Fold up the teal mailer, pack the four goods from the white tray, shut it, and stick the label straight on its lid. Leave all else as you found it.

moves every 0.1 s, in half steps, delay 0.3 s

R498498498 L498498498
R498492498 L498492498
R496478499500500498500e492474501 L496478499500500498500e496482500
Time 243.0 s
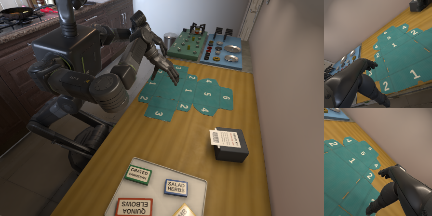C543 R504615423500600500599500485096t515488623i521606624m504606625r487607622l472604602e459581351 L492619498500600500401500515096t515512623i521394624m504394625r487393622l472396602e449613565

R496460499e484452502 L496462499e490464501
R494446499e480438502 L494446499e490452499
R494444499e482440504 L496444499e495452495
R498450498e484446504 L498450498e493456495
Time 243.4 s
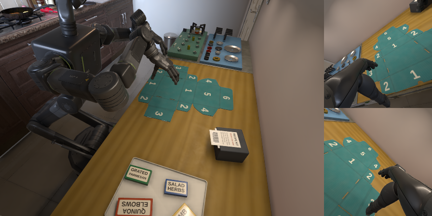C543 R504611423501600500599499485096t515488623i521606624m504606625r487607622l472604602e458576351 L492615498501600500401501515096t515512623i521394624m504394625r487393622l472396602e449609565

R500452498e484448504 L500452498e492456497
R500456498e484448504 L500456498e490456497
R498458498e486450504 L498456498e490456499
R498460498e488454503 L498458498e490458499
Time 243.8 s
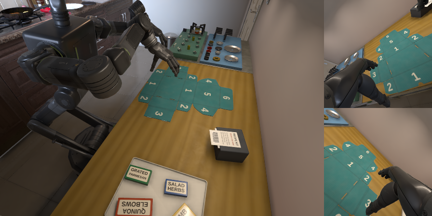C543 R503600423500600500599499485096t515488623i521606624m504606625r487607622l472604602e455564351 L491604498501600500401501515096t515512623i521394624m504394625r487393622l472396602e448600564

R500460498e488454503 L498458498e492460497
R500456498e488450503 L500456498e494458497
R500460498e490454503 L500458498e494460497
R498466498e490458501 L500464498e492462497
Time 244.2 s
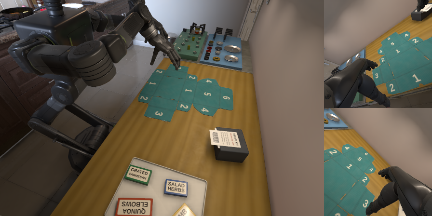C543 R504592423500600500599500485096t515488623i521606624m504606625r487607622l472604602e452554352 L491596498501600500401501515096t515512623i521394624m504394625r487393622l472396602e446591564

R498478498e492466501 L498478496e488470499
R500492498 L498492496500500502500
R500500496500500502500
R498500496
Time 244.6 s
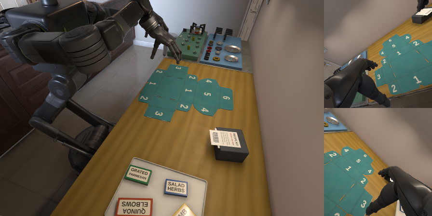C543 R504585423500600500599499485096t515488623i521606624m504606625r487607622l472604602e450546353 L492589498500600500401501515096t515512623i521394624m504394625r487393622l472396602e444584563

hold
hold
hold
B503506492
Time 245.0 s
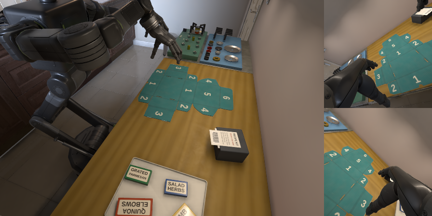C543 R504586423499600500599501485096t515488623i521606624m504606625r487607622l472604602e450545353 L492590497499600500401499515096t515512623i521394624m504394625r487393622l472396602e444583563

B509516476
B516525460
R507500507500500500500 L507502509500500500500 B518529455
B516525462
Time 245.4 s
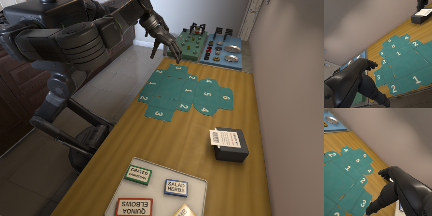C543 R504585420500600500598500482096t515488623i521606624m504606625r487607622l472604602e449545353 L494589496500600500402500518096t515512623i521394624m504394625r487393622l472396602e449583564

B509514479
hold
hold
hold
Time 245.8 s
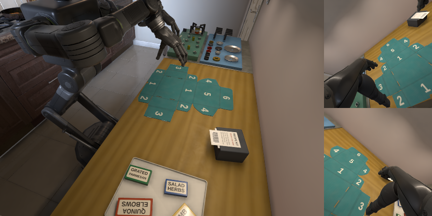C543 R511586419499600499596501472096t515488623i521606624m504606625r487607622l472604602e447545355 L510590495499600500404499528096t515512623i521394624m504394625r487393622l472396602e470583565

R500498504
hold
hold
hold
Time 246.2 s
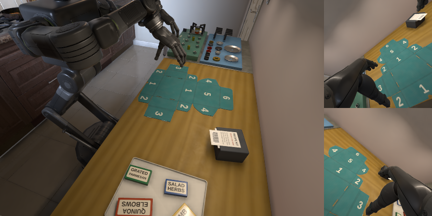C543 R508585416500600500596500472096t515488623i521606624m504606625r487607622l472604602e446545355 L506589492500600500404500528096t515512623i521394624m504394625r487393622l472396602e469583564

hold
hold
hold
hold
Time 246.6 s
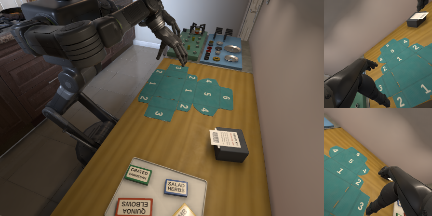C543 R510586417500600500596500472096t515488623i521606624m504606625r487607622l472604602e447545355 L508589493500600500404500528096t515512623i521394624m504394625r487393622l472396602e469583565

Lm500503500
Li498500500m500520498r500513502l500503502
Li496500500m500547483r501546492l502524507
Li495500500m502556459r502562468l506556494
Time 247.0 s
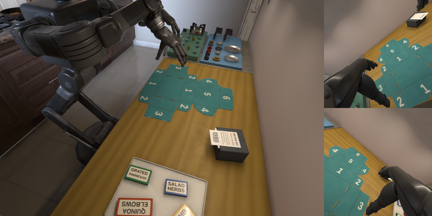C543 R510585417500600500596500472096t515488623i521606624m504606625r487607622l472604602e447545355 L508589493500600500404500528096t515512623i521394624m504394625r487393622l472396602e469583565

Li496500500m502541454r502551450l507562465
Lm502517466r501522456l504540454
Lr501505476l502511463
Lm500501495r501501493l501500487
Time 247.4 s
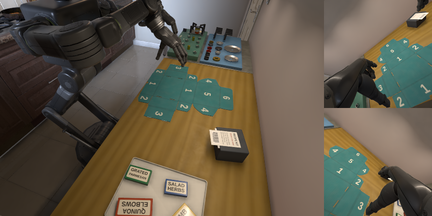C543 R510585417500600500596500472096t515488623i521606624m504606625r487607622l472604602e447545355 L508589493500600500404500528073t515512623i516395624m505453589r489455593l477450598e469583565

Lr501500498
Rm500497500 Lr500500498l501500498
Ri498500500m500480498r500487501l500497502 Lr500500498l500500498
Ri496500500m500453483r500460494l502476507 Lr500500498
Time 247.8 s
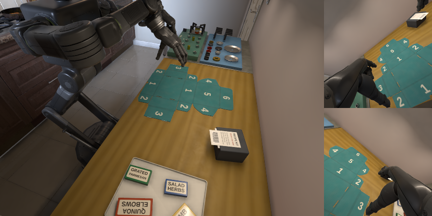C543 R510585417500600500596500472096t515488623i521606624m504606625r487607622l472604602e447545355 L508589493500600500404500528072t515512623i515395624m506457574r490460570l479462563e469583565

Ri495500500m502443459r502439468l506444494 Lr500500498l500500499
Ri496500500m502459454r503448451l507438465 Ll500499499
Rm502483466r502474452l505460454
Rr501494473l502489463
Rm500500495l500500487
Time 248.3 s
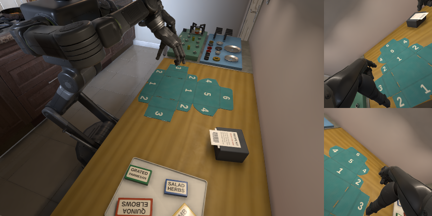C543 R510585417500600500596500472075t515488623i517605624m505551599r488554605l475563606e447545355 L508589493500600500404500528072t515512623i515395624m506457574r490460567l479462560e469583565

Rm500500498l501500497
Rr500500499l501500498 L498498498
Rl500501497 L498502498502506502500
L498510496504512503500e498510498
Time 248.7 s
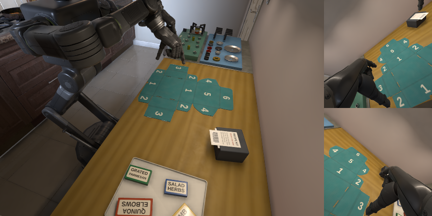C543 R510585417500600500596500472072t515488623i515605624m506544574r490540567l479538563e447545355 L508589493500600500404500528072t515512623i515395624m506457574r490460567l479461560e469583565

L498516496507520505500e498516496
L498524496507528507500e494522497
L498532496509536507500e492526497
L500536496509542507500e489530495
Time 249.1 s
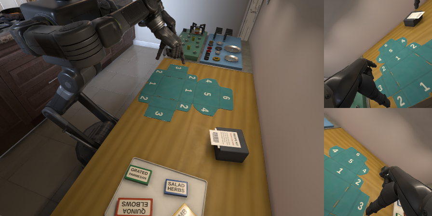C543 R510585417500600500596500472072t515488623i515605624m506544574r490540567l478539560e447545355 L508591493498600503406497535072t515512623i515395624m506457574r490460567l479461560e469585564

L500542498507548507500e485534496
L500546498505554507500e481538496
L500552500504556503500e479540496
L502554502502556502500e477542495
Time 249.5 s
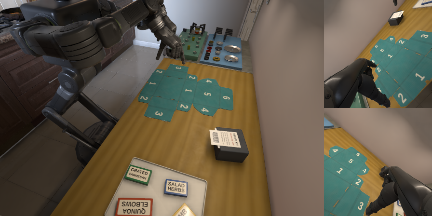C543 R510585417500600500596500472072t515488623i515605624m506544574r490540567l478539560e447545355 L508599493494599510421489560072t515512623i515395624m506457574r490460567l479461560e467591564

L502556504498556498500e471542497
L502556504494554497500e469540498
L502556504493552495500e468540500
L503554506491548491500e469536498
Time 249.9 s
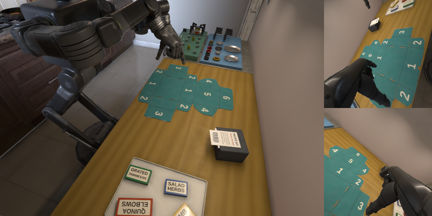C543 R510585417500600500596500472072t515488623i515605624m506544574r490540567l478539560e447545355 L509610494496599513450487585072t515512623i515395624m506457574r490460567l479461560e462599563

L503552508489544489500e468534498
L501548508489536489500e468528500
L501544508491530489500e472524499
L501538508493526489500e476520501
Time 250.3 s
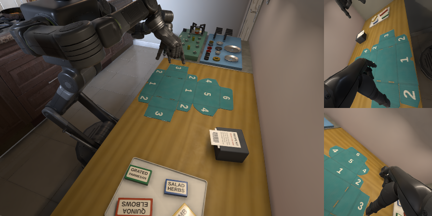C543 R510585417500600500596500472072t515488623i515605624m506544574r490540567l478539560e447545355 L510622495505600506480495598072t515512623i515395624m506457574r490460567l479461560e456606562

L501530506493520491500e480516500
L499520504495514493500e484510500
L498510502
L498502500500504498500
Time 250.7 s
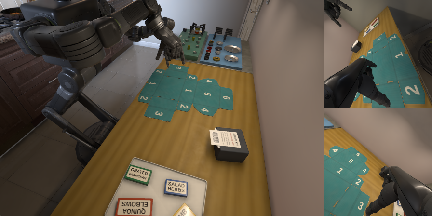C543 R510585417500600500596500472072t515488623i515605624m506544574r490540567l478539560e447545355 L511630496512599498499502600072t515512623i515395624m506457574r490460567l479461560e450611563

hold
L498498498500500500500
hold
hold
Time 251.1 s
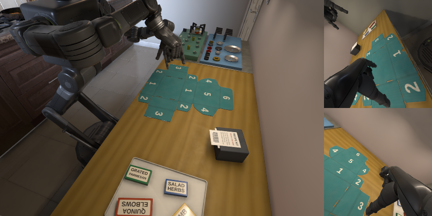C543 R510585417500600500596500472072t515488623i515605624m506544574r490540567l478539560e447545355 L511632497514599496502503600072t515512623i515395624m506457574r490460567l479461560e449611562

hold
hold
L496496499
L496494499
hold
hold
L498498498
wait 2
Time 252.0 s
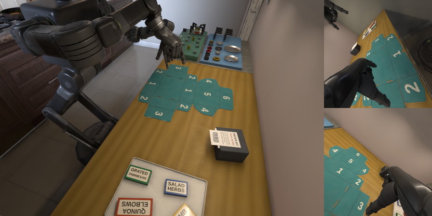C543 R510585417500600500596500472072t515488623i515605624m506544574r490540567l478539560e447545355 L511632497514599496502503600072t515512623i515395624m506457574r490460567l479461560e449611563

R496502502504500501500
R493508511508500503500
R491514521517498506500e502510500
R486520534525498509500e499516494
R483524542534498512500e499520494
R478524553542500517500e499522494
R474522566551502520500e499526494
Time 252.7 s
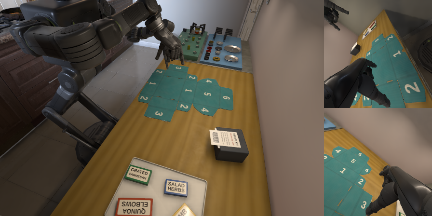C543 R508588421497600508596505473072t515488623i515605624m506544574r490540567l478539560e447548354 L511632497514599496502503600072t515512623i515395624m506457574r490460567l479461560e449611563

R469520574557504523500e499536492
R465510579566506528500e497542490
R466496581573510533500e495546489
R468480581579516539500e493548489
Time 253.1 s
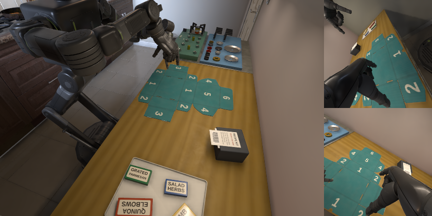C543 R504593434485591538594525477072t515488623i515605624m506544574r490540567l478539560e447553353 L511632497514599496502503600072t515512623i515395624m506457574r490460567l479461560e449611563

R473468578586522544500e490554487
R484450566590528547500e489556489
R500436550593534555500e484558488
R518426528596538563500e482558488
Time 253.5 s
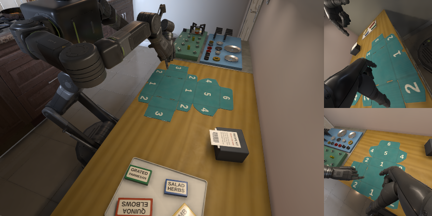C543 R497590452472556578583555490072t515488623i515605624m506544574r490540567l478539560e445562351 L511632497514599496502503600072t515512623i515395624m506457574r490460567l479461560e449611563

R537426504599542568500e481560490
R554428481600546576500e479562493
R566434462601548584500e479558496
R569452451598544589500e484554502
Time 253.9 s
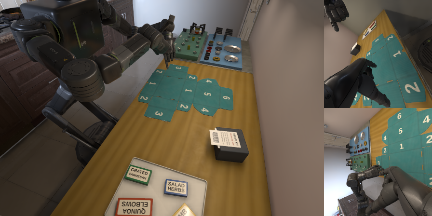C543 R499575463486487598556581519072t515488623i515605624m506544574r490540567l478539560e442574349 L511632497514599496502503600072t515512623i515395624m506457574r490460567l479461560e449611563

R566472448594538589500e489548507
R564492446590532592500
R558518449584528594500
R550544451582528597500
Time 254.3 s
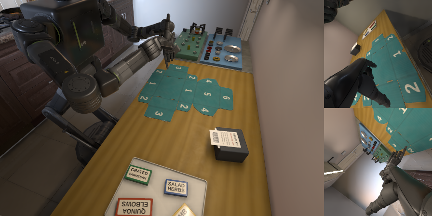C543 R514562454540435565520575563072t515488623i515605624m506544574r490540567l478539560e439584349 L511632497514599496502503600072t515512623i515395624m506457574r490460567l479461560e449611563

R539566457576526595500e494536515
R526588463572526598500e494538515
R509604473567524599500e492536515
R492614483560524597500e492534515
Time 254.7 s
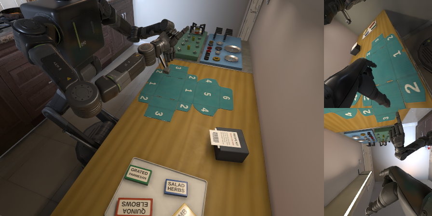C543 R528568442588455516500533594072t515488623i515605624m506544574r490540567l478539560e438591352 L511632497514599496502503600072t515512623i515395624m506457574r490460567l479461560e449611563

R475614491552522592500e492530515
R457614497545522591500e492532515
R444608501539522588500e490532515
R434600500531522585500e490532517
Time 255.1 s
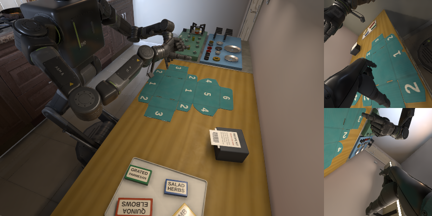C543 R530592436598520493509489599072t515488623i515605624m506544574r490540567l478539560e436598354 L511632497514599496502503600072t515512623i515395624m506457574r490460567l479461560e449611563

R431584498521518574500e490530515
R429570499514514567500e490528515
R431554498511512557500e490526515
R437542500508508549500e492522513
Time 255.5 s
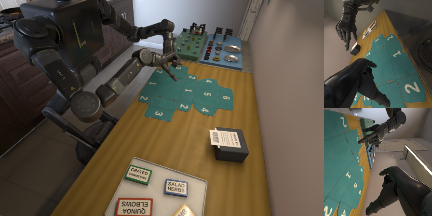C543 R518616437567573492535478591072t515488623i515605624m506544574r490540567l478539560e434605357 L511632497514599496502503600072t515512623i515395624m506457574r490460567l479461560e449611563

R441534499505506544500e492520513
R449526498502504536500e493516511
R457516497503502528500e495512509
R466512498503500522500e497510506
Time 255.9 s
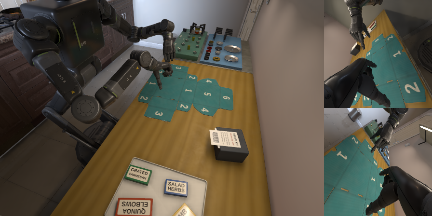C543 R503628437534594494548488587072t515488623i515605624m506544574r490540567l478539560e431610360 L511632497514599496502503600072t515512623i515395624m506457574r490460567l479461560e449611563

R478506499502500514500
R488502499
R494500499500500502500
hold
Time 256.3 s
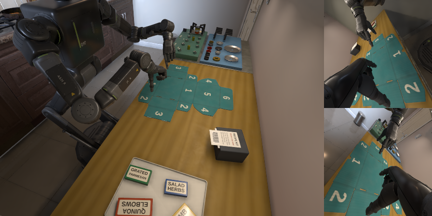C543 R495631437516599496551495586072t515488623i515605624m506544574r490540567l478539560e430612361 L511632497514599496502503600072t515512623i515395624m506457574r490460567l479461560e449611563

hold
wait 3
R498496498
hold
hold
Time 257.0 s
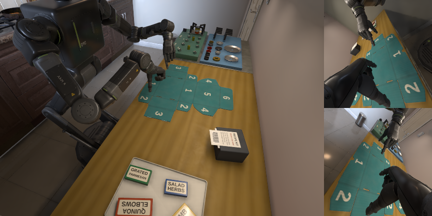C543 R494632437514599496551496586072t515488623i515605624m506544574r490540567l478539560e430612361 L511632497514599496502503600072t515512623i515395624m506457574r490460567l479461560e449611563

hold
R500522498 L498522498
R500546498 L498546498
R498562496 L498560498
R498556496500502500500 L500556498
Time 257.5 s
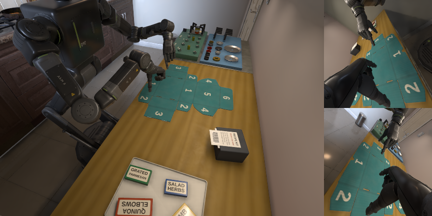C543 R494632437514599496551496586072t515488623i515605624m506544574r490540567l478539560e430612361 L511632497514599496502503600072t515512623i515395624m506457574r490460567l479461560e449612563

R498536498 L500536498
R498514498
L498498500500500498500
hold
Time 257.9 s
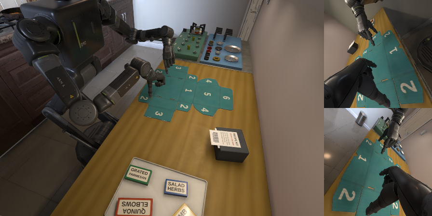C543 R493643436513599496552497586072t515488623i515605624m506544574r490540567l478539560e426616361 L511643496513599496502503600072t515512623i515395624m506457574r490460567l479461560e445615561

hold
R500520498500498500500 L500520498
R502542498 L500542498
R500546498 L500546496
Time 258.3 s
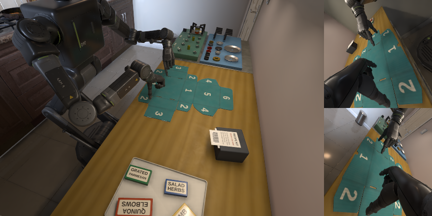C543 R493644436514599496552496586072t515488623i515605624m506544574r490540567l478539560e425616361 L511644497514599496502504600072t515512623i515395624m506457574r490460567l479461560e445615562

R500528500 L500528498
R500512500 L500512498
R497504494 L496504497
R487504475 L487504475
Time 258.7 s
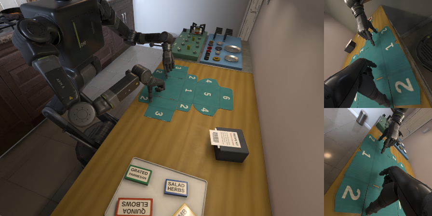C543 R494651436513599496551497586072t515488623i515605624m506544574r490540567l478539560e423619362 L511651496514599496502504600072t515512623i515395624m506457574r490460567l479461560e443617560

R476504453 L476504455
R468504437500500500500 L468502437t503497501
R465504432 L466500436t504494502
R468504433t502499500 L466500436
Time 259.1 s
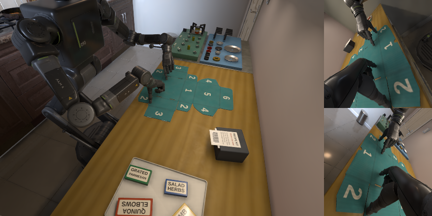C543 R493652434514599496551497586071t514489623i515605624m506544574r490540567l478539560e421618359 L510652494514599497502503600075t513516621i515395624m506457574r490460567l479461560e443618559

R468504437t502499500 L468500437t503493503e496524468
R468502437t503499500 L468500437
R466502436 L468502435t503493503
R466504438 L468502437
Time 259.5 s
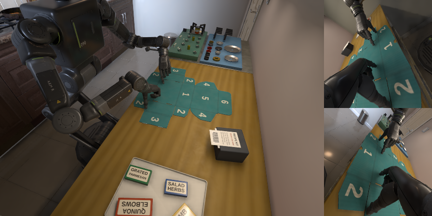C543 R486652422514599495551497586071t514488623i515605624m506544574r490540567l478539560e412615350 L503652482515599497502503600074t514515622i515394624m506457574r490460567l479461560e443622554

R468504437 L466502438t504492503
R468504437t502499500 L466502438
R471502441t502499500 L469502441t504492503
R479502460 L479502458
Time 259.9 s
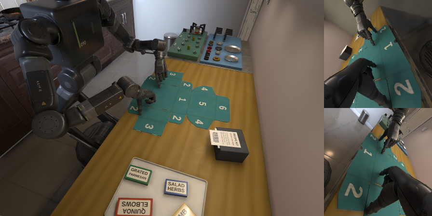C543 R480652410514599495551497586071t515488623i515605624m506544574r490540567l478539560e402611341 L497652470515599497502502600074t514514622i515394624m506457574r490460567l479461560e443626548

hold
L498502496t504492503
hold
hold
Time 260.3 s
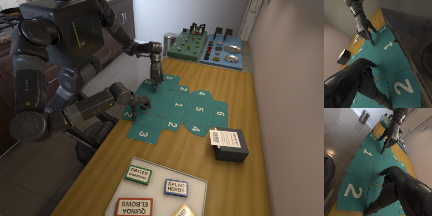C543 R475652400514599495551497586073t515487623i515605624m506544574r490540567l478539560e396607336 L492652461515599497503502600072t515513623i515394624m506457574r490460567l479461560e444628543

R500502498
Rt502501501
R500494498t502505502i500498501 L498494498t503490503i500502501
R500480498 L498480498t503489503
R502468498t501506502i500496502 L502470500t500494501i500505501
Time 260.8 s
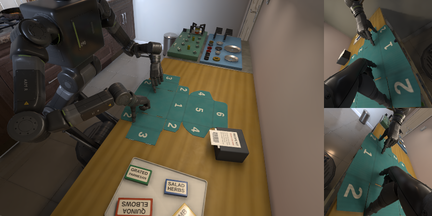C543 R475652401514599495551497586073t515486623i515605624m506544574r490540567l478539560e396607336 L492652461515599497503502600072t515512623i515394624m506457574r490460567l479461560e444628543

R506466497t499508502i500491502r500500499 L508468501498500500500t498496501i500511503m500500499r500500499l500500499
R511474495t499519504i500480504m500500497r500500497l501500498 L516474502498502502500t498485502i500523504m500500497r500500497l500500497
R521484487502496502500t499503500i500498500m501500500r500500499l501500500 L525484503498504502500t498501499i499499499m500499500r500500499l501500500
R530492482502494504500t500509501i500490501m500500499r500500499l501500499 L534492502499506504500t499494500i500502500m501500500l501500500e524496485
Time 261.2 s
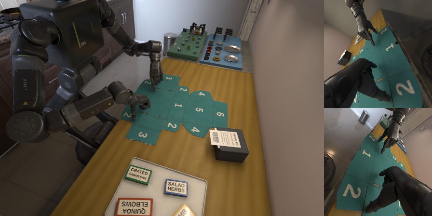C543 R475648400514599496551497586066t517492624i515602625m506544574r490540566l478539560e396605335 L493648460514599496503503600060t517503626i515400625m506457574r490460567l479461560e446627543

R534498480502494504500t500491498i500509498m500500502r500500501l500500501 L538498501500506504500t499511498i499485497m500500502r500500501l500500502
R536502477502494502500t500496498i500502498 L540500501499506504500t500502498i500491497
R536502477502494502500 L543502503498506502500i500491497
R534502478502494502500t500504499i500499499 L541502503499506504500t500495499i500502498
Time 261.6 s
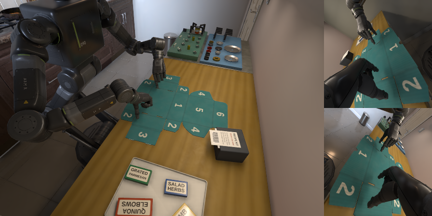C543 R480645397512599497549497587049t516503627i515590627m506544573r490540565l479539559e400604336 L498645461512599495506504600048t515498626i515412628m506456573r490460565l479461559e451626540

R534500480502494502500t499503499i499496499 L541502503500506504500t500497499i500504498
R534500480504494501500t499504500i499494496 L541502503500506504500t500496498
R534502478502494504500t500503499i500494496 L541502503498506502500t500491497i500506497
R534502478502494504500t500505496i500495493 L541502503498506502500t501480495i501515501m500500498r500499498l500500498
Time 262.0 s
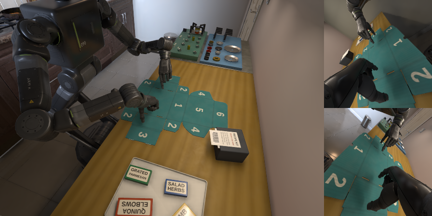C543 R487646393511599499545496589054t516499625i515594625m506544574r490540566l479539559e405604337 L506646461509599494510505599052t515499624i515407627m506457574r490460566l479461560e457624538

R534502478502494502500t500505495 L541502503498504502500t500499498i500500498m501500500r500500501l501500500
R534500480502494502500t500505493i500496492 L540500501499504504500t500502494i500500492r500500501
R534500478502494502500t500503494 L538500501500506504500i499496492m500500501l500500501
R534500480502494502500t500505491i501496493 L539500503500506502500t500499491i500501492
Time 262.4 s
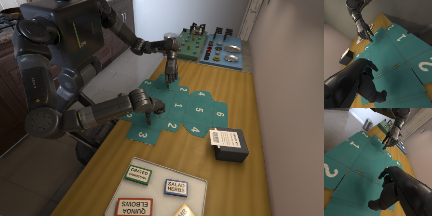C543 R494647388508600502541495591044t515505623i515585619m506544574r490540566l479539559e411604340 L515647461506600493514506599032t515485621i515419625m506457573r490460565l478461559e462621534

R534502478502494502500t500505491i501497495 L541502503498506502500t500496491i500503492
R534500480502494502500t500505492i501495495 L541502503498506502500t500494492i500504493
R534502478502494504500t500505495 L541500503499506504500t501495495i501504493
R534502478502494504500t500505498i500496499 L541500503500506502500t501495497i501505496
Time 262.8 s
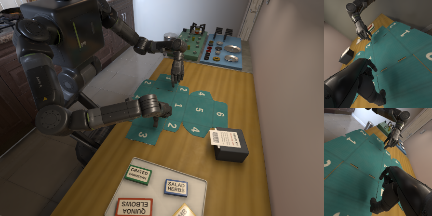C543 R501647384507600504537493593036t516511613i516580611m506544574r490540566l479539559e418603343 L523647462503600493517507598037t516489614i515417616m506457574r490460566l478461560e468618530

R534502478502496502500t500505499i500498499 L538500501500506502500t501496499i501505498
R534500480502496502500t501509498i501491497m500500498r500501498l500500499 L538500501500506502500t500495499i500504499
R534500478502494502500t501501499i500498500m500499500r500500501l501500500 L541500503499504504500t500496500i500505500
R526500483t501502500m500500501r500500501 L532500502498504502500t500497499i501504499r500500499l501500499
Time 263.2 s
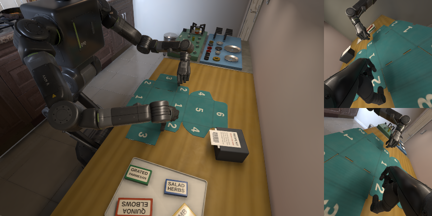C543 R508648379504600507533492594028t515517607i516576608m506544574r490540566l479539559e426602347 L532648462501600492521508597028t516483607i516423608m506457574r490460566l478461560e474613524

R511500493500498500500t501508498i501493498m500500499r500500499l500500499 Lt501490497i502511496m500500497r500500497l501500498
Rt500499500i500499500m500501500r500500501l500500501 Lt500499500i500501500m500500501r499500500l501500500
R496496500t500501500i500497500r500501500l500500501 Lt500497499i500505499m500500499r500499500l500500499
Rt500497501i499504502m500500501r500500501l500500501 Lt500504501i499496502m500500502r500500502l500500501
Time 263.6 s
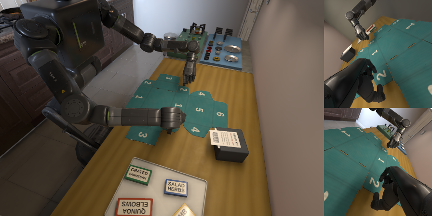C543 R515649376503600509531491595022t516521606i517573607m506543574r490540566l479539559e433599351 L539649462498600491524509597020t516478606i517428607m506457574r490460566l479461559e479608519

hold
Lt500503501
L500498502
R498498502
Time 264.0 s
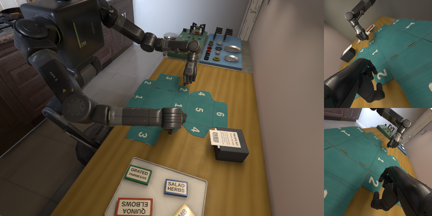C543 R514649375503600508531491595019t517523606i517570607m506544574r490540566l479539560e433599351 L539648462498600491524509597016t517475605i517432607m506457574r490460566l479461559e479608519

L498498502
R498498502
hold
hold
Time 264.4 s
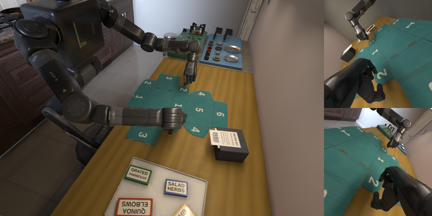C543 R515649376503600508531491595020t517523606i517571607m506544574r490540566l478539560e433599351 L539649463498600491524509597019t517477606i517429607m506457574r490460566l479461559e479608519

R498514500t500502500i500498500 L498516500t500498500i500502500
R498532500t500503499i500497499 L498534498t500497499i500503499m500500499r500500499
R498538502t500502500i500498500 L498538498t500498500i500501500m500499500r500499500
R498528502t500503499i500497499m500500499r500500499l501500499 L498528498t500496499i500503499m500500499r500500499
R498514500t501507498i501493498m500500497r500500497l501500497 L498514500t500500501i500499501m500500501r499500500
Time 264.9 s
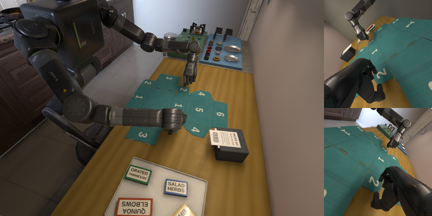C543 R514652376503600508531491595018t517524606i517570607m506544574r490540566l478539560e433600352 L539652462498600491524509597017t517476606i517431607m506457574r490460566l479461559e479608519

Rt501500500i500499500m500499500r500501500l501500500 Lt500498500i500503500m500500499r500500499
R498498500t500497501i500502501m500500501r500500501l500500501 L498498500t501502501i500499501m500500501r500500501
Li500499501
Li500498501m500500501
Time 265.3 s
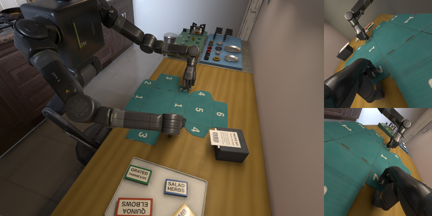C543 R515656376503600508531491595010t517529605i518565606m506543572r490540564l479539558e433601354 L539656462498600491524509597014t517474606i517432607m506457574r490460566l479461559e478609518

R499498504 L498500498t500502501i499498501
R501498508 L495500495t500502501i499498501
R501498510 L495500491i499498501
R501498510 L495500489
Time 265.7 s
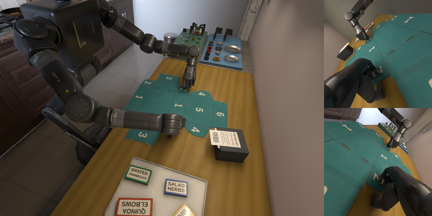C543 R515656376503600508531491595017t517525606i517569607m506544574r490540566l479539560e433601354 L539656462498600491524509597016t517475606i517432607m506457575r490460567l479461559e479609518

R501494510498500500500 L495498491502500500500
R501490508494500503500 L495494493506500499500
R501484506492500503500t500501500 L495486495508500499500
R499480508490500503500 L497480494510500497500t500499499
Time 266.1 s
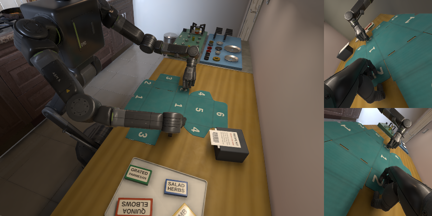C543 R515656378503600508531492595017t517524606i517569607m506544574r490540566l479539560e434601354 L539656460498600492524508597018t517476607i517431608m506457575r490460567l479461559e478609517

R499472510490500503500 L495470491510500497500
R502462518486498504500t500502499 L494460485512500497500t499498498i500501499
R505454526484498504500 L491454475516500496500t499497498
R506454532482500504500t500503498e522470501 L488456469518500496500t499496498
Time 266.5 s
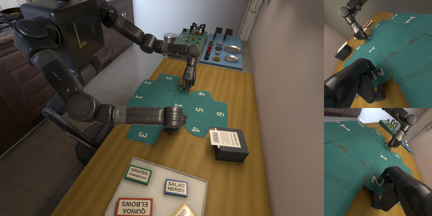C543 R515653378500600501531499595018t517523607i517569607m506544574r490540566l479539560e434600354 L538653460500600498524502597020t517478608i517430608m506457575r490460567l479461559e479608517

R507460537483500506500t500504498 L487460461518500496500
R509468543483500506500t500504498 L486466455518502496500t499495498
R512474549488500503500t500504498 L484472452512502497500
R512480551496500500500t500504499 L483480448504500500500t499494498
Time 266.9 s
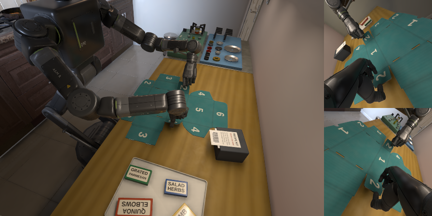C543 R516644383497599489531511595018t517523607i517569607m506544574r490540566l479539560e438594354 L537645456503599510524490597019t517478607i517431608m506457575r490460567l479461559e481605514

R512488549510500499500 L484490452490500503500
R510496547525498493500t500503500 L484496454475500507500
R509504541535500490500t500500501i500499500 L487504459465500508500t500501502r500500499
R508514535535500490500t500502501i500496499m500500499r500500499l500500499 L488514465465500508500t500500502i500504499m500500498l500500499
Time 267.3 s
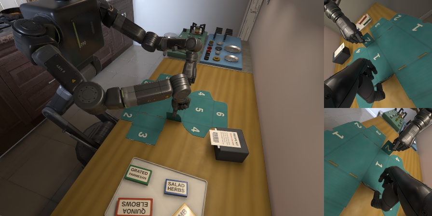C543 R519639392496599486530514594016t517526605i517569607m506544574r490540566l479539560e442592358 L534640446504599513524486596015t517474604i517431607m506457575r490460567l479461559e483603508

R505524528529500490500t501507499i501490496m500500497r500500497l501500497 L490524471471500508500t501495500i502510496m500500497r500500497l500500498
R502534520519500494500t502514496i503483492 L494534483481500506500t501487497i503517492m500500497r500500497l501500497
R502538514t501510497i502488495m500500497r500500497 L496534486488500503500t501489497i502512495m500500497r500500497
R502536514t501506499i501495499m500500497r500500497l500500497 L493534489t501493499i501506500m500500497r500500497l501499497
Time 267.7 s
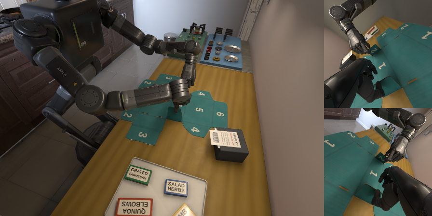C543 R521641400503600508530491595009t517530604i518565606m506544573r490540565l479539559e440598360 L532642438498600491524509597011t517471604i518434606m506456573r490460565l479461559e480608507

R499544512502500500500t500502501i500497501m500500497 L493542489t501499501i500501502m500500497r500500497
R501552510t500499502i500498501m500500497r500500497 L495552491t501503503i500500502m500500497
R501548506t500495503i500500502m500500497r500501498l500501498 L497548494t500506503i500499502r500499499l500499499
R498528498t500494503i500500501l500501499 L498526500i500501500
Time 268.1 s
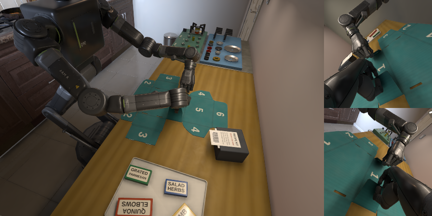C543 R522648404505599513530486594000t518540602i519559604m506544569r490540561l479539555e440602363 L531648434497599486524515596000t518461602i519441605m506456569r490460561l479460555e478610505

Ri500498499m500501498r500501499l500501499 Lr500499499
R495502493t500496502i500498499r500501499l500501499 Lm500499499l500500499
Rt500496502i500498499 Lt499504502r499499498
Rt500496502m500500501r499501500l500500501 L501502506i500502499r499499499
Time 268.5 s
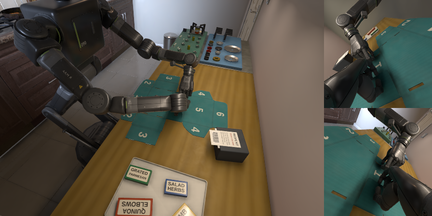C543 R523654406504599514530486594002t518536603i518563608m506544566r490541559l479540553e441604366 L530654433496599486524514596002t518464603i518437608m506456567r490459560l479459554e477612503

Rt500496502i500499499m500499502r500500501 Lt500505502i500501499m500500501l500500501
Rt500496502m500499503r500500502l501499502 Lm500501502r500500502
Rt500497502i500498499 Lt500503502i500502498
Rt500499501i501496498 Lt500501502i500504498m500501500r500500501
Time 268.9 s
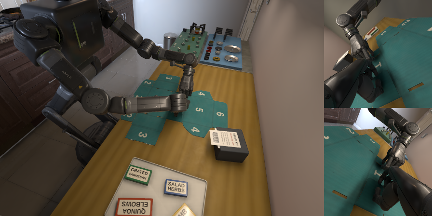C543 R523654405504599514530486594004t518535604i518564608m506544566r490542559l478540554e441604366 L530654433497599486524514596004t518465603i518437608m506456567r490458559l478459553e477612503

Rt500500501m500500499r500500499l500501500 Li501504498m500500499r500500499
R497498492 L501496508t500500502r500500499
R496476482t500497502i500498499m500500501r500500501l500500501 L504476518t500503502i500502498m500500501r500500501l501501501
R492452471t500493503i500502499m500500504r500498503l501499503 L508452529t500507504i500498499m500500505r500501503l501502503
R489438459t499491503i499504499m500500506r500497504l500498503 L511436541t499509502i499496499m500500506r500502504l500501504
R484436454m500500505r500498503l500499503e487474457 L512434547i500497500m500500505r500502503l500501504
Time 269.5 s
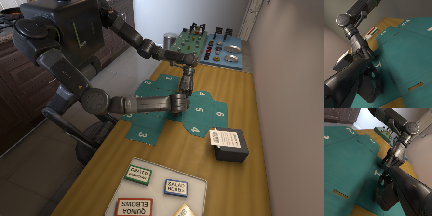C543 R522654405504599514530486594005t518534604i518564608m506544567r490541560l479541555e441603365 L530654433497599486524514596004t518465604i518436608m506456567r490459560l478459555e477611504

R482436454t499496500i499502500r500500502 L510436547m500500503r500500502l500500502
R477438459l500500502 L502440548r500500502
R456452469498500500500r500501501 L480452549
R433468482r500501501 L454470552502500500500r500500501
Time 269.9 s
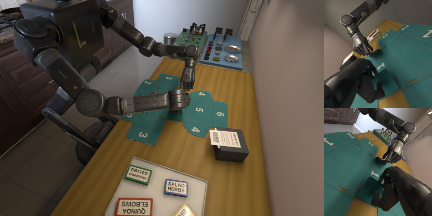C543 R520642397504599513530486594016t517526607i517569607m506543573r490539564l479539558e438599357 L533642441497599486524514596015t517474607i517431607m506457573r490461564l478461559e479609510

R411488497 L425488549
R398500506498500500500 L409500549502500500500
R391508511498500502500 L401508548504500500500
R391508513498500502500e416506454 L401510546
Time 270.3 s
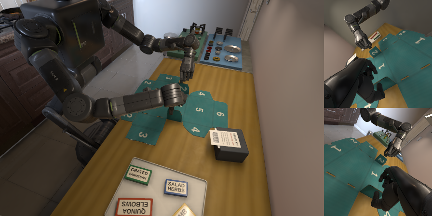C543 R511634392504599512530487594017t517525607i517570607m506543574r491540565l478539560e427600347 L527634451497599487524513596016t517475607i517431608m506457574r490460566l478461559e475613521

R391508513498500502500 L401508546
R391508513498500502500 L401508546502500502500
R393510513498500502500 L403510546
R395512511498500502500 L405512546504500501500
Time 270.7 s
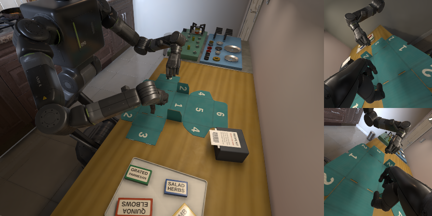C543 R489635394504599510531489595017t517525607i517570607m506543574r491540565l478539560e410602337 L508636460498599489524511596016t517475607i517431608m506457574r490460566l478461559e462621535

R408524503498498502500 L419524546
R425542493 L439542546502502500500
R447566480 L465566545
R464576472 L485578542
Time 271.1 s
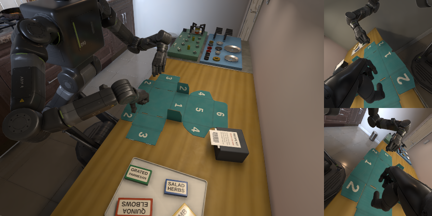C543 R467638396503600509531491595017t517525607i517570607m506543574r491540565l478539560e393600331 L488638470498600491524509597016t517475607i517431608m506457574r490460566l478461559e448623548

R483554478 L497556529
R495522491498500500500
hold
hold
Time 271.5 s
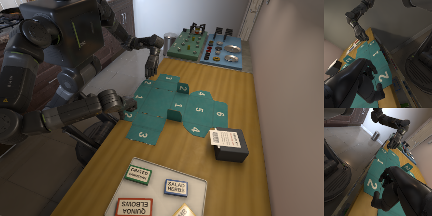C543 R457651392503600509530491595017t517525607i517570607m506543574r491540565l478539560e383599330 L482651478498600491525509596016t517475607i517431608m506457574r490460566l478461559e437624556

hold
hold
R502498502
L502500498
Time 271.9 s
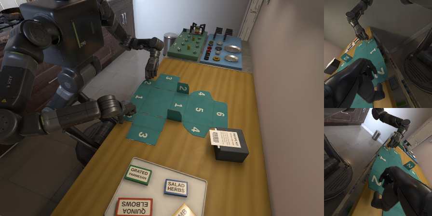C543 R457652392503600508530492595017t517525607i517570607m506543574r491540565l478539560e383599330 L482652479498600491525509596016t517475607i517431608m506457574r490460566l478461559e437624556

hold
R502500500
hold
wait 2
R502516504 L500514502
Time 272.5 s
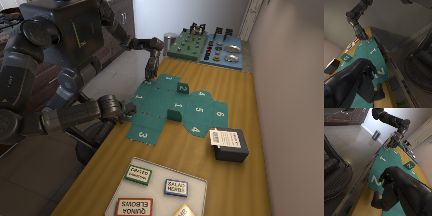C543 R457652392503600508530492595017t517525607i517570607m506543574r491540565l478539560e383600330 L482652479498600491525509596016t517475607i517431608m506457574r490460566l478461559e437624555

R503530506 L500528500500498500500e487512492
R503524508 L500526496
R503508508 L499510492
R503500510 L499500490
R503498510 L497500490
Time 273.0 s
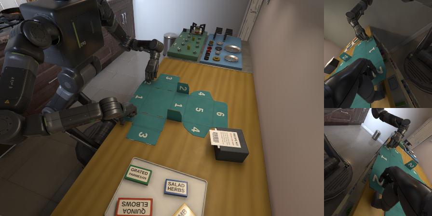C543 R458656393502600508530492595017t517525607i517570607m506543574r491540565l478539560e384602332 L482656479498600491524509597016t517475606i517431608m506457574r490460566l478461559e436625554

R503494508496500500500 L499496492504500500500
R503488506494500503500 L500490496508500499500t501500500
R503484506492500503500t501501499 L499484494510500497500
R503478508490500503500 L497478494510500497500
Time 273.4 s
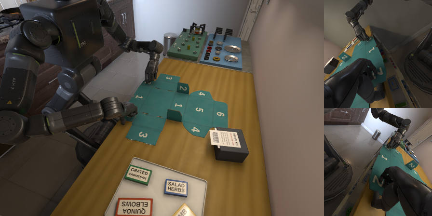C543 R458656394503600507530493595018t517524607i517570607m506543574r491540565l478539560e385603332 L481656477498600492524508597017t517476607i517431608m506457574r490460566l478461559e436626553

R504468514488500503500 L497468488512500497500
R505458522486500504500t500503498 L494458481514500498500t500498498
R508456529483500506500 L493456473516500496500t499498498
R508460535483500506500 L490458467518500496500t499497497
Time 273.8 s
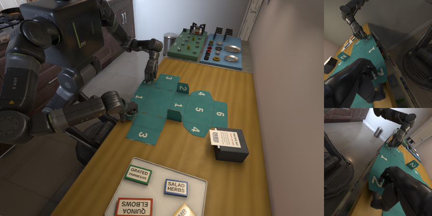C543 R459652395500600500530500595019t518523607i517570607m506543574r491540565l478539560e388602332 L481652476500600500524500597018t518477608i517431608m506457574r490460566l478461559e440625553

R511464541483500506500t499505498 L489464461518502496500
R512470545485500506500 L486470455516502496500t499496498
R514478549492500503500 L486478451508500499500
R514486549504500500500t500505499 L486484449498500502500t499497499
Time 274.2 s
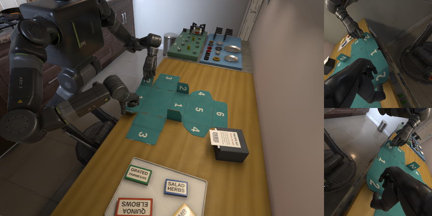C543 R460643400497599488530513594019t517523606i517570607m506543574r491540565l478539560e398603334 L480644471504599512524488596018t518477606i517431608m506457574r490460566l478461559e449624546

R514492547518500496500 L486492451483500506500t499497500
R513500543531500492500t500503501i500498500 L488500455469500508500t500498501i500501500
R511510537535500490500t500499502 L491510463465500508500i500503499m500500499r500499500e453526498
R510520533533500490500t500502501i501494498m500500498r500500498l501501498 L492520467467500508500t501497501i501507497m500500497r500499498l501499498
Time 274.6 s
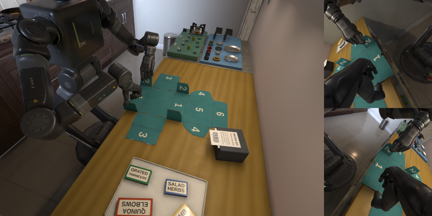C543 R462639410497599489530512595015t517527604i517570607m506543574r491540565l478539560e406606339 L477639462503599511524488596015t517474604i517431608m506457574r490460566l478461559e454626538

R507530525523500493500t501509498i502487494m500500497r500500497l501500497 L493530475475500507500t501491499i502514494r500500497
R506536515516500496500t502512497i503485493m500500497l501500497 L496534484485500506500t501488497i502514493m500500497r500500497l501500497
R503536512508500497500t501508498i501492497m500500497r500500497l500500497 L499536488492500503500t501492498i501507498m500500497r500500497l500500498
R503540512t501504500i500498501m500500497r499500497 L497538488t500497501i500502502m500500497r500500497l500500498
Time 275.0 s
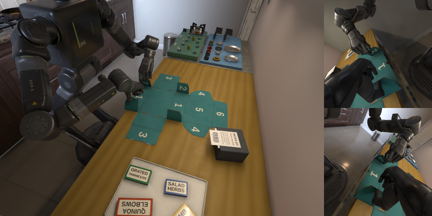C543 R465643417503599510530490595008t517531604i518563605m506543572r491540564l479539558e401610340 L475643454498599490524510596007t518469604i518438605m506457572r490460564l479460558e445630538

R503548512t500498502i499500502m500500497l500500498 L497548488t500501502i500501502m500500497r500500497l500500498
R503552510t500494504i499501503r499501498l500501498 L499552492t500506504i500500503r500499498l500499498
R502538504t500494503r500501500l500501499 L502540498t500506502m500499499
Rt500497502i500497500 Lt500504502i500504499
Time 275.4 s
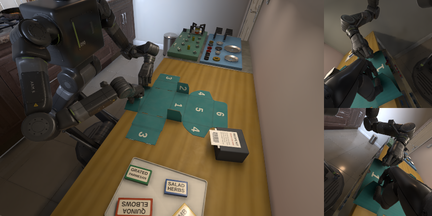C543 R465649421504599514530486594000t518539602i518561605m506543568r490540560l479539555e399614343 L474649451497599486524515596000t518461603i518439606m506457568r490460561l479460555e441632537

Rt500498501r500501500 Lm500499498r499499499
Rm500501499r500501499 Ll500500499
Rm500501498l500500499 Lt500503502i501504498
Rt500497501i501497498
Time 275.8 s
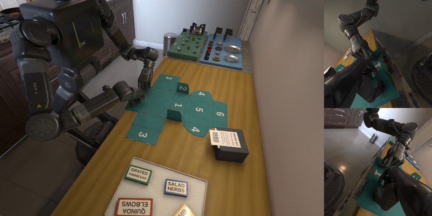C543 R466654422504599513530486594004t518535604i517564608m506543568r490541560l478540554e399615344 L473654450496599486524514596005t518465604i517436609m506456566r490459559l478459554e440633536

Rm500499500l501500500 Li501503498m500501501r500500501l501500501
Rt500496502r500500501 Lm500501502
Rt500498501i500496498m500500501 Li500504498
Rt500499501i500495498 Lt500502501i500505497m500499500
Lr500500499l500500499
R499490490t500498501i501496498m500500501l500500501 L505488509i501505498l501500500
R495468478t500495502i500499499m500499503r500500502l500500502 L509466521t500505503i500501499m500501503r500500502l500500502
R494448468t500492503i500503500m500500506r500499505l501498503 L512448533t500508502i500497499m500501507r500501505l501502503
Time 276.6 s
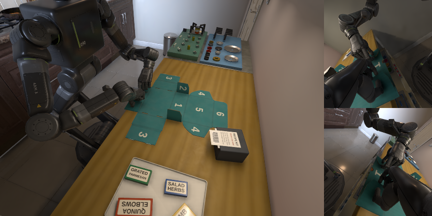C543 R466654422504599513530486594005t518534604i517565608m506544567r490542560l479540554e399615344 L473654450496599486524514596005t517466604i517435608m506456567r490459560l479459554e440633536

R491442461t500492503i500503500m500500506l501498503 L515442540t500508501i500497499m500501507l501502504e517486520
R491440457t500495501r500498503l500499503 L515440542r500499503l500501504
R490438453i500501500m500500502r500500502 L518438546r500500502
R494446448r500500501 L522446548r500500502
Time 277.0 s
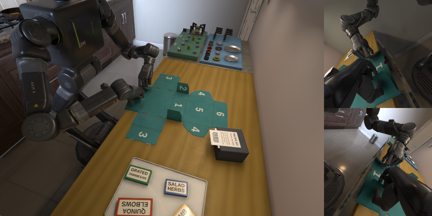C543 R465647418504599513530486594012t517528606i517568608m506544571r490541563l479539556e398611340 L474647454497599486524514596012t517471606i517432608m506457571r490459563l479460556e442631539

R500458437r500500501l500500501 L533460554
R513478426498500500500 L549478556502500500500
R526498414 L566498560504500500500
R533512407496500502500 L576512561504500500500
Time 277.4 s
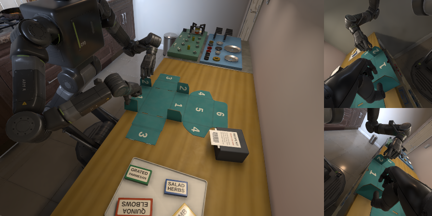C543 R463636408504599513530486594016t518525607i517569608m506544574r490540566l479539559e394603334 L478636463497599486524514596016t518475606i517431607m506457574r490459566l478461559e446626545

R537516405496500502500 L580516563504500500500
R535516407 L580516563504500500500e523482507
R535516407496500500500 L580516563504500498500
R533522409494500501500 L576522559504500498500
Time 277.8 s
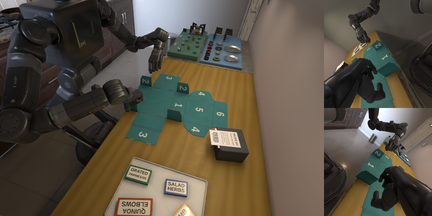C543 R468636390504599511530488595017t518525607i517569608m506544574r490540566l478539559e392599331 L492636475497599488524512596016t518475606i517431607m506457574r490459566l478461559e451621550

R532532415 L571532556
R529548428 L560548547504500500500
R525566442498500500500 L551566536
R517560462 L535560524
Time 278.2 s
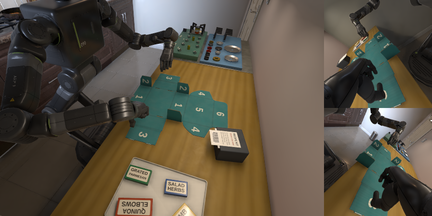C543 R475640371503600509530490595017t518525607i517569608m506544574r490540566l478539559e395599331 L508640487498599490524510597016t518475606i517431607m506457574r490459566l478461559e456618550

R506532483e509504505 L518532512
R500506496 L502506504500500498500
hold
hold
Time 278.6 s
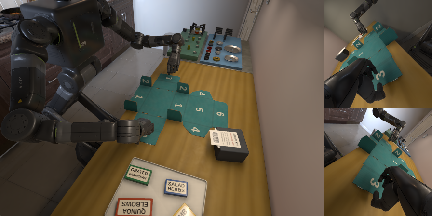C543 R480652361502600509530491595017t518525607i517569608m506544574r490540566l478539559e399602334 L517652494497600491524509597016t518475606i517431607m506457574r490459566l478461559e458617548

hold
R500498500
R500508502 L500508500
R499522504 L498524498
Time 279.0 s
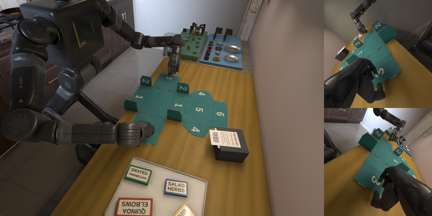C543 R480652361503600508530491595017t518525607i517569608m506544574r490540566l478539559e398601333 L517652494498600491524509597016t518475606i517431607m506457574r490459566l478461559e458617548

R499528508 L498528496
R501516510 L497516494
R501502510 L497502492
R501498510t499500500 L497500490t499500501
R501496510498500500500 L497496490502500500500
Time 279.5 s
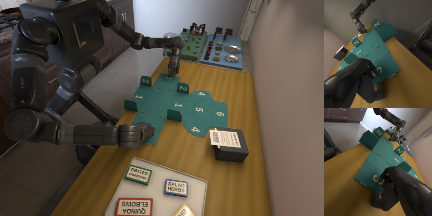C543 R480656362503600508530491595016t518525607i517569608m506544574r490540566l478539559e399603334 L517656494498600491524509597016t518475606i517431607m506457574r490459566l478461559e457618547

R501492508494500501500 L497492492506500499500i499499501
R501486508494500503500 L497488494506500497500
R503482506494500503500t500502498 L497484494506500497500
R503474510492500503500 L495474491508500497500t499498499
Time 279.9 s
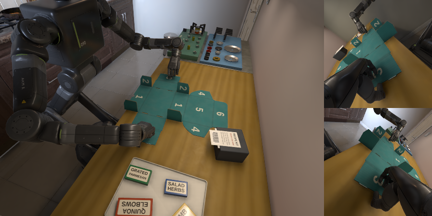C543 R480656363502600507530493595018t517523607i517569608m506544574r490540566l478539559e399603334 L517656492498600493524508597018t517476607i517431607m506457574r490459566l478461559e457618547

R502460518486500504500 L494460483512500497500t499497498
R505452528484500504500t500503498 L491452475516500496500
R509450537484500504500 L488450467518502496500t499495497
R511456543485500506500t499505497 L487456457518502496500t499494497
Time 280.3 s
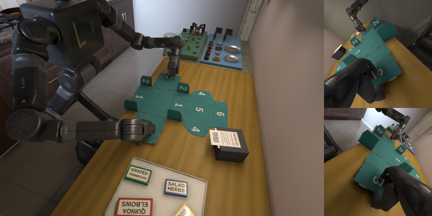C543 R480652363500600501531499595019t517523607i517569608m506544574r490540566l478539559e400601333 L517652492500600498524502597020t517478608i517430608m506457574r490459566l478461559e459617547

R512462551485498506500 L484462450516502496500t500493496
R513470557489498505500t499507497 L483470446512500499500t500492496
R516480561494500503500 L483480442t500491496
R512490547498500502500t500506498 L486490451t501492497
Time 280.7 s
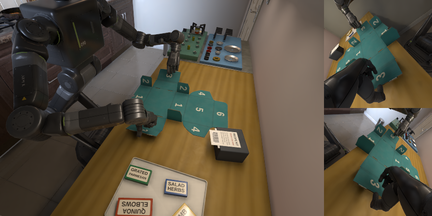C543 R482643368497599489531511594020t517522607i517569608m506544574r490540566l478539559e406598334 L515643487504599511524488596021t517480608i517430608m506457574r490459566l478461559e464614544

R507498527 L490498471
R503492508t501504501 L497494492t501495500
R500474500t501502502 L498476502
R497460494504500498500t501499502 L501460508496500500500t500500503e514478514
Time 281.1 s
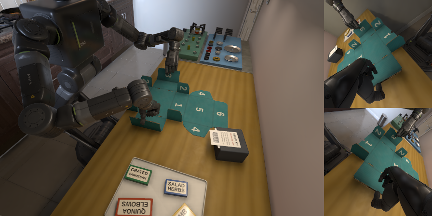C543 R484638378495599485530516594015t516526603i517569608m506544574r490540566l478539559e412598336 L513638478504599515524484596014t516473602i517430608m506457574r490459566l478461559e467615539

R495456491510500497500t500497502 L501456510490500501500t500504503e511474523
R495464491517500494500t500496502 L499464512482500504500t500505503
R495472491525500493500t500497501 L501472512475500507500t500504502
R495480489529500490500 L501478512469500508500
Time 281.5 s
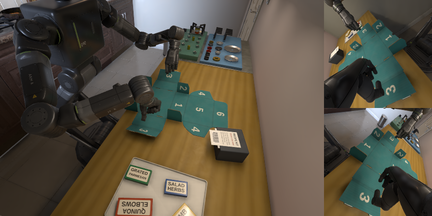C543 R484633377496599486530514594013t517528605i517569608m506544574r490540566l478539559e411596335 L513633478504599513524486596011t517470604i517430608m506457574r490459566l478461559e468611542

R494482487531500490500 L502480514467500508500
R495484491525500491500e475500491 L501484512474500505500t500501500
R498490496 L501492506486500504500
R498496498504500500500
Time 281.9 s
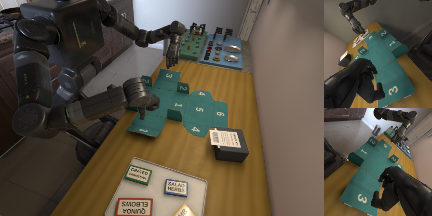C543 R484628376501600504530496595017t517525606i517569608m506544574r490540566l478539559e405597333 L513628480499600495524505597016t517474606i517430608m506457574r490459566l478461559e466612545

hold
hold
hold
hold
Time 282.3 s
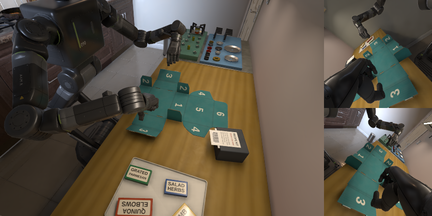C543 R484626375504599513530486594017t517525606i517569608m506544574r490540566l478539559e404596332 L514627480497599486524514596017t517475606i517430608m506457574r490459566l478461559e465613546

L496498500
R496498500 L494498501
hold
hold
hold
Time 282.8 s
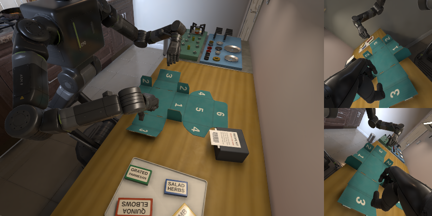C543 R484626375504599513530486594017t517525606i517569608m506544574r490540566l478539559e404596332 L513627480497599486524514596017t517475606i517430608m506457574r490459566l478461559e465613546

hold
Lt500502504i500497505m500500504r500501501
Lt501512514i500486515m499497521r500503512l501502505
Lt500525518i501472517m498475543r498491538l501500525
R498498502 Lt499532512i503469510m498451545r496459554l497477546
Lt499525504i505480502m499442530r496432542l492441540
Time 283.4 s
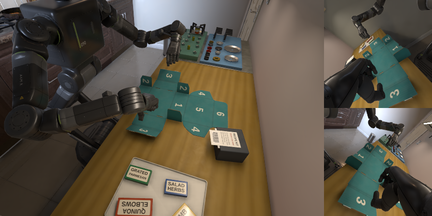C543 R483627375504599513530486594017t517525606i517569608m506544574r490540566l478539559e404596332 L513627480497599486524514596022t517478611i516426615m506457580r490461569l479461560e464613546

Lt498513499i504491498m500465511l492437518
Lt499506498m500480500r502473501l496460499
Lt499502499m500492499r502490498l500483493
R498498500 Li500497499r501496499
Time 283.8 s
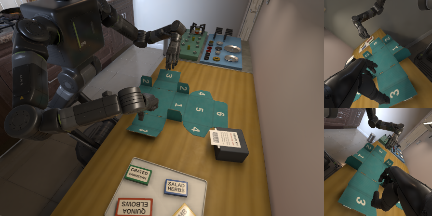C543 R483627375504599513530486594017t517525606i517569608m506544574r490540566l478539559e404596332 L513627480497599486524514596096t516510624i521396625m504402626r486403624l472413609e464613546

Ll500495498
hold
hold
hold
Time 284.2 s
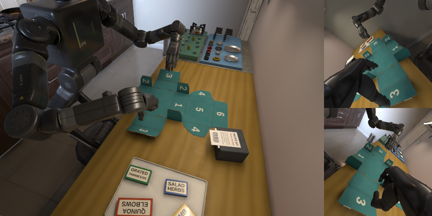C543 R483627375504599513530486594017t517525606i517569608m506544574r490540566l478539559e404596332 L513627480497599486524514596096t515512623i521396625m504394625r488394622l472396602e464613546

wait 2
Rt500498504i499504506m500500504r500500501
Rt501488514i499515515m499501521r500498512l501499504
Rt500475517i501528516m498522542r498512540l501501526
Rt499470512i503531509m498555545r496545554l497524546
Rt500474504i505520502m499554530r496561543l492559540
Rt498486500m500539510r499552517l492563518
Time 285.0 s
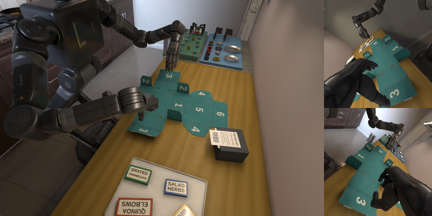C543 R483627375504599513530486594027t518518615i516579619m506543587r490538573l479538562e404596332 L513627480497599486524514596096t515512623i521395625m504394625r488393622l472395602e464613546

Rt498493499i502502500m500519500r501529500l496541499
Rr501513498l500517494
Rl500506497
hold
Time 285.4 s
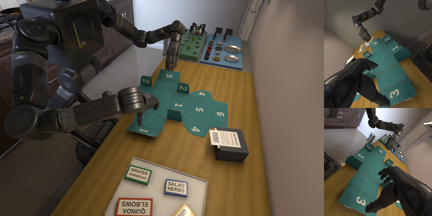C543 R483627375504599513530487594096t516489623i521605624m504599626r487597623l472594607e404596332 L513627480497599486524514596096t515512623i521395625m504394625r488393622l472395602e464613546

hold
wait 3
R495500493504502498500t500502501i500498501m500498500r500498500l500498501 L501500508496498500500t500498501i500501500m500502500r500503500l500502501
R492502487508504497500t500506502i500497501r500495500l500496502 L502502516492498501500t500495502i500503501m500503500
R492504481510504497500t500521504i500490503m500493501 L502502520490496501500i500503501m500505500r500504500l500503502
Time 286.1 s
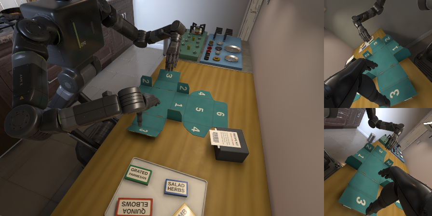C543 R483627375504599513530486594096t515487623i521606624m504606625r487606622l472604602e404596332 L513627480497599486524514596096t515512623i521395625m504394625r488393622l472395602e464613546

R492502481509504495500t500503501i500497501m500495500l500499501 L502502520490496501500t500489502i500501500m500501500r500505500l500503502
R492502483509504495500t500502500i500496500m500495500r500497500 L502504518490496501500t500498500i500499499m500502500r500501500l500499500
R492504483509504495500t500501500m500499500r500496500l501497502 L502502518490496501500t500497499i500501499m500505500r500504500l500503501
R492504481510502497500t500497499i500503499m500498500r500499500l501501500 L502504518490496501500t500499499i500499499m500505500r500504500l500504502
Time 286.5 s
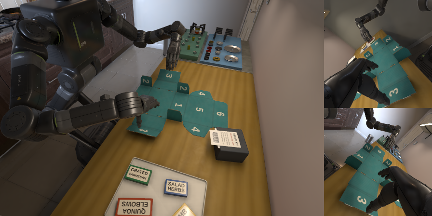C543 R482627373506598518532481593087t515499626i521600626m504602625r487602622l472601604e400597331 L514627483496598481522519596094t515508624i521399626m504398625r488397622l472398603e462614548

R492504481510502497500t500501499i500500498m500495500r500496500l501497501 L502502520488498501500t500496500i500501499m500505500l500505502
R492504483510504497500i500497498r500496500l500496502 L502504520488498503500t500496500i500503498m500505500r500504500l500503501
R492504483510504497500t500504499i500494499m500495500 L502504518490496503500t500495500m500505500r500504500l500504502
R494504483510504497500i500498499m500495500r500496500l500495502 L504504518490496501500t500495500i500493498m500505500r500504500
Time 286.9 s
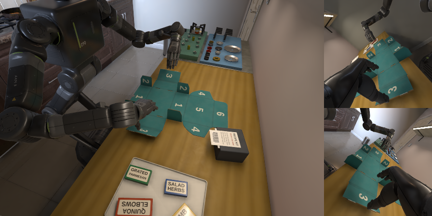C543 R481628369510596524533474591085t515497625i521597627m504598625r488599622l472600605e396598331 L514628486496596474519526595084t515502624i521405627m504402625r488402622l472403606e459615550

R494504483509504495500t500504500i500496500m500495500r500496500l500497501 L504502518490496501500t499495500i500488498m500505500r500504500l500502501
R494504481509504495500t500505500i500496500m500495500r500496500l500497501 L502504518490496501500t499496500m500505500r500504500
R492504481510504497500t500506500i500495500m500495500r500496500l500495502 L502504518490496501500t500495500m500505500r500504500l500505501
R492504483510504497500i500495500m500495500r500496500l500493502 L502504518490496501500t500496500m500505500r500505500l500504500
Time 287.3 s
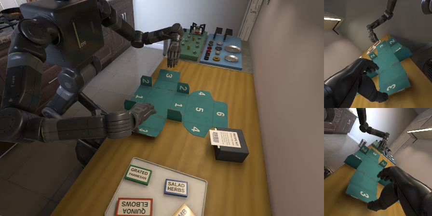C543 R480629366513594531535467588077t515501624i521592625m504592625r488594622l472594607e392599331 L515629489495594466517534593077t515497624i521403626m504408625r488407622l472409608e457616551

R492506485510504497500t500505500i500495500m500495500r500496500l500492501 L502504516490496501500t500493500i500507502m500502500r500501500l500498499
R494506485510502497500t500505500i500495500m500495500r500496500 L502508514490498503500t501479498i500516502m500505499r500501500l499495499
R494508487510502497500t500505500i500495500m500495500r500496500l500496500 L502508514490498503500t500497500i500507500m500504500r500504500l499498499
R495510489510502497500t500505500i500495500m500495500r500496500l500497500 L502510514490498501500t500499500i500507499m500505500
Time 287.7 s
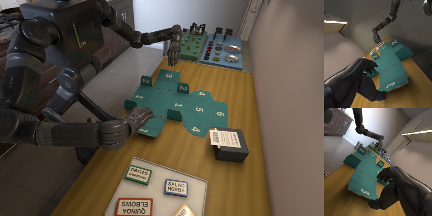C543 R479630362517592537536460584065t515506624i521586625m504586625r488589622l472588609e389600331 L516630493495591460513541590072t515492624i521397625m504414625r488412622l473416611e454617552

R495514489508502497500t500504500i500495500m500495500r500495500l500495500 L502512514492498501500t499503501i500507499m500504501r500507500l500505500
R495514489506502497500t500504500i500495500m500495500r500495500 L501516512494498501500t500499500i500511500m500505500
R495518491506500497500t500504500i500495500m500495500r500495500l500496500 L501516510494500501500t500497500i500512500m500505500r500507500l500506500
R497520492506500497500t500504500i500495500m500496500r500495500l500496500 L501520508494500501500t500497500i500512500m500505500l500503500
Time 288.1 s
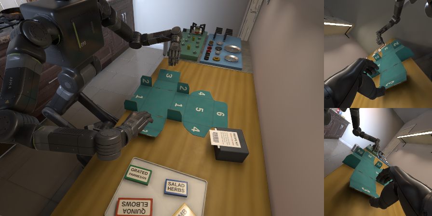C543 R478632360519588543537453580053t515512624i521580625m504580625r488584622l472582609e388602332 L516632495494588453511547588056t515484624i521409625m504419625r488415622l472414610e453618552

R497520494504500498500t500504500r500495500 L503520506494500501500t500497500i500505500m500505500r500505500l500503500
R498512498t500504500r500495500 L500514504i500505500r500504500l500503500
Ri500498500m500499500 Lt501492498i500504499l500505500
Rt500511498i500494499m500496499 Lt500499500i500503500l500500499
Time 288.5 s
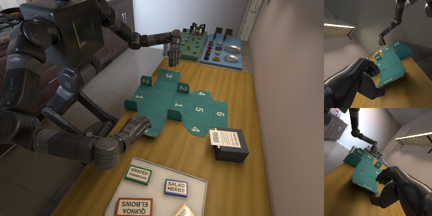C543 R477636358521586546536449578043t515516624i521574625m504574625r488578622l472576609e388604333 L517636497494586450511551585042t515481624i521424626m504425625r488423622l472420610e452620551

R500498500t500501500i500499500m499500500 Lt500494499i500504499m500502499l500502500
Ri500502500 Lt499503501i501500500m499500500l500501500
hold
Rm500501500 Lm500499501
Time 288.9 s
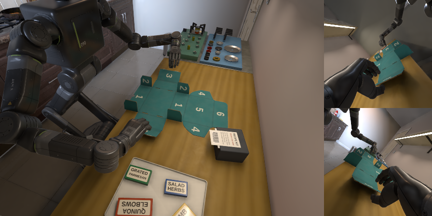C543 R477637358522586546536449578032t515524624i521570625m504572625r488574622l472575609e388604333 L517637497494586449511552585035t515477624i520427625m504427625r488426622l472423609e452620551

R500498500 L502498502t500502500
hold
hold
R500498500
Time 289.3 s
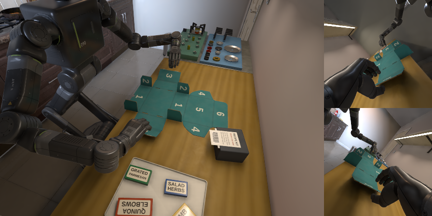C543 R477637357521586546536449578038t515520624i521573625m504573625r488574622l472575609e388604333 L517637497494586449511552585037t515479624i521428625m504427626r488426622l472424609e452620551

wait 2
R500520502510490497500 L499514492496510500500t500499500r500501500l500501500
R503540506517482494500t500503500i500498500m500498500r500497500l500497500 L498530484492518501500t500497500i500501500m500503499r500503500l500502500
R508544519515486494500t500505500m500499500 L497536472494516501500t501496499m500502499r500504500l500503500
R512532531506494497500t501515497i500493499m500496499r500495500l500495500 L494530468t501486497i499506499m500504499r500505500l500505500
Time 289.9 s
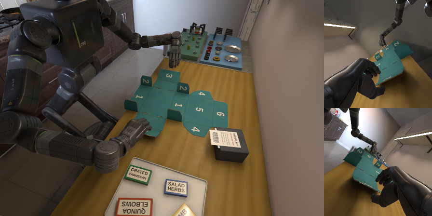C543 R477638357521586547535449578038t515520624i521573625m504573625r488574622l472575609e389605334 L517637497494586449511552585037t515480624i521428625m504427626r488426622l472424609e453620550

R508518533t500503500i500496500m500496500e505508507 L490520471t500496500i500503500m500504500
R503510528t500507499i500496500m500497500r500496500l500496500 L490510481i500503501r500505500l500505500
R502502516t501516495i500490498m500494499r500496500l500497500 L492500487502500500500t500502502i500502501m500504501
R501498510t499500501i500497500m500497500r500495500l500495500 L495496493t500499501i500503501m500504501r500505500l500505500
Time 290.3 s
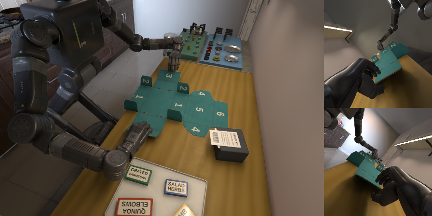C543 R479645362520581555528441576026t516529623i521569625m504571625r488570622l472571609e395610338 L517644492489584447518555582026t515471623i521431625m504430625r488431622l472428609e454621545

R501494506t499498502i500497501m500496501 L497494494502500500500t500497500i500506500m500505500
R501494506t499494503i500500501m500497501r500495500l501494500 L497496494502500500500t500495500i500506500m500506500r500505500l500505500
R501494506t500500501i500497500m500496500 L497494494504500500500t500495500i500506500
R501494506t500504500i500495500m500495500r500495500l500495500 L497494494i500506500m500505500r500505500l501505500
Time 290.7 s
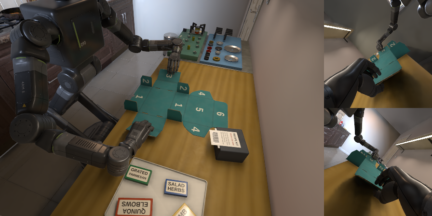C543 R480646365520581555527441576013t516536622i521562624m504566624r488564622l472567609e395610339 L515645489489584447518554582022t515472624i521434626m504435626r488436622l472433610e454622545

R499494506t500504500m500495500l500497500 L497494494t500495500
R501494506498500500500t500504500i500496500m500495500r500495500l500495500 L497494494502500500500t500494498i500504498m500502499r500506500l500506500
R501494506t500505500i500495500m500495500r500494500l500495500 L497494494504500500500t502481493i499509496m500504498
R501494506t500505500i500495500m500495500r500494500l500495500 L498494496t504468484i499516492m500508496
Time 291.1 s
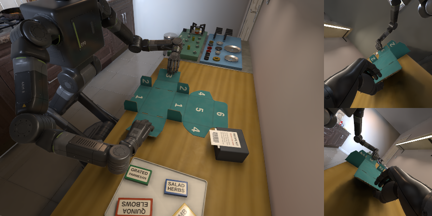C543 R480645366520581555528442576012t515534624i521560625m504561625r488559622l472561609e395610339 L515644488489585449518552584011t515467625i521441626m504441626r488441622l472439610e454622545

Rt500499500i500495500m500495500r500495499l500495500 Lt505464479i499519491m500510495r500507497
R498496502i500495500m500495500r500499499 L500498498t505467480i499519491r501508496
Rt502519493i500491496m501496498r500496498l500496500 L500498500t505467480i499520490m501511495r501509496l501502500
Rt505537482i499484491m501494495r501496498 Li500521490
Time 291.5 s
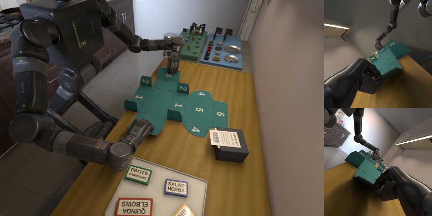C543 R480645367520582554528442577002t515537625i521554626m504555626r488554623l472555609e394610338 L515643487489586451518550584000t516459622i521446624m504444624r488444622l472444610e454622545

Rt507546473i498479488m501491494r501495498 Lt506467480r501508497l500502500
Rt506542475i498478488m500489494r501494497 Li499520490
Rl501498499
R501494506494500503500 L498492496506498497500
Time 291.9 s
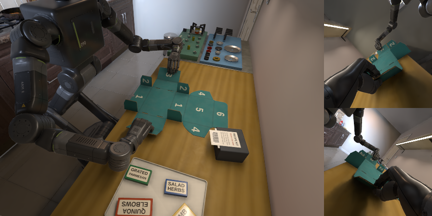C543 R480644367520582554528442577000t515540624i521552625m504554625r488553622l472551609e394610338 L515643487489586451519551584000t515458622i521447624m505445624r488445622l473445610e454622545

R504482518483500506500r501493497 L494478481516498496500
R507470527471502512500 L490468471525500493500
R510468531467502512500 L490470469531500492500r501508496l501502499
R508470531465502512500 L491476475532498494500
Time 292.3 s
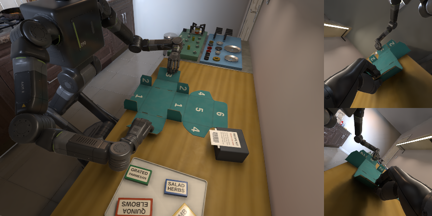C543 R481644368519583552527444578000t514540624i520552625m502553625r487553621l472551609e394609338 L515642486490587453519548585000t516459622i521447624m505445624r488445622l472446610e454622545

R508476529467502512500 L493480477532498494500
R508476529467502512500 L493480477531498492500m500509495l501505498
R508478529467502512500 L493478473531498492500
R508476531465502512500 L490476471531498492500
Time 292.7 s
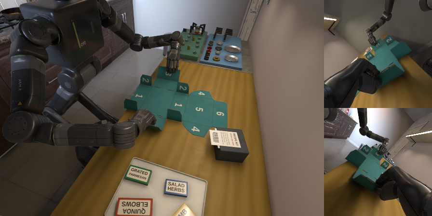C543 R482639373512594531531467589000t514540624i520551625m502553625r487553621l471552610e397603334 L513637481494596472521528594000t516458622i521447624m505446624r488445622l472444610e458618546

R508474535465502514500 L490474469532498494500
R511470537467502514500 L490472467532498494500
R511468537469502512500 L490470465529498492500
R511466541471502510500 L487466461525496493500
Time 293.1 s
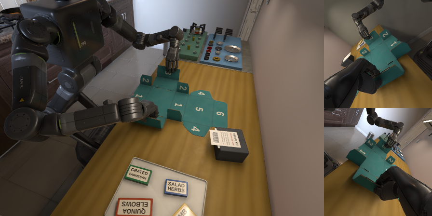C543 R483635377503600507533492594000t514540624i520551625m502553625r487553621l472552610e404598333 L512633477499600495522505597000t515459622i521448624m504446624r488445622l472445609e465614543

R509464543475504509500i499480490l501495498 L487466459522496495500e541470471
R512462549479504509500e563476522 L484466456520498496500e545460472
R512464551483504508500 L486468455518498496500e543456475
R512470547487502506500 L487474459514496496500e533464476
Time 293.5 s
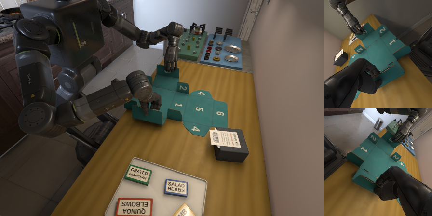C543 R485629383496599486532515594000t514540624i520551625m502552625r487553621l472553610e416595336 L510628471504599515522484596000t515459622i521448624m504446624r488445622l472445609e473609537

R506484530 L491484477506496499500
R501494512498504502500
R498498502l500497499 Lt505466480l500503499
hold
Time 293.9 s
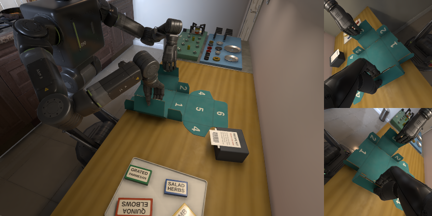C543 R488623392492596474531528591000t514539624i520551625m502552625r487553621l472552609e426591341 L508622463507596527521472594000t515459622i521448624m504446624r488446622l472445609e480602532

Rt506537479i499483491m502492495r501494497 Lt504470484i499516492m500507496r501506497
R499498504t502516494i500493497m501497498r500497499l500499500 Lt502487495i499507497m500503498r500503499l500501500
R501494508t500499500i500501500m500501500r500501500l500501500 Lt500501500i501500500m500499500r500499500l501500500
R499474504508502497500t500499500l500501500 L500480504492498501500i502499500l500499500e502488514
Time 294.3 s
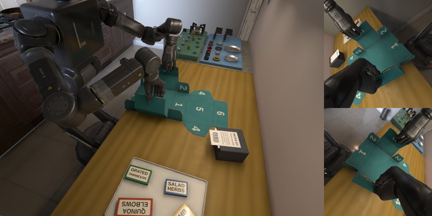C543 R488622392491596473531528591000t514539624i520551625m502552625r487553621l472552609e426591341 L508622463506596527521472594000t515459622i520448624m504446624r488446622l472445609e480602532

R495452495515502494500t500499500i499502500m499502500r500502500l499502500 L501458510484498504500t500501500i501498500m500498500r500498500l500498500e506474530
R487448494521502489500t500499500i500503500m499503500r500503500l500501499 L507448509480498504500t500501499i500497500m500497500r500498500e505474528
R476464501518500486500t500497499i500505500m499505500r500505500l500504500 L512460503480500504500t500503499i500495500m500495500r500495500l501498499e502488514
R460498517511496478500t501491499i500511500m499510500r500507500l500511500 L528494484483502506500t500511501i500488501m500489501r500488500l500489500e501502492
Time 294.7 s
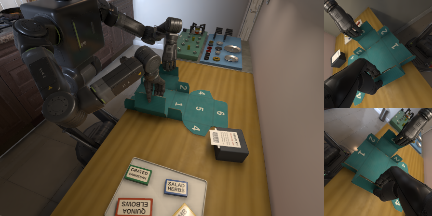C543 R488618393493597478533523592002t514536625i520552625m502554625r487554621l472554610e426590340 L508618464505597522521477595002t515462623i521446624m504445624r488444622l473443609e480600535

R443532531507496471500t501486499i500514500m501512500r500512500l500514500 L547528470487502508500t501514501i500489501m500489501r500490500l500484499
R432552541502496468500t501491500m501510501r500509500l500509500 L557548459489502507500t501514502i500491501r500492500l499487500
R429556543502494466500i501507501r500506500l500508500 L561554456489502505500t500506501l500495500
R429556545502494466500t500501501m502502501r500503500 L559554456489502505500t500500501r500498500
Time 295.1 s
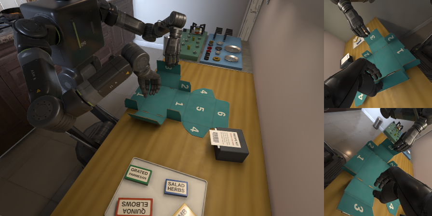C543 R481617396507599487533510594019t514528624i520562625m501563624r487562621l472564609e415593335 L514617461500599510522490597021t515471623i521436625m504435625r487434622l473433609e481599534

R431554545502494466500t500501500m502501500r500502500 L557554459489502505500t500497500i500499500
R452536532503496475500t500501500 L541538471492502503500l500501500
R476516515
L504500500
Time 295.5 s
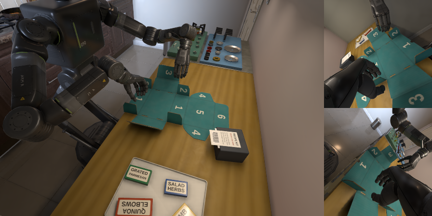C543 R468628405531594489531501595030t515524625i521569626m504568626r487569621l472571609e397599332 L526628452495600503524499597030t515477625i521432625m504431625r487431622l473428609e483600523

R500498502
R500498502
hold
hold
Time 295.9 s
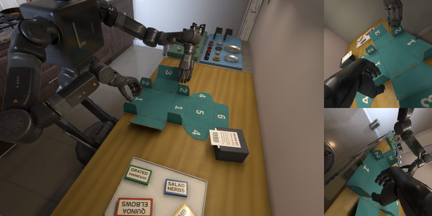C543 R466630407536593490530499595029t515525624i521569626m504569625r487569621l472571609e393600332 L529630450495600501524500597029t515476624i521431625m504431625r487431622l473428609e484600520

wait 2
R497510494t500504500i500494500m500496500r500496500l501495500 L497508494t499496500i500503500m500504500r500505500l500504500
R497520488t500505500m500495500r500495500 L497520488t500495500i500504500m500505500r500506500l500505500
R496526482i500493500m500495500l500494500 L496526484l500505500
R498526484t500504500i500493499m500495500r500495500l500495500 L496526484t500496500i500504500m500505500r500506500l500505500
R498526484t500504500i500493500m500495500r500495500l500494500 L498526484t500496500i500504500m500505500r500506500l500505500
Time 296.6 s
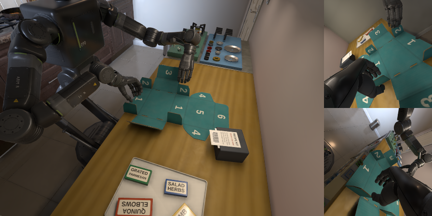C543 R466632406536593490530499595025t515526624i521566626m504567625r487567621l472569610e391600331 L528631449495600501524500597026t515474624i521433625m504433625r487433622l473430609e483601519

R498524486t500498500i500494500m500495500r500495500l500494500 L498524486i500504500m500505500r500506500l500505500
R499514492t500497500i500495500m500495500r500495500l500494500 L497514492t500496500i500504500m500505500r500506500l500505500
R498506496i500494500m500495500r500495500l500494500 L498506498t500496500i500504500m500505500r500506500l500505500
R498500500i500495500m500495500r500495500l500494500 Lt500496500i500504500m500505500r500506500l500505500
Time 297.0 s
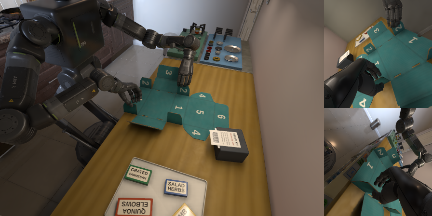C543 R466637402536593490530499595013t515531624i521558626m504561625r487561621l473562610e388599330 L528637446495600501524500597015t515469624i521438625m504439625r487440622l473437609e483603517

Rm500495500r500495500l500495500 Lt500496500i500504500m500505500l500505500
Rt500502500m500497500r500495500 Lt500496500i500504500m500505500l500505500
Rt501513497i499493497m500498498 Lt499500500i500505500
Rt500503500i500499500m500498500 Li500505500m500501500
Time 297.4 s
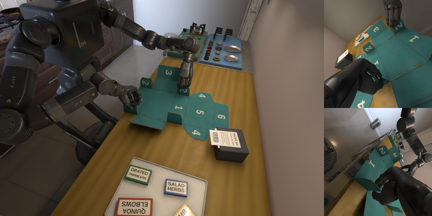C543 R465639401536593490530499595010t515528624i521552626m504555625r487555622l473555610e387599330 L528639445495600501524500597006t515465624i521442625m504445625r487447622l473443609e483603516

Rt500505500m500498500 Lt500497499i500501500m500501499r500502499l500503500
Rt501511497i499493497m500498499r500496500l500496500 Lt502480493i499507496m500505497r501503498l500504500
R506500499501500506500t503529488i498484492m500492496r501500500l500500499 L492500503497500492500t504464483i499514492m501509495r501505498
R518500496504500520500t506541476i497475486m501489493r500496500l500497499 L480504504493500479500t506456474i498520489m501513493r501507497l501503499
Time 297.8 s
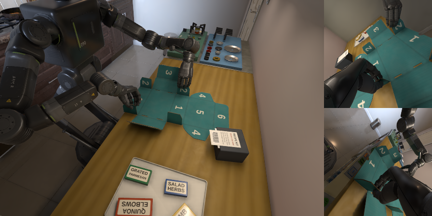C543 R465639401536593490530499595003t515533624i521550625m504552625r487551622l473553610e387599330 L528639445495600501524500597002t515465625i521448626m504448626r487448622l473447609e483603516

R527500493508500531500t506540477i497476487 L471506510490500469500t506458475l501503499
R529502492510500535500t506538478m500488494 L467508510490498465500t506459475
R530504494511500537500t506536479m497487493 L467510510490498465500r501507497
R530502494511500537500i496475486m496486493 L467514510489500463500i497520489
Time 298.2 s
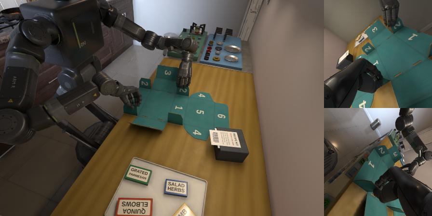C543 R467639401528596492530499595000t515538623i521549625m506551624r487549622l473551609e393600331 L526639445505600498525500597000t516461624i522449624m505449625r487449622l473450609e479607523

R531506492509500537500m496485492 L467518510492500465500t506460476r502507497
R535512494509500537500 L467522510492500465500
R537516493508500531500 L465526508492500467500
R538520495507500525500 L465532510494500470500
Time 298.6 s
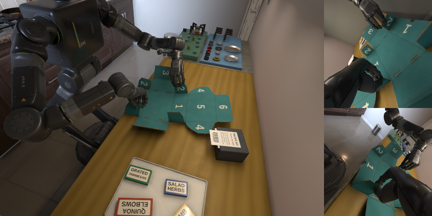C543 R472639400503600499530500595000t515539622i522549625m507552625r487547622l473549609e404601335 L522639447530595491524502597000t516460624i522449624m506449625r487449622l473451609e471613534

R536528496504500516500 L467538510499500476500
R534538494501500506500t508535480m499484490 L467546508502502484500
R531546492500502498500t506536479i496476487m499486492 L468554506506502487500
R527552491499502494500 L472560505506500487500
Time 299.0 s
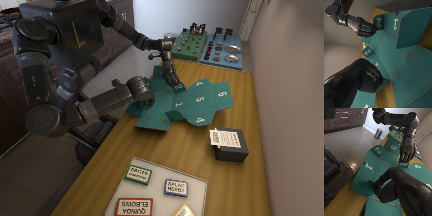C543 R478640399483599504530501595000t514539622i522549625m506552626r487547622l473549609e415602340 L516639448552584486524501597000t515460624i522449624m506449625r488450621l473452609e462617543

R521556489499500492500 L476566503506500483500
R517554488497500488500t514534481m505482490 L486566498505500479500
R511546489495500491500 L493554495504500483500
R505532491t517532482m504480489 L502538498
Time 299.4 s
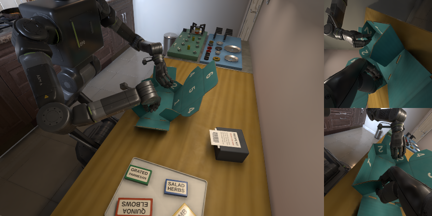C543 R484645399485599505530500595000t506542620i521546624m500556627r487546622l473549609e417604343 L509645449563576486526497597000t515460624i522448624m506450624r488451621l473451609e454621546

R501522492498500498500 L504532503
Rt514531482m499482490
hold
hold
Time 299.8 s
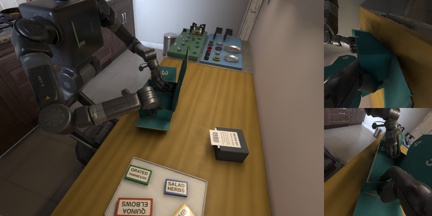C543 R486649398490599503530500595000t506543620i521547624m505556627r487546622l473549609e416605343 L507649448569571487525493596000t516460623i522448624m506450624r488452621l473452609e451623545

R500516496t511524489i497483491m501486493
R500512496t504509497i499494497m500495498
R501508494t500499500i500501500m500501500l500501500
R501498494498500498500t501499500r500502500l500502500
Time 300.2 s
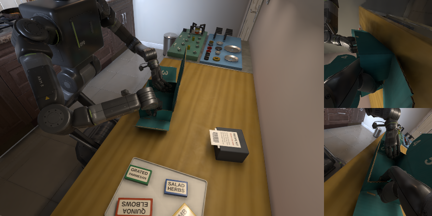C543 R486649398490599504530499595000t505543620i521547624m504557628r487546622l473549609e416605343 L507649448569572487526493596000t516460623i522448624m506450624r488452621l473452609e451623545

R500458496497500494500t501498500i500501501m500502500r500503500l500503500
R498414496495500489500
R495390491496500484500t501496500i500503500m500504499r500505500l500505500
R491396479500502486500t503495501i500505499m500503498r500507500l499506500
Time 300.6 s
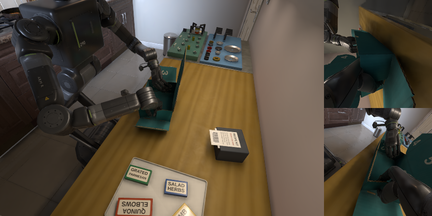C543 R486647397491600503531500595000t505541620i522550625m504559628r487547621l473551609e415604342 L507649447569572487526493596000t516460623i522447625m506450624r488453620l473452609e451623545

R480418448511506489500t503498502i499505499r500508500l500506500
R468436419521510489500t502501501i499502498m500500499r499511502
R459446398527512489500m500499500r499515505l500501500
R459458394529514488500t507495503i499499499m500496499r500508501l500501500e394466457
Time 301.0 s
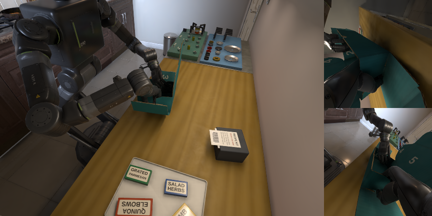C543 R484627392501600502533498595009t507537621i522560626m504562626r488545617l472558609e411597335 L507650448569571485527494596000t518460624i522446625m506449624r489455619l473452609e451623546

R463474392529514488500t504501501i499488497r500498500e397466466
R466490389533514488500t505513496i499486496m500495497r500497500e403472478
R471510395533514486500t505524490i499486495m500494497r500499500
R474528404532514484500t503519493i500491497
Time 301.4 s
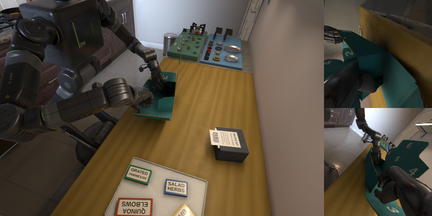C543 R476618372510597520540477589010t513535623i521559625m504559625r487560622l473560609e391591327 L507650447569571486526494596000t518460624i522447625m506450624r489455619l473452609e450624546

R478556434528512484500t502510496i500494498m500498499
R484582468523512487500t502506498i500494498
R490600499517510490500t500488504i500504501m500504502l500501500
R494608517513510492500
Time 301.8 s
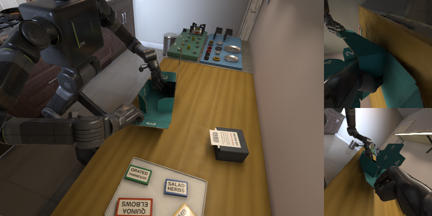C543 R470623354524589540544454577000t515547620i521554624m504555623r487559622l473560609e376590326 L507650447569571486525494597000t518460624i522447625m506450624r489455619l473452609e450624546

R501602528511506495500m500504502e500558530
R506586532508502497500m500502502
R509552521504500498500
Rm500501501
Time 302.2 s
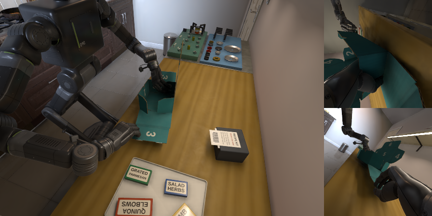C543 R469643356532582547545443568007t515536624i521558625m504558625r487559622l473561609e373601332 L507650447569571487525493597000t518460624i522447625m506449624r489455619l473452609e450624546

hold
R502500502
hold
hold
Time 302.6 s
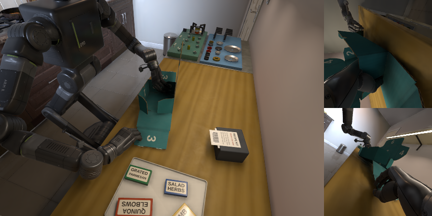C543 R469650359533581549545441567009t515535624i521558625m504559626r487559622l473561609e375606334 L507650447569571487525493597000t518460624i522447625m506449624r489455619l473452609e450624545

hold
R506500503
R508500503m500499500
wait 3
R500470502493512511500t500496500i500505500m500505499r500504500l500504500
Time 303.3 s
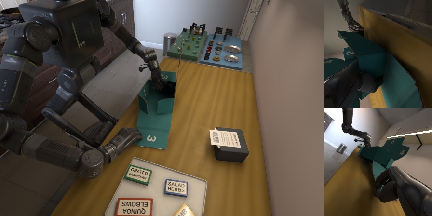C543 R470650359533581549545441567009t515535624i521558625m504559626r487559622l473561609e375606334 L507650447569571487525493597000t518460624i522447625m506449624r489455619l473452609e450624545

R497442504488522520500t500490500i500510500m501512499r500510500l500510500 L503520508502500498500
R495424509485528524500t500485500i500515500m501517498r501510500l500512501 L502520504502498498500
R496430513485528524500t500482501i500517501m501521499r501514500l500513500 L500520500502494498500
R498442516485528524500t500486500i500513500r500512500l500511500 L498518496502492498500
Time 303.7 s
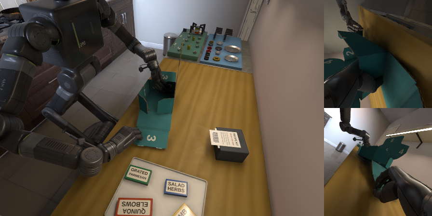C543 R470644359531585543553447566016t515532624i521562625m504563625r487563622l473565609e371600331 L507650447570571487525493597000t518460624i522447625m506449624r489455619l473452609e450624546

R500456518485530524500m499507501r500511500l499510500 L495520493502492498500
R502468518487530524500m499500502 L495520491502490498500
R502474518487528524500m499498501l500503500 L493520491502490498500
R502480518487528524500 L491520491501490496500
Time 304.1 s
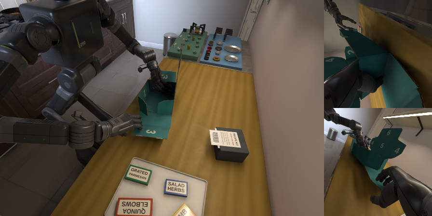C543 R468633361523593528573465558052t515514624i521579625m505583624r488578622l473580609e367581324 L507650446570571490521493598000t517460624i522447625m506450625r489454620l473452609e449626543

R502482520487530524500m500499500 L491520493501490496500
R503482522485530524500 L489522493501492496500
R505482524485530524500 L489520493500492496500
R507482523485530524500 L489520495500494496500
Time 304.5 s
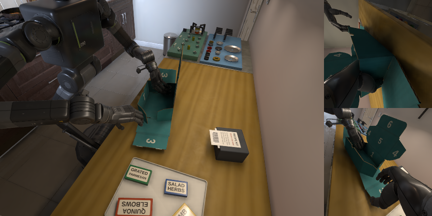C543 R468629364511598515588483545053t515513624i521580625m504581625r488581622l473583609e369576323 L506650444570571495515493599000t517460623i522447625m506450625r488453620l473452609e448629538

R507484523485530524500 L494520501
R507484525485530524500
R509484523487528522500
R506488515490518515500
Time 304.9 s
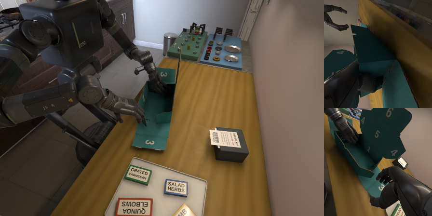C543 R468626368497600504596502526053t515513624i521580625m504581625r488581622l473583609e377583324 L506650442570571497511492599000t517459623i522447625m506449625r488452621l473452609e446631535

hold
hold
hold
R500500502
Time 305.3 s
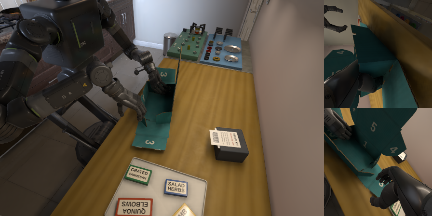C543 R469624371486599498598514513053t515513624i521580625m504581625r488581622l473583609e388589326 L506650442570571497511492599000t517459623i522447625m506449625r488452621l473452609e446631535

hold
R498500502
hold
R500498502
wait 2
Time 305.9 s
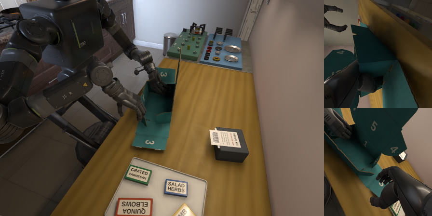C543 R468624371486599498598514513053t515513624i521580625m504581625r488581622l473583609e387588325 L506650442570571498511492599000t517459623i522447625m506449625r488452621l473452609e446631535

hold
R525510505499512492500t500496500i500504500m500504500r500504500l500504500
R547520508500526482500
R558528509501532478500
R553530508500530480500
R543544509500524484500
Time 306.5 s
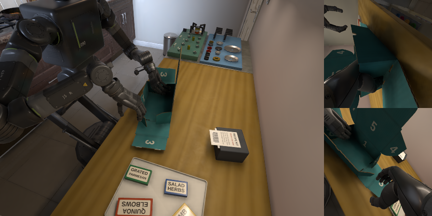C543 R471625371489599498599511508056t515511624i521582625m504582625r488583622l473586609e389592327 L506650442570571498511492599000t517459623i522447625m506449625r488452621l473452609e446631535

R531556508499514490500
R523562509499506494500
R522560513i500501500m500501500r500501500l500501500
R527548523
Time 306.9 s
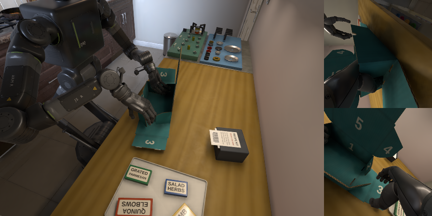C543 R481633373502600500599498489060t514509624i521584625m504584625r488585622l473587609e392600331 L506650442570571498511492599000t517459623i522447625m506449625r488452621l473452609e446631535

R536532530t501498500i500502500m500502500r500502500l500501500
R537520538i500502500l500501500
R529512543t500498500m500502500r500502500e540522527
R520508550t500497500i500503500m500503500r500503500l500502499e537518526
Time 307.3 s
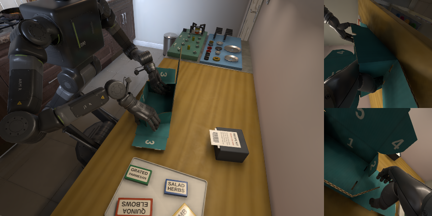C543 R486644376504600500599496487061t515509624i521585625m504585625r488586622l473588609e396607336 L506650442570571498511492599000t517459623i522447625m506449625r488452621l473452609e446631535

R515504553i500502500m500502500r500502500
R511504555t500494500i500505500m500504500r500504500l500504499
R509502555t500497500i500503500m500501500r500501500l499504499
R508502547t501493500i500507500m500505500r500505500l499507498
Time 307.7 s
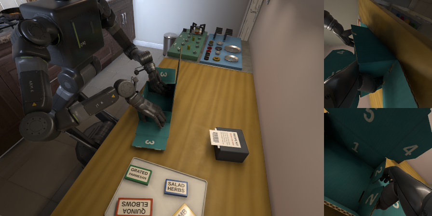C543 R492647384504600500599496488066t515506624i521587625m504588625r488588622l473589609e404611342 L506650442570571498511492599000t517459623i522447625m506449625r488452621l473452609e446631535

R506500535t501496500i500504500m500502500r500502500l499504499
R503500526t502491500i500509500m500506500r500506500l499506498
R502498520t502495500i500505500m500503500r500503500l500503499
R502498516t502491499i500509499m500506500r500506500l500505498
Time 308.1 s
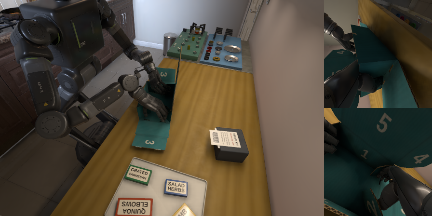C543 R494647394504600500599496487076t514501624i521592625m504591625r488592622l473592608e408615347 L506650442570571497511492599000t517459623i522447625m506449625r488452621l473452609e446631535

R502498514
R501500512t502491498i500508499m500507500r500506500l500505498
R501500510m500504500
R501500510t501493498i500506498m500505500r500505500l499504498
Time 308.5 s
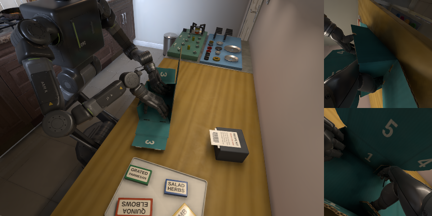C543 R494647398504600499599496488090t515494624i521600625m504597626r488597622l473597606e410616349 L506650442570571497511492599000t517459623i522447625m506449625r488452621l473452609e446631535

R501498510t501495498i500503499
Ri501501499
Rt502498499i501499500
Rt503500500i501497501
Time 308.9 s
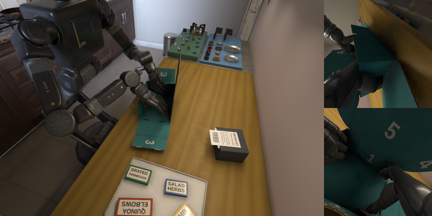C543 R494647400504600500599496488096t515488623i521606624m504603626r488603622l472602604e411617351 L506650442570571497511492599000t517459623i522447625m506449625r488452621l473452609e446631535

Rt502501500i500498501
Rt502503500
Rt502504501m501501500
Rt502504501
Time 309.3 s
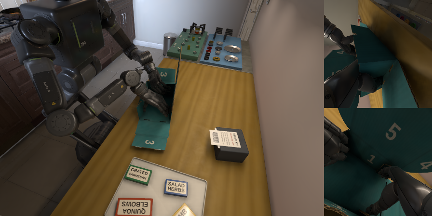C543 R494647400504600499599496488096t517488622i521605624m504603626r488604622l472603603e411617351 L506650442570571497511492599000t517459623i522447625m506449625r488452621l473452609e446631535

Rt501504501m501502499
Rt499502501
R502500500t498501500
Rt498500500
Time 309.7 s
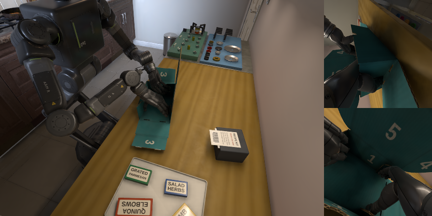C543 R494647400504600500599496487096t518493623i521605624m504604626r488604622l472603603e411617351 L506650442570571497511492599000t517459623i522447625m506449625r488452621l473452609e446631535

Rt498499500
hold
R500498500
Rt499499499
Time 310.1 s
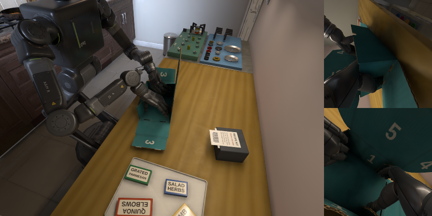C543 R494647400504600500599496488094t517496624i521604624m504604625r488604622l472603603e411617351 L506650442570571497511492599000t517459623i522447625m506449625r488452621l473452609e446631535

Rt499499499
hold
Rm499501500
hold
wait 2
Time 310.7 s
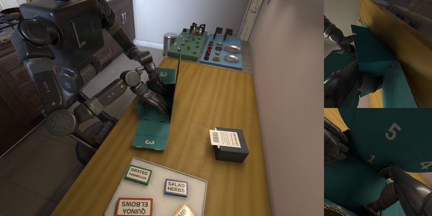C543 R494647400504600499599496488094t515495624i521604624m504605625r488604622l472603603e411617351 L506650442570571497511492599000t517459623i522447625m506449625r488452621l473452609e446631535

hold
hold
Rt500499500
Rm500501501
Rt501499500
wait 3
Rm500500499
hold
hold
Rm501501499
R500500500t501498499m501502499r500501500l500501500
R496500500t501497499i500501500m501504500r500503500l500502499
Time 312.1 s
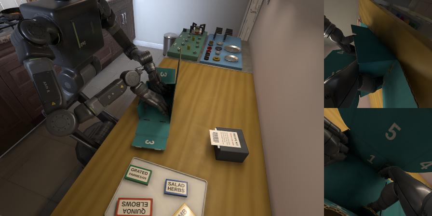C543 R494647400504600499599496488094t516495624i521604624m504604625r488604622l472603603e411617351 L506650442570571497511492599000t517459623i522447625m506449625r488452621l473452609e446631535

R492500501m500504500r500502500
R490498503l500502499
R492498501t500502501i500498501m500498500r500497500l500499501
R498498496
R503500494t499503502i500495501m500494500r500495500l500497502
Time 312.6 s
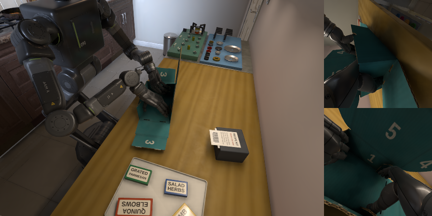C543 R493647400504600499599496487096t516494623i521606624m504607625r488607622l472604602e410617350 L506650442570571497511492599000t517459623i522447625m506449625r488452621l473452609e446631535

R507500491t499501501m500495500
R507500491i500495500m500495500r500496500
R505500491t499504500i500498500m499500500r500497500l500497502
R505498489t500518501i499491502m500497501r500495500l500495502
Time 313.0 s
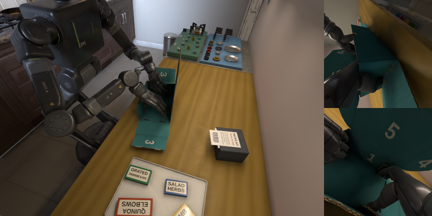C543 R493647399504600499599496488089t516497625i521601625m504601625r488602622l472602604e410617350 L505650442570571497511492599000t517459623i522447625m506449625r488452621l473452609e446631535

R502498486t501535498i499483502m500493500
R500498482t503546492i499475501m500488500r500496500l500497501
R500500482t503538489i500478499m500487499r500496500l500498501
R499498474t501518493i500484496m500486498r500494500l500496502
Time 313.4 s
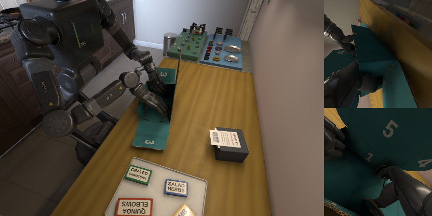C543 R494647397504600499599496487065t516514626i521591627m504596626r488597622l472597606e409616349 L505650442570571497511492599000t517459623i522447625m506449625r488452621l473452609e446631535

R495492462t499493501i500497498m500493499
R494486450t498485505i500503499l501496502
R494482448t498477506i500510501m500503501r500498500
R494472454500494502500t498484505i501499501m500496501r500495500l500491501
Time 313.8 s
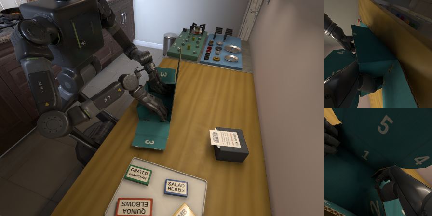C543 R493647391504600499599496488013t518546618i520568624m504580624r488591622l472593608e406614345 L505650442570571497511492599000t517459623i522447625m506449625r488452621l473452609e446631535

R494452465500480502500t499490503m500489501r500490500l500489501e487452459
R493436479502470504500t500508499i500493499m500497500r500486500l500486500
R493432491502464504500t500499500i500498500m500499500r500499500l500501500
R492448501502460504500m500497500r500498500l500499500
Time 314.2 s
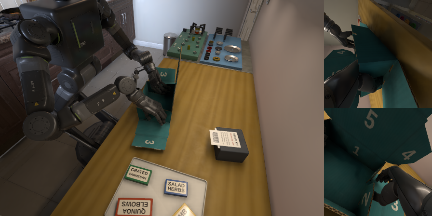C543 R492641382503600500600497493035t515524624i521572626m504577625r488586622l473584610e402608339 L505650442570571497511492599000t517459623i522447625m506449625r488452621l473452609e446631535

R497470504502458504500m500494500r500492500l500494500
R499488506504460503500l499493500
R501496506504460503500l500494500
R501496506502460504500
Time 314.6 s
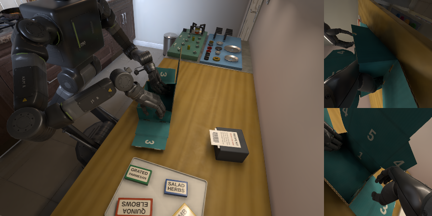C543 R490631381500600502598499520031t515525624i521570626m504572626r488579622l473579610e402599333 L505650442570571497511492599000t517459623i522447625m506449625r488452621l473452609e446631535

R501496506502460504500
R501496508502460504500
R501498508502460504500
R499498508503460506500
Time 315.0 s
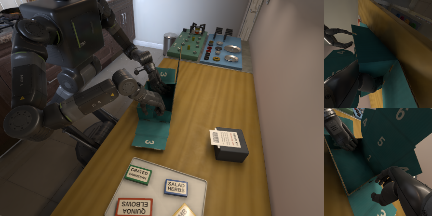C543 R490630382497600504589501546031t515524624i521570626m504570625r488571622l473573610e403597332 L505650442570571497511492599000t517459623i522447625m506449625r488452621l473452609e446631535

R499498508503460506500
R499498508502460504500
R501498510502460504500
R499498510502460504500
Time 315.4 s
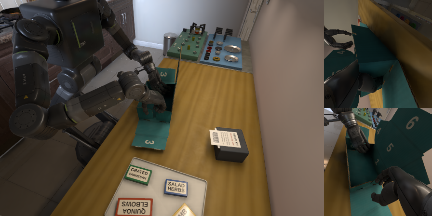C543 R489630383492600504572502569031t515524624i521570626m504570625r488571622l473573610e408596334 L505650442570571497511492599000t517459623i522447625m506449625r488452621l473452609e446631535

R499498510504458503500
R499498510502460504500
R499498510502460504500
R499498512502460504500
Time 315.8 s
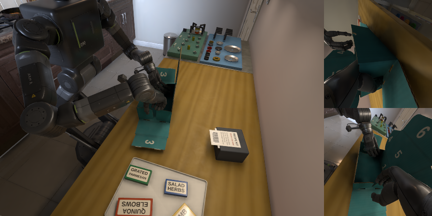C543 R489629385489599504550502587031t515524624i521570626m504570625r488571622l473573610e414596336 L505650442570571497511492599000t517459623i522447625m506449625r488452621l473452609e446631535

R499500510502460504500
R501498508502468504500
hold
R500498502
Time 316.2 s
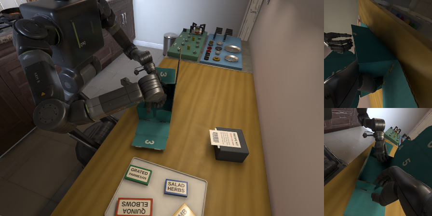C543 R489629387486599502523501597031t515524624i521570626m504570625r488571622l473573610e421596340 L505650442570571497511492599000t517459623i522447625m506449625r488452621l473452609e446631535

hold
hold
R501514510i500499500r500499500l500499500
R502532518t500502500i500497500m500497500r500497500l500498500
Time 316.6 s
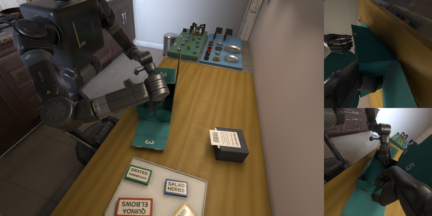C543 R488629387485599502516500599031t515524624i521570626m504570625r488571622l473573610e423596342 L505650442570571497511492599000t517459623i522447625m506449625r488452621l473452609e446631535

R502548516t500504499i500497499m500499499l500497500
R501552506t501513497i500492498m500496499r500496500l500495500
R500558502t500504500i500497500m500497500l500497500
R500552500t501510498i500495499m500497500l500497500
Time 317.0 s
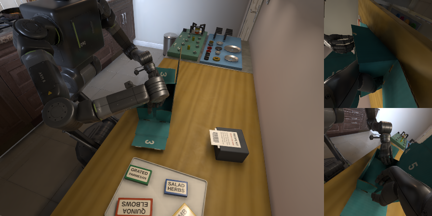C543 R489635390485599502516500599028t515525624i521567626m504568625r488568622l473571610e423598343 L505650442570571497511492599000t517459623i522447625m506449625r488452621l473452609e446631535

R500536500t499495502i500501501m500500501
Rt500504499i500497499m500499499
Rt501514496i500492498m500495499
Rt500500501i500499500m500498500r500497500l500496500
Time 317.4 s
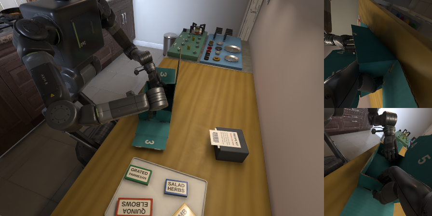C543 R489645389484599502516500599015t516534623i521562625m504565625r488566622l473568610e422602345 L505650442570571497511492599000t517459623i522447625m506449625r488452621l473452609e446631535

Rt499499502i500499501m500497501r500494500l500494500
Rt499496503i500501502m500497501
Rt500501501i500498501m500496500r500494500l500494500
Rt500504500i500496500m500495500r500494500l500494500
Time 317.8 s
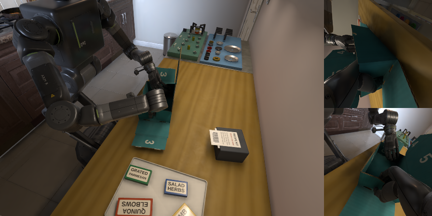C543 R489645390485599502516500599010t515536624i521560624m504563625r488563622l473564610e422602345 L505650442570571497511492599000t517459623i522447625m506449625r488452621l473452609e446631535

Rt500505500i500495500m500495500r500494500l500494500
Rt500505500i500495500m500495500r500494500l500494499
Rt500505500i500495500m500495500r500495500
Rt501508497i500496498m500498499r500496500l500497500
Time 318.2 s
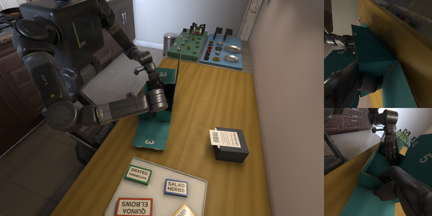C543 R489645390485599502516500599004t515538625i521556625m504557625r488556622l473557610e422602345 L505650442570571497511492599000t517459623i522447625m506449625r488452621l473452609e446631535

Rt503525488i499488494m500494496
Rt506539477i498481490m501490494
Rt506541473i498478488m501487493
Rt506539475i498477488m501486493
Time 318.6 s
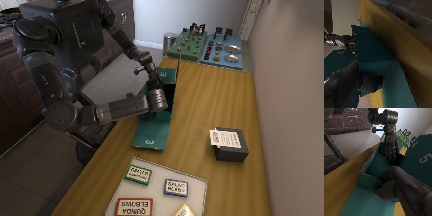C543 R489645389485599502516500599000t515541624i521554625m504556625r488551622l473553609e422602345 L505650442570571497511492599000t517459623i522447625m506449625r488452621l473452609e446631535

Rt506538476
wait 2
R502506502 L494516481500500502500
R502514500 L491514457501498508500
R502520500498500498500 L488510439501498512500t505461475r500502499
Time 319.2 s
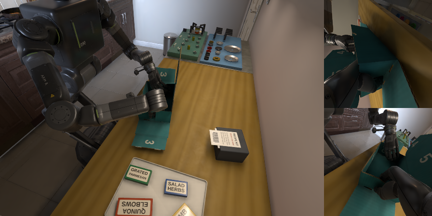C543 R488645389485599502516500599000t514543623i520554625m504556625r488550622l473552610e422602345 L505650442570571497511492599000t517459623i522447625m506449625r488452621l473452609e446631535

R502520498499500494500t508538476i499479489m501484492 L488506439501500512500
R504520500499500492500m501482491 L488506455
R504520500499502492500 L490508481t503461476i498524487m499508495r500501500
R502514502 L494512517500502498500
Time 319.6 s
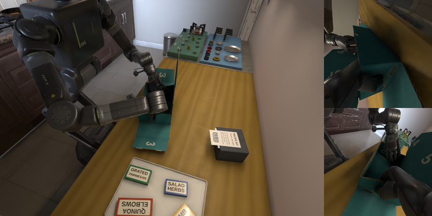C543 R489648389485599502516501599000t512543623i520551624m504559626r488550622l473552610e421603345 L505650435567575499510492599000t518459623i522446625m506451624r489455619l473452609e449632525

Rt512535477m503493496 L497516541499502490500
L503518556498502486500t502464478i499527486m502510495r500502499
Rt512534478i498478488m503493496 L510522563500502486500t504464477i499525487m503511494
Rt511532479i498476487m502491495 L511526553501502488500
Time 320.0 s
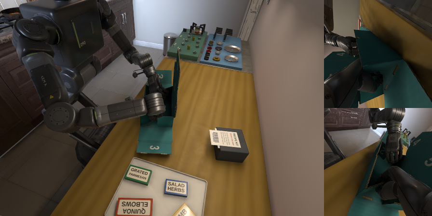C543 R489649389489599502517500599000t511546622i521551624m502551623r488550622l473552610e420604345 L503650433567574498511492599000t518457622i520444626m502450624r488454620l473452609e448633527

R500512498498498500500 L515526536
Rt511530481i497473486
L514528518
hold
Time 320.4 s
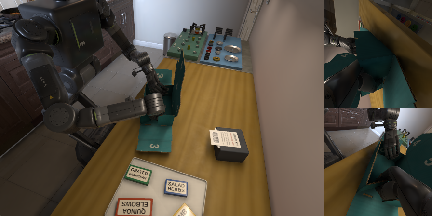C543 R489650390490599502517499598000t513548621i522555625m503553624r488550622l473552610e421604345 L503649440571570497511493599000t518457623i522445625m501448626r487450622l473451609e445632534

R498510496t505516492i498486494m501495498 L512526517
R498508496t499500500i499500500m500499500 L510524513499502494500
R498506496t500499500i499501500m500501500r500501500l500501500 L505520509
R498504498t500498500i499501500m500502500r500502500l500502500 L503518506499502494500
R498500498t500498500i500500499m500502500r500503500l500503500 L500516504
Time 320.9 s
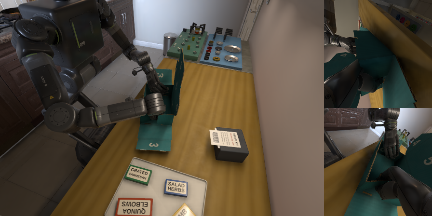C543 R490650389490599503517499599000t513548621i523556625m503552624r488550622l473552610e421604345 L503649441571571498511492599000t518457623i522445625m501448626r487450622l473451609e446631534

R498500496t500498500i500501499m500503500r500504500l500504500 L500516504500500496500
R497498494498500500500t500489502i499506499m500510501r500511500l499511500
R497498494t501484502i499510499m501514501r500515500l498513500
R501494494497498492500t502485502i499509499m501516501l499511500
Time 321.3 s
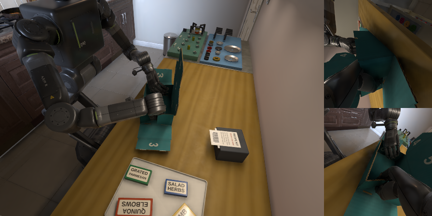C543 R490650389490599502516500599000t513545622i522560626m503554624r488552622l473555610e420604345 L503649440571571497512492599000t518457623i522445625m501448626r487451622l473451609e446632534

R507488493495496478500t501490501i498506499m502513501l500507500e480492482
R509484493494496466500t501495501i498502499m502509501
R509486493491494461500i499499500m502504501
R509490495491494461500i500496501m500496501
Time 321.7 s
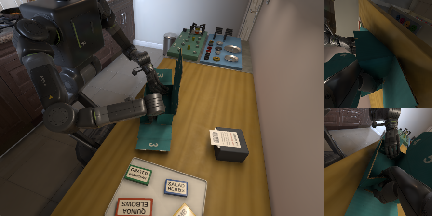C543 R490649388493600500516501599025t514530624i522571625m503569624r488567622l472568610e418603343 L503650440570571497512493599000t518457623i522445625m502449625r487451622l473452609e445632534

R512498499491494463500t500499500i501495501m499493500
R512502501491494461500
R510504503491494461500
R510504503493494463500
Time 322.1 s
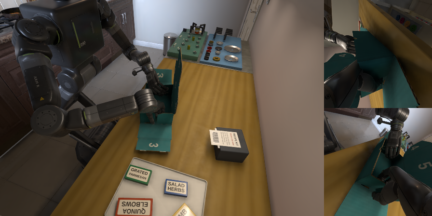C543 R493647386520598495513503599029t515527624i520570625m505572626r488568622l472570610e411603339 L503650440571571497512493599000t518457623i522445625m502449625r487451622l473452609e445632534

R510506501493494463500
R512506501491494461500
R512506501491496461500
R510504501494496470500
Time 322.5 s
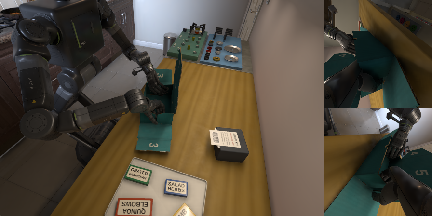C543 R496647386545589491510505599026t515526624i521567625m504568625r488568622l472570610e403606337 L503650440571571497512493599000t518457623i522445625m502449625r487451622l473452609e445632534

R504502501496498484500
hold
R500500502500500500500
Rt500505500i500495500m500495500r500494500l500495500
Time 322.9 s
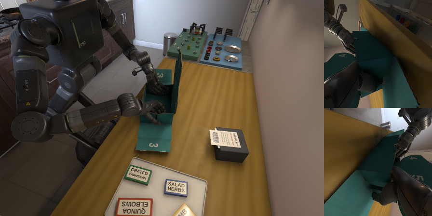C543 R498648385565575489508508599026t515526624i521567625m504568625r488568622l472570610e397608337 L503650440571571497511493599000t518457623i522445625m502449625r487451622l473452609e445632534

hold
Ri500495500m500495500r500494500l500494500
Rt500504500i500494500m500495500r500494500l500494500 Lt504463476r501505498
Rt500504500i500495500m500495500r500494500l500494500
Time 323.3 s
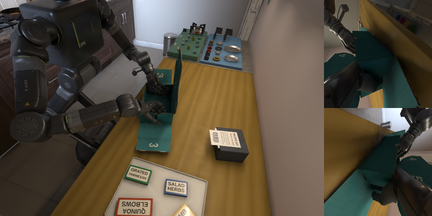C543 R498648385565575489508508599022t515528624i521565626m504565625r488565622l472568610e397608337 L503650440571571497511493599000t518457623i522445625m502449625r487451622l473452609e445632534

Rt500504500i500494500m500495500r500494500l500494500
Rt500505500i500494500m500495500r500494499l500494500
Rt500505500i500494500m500495500r500494499l500494500
Rt500505500i500494500m500495500
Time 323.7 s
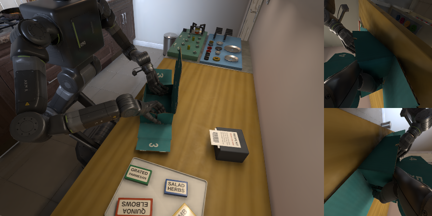C543 R498648385565575489508508599011t515533624i521558626m504559625r488558622l472560610e397608337 L503650440571571497511493599000t518457623i522445625m502449625r487451622l473452609e445632534

Rt500505500m500495500
Rt501509497i499494498m500498499r500496500l500496499
Rt503526488i498486493m501495496
Rt506539477i498478488m501492494r501494498
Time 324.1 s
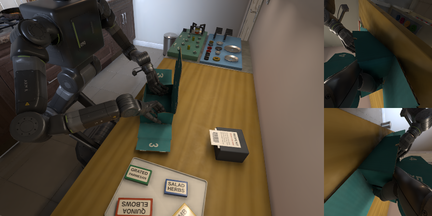C543 R498648385565575489508508599001t515537625i521553626m504553625r488551621l472554610e397608337 L503650440571571497511493599000t518457623i522445625m502449625r487451622l473452609e445632534

Rt507541474i498476486m501490494r501493497l500499500
Rt506540475i499474486m500489494l500498500
Ri498473486r501492496
Rt504531484i498479491m500492496r501494497l500499500
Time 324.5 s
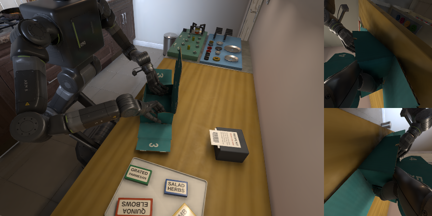C543 R499648385565575489508508599000t515541624i520553626m505552624r487550622l472551609e397608337 L503650440571571497511493599000t518457623i522445625m502449625r487451622l473452609e445632534

Rt501511496i499493498m502497499r501498499l500501500
Rt501500500i500501500m502501500r500501500
Rt500499500i500502500m502502500r500502500l499502500
Rt500499499i500502499m501502499r500502500l500503500
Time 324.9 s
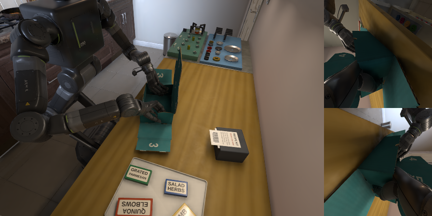C543 R499648386565575489508508599000t515541624i521553626m502552624r487550622l472550609e397608337 L503650440571571497511493599000t518457623i522445625m502449625r487451622l473452609e445632534

Rt500499499i500502499m501503500r500503500l500504500
Rt500496499i500506499m500505500r501506500l500506500
Rt500495500m500505501r501508500l500508500
Rt500497501i500504500
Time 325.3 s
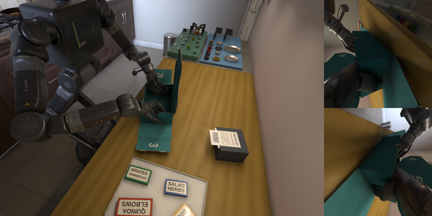C543 R498648385565575489508508599002t515538624i521555626m505554624r487552622l472552609e397608337 L503650440571571497512493599000t518457623i522445625m502449625r487451622l473452609e445632534

Rm499502501l500506500
hold
R500492502l500502500
R498488502t500503500i500498500m500498500r500496500l501497500
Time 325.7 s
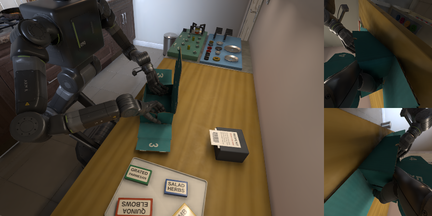C543 R498648385565575489508508599011t515534624i521560625m505559625r488560622l472560609e397608337 L503650440571571497511493599000t518457623i522445625m502449625r487451622l473452609e445632534

R498488502t500505500i500496500m500495500r500494500l500495500
Ri500496500l500495500
Rt500505500i500495500m500495500r500494499l500495500
Rt499504500i500495500m500495500r500495499l500495500
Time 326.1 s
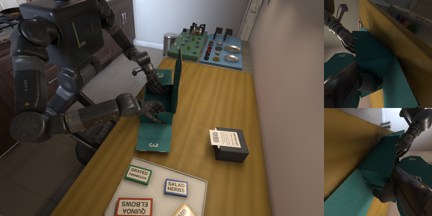C543 R498647385565575489508508599009t515535624i521560625m504559625r488559622l472561609e397607337 L503650440571571497511493599000t518457623i522445625m502449625r487451622l473452609e445632534

Rt499505500i500495500
Rt500508497i500496498m500498499r500497500l500495500 Lm503511494
Rt503525488i499489494m501495496l500497500
R502500500t506539477i498481490m501490494r501495498
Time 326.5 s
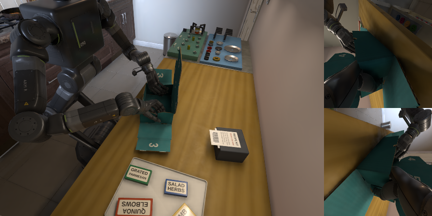C543 R498646386565575489508508599000t515539625i521555626m504553626r488552622l472555609e397607337 L503650440571571497511493599000t518457623i522445625m502449625r487451622l473452609e445632534

Rt507542473i498478488m501488493r501493497
Rt506539475i498477488r501492496 Lt502471484i498519491m503509495r501504498
R500502502t505539475 L501514506t500489496i499507498m501503499r500501500
R500504502 L501512506t500501500i501500500m500499500r500499500l500499500
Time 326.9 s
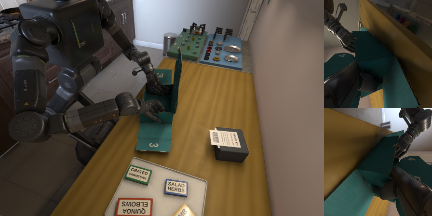C543 R498646385565575489508508599000t516542624i522554625m504553625r488552622l472551609e397607337 L503650440571571497511493599000t518457623i522445625m501449625r487451622l473452609e445632534

R500506500 L499512506t501501500i502499500r500499500l500498500
R500504500 L499510504t501499499i501500499m500501499r500500499l500499500
R500504500 L499510504t500499499i500500499m500500499l500499500
R502504500 L499508504t501502499i501496500m499497499r500496500l500497500
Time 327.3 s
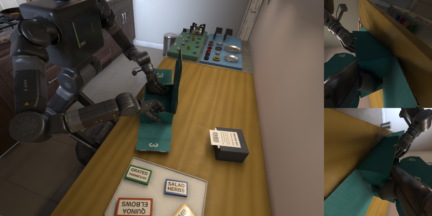C543 R498647386565575489508508599000t516543623i520555625m504553625r487551622l472551609e397607337 L503650440570571497511493599000t517459623i521444626m501448626r486450622l473452609e445632534

Lt499510500i500489500m499487499r501485500l499487501
R500502500 Lt498515501i500487501m501484500r501485499l499482501
Lt498515501i499493500m501490500r501487500
Lt499506501i499499500m503496500l500491499
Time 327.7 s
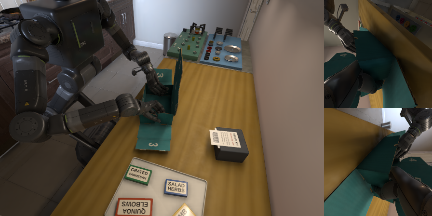C543 R498648386565575489508508599000t516543623i520555625m504553625r487551622l472551609e397607337 L502649441570571498511492599003t517461623i522442625m501446625r486448622l473449609e445632534

Lt499500501
Li500501500m502500500
Ll500499500
R500506502500500498500 Lt500499500
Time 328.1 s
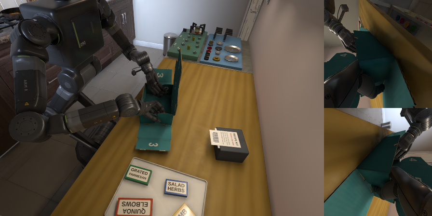C543 R498648386565575489508508599000t516543623i520555625m504553625r487551622l472551609e397607337 L502649441571571497511493599028t515476624i521433625m502433625r487433622l472432609e445632534

R500514502499500494500
R498522500499500492500
R498526500499500490500
R500526500 L502504504
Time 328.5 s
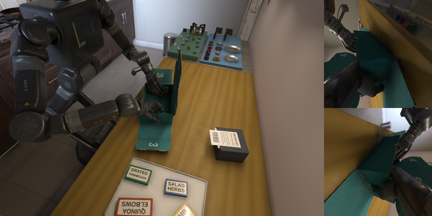C543 R498648386566574489507508599000t516543623i520555625m504553625r487551621l472551609e396608337 L502649441571571497511493599025t515473625i521433625m504433625r487433622l472430609e445632534

R502524500500500498500 L504494501
Rt506539475r501495498 L502472502499498504500
L496442502494494517500
L490420503491492527500e531492476
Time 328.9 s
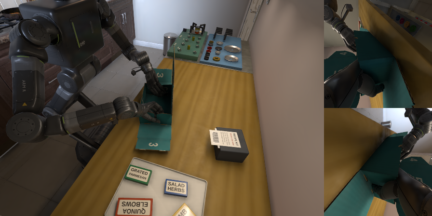C543 R497649386571570489508508599000t515543623i520555625m504553624r487550621l472551609e394609337 L501649441571571497511492599025t515473625i521433625m504433625r487433622l472430609e445632534

L486416504492490533500
L487420506494490535500
L492426513496492535500
L497436523498494536500
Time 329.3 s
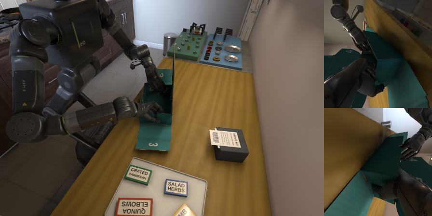C543 R497649386571570489508508599000t515543623i520555625m504553624r487550621l472551609e394609337 L499637442561579497508498600025t515473625i521433625m504433625r487433622l472430609e451630530

L500450534500498536500
L502466534502500530500
L504484520
hold
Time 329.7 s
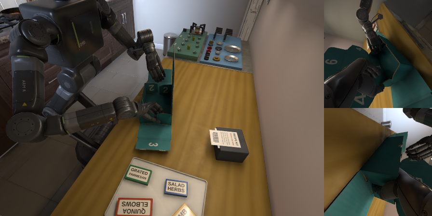C543 R497649386571570489508508599000t515543623i520555625m504553624r487550621l472551609e394609337 L496624445540591498503501600025t515473625i521433625m504433625r487433622l472430609e460626526

hold
R502524498
hold
hold
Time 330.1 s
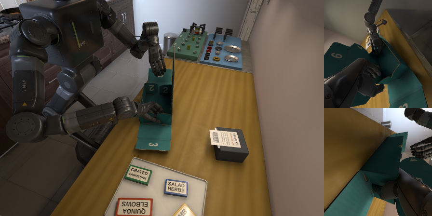C543 R497649386571570489508508599000t515543623i520555625m504553624r487550621l472551609e394609337 L496621449531595498503501600025t515473625i521433625m504433625r487433622l472430609e461624527

hold
L508502497
L510504497
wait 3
L505492526492498513500t500495500i500504500m500504500r500505500l500504500
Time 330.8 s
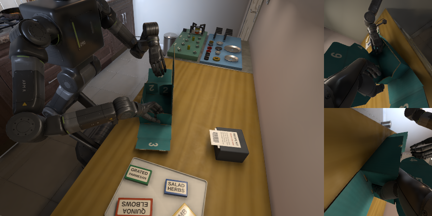C543 R497649386571570489508508599000t515543623i520555625m504553624r487550621l472551609e394609337 L497621449531595498503501600025t515473625i521433625m504433625r487433622l472430609e462624527

L507484554481498525500t500494500r500506500l500505500
L509480569476498531500i500505500m500504500l500505500e474504548
L509482569478498531500t500495500i500505500m500504500r500505500l500505500e473504542
L511486569477498529500i500505500m500504500l500504500e471504540
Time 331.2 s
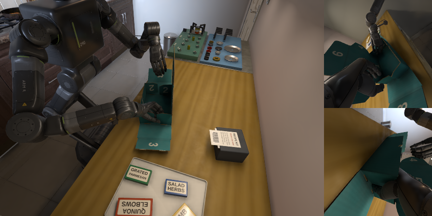C543 R497649386571570489508508599000t515543623i520555625m504553624r487550621l472551609e394609337 L497620453524597493502507600019t515470625i521436625m504436625r487436622l472433609e460624531

L511492571477498527500t500499499i500501500m500499500e465504543
L510502585472496518500t501492498i500504499m500502500e442512549
L508512598466494506500t500499500i500501500e417520548
L508528596466494500500t500496499i500503499m500501500e406526536
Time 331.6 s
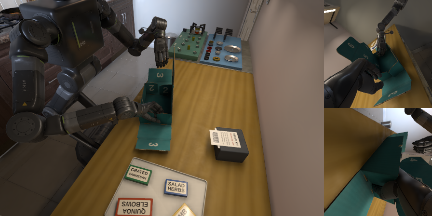C543 R497649386571570489508508599000t515543623i520555625m504553624r487550621l472551609e394609337 L497617467505597476497524597010t515465624i521441625m504439625r487441622l472439609e454625539

L506544580469494498500t501490497i500506498m500503499
L502570546476494499500t499503500i500499500m500501500
L496590517482494498500t499505501
L493600495486494500500
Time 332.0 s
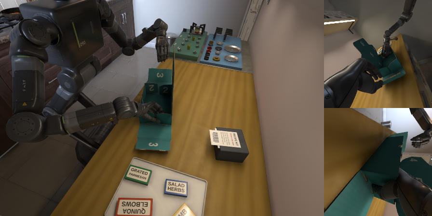C543 R497649386571570489508508599000t515543623i520555625m504553624r487550621l472551609e394609337 L498621485504589454493546589003t516460623i521444624m504440625r487441622l472439609e436630546

L492600487488496499500t500503501
L495590476490498499500
L499576472494500499500
L502548480
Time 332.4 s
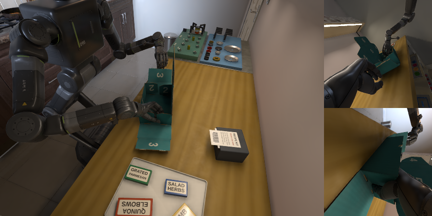C543 R497649386571570489508508599000t515543623i520555625m504553624r487550621l472551609e394609337 L496640486507583444490556582008t515464624i521442625m504441625r487441622l472439609e422635542

L503520492500500500500
hold
hold
hold
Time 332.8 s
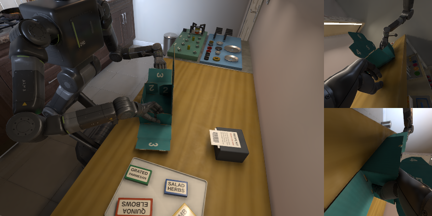C543 R497649386571570489508508599000t515543623i520555625m504553624r487550621l472551609e394609337 L496650483507581442490559580008t515465624i521442625m504441625r487441622l472439609e419637538

L505500475498502500500
L508500451496506500500
L508502435496508500500e519512461
L508498437494508499500t500502500i500499500m500499500r500499500l500499500
L508482447490506499500
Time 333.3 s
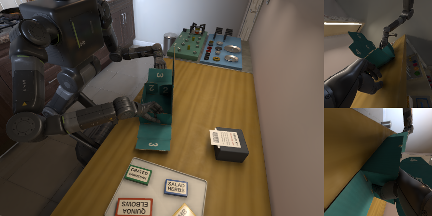C543 R497649386571570489508508599000t515543623i520555625m504553624r487550621l472551609e394609337 L496650480507580441491560580008t515464624i521442625m504441625r487441622l472439609e421638535

L507462459488506499500t500504500i500497500m500496500r500496500l500497500
L508454465486508498500l500497500
L506458467487508496500m500496500
L505474477492506497500m501497501
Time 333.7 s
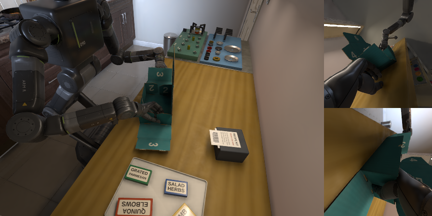C543 R497649386571570489508508599000t515543623i520555625m504553624r487550621l472551609e394609337 L497648468504577436495564577010t515466624i521441625m504441625r487440622l472438609e425639529

Lm501496501
hold
L502500498m500496501
hold
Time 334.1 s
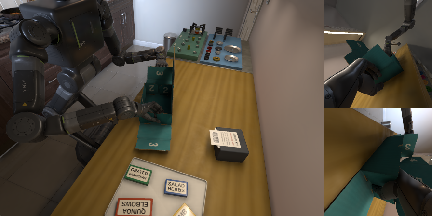C543 R497649386571570489508508599000t515543623i520555625m504553624r487550621l472551609e394609337 L498641463502572431500569572015t515468624i521439625m504439624r487437622l472435609e428639526

R502522498500500500500 Lm500497501
R502522498500500496500 Lm500497502
R502520498499500494500 L505494491498500498500t500503501i500497501m499494502r500497500l500497500
L505486477494504497500t500503500
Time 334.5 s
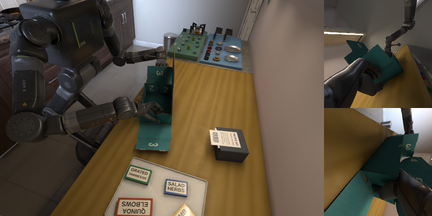C543 R497649386571569489508508599000t515543623i520555625m504553624r487550621l472551609e394609337 L498641463502572430500570572015t515468624i521439625m504438625r487437622l472435609e428639526

L506480467491506493500t500505500i500494500m499491501r500495500l500495500
L506482463493508493500m500491501
L506484463493508493500t500504500m500491500r500497500l500497500e517498490
L505488461493508493500t500504500i500496500m500491499r500496500l500496500e517498490
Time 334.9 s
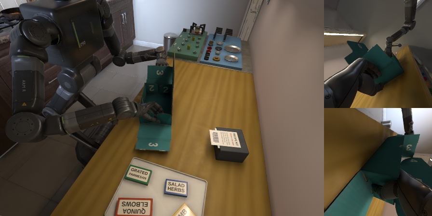C543 R498649386572568489508508599000t516543623i520555625m504553624r487550621l472551609e393609337 L498639461503570428503572570020t515471624i521436626m504436626r487435622l472433609e429640524

L505490461495506493500t500505500i500496500m500492499r500496500l500496500e513496494
L505490461499502492500t500505500i500495500m500492499r500495500l500495500e514496502
L505490459503500492500t500505500i500495500m500493500r500495500l500495500e515494508
L503492457507500493500t500505500i500495500m501492500r500495500l500495500
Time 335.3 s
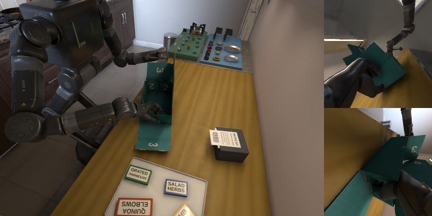C543 R498649386573568489508508599000t516543623i520555625m504552624r487548621l472551609e393609337 L499635454503565424510575565032t515475624i521431625m504427625r487430622l472428609e432639522

L503494455517500494500t500505500i500495500m501491500r500495500l500495500
L498496452527500493500t500505500i500495500m501490500l500496500
L496502448537498491500t500505500i500491501m502488501r500496500l500496500
L494510448543496493500i500489501m502486502l500497500
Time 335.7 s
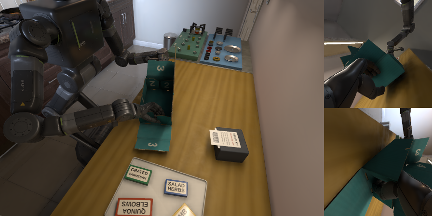C543 R498649385574567491506506600000t516543623i520556625m504551624r488547620l472551609e392608336 L500633448506565424513575565041t515481624i521427625m503424624r487424622l472422609e435638523

L494516450547494490500t501503500i501486501m503483502r500496500l500497500
L494520454547494488500i501484501m503482502
L495520458547496486500t500502500i502483501m503481502l500498500
L495522462546496484500i502481501m503478501l500499500e532492480
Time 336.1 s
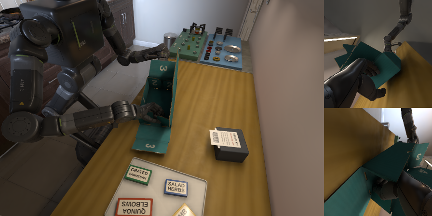C543 R498648384575565492506506600000t517543623i519557625m504549623r488545619l472551609e392607336 L501632444513579440513559580045t514486624i520428624m503425623r487420622l472417609e440636524

L494526465544494482500t500498500i502483501m502480502r500502499l500502500
L490528467541494477500t500498500i502484501m502479502
L488528469535496476500i501497500m500493502r500504500l500505500
L489530473528496478500t500493500i500504500m500499501
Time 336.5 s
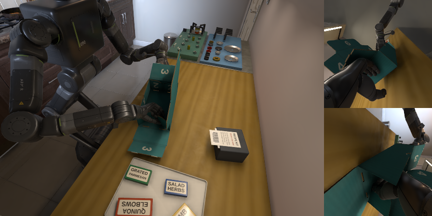C543 R499648383576565491506507600000t521543623i519556625m504547622r488545619l472551609e392607336 L503635442525590463512535593048t515488624i521424625m504426624r487419622l472415609e444635523

L489530475522498481500t501482498i500512498m500504499r500505500l500505500
L489532477524498483500t503467492i499519496m501508497
L489528479524498483500t503467490i499520495m502508497r500505500l500505500
L490524481522500483500t499507502i500497501m501495502l500504500
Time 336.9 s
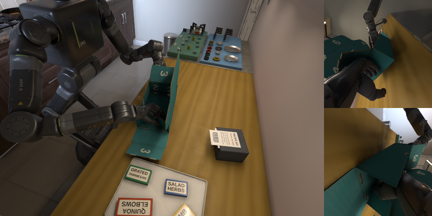C543 R498648382575565490507507600000t522542624i519555625m504546622r488545619l472551609e392607336 L503638442540589476510522597043t515484624i521423626m503427626r487423622l472420609e442636525

L490522483520500483500t498516505i501492503m501493503r500505500l500505500
L490520485518502484500t498519506i501491503m500489504r500505500l500504500
L492520485516500484500t499505502m501495502r500505500l500505500
L494518487516500484500t500495500i500502500m501496502r500504500l500504500
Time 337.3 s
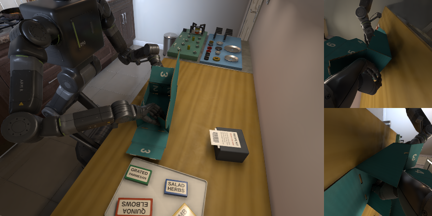C543 R498648382575565489507508599000t522542624i519555625m504546622r488545619l472551609e392607336 L503642443550585481510517598008t516462621i520437623m503440623r487428622l472426609e438636527

L494518487516498484500t501483496i500508498m501500500r500505500l500506500
L495518489518498484500t503470488i499516495m501504498
L495514489517498488500t504469486i499518494m501504498
L495508489513498492500t502483493i500510497m501500500
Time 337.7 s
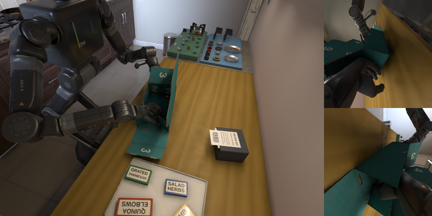C543 R498649383575566489507508599000t522542623i519555625m504547622r488545619l472551609e392608336 L503644443558580483510513599019t515471624i521432625m503441624r487433622l472431609e435637530

Lt498519507i501495503m500489504
Lm500486505
Lm500484505
L497500488508502499500t499504503i500500501m500491504r500503500l500503500
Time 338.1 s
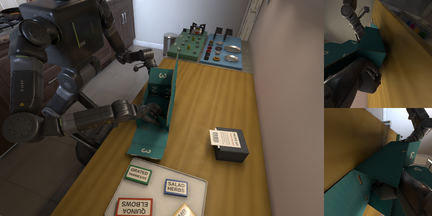C543 R498649383574566489507508599000t522543623i519555625m504547622r488545619l472551609e392608336 L503646444563576487509510599000t517449617i521441623m504448621r487436622l473435609e433637530

R494524513500504504500 L500500498502504504500t500498500i499500500m500496502r500505500l500504500
R491524505500508504500 L501500512497504510500t501488497i499505498m500499500
R490524499499510504500 L507500525496504513500t500498500i500504500m500497501e509492521
R489522491498510502500 L510500533494504513500m500496501
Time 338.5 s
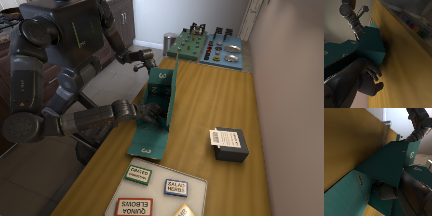C543 R498649383574566489507508599000t522543623i519555625m504547622r488545619l472551609e392608336 L503646444563576487510509599011t515468625i521438626m504445624r487438622l473436609e433637531

R490522487500510500500 L510500535492504513500
R490520481500510498500 L510500535490504515500m500499500
R489518477500510496500 L508502533490506517500
R491518475499508494500 L508502535486506518500
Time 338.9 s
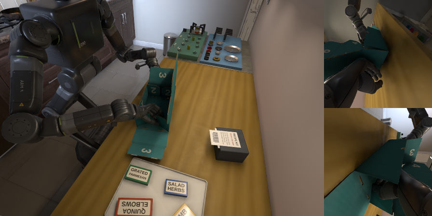C543 R497649382572568485512508599000t522545623i520556625m504550623r488545619l472551609e391608336 L504647449556580480512515598007t515464624i521442625m504441625r487441622l473439609e434635537

L509500539483508522500
R495520491 L509500543479510527500
L510498545477510529500
L510498545477510529500
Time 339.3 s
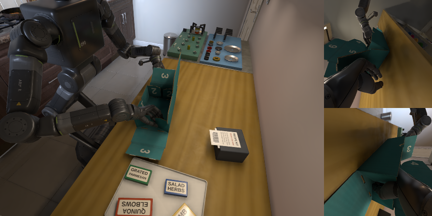C543 R496649378570569480519509598000t521545623i520556625m504551624r488547620l472551609e389607335 L505647456545584471514526596008t515465625i521442626m504441625r487441622l473439609e436631545

L507498543477510529500
L509498543475510529500
L507498541475510529500
L507498541477510529500
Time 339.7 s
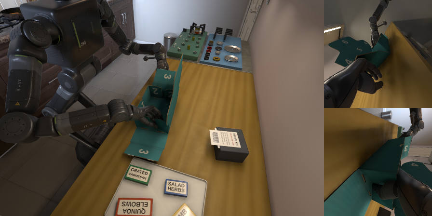C543 R496649378570569480519509598000t521545623i520556625m504551624r488547620l472551609e389607335 L506647465526585455514543589008t515465625i521442626m504441625r487441622l473439609e437628550

R496520497501500494500 L507498541477510529500
L509498539479510527500
L505500524486506518500
L503498508
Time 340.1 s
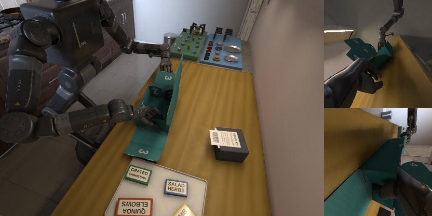C543 R496649378570569480519509598000t521545623i520556625m504551624r488547620l472551609e388607335 L506646473506580440509560580008t515465625i521442626m504441625r487441622l473439609e439627549

hold
hold
hold
hold
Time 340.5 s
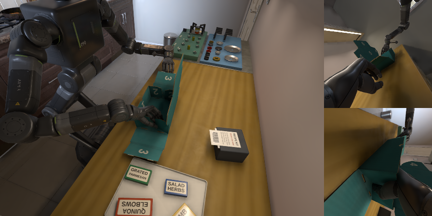C543 R496649378570569480519509598000t521545623i520556625m504551624r488547620l472551609e388607335 L507646478495574433505567574008t515465625i521442626m504441625r487441622l473439609e441627549

L498500496
hold
L500498496
hold
hold
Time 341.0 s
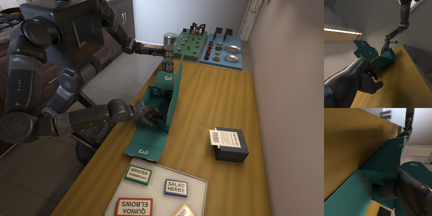C543 R496649378570569480519509598000t521545623i520556625m504551624r488547620l472551609e388607335 L506646478495574433506567574008t515465625i521442626m504441625r487441622l473439609e441627549

hold
L511456493514504500500t500505500i500495500m500495500r500495500l500495500
L523414487531508502500t500508500i500492500m500493500r500492500l500492500
L526390481538510501500
L521404471539510503500
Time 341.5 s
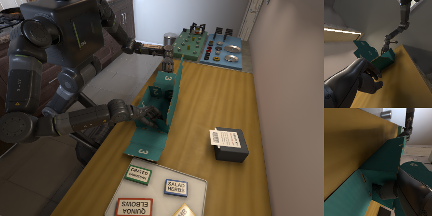C543 R496649378570569480519509598000t521544623i520556625m504551624r488547620l472551609e388607335 L506646477495575434505567574008t515465625i521442626m504441625r487441622l473439609e442626550

L508426453537508504500
L498448432534508502500
L483472409532508502500
L475490394532508502500
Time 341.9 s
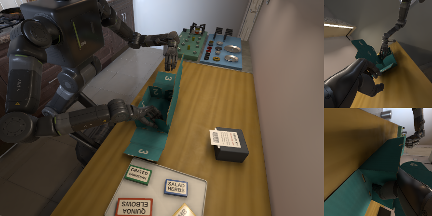C543 R496649378570569480519509598000t521545623i520556625m504551624r488547620l472551609e388607335 L511626474490589455510546588023t514472625i521434626m504434625r487434622l473431609e459615551

L470500385532508502500
L467502383532508502500
L468504385532508502500
L471508393530508500500
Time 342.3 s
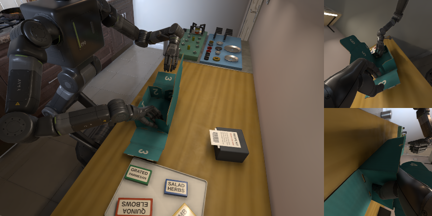C543 R496649378570569480520509598000t521545623i520556625m504551624r488547620l472551609e388607335 L507622457487597478515524596023t514472625i521434626m504434625r487433622l473431609e472611537

L478524422522506499500
L488542453512502501500
L496558480
L499566494
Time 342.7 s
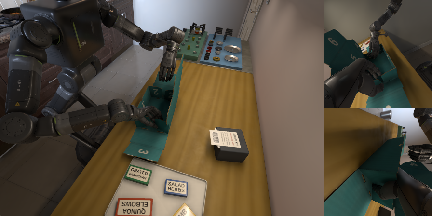C543 R496649378570569480520509598000t521545623i520556625m504551624r488547620l472551609e388607335 L501624436485599500521503598023t514472625i521434626m504434625r487433622l473431609e480607518

L500570498
L500568500
L500542500
hold
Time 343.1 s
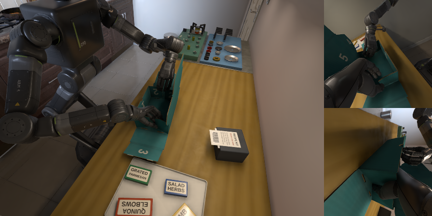C543 R496649378570569480519509598000t521545623i520556625m504551624r488547620l472551609e388607335 L500636432485599504521499598023t514472625i521434626m504434625r487433622l473431609e477611516

hold
Lt501495500i500503500m500503500r500503500l500503500
Lt501493500i500506500m500505500r500505500l500505500
Lm500505500r500505500
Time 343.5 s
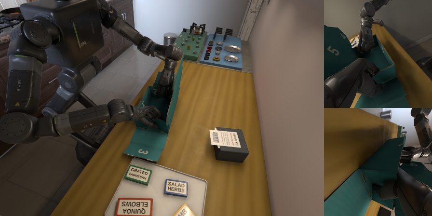C543 R496649378570569480519509598000t521545623i520556625m504551624r488547620l472551609e388607335 L500643432485599504521500598023t514472625i521434626m504434625r487433622l473431609e475613517

Lt500495500i500506500m500505500r500505500l500505500
L500500498t500495500i500506500m500505500r500505500l500505500
Lt500495500i500506500m500505500r500505500l500505500
Lt500495500i500506500m500505500r500505500l500505500
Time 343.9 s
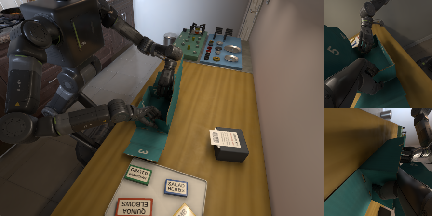C543 R496649378570569480519509598000t521545623i520556625m504551624r488547620l472551609e388607335 L500643432485599504521500598011t515466625i521440626m504439625r487439622l473436609e475613517

Lt500495500i500506500m500505500r500506500l500505500
Li500504500m500505500r500506500l500505500
Lt501483494i499510496m500504498r500507500l500508500
Lt504467483i498518491m501508495
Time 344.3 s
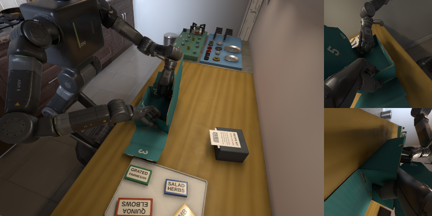C543 R496649378570569480519509598000t521545623i520556625m504551624r488547620l472551609e388607335 L499643432485599504521500598001t515461625i521446626m504445626r487445622l473442609e475613517

Lt507456471i497524486m501511493r502507497
Lt507459473m501513493r502508496l501503499
Lt506459474i497528486m501516492
Lr501504498l501502499
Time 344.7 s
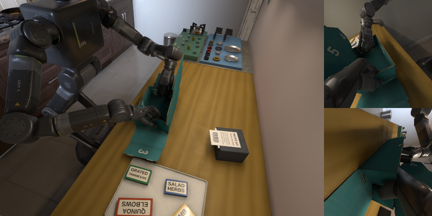C543 R496649378570569480520509598000t521545623i520556625m504551624r488547620l472551609e388607335 L499643432485599503521500598000t515458624i522446626m504445626r487450622l472449610e475613516

hold
R496518499500502496500 L502502502
R498514496502506498500 L504506501t508459473i498527485r500501499l500501500
R498510496502508498500 L504508501
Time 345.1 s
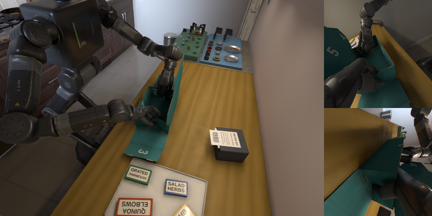C543 R496649378570569480519509598000t521545623i520556625m504551624r488547620l472551609e388607335 L499643432485599503521500598000t514458624i521447626m501446626r488453621l473450609e475613516

R500506496502508498500 L502508502
R500504496502508498500 L502510500
L504518500502500502500
Rt501537476i499476488r501496498 L506522497502500504500t508458474m504515492r500499501
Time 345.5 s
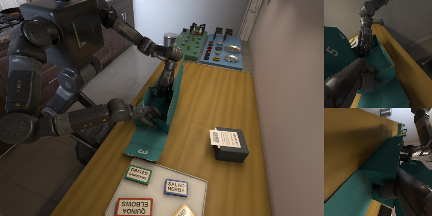C543 R495649377568570477524509597000t521544623i520556625m504552624r488548620l472551609e388608336 L499644432485599503521500598000t514458624i521448626m501446625r488453620l472450609e475614516

L506524497503500506500
R500506498500500496500 L504522498i498526486r500503499l501502499
R498510496497500494500
R497514494497500492500 L496512502
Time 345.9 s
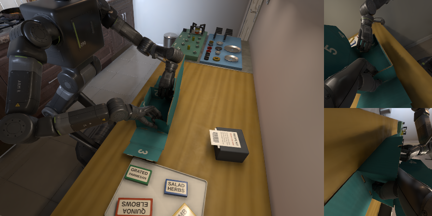C543 R495649377568569476526508596000t521544623i521556625m504552624r488549621l472551609e387608336 L501646431483598504521500598000t514458624i521448626m503445626r488452621l473451609e475614515

R497516494499500490500
R497518494499500492500
hold
hold
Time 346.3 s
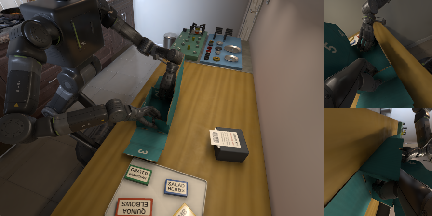C543 R495649377572565476525508597000t521544623i521556625m504552624r488549621l472551609e386608336 L501647431482598504521500598000t514458624i521448626m504445626r488454620l473452608e475614514

Lt509459474r501503499l499500500
R497518494499502494500
Lt506467482i498520490m501512493r501502499
L498508502t502488496i499507498m500504498r500500499l501500500
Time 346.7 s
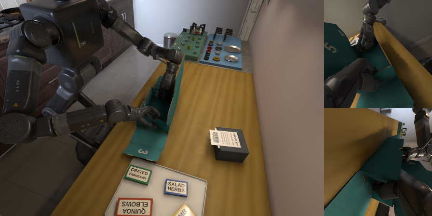C543 R495649377572565476525508596000t521544623i521556625m504552624r488549621l472551609e386608336 L501647431482598504521500598000t514458624i521448626m504445626r488454620l473452608e475614514

L498504502t500501500i500499500m500499500r499499500
L498502502i500499500m499499500r499498500l500499500
Lt500502499i500499499m500498499r500498500l499498500
R500518496 L498502500t500502499i500498499r500497500l499498500
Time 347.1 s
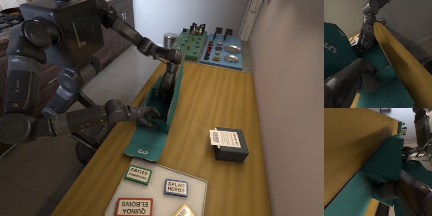C543 R495649377572565476526508596000t521544623i521556625m504552624r487549621l472551609e385608336 L501647431482598504521500598000t515459624i521446626m505444626r488454620l473452609e475614514

Lt500505500i500495500m500495500r500492500l500493500
Lt500510500i500490499m500492500r500486501l500489500
Lt501508501i500492500m500495500l500489500
Li500496500r500491501l500492500
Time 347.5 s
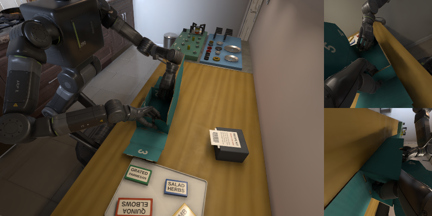C543 R495649376572565475526508596000t521544623i521556625m504552624r487549621l472551609e385608336 L500647431482598504521499598005t514462623i521444626m504442626r487450620l472449609e475614514

L502496498i500498500m500499499r500495501l500492501
L502474500t500502500i500498500m500498500r500496500l500493501
L502446500r500497500
L504420501494498501500l500498500
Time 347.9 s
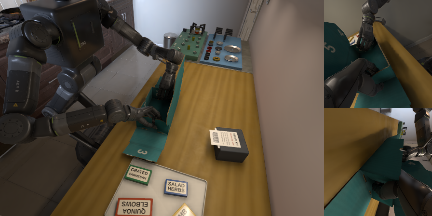C543 R495649376572565475526508596000t521544623i521556625m504552624r488549621l472551609e385608336 L500647431482598504521499598019t515470624i521436626m504437625r487437621l473437609e475614514

L507410507488498499500t500496500i500503500m500503500r500503500l500504500
L514428533482496500500t500495500i500505500m500505500r500505500l500506500
L519452560478496499500t500495500i500505500m500506500
L523480586474496499500t500498500m500502500r500504500l500504500
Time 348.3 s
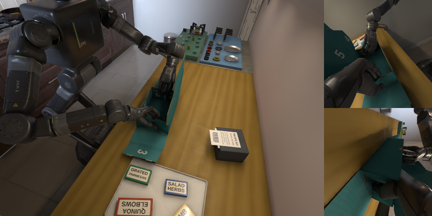C543 R495649376572565475526508596000t521544623i521556625m504552624r488549621l472551609e385608336 L501633432482598500520503598021t515471624i521435625m504435626r487434621l472432609e478610516

L524494600471496497500t501491498i500505499m500503499
L527502603471494497500t500499500i500502500m500501500
L527504605471494497500t500494498i500504499m500503499r500501500
L527504603472496499500t501488495i499507497m500505498
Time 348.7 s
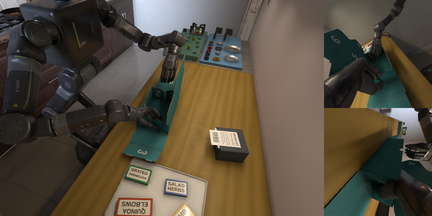C543 R495649376572565475526508596000t521544623i521556625m504552624r488549621l472551609e385608336 L505627446484597482518520596010t515466624i521440625m504440625r487440621l473439610e473612531

L527508602472496499500t499502501i500499500m499500500
L523520590471496497500i500497501
L519538572469494498500t499508503m500497501
L516564548468494498500
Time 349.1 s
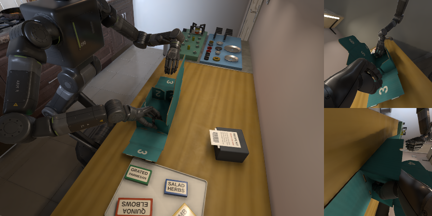C543 R495649376572565475526508596000t521544623i521556625m504552624r488549621l472551609e385608336 L511627467487592462515540591000t516457621i521445624m504444624r488441621l473439610e463614546

L512580529468494498500
L505558511480498498500
hold
hold
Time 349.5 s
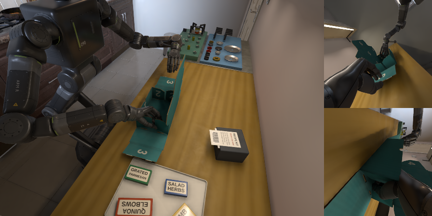C543 R495649377572565475526508596000t521544623i521556625m504552624r488549621l472551609e385608336 L514638478490581442512559580008t515465624i521441625m504441625r488441621l473439610e453620549

L501500496
hold
L505514489502500500500
L511540472504502500500
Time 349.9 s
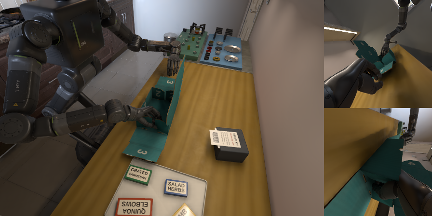C543 R495649376572565475526508596000t521544623i521556625m504552624r488549621l472551609e385608336 L514641479491579439512562578008t515465624i521441625m504441625r488441621l473439610e453621548

L509550455
L501538439500502500500
L493504440494502501500
L493464457490504501500
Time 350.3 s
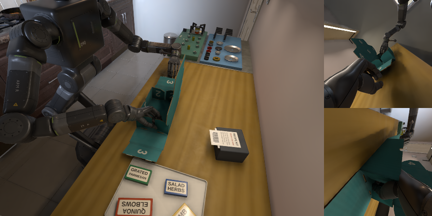C543 R495649376572565475526508596000t521544623i521556625m504552624r488549621l472551609e385608336 L515647474490580440513561578008t515465624i521441625m504442625r488441621l473439610e454623543

L496436470488504501500m499498501
L496428470486504502500m499497501
L493432463484504504500t500502500i500498500m499495501r500498500l500498500
L490436451484504504500m500495501
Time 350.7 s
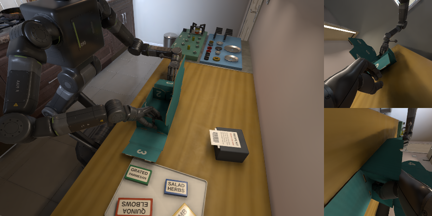C543 R495649376571565475526508596000t521544623i521556625m504552624r488548621l472551609e385608336 L514643465488576436514565574008t515465624i521441625m504443624r488441621l473439610e455624539

L489448443486504502500t500504500i500496500m500493501r500496500l500496500
L488460435486504498500m500494501
L488474435489504495500t501505500i500495500m500493500r500495500l500495500
L488484439491504495500m501495500
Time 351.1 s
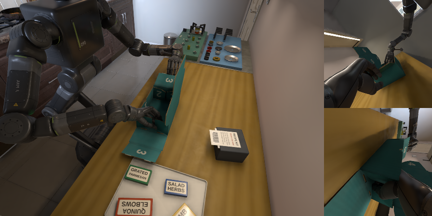C543 R495649376571565475526508596000t521544623i521556625m504552624r488548621l472551609e385608336 L512630456485568429515573567013t514467624i521439625m504438625r487439621l473437610e457625534

L492492455496504497500
L497498476498502498500
L499500494t500501500
Lm500501500e501498506
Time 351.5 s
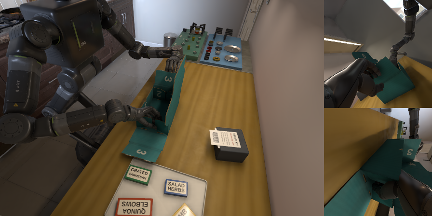C543 R495649376571565475526508596000t521544623i521556625m504552624r488548621l472551609e385608336 L510626445485564425519577561023t515471624i521435625m504431626r487434621l473432610e458627527

hold
Lm500502500
L502502498t500503500i500497500m499498500r500497500l500497500
L504508485500504496500
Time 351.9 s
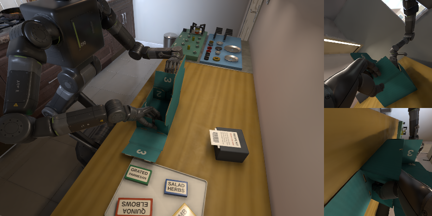C543 R495649376571565475526508596000t521544623i521556625m504552624r488548621l472551609e385608336 L510626444485564425519577561024t515472624i521434625m505432626r487434621l473432610e458626528

L505518473499508494500t500503500i500497500m499497500r500497500l500497500
L504522467499508492500t500504500i500496500m500495500r500496500l500496500
L502522468499506492500t500503500
L500520470499504492500t500505500i500495500m500493500r500495500l500495500
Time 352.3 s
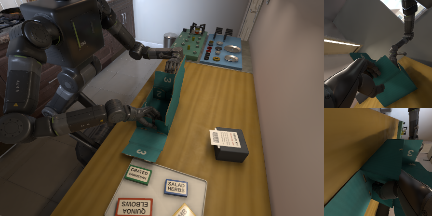C543 R495649376571565475526508596000t521544623i521556625m504552624r488548621l472551609e385608336 L510627442484564425523577560029t515475624i521432625m504431625r487431622l473429610e460626525

L498518470501502494500t500503500i500497500r500497500l500497500
L496514466507498491500t500505500i500495500m500493499r500495500l500495500
L491506461513496490500t500503500i500497500r500497500l500497500
L491504459521496487500t500505500i500493500m500497500r500495500l500495500
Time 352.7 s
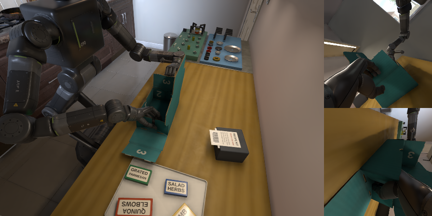C543 R495649376571565475526508596000t521544623i521556625m504552624r488548621l472551609e385608336 L510632436485564425528576559038t515479624i521427625m504425625r487426622l473424610e461626520

L491502463529494486500t500503500i500493501m500501501r500497500l500497500
L494504468534494484500t500505500i500491501m500499501r500496500l500496500
L495506474536492481500i500494500
L500508480534492480500t500504500i500494500m500498500r500497500l500497500
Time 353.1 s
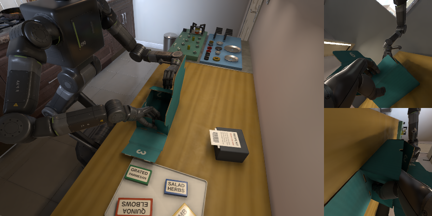C543 R495649376571565475526508596000t521544623i521556625m504552624r488548621l472551609e385608336 L509633429493574434533565569048t515484624i521422625m504420625r487421622l473419610e462626519

L500510484534490478500i500497500
L503512488531490476500m500499500
L501514490529490474500t500498500i500501500m500502500r500502500l500501500
L501520494525490473500i500504500l500503500
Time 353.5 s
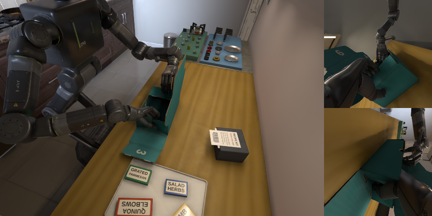C543 R495649376571565475526508596000t521544623i521556625m504552624r488548621l472551609e385608336 L509635425507588453535541584057t515488624i521414625m504418625r487418622l473416610e466622520

L502522498521492471500t501494500i500503500m500501500r500503500l500503500
R498516500499498494500 L502522504515494474500t501493500i500503500m500501500
L505518505507494477500t500492499i500504500m500502499r500502500l500502500
L505518505504496479500t500494499m500503499r500503500l500503500
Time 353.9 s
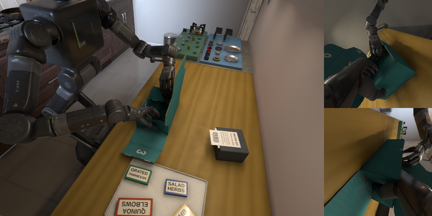C543 R495649376571565475526508596000t521544623i521556625m504552624r488548621l472551609e385608336 L509638425527592470535519592054t515486624i521415625m504420625r487420622l473418610e467621521

L502516504502496482500t500496500i500505500m500503500r500503500l500503500
L502514504500498484500t500497500i500505500m500503500r500503500l500503500
L503512506498498486500t500497500i500505500m500503500r500503500l499503500
L503512506498498486500t500497500i500505500m500503500r500503500l499503500
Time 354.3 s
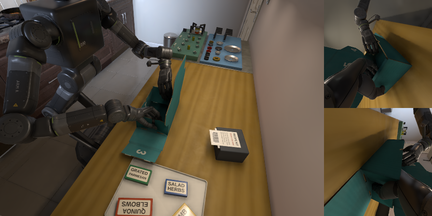C543 R495649376571565475526509596000t521544623i521556625m504552624r488548621l472551609e385608336 L510641426541588475535511593043t515478624i521417625m504422625r487423622l473421610e465623523

L503512506498498486500t500497500i500505500m500503500r500503500l500503500
L505512505498498486500t500497500i500505500m500503500r500503500
L505514505498498486500t500496499i500505500m500503500r500503500l500503500
L504514503500498486500t500495499i500506500m500504500
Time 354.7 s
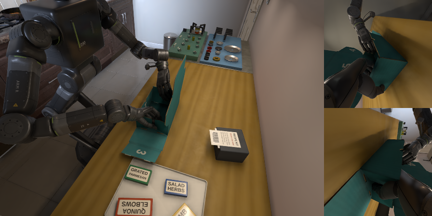C543 R495649376571565475526509596000t521544623i521556625m504552624r488548621l472551609e385608336 L511643427550583474534509594037t516475624i521420625m504425625r487427622l472425610e462624526

L504512503500498486500t500494499i500506500m500504500r500502500l500503500
L504508503t500494499i500506499m500504500r500502500
Lt500494499i500506499m500504500r500503500l500503500
Lt500493498i500507499m500505499r500503500l500503500
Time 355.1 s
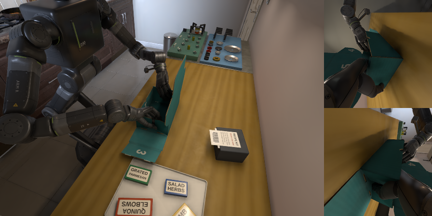C543 R495649376571565475526509596000t521544623i521556625m504552624r488548621l472551609e385608336 L511646428558577474534506594028t516470623i521425625m504429625r487429622l472427610e459626528

Lt501493498i500506499m500505499r500503500l500503500
Lt501493498i500507499m500505499r500503500l500503500
Lt501493498m500504499r500503500
Lt501492498i500506499m500504499l500502500
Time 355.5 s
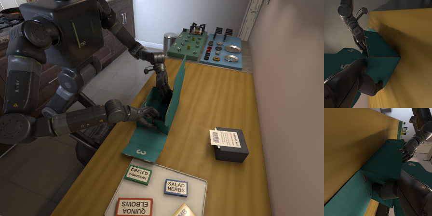C543 R495649376571565475526509596000t521544623i521556625m504552624r488548621l472551609e385608336 L512646428559576474534505594017t516463622i521431625m504433624r487433622l473431610e458626528

Lt501490497m500504499r500502500l500502500
L500500498t501489497i499505499m501505500r500502500l500502500
Lt501488496i499506499m501505499r500502500l500503500
Lt501487495i499506499m500505499r500502500
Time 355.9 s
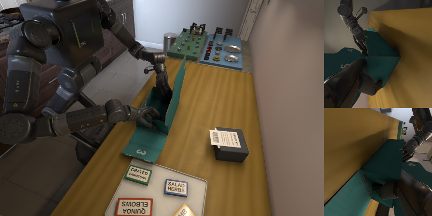C543 R495649376571565475526509596000t521544623i521556625m504552624r488548621l472551609e385608336 L512646428559576475534505594011t516461621i521435624m504436624r487436622l473433610e458626528

Lt501485494i500506499m500505499r500503500l500503500
Lt502484494m500505499
Lt502483493i500505499l500502500
L500506496t502481492i500506498m500506498r500504499l500502500
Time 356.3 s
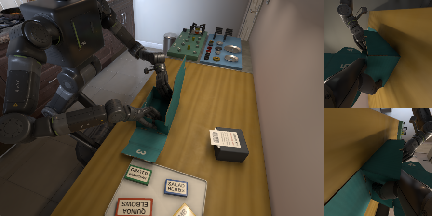C543 R495649376571565475526509596000t521544623i521556625m504552624r488548621l472551609e385608336 L512646429559576475533505594005t516459622i520439624m504439624r487439622l473437610e458626528

L499510494t502479491i500507498m500507498l500502500
L499516494t503478490i500508497
L499520494t503477489r501504499l500503499
L500522496t504476488
L500526496t504475487
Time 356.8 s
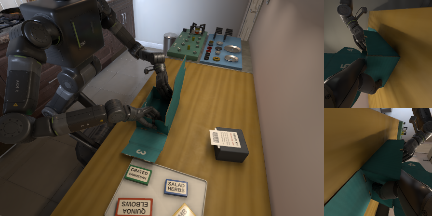C543 R495649376571565475526509596000t521544623i521556625m504552624r488548621l472551609e386608336 L512646428560576475533505594004t515459622i521440624m504440625r487440622l472439610e458626528

L501528494t504475488i499511496m501508497r500505498
L499530494t504474487
Lt505473486i500512495
L501530496t505472485m500508496
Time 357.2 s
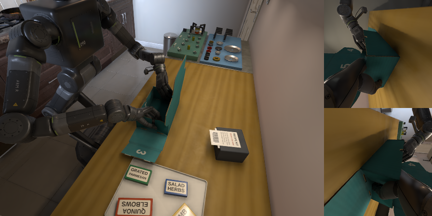C543 R495649376571565475526509596000t521544623i521556625m504552624r488548621l472551609e386608336 L512647428560576474533506594004t515460622i521441623m504441625r488440622l472440609e458626528

Lt505471485i500512495
Lt505470484i499513495m500509496
Lt506469484
L501530494t505472486i500511496m501508497
L501532494t504478490i500508497m500506497r501503499
L499532492t504482493i500505498m500504498
L499534490t503485495i500503499r501502499
Lt503487496i500502499m501503499l501501500
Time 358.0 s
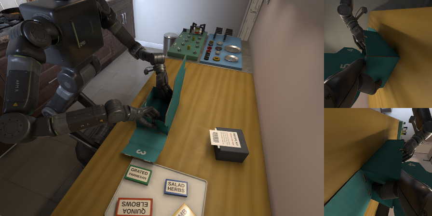C543 R495649376571565475526509596000t521544623i521556625m504552624r488548621l472551609e386608336 L512647428559576474533506594003t514460622i520442623m504441624r487441621l472440609e458626528

Lt503488496i500501500m501502500r500501500
Lt503488496m500501500
Lt503489497i500500501
hold
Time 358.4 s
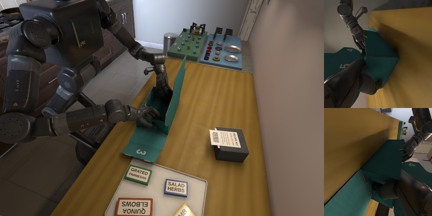C543 R495649376572565475526509596000t521544623i521556625m504552624r488548621l472551609e386608336 L512647428558577474533506594005t513462623i520442623m504442624r488442621l472441609e458626527

hold
Lt504489497
Li500500499
hold
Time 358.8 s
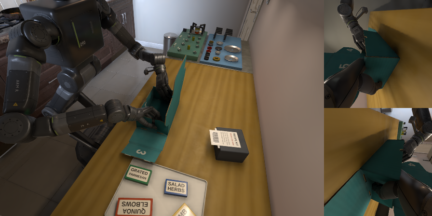C543 R495649376572565475526509596000t521544623i521556625m504552624r488548621l472551609e386608336 L511648428558578474533507594007t513464623i520442624m504442624r488442621l473441609e458626527

L501530494i500499500
L501532492
L499534492r500501500
L499536492
hold
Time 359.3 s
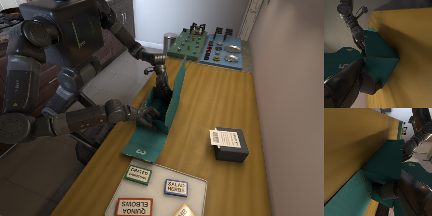C543 R495649376572565475526509596000t521544623i521556625m504552624r488548621l472551609e386608336 L511648427558578474533506594008t513464624i520441624m504442624r488442621l473441609e458627527

Lt503488496
Lr500501500
hold
hold
L502526498496508500500
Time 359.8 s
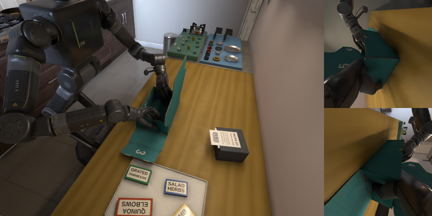C543 R495649376572565475526509596000t521544623i521556625m504551624r488548620l472551609e386608336 L511648427557578475533507594008t512465624i520441624m504443624r488443621l473441609e459627526

L502518500491514509500
L504510501488516516500
L506504501486518516500
L504508500489512507500
L502520498493506495500
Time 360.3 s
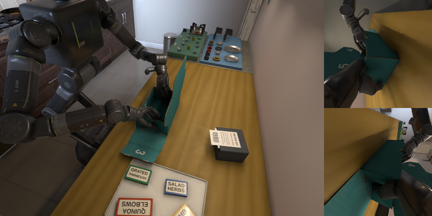C543 R495649376572565475526509596000t521544623i521556625m504551624r488548620l472551609e385608336 L511648427551581470537511592009t511466624i520441624m504443624r488443621l473441609e461625528

L497528494497500490500t504489497
L495534495501500488500
L495536495
hold
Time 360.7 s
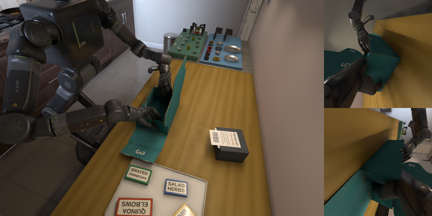C543 R495649376572565475526509596000t521544623i521556625m504551624r488548620l472551609e385608336 L512648427547580464540517590008t513465624i520441624m504443624r488443622l473441609e461624529

hold
L498520496501500494500t504478492i500506498m500503499r500502499
L500506498503500496500t506465482i500513494m501507496r500504498l500501500
L501504496t507460477i500516493m501509496
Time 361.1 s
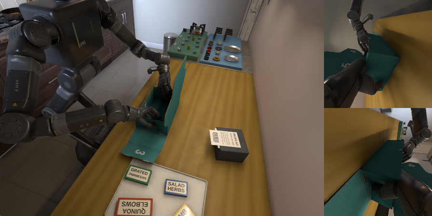C543 R495649376572565475526509596000t521544623i521556625m504551624r488547620l472551609e385608336 L512648427548580464540516590008t514465624i520441624m504442624r488442622l473440609e461624529

Lt507460477i499516493m501510496r501506498l500503499
Lm500510496
Ll500503499
L499512494
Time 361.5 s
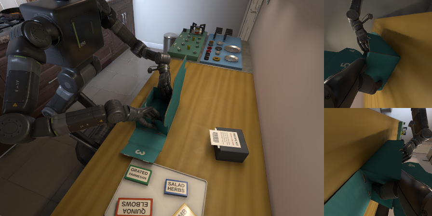C543 R495649376572565475526509596000t521544623i521556625m504551624r488547620l472551609e385608336 L512648427548581466540514591004t514462623i521443623m505443624r487443621l473440609e462624529

L499520494499500494500
L499528494499498494500
L499536492499498492500
hold
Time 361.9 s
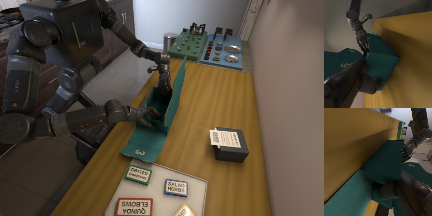C543 R495649376572565475526509596000t521544623i521556625m504551624r488547620l472551609e385608336 L512648427549580466540514591003t514462623i519444623m504443624r488443622l472441609e462624529

L499536494
hold
hold
R502516502499500494500t500532481i498479490m501492496r501498499 L499524494t506465481i501512495m501508496
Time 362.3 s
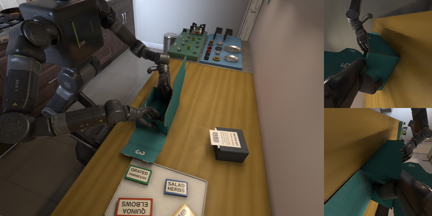C543 R495649376572565475526509596000t521544623i521556625m504551624r488547620l472551609e385608336 L512648427549580466540514591003t514462623i519444623m504443624r488443622l472441609e461624529

R502514502499500490500t499528484i499481491m501493496 L500514496t505469485i502510496m501506497r500505498l501502500
R502514500499498488500t498526487i498483493m501494497r500499500 L500512496t505472487i502508497r500504498
R500514500499498488500t497524488i499484493 L500514496t504474488i501507497m500505497
R500514500t498522489i503485494m500494497 L497520494t504476490m500505498r501504499l500502499
R500516500499500492500t498521490i501485494 L497526494t503477490i499506497r501504499
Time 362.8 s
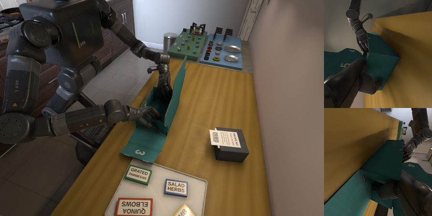C543 R495649376573563475526509596000t521545623i517556625m505552624r488548621l472551609e385608336 L512647427549580466540513591004t514462623i521443623m505443624r487443622l473441609e462624529

R500516500t497520490m500495497 L497532494t503478491i499506498m500504498
Rt496520491i499486495 L497538494i499505498
Rt496519491 Lt503478491l500501500
L497538494t503479491
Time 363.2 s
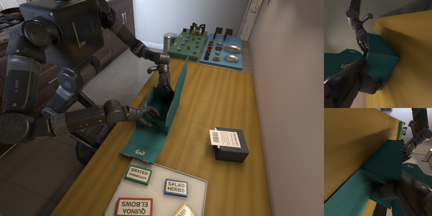C543 R495648376574562474526509596000t522544623i521556626m504552625r488548621l472551609e384608336 L512648427550580466540514591004t515463623i521443623m504443624r488443622l472441609e461624529

Rm500496498
Ri498487494
Lt503479492i500504499
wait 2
L499536494503500488500t503483494i500502499m500503499r500503499
L499534494502498484500t503486496i500501500m500502500
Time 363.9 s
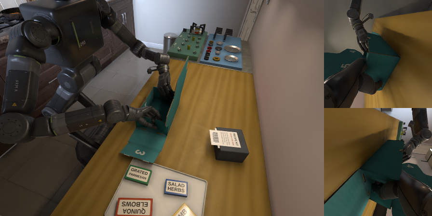C543 R495648376574562474526509596000t521544623i520556625m505552625r488548621l472551609e385608336 L512648427549580466539515591005t514463624i520443623m504443624r488443622l472440609e461624529

L499532494500498482500t502489496i501499500m500501500
L499532494500498480500t501490497r500502499
Lt500491497i500499500m500501499
Lt499492497
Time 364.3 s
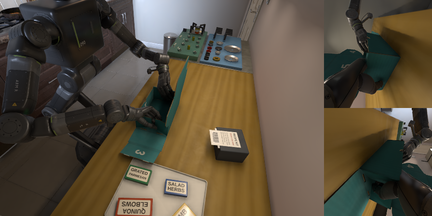C543 R495648376574562474526509596000t521544623i520556625m505552625r488548621l472551609e385608336 L512647427552578466539514591006t516463624i520442624m504443625r487442622l473440609e461624529

Lt499493498i500499501
Lm500501500
Li500499500
Lt499493498i500499500
hold
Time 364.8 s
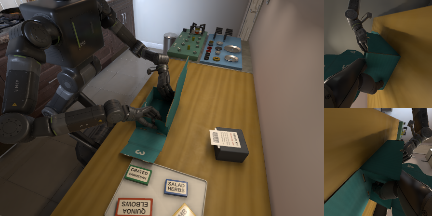C543 R495648376574562474526509596000t521544623i520556625m505552625r488548621l472551609e385608336 L512647427553577465540514591008t517464624i521441624m504442625r487442622l473441609e461624529

hold
L497518494507496491500
L498504496512494497500
R498516496 L499502494508494497500t499494498m500500499
R495514491499500494500
R493514489500500496500 L500502496499498494500r500501500
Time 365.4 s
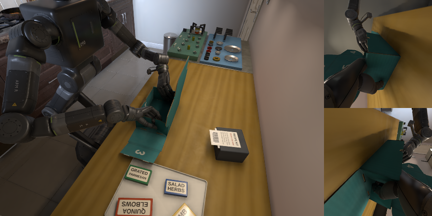C543 R495648376574562474526509596000t521544623i520556625m505552625r488548621l472551609e384608336 L512647427553579468539511591008t517464624i521440624m504442625r487442622l472441609e461624528

R493514489 Lm500501500
R495514491 L500500498r500502499
hold
Rt497518492m500495497 Lt499495499i500499500
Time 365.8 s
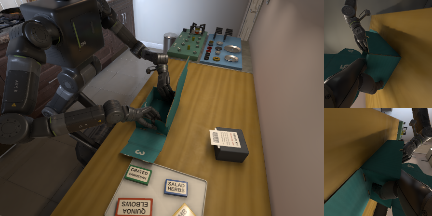C543 R494648375573563474527509596000t521544623i520556625m505553625r487549621l472551609e384608335 L512647427554579471537509592008t516464624i521440624m504442624r487442622l472441609e461625528

Lt499496499
R498514496 Lr501501500
R498516496501496496500t497517493i501489496m500495498 Lt500492498i500501500r501502499
R495518495502496500500t497515493m500496498 Lt500490496i500502499m500502499
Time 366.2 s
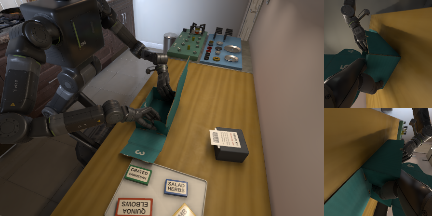C543 R494648375573563473527509596000t521544623i520556625m504553625r487549621l472551609e383607335 L512647427555579471537508592009t516464624i521439624m504442625r487442622l472441609e461625528

Rt497515494i500490497 L500506498i500503499
R496518497502498498500t497514494 L500516496t500490497m500503499
Ri499491497m500497499 L500524496t500490497l500501500
R498516496t497514494r500498499 L500532496t500488496i500502500r500501500
L500534496t501485495i500502500
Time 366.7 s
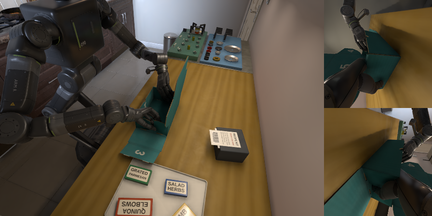C543 R494649374572565474527509596000t521543623i521556626m504552624r487549621l472551609e384607335 L512647427555578471537508593007t516463624i521441624m504442624r488442622l472441609e461625528

Li500502500m500502499l500501500
Rt497513495 L501532496r500502499
hold
hold
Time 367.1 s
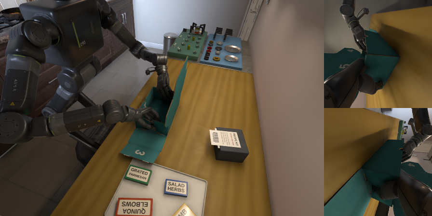C543 R494649374571565473527509596000t520542624i520555626m504552625r487549621l472551609e384607335 L512648426555579471536509593006t514464624i521443624m504443624r488443622l472442609e460625527

hold
L501532496
L501534496t502486496
L501536494r500501500
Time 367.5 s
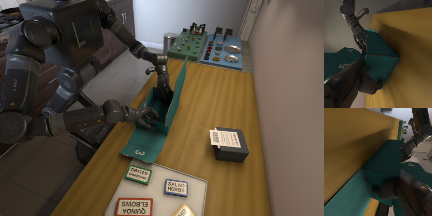C543 R494649374571565473527509596000t520542624i520555626m504552625r487549621l472551609e384607335 L512648426554579471536509593006t514464624i521443624m504443624r488443621l472442609e461625527

L499538494
Lt503486496
hold
Li500499500
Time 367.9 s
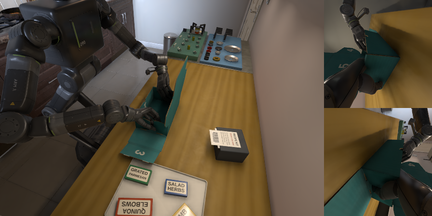C543 R494649374571565473527509596000t520542624i520555626m504552625r487549621l472551609e384607335 L512648426554579471536509593006t513465624i521443624m504444624r487443621l472442609e461625527

L501534496t503486496
hold
hold
R500510498t498507497i500496498m500499499r500499500 L500520498t504483494i500502499r500502499
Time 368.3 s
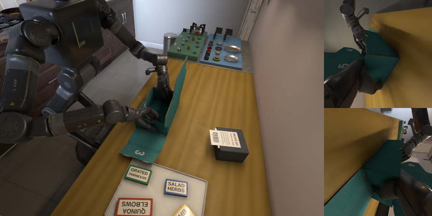C543 R493649374571565474527509596000t520542624i520555626m504552625r487549621l472551609e384607335 L512649426554579471536509593006t513465624i521443624m504444624r487443622l472442609e461625527

R500506498t499500500i500499500m500500501r500501500 L498510498
Rt500499500i500501500m500501500l500501500 L500506496t504483494
Rt500498500i500502500m500502500r500502500l500502500 Lm500503499
Rt500498500i500502500m500503500r500503500l500503500 L498508498
Rt500498500i500503500m500503500r500503500l500504500 L498508498t503483494
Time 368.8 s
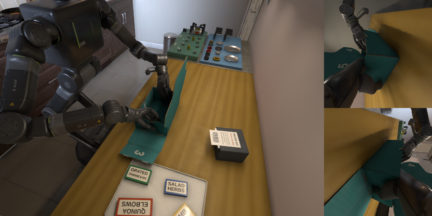C543 R493649374571565474527509596000t520541624i520556626m504553625r487549621l472551609e384607335 L512648426554580472536508593006t513464624i521443623m504443624r487443621l472442609e461625527

Rt498491500i500507500m500509500r500511500l500510500
Rt495489500i500506500r500512500
Rt494489500l500507500
Rt494492500i501501500l500506500 Lt502483494
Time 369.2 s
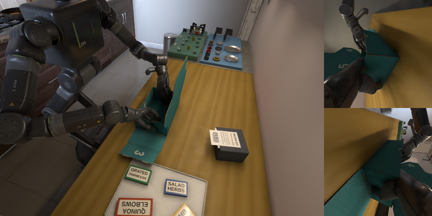C543 R493649374572565474527509596004t520538624i520559626m504556625r487552621l472555609e383607334 L512648426554579472536508593006t514464624i521443623m504443624r487443621l472442609e461625527

Rl500504500
R500504498t498495500i501502500m500504501r500504500l500505500
R500492500i500503500l500504500 Lm501503499
R500478500502498498500m500503500
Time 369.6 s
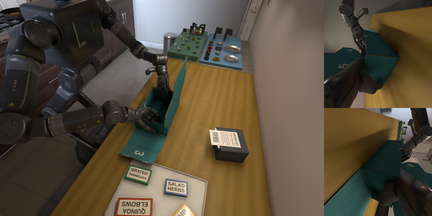C543 R493649374572565474527509596023t514526624i521564626m504563625r487563621l472565609e383606334 L512648426554579472536508593006t514464624i521443623m504443624r487443621l472442609e461625527

R498454498509502507500t501500500
R494436499515506522500t501503500 Lt502484494
R490430499518508530500t502504500
R490430499520508532500t502504500
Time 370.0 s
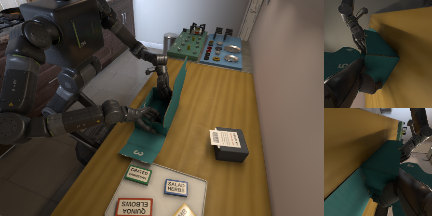C543 R493646374571566475526508596029t513522624i521566626m504567625r487567621l472569609e384604333 L512648425554579472537508593005t513463624i521443623m504443625r487443622l472442610e461625527

R490430499520510532500
R490434501518508532500 L499508506m500504498r501503499
R490452517518504528500 L497506529
R492470535517500522500 L497506557l501502499
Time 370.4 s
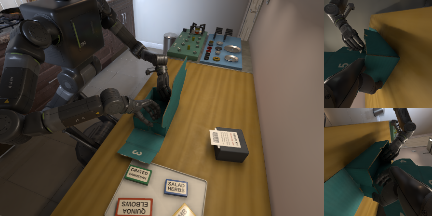C543 R490633373555581481531501595026t515526624i521567626m504567625r487567621l472570609e389598330 L512648425554579471537508593005t513463624i521443623m504443625r487442622l472441610e461625527

R492480547516496518500 L495506575500498496500t502485495i500504499
R492482549514496518500 L496504579500496498500t501486495i500506498m500505498l500501500
R492482547514496518500 L495504577t499487495m500504498e470490564
R494482547514496518500 L497504575500498498500i499508497
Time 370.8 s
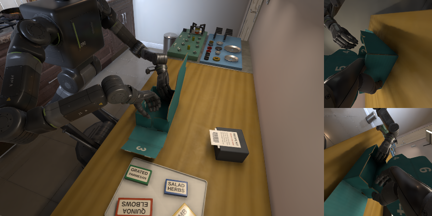C543 R488625378539592491533495594025t515527624i521567626m504567625r487567621l472570609e396597330 L511648432554579471537508593005t515462623i521440624m504443625r488444621l473443609e459624535

R494482547514496518500 L495502575500498498500
R491484545514496516500 L497502571500496498500
R495490529509498511500 L498502547
R497496512 L499500522
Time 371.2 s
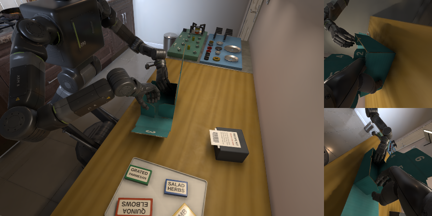C543 R486621388527596501531490594025t515527624i521567626m504567625r487567621l472570609e402598333 L510648446555579472535508593005t515461623i521440624m504443624r488445621l473443609e453621548

Lt498488496i500508498
hold
hold
L499502492506490499500
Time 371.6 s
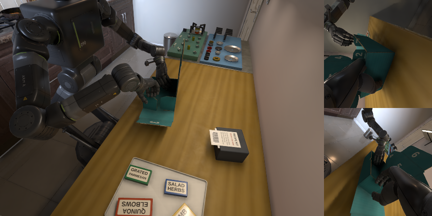C543 R485620393521598507531487594025t515527624i521567626m504567625r487567621l472570609e405599334 L510648454556579473533508594005t515461623i520440624m504443624r488445621l473443609e451619553

L498500484514478500500
L498500480518470500500t498487495m500505498
L500498480518468498500t499489496i500505498m500504498
L498496486510478499500t501496499i500501500m500502500
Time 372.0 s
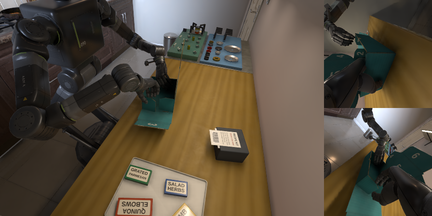C543 R485620393521598507531487594025t515527624i521567626m504567625r487567621l472570609e405599334 L510648454556580478529506595005t514462624i520441624m504443624r488445621l473443609e452620550

L499492494t501500500i500498500m501500500r500501500
L500492500t501500500i500497501m500499500r500500499l500499500
R500498496502500500500t500497500i500503499m500503500r501503500l500503500 L500492500t501501499i500497500m500498499r500499500l500497500
R502506469508498501500t500494500i500506499m500506500r501506500l500506500 L498494500t501501499i500497500m500497499r500498500l500496500
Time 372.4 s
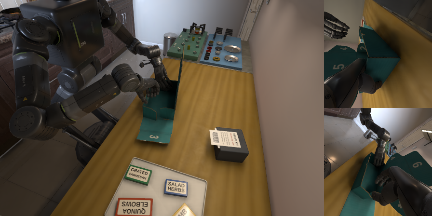C543 R485620392521598507531487594025t515527624i521567626m504567625r487567621l472570609e405599334 L510648451559581496512496599006t513463624i521442624m504443625r488443621l473443609e452625542

R506514437515494504500i500506500 L498492498500500502500t501507500i500494500m500494500r500494500l500493500
R508518418519492506500 L494494499504500516500t501515500i500487501m500489501r500486500l500489500
R510518416521492505500 L490496497508500529500t501518500i500482501m500484501r500482500l500484500
R510520418521494505500 L488498499509500539500t500518500i500480501m500482501r500486501l500482500
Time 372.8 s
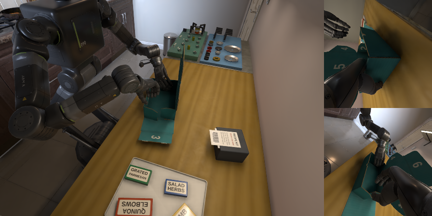C543 R485621389520597511530484594033t515523624i521571625m503571625r488571621l472573609e403599333 L510647451559581496512496599011t514465624i521439624m504440624r488442621l473440609e452625542

R510518420519494506500 L488500499509498541500t500517500i500481500m500481500r500482500l499479499
R508518418519492506500 L488500501509498541500t500518500i500481500m500481500r500483500l500481498
R508520418519492506500 L486500500509498541500t500515500i500486500m500485500r500482500l500486497
R505528425519496504500 L488498499509500539500i500493500r500489500
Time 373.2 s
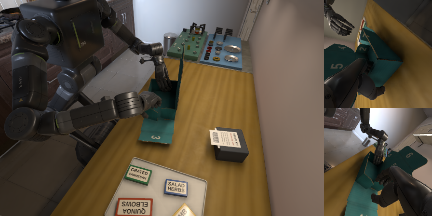C543 R487625372515595526526471592037t515521624i521573625m503573625r488573621l473575609e402600333 L507647451541591500513494599050t515485624i521418626m504422625r488424622l473421610e459622538

R503536429518500500500 L490500499509500537500i500501500l500497499
R498548438518506498500 L492508501508500529500
R498554448518508496500 L492516501504498520500
R496560466522506495500 L494522503503500510500
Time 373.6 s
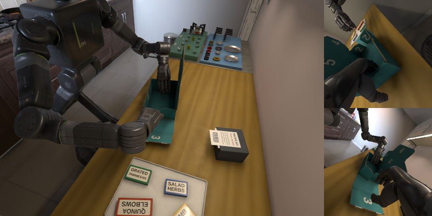C543 R489630357511591539523459588037t515521624i521573625m503573625r488573621l473575609e409600336 L504648451514599507514491599084t515502624i521402626m504404625r488404622l472404607e465620532

R498554486523502493500 L496524502500500504500
R498536498515500494500 L499522504
Li500499500
hold
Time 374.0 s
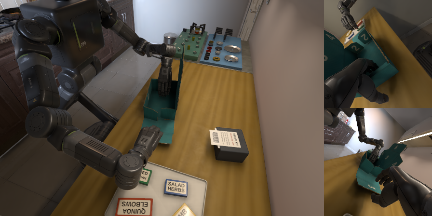C543 R488641348516584552525445580037t515521624i521573625m503573625r488573621l473575609e415602340 L502650450502600510515490598082t515502624i521405626m504405625r488404622l472403606e465620529

Li500498500m500498501
Lm501497501
R509502505496504502500i500499500 Li501497499
R524504515489512505500
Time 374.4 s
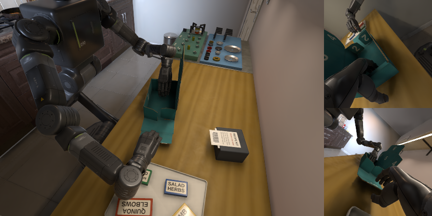C543 R488644348518581556523441577037t515521624i521573625m503573625r488573621l473575609e417603342 L502650450501600507515493599082t515502624i521406626m504406625r488404622l472403606e465620530

R528508529487514506500t500501500r500497500l500497500 Lm500496501
R517512538t501509499i500495499m501498500e473516497 Li500497500m500496502
R507514539t500501500i500497500r500499500l500498500
R504508530t500503500i500496500m500495500r500497500l500496500
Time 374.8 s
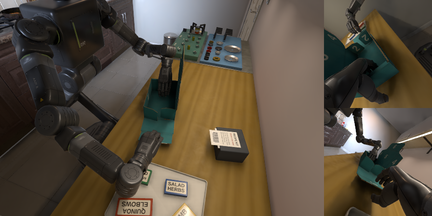C543 R491645349519584551529445579037t515521624i521572625m503573625r488573621l472575609e414604341 L502650450501600507515493599082t515502624i521405625m504405624r488404622l472403606e465620530

R502502520t499502501i500496500m500495500r500496500l500495500 Lm500495502
R501498512498498500500i500496500m500495500l500495500
R501496508t500503500i500495500m500495500r500496500l500495500 Li500501500m500494502
R503494506498498500500t500505500i500496500m500495500r500496500l500496500 Li500502500
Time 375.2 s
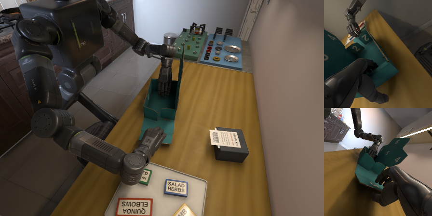C543 R493647356519585549531447579029t515525624i521569625m504569625r488570621l472571609e411607342 L502650450502600507515493599083t515502624i521402625m504406625r488404622l472403606e465621530

R503494506t500505500i500495500m500495500r500496500l500495500 Lm500493502
R503494506498498500500i500496500m500496500r500496500l500496500
R501494506t500505500i500495500m500495500r500496500l500495500
R501494506498498500500t500505500i500496500m500496500r500496500 Lm499492502
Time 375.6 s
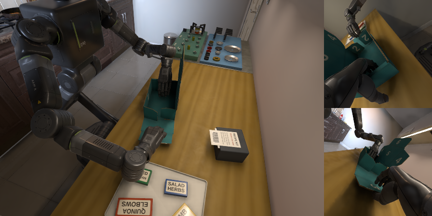C543 R493647357518586548530448580019t515529624i521563625m504563625r488565621l472565609e411607341 L502650450502600507515493599083t515502624i521404625m504406625r488404622l472403606e465621530

R501494506498498502500t500505500i500495500m500495500r500496500l500495500
R503494506t500500499i500495500m500495500r500496500l500495500
R502496504498498500500t500499500i500495500m500497500r500496500l500495500 Lm499491502
Rt500502500i500495500m500499500r500495500l500495500
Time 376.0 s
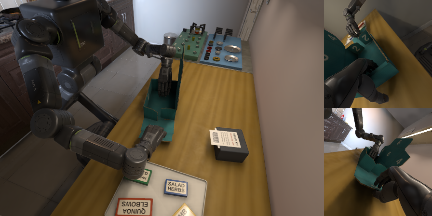C543 R493646358518586548529449581008t515535625i521558625m504558625r488560621l472560609e411606341 L502650450502600507515493599082t515502624i521404625m504406625r488404622l472403606e465621530

Rt502521493i499492496m500496497r500493500l500496500
Rt505536483i499485492m500492496 Lm499490501
Rt507544474i498479487m501488493r501493497
Rt506540476i498480489r501490495l501497499
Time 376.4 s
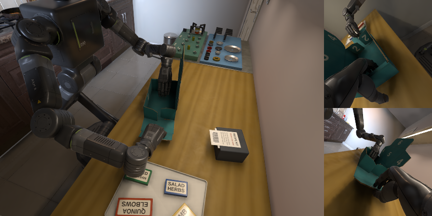C543 R493645359517587547528450582005t515534625i521553626m504555626r488555622l472554609e411606341 L502650450502600506515493599083t515502624i521404625m504405626r488404622l472403606e465621530

Lm500490501
R500500500t506539477m500487494
R504488514491496505500m500488494
R506474530483488508500l501496499
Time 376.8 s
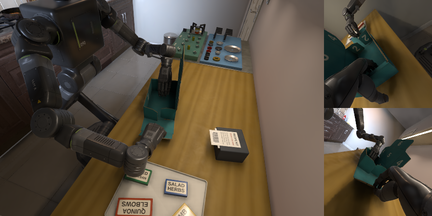C543 R493645359518586548527449582000t515539623i521551624m505555625r487556622l472553610e412606341 L502650450502600506515493599083t515502624i521404625m504404626r488404622l472403606e465621530

R509466537477484511500
R509466537473486511500t507540476i499483490m500491495
R506472535469490510500i499483491m500493496l501497499 Lm499489500
R506478532467492508500l500497499
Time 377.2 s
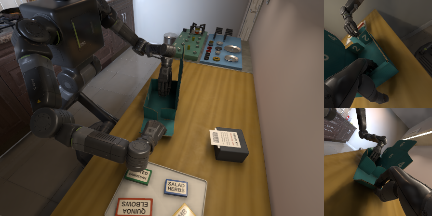C543 R493641363513590542523456587000t514538624i521550624m505552624r487554621l472553610e413604340 L502650450502600507515493599083t515502624i521404625m504405626r488404622l472403606e465621530

R506478532467494508500t508540476 Lm499488500
R506478532467496510500
R506476535465500510500
R507472537465502508500e526470499
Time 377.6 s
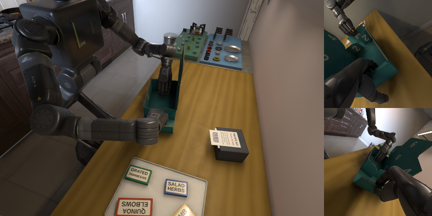C543 R494637368506598521517478596000t514539623i520550624m505552624r487553621l473553610e416600339 L502650450502600507515493599083t515502624i521404625m504405625r488404622l472403606e465621530

R505468540466502506500
R505468542468502506500
R506466546473502507500 Lm499488501
R506464552477502507500
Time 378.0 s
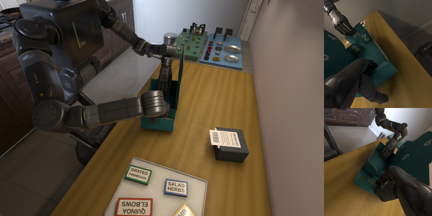C543 R495632373501600497516503599000t515539623i520550624m505552624r487552621l473553610e421594339 L502650450502600507515493599083t515502624i521404625m504404625r488404622l472403606e465620530

R507466554482504504500
R506470552486504504500
R504482534492502503500
Rt507539477m500494497l499496499
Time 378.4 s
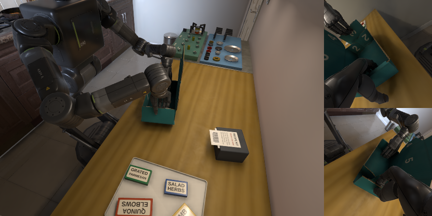C543 R495625382497597478515523596000t515539623i520551624m505552624r487552621l473553610e429590342 L502650450502600507515493599083t515502624i521404625m504404625r488404622l472403606e465620530

hold
hold
R500500500t503521491i500491496m500497499r501497498l500498499
Rt501500500i500499500m501500500r500499500l501500500
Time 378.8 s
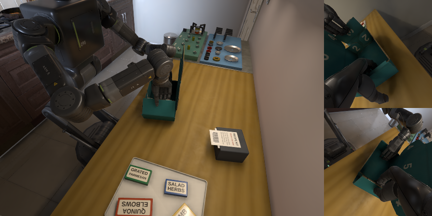C543 R496622387497596472514528595000t514539623i520551624m504552624r487552621l472553610e432589344 L502650451502600506515493599083t515502624i521404625m504404625r488404622l472403606e465620530

Rt500499500i500501500m500501500r500501500l500501500
Rt500499500i500502500m500502500r500502500l500502500
Rt500500499i500503500m500503500r500503500l500502500
R500498498500502500500t501499499i500503500m500503500r500503500l500503500
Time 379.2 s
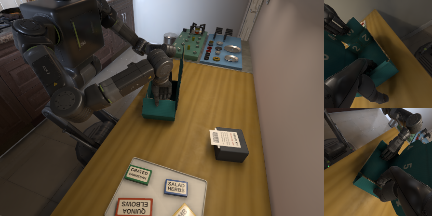C543 R496622387496596473515528595001t514536624i520551625m505553624r487553621l473554610e432589344 L502650450502600506515493599083t515502624i521404625m504404625r488404622l472403606e465620530

Rt501493500i500510501m500509501r500510500l500511500
Rt501487501i500514501m500513501r500513500l500513500
R502500500t501486501i501512501l500510499
Rt501490500i501507500m500507500r500507501l500507499
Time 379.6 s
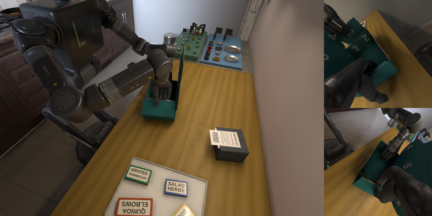C543 R496622387496596473516528595008t514533623i520556624m505557624r487557621l473558610e432589344 L502650450502600506515493599083t515502624i521404625m504404625r488404622l472403606e465620530

Rt501494500i501503500l500505499
Rt501498500
R499484494506500499500t500501500
R498458486516502498500t500503500
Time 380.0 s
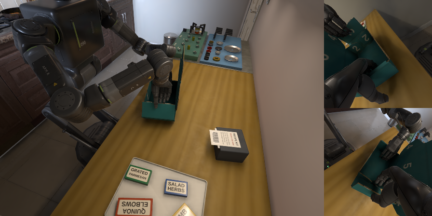C543 R496622387496596473516528595034t515519624i521568625m505568625r487569622l473570609e432589344 L502650450502600506515493599083t515502624i521404625m504404625r488404622l472403606e465620530

R495446472526504495500t499502500i500495500m499495500r500494500l499494500
R491456463532504494500i500490500m499490500l499489500
R488480451534506494500t500512498i500495499m500498499r500494500l500494500
R485502441535508494500t500503500i500499500m500499500l500499500
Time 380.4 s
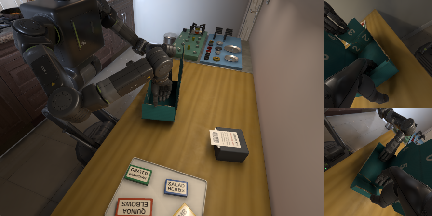C543 R496615385497598482517518597033t516520624i521568625m504568625r487568622l473571609e429588342 L502650451502600506515493599083t515502624i521404625m504404625r488404622l472403606e465620530

R482512434537510491500t500507500i500497500m500497500r500495500l500498500
R484516431539510491500t500508501i500497501m500496501
R485518425537510491500t500510500i500496500m500495500
R486522415537510491500t501517495i500491497m500495498
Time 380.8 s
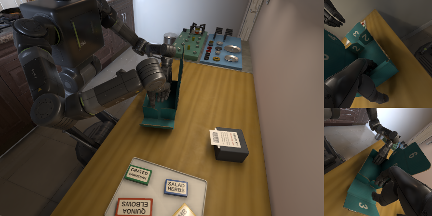C543 R493614375502600507523493597022t515526624i521562625m504563625r487562622l472565609e418591336 L502650450502600506515493599083t515502624i521404625m504404625r488404622l472403606e465620530

R486526405537512489500t500501500i500499500m500499500
R488532403535514490500t500506498i500497499m500498499e469512494
R488548421531514490500t501513496i499494498m500496499
R488572453523512491500t500498501i500501500m500501500 Lm499488500
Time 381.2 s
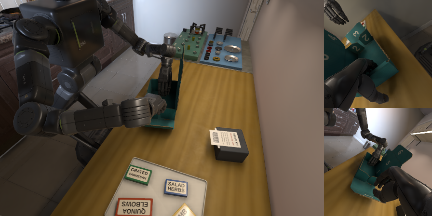C543 R490617359511594532528466590001t516540622i521554624m504557624r487559622l472561609e408596333 L502650450502600506515493599083t515502624i521404625m504404625r488404622l472403606e465620530

R488594487517510492500i500504501m500502501
R491604507513508494500
R495602521514506496500i500503501
R499594528510504497500
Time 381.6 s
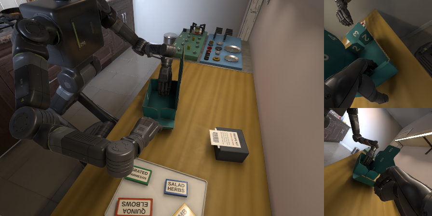C543 R487631349520586548533448579002t515539623i521556625m504557624r487559622l472561609e403601335 L502650450502600507515493599083t515502624i521404625m504404625r488404622l472403606e465620530

R503566524506502497500
R502532514
hold
hold
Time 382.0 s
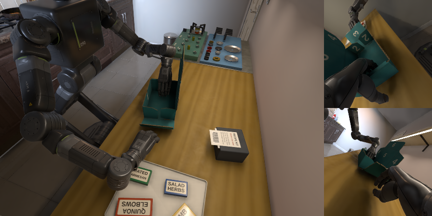C543 R487649354524581553534442574008t515536624i521559625m504558625r487559622l472561609e404610341 L502650450502600507515493599083t515502624i521404625m504404625r488404622l472403606e465620530

hold
hold
hold
R504500500
hold
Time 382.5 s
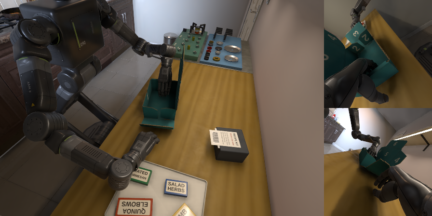C543 R486650354524581553534441574008t515536624i521559625m504558625r487559622l472561609e403610341 L502650450502600507515493599083t515502624i521404625m504404625r488404622l472403606e465620530

hold
hold
R514500529502492500500e519498506
R525500557506484497500t500499500m500501500r500501500e536502516
R531492571508480497500
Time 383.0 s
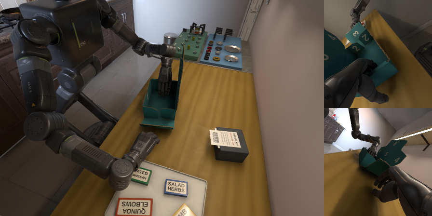C543 R487650354524581553534442574008t515536624i521559625m504558625r487559622l472561609e404610341 L502650450502600507515493599083t515502624i521404625m504404625r488404622l472403606e465620530

R528480563510480497500t500497500i500503500m500503500r500503500l500502500
R524464551511482495500
R521454542515484494500t500497500i500503500m500504500r500503500l500503500
R519456536513486492500t500496500i500503500m500505500r500503500l500504500
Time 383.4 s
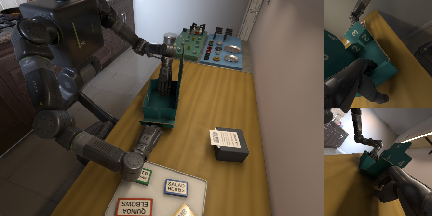C543 R492648366519578560523437574010t515535624i521559625m504559625r487560622l472562609e412611345 L502650450502600507515493599083t515502624i521404625m504404625r488404622l472403606e465620530

R516464534511486493500m500506501r500503500
R516472532509486493500t500495501i500505500m500509501r500505500l500505500
R516478530509488493500t500497501i500503500r500503500l500503500 Lm499488501
R514482529507490491500t500495500i500505500m501510500r500505500l500505500
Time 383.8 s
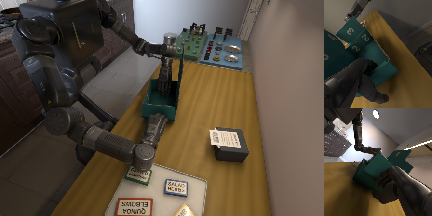C543 R495640374516571568512430570018t515530624i521563625m504563625r487564622l472566609e418610349 L502650450502600507515493599083t515502624i521404625m504404625r488404622l472403606e465620530

R512488531505492491500t500498500i500502500m500506500r500502500l500502500
R510490531503492492500t500494500i500506500m500509500r500505500l500505500
R510490531503494492500t500497500i500503500m500505501r500502500l500502500
R510490531501496492500t500494500i500508500m500509500r500506500l500506500
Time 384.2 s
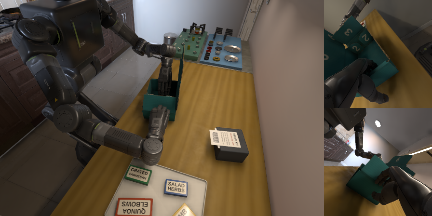C543 R498636380515567573503426567029t515526624i521567625m504571625r487569622l472571609e423610352 L502650450502600507515493599083t515502624i521404625m504404625r488404622l472403606e465620530

R510490533499500494500t500498499i500505500m500501500r500503500l500503500
R508490535491502495500t500494500i500511500m500501500r500506500l500506500
R507490537481504496500t500497500i500510500m500497500r500503500l500503500
R505496538471504497500t500494500i500513500m500502500r500506500l500505500e480500482
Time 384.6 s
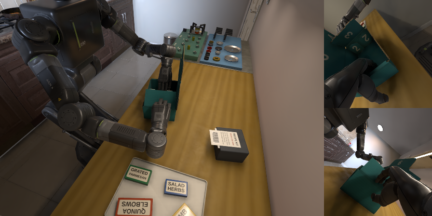C543 R500633387516565574497426567039t515521624i521571625m504579625r487574622l473576609e424611354 L502650450502600507515493599083t515502624i521404625m504404625r488404622l472403606e465620530

R504502534466506498500t500497500i500507500m500501500r500503500e481494478
R505506524464508498500t500495500i500505500m500504500r500504500l500504500e483492478
R506508519463508496500i500499501m500504501l500503500
R508510513461508495500t501496500m500505501r500503500l500503500
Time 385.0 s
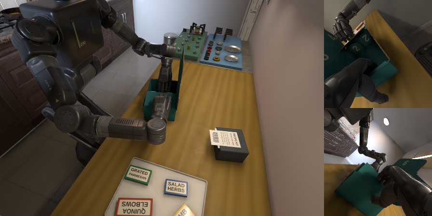C543 R501633393520577561497438579050t515516624i521584625m504578625r487579622l473581609e421611351 L502650450502600506515493599083t515502624i521404625m504404625r488404622l472403606e465620530

R507510511461508493500t501499500i500496500r500501500l500501500
R507512507465510490500m500501500
R505516505466510486500t500503500i500501500m500497500r500498500l500497500
R502520502470510482500t500505500i500499500m500498500r500496500l500496500
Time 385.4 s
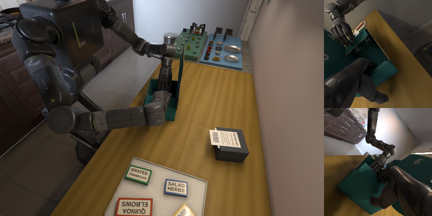C543 R502635396525589537500461592056t515512624i521584626m504583626r487582622l473584609e418609348 L502650451502600506515493599083t515502624i521404625m504404625r488404622l472403606e465620530

R500522498473508479500t500508499i500497500
R501520496480506482500t500507499i500495500m500499499r500497500l500497500
R501516494486504484500t500506499i500495500m500498499r500497500l500497500
R501514494490504485500t500504500i500495500m500497500r500497500l500497500
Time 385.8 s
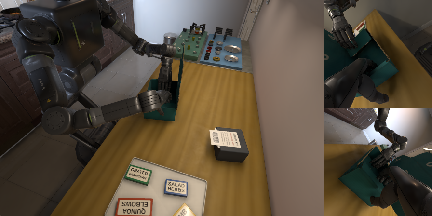C543 R503638396538591515503482598050t515517624i521583625m504581626r487579622l473581609e414609345 L502650451502600506515493599083t515502624i521404625m504404625r488404622l472403606e465620530

R499516494492504485500t500504500m500497500r500497500l500497500 Lm499489500
R501516494494502487500i500496500m500497500
R501512494496500486500t500503500i500495500m500497500r500497500l500497500
R501512492496500486500t500503500m500497500
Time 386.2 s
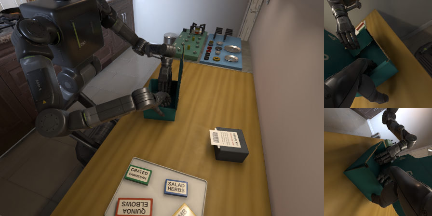C543 R503641395548588507505490599041t515523624i521579625m504578625r487575622l473577609e410611344 L502650451502600506515493599083t515502624i521404625m504404625r488404622l472403606e465620530

R501512492496502486500t500503500i500496500r500497500l500497500
R503512492496502486500t500503500i500495500m500497500r500497500l500497500
R503512494496502486500t500504500i500495500m500497500
R501512494496502486500t500505499i500494499m500497500r500497500l500497500
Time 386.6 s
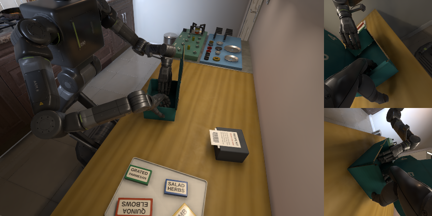C543 R503644394556583504505492600035t516526624i521576625m504575625r487572622l473574609e406612344 L502650451502600507515493599084t515502624i521404625m504403625r488404622l472403606e465620530

R501512492495502489500t500506499i500492499m500497500
R501510492497502492500t500506499i500491499m500496500r500497500l500497500 Lm499490501
R503508494t500506498i500491499m500496499
Rt500506498i500491499m500496499r500498500l500497500
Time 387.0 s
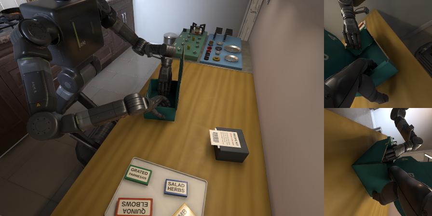C543 R503645393564577501505494600027t516531623i521575625m504572625r487569622l473571609e402614344 L502650451502600507515493599084t515502624i521404625m504403625r488404622l472403606e465620530

Rt501507498i500490499m500496499r500498500 Lm500492501
Rt501508498i500490498m500496499
Rt501509498i500490498m500496499
Rt501510497i500489498m500495499r500498500l499499500 Lm500492501
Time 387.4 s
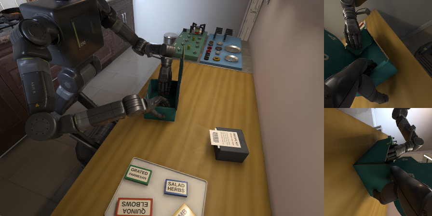C543 R504645393565576501505494600021t515534622i521572625m504569625r487566622l473568609e401614344 L502650451502600506515493599084t515502624i521404625m503403625r488404622l472403606e465620530

R501506496t502511497i500489498
R501510496t502512496i500488498m500495499l500498500
R503512496t502513495i499487497m500494498 Lm500493501
R503516496t503514495i499487497r500498499l500498500
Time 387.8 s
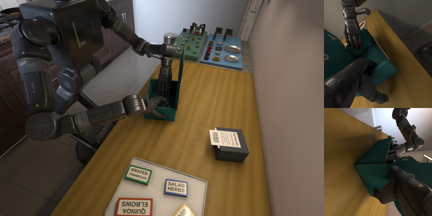C543 R504646392565576501505494600018t515536622i521570625m504568625r487565622l472567609e401614344 L502650451502600506515493599084t515502624i521404625m504403625r488404622l472403606e465620530

R502516498t504514495m500494499
R502518500t504515495i500488497m500494499r501495498
R504522500t505516494i500488497r501496499l500499500
R504524500t505518493i500488497m500494498
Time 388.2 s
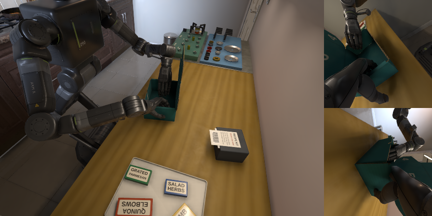C543 R503646392565576501506494600014t514538621i521567625m504566624r487564622l472565609e401614344 L502650450502600507515493599084t515502624i521404625m504403625r488404622l472403606e465620530

R502524500t504519492i499487496m500494498l500499500 Lm501494501
Rt504520492l500499500
Rt505521491i499488496
Rt505522491i500488496m500495498r500497499
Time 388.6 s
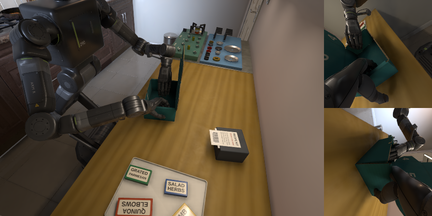C543 R504647392565576500506495600010t513538621i521563624m504563624r488562621l472564609e401614344 L502650451502600507515493599084t515502624i521404625m503403625r488404622l472403606e465620530

R504522500500498500500t505523490i500487496 Lm501494502
hold
Rt506524489i500487495m501494498
Rt506525488i500486495 Lm501494501
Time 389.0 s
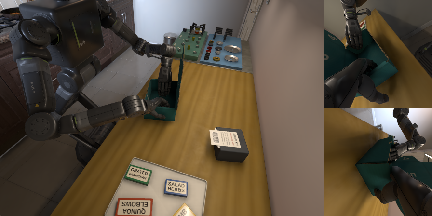C543 R503647392564576499507495600008t513539621i521562624m504562624r488561621l473563609e401614344 L502650450502600507515493599084t515502624i521404625m504403625r488404622l472403606e465620530

Rt506526488
R502524500t506527487i499486495r500497499
R502526500t506527486i499486494m500494497 Lm501495501
R502528500t507528485i499485494
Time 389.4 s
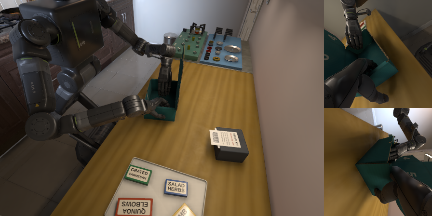C543 R504647392564576499507495600007t513539621i521561624m504561624r488561621l473563609e402614344 L502650450502600506514493599084t515502624i521404625m504403625r488404622l472403606e465620530

R502530500t507529485
Rt507529484i499485494m500493497r501496499
Rt507530484i499484494
Rt508531483
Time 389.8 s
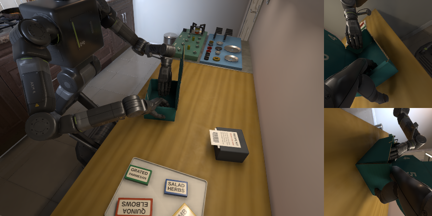C543 R504647392564577498508495600006t513540621i521560624m504561623r487561621l473563609e401614344 L502650450502600506514493599084t515502624i521404625m504403625r488404622l472403606e465620530

Rt508531482i499484493r500496499
Lm502496501
hold
Rt507525487i501488495m501496498
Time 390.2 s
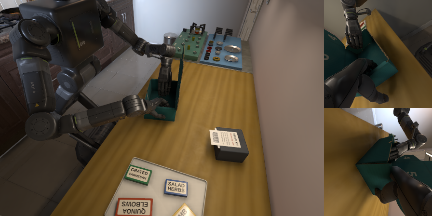C543 R503647392564577498508496600004t512541621i520559623m504560623r488560621l473563609e402614344 L502650450502600506514493599084t515502624i521404625m504403625r488404622l472403606e465620530

R502530502t506518492i501492497m501498499r500498499
R502532504t505514495i501495498m500499500r500498500
R502534504t505511496i500497499m499500500r500499500
Rt504509497i500498499m500501500 Lm501497501
R502534502t504508498i500499500
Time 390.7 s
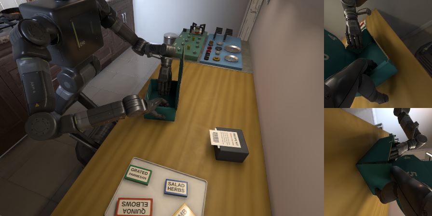C543 R503647392564577498508496600005t512540621i521559623m505560623r487560621l473563609e402614344 L502650450502600507514493599084t515502624i521404625m504403625r488404622l472403606e465620530

R502534502t504507498m500501501
Rt504507498i500500501m500501501 Lm501497502
Rt504507498
hold
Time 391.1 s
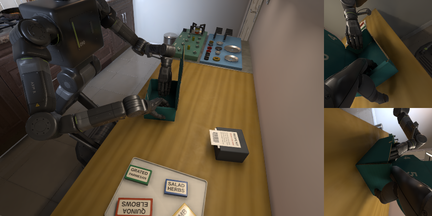C543 R504648392563577499508495600008t513537622i521559623m504561623r487559621l473563609e402615344 L502650450502600507514493599084t515502624i521404625m504403625r488404622l472403606e465621530

Rt503507498i500500499r500501500 Lm501497502
hold
R502532500t503509498
R502534502t503511497i500498500m500498500r500499500l500498500
R502536502r500499500
R502538502
Lm501497501
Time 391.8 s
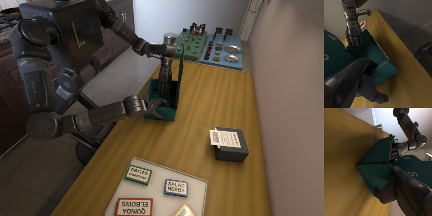C543 R504648392563578499508495600008t513537623i521559623m504561624r487560621l473562609e402615344 L502650450502600506514493599083t515502624i521404625m504404625r488404622l472403606e465621530

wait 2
R502534500501494496500t505521491i500493497m500497498r500498500
R504530500504492498500t507534482i499485494m500493497r501496499 Lm502498502
R504526500504490500500t508537479i499484492m500493496
R504522498506490499500t508537479i499485493m500493497r501496499l500499500
Rt508538479i500485493l500498500
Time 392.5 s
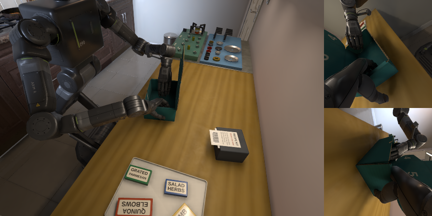C543 R503648392562578500507495600006t512537622i521557623m504558623r487559621l473561609e403614344 L502650450502600506514493599083t515502624i521404625m504404625r488404622l472403606e465621530

hold
Rr500496498
hold
Lm501498501
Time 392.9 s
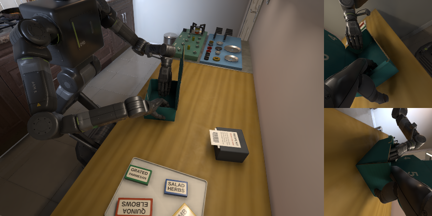C543 R503648392561579501506494600003t512538622i521556623m504557623r488557621l473560609e403614344 L502650450502600506514493599083t515502624i521404625m504404625r488404622l472403606e465621530

R502524500t507532484i498488495m501495498r500497499
R502528500t506526488i498492497m501497499r500498499
R504532500t505522491i498494498m500498500r500499500
R504536501t505519493i499495498m500499500
R504538501t504517494i500496499
Rt504516495i500497499m500500499 Lm501499502
Rt504515495m500501500
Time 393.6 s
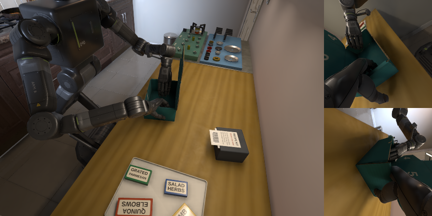C543 R504648392562579501506494600004t513538623i521557623m504557623r488558621l473560609e403614344 L502650450502600507514493599084t515502624i521404625m504403625r488404622l472403606e465620530

R504536500t504514495i500498499
hold
Rt504514496i500499500
hold
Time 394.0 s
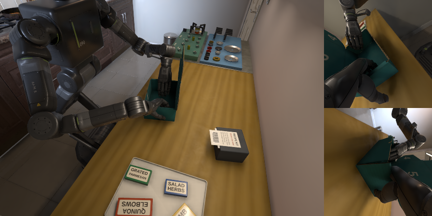C543 R504648392561579502506493600006t512536623i521556623m504558623r488557621l473560609e403614345 L502650450502600506514493599083t515502624i521404625m504404625r488404622l472403606e465620530

Rt504513496
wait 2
R504536500t504513496
R504538500t504512496i500500499
hold
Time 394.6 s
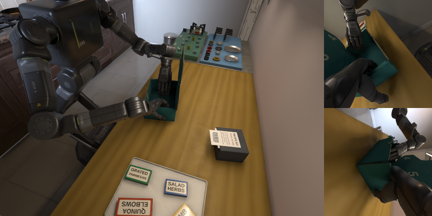C543 R504648392561579502506493600007t512536623i521557623m504558623r488557621l473560609e403614345 L502650450502600506514493599083t515502624i521404625m504404625r488404622l472403606e465621530

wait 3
R504538498t505519493i500496499m500499500
Rt506524490i500494498m500497499r500498499
Ri499493498
Lm502499501
hold
Ri500494498
hold
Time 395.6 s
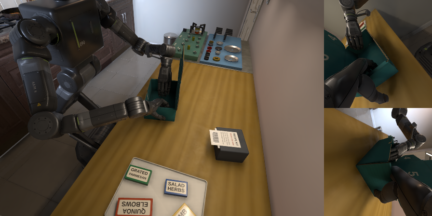C543 R503649392561580502506493600005t512536623i520556623m504557623r488557621l473560609e404614345 L502650450502600506514493599083t515502624i521404625m504404625r488404622l472403606e465621530

hold
R504540500t505519493i500497499m500499500r500499500
Rt504515495i500499499m500501500
R504540501t504512497i500501500m500501501r500500501
Rt504510498m500502501 Lm501500502
Rt504509498i500501501
Rt504509498i500502501
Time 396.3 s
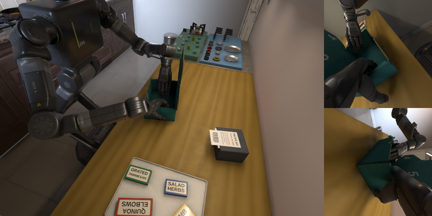C543 R504649392561579502506493600006t512536623i521556623m504557623r488557621l473560609e404614345 L502650450502600507514493599083t515502624i521404625m504404625r488404622l472403606e465621530

Rt504508498m500501500
hold
Rt503508498i500501500m500501500
Rt503508498
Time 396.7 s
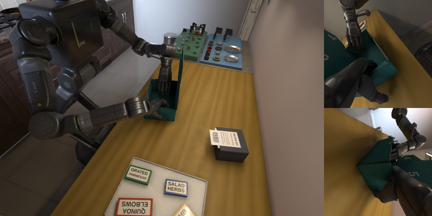C543 R504649393561579502505493600009t512534624i521558624m504559624r488557622l473560609e404615345 L502650450502600507514493599083t515502624i521404625m504404625r488404622l472403606e465621530

hold
Rt503508498
hold
hold
Rt503507498
Lm502499502
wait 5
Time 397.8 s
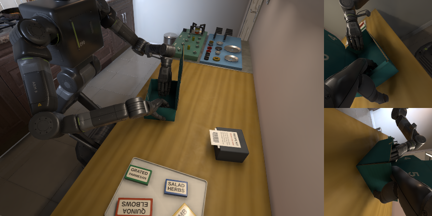C543 R504649393560580503505492600011t512533624i521559624m504560624r488557622l473560609e404615345 L502650450502600507514493599083t515502624i521404625m504404625r488404622l472403606e465621530

hold
hold
hold
Lm501499501
hold
hold
hold
hold
hold
hold
hold
hold
hold
hold
hold
Lm501500502
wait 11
Lm502499502
hold
hold
hold
hold
hold
hold
hold
hold
Lm501499501
hold
hold
hold
hold
hold
R504514498497498492500t503510497i500499500 L500496502
R503494496495500489500t504519494i500495499m500497499 L500472502t500496500i500503500m501503501r500502500l500502501
R504482498t505527489i500490497m500495498r500499499 L500446500t500495500i500505500m500504500r500504500l500504502e517486492
R500472502r500498499 L500426500m499503499
R499464504501498494500t503523490i499489496m500494498r501493497l500499500 L496422502t500499500i500501500m499499499r500503500l500502501
R496466502r501494497 L496428502t500493501i500503501m500501500
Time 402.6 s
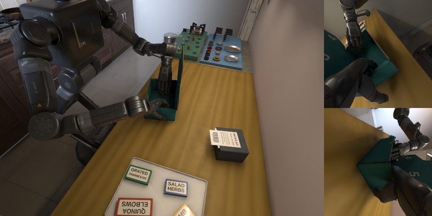C543 R504648392562578500505495600005t515538623i521558624m504559624r487559622l473560609e403614344 L502645451501600509515491598078t515499624i521407625m505406626r488405622l472405607e467619529

R498478502i499488495 L498454502t500499500i500501500m500503500
R498490502t503523490r500495498
Rr500497499l500499500
hold
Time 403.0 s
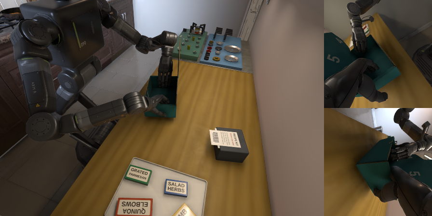C543 R504642392564576501505495600004t515539623i520558624m504558624r488557621l473559609e403613343 L502632451502599510515490598071t515494625i521410626m504407625r488408622l472407608e472615527

hold
hold
hold
R494500503 L497500504
hold
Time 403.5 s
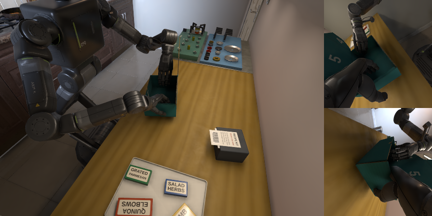C543 R504642392565576501504495600004t515539623i520558624m504558624r488558621l473558609e403613343 L502632451502599510515490598072t515497624i521410625m504409625r488408622l472407608e472615527

L497498504
hold
hold
hold
B502493507
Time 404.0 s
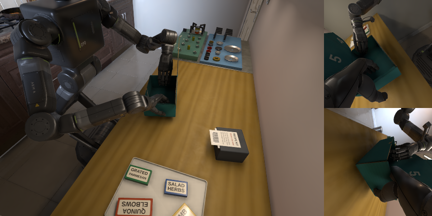C543 R504642392564576501504495600004t515539623i520558624m504558624r488558621l473558609e402613343 L502632451502599510515490598072t515497624i521410625m504409625r488408622l472407608e471615528

B506480520
B511467532
B513461538
Rt502523490r501496499l500499500 B512464534
B508476523
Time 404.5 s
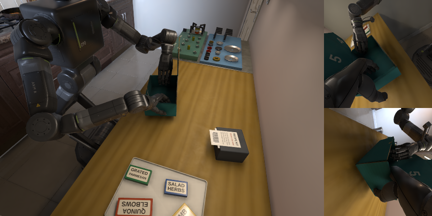C543 R506641393564576503501496600004t515539623i520558624m504558624r488558621l473558609e408613335 L502632451501600509511491599072t515497624i521410625m504409625r488408622l472407608e468615524

hold
hold
hold
hold
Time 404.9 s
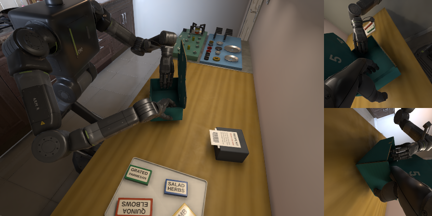C543 R513643385564576509492494600004t514539623i520558624m504558624r488558622l473558609e418613326 L503632443500599511503489599072t515497624i521410625m504409625r488408622l472407608e463615518

hold
hold
hold
hold
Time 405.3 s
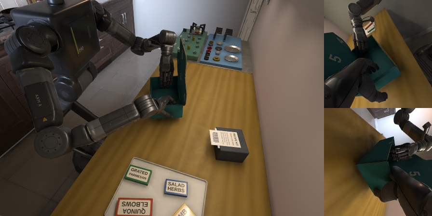C543 R512642389564576508492495600004t514539623i520558624m504558624r488558622l473558609e417613326 L503632447500600510503490599072t515497624i521410625m504409625r488408622l472407608e463615519

hold
R516496502500508502500 L531498502500506500500
R534498500500514504500 L563498500500514500500
R546498500502518504500 L583496500500518500500
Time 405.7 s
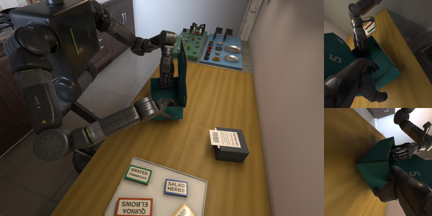C543 R512642388564576509492495600004t514539623i520558624m504558624r488558622l473558609e417613326 L503632446500599510503490599072t515497624i521410625m504409625r488408622l472407608e464615518

R546498500502518504500t501523490l501498499 L583498500500518500500
R546496498500520502500 L583498500500518498500
R542498499500518502500 L574498499500518498500
R524512501500512502500 L546506500
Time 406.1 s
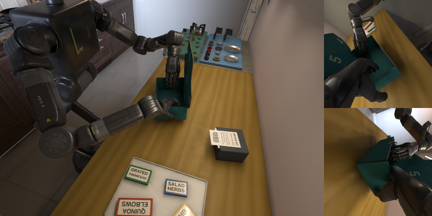C543 R519642387563578503502494600004t514539623i520558624m504558624r488558622l473558609e423613330 L516632446501599510512490599072t515497624i521410625m504409625r488408622l472407608e471609512

R508526501r500496498l501500500 L518516502
R498530502 L500518502
R496522500 L496514502
R496512500
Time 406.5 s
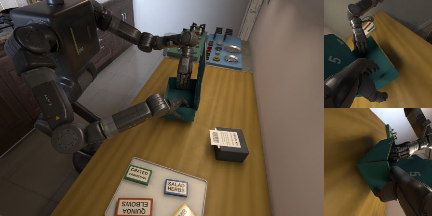C543 R526644387561579497512495599004t514539623i520558624m504558624r488557622l473557609e427614333 L529633446502599510522490597072t515497624i521410625m504409625r488408622l472407608e476603506

R498504500l499500500
hold
L498498500
hold
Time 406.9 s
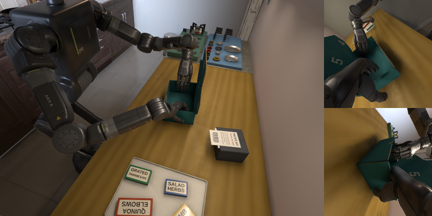C543 R526648387561579497512495599004t514539623i520558624m504558624r488557621l474558609e426615334 L528636446502599510521490597072t515497624i521410625m504409625r488408622l472407608e476604506

hold
hold
L498496500
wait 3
Rt500517493i500491496m501496498r500497499l500499500
Rt500506498i500497499m500499499r500499500
Rt500499500i500501500m500501500r500501500l500501500
Rt500499500i500501500r500501500l500502500
Rt500499500i500502500m500502500r500502500l500503500
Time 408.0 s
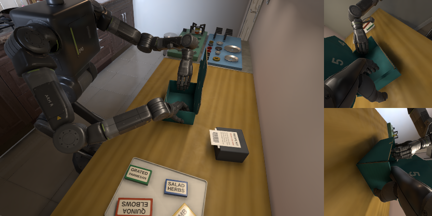C543 R526648387560580497512495599004t514538623i521558624m504558624r488558622l473558609e426615334 L528635446502599510521490597072t515497624i521410625m504409625r488408622l472407608e476604506

Rt500498500i500503500m500503500r500503500l500503500
R498500500t500493500i500506500m500506500r500507500l500507500
Rt500487500i500510501m500509501r500510500l500509500
Rt500489500i500508501l500510500
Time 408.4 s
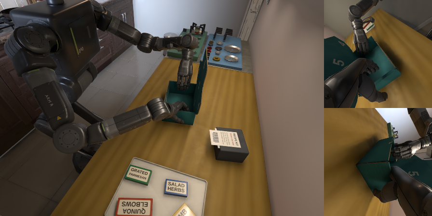C543 R526648387560580497513495599009t514536624i521560624m504560624r487559622l473561609e426615334 L528635446502599510521490597072t515497624i521410625m504409625r488408622l472407608e476604506

Rt501494501m500505501r500505500
hold
hold
R498494500500500500500t500498500i500502500m500503500r500503500l500502500 L498494500498500498500
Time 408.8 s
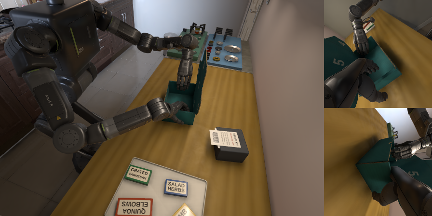C543 R526648387561579497512494599029t514524624i521569625m504568625r487569622l473571609e426615334 L528635446502599510521490597072t515497624i521410625m504409625r488408622l472407608e476604506

R492466503501500508500t500496500i500504500m500505500r500505500l500504500 L500476500491498489500
R487430508502500518500m500504500r500504500 L500456504481494478500
R481402508505502528500t500497500 L502452514475488477500
R478402501506502535500i500501500 L503464522473482481500
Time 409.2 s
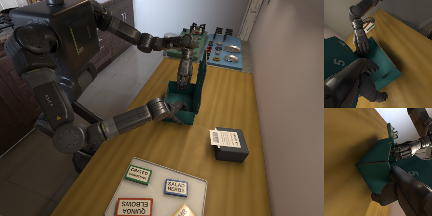C543 R526647387559581497512494599034t515522624i521571625m504572625r487572622l473574609e427614334 L529634445505600508521491597072t515497624i521410625m504409625r488408622l472407608e475605508

R476420473504506534500 L506478530474476489500
R475446441501512526500 L506488532477472495500
R471468411498516518500 L506492535477470497500
R469478397498518514500 L506492535477468497500
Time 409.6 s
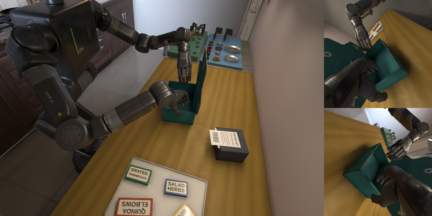C543 R521629386541591499516494599039t515520624i521574625m504574625r487575622l473576609e434606331 L530626448518598492509507599072t515497624i521410625m504409625r488408622l472407608e469609517

R466482391497518512500 L507494537476468499500
R467486397497520512500t500497500i500503500m500503500r500503500l500503500 L507494537476468499500
R472490417499526510500t500492500i500509500m500508500r500508500l500508500 L507496537475468497500
R479492440503532506500t500486500i500514500m500513500r500513500l500513500 L507494537477468497500
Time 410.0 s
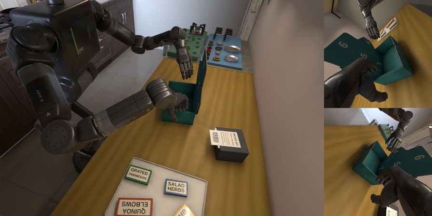C543 R515624367530595494528497596039t515520624i521574625m504574625r487575622l473576609e428600322 L532625455523595481487523597072t515497624i521410625m504409625r488408622l472407608e460615524

R483494460504536501500m500511500r500511500 L507496537477470497500
R484496470504540500500m500507500 L507494537477470497500
R485498474504540498500l500501500 L507496537478468499500
R487496473504540498500l500501500 L507494537476468499500
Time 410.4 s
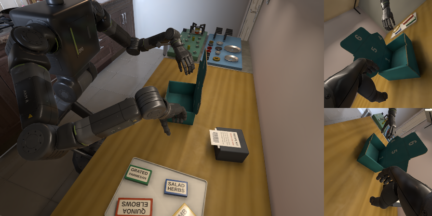C543 R510623353523597490547498588063t515508625i521586625m504586625r487586622l473589609e419597316 L534624462530591471467538586072t515497624i521410625m504409625r488408622l472407608e451620529

R487496473506540497500 L506494535475468497500
R485498474506542499500 L506494535477468497500
R484498472506542499500 L506496535477468497500e456530483
R485498474504538500500 L504496534477470497500
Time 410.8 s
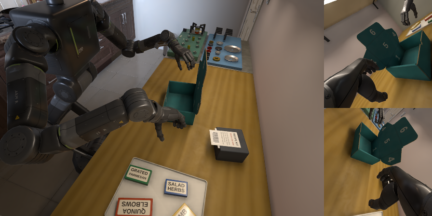C543 R507622347521597487570494571068t515505624i521588625m504588625r487588622l473590609e411596312 L536623469538585464451552570072t515497624i521410625m504409625r488408622l472407608e441625530

R490498483502524500500 L503498522486482498500
hold
hold
hold
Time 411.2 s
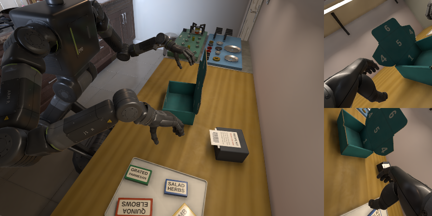C543 R504622342518597485585492551068t515505624i521588625m504588625r487588622l473591609e405595310 L537622475547579460440562551072t515497624i521410625m504409625r488408622l472407608e434630527

hold
hold
R495498491502516500500
R489498479504532498500
R486498471506540497500
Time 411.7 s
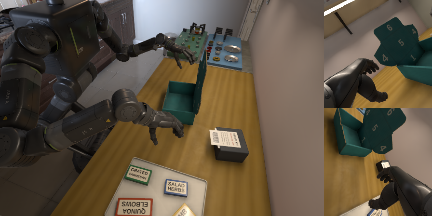C543 R505623342518597485586492551068t515505624i521588625m504588625r487588622l473591609e405596310 L538622475547579460440562551072t515497624i521410625m504409625r488408622l472407608e434630527

R486498471506540499500
R486498469506542499500
R486498469504542500500
R486498471504542500500
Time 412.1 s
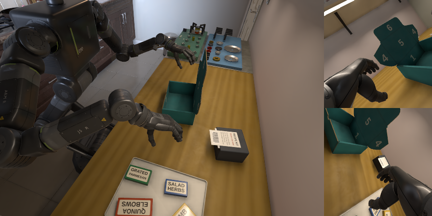C543 R503623338516598484594490532068t515505624i521588625m504588625r487588622l473591609e402595310 L538622475547579460440562551072t515497624i521410625m504409625r488408622l472407608e434630527

R486498471506540499500
R486498471506540497500
R486498469504540500500
R486498471504540500500
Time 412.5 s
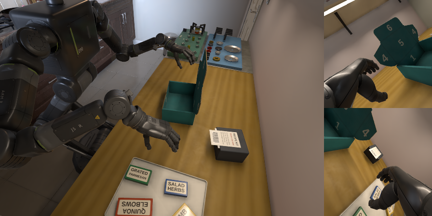C543 R500622331511598484599489503068t515505624i521588625m504588625r487588622l473591609e399596309 L538622475547579460440562551072t515497624i521410625m504409625r488408622l472407608e434630527

R486498471504540500500
R486498471506540499500
R486498469506540499500
R486498467504542500500
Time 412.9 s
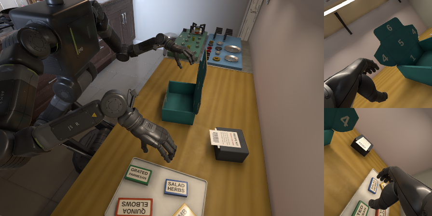C543 R497623325508599485596488474068t515505624i521588625m504588625r487588622l473591609e398597310 L537622475547579460440562551072t515497624i521410625m504409625r488408622l472407608e434630527

R486498469504542500500
R486498469504540500500
R486498469504540500500
R486498467504540500500
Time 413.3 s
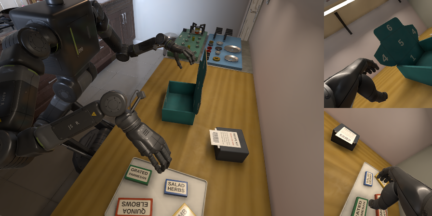C543 R494622319505599487584489447068t515505624i521588625m504588625r487588622l473591609e400600311 L537622475547579460440562551072t515497624i521410625m504409625r488408622l472407608e434630527

R486498467506540499500
R486498467506540499500
R486498469504540500500
R486498469504540500500
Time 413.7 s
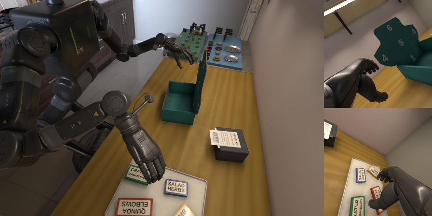C543 R491622312502599490566491426068t515505624i521588625m504588625r487588622l473591609e402601313 L538622475547579460440562551072t515497624i521410625m504409625r488408622l472407608e434630527

R484498468504540500500e515500504
R484498468506542499500e515500504
R484498468506542499500
R484498468504540500500
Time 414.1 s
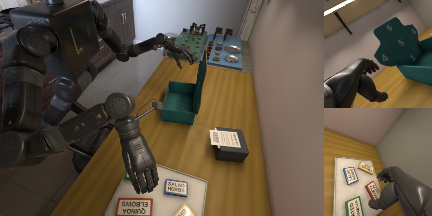C543 R488623306500600493543494410068t515505624i521588625m504588625r487588622l473591609e405603314 L538622475547579460440562551072t515497624i521410625m504409625r488408622l472407608e434630527

R484498468504540500500
R484498468504540500500
R484498470504538500500e509482491
R490496481502524500500e502474484
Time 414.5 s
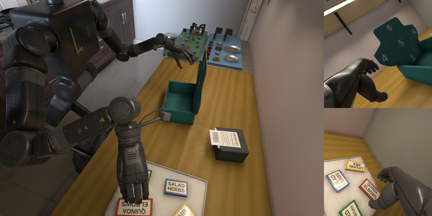C543 R485622299500600497515497401068t515505624i521588625m504588625r487588622l473591609e408603316 L538622475547579460440562551072t515497624i521410625m504409625r488408622l472407608e434630527

R493496493502510500500
R498498500
hold
hold
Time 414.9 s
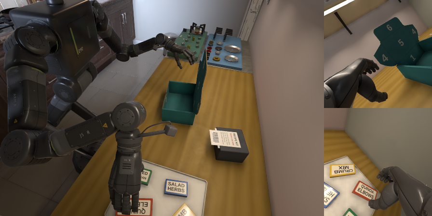C543 R482622294500600500493500400068t515505624i521588625m504588625r487588622l473591609e410600314 L538622475547579460440562551072t515497624i521410625m504409625r488408622l472407608e434630527

hold
hold
L500500502
R500496502
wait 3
R502536498498498500500t500502500i500498500m500499500r500498500l500498501
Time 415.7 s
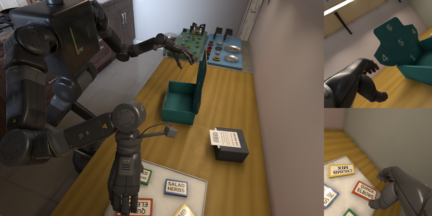C543 R482622294500600500493500400068t515505624i521588625m504588625r487588622l473591609e410600314 L538622475547579460440562551072t515497624i521410625m504409625r488408622l472407608e434630527

R503574494498494500500t500507500i500496500m500498500
R503596492500492500500t500501500i500498500m500499500
R503590490500492498500t500506500i500496500m500498500
R501574494t500499500i500501500m500499500l499502499
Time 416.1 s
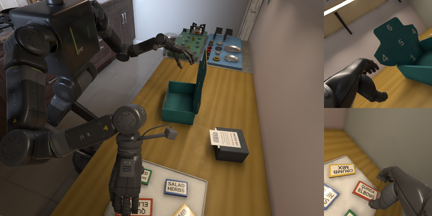C543 R483629293500600500495500400065t515507624i521586625m504587625r487587622l473589609e408602315 L538622475547579460440562551072t515497624i521410625m504409625r488408622l472407608e434630527

R500556498500498500500t500499500
R500540500
R500534502l499502499
R498520502
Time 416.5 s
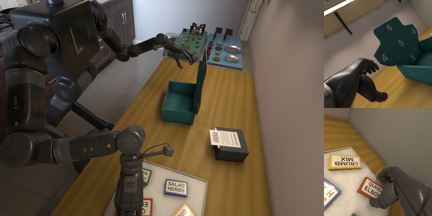C543 R483645291500600500499500400061t515509624i521585625m504586625r487586622l473588610e405607317 L538622475547579460440562551072t515497624i521410625m504409625r488408622l472407608e434630527

R500506502l499502499
Rl499503499
Rt500502500i500497500m500497500r500497500l499502499
Rt500505500i500494500m500495500r500495500l499500499
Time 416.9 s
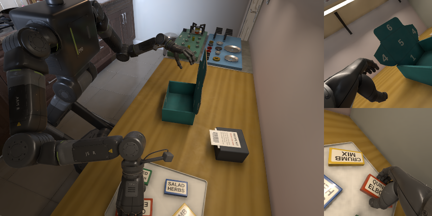C543 R483650292500600500499500400063t515508624i521586625m504586625r487586622l473586610e404609318 L538622475547579460440562551072t515497624i521410625m504409625r488408622l472407608e434630527

Rm500495500l500500499
Rt500504500i500495500m500495500r500495500l499501499
Rt500499500i500495500m500495500r500495500l499503498
Rt501500500i500499500m500499500r500494500l499502498
Rt501506500i500499500l499497498
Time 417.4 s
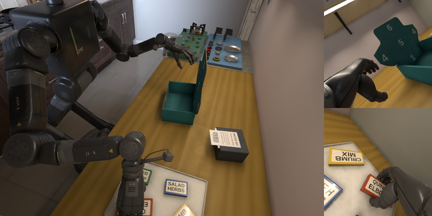C543 R483650292500600500499500400055t515512624i521581625m504581625r487582622l473583611e404609318 L538622475547579460440562551072t515497624i521410625m504409625r488408622l472407608e434630527

Rt501513499i500498500r500499499l499494498
Rt500515498i500494499m500498499r500497499
hold
Ri500491499m500495499r501497500l500498500
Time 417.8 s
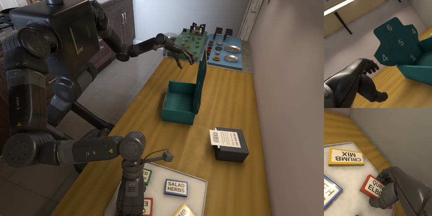C543 R483650292500600500499500400054t516511625i521580625m504580625r487578622l473581610e404609318 L538622475547579460440562551072t515497624i521410625m504409625r488408622l472407608e434630527

Rt499513499
hold
Rr500497499
R498482502500498500500e497488492
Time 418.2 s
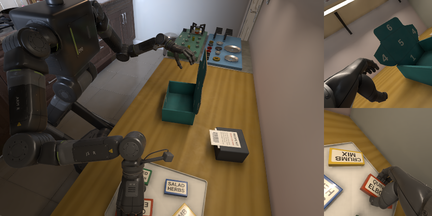C543 R483650292500600500499500400051t516513624i521579625m504579625r487578622l472577609e404609318 L538622475547579460440562551072t515497624i521410625m504409625r488408622l472407608e434630527

R501454506500496500500e498480486
R504432516500486500500
R508424533500474500500
R512426547500464500500
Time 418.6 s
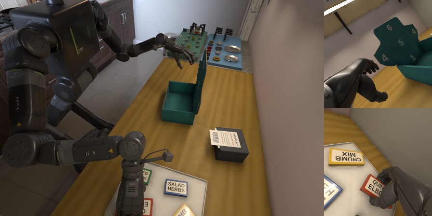C543 R483648292500600500500500400051t515513625i521579625m504579625r487578621l472576609e404607317 L538622475547579460440562551072t515497624i521410625m504409625r488408622l472407608e434630527

R515430553500460500500
R515438555500458500500
R516446561500458500500 L500498502
R516456563500460500500
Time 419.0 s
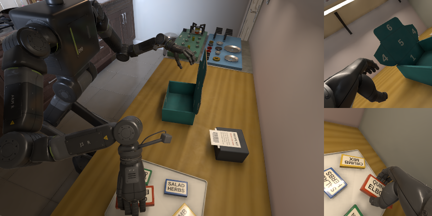C543 R485634299500600500518500402051t515513625i521579625m504579625r487578621l472576609e404603314 L538622475547579460440562551072t515497624i521410625m504409625r488408622l472407608e434630527

R517466560500460500500
R518476562500458500500
R518484564500460500500
R518490568502460500500e510498501
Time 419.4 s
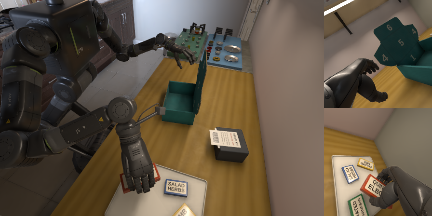C543 R489624310500600499546499411051t515513625i521579625m504579625r487578621l472576609e405600313 L538622475547579460440562551072t515497624i521410625m504409625r488408622l472407608e434630527

R519494570502460500500
R519496570500460500500
R519498570500460500500
R518500568500460500500
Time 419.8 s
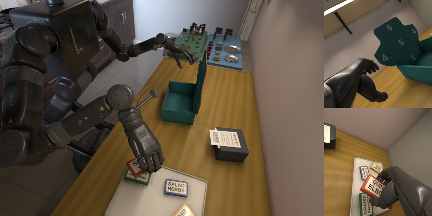C543 R492622323500600500569500428051t515513625i521579625m504579625r487578621l472576609e407600313 L538622475547579460440562551072t515497624i521410625m504409625r488408622l472407608e434630527

R517500570500460500500
R516498569500460500500
R517500570502458500500
R518500568502460500500
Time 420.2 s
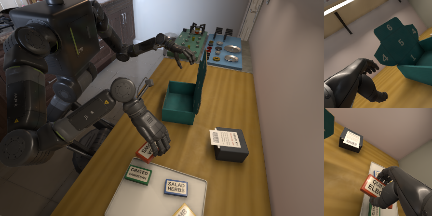C543 R496622337500600499586500450051t515513625i521579625m504579625r487578621l472576609e410602315 L538622476547579460440562551072t515497624i521410625m504409625r488408622l472407608e434630527

R518500568500460500500
R518498568500460500500
R516498569500460500500
R516498567502460500500
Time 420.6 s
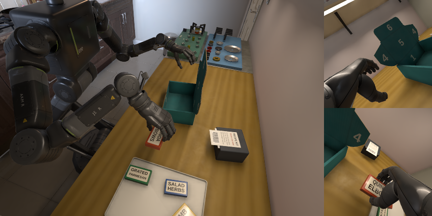C543 R500622351500600500597500476051t515513625i521579625m504579625r487578621l472576609e415604318 L538622476547579460440562551072t515497624i521410625m504409625r488408622l472407608e434630527

R516500567500460498500
R516500567500460500500
R516498567500460500500
R518498566502458500500
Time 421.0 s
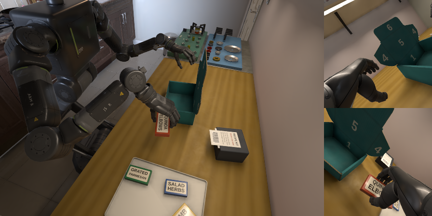C543 R504622365500600500600500505051t515513625i521579625m504579625r487578621l472576609e422605322 L538622476547579460440562551072t515497624i521410625m504409625r488408622l472407608e434630527

R518500566502458498500
R518500566500460500500
R516498565500460500500
R516498565500460500500
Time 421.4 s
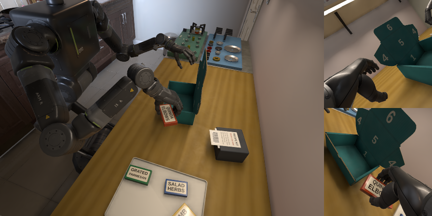C543 R508623378500600500594500533051t515513625i521579625m504579625r487578621l472576609e429606327 L538622476547579460440562551072t515497624i521410625m504409625r488408622l472407608e434630527

R516500565500460500500
R518498564500460500500
R518498562502460498500
R518498562502460498500
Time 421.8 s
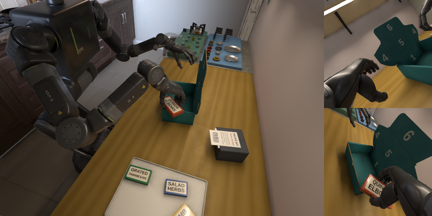C543 R511623392500600499581501558051t515513625i521579625m504579625r487578621l472576609e438605334 L538622476547579460440562551072t515497624i521410625m504409625r488408622l472407608e434630527

R518500562500460500500
R518498564500460500500
R518498564500460500500t501514498r500498500
R518498562502460500500
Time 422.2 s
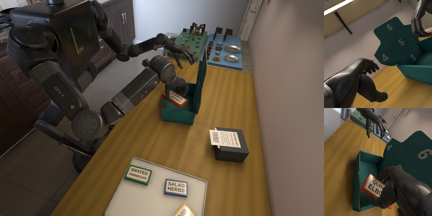C543 R515623405500600500562500579051t515513625i521579625m504579625r487578621l472576609e446604342 L538622476547579460440562551072t515497624i521410625m504409625r488408622l472407608e434630527

R517500558502460498500
R517510552500462498500
R516520544500466498500
R516544532500476500500
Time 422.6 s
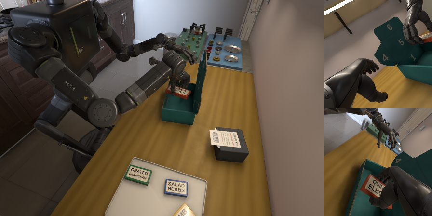C543 R520624418500600500537500593051t516513624i521579625m504579625r487578621l472576609e455600354 L538623476547579460440562551072t515497624i521410625m504409625r488408622l472407608e434630527

R516574518
R513594506
R510596499
R507570495
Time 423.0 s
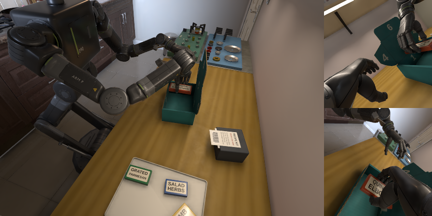C543 R523630426500600500517500599051t516513624i521579625m504579625r487578621l472576609e459600363 L538623476547579460440562551072t515497624i521410625m504409625r488408622l472407608e434630527

R502534498
hold
hold
hold
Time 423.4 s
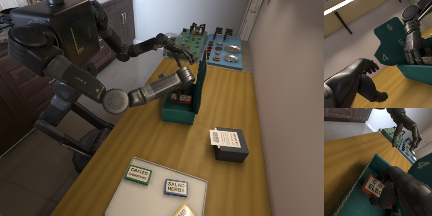C543 R526647426500600500517500599051t516513624i521579625m504579625r487578621l472576609e457604366 L538623476547579460440562551072t515497624i521410625m504409625r488408622l472407608e434630527

hold
Rt499514499m501497500
R500496496
hold
R498496496
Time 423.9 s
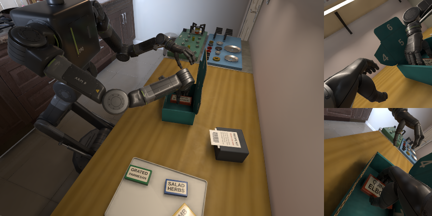C543 R526648427500600500517500598051t516513624i521579625m504579625r487578622l472576609e457604366 L538623476547579460440562551072t515497624i521410625m504409625r488408622l472407608e434630527

hold
R498498498500498500500
hold
hold
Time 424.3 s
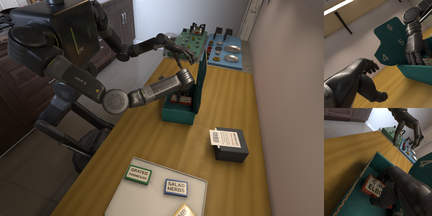C543 R526647426500600500517500598051t516513625i521579625m504579625r487578622l472576609e457604366 L538622476547579460440562551072t515497624i521410625m504409625r488408622l472407608e434630527

R498508498
R498518498
R496516499
hold
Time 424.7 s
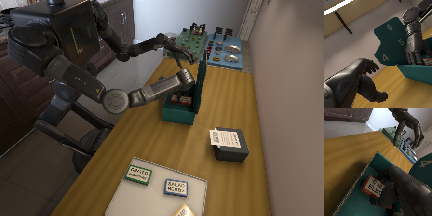C543 R526648426500600500516500599051t516513625i521579625m504579625r487578622l472576609e457604366 L538622476547579460440562551072t515497624i521410625m504409625r488408622l472407608e434630527

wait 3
R500496498
Rt500507500i500496500m500498500r500499500
Rt499500500i500499500m500499500r500499500
Rt500499500i500501500m500501500r500501500l500501500
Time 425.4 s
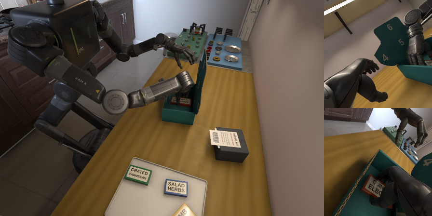C543 R525650426500600500516500599051t516513625i521579625m504579625r487578622l472576609e456605367 L538622476547579460440562551072t515497624i521410625m504409625r488408622l472407608e434630527

Rt500499500i500502500m500502500r500502500l500502500
Rt500499500i500503500m500503500r500503500l500503500
Rt500498500i500503500m500503500r500503500l500504500
Rt500497500i500503500m500504500r500504500l500504500
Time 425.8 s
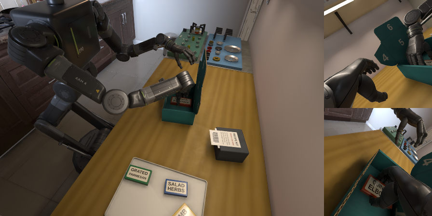C543 R526650426500600500516500599055t515510625i521580625m504580626r487579622l472577609e456605367 L538622476547579460440562551072t515497624i521410625m504409625r488408622l472407608e434630527

Ri500503500r500504500l500505500
Rt500499500l500505500
hold
R498482498t500501500
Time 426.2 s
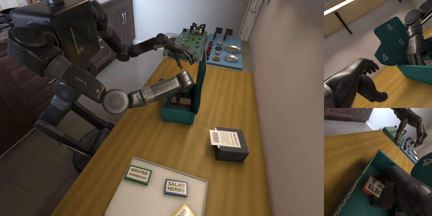C543 R526650426500600500516500599061t515508625i521584625m504584626r487584622l473582609e456605367 L538622476547579460440562551072t515497624i521410625m504409625r488408622l472407608e434630527

R498454498l500502500
R494424499
R486404502l500502500e511470476
R479402491500504500500t500498500i500502500m500502500r500503500l500502500
R478418468500510500500
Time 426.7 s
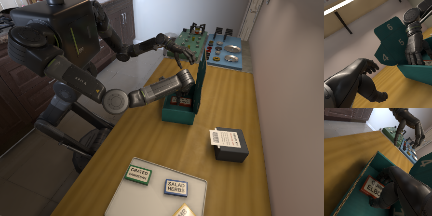C543 R526645426500600500517500599061t515508625i521585625m504585626r487585622l472586609e457603365 L538623476547579460440562551072t515497624i521410625m504409625r488408622l472407608e434630527

R478446438500516500500i500502500l500502500
R479472412500524500500l500501500
R479488394500528502500
R480492388502530502500
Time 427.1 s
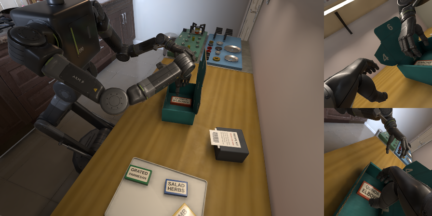C543 R522627422501600499521500598064t515507625i521586625m504586626r487587622l472589609e457599356 L538622476547579460440562551072t515497624i521410625m504409625r488408622l472407608e434630527

R480492390502530500500
R479492392500530500500
R479492392498530500500
R480494390500530500500
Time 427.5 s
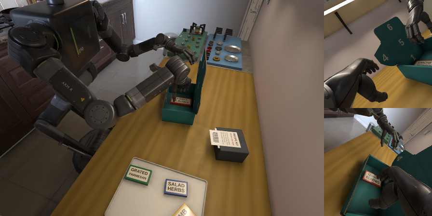C543 R518625401500600500540500592065t515507625i521587625m504586626r487588622l472590609e447601341 L538622476547579460440562551072t515497624i521410625m504409625r488408622l472407608e434630527

R480494390500528500500
R480492390500530500500
R483492391500530500500
R487496395500530502500
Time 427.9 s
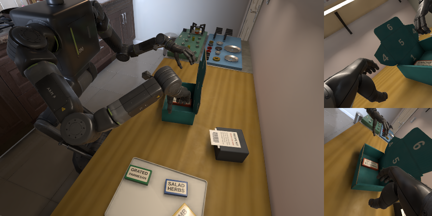C543 R515624380501600500558500581065t515507625i521587625m504586626r487588622l472590609e435601328 L538622476547579460440562551072t515497624i521410625m504409625r488408622l472407608e434630527

R491500406500532500500
R496502420498536500500
R498504434498538500500e467488476
R502504437500540500500
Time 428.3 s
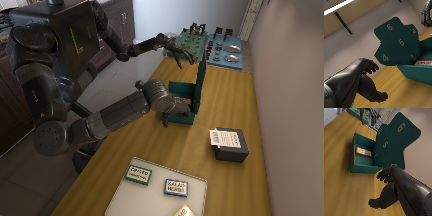C543 R512623358500600500574500568065t515507625i521587625m504586626r487588622l472590609e424599319 L538622476547579460440562551072t515497624i521410625m504409625r488408622l472407608e434630527

R503508439500540500500
R504508437500540500500
R504508437500540500500
R504506437500540500500
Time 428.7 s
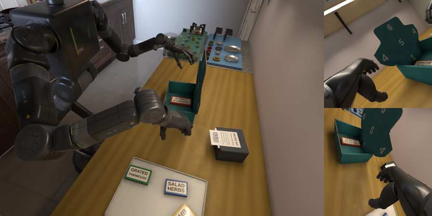C543 R512624344500600500589500545065t515507625i521587625m504586626r487588622l472590609e418597315 L538622476547579460440562551072t515497624i521410625m504409625r488408622l472407608e434630527

R507508439498540500500
R506508437498540500500
R504508437498540500500
R504506437500540500500
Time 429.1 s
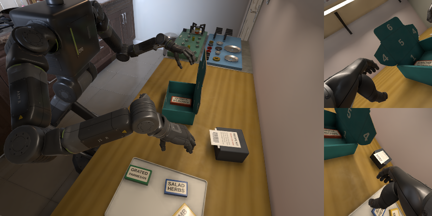C543 R513626331500600501598500519065t515507625i521587625m504586626r487588622l472590609e415597314 L538622475547579460440562551072t515497624i521410625m504409625r488408622l472407608e434630527

R505506439500540498500
R506508437500540498500
R506508437498540500500
R506508437498540500500
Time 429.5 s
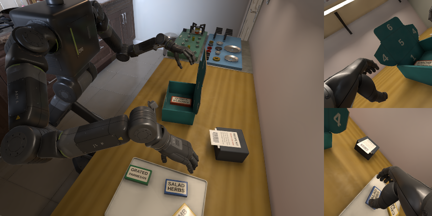C543 R514628318500600500600500490065t515507625i521587625m504586626r487588622l472590609e414596313 L538622475547579460440562551072t515497624i521410625m504409625r488408622l472407608e434630527

R504506437500540500500
R504506435500540500500
R504506435500540500500
R504508437498538500500
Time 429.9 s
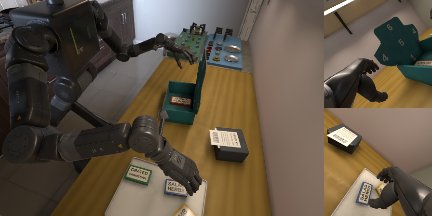C543 R515630305500600500593500463065t515507625i521587625m504586626r487588622l472590609e416597314 L538622475547579460440562551072t515497624i521410625m504409625r488408622l472407608e434630527

R504506437498540500500
R504508437498540500500
R504504451498532500500
R501502474
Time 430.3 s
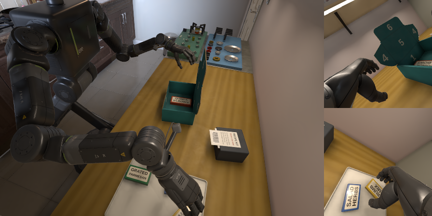C543 R517632291500600500579500439065t515507625i521587625m504586626r487588622l472590609e421597316 L538622475547579460440562551072t515497624i521410625m504409625r488408622l472407608e434630527

hold
R498496502500500498500
hold
R498502502t500499500i500501500m500502500r500501500l500501500
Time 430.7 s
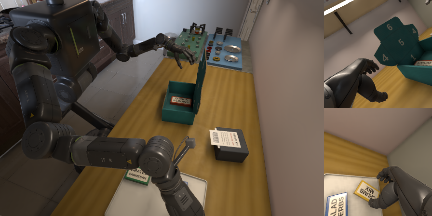C543 R517633283500600500567500426065t515507625i521587625m504586626r487588622l472590609e424596317 L538622475547579460440562551072t515497624i521410625m504409625r488408622l472407608e434630527

R498536500
R498566500
R498570502
R500552502
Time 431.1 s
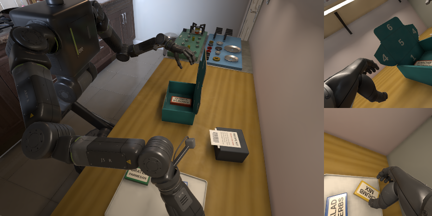C543 R517634283501600500567500426066t515506625i521587625m504587626r487588622l472590609e424597318 L538622475547579460440562551072t515497624i521410625m504409625r488408622l472407608e434630527

R500538502
R498532502
R498520502
hold
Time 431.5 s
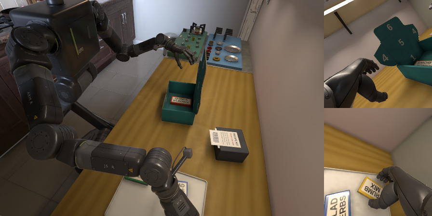C543 R517647283500600500567500426067t515506625i521588625m504588625r487589622l472591609e424601320 L538622475547579460440562551072t515497624i521410625m504409625r488408622l472407608e434630527

hold
Rt500501500i500497500m500497500r500497500l500498500
Rt500503500i500495500m500495500r500495500l500495500
Ri500495500l500495500
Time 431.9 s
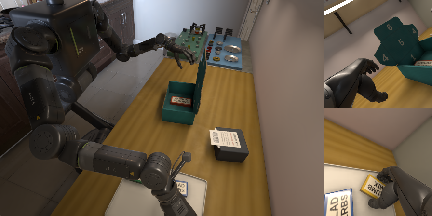C543 R517651283500600500567500426067t515506625i521588625m504588625r487588622l472590609e424602321 L538622475547579460440562551072t515497624i521410625m504409625r488408622l472407608e434630527

Ri500495500m500495500r500495500l500495500
Rt500503500i500495500m500495500r500495500l500494500
Ri500495500m500495500r500495500l500494500
Rt500503500i500495500m500495500r500495500l500495500
Rt500499500i500499500m500495500r500495500l500494500
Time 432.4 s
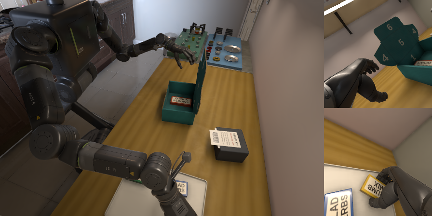C543 R517651283500600500567500426058t515509625i521582625m504582625r487583622l473584609e424602321 L538622475547579460440562551072t515497624i521410625m504409625r488408622l472407608e434630527

Rm500499500r500494500l500496500
Rt500505500i500498500r500496500
Rt500512499i500495499m500500499r500499500
Rt500515499i500493499m500497499r501498499
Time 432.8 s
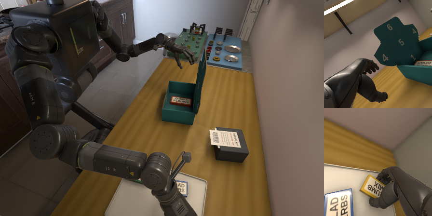C543 R517651283500600500567500426054t516508625i521578625m504577626r487577622l473576609e424602321 L538622475547579460440562551072t515497624i521410625m504409625r488408622l472407608e434630527

Rt500513499
Rt500514498i500491499m500495499l500498500
hold
hold
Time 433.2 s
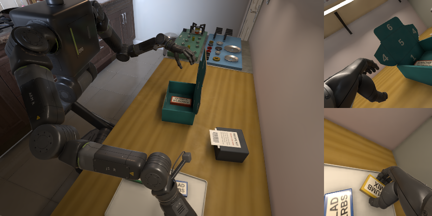C543 R517651283500600500567500426052t516511625i521577625m504577625r487576622l473575609e424602321 L538622475547579460440562551072t515497624i521410625m504409625r488408622l472407608e434630527

Rt499514499i499492499
hold
hold
hold
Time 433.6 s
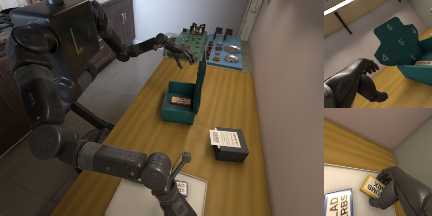C543 R517651283500600500567500426051t516510624i521577625m504577625r488576621l473573609e424602321 L538622475547579460440562551072t515497624i521410625m504409625r488408622l472407608e434630527

R499496504
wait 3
R499468504500498500500
R497436510500494500500e492476481
R495410527500484500500
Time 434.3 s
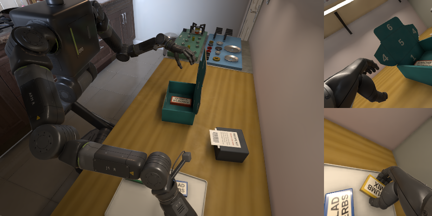C543 R517651283500600500567500426051t516510624i521577625m504577625r488576621l473573609e424602321 L538622475547579460440562551072t515497624i521410625m504409625r488408622l472407608e434630527

R494406547500472500500
R493408561500464500500
R492418563500462500500
R492436563500462500500
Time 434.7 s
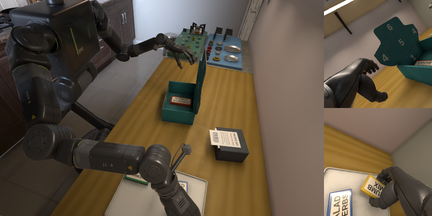C543 R517638287500600500572500431051t516510624i521577625m504577625r488576621l473573609e421597317 L538622475547579460440562551072t515497624i521410625m504409625r488408622l472407608e434630527

R493452561500462500500
R495468557500460500500
R494478551500460500500
R494486549502460500500
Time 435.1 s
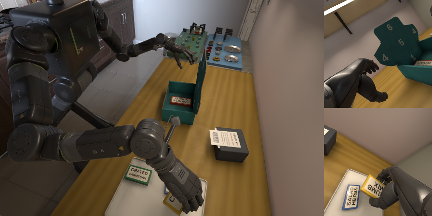C543 R516624299501600499588499452051t516510624i521577625m504577625r488576621l473573609e417594313 L538622475547579460440562551072t515497624i521410625m504409625r488408622l472407608e434630527

R494490551502462502500
R492496553500462502500
R493498557500460500500
R493500557500460500500t501514499r499498500
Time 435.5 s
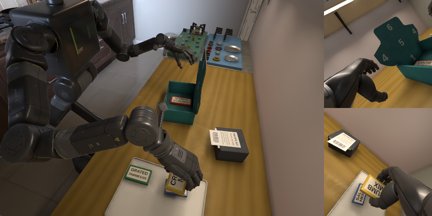C543 R515620309501600500598499478051t516510624i521577625m504577625r488576621l473573609e416593313 L538622475547579460440562551072t515497624i521410625m504409625r488408622l472407608e434630527

R493500555502460500500
R493500557502460500500
R495500555500462500500
R495500555500462500500
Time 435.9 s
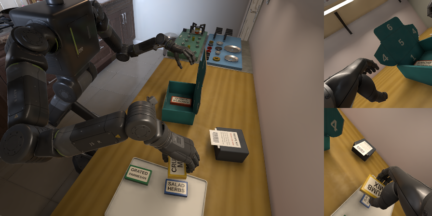C543 R514620320500600499600500506051t516510624i521577625m504577625r487576621l473573609e415594313 L538622475547579460440562551072t515497624i521410625m504409625r488408622l472407608e434630527

R493500555500460500500
R493500555500460500500
R493500555500460500500
R493502555500462500500
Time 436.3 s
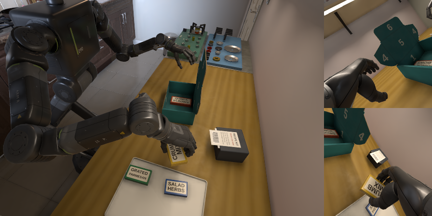C543 R513621331500600500595500533051t516510624i521577625m504576625r487576622l473573609e417595314 L538622475547579460440562551072t515497624i521410625m504409625r488408622l472407608e434630527

R493502555500462500500
R495500555500462500500t499514499
R496500553500460500500
R499500555500460500500
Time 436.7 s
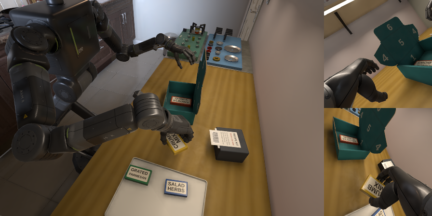C543 R511622342500600500582500557051t516510624i521577625m504576625r487576622l473573609e421597316 L538622475547579460440562551072t515497624i521410625m504409625r488408622l472407608e434630527

R501500558500462500500
R505500576500466502500
R510500596502470500500
R513500609502472500500
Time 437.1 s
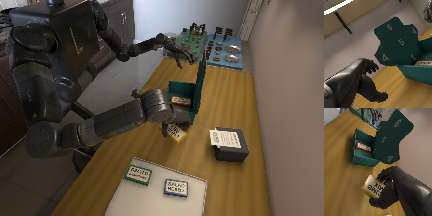C543 R511622353501600499563500578051t516510624i521577625m504576625r487576622l473573609e427598320 L538622475547579460440562551072t515497624i521410625m504409625r488408622l472407608e434630527

R517500609500474500500
R519500608500474500500
R521500608500472500500
R521502606500472500500
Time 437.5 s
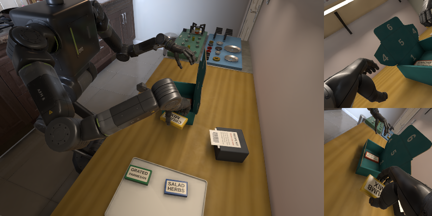C543 R513623372500600500545500589051t516510624i521577625m504576625r487576622l473573609e438600329 L538622476547579460440562551072t515497624i521410625m504409625r488408622l472407608e434630527

R521504602500474500500
R517520587500478498500
R516540565500482498500
R514570535
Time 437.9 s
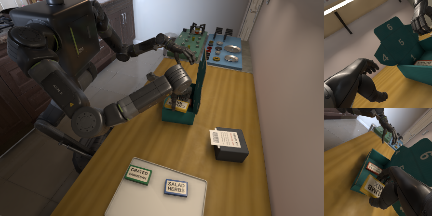C543 R518623394500600500527500596051t516510624i521577625m504576625r487576622l473573609e450599343 L538622476547579460440562551072t515497624i521410625m504409625r488408622l472407608e434630527

R514590512
R510594499
R508584497e492520513
R504560498
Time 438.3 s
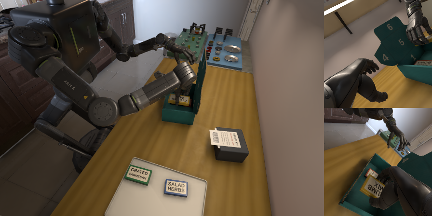C543 R522634405500600499517501599051t516510624i521577625m504576625r487576622l473573609e452603351 L538622476547579460440562551072t515497624i521410625m504409625r488408622l472407608e434630527

R500538498
R498516498
hold
hold
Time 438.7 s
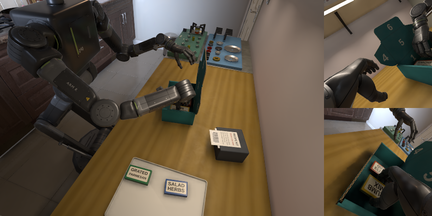C543 R524649405500600500517500598051t516510624i521577625m504576625r487576622l473573609e451606354 L538622476547579460440562551072t515497624i521410625m504409625r488408622l472407608e434630527

hold
hold
hold
R498498496
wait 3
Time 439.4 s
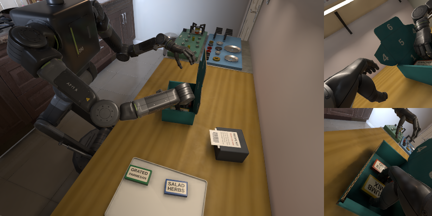C543 R523651405500600500517500598051t516510624i521577625m504576625r487576622l473573609e451606354 L538623476547579460440562551072t515497624i521410625m504409625r488408622l472407608e434630527

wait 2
Rt499511500i501494500m500497500
Rt500504500i500498500m500499500r500499500
R500496500t500499500i500501500m500501500r500501500l500501500
Rt500499500r500502500l500502500
Rt500498500i500502500m500502500r500502500l500503500
R498498498t500498500i500503500m500503500r500503500l500503500
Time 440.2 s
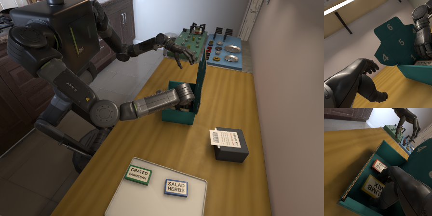C543 R523651405500600500517500598053t516509625i521577625m504577625r487576622l473573609e451606354 L538622476547579460440562551072t515497624i521410625m504409625r488408622l472407608e434630527

Rt500496500i500507500m500507500r500507500l500507500
Rt500498500r500508500l500511500
Rt499501500m500505500r501506500l500508500
Rm500503500
R498492500l500502500
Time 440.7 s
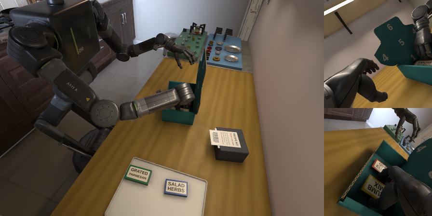C543 R524651405500600500517500598062t516506625i521583625m504582625r487582622l473580609e451606354 L538622476547579460440562551072t515497624i521410625m504409625r488408622l472407608e434630527

R498470500m500502500
R496440499m500501500
R490412499
R484400498t500499500i500502500m500501500r500502500
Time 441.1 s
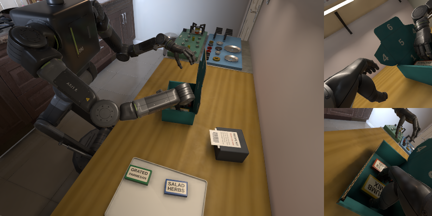C543 R523650405500600500517500598063t515507625i521585625m504586625r488586622l473587609e451606353 L538622476547579460440562551072t515497624i521410625m504409625r488408622l472407608e434630527

R474410483
R467430464i500502500r500502500
R460464434500502502500
R453490413
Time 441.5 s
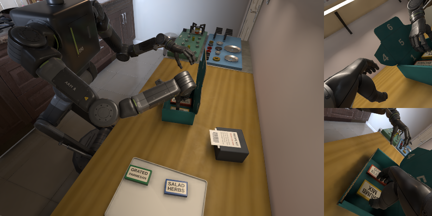C543 R522633405501600500517500598064t515507625i521586625m504587625r488587622l473588609e452601349 L538622476547579460440562551072t515497624i521410625m504409625r488408622l472407608e434630527

R447506400500504502500
R449508397
R449508399500502500500
R450506401500502500500
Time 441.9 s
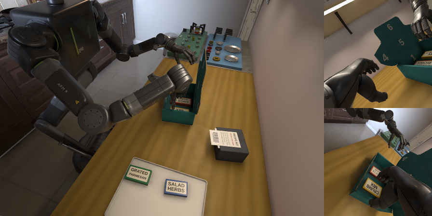C543 R513627391500600499519501598065t515507625i521587625m504587625r487588622l473588609e443601336 L538623476547579460440562551072t515497624i521410625m504409625r488408622l472407608e434630527

R450506401500504500500
R450506401e431484444
R450508401500502500500
R449508399500502500500
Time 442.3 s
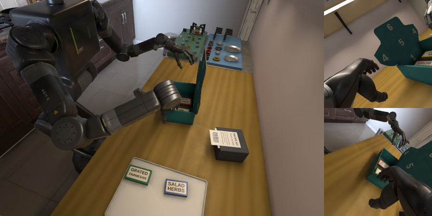C543 R503629371501600500521500598065t515507625i521587625m504587625r487588622l473588609e429601324 L538622476547579460440562551072t515497624i521410625m504409625r488408622l472407608e434630527

R449508399500504502500
R450506401
R450506401498504500500
R450506401
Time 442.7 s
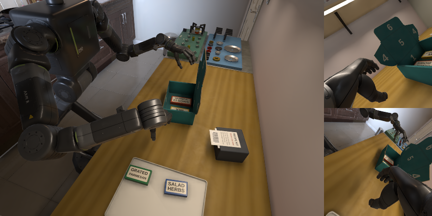C543 R493631350501600500523500597065t515507625i521587625m504587625r487588622l473588609e415598315 L538622475547579460440562551072t515497624i521410625m504409625r488408622l472407608e434630527

R450506401500504500500
R454506407
R471504441
R487500477
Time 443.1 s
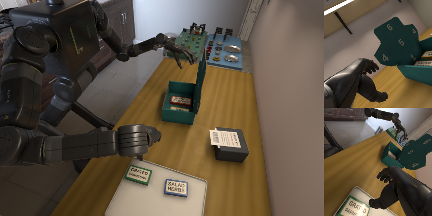C543 R483632330501600500525500597065t515507625i521587625m504587625r487588622l473588609e403592309 L538622475547579460440562551072t515497624i521410625m504409625r488408622l472407608e434630527

hold
hold
hold
hold
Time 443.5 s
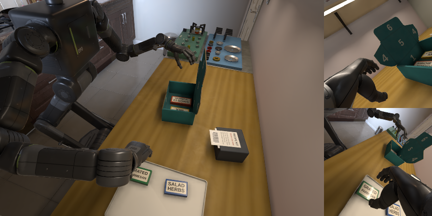C543 R478633320501600500526499597065t515507625i521587625m504587625r487588622l473588609e400590307 L538622475547579460440562551072t515497624i521410625m504409625r488408622l472407608e434630527

hold
R503500506
hold
hold
hold
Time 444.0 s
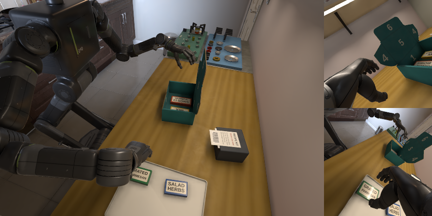C543 R478633320500600500526500597065t515507625i521587625m504587625r487588622l473588609e400590307 L538622475547579460440562551072t515497624i521410625m504409625r488408622l472407608e434630527

R500534502t500498500i500501500m500502500r500501500l500503500
R502568502
R500574502m500501500
R500554502
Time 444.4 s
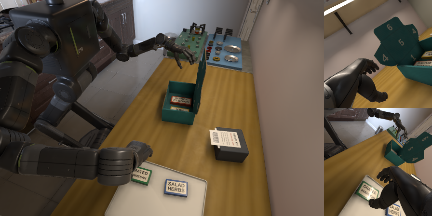C543 R478634320501600500526500597065t515507625i521587625m504587625r487588622l473588609e401591308 L538622475547579460440562551072t515497624i521410625m504409625r488408622l472407608e434630527

R500540502
R500532502
R500518500498502500500
R500506502
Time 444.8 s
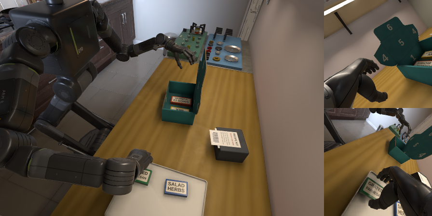C543 R479647320500600500526500597068t515505625i521588625m504589625r487589622l473591609e401596310 L538622475547579460440562551072t515497624i521410625m504409625r488408622l472407608e434630527

hold
Rt500502500i500497500m500497500r500497500l500496501
Rt500504500i500495500m500495500r500495500l500494501
Ri500495500
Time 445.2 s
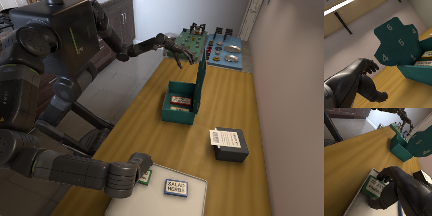C543 R479651320500600500527500596068t515505625i521588625m504588625r487589622l473591609e401597311 L538622475547579460440562551072t515497624i521410625m504409625r488408622l472407608e434630527

Rt500503500i500495500m500495500r500495500l499496500
Rt500503500i500495500m500495500r500495500l499497499
Rt500503500i500495500m500495500r500495500l500497499
Rt500504500i500495500m500495500r500495500l500496500
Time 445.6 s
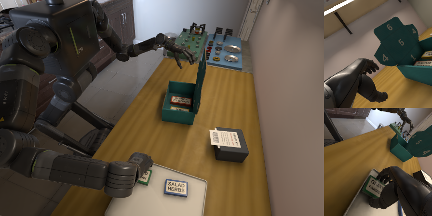C543 R479651320500600500527500596060t515509625i521583625m504583625r487584622l473584610e401597311 L538622475547579460440562551072t515497624i521410625m504409625r488408622l472407608e434630527

Rt500504500i500495500m500495500r500495500l500494500
Rt500499500i500495500m500501500r500495500l500494500
Rt500502500i500499500m500501500r500499500
Rt500508500i500498500m500499500r500499500
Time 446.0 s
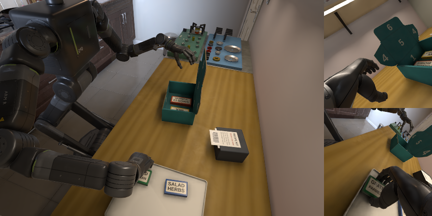C543 R479651320500600500527500596053t515510625i521578625m504578625r487578622l473579609e401597311 L538622475547579460440562551072t515497624i521410625m504409625r488408622l472407608e434630527

Rt500515498i500496499m500497499
Rt500515498i500495499m500496499
Rt500515498i500493499m500495499r500498499l500499500
Ri500492499l500498500
hold
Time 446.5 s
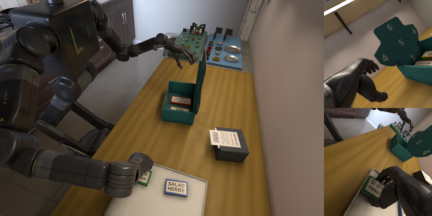C543 R479651320500600500527500596051t516512625i521578625m504578625r487577622l473575609e401597311 L538622475547579460440562551072t515497624i521410625m504409625r488408622l472407608e434630527

hold
R500468504
R503438510
R511412527500498500500e504468485
R518408546e513474490
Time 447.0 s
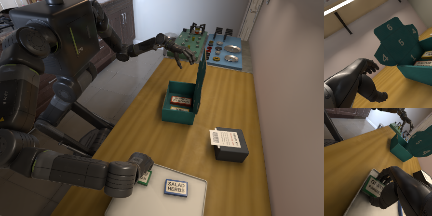C543 R479651320500600500527500596050t516512624i521578625m504578625r487577621l473573609e401597310 L538622475547579460440562551072t515497624i521410625m504409625r488408622l472407608e434630527

R524412562
R527422569500498500500
R532438577
R534452582
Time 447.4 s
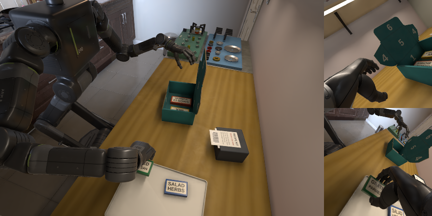C543 R481634327500600500526500597050t516512624i521578625m504578625r487577621l473573609e404592308 L538622475547579460440562551072t515497624i521410625m504409625r488408622l472407608e434630527

R537470590500498500500
R540484598502496500500t498513498
R543494602
R543498604500498500500
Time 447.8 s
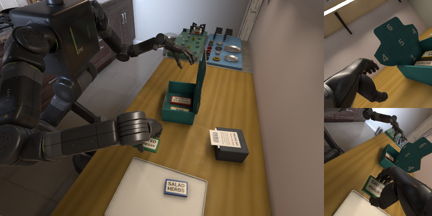C543 R488623342500600499525501597050t516512624i521578625m504578625r487577621l473573609e413594312 L538622475547579460440562551072t515497624i521410625m504409625r488408622l472407608e434630527

R543500606500498500500
R543502606500498498500
R543502604500498498500t500514499
R543500604500496498500
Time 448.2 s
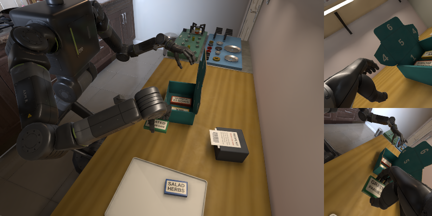C543 R497622362500600500523501597051t514512624i521577625m504577625r487577621l473573609e427598320 L538622475547579460440562551072t515497624i521410625m504409625r488408622l472407608e434630527

R543498606
R543500606502498500500
R541500604502498500500
R541500602
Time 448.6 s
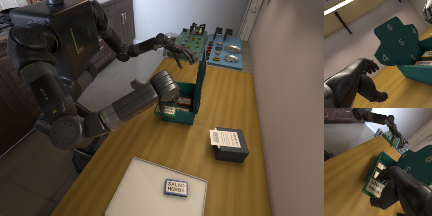C543 R506623383500600499520501598051t514512624i521577625m504577625r487577621l473573609e440600332 L538622476547579460440562551072t515497624i521410625m504409625r488408622l472407608e434630527

R541500604500498498500
R541502604500496498500
R540506598
R539516586
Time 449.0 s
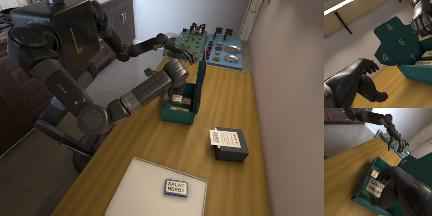C543 R515623405500600500519500598051t514512624i521577625m504577625r487577621l473573609e452600347 L538622476547579460440562551072t515497624i521410625m504409625r488408622l472407608e434630527

R531542559t501514499
R524568533
R517584510
R512584499
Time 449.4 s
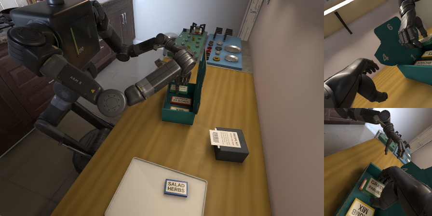C543 R523626424500600500518500598051t514512624i521577625m504577625r487577621l473573609e459598362 L538623476547579460440562551072t515497624i521410625m504409625r488408622l472407608e434630527

R506562497
R500540498500498500500
R498516498
hold
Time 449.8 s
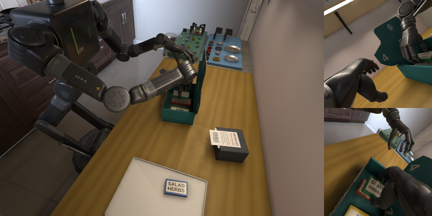C543 R527642426500600500518500598051t515512624i521577625m504577625r487577621l473573609e458602367 L538623476547579460440562551072t515497624i521410625m504409625r488408622l472407608e434630527

R498498498500500498500
hold
hold
R498496498
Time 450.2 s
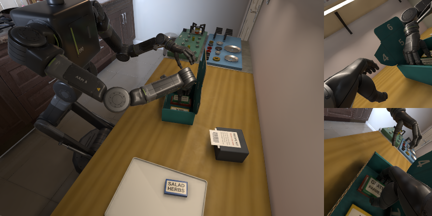C543 R527646426500600500517500599051t515512624i521577625m504577625r487577621l473573609e458603367 L538622476547579460440562551072t515497624i521410625m504409625r488408622l472407608e434630527

hold
Rt500507500i500496500m500498500r500499500
Rt500499500i500499500m500499500r500499500
R498496498i500501500m500501500r500501500l500501500
Rt500499500i500502500m500502500r500502500l500502500
Rt500499500i500503500m500503500r500503500l500503500
Rt500498500i500503500m500503500r500504500l500504500
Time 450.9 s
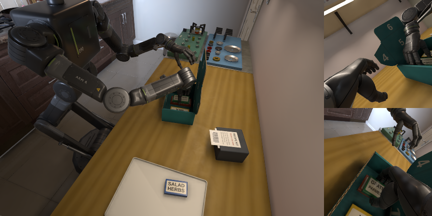C543 R527646426500600499517500599053t515510624i521578625m504578625r487577621l473573609e458603367 L538622476547579460440562551072t515497624i521410625m504409625r488408622l472407608e434630527

Rt500496500i500506500m500506500r500507500l500510500
Rt500498500l500512500
Ri500504500m500504500l500509500
Rt500501500m500502500r500502500
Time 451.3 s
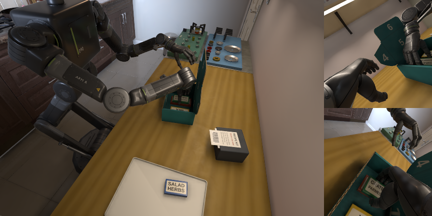C543 R527646426500600500517500599059t515508624i521582625m504582625r487582621l473579609e458603367 L538622476547579460440562551072t515497624i521410625m504409625r488408622l472407608e434630527

R498482498i500501500l500501500
R498456500
R494428499e512474482
R483410496e509470475
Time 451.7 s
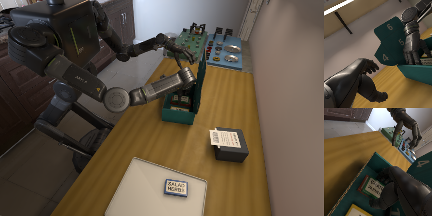C543 R527645426500600499517500599063t515507624i521585625m504586625r487586621l473588609e458603367 L538623476547579460440562551072t515497624i521410625m504409625r488408622l472407608e434630527

R477416477t500501500i500499500m500499500r500499500l500499500e501478462
R474438451502500498500e488490449
R476468420500500496500
R478482400499500494500
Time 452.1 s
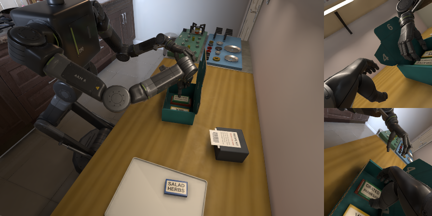C543 R525629425501600500517500599063t515508624i521586625m504586625r487586621l473588609e459598362 L538622476547579460440562551072t515497624i521410625m504409625r488408622l472407608e434630527

R477492392499500494500
R478494390499500494500
R479492392499498494500
R479494392499498494500
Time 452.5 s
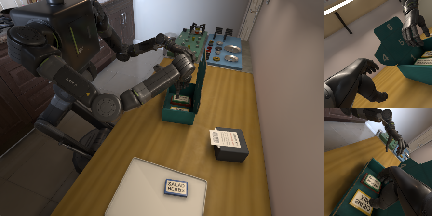C543 R521625407505600499517500599062t515508624i521585625m504585625r487586621l473588609e453599348 L538623476547579460440562551072t515497624i521410625m504409625r488408622l472407608e434630527

R477492392499500494500
R477492392499500494500
R479492392497500494500
R479494392497500494500
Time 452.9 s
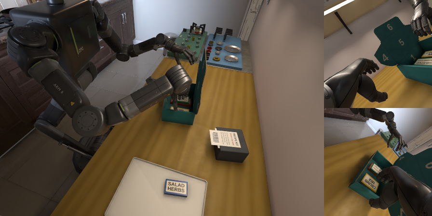C543 R517624385509600499516499599062t515508624i521585625m504585625r487586621l473588609e443599335 L538622476547579460440562551072t515497624i521410625m504409625r488408622l472407608e434630527

R481496392499500492500
R485500393499498490500
R489508393496498486500
R493512394496498480500
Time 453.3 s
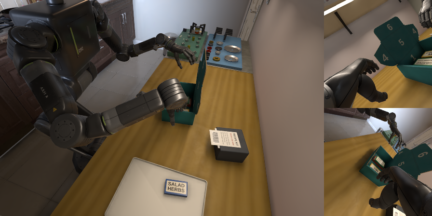C543 R513623363514599498516500599062t515508624i521585625m504585625r487586621l473588609e434597325 L538622476547579460440562551072t515497624i521410625m504409625r488408622l472407608e434630527

R497518394495498478500
R499520395497498476500
R501524395497498476500
R501524395495498476500
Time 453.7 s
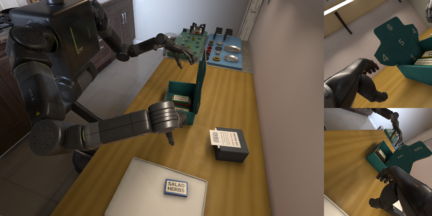C543 R512626341526596496515500599062t515508624i521585625m504585625r487586621l473588609e425596318 L538622475547579460440562551072t515497624i521410625m504409625r488408622l472407608e434630527

R503524395495498476500e482494488
R503524393495500474500e489492489
R502518415496500480500
R499508458
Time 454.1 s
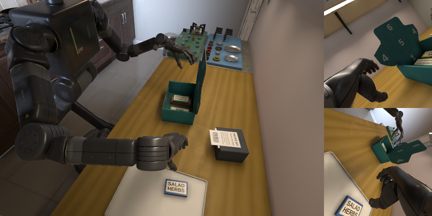C543 R513631320542591495513499599062t515508624i521585625m504585625r487586621l473588609e420596316 L538622475547579460440562551072t515497624i521410625m504409625r488408622l472407608e434630527

hold
hold
hold
R498498502500500498500
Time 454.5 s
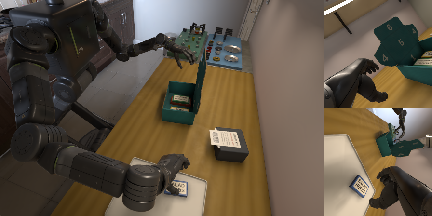C543 R514633308549587494513500599062t515508624i521585625m504585625r487586621l473588609e420595315 L538622475547579460440562551072t515497624i521410625m504409625r488408622l472407608e434630527

hold
R500516500t500499500i500501500m500501500r500501500l500501500
R502552500
R502572502
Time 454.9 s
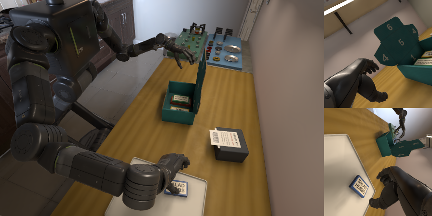C543 R514633308550586494513500599062t515508624i521585625m504585625r487586621l473588609e419595315 L538622475547579460440562551072t515497624i521410625m504409625r488408622l472407608e434630527

R500562502
R500544502
R498536502
R498526502
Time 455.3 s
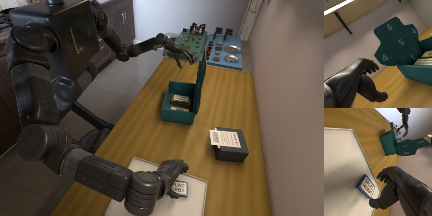C543 R514645308550586494513500599063t515508624i521586625m504586625r487586621l473589609e421599318 L538622475547579460440562551072t515497624i521410625m504409625r488408622l472407608e434630527

R498512502
hold
hold
Rt500505500i501495500m500495500r500495500l500494500
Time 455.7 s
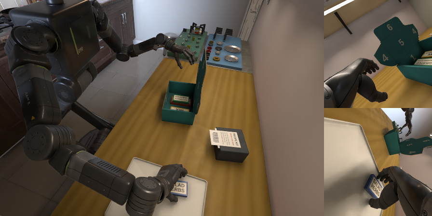C543 R514650308550586494513500599063t515508624i521586625m504586625r487586621l473589609e422600319 L538622475547579460440562551072t515497624i521410625m504409625r488408622l472407608e434630527

hold
Rm500495500r500495500
Rt500504500i500495500m500495500r500495500l499495500
Rt500504500i500495500m500495500r500495500l499495500
Rt500504500i500495500m500495500r500495500l500494500
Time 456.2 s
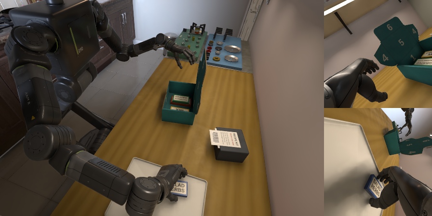C543 R514650308550586494513499599056t515511625i521583625m504582625r487582621l473583609e422600319 L538622476547579460440562551072t515497624i521410625m504409625r488408622l472407608e434630527

Rt500504500i500495500m500495500r500495500l500494500
Rt500499500i501495500m501500500r500495500l500494500
Ri501495500m500501500r500495500l500495500
Ri501495500r500495500l500495500
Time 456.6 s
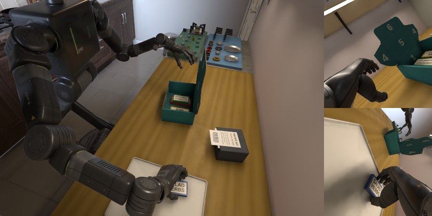C543 R514650309550586494513499599049t515515625i520580625m504577625r487577621l472577609e422601319 L538622476547579460440562551072t515497624i521410625m504409625r488408622l472407608e434630527

Ri500495500r500495500l500495500
Ri500495500r500495500l500495500
Rt500505500i500499500m500499500r500502500l500504500
Rt501510499i500497499m500497499
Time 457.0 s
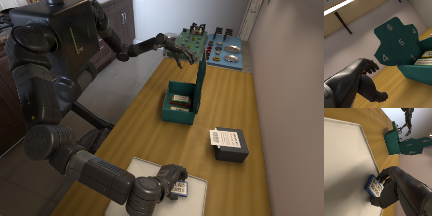C543 R514650309550586494513499599049t515513625i521577625m504577625r487571621l473570609e422601319 L538622476547579460440562551072t515497624i521410625m504409625r488408622l472407608e434630527

Rt501515498i500495499m500496499
Ri500493499
Rt500513498i500490499m500495499r500499500l500499500
hold
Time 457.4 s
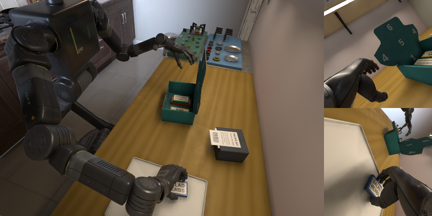C543 R514650308550586494513499599046t515515625i520577625m504576625r487571622l473573609e422600319 L538622475547579460440562551072t515497624i521410625m504409625r488408622l472407608e434630527

hold
R498470502
R499438508
R499408522
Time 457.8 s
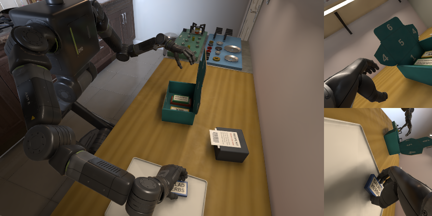C543 R514650308550586494513499599045t515516624i520577625m504576625r487571622l473572609e422600319 L538622475547579460440562551072t515497624i521410625m504409625r488408622l472407608e434630527

R495400541
R494402553e477476477
R493412559500500502500
R494430567500500504500
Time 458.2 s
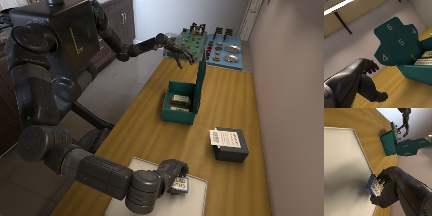C543 R514638311550586493513500599044t514517624i521577626m504574625r487570621l473572609e418597316 L538622475547579460440562551072t515497624i521410625m504409625r488408622l472407608e434630527

R495448575501502508500
R496470585503502512500t502513498m500498500
R496486595504502516500
R497502607504502520500
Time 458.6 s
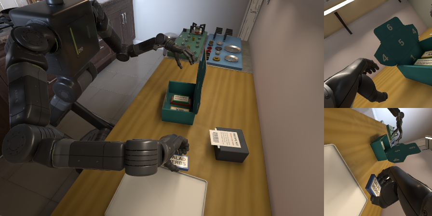C543 R513622324548587493513501599044t514517624i521577626m504574625r487570621l473572609e416594313 L538622475547579460440562551072t515497624i521410625m504409625r488408622l472407608e434630527

R497508609502502520500
R502512613502502514500
R507510610
R514508611502500498500
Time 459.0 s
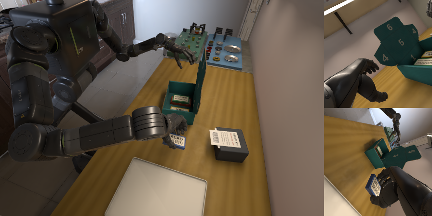C543 R512620343538592494515500599044t515517624i521577626m504574625r487570621l473572609e422596316 L538622475547579460440562551072t515497624i521410625m504409625r488408622l472407608e434630527

R520504610501500492500
R524502610499500488500
R526500610498500486500
R525500608498500486500
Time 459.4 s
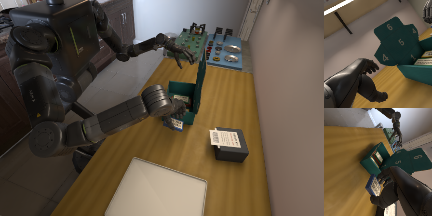C543 R514623365535594494516500599044t515517624i521577626m504574625r487570621l473572609e428601323 L538622476547579460440562551072t515497624i521410625m504409625r488408622l472407608e434630527

R524502610498500486500
R523508604498502486500
R521518592498502486500
R518544566499500490500
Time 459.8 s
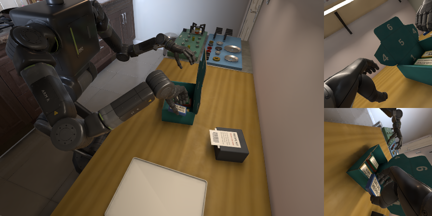C543 R520623387543590493516500599044t515517624i521577626m504574625r487570621l473572609e436605333 L538622476547579460440562551072t515497624i521410625m504409625r488408622l472407608e434630527

R513568539
R510584515
R506584501
R502564498
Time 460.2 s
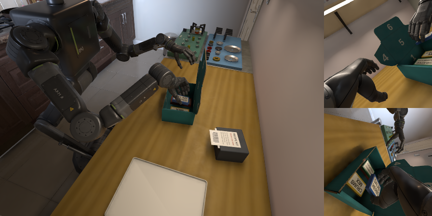C543 R525630404549587491517500599044t515517624i521577626m504574625r487570621l473572609e440610342 L538622476547579460440562551072t515497624i521410625m504409625r488408622l472407608e434630527

R498540498
R498516498
hold
hold
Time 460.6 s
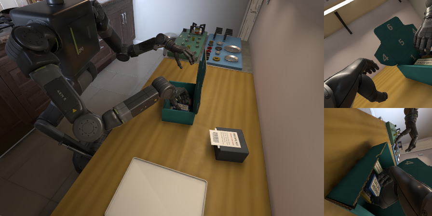C543 R526645405549587492517500599044t515517624i521577626m504574625r487570621l473572609e437615344 L538622476547579460440562551072t515497624i521410625m504409625r488408622l472407608e434630527

Rt500513498i500489498m501499500 L494496487491496505500t500497500i500503500m500503500r500502500l500502501
Rt500509499i500492499 L491494475479494513500t500491500i500509500m500508500r500508500l500508501
R498498498t500503500i500497500m500499500 L490494467474494515500t500488500i500513500m500512500r500511500l500512501
R498494498t500499500i500501500m499500500r500501500l500501500 L490492467475494513500t500488500i500512500m500512500r500511500l500512500
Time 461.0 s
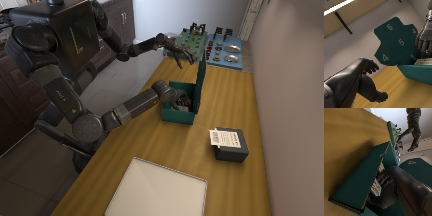C543 R526646405550586492517500599044t515517624i521577626m503574625r487570621l473572609e437615344 L538622476547579460440562550072t515497624i521410625m504409625r488408622l472407608e433631526

R498470498t500499500i500501500m500501500r500502500l500502500 L490492469475492513500t500489500i500512500m500512500r500512500l500511500
R498440500t500498500i500502500m500503500r500503500l500503500 L490492471476492515500t500490500i500512500m500512500r500512500l500512500
R494410503t500498500i500502500m500504500r500503500l500503500 L490492471476494515500t500491500i500512500m500512500r500512500l500512500
R491396505502502500500m500502500 L490492471475494513500t500491500i500512500m500512500r500513500l500512500
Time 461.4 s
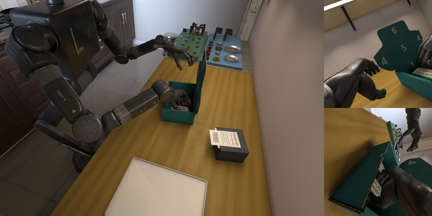C543 R526646405549587491517500599046t515515624i521578626m503574625r487571622l473573609e437614344 L536621469542575449432563537047t515484624i521423625m504422625r488420622l473421609e432634520

R491404509508512499500m500502501r500506500l500506500 L490492471473492513500t500490500i500505500m500506500r500508500l500505500
R494420513516524500500t501500500i499500500r500506500l500506500 L491492473473492513500t500491500i500505500m500506500r500506500l500505500
R494434517520530500500t500501500i500499500 L491492475475494513500t501495499i500504499m500503499r500503500l500502500
R496436519522532499500 L493490475475494513500t501500500i500502500m500502500e493508473
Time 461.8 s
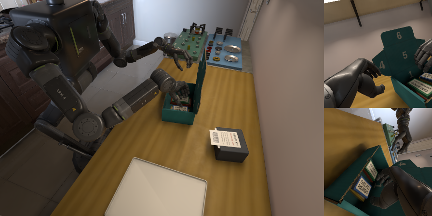C543 R525628406549587492518499598050t515514624i521580626m503578625r487574622l473576609e441609342 L534620463537569438424561522021t515473624i521438626m504436626r488435622l473435609e430637513

R496438521522532497500m501501500 L493492475476494515500t500497499i500502499m500501499e492506487
R498440518522534497500 L493492477476494515500t501489497i499505498m500503499e494504497
R496438519522534499500 L493492477476492515500t499500500i499500500m500501500e492502499
R496438517522532499500 L495492478473492513500t500495498i500503499m500502499e492502499
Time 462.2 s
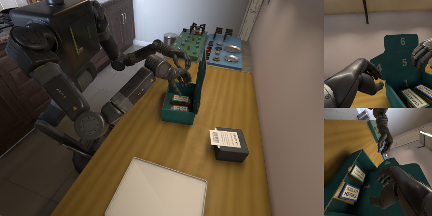C543 R524615409548587494538486591050t515514624i521579626m503579626r487580622l473581609e442610344 L533618457534560428417556508012t516467624i521441625m504440625r488439622l473438609e429638507

R496438517524532499500 L495492478473494513500t499505502i500496502m500498501e492502497
R496440515522534497500 L495494478473494513500e493502495
R494438515522534499500 L495492478476494515500i500497501e493502493
R494440515522532499500 L495492478476492515500e493504491
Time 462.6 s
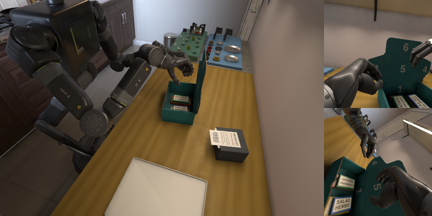C543 R524603413548588496557472577050t515514624i521579626m504580626r487580622l473581609e445611350 L532617452532550420412547494004t515462623i521444624m504442624r488439622l473438609e427639507

R494440513522532499500e524490533 L496492480475492513500e493504489
R494442513522534497500e528474517 L496494480475494513500e491504489
R492440513522534497500e532456500 L496494482473494513500e492504487
R492442513522532499500e536446496 L496496482476494515500e492504485
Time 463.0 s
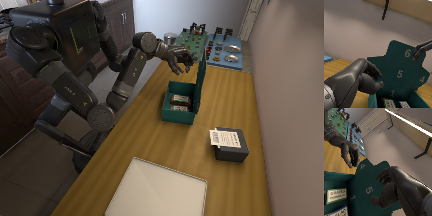C543 R523591416548588499573461556050t515514624i521579626m504580626r487580622l473581609e449610357 L531615448532539413408536482010t515466624i521441625m504440625r488439622l473438609e426640505

R493444511522532499500e536442498 L496498482476494515500e492504483
R497446512522532499500e534440502 L498496484475492513500e492504483
R507452511520532500500e533442508 L498498486475492513500e490504483
R522458511518530502500e534440514 L498498486475492513500e492504481
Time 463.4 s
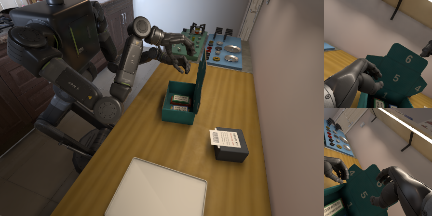C543 R522579419549587502583453531050t515514624i521579626m504580626r487580622l473581609e456600357 L531614444532526409406522473010t515466624i521441625m504440625r488439622l473438609e424640502

R554470510511528507500e534430516 L498502484476494515500e492502481
R586480508505524509500e534430528 L500504482477494513500e494502481
R605488505501522510500e530442545 L503506471485496508500e500500484
R612496506499520512500e528450561 L505512459e508500485
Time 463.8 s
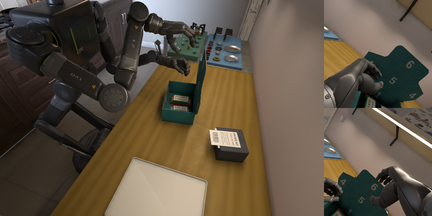C543 R525570421549587503587451506050t515514624i521579626m504580626r487580622l473581609e463587359 L531614441535513407406508466010t515466624i521441625m504440625r488439622l473438609e422641498

R612496506499520512500e525448570 L509516455e512498486
R605496505501520510500e520438568 L509518457
R569496504501512506500e511452543 L505512471
R526498501
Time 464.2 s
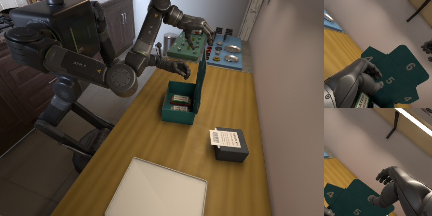C543 R546569422541591496591459492050t515514624i521579626m504580626r487580622l473581609e469576371 L532616435537507407407500463010t515466624i521441625m504440625r488439622l473438609e423641495

R500500498500500498500
R496498499
R498498498
hold
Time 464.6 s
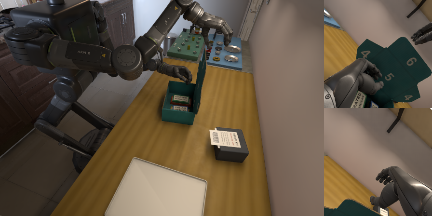C543 R558569423536593494592463485050t515514624i521579626m504580626r487580622l473581609e471569376 L533618430537507407407500463010t515466624i521441625m504440625r488439622l473438609e423641493

hold
R498498498
R496498497
hold
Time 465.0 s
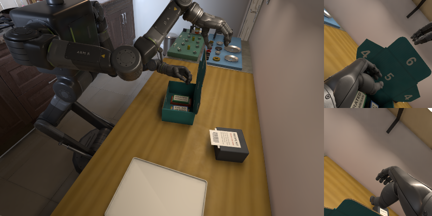C543 R558569422537593494591462485050t515514624i521579626m504580626r487580622l473581609e471570376 L533618430537507407407500463010t515466624i521441625m504440625r488439622l473438609e423641493

hold
hold
R506530499 L510508499
R510556499 L520520498
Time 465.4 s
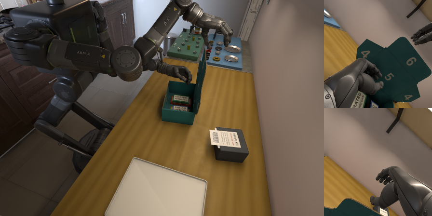C543 R558569422537593494591462485050t515514624i521579626m504580626r487580622l473581609e471570376 L533618430537507407407500463010t515466624i521441625m504440625r488439622l473438609e423641493

R494552501 L528526495
R472522503 L526524495
R455504508 L514514496
R450502506 L504512500
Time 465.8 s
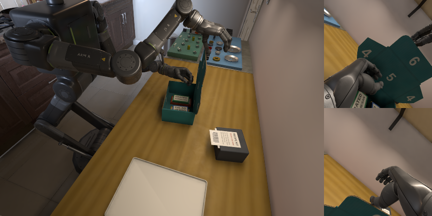C543 R559577422537593494591462485050t515515624i521579626m504580626r487580622l473581609e470575375 L537621430537507407407500463010t515466624i521441625m504440625r488439622l473438609e426640494

R451502508 L502510500l496499500
R453506508500500500500t500499500 Ll495499500
R455508508e494514485 Ll494499500
R455512508500500498500 Ll494498501
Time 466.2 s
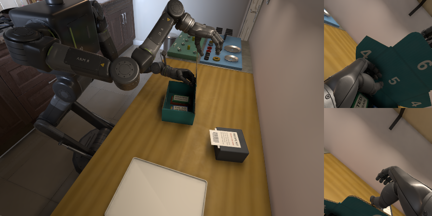C543 R549578424538592494591462485049t515516624i521579626m504580626r487580622l473581609e469579373 L538622429537508407407501463010t515466624i521441625m504441625r488439622l476439609e428640494

R457518507t500496500
R459528507498500496500 Lm500497501l493498501
R466534506498500496500t500494500
R470540506500500496500 Lm501496501
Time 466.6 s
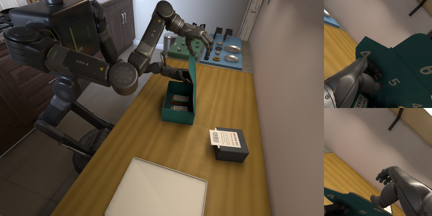C543 R540580425539592494590460485047t515517624i521579626m504580626r487580622l473581609e467583370 L538622429538507408407501462009t515466624i521441625m504443625r488439622l477437609e428640493

R480546502500500496500 Lm501495501l492499500
R490550501498500496500t500492501
R508548499497500494500 Ll491500500
R524542497t500491501
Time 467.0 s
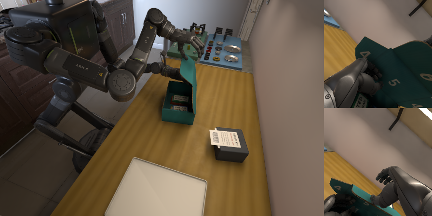C543 R534586426542590493589457485047t515518624i521579626m504580626r487580622l473581609e465589368 L538622429538507408407501462010t515466624i521441625m504442625r488439622l476437609e428640494

R537534493500500496500t500493500e495508493 Lm501496501l491500500
R541526493500500496500e499502494 Ll490500500
R532516494 Ll491500500
Rt500499500 Lm500499500l491500500
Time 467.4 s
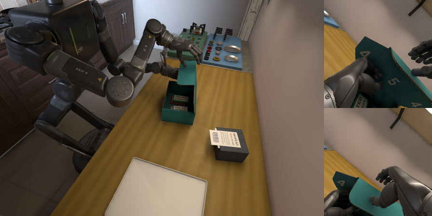C543 R536594426545589492588455485053t515512625i521579626m504580626r487580622l473581609e463593367 L538622429537508408407502463011t515466624i521441625m504440625r488439622l474438609e429640494

Ll492500500
Rt500501500 Lm499500500
Rt500502500 Lm499501500
R504488500
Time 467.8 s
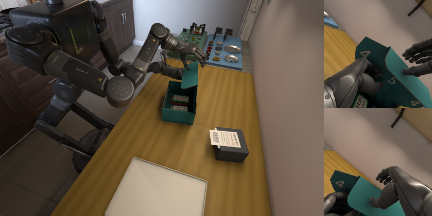C543 R540595425546589492587454485054t515510624i521579626m504580626r487580622l473581609e463593366 L539621429537508407407502463012t515466624i521441625m505438626r488439622l472438609e429640494

R504458500t501502500 Lm500502500
R510434487502502498500t501502500 Ll493500499
R522430463508502499500
R526442430514504498500 L495508507l493500500
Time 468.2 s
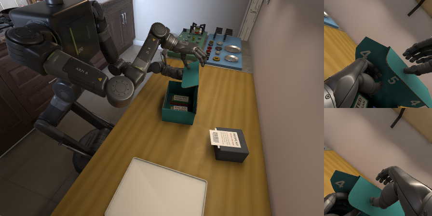C543 R540592425546589492587454485052t515513624i521579626m504580626r487580622l473581609e464591367 L539621429537508407407502463011t515466624i521441625m504439626r488439622l472439609e429640494

R522458403522506497500t499501500e484494433 L488494518499500504500l493500500
R508478388528508499500e470510423 L481480528
R494492386534510498500e456526419 L480468535500500504500l495500500e489500528
R479502394538510497500e446540422 L483464544504500503500t500505500i500494500m500495500r500495500l500495500e502494546
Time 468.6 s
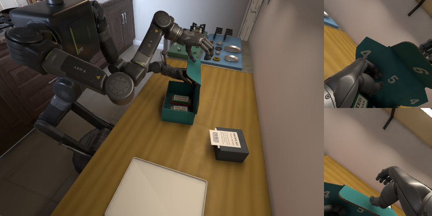C543 R544581414546589499586454479051t516514624i521579626m504580626r487580622l473581609e464587360 L538621430537508407407501463011t515466624i521441625m504440626r488439622l470439609e428640495

R471510397540510497500 L491468560511498507500t500511500i500489500m500489500r500490500l505488501e514488567
R469516399538510497500 L499474573517496508500t500515500i500485500m500486500r500490499l506484500e519484574
R469518397538512497500 L506476578519496510500r500489500e523480570
R469520399540512497500 L506478578519498510500r500493500
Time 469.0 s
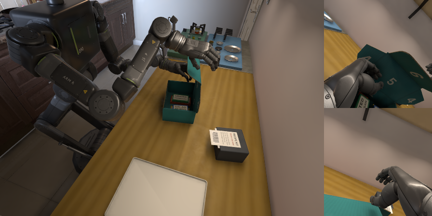C543 R542581392548586518584461462050t515514624i521579626m504580626r487580622l473581609e454594344 L535615439537513408407500463019t515470625i521436625m504436626r488435622l467435609e428639503

R469520399540510497500 L506478580521498509500l501498500
R473528409540510497500i500499500m500499500r500496500l500496500 L507480576521498509500
R477538424540510497500t501511499i499494499m500497499 L511478573521496509500
R485554445540510495500t500502500i500497500m500497500r500498500l500498500 L520478562519496508500
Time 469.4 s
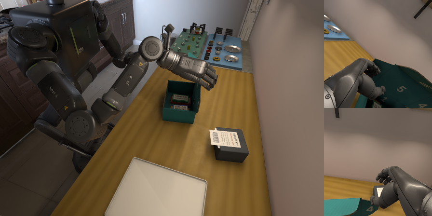C543 R536585372552577537580472447050t515514624i521579626m504580626r487580622l473581609e438602332 L537612455538528412408499460041t515481624i521425625m504425626r488425622l472423609e432635517

R492566467537510491500t500507499i500495499m500497499r500499500l500499500 L534482548517498504500
R498578480537510489500t501518496i500489498m500493499 L552484528516498500500
R501584490537510489500t500502500i500498500m500499500 L565484508514498496500
R501568494531508492500t500495501i500503501m500500501 L556486497509498495500
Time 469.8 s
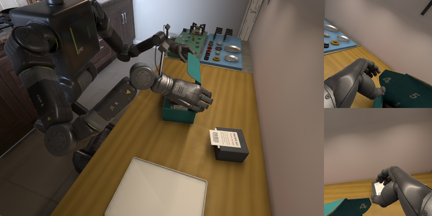C543 R533594361558562553575486435042t515520624i521575625m504577625r487577622l473578609e424611329 L541608468538542417409499458041t515482624i521425625m504425626r488424622l472423609e438628527

R500536498 L530492496506498497500
Re494502499 L508496499
hold
Rt500499500
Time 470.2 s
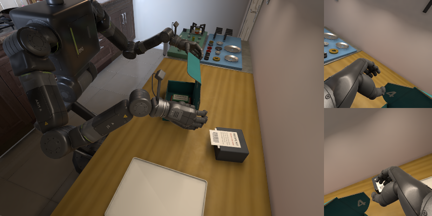C543 R534607359563547561571495430039t515521624i521574626m504575625r487576622l473578609e416621334 L552607469539547421410504457041t515482624i521425625m504425626r488424622l472423609e447624525

hold
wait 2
R498498500 L496498499
hold
hold
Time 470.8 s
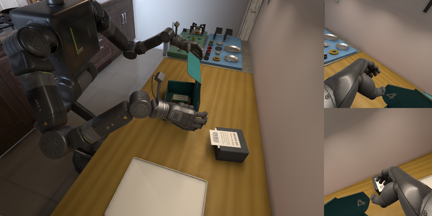C543 R533607360564547561571495430041t515519624i521575626m504575626r487576622l473578609e415620333 L552607469540547421410505457041t515482624i521425625m504425626r488424622l472423609e448625525

hold
R512498531500496502500t500505500i500495500m500495500r500495500l500495500 L490498481500496502500t500495500i500505500m500505500r500505500l500505500
R526498563500492504500i500497499m500498499r500494500 L481498460500492504500
R525498586t500501500i500497500m500498500r500498500l500498500 L481498440t500499500i500502500m500501499
R514498583500498502500t500501500i500498500m500499500r500498500l500498500 L484498437t501494499i500502500m500502499
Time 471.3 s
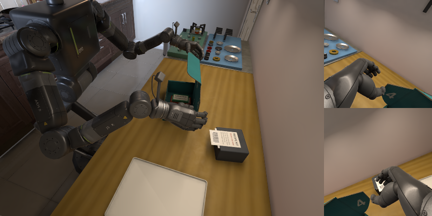C543 R534607360563548561571495430041t515519624i521575626m504575626r487576622l473578609e417620334 L552607469540547422410505457041t515482624i521425625m504425626r488425622l472423609e447625524

R503498554t500505499i500496500m500497500 L491498457t500499500m500501500
R499496522t500501500i500499500m500499500 L494498483
Rt500506499i500497499m500498499 L498496498500500500500
Rt500500501i500497500m500497500r500497500l500498500 Lt500498500i500502500m500503500r500503500l500503500
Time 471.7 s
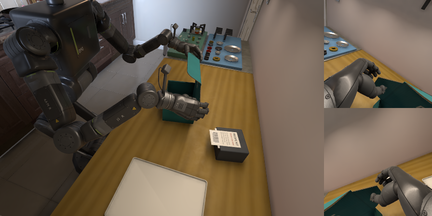C543 R538607376560549563574497432034t515522624i521571626m504572625r487572622l473573609e424623343 L548607457542548423411503454032t515476624i521429625m504429625r488429622l472427609e448628514

Rt500503500i500495500m500495500r500495500l500495500 L498498500t500495500i500505500m500506500r500505500l500505500
Rt500502501r500495500 Lr500505500l500505500
Rt500504500i500495500m500495500r500495500l500495500 Lt500495500i500505500m500506500r500506500l500505500
Rt500504500i500495500m500495500r500495500l500495500 Lt500496500i500505500m500506500r500506500l500505500
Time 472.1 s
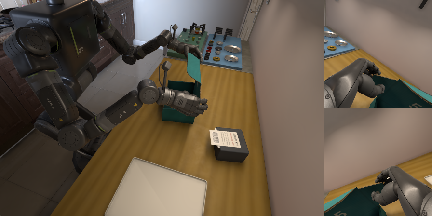C543 R538607377560549563573497432027t515526624i521567625m504569625r487569622l473571609e424623343 L548607456542548423411503454029t515476624i521431625m504432626r488430622l472429609e448628514

Rt500504500i500495500m500495500r500495500 Lt500496500i500505500m500506500r500501500l500505500
Rt500504500i500495500m500495500r500495500l500495500 Lt500496500i500505500m500506500l500505500
Rt500504500i500495500m500495500r500499500l499495500 Lt500496500i500505500m500506500l500505500
Rt500499500i500495500m500495500 Lt500496500i500505500m500506500l500505500
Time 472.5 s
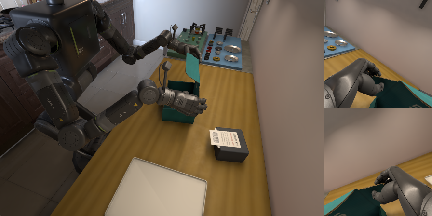C543 R538607377560549563574497432017t515530624i521561625m504563625r487563622l473565609e424623343 L548607456542548423411503454016t515470624i521438625m504439626r488437622l472435609e448628514

Ri500495500m500495500l500495500 Lt500495500i500505500m500501499l500505500
Ri500495500m500495500l500495500 Lt500500499i500505500l500505500
Ri500496500m500495500l500495500 Li500506500l500505500
Rt500504499i500498499m500500499r500499499l500496500 Lt500494498i500502499m500505499r500502499l500506500
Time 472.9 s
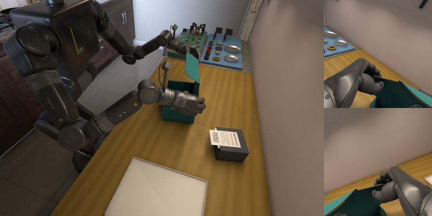C543 R538607377560549563574497432010t515531625i521555626m504557625r487562622l472560609e424623343 L548607456542548423411503454007t515466625i521443626m504445627r488435622l472441609e448628514

Rt500509498i500497498m500499499r501498499l500495500 Lt501488497i500503497m500506498
Rt501512497i499496498 Lt502483495i500505496m500506498r500502499
Rm500497499 Li500503498m500506497
Ri499496499m500495498l500498500 Lt501487496m501507497
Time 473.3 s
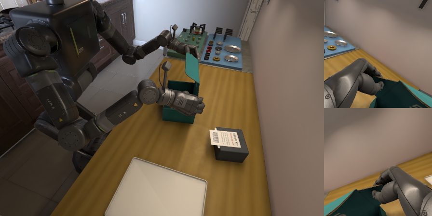C543 R538607377560549563574497432006t515531624i521551625m504554625r487562622l472554609e424623343 L548607456542548423411503454004t515466624i521448625m504445626r488436622l472448609e448628514

Rt501508498
Rt501509498i500495498
hold
R490498503500508500500t501510497i500495498m500495498l500499500 L490498499500492500500
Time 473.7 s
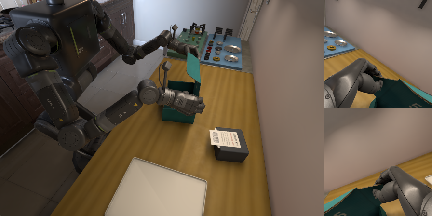C543 R538607377560549563574497432002t515535624i520550625m504554625r488561621l472550609e424623343 L548607456542548423411503454001t515463624i521448624m504445626r488437621l473449609e448628514

R477498511500520500500t501511497 L475498497500480500500e480518472
R464500519502530500500i500494498 L461498491498470500500e470528451
R459500527502536500500t502511497m500494498 L454498486498464500500e469530443
R464500535502536500500t502512496i499492497m501493497 L455498477498464500500e477522444
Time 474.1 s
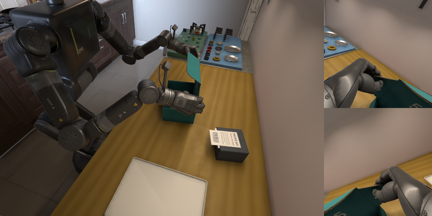C543 R537607377562549561571497430001t515535624i521549624m504553625r488561621l472549609e423625346 L547607456544548424413503451001t515462624i521448624m504445626r488437621l473449609e447630512

R471500540502536500500t502510497e501526570 L460498469498464500500t503491497i499505498m500509496r500502499e488512451
R478500547502534500500e509514559 L467500460498466500500e498506450
R482500551502534500500i499489495e520504552 L470500453498466500500e508500447
R491498556502534498500i499489495l500503501e532498550 L478500448498466500500t504493498i499509497r500499501e517494445
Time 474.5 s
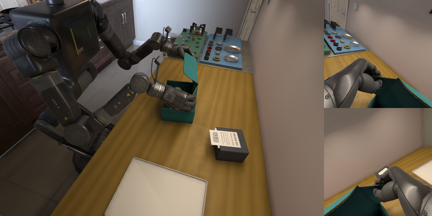C543 R530607381575548545553498415000t514538623i521551625m504554626r488560621l472549609e421632359 L540607455561548437427503431000t513459623i521447625m504444626r488437621l473449609e441635502

R499498555502534498500i499488495m500494497l501502501e540490549 L485498445498466500500i499511496m501510495l500496502e525488442
R501498544500526500500i499490497m500498499e537488538 L491498457498474500500i500510497m500506497l501499500e525488455
R501498528500512500500i499490496e523492519 L495498474498488500500t501491497r500501500
R500498514500502500500 Li500507497m500504498
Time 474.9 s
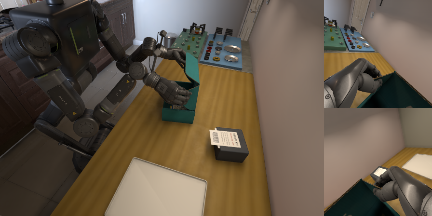C543 R528607389585547525530498404000t516537624i521552626m505551624r488560621l472549609e427632369 L535607447575547454447502415000t516460623i520445625m504447626r488437621l472450609e444634492

L499500492500502500500
hold
Rt498509497i499487495 Lt498491496i499511496r500501500
hold
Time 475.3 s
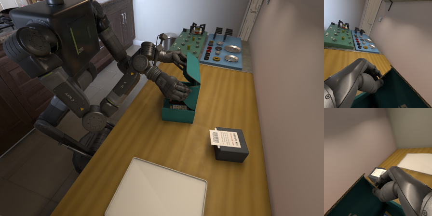C543 R528607392587547517520498402000t517537624i521554626m505551625r488560621l473548609e429631371 L535607444579547461455501410000t518461624i521444626m504447625r488438621l473450609e446633489

R497500508 L495500495
R481510512495496495500e485504480 L479508496503504494500t498491497i500508497r500501500e491506525
R464520515491496489500e471508459 L460520499506504485500e473514544
R453530514488496483500e452514454 L452530500507504479500e456520552
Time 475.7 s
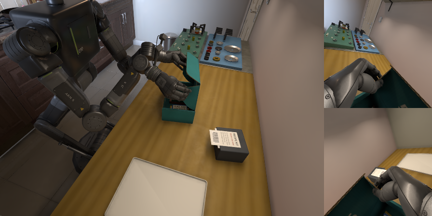C543 R528607392587547517520498402000t516537624i520554626m505552625r488560621l473548609e429631371 L535607444579547461456501410000t517461623i520445625m504447625r488439621l473450609e446633489

R453538512485496480500 L452536500507504477500e448520553
R459544507483494478500t498508497m499499500e428522471 L456542503509506475500
R462548505481492478500e428518471 L463546507513508474500
R466550502477490479500 L467550508517510474500t498491497i499510497m500501500r500501500
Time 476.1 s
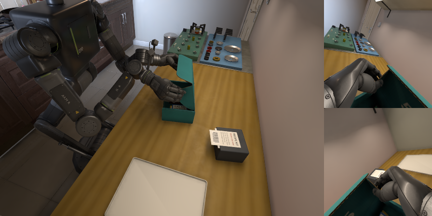C543 R520612393591538514519488403000t516537624i520554626m505551625r488560621l473548609e421634364 L527611445585538463456511411000t516461624i521444625m504448625r488439621l473450609e439636498

R470554500475490479500i500487495m500499499 L471552508519510473500
R474556499475492479500 L476556505519508473500
R480556502475494481500 L482554502517506474500
R489540505484496488500 L490538499512504482500i500509497m500502499r500501500
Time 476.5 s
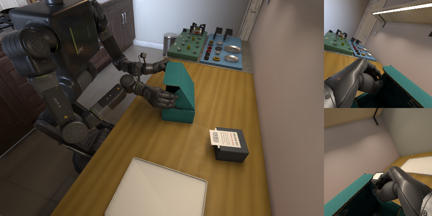C543 R513620392596525513520471407000t516537624i521554626m504550625r488560621l473548609e408636357 L520620448589525462456529415000t516461624i521444626m504449625r488440621l473450609e430637510

L498520498
R503506506498498500500 L501506496
hold
hold
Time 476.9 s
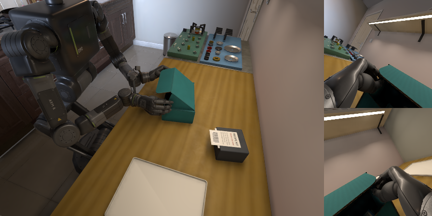C543 R510627392598517512518459410001t517536624i523554626m504549624r488560621l473548609e404636354 L517627449591516462459541419000t516462624i521444626m504450624r488441621l473450609e427637514

Rt498504499i499493498 Lt499495498i500505498
Rt500501500i500499500 Lt500501500i500501500m500501500
Rt500499500i500501500m500501500r500501500l500501500 Li500499500m500499500r500499500l500499500
Rt500498500i500501500m500502500r500502500l500502500 Lt500502500i500499500m500498500r500498500l500498500
R502502502i500501499m500503500r500503500l500503500 Lt499502500i500498500m500497500r500497500l500497500
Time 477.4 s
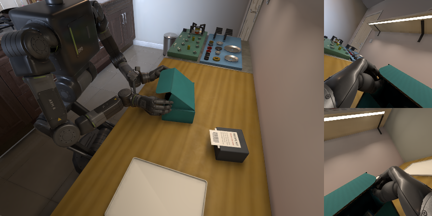C543 R510627392598516512518459411001t517535624i523554627m504549624r488560621l473548609e404636355 L517627449591516462459541419000t516462624i521443626m504450624r488441621l473450609e427637514

Rt499497500i500501499m500504500r500504500l500504500 Lt500503500i500498499m500496500r500496500l500496500
Rt499492500i500512499m500512501r500509500l500510500 Lt499508500i500493498m500488500r500491500l500490500
Rt499494500i499511498m500512501r500506500l499513500 Lt499506500r500494500l500487500
Rt499497500i498508498r500503500l500511500 L500500500i500495499m500491501r500497500
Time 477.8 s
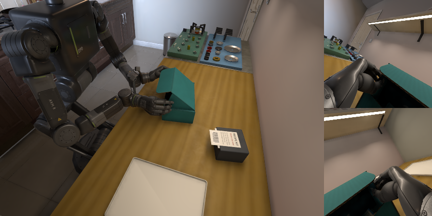C543 R510627393598517513519459411006t517533624i523558627m504551624r488563621l473551609e404636354 L517627448591517462458541419006t516464624i521440627m504448624r488439621l473448609e427637514

Rt499501500i498500499m500504501r500498500l500507500 Lr500502500l500493500
R492496497498498500500i499497500m500502501r500497500l500505500 L489494507502502502500i500501501
R477490495496496502500r500497501 L468484518506506501500t500501500
R465484492494494503500 L457478527509510505500t500507500i500496500m500493500r500494500l500493500
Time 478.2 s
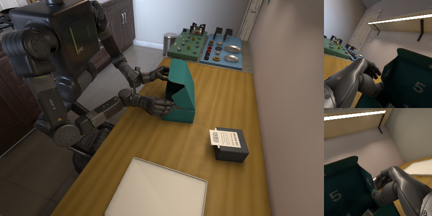C543 R510627393598517513519459411023t516528624i522568625m504563625r488569621l472563609e404636354 L517627448591517462458541419020t515470624i521433625m504436625r488433621l473435609e427637514

R458482489495492505500 L461478531511514509500t500512500i500490500m500488500r500488500l500488500
R462480487493492505500t500494500i500505500m500506500r499505500l500506500e474482455 L482484530512514517500t500517500i500484500m500483500r500487501l500483500e498474565
R469480480489492507500t500488500i500511500m500512500r499511500l500511500 L501490526513516527500t500518500i500482500m500482500r500485501l500482500e513470559
R480480472485492510500t500488500i500512500m500512500r500511500l500512500 L515494522512516533500t500519500i500482500m500482500r500483500l500486499e526468551
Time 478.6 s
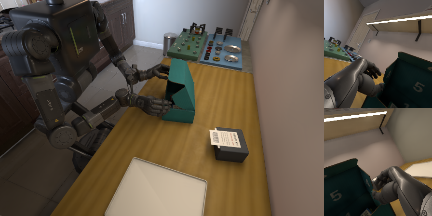C543 R505625392597519516523457413021t515529624i521565625m504565625r488566622l472567609e399635349 L511624452588521458453543423026t515474624i521432625m504432625r488432621l473430609e423635523

R487480463483492512500r500508500 L521496520512518535500t500518500i500483500m500483500r500481500l500488497
R491478461482492514500t500496500 L521498520514518535500r500486499l500491496
R493474463480492515500 L521496522514518535500
R499468472480492515500 L521498522514518535500
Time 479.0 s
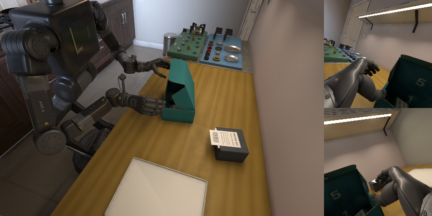C543 R499622387595526519530451418043t515518625i521576625m504576625r487576622l472578610e395629339 L511623457578541452437539433070t515495624i521410626m504410625r488412622l472409608e427629534

R504460481480492515500 L521498520512518535500
R509450491480492515500 L523498521513518537500e551444536
R514442502480492515500e543472477 L523500519512516535500e550444530
R520436512480492515500e559476485 L522500515514516535500
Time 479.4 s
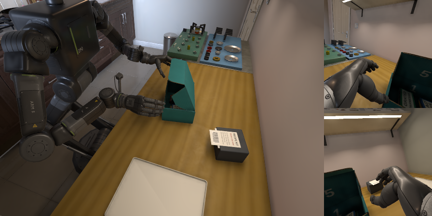C543 R498617381590538520540444427047t515516625i521578625m504578625r487578622l472580609e395622329 L514624461559562448421529445088t515505624i521402626m504402625r487401621l473403606e435620542

R520432516478492515500e566476492 L524502513515518536500
R520432518480492515500e568476500 L526504511512520533500
R520434518480492515500e573474503 L527506509505524526500
R521438522480492515500e578474509 L529510505498528516500
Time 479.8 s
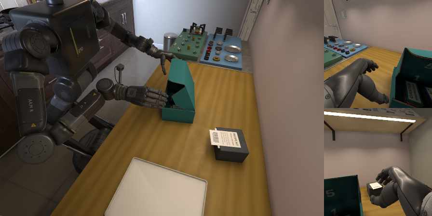C543 R501606381584550519550439438047t515516625i521578625m504578625r487578622l472580609e405617325 L518625464536578449411513457088t515505624i521402626m504402625r487401621l473403606e445609547

R521444526480492515500e581474516 L532512502491534509500
R520450534480492515500e582474526 L536516498484536504500
R521458542480494515500e583476536 L537518493482536500500
R522466552482494514500e584478546 L537520489482536500500
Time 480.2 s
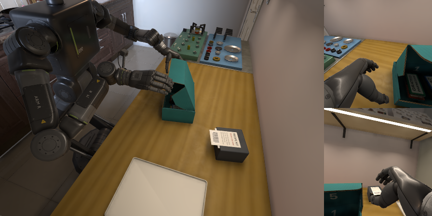C543 R505593385578561515559437450047t515516625i521578625m504578625r487578622l472580609e421612327 L523627466513584447403499474088t515505624i521402626m504402625r487401621l473403606e449603550

R524474562482492514500e583478554 L539520487484536500500
R522482568481492512500e580478561 L538520485484536500500
R523484570483494512500e575476565 L538520485484538500500
R523488572483494512500 L538520483482538500500
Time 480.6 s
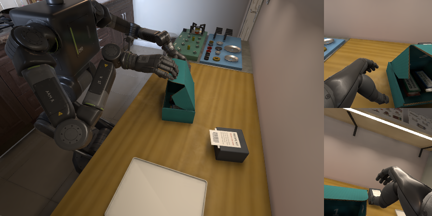C543 R509586394570571509568437462047t515516625i521578625m504578625r487578622l472580609e438607335 L530630464497577436400496500088t515505624i521402626m504402625r488401621l473403606e451600550

R523488572481492512500 L538518483482536500500
R521490572481492512500 L532516480484536500500
R521488572483492512500 L527514476484538500500
R521488572483494512500e547462569 L516510464488530499500
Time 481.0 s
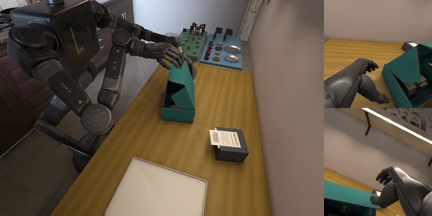C543 R514584409563577503575440473047t515516625i521578625m504578625r487578622l472580609e451602349 L538635461479569431404497526088t515505624i521402626m504402625r488401621l473403606e459603541

R521488572484494514500e543458567 L501506443494516499500
R515488557485494510500 L491504445
R505494528 L492500469
hold
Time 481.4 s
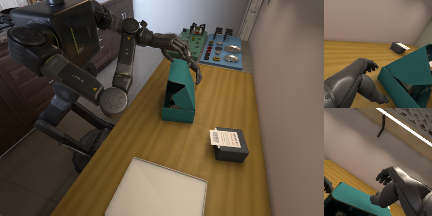C543 R519582423556583496582444484047t515516625i521578625m504578625r487578622l472580609e461594363 L542637455463561430412500547088t515505624i521402626m504402625r488401621l473403606e467606527

hold
hold
R498498498
hold
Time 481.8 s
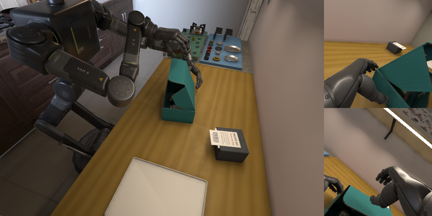C543 R520581429553585492584447489047t515516625i521578625m504578625r487578622l472580609e463593367 L541638449462562431412500548088t515505624i521402626m504402625r488401621l473403606e467606525

R502514502500500504500 L496498499
R511544505501500508500 L487498494
R511564505501498512500 L483498492
R502562502503498512500 L481498490500498500500
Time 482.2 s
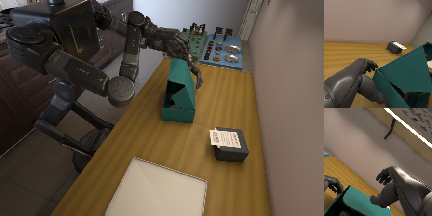C543 R521582429552585493584447489047t515516625i521578625m504578625r487578622l472580609e463593367 L541638449462562431412500548088t515505624i521402626m504402625r488401621l473403606e467606526

R498554498503500510500 L483498492
R500550498501500510500e489518495
R506550497501500510500e491514495
R512548497501500510500
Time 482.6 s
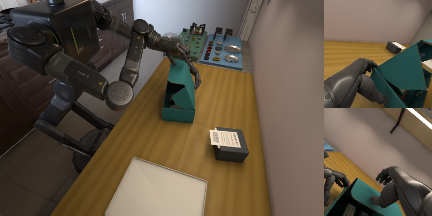C543 R522595430545589494588454489046t515517624i521578625m504578625r487578622l472580609e460599367 L538638448463562430412500547089t515505624i521401625m504402625r488401621l473403606e465607528

R514542496t500502500m500499500r500497500l500497500
R512530497500500500500t501506499i500498500m500498499 Li500503500
R506518497500500496500t501511498i500495499m500497499
R501508496t501514497i500493499m500496499 Li501504501
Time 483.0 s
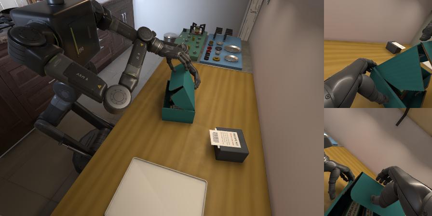C543 R524605430540592495591460489046t515517624i521578625m504578625r487578622l472580609e458602366 L538638448463562430412500547089t515505624i521400625m504402625r488401621l473403606e465608528

Rt501509499i500496500m500498500r500496500l500497500
Rt500504500i500498500l500496500
Rt500502500 Li501505501
R496500499500500498500t500501500i500499500r500499499l500499500
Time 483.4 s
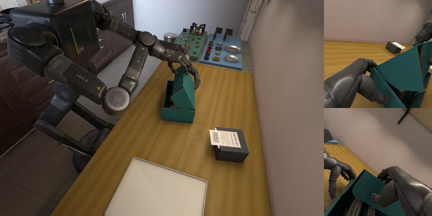C543 R525607430541591495590459489036t515524623i521575625m504575625r487575622l472577609e457603366 L538638448463562430412500547089t515505624i521400625m504402625r488401621l473403606e465608528

R484512498499500490500t500501500r500500499l500501500
R472526499498500480500r500501500l500502500
R464534500497500472500r500500501 Li500505501
R466536500496502468500
R468538500496502466500r500499500e470530482
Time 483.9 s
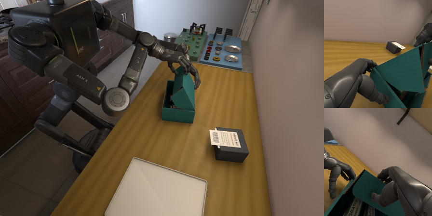C543 R523609430544589494589455489036t515523624i521575625m504575625r487574622l472574609e455606364 L538638448463561430412500547089t515505624i521401625m504402625r488401621l473403606e465608528

R470538502496500464500e472528481
R474540501495500462500e470528486
R476542499495500462500i500499500e469530490
R478544501496500464500e471528495
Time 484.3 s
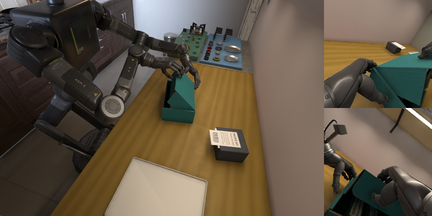C543 R517615430563578492577437490036t515523624i521575625m504575625r487574622l472575609e449612361 L538638448463562430412500547089t515505624i521401625m504402625r488401621l473403606e465608528

R480542500496500468500t500500499i500501500m500501500r500501500l500501500e476524499 Li501506501
R486526500499500492500m500502500
R492508497502500518500t500499500i500502500m500503500r500502500l500503500 Li501506502
R496496497506500534500t500499500i500502500r500502499
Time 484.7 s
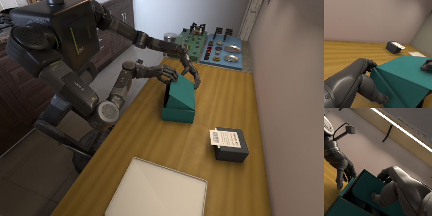C543 R513623431579560490559420493036t515523624i521575625m504575625r487574622l472575609e443618360 L538638448463561430412500547088t515505624i521401625m504402625r488401621l473403606e465608528

R496496499507500539500t499498501i500502500m500503500r500503499l500503500
R496496499505500540500t499498500i500502499r501503500l500502500e515490506
R496500499504500536500t500498500m500502499 L496498499
R490516499503500522500t500499500l500501500 L500498504
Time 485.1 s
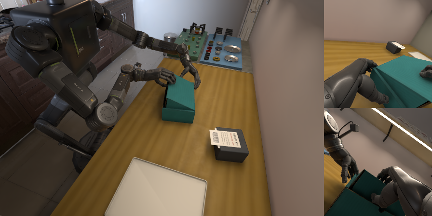C543 R511626431572569491569428491042t515521623i522578625m504579625r487577622l472578609e443618360 L538638448463561430412500547088t515505624i521401626m504402625r488401621l473403606e465608528

R484532500i500499500r500499500 L507498511i500504500
R484544500m500499500 L510496517
R488542499i500498501m500498501r499498500 L512496519i500502499
R492538499m500497501e488508497 L512496519i500498499
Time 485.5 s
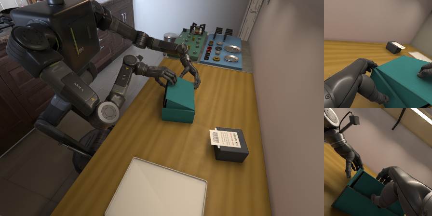C543 R510628431556582493582443490047t515519623i522581624m504582624r488580622l472580610e444618361 L538638449463561430412500547087t515505624i522403626m504402625r488401621l473403606e465607528

R494530499500500498500i499497501 L512498517i500496499
R496524499m500496500 L507498509i499495500
R496518499
R496512499i500497500m500495500
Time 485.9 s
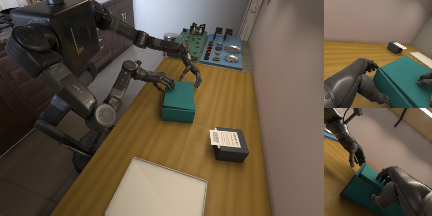C543 R508636431556582493582443490047t515519623i522580625m504582625r487579622l472580610e441620360 L541638453463561430412500547086t515505624i522405626m504402625r488401621l473403606e466606527

R498512498
Ri500496499m501493499
Rm501492499
Rm501491499
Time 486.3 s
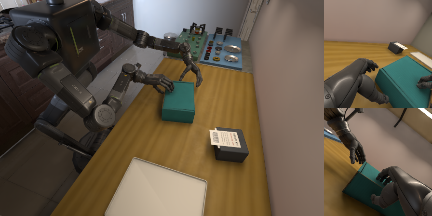C543 R508638432558581492580441490048t515519623i521581626m504583625r487578622l472580610e440621361 L542638453463561430412500547088t515505624i521401626m504402625r488401621l473403606e467606527

Ri500495499
Rm500490499
L500498498
Rm500489499
Ri501495500
Rm501488499 L500498498
hold
Rm501488499
R496502497i500497501r500501500l500501500 L500492500503506496500t500493500i500504500m500505500r500506500l500506502
R495484493 L498484500508516485500t500488500i500510500m500511500r500512500l500511503
R493468489m500488498 L498476500511524478500t500488500i500510500m500512500r500513500l500512503
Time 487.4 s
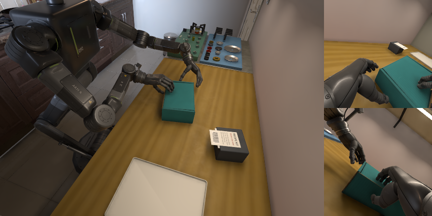C543 R508637431559581492580441490046t515519623i522579625m504582625r487578622l472580610e440621361 L542638453463562430412500547088t515505624i521401626m504402625r488401621l473403606e467606527

R494454485i499500500m499493498e512486486 L496474499513528474500t500488500i500510500m500512500r500513500l499511500
R494448485t500497501i499502500m499505501r500502500l500502500e514482486 L496472500513528474500t500488500i500510500m500512500r500512500
R494450485t500496501i499503500m499509502l501502500e513484488 L494474501513528474500t500499500i500499500m500499500r500502500l499497498
R492454483t500503501i500495500m500501502r500494500l501496500e506486487 L494472501513528474500t501493500i500503500m500501500r500500501l500495499
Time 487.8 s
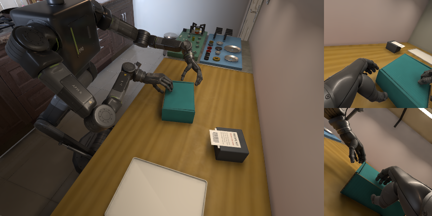C543 R507634430557582492581443490040t515519623i522576626m505571624r487579622l472581610e441619359 L542635454462569438418506557067t515493624i521411626m504413625r488413621l474417611e469603526

R493460477t501511499i500493499m500496500r500492500l501492500e504488481 L494474501513528476500t501492499i500503499m500502499r500502500l500500499
R494468466500500498500t501502500i500498500m500498500r500498499l500500499e499488472 L494474501513528476500t500499500i500500499m500503500r500503500l500502500
R492476455t500503500i500496500m500496500r500497499l500498500e491488459 L494476501513528474500t500499500i500503500m500505500r500504500l500504500
R491482445500500498500t501510498i500494499m500497499r500496500l500496500e483486448 L494474499513526474500i500505500m500504500r500502500
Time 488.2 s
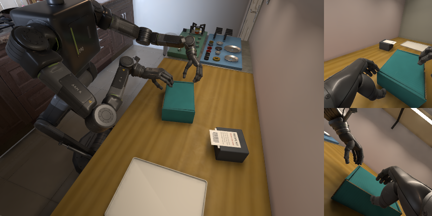C543 R506625427557582493581443490043t515518625i521576626m504575626r487578622l472580610e443616356 L541631455465581452433514573055t515486624i521415626m504417625r488418622l472417609e472599525

R491488441t500501500i500498500m500498500r500498500l500497500e477486442 L494472501513526476500t500499500i500505500
R492492438500498498500t500506499i500496500m500498500r500497500l500496500e473486441 L494476501513526476500i500505500
R492492436t499495501i500501501m500500501e468484439 L494474501513528474500t501486498i500506500m500504500
R492492436500500496500e466480440 L492476501513528474500t499500500i500502500m500500501
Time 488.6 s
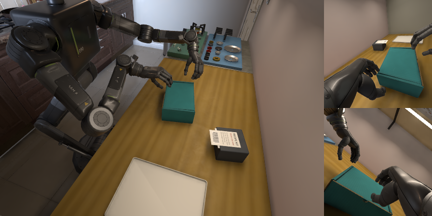C543 R505620418558581493581442490028t516527624i521569625m504570625r487572622l472575609e440614346 L541627456472590466451517585046t515483624i521420625m504423625r488423622l473421609e475595524

R490490439 L494474503513528474500m500499500
R490490439 L492476503513528476500t499507501
R490492439500498498500 L492476501513526476500
R494494450 L494482501510520481500
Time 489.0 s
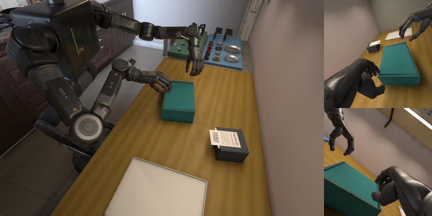C543 R504619405559580493580440491030t515524624i521569626m504570626r487571621l472573609e433610334 L541622457483596479471515595037t515477624i521425625m504425626r488423622l473421609e477591524

R495496474 L496488500505512489500
L498496502502504498500
hold
hold
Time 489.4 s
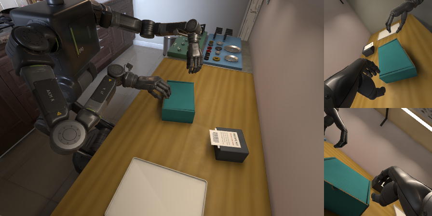C543 R503618394560580493579440491031t515524624i521570626m504570626r487571621l472573609e426606326 L540618457496599489489511599043t515482624i521424625m504424625r488423622l473421609e478589524

hold
hold
L496496499
hold
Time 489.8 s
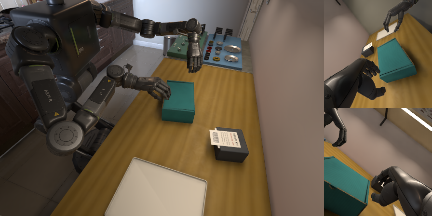C543 R503618394560580493579440491031t515524624i521570626m504570626r487571621l472573609e426606326 L540618458496599489490510599044t515482624i521424625m504424625r488423622l473421609e478589524

hold
hold
R528504468t500502500i500498500m500499500r500497500l500497500e494480481
R559510436t501510498i500494499m500497499e486464465
R574512416t501502500i500497500m500499500e481460462
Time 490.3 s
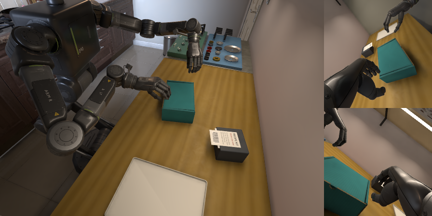C543 R503618394560580493579440491031t515524624i521570626m504570626r487571621l472573609e426606326 L540618457496599489490511599044t515482624i521424625m504424625r488423622l473421609e478589524

R573512419502500498500t501510498i500494499m500496499e482468470 L498498498
R575512418t500497501i500502500m500499500e487472477
R573512421500500498500e494478485
R573510421e501482490
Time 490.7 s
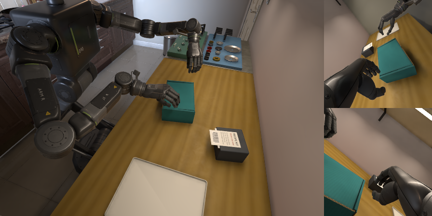C543 R516621380560580493579439491023t516529624i521565625m504568625r487568621l472570609e423599319 L540618457496599489490511599044t515482624i521424625m504424625r488423622l473421609e478589524

R573512421500500498500e505484493
R575512420
R568512427
R543506452
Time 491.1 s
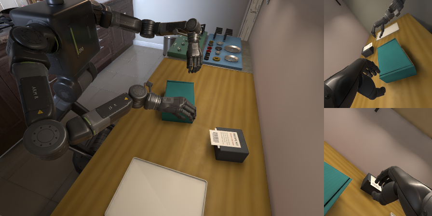C543 R531623364561579493579439491025t515527624i521567625m504567625r487568621l472570609e423595317 L540618457495599489490510599044t515482624i521424625m504424625r488423622l473421609e478589524

R516500482
hold
hold
hold
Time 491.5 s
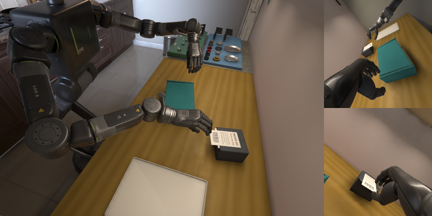C543 R541625354561579493578439491026t515527624i521567625m504567625r487568621l472570609e425594317 L540618457496599489490510599044t515482624i521424625m504424625r488423622l473421609e478589525

hold
hold
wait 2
R506520501499500490500
R514542500498500484500
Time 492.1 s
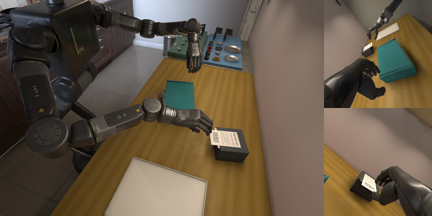C543 R541625354561579493578438491026t515527624i521567625m504567625r487568621l472570609e425594317 L540618457495599489490510599044t515482624i521424625m504424625r488423622l473421609e478589525

R520554498498500482500
R524540495498500484500e504544532
R526524497
R530510498
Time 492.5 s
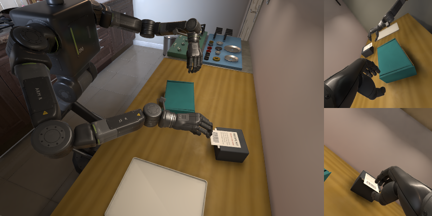C543 R544632354567573492573432492026t515527624i521567625m504567625r487568621l472570609e425602322 L540618457496599489490510599044t515482624i521424625m504424625r488423622l473421609e478589525

R534502498
R534500498
R522496497
hold
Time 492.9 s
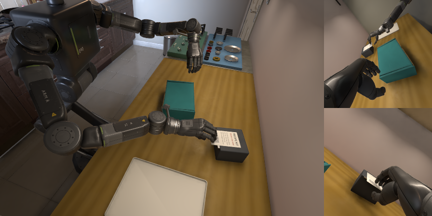C543 R550636353570571492570429493026t515527624i521567625m504567625r487568621l472570609e428606326 L540618457496599489490510599044t515482624i521424625m504424625r488423622l473421609e478589525

hold
Rt500503500i500498500m500498500r500497500l500497500
Rt500505500i500496500m500495500r500495500l500495500
Ri500496500l500495500
Rt500504500i500496500m500495500r500495500l500494500
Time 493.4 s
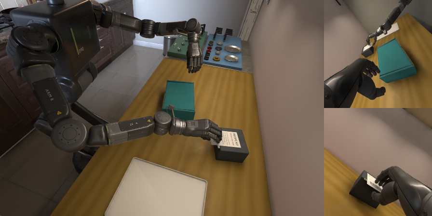C543 R553636353570571492570429493026t515527624i521567625m504567625r487568621l472570609e430606328 L540618457496599489490510599044t515482624i521424625m504424625r488423622l473421609e478589525

Rt500504500i500495500m500495500r500495500l500494500
R498498500t500504500m500495500r500495500l500494500
Rt500504500i500495500m500495500r500495500l501494500
Rt500504500i500495500m500495500r500495500l501494500
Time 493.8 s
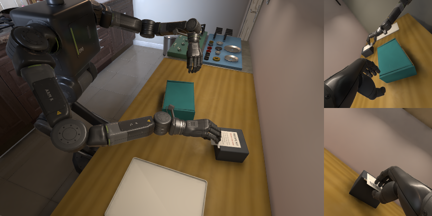C543 R553636353570571492570429492015t515532624i521563625m504562625r487562621l472563610e430606328 L540618457495599489490510599044t515482624i521424625m504424625r488423622l473421609e478589525

Rt500505500i500495500m500500499r500495500l500494500
Rt500501500i500495500m500500499r500495500
Rt500503499i500499500m500497499r500496500
Rt500508497i500496498m500496499r501499500
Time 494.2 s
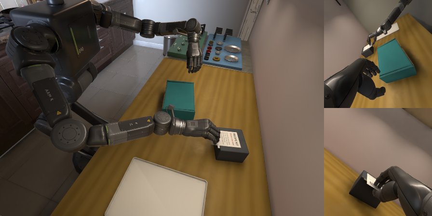C543 R553635353570571492570429493009t515534625i521557626m504558626r487556622l473556610e430606328 L540618457496599489490511599044t515482624i521424625m504424625r488423622l473421609e478589525

Rt501511497r501499500
Rt501510497r501498499
Rr500498499
Rt500507498
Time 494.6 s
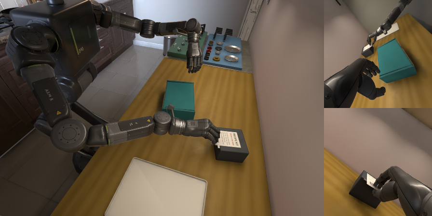C543 R553635353570571492570429493006t515535625i521555625m504557625r487553622l472553610e430606328 L540618457496599489490511599044t515482624i521424625m504424625r488423622l473421609e478589524

Rt500508498i499496499m501496499
Rt501509498
R496496500t501510497i499495499 L498498498500502498500
R494482501t501511496i500495498m500495498 L495500493501504496500
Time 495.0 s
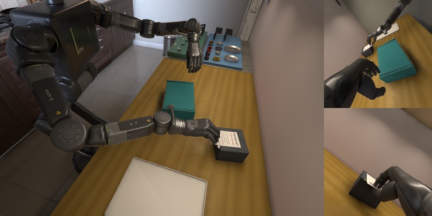C543 R553635353571570492570429493004t515537624i521555625m504557625r487553622l472553610e430606328 L540618457496599489490511599044t515482624i521424625m504424625r488423622l473421609e478589524

R488458501t501511496i500492497m500494497r501497499l501499500 L493502489503504496500
R482428502t501510497i500491497r501496498e496458468 L488500487503506496500
R476408505i499492497m500496499r500498499e495448462 L489500489503506494500
R476402505e498446466 L489500489503506494500
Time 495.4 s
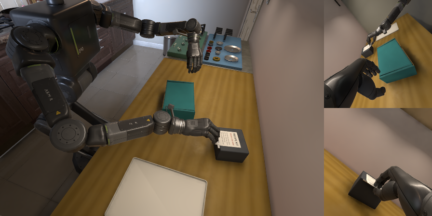C543 R553633353570571492570429493000t516541623i521555625m504555625r487553622l472553610e430604326 L540619457497599490492510599044t515482624i521424625m504424625r488423622l473421609e478589524

R478414515500500500500t500508497r500501501e499458474 L491504489503506494500
R477428527502500498500i500492497m500496498l500499500e500470484 L493502489501506494500
R472448548501500496500t501509497 L493502489501506496500
R464466571501500494500 L493500489503506494500
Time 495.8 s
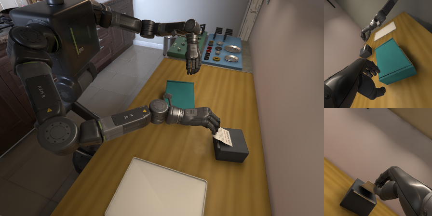C543 R549616353570571492570429492000t515542623i521553625m504554625r488550620l473552610e429594319 L538619454501600492496508600044t515482624i521424625m504424625r488423622l473421609e478589524

R461484589503502494500 L493500489503506494500
R458496602503502492500e518536532 L493502489503506494500
R456500604503500492500e521538540 L493502489501506496500
R457502606503500492500e524542545 L491502489501506494500
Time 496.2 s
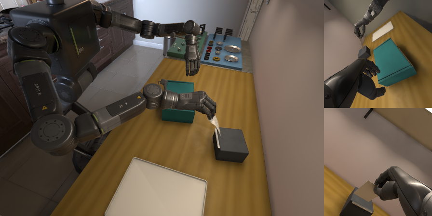C543 R543607364572569493568427491000t515542623i522553625m504553625r488551621l473551610e430595320 L537620452504600494501506600044t515482624i521424625m504424625r488423622l473421609e478590523

R456502604503502492500e525546553 L491502489503506494500
R457502606503502492500e527546559 L491502489503506494500
R456500604503500492500e526544565 L493500489503506496500
R456502604503500492500e525542571 L491500489503506496500
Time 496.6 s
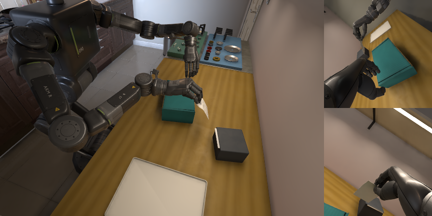C543 R535607385576564494564424489000t515542623i522553625m504553625r488551621l473551610e435603329 L536621449508600495505504600044t515482624i521424625m504424625r488423622l473421609e478590522

R456502604503500492500e523540576 L490500487503504494500
R457502606505502491500e522538582 L490502487503506494500
R466502583503502494500 L493502491
R481498541 L498498496500502498500
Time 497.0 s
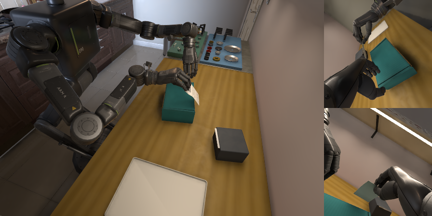C543 R526607406580560494559420487000t515542623i522553625m504553625r488551621l473551610e440612343 L535621447511599497509502600044t515482624i521424625m504424625r488423622l473421609e478590522

L498498498
hold
R500498498
R500500500
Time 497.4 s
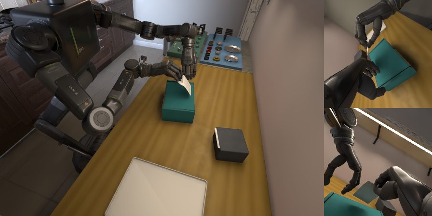C543 R521608420582557494556419485000t515542623i522553625m504553625r488551621l473551610e442616352 L534622446514599498511500599044t515482624i521424625m504424625r488423622l473421609e478591521

R498512500494498501500
R498526500488498501500
R496534499486498502500
R492536499488500501500
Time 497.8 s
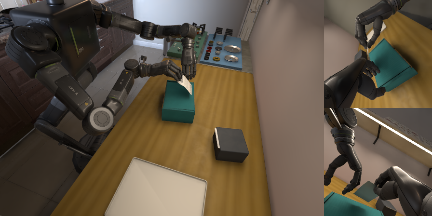C543 R521608420582557494556419485000t515542623i522553625m504553625r488551621l473551610e442616352 L534622446514599498511501599044t515482624i521424625m504424625r488423622l473421609e478591521

R486536500492500501500
R480534500e488510497
R478534501e487510496
R480534500t500508497i499491496r500499500 L497498492
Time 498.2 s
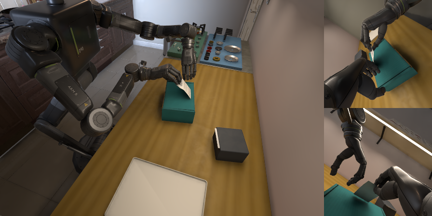C543 R520615420581558490557418493000t515542623i522553625m504553625r488551621l473551610e439618352 L534622446514599498511501599044t515482624i521424625m504424625r488423622l473421609e478591521

R482532502 L495502460
R484530502 L491506427
R486530500 L488508405
R488530497 L488508401
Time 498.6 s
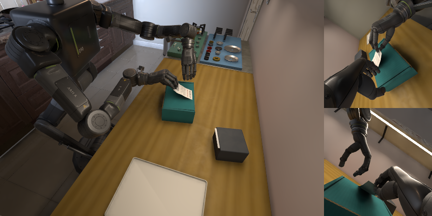C543 R517622420581558490557418494000t515542623i522552625m504553625r488550621l473551610e437620352 L534622445514599498511501599044t515482624i521424625m504424625r488423622l473421609e479591520

R492518499 L489510409
L490514423
Ri499492497r500498499 L492520451
L495524476e500504486
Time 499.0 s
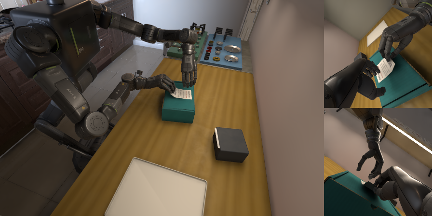C543 R514629421581558490557418494000t515541623i522552625m504553625r488550621l473551610e434622352 L532624427513599498511500599044t515482624i521424625m504424625r488423622l473421609e482592506

R498498500 L497526494
L500528500
L498518502
hold
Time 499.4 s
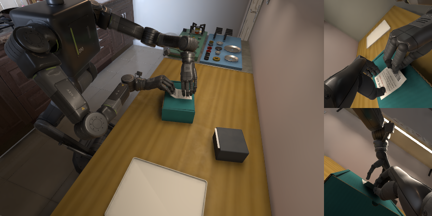C543 R514629421581558490557418494000t515541623i522552625m504553625r488550621l473551610e434622352 L531629418514599498511500599044t515482624i521424625m504424625r488423622l473421609e482593501

Li501500500
hold
hold
hold
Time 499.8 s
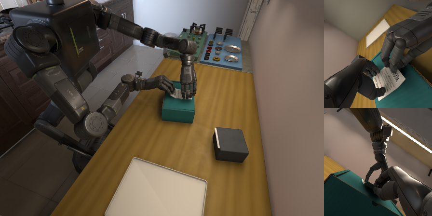C543 R514629421581558490557418494000t515541624i522552625m504553625r488550621l473551610e434622352 L531631418514599498511501599044t515483624i520424625m504424625r488423622l473421609e482594501

Li501500501
R498498498
Lt501499500
hold
Lt500499500i501499500
hold
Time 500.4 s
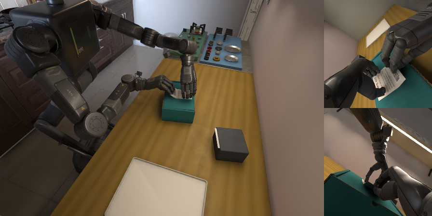C543 R514629421581558490557418494000t515541624i522552625m504553625r488550621l473551610e434622352 L531631418514599497511501599044t515483624i521424626m504424625r488423622l473421609e482594501

hold
Rt500505498i499496498m500498499
Rt499500500i500499500m500499500r500499500
Rt500499500i500501500m500501500r500501500l500501500
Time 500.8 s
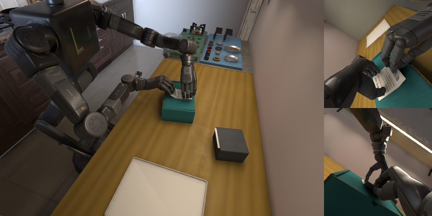C543 R514629421581558490557418494000t515541624i522552625m504553625r488550621l473551610e434622352 L531631418514599497511501599044t515483624i521424625m504424625r488423622l473421609e482594501

Rt500498500i500502500m500502500r500502500l500502500
Rt500498500i500503500m500503500r500503500l500503500
Rt500498500i500504500m500504500r500504500l500504500
Rt499493500i500507500m500507500r500509500l500510500
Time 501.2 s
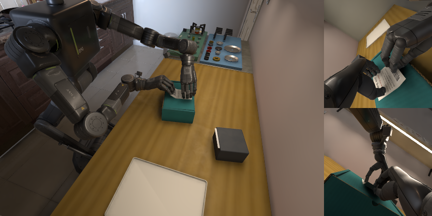C543 R514629421581558490557418494000t516539624i522552625m504553625r488550621l473551610e434622352 L531631418514599497511501599044t515483624i521424625m504424625r488423622l473421609e482594501

Rt499492500i500507500r500509500
Rt499492500m500504501r500508500
Rt499495500i500503501m500502501l500505500
R500494498501500508500
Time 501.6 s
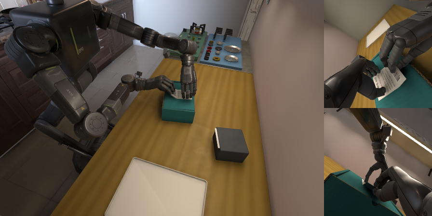C543 R514629420581558490557418494009t516534624i521558625m504559624r488557621l473558610e434622352 L531631418514599497511501599044t515483624i521424625m504424625r488423622l473421609e482594501

R504492498503500522500t498497500e514488498
R506490499504500534500t498498500e522482499 Li500499500
R506488499505500540500t498499500 Lt499499499
R506490499503500542500
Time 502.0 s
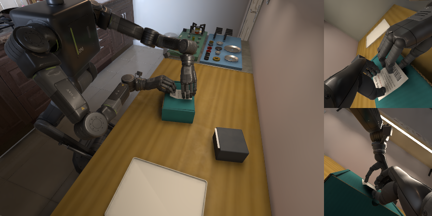C543 R514629420579561490560421493018t516529624i521562626m504562625r488563621l473565610e435621352 L531631418514599497511501599044t515483624i521424625m504424625r488423622l473421609e482594501

R506490499503500542500t498501500 Lt499499500i500499501
R500488500504500534500t499503500
R492488501503500524500t501503500
R484490502502498514500
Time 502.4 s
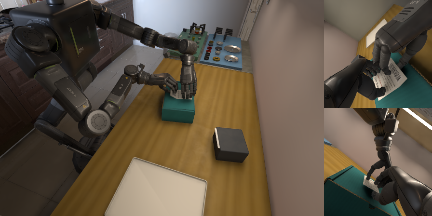C543 R516628420560580492579440491019t514528624i521562626m504562625r488563621l473565610e440618353 L531631418514599497511501599043t515482624i521424625m504424625r488423622l473421609e482594501

R476490501e504496498
R472490501e500498496
R472490501t500501500
R478492503
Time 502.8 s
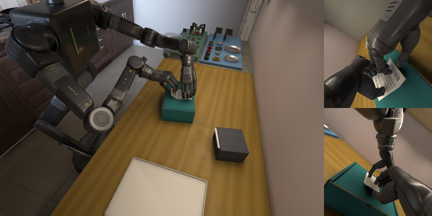C543 R513627421547588494588453491016t515531624i521562626m504562625r488563621l473565610e442617354 L531631418514599497511502599043t514482624i521424626m504424625r488423622l473421609e482594501

R488494499500502500500 Lt500501500i501498500
hold
R498498500 Lt501501500
hold
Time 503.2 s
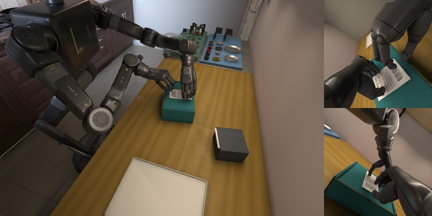C543 R509625421547588494588453491016t515532624i521562626m504562625r488563621l473565610e441617354 L531631418514599497511502599043t514482624i521424626m504424625r488423622l473421609e482594501

hold
hold
R500488464 Lt501502501
R499476426 L496506502
R502468403e471470415 L490494501
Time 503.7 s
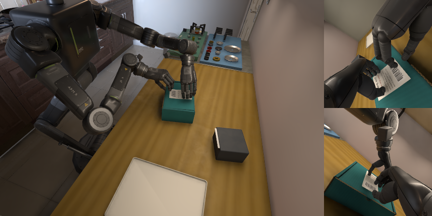C543 R508625421546588494588453490015t515532624i521562626m504562625r488563621l473565610e441617354 L531631418514599497511501599043t515482624i521424625m504424625r488423622l473421609e482594501

R505472407500498498500t500497500i500503500m500503500r500503500l500503500e469464415 L482480502
R518478413499488494500t500491500i500508500m500509500r500508500l500508500 L462480505t500501500
R526484418501478488500t500486500i500514500m500514500r500512500l500512500 L449492508i499501499
R537488421502472484500t500484500i500515500m500515500r500515500l500513500 L457514507t499499499
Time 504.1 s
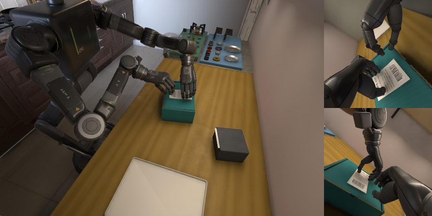C543 R509620404547588494588453490016t515531624i521563626m504563625r488563621l473566610e436612339 L530630418514599498511500599045t516483625i522423626m504424625r488423622l473421609e482594502

R543492420502470482500l500511500 L476520503i499501500
R549496421502470482500t500494500 L484504502
R545496426502472484500 L482480502
R529496454503482490500 L466478506
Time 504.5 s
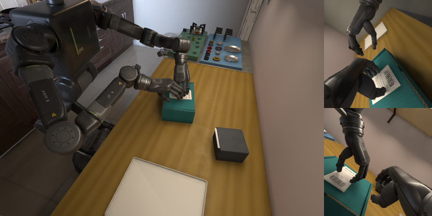C543 R517618389555583503583445505048t515515624i522578626m504579625r488579621l473580610e424603322 L522631419514599498511500599044t515483624i521424625m504424625r488423622l473421609e480596507

R510496483 L451492508
R500498502500498498500 L457514507
L476524505
L494518503
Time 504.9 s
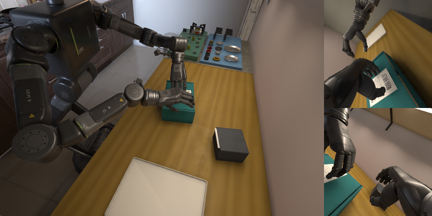C543 R523617378560579512577438515052t515513624i522580626m504580625r488581621l473583610e417598315 L516629419514599498511500599044t515482624i520424626m504424625r488423622l473421609e479597510

hold
R498498502 L500504502
Li501500500
hold
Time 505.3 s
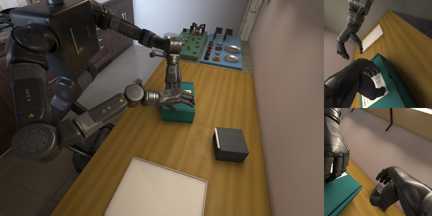C543 R523617378561579512577438515052t515513624i522580626m504580625r488581621l473583610e417598315 L513631420514599498511501599044t515483624i521424625m504424625r488423622l473421609e478599511

Lt501500500
hold
R499498504 Lt500500501
Li500499500
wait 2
L499476504
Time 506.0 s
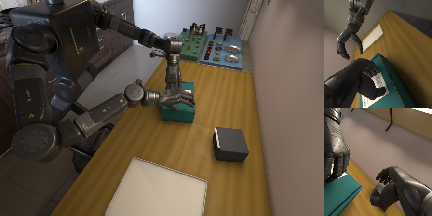C543 R523617379561579512577438515052t515513624i522580626m504580625r488581621l473583610e417598315 L514631420514599498511501599043t515482625i521424625m504424625r488423622l473421609e478599511

L501450508t500503500i500498500m500498500r500498500l500497500
L507438527496496499500t500509499i500492500m500492500r500492500l500492500
L514450551494492499500t500514499i500487500m500487500r500487500l500490500
L519466576490490497500i500488500m500488500r500488500l501492499
L525476588488488497500
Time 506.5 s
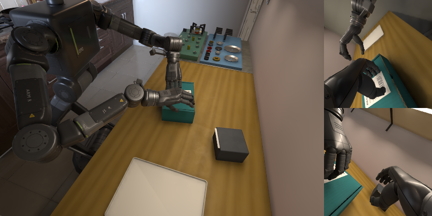C543 R523618379561579512577438515052t515513624i522580626m504580625r488581621l473583610e417598315 L514626420514599498511500599046t515483625i521422625m504423625r488422622l472420609e479596513

L528482595486486498500t500503500l500498499
L530482595486486498500l500499500
L528484595488486497500
L525484590488488497500e462488565
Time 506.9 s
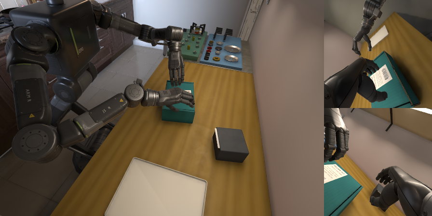C543 R523617379561579512577438515052t515513624i522580626m504580625r488581621l473583610e417598315 L518619435516598492503508600071t515496624i521410625m504410625r488409622l473411608e474595527

L515488557492492499500l500499500
L505494524l499498499
hold
hold
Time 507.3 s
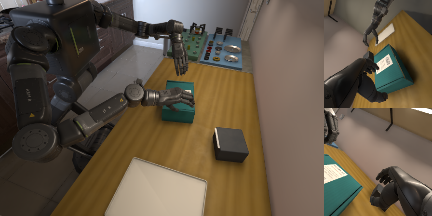C543 R523617379561579512577438515052t515513624i522580626m504580625r488581621l473583610e417598315 L524616453519597484495517598073t515497624i521409625m504409625r488409622l473410609e466594540

hold
hold
hold
hold
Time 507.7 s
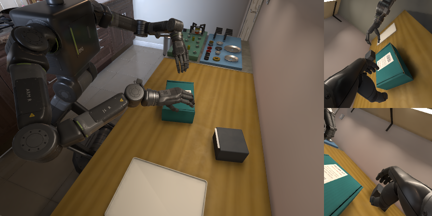C543 R523618379561579512577438515052t515513624i522580626m504580625r488581621l473583610e417598315 L525616454519597484494517598073t515497624i521409625m504409625r488409622l473411609e466594540

hold
hold
hold
hold
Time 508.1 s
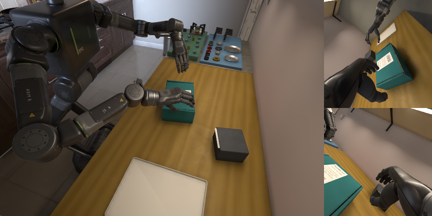C543 R523618379561579512577438515052t515513624i522580626m504580625r488581621l473583610e417598315 L525616454519597484494517598073t515497624i521409625m504409625r488409622l473411609e466594540

hold
hold
hold
hold
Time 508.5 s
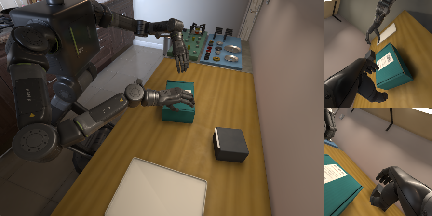C543 R523618379561579512577438515052t515513624i522580626m504580625r488581621l473583610e417598315 L525616454519597484494517598073t515497624i521409625m504409625r488409622l473411609e466594540

done
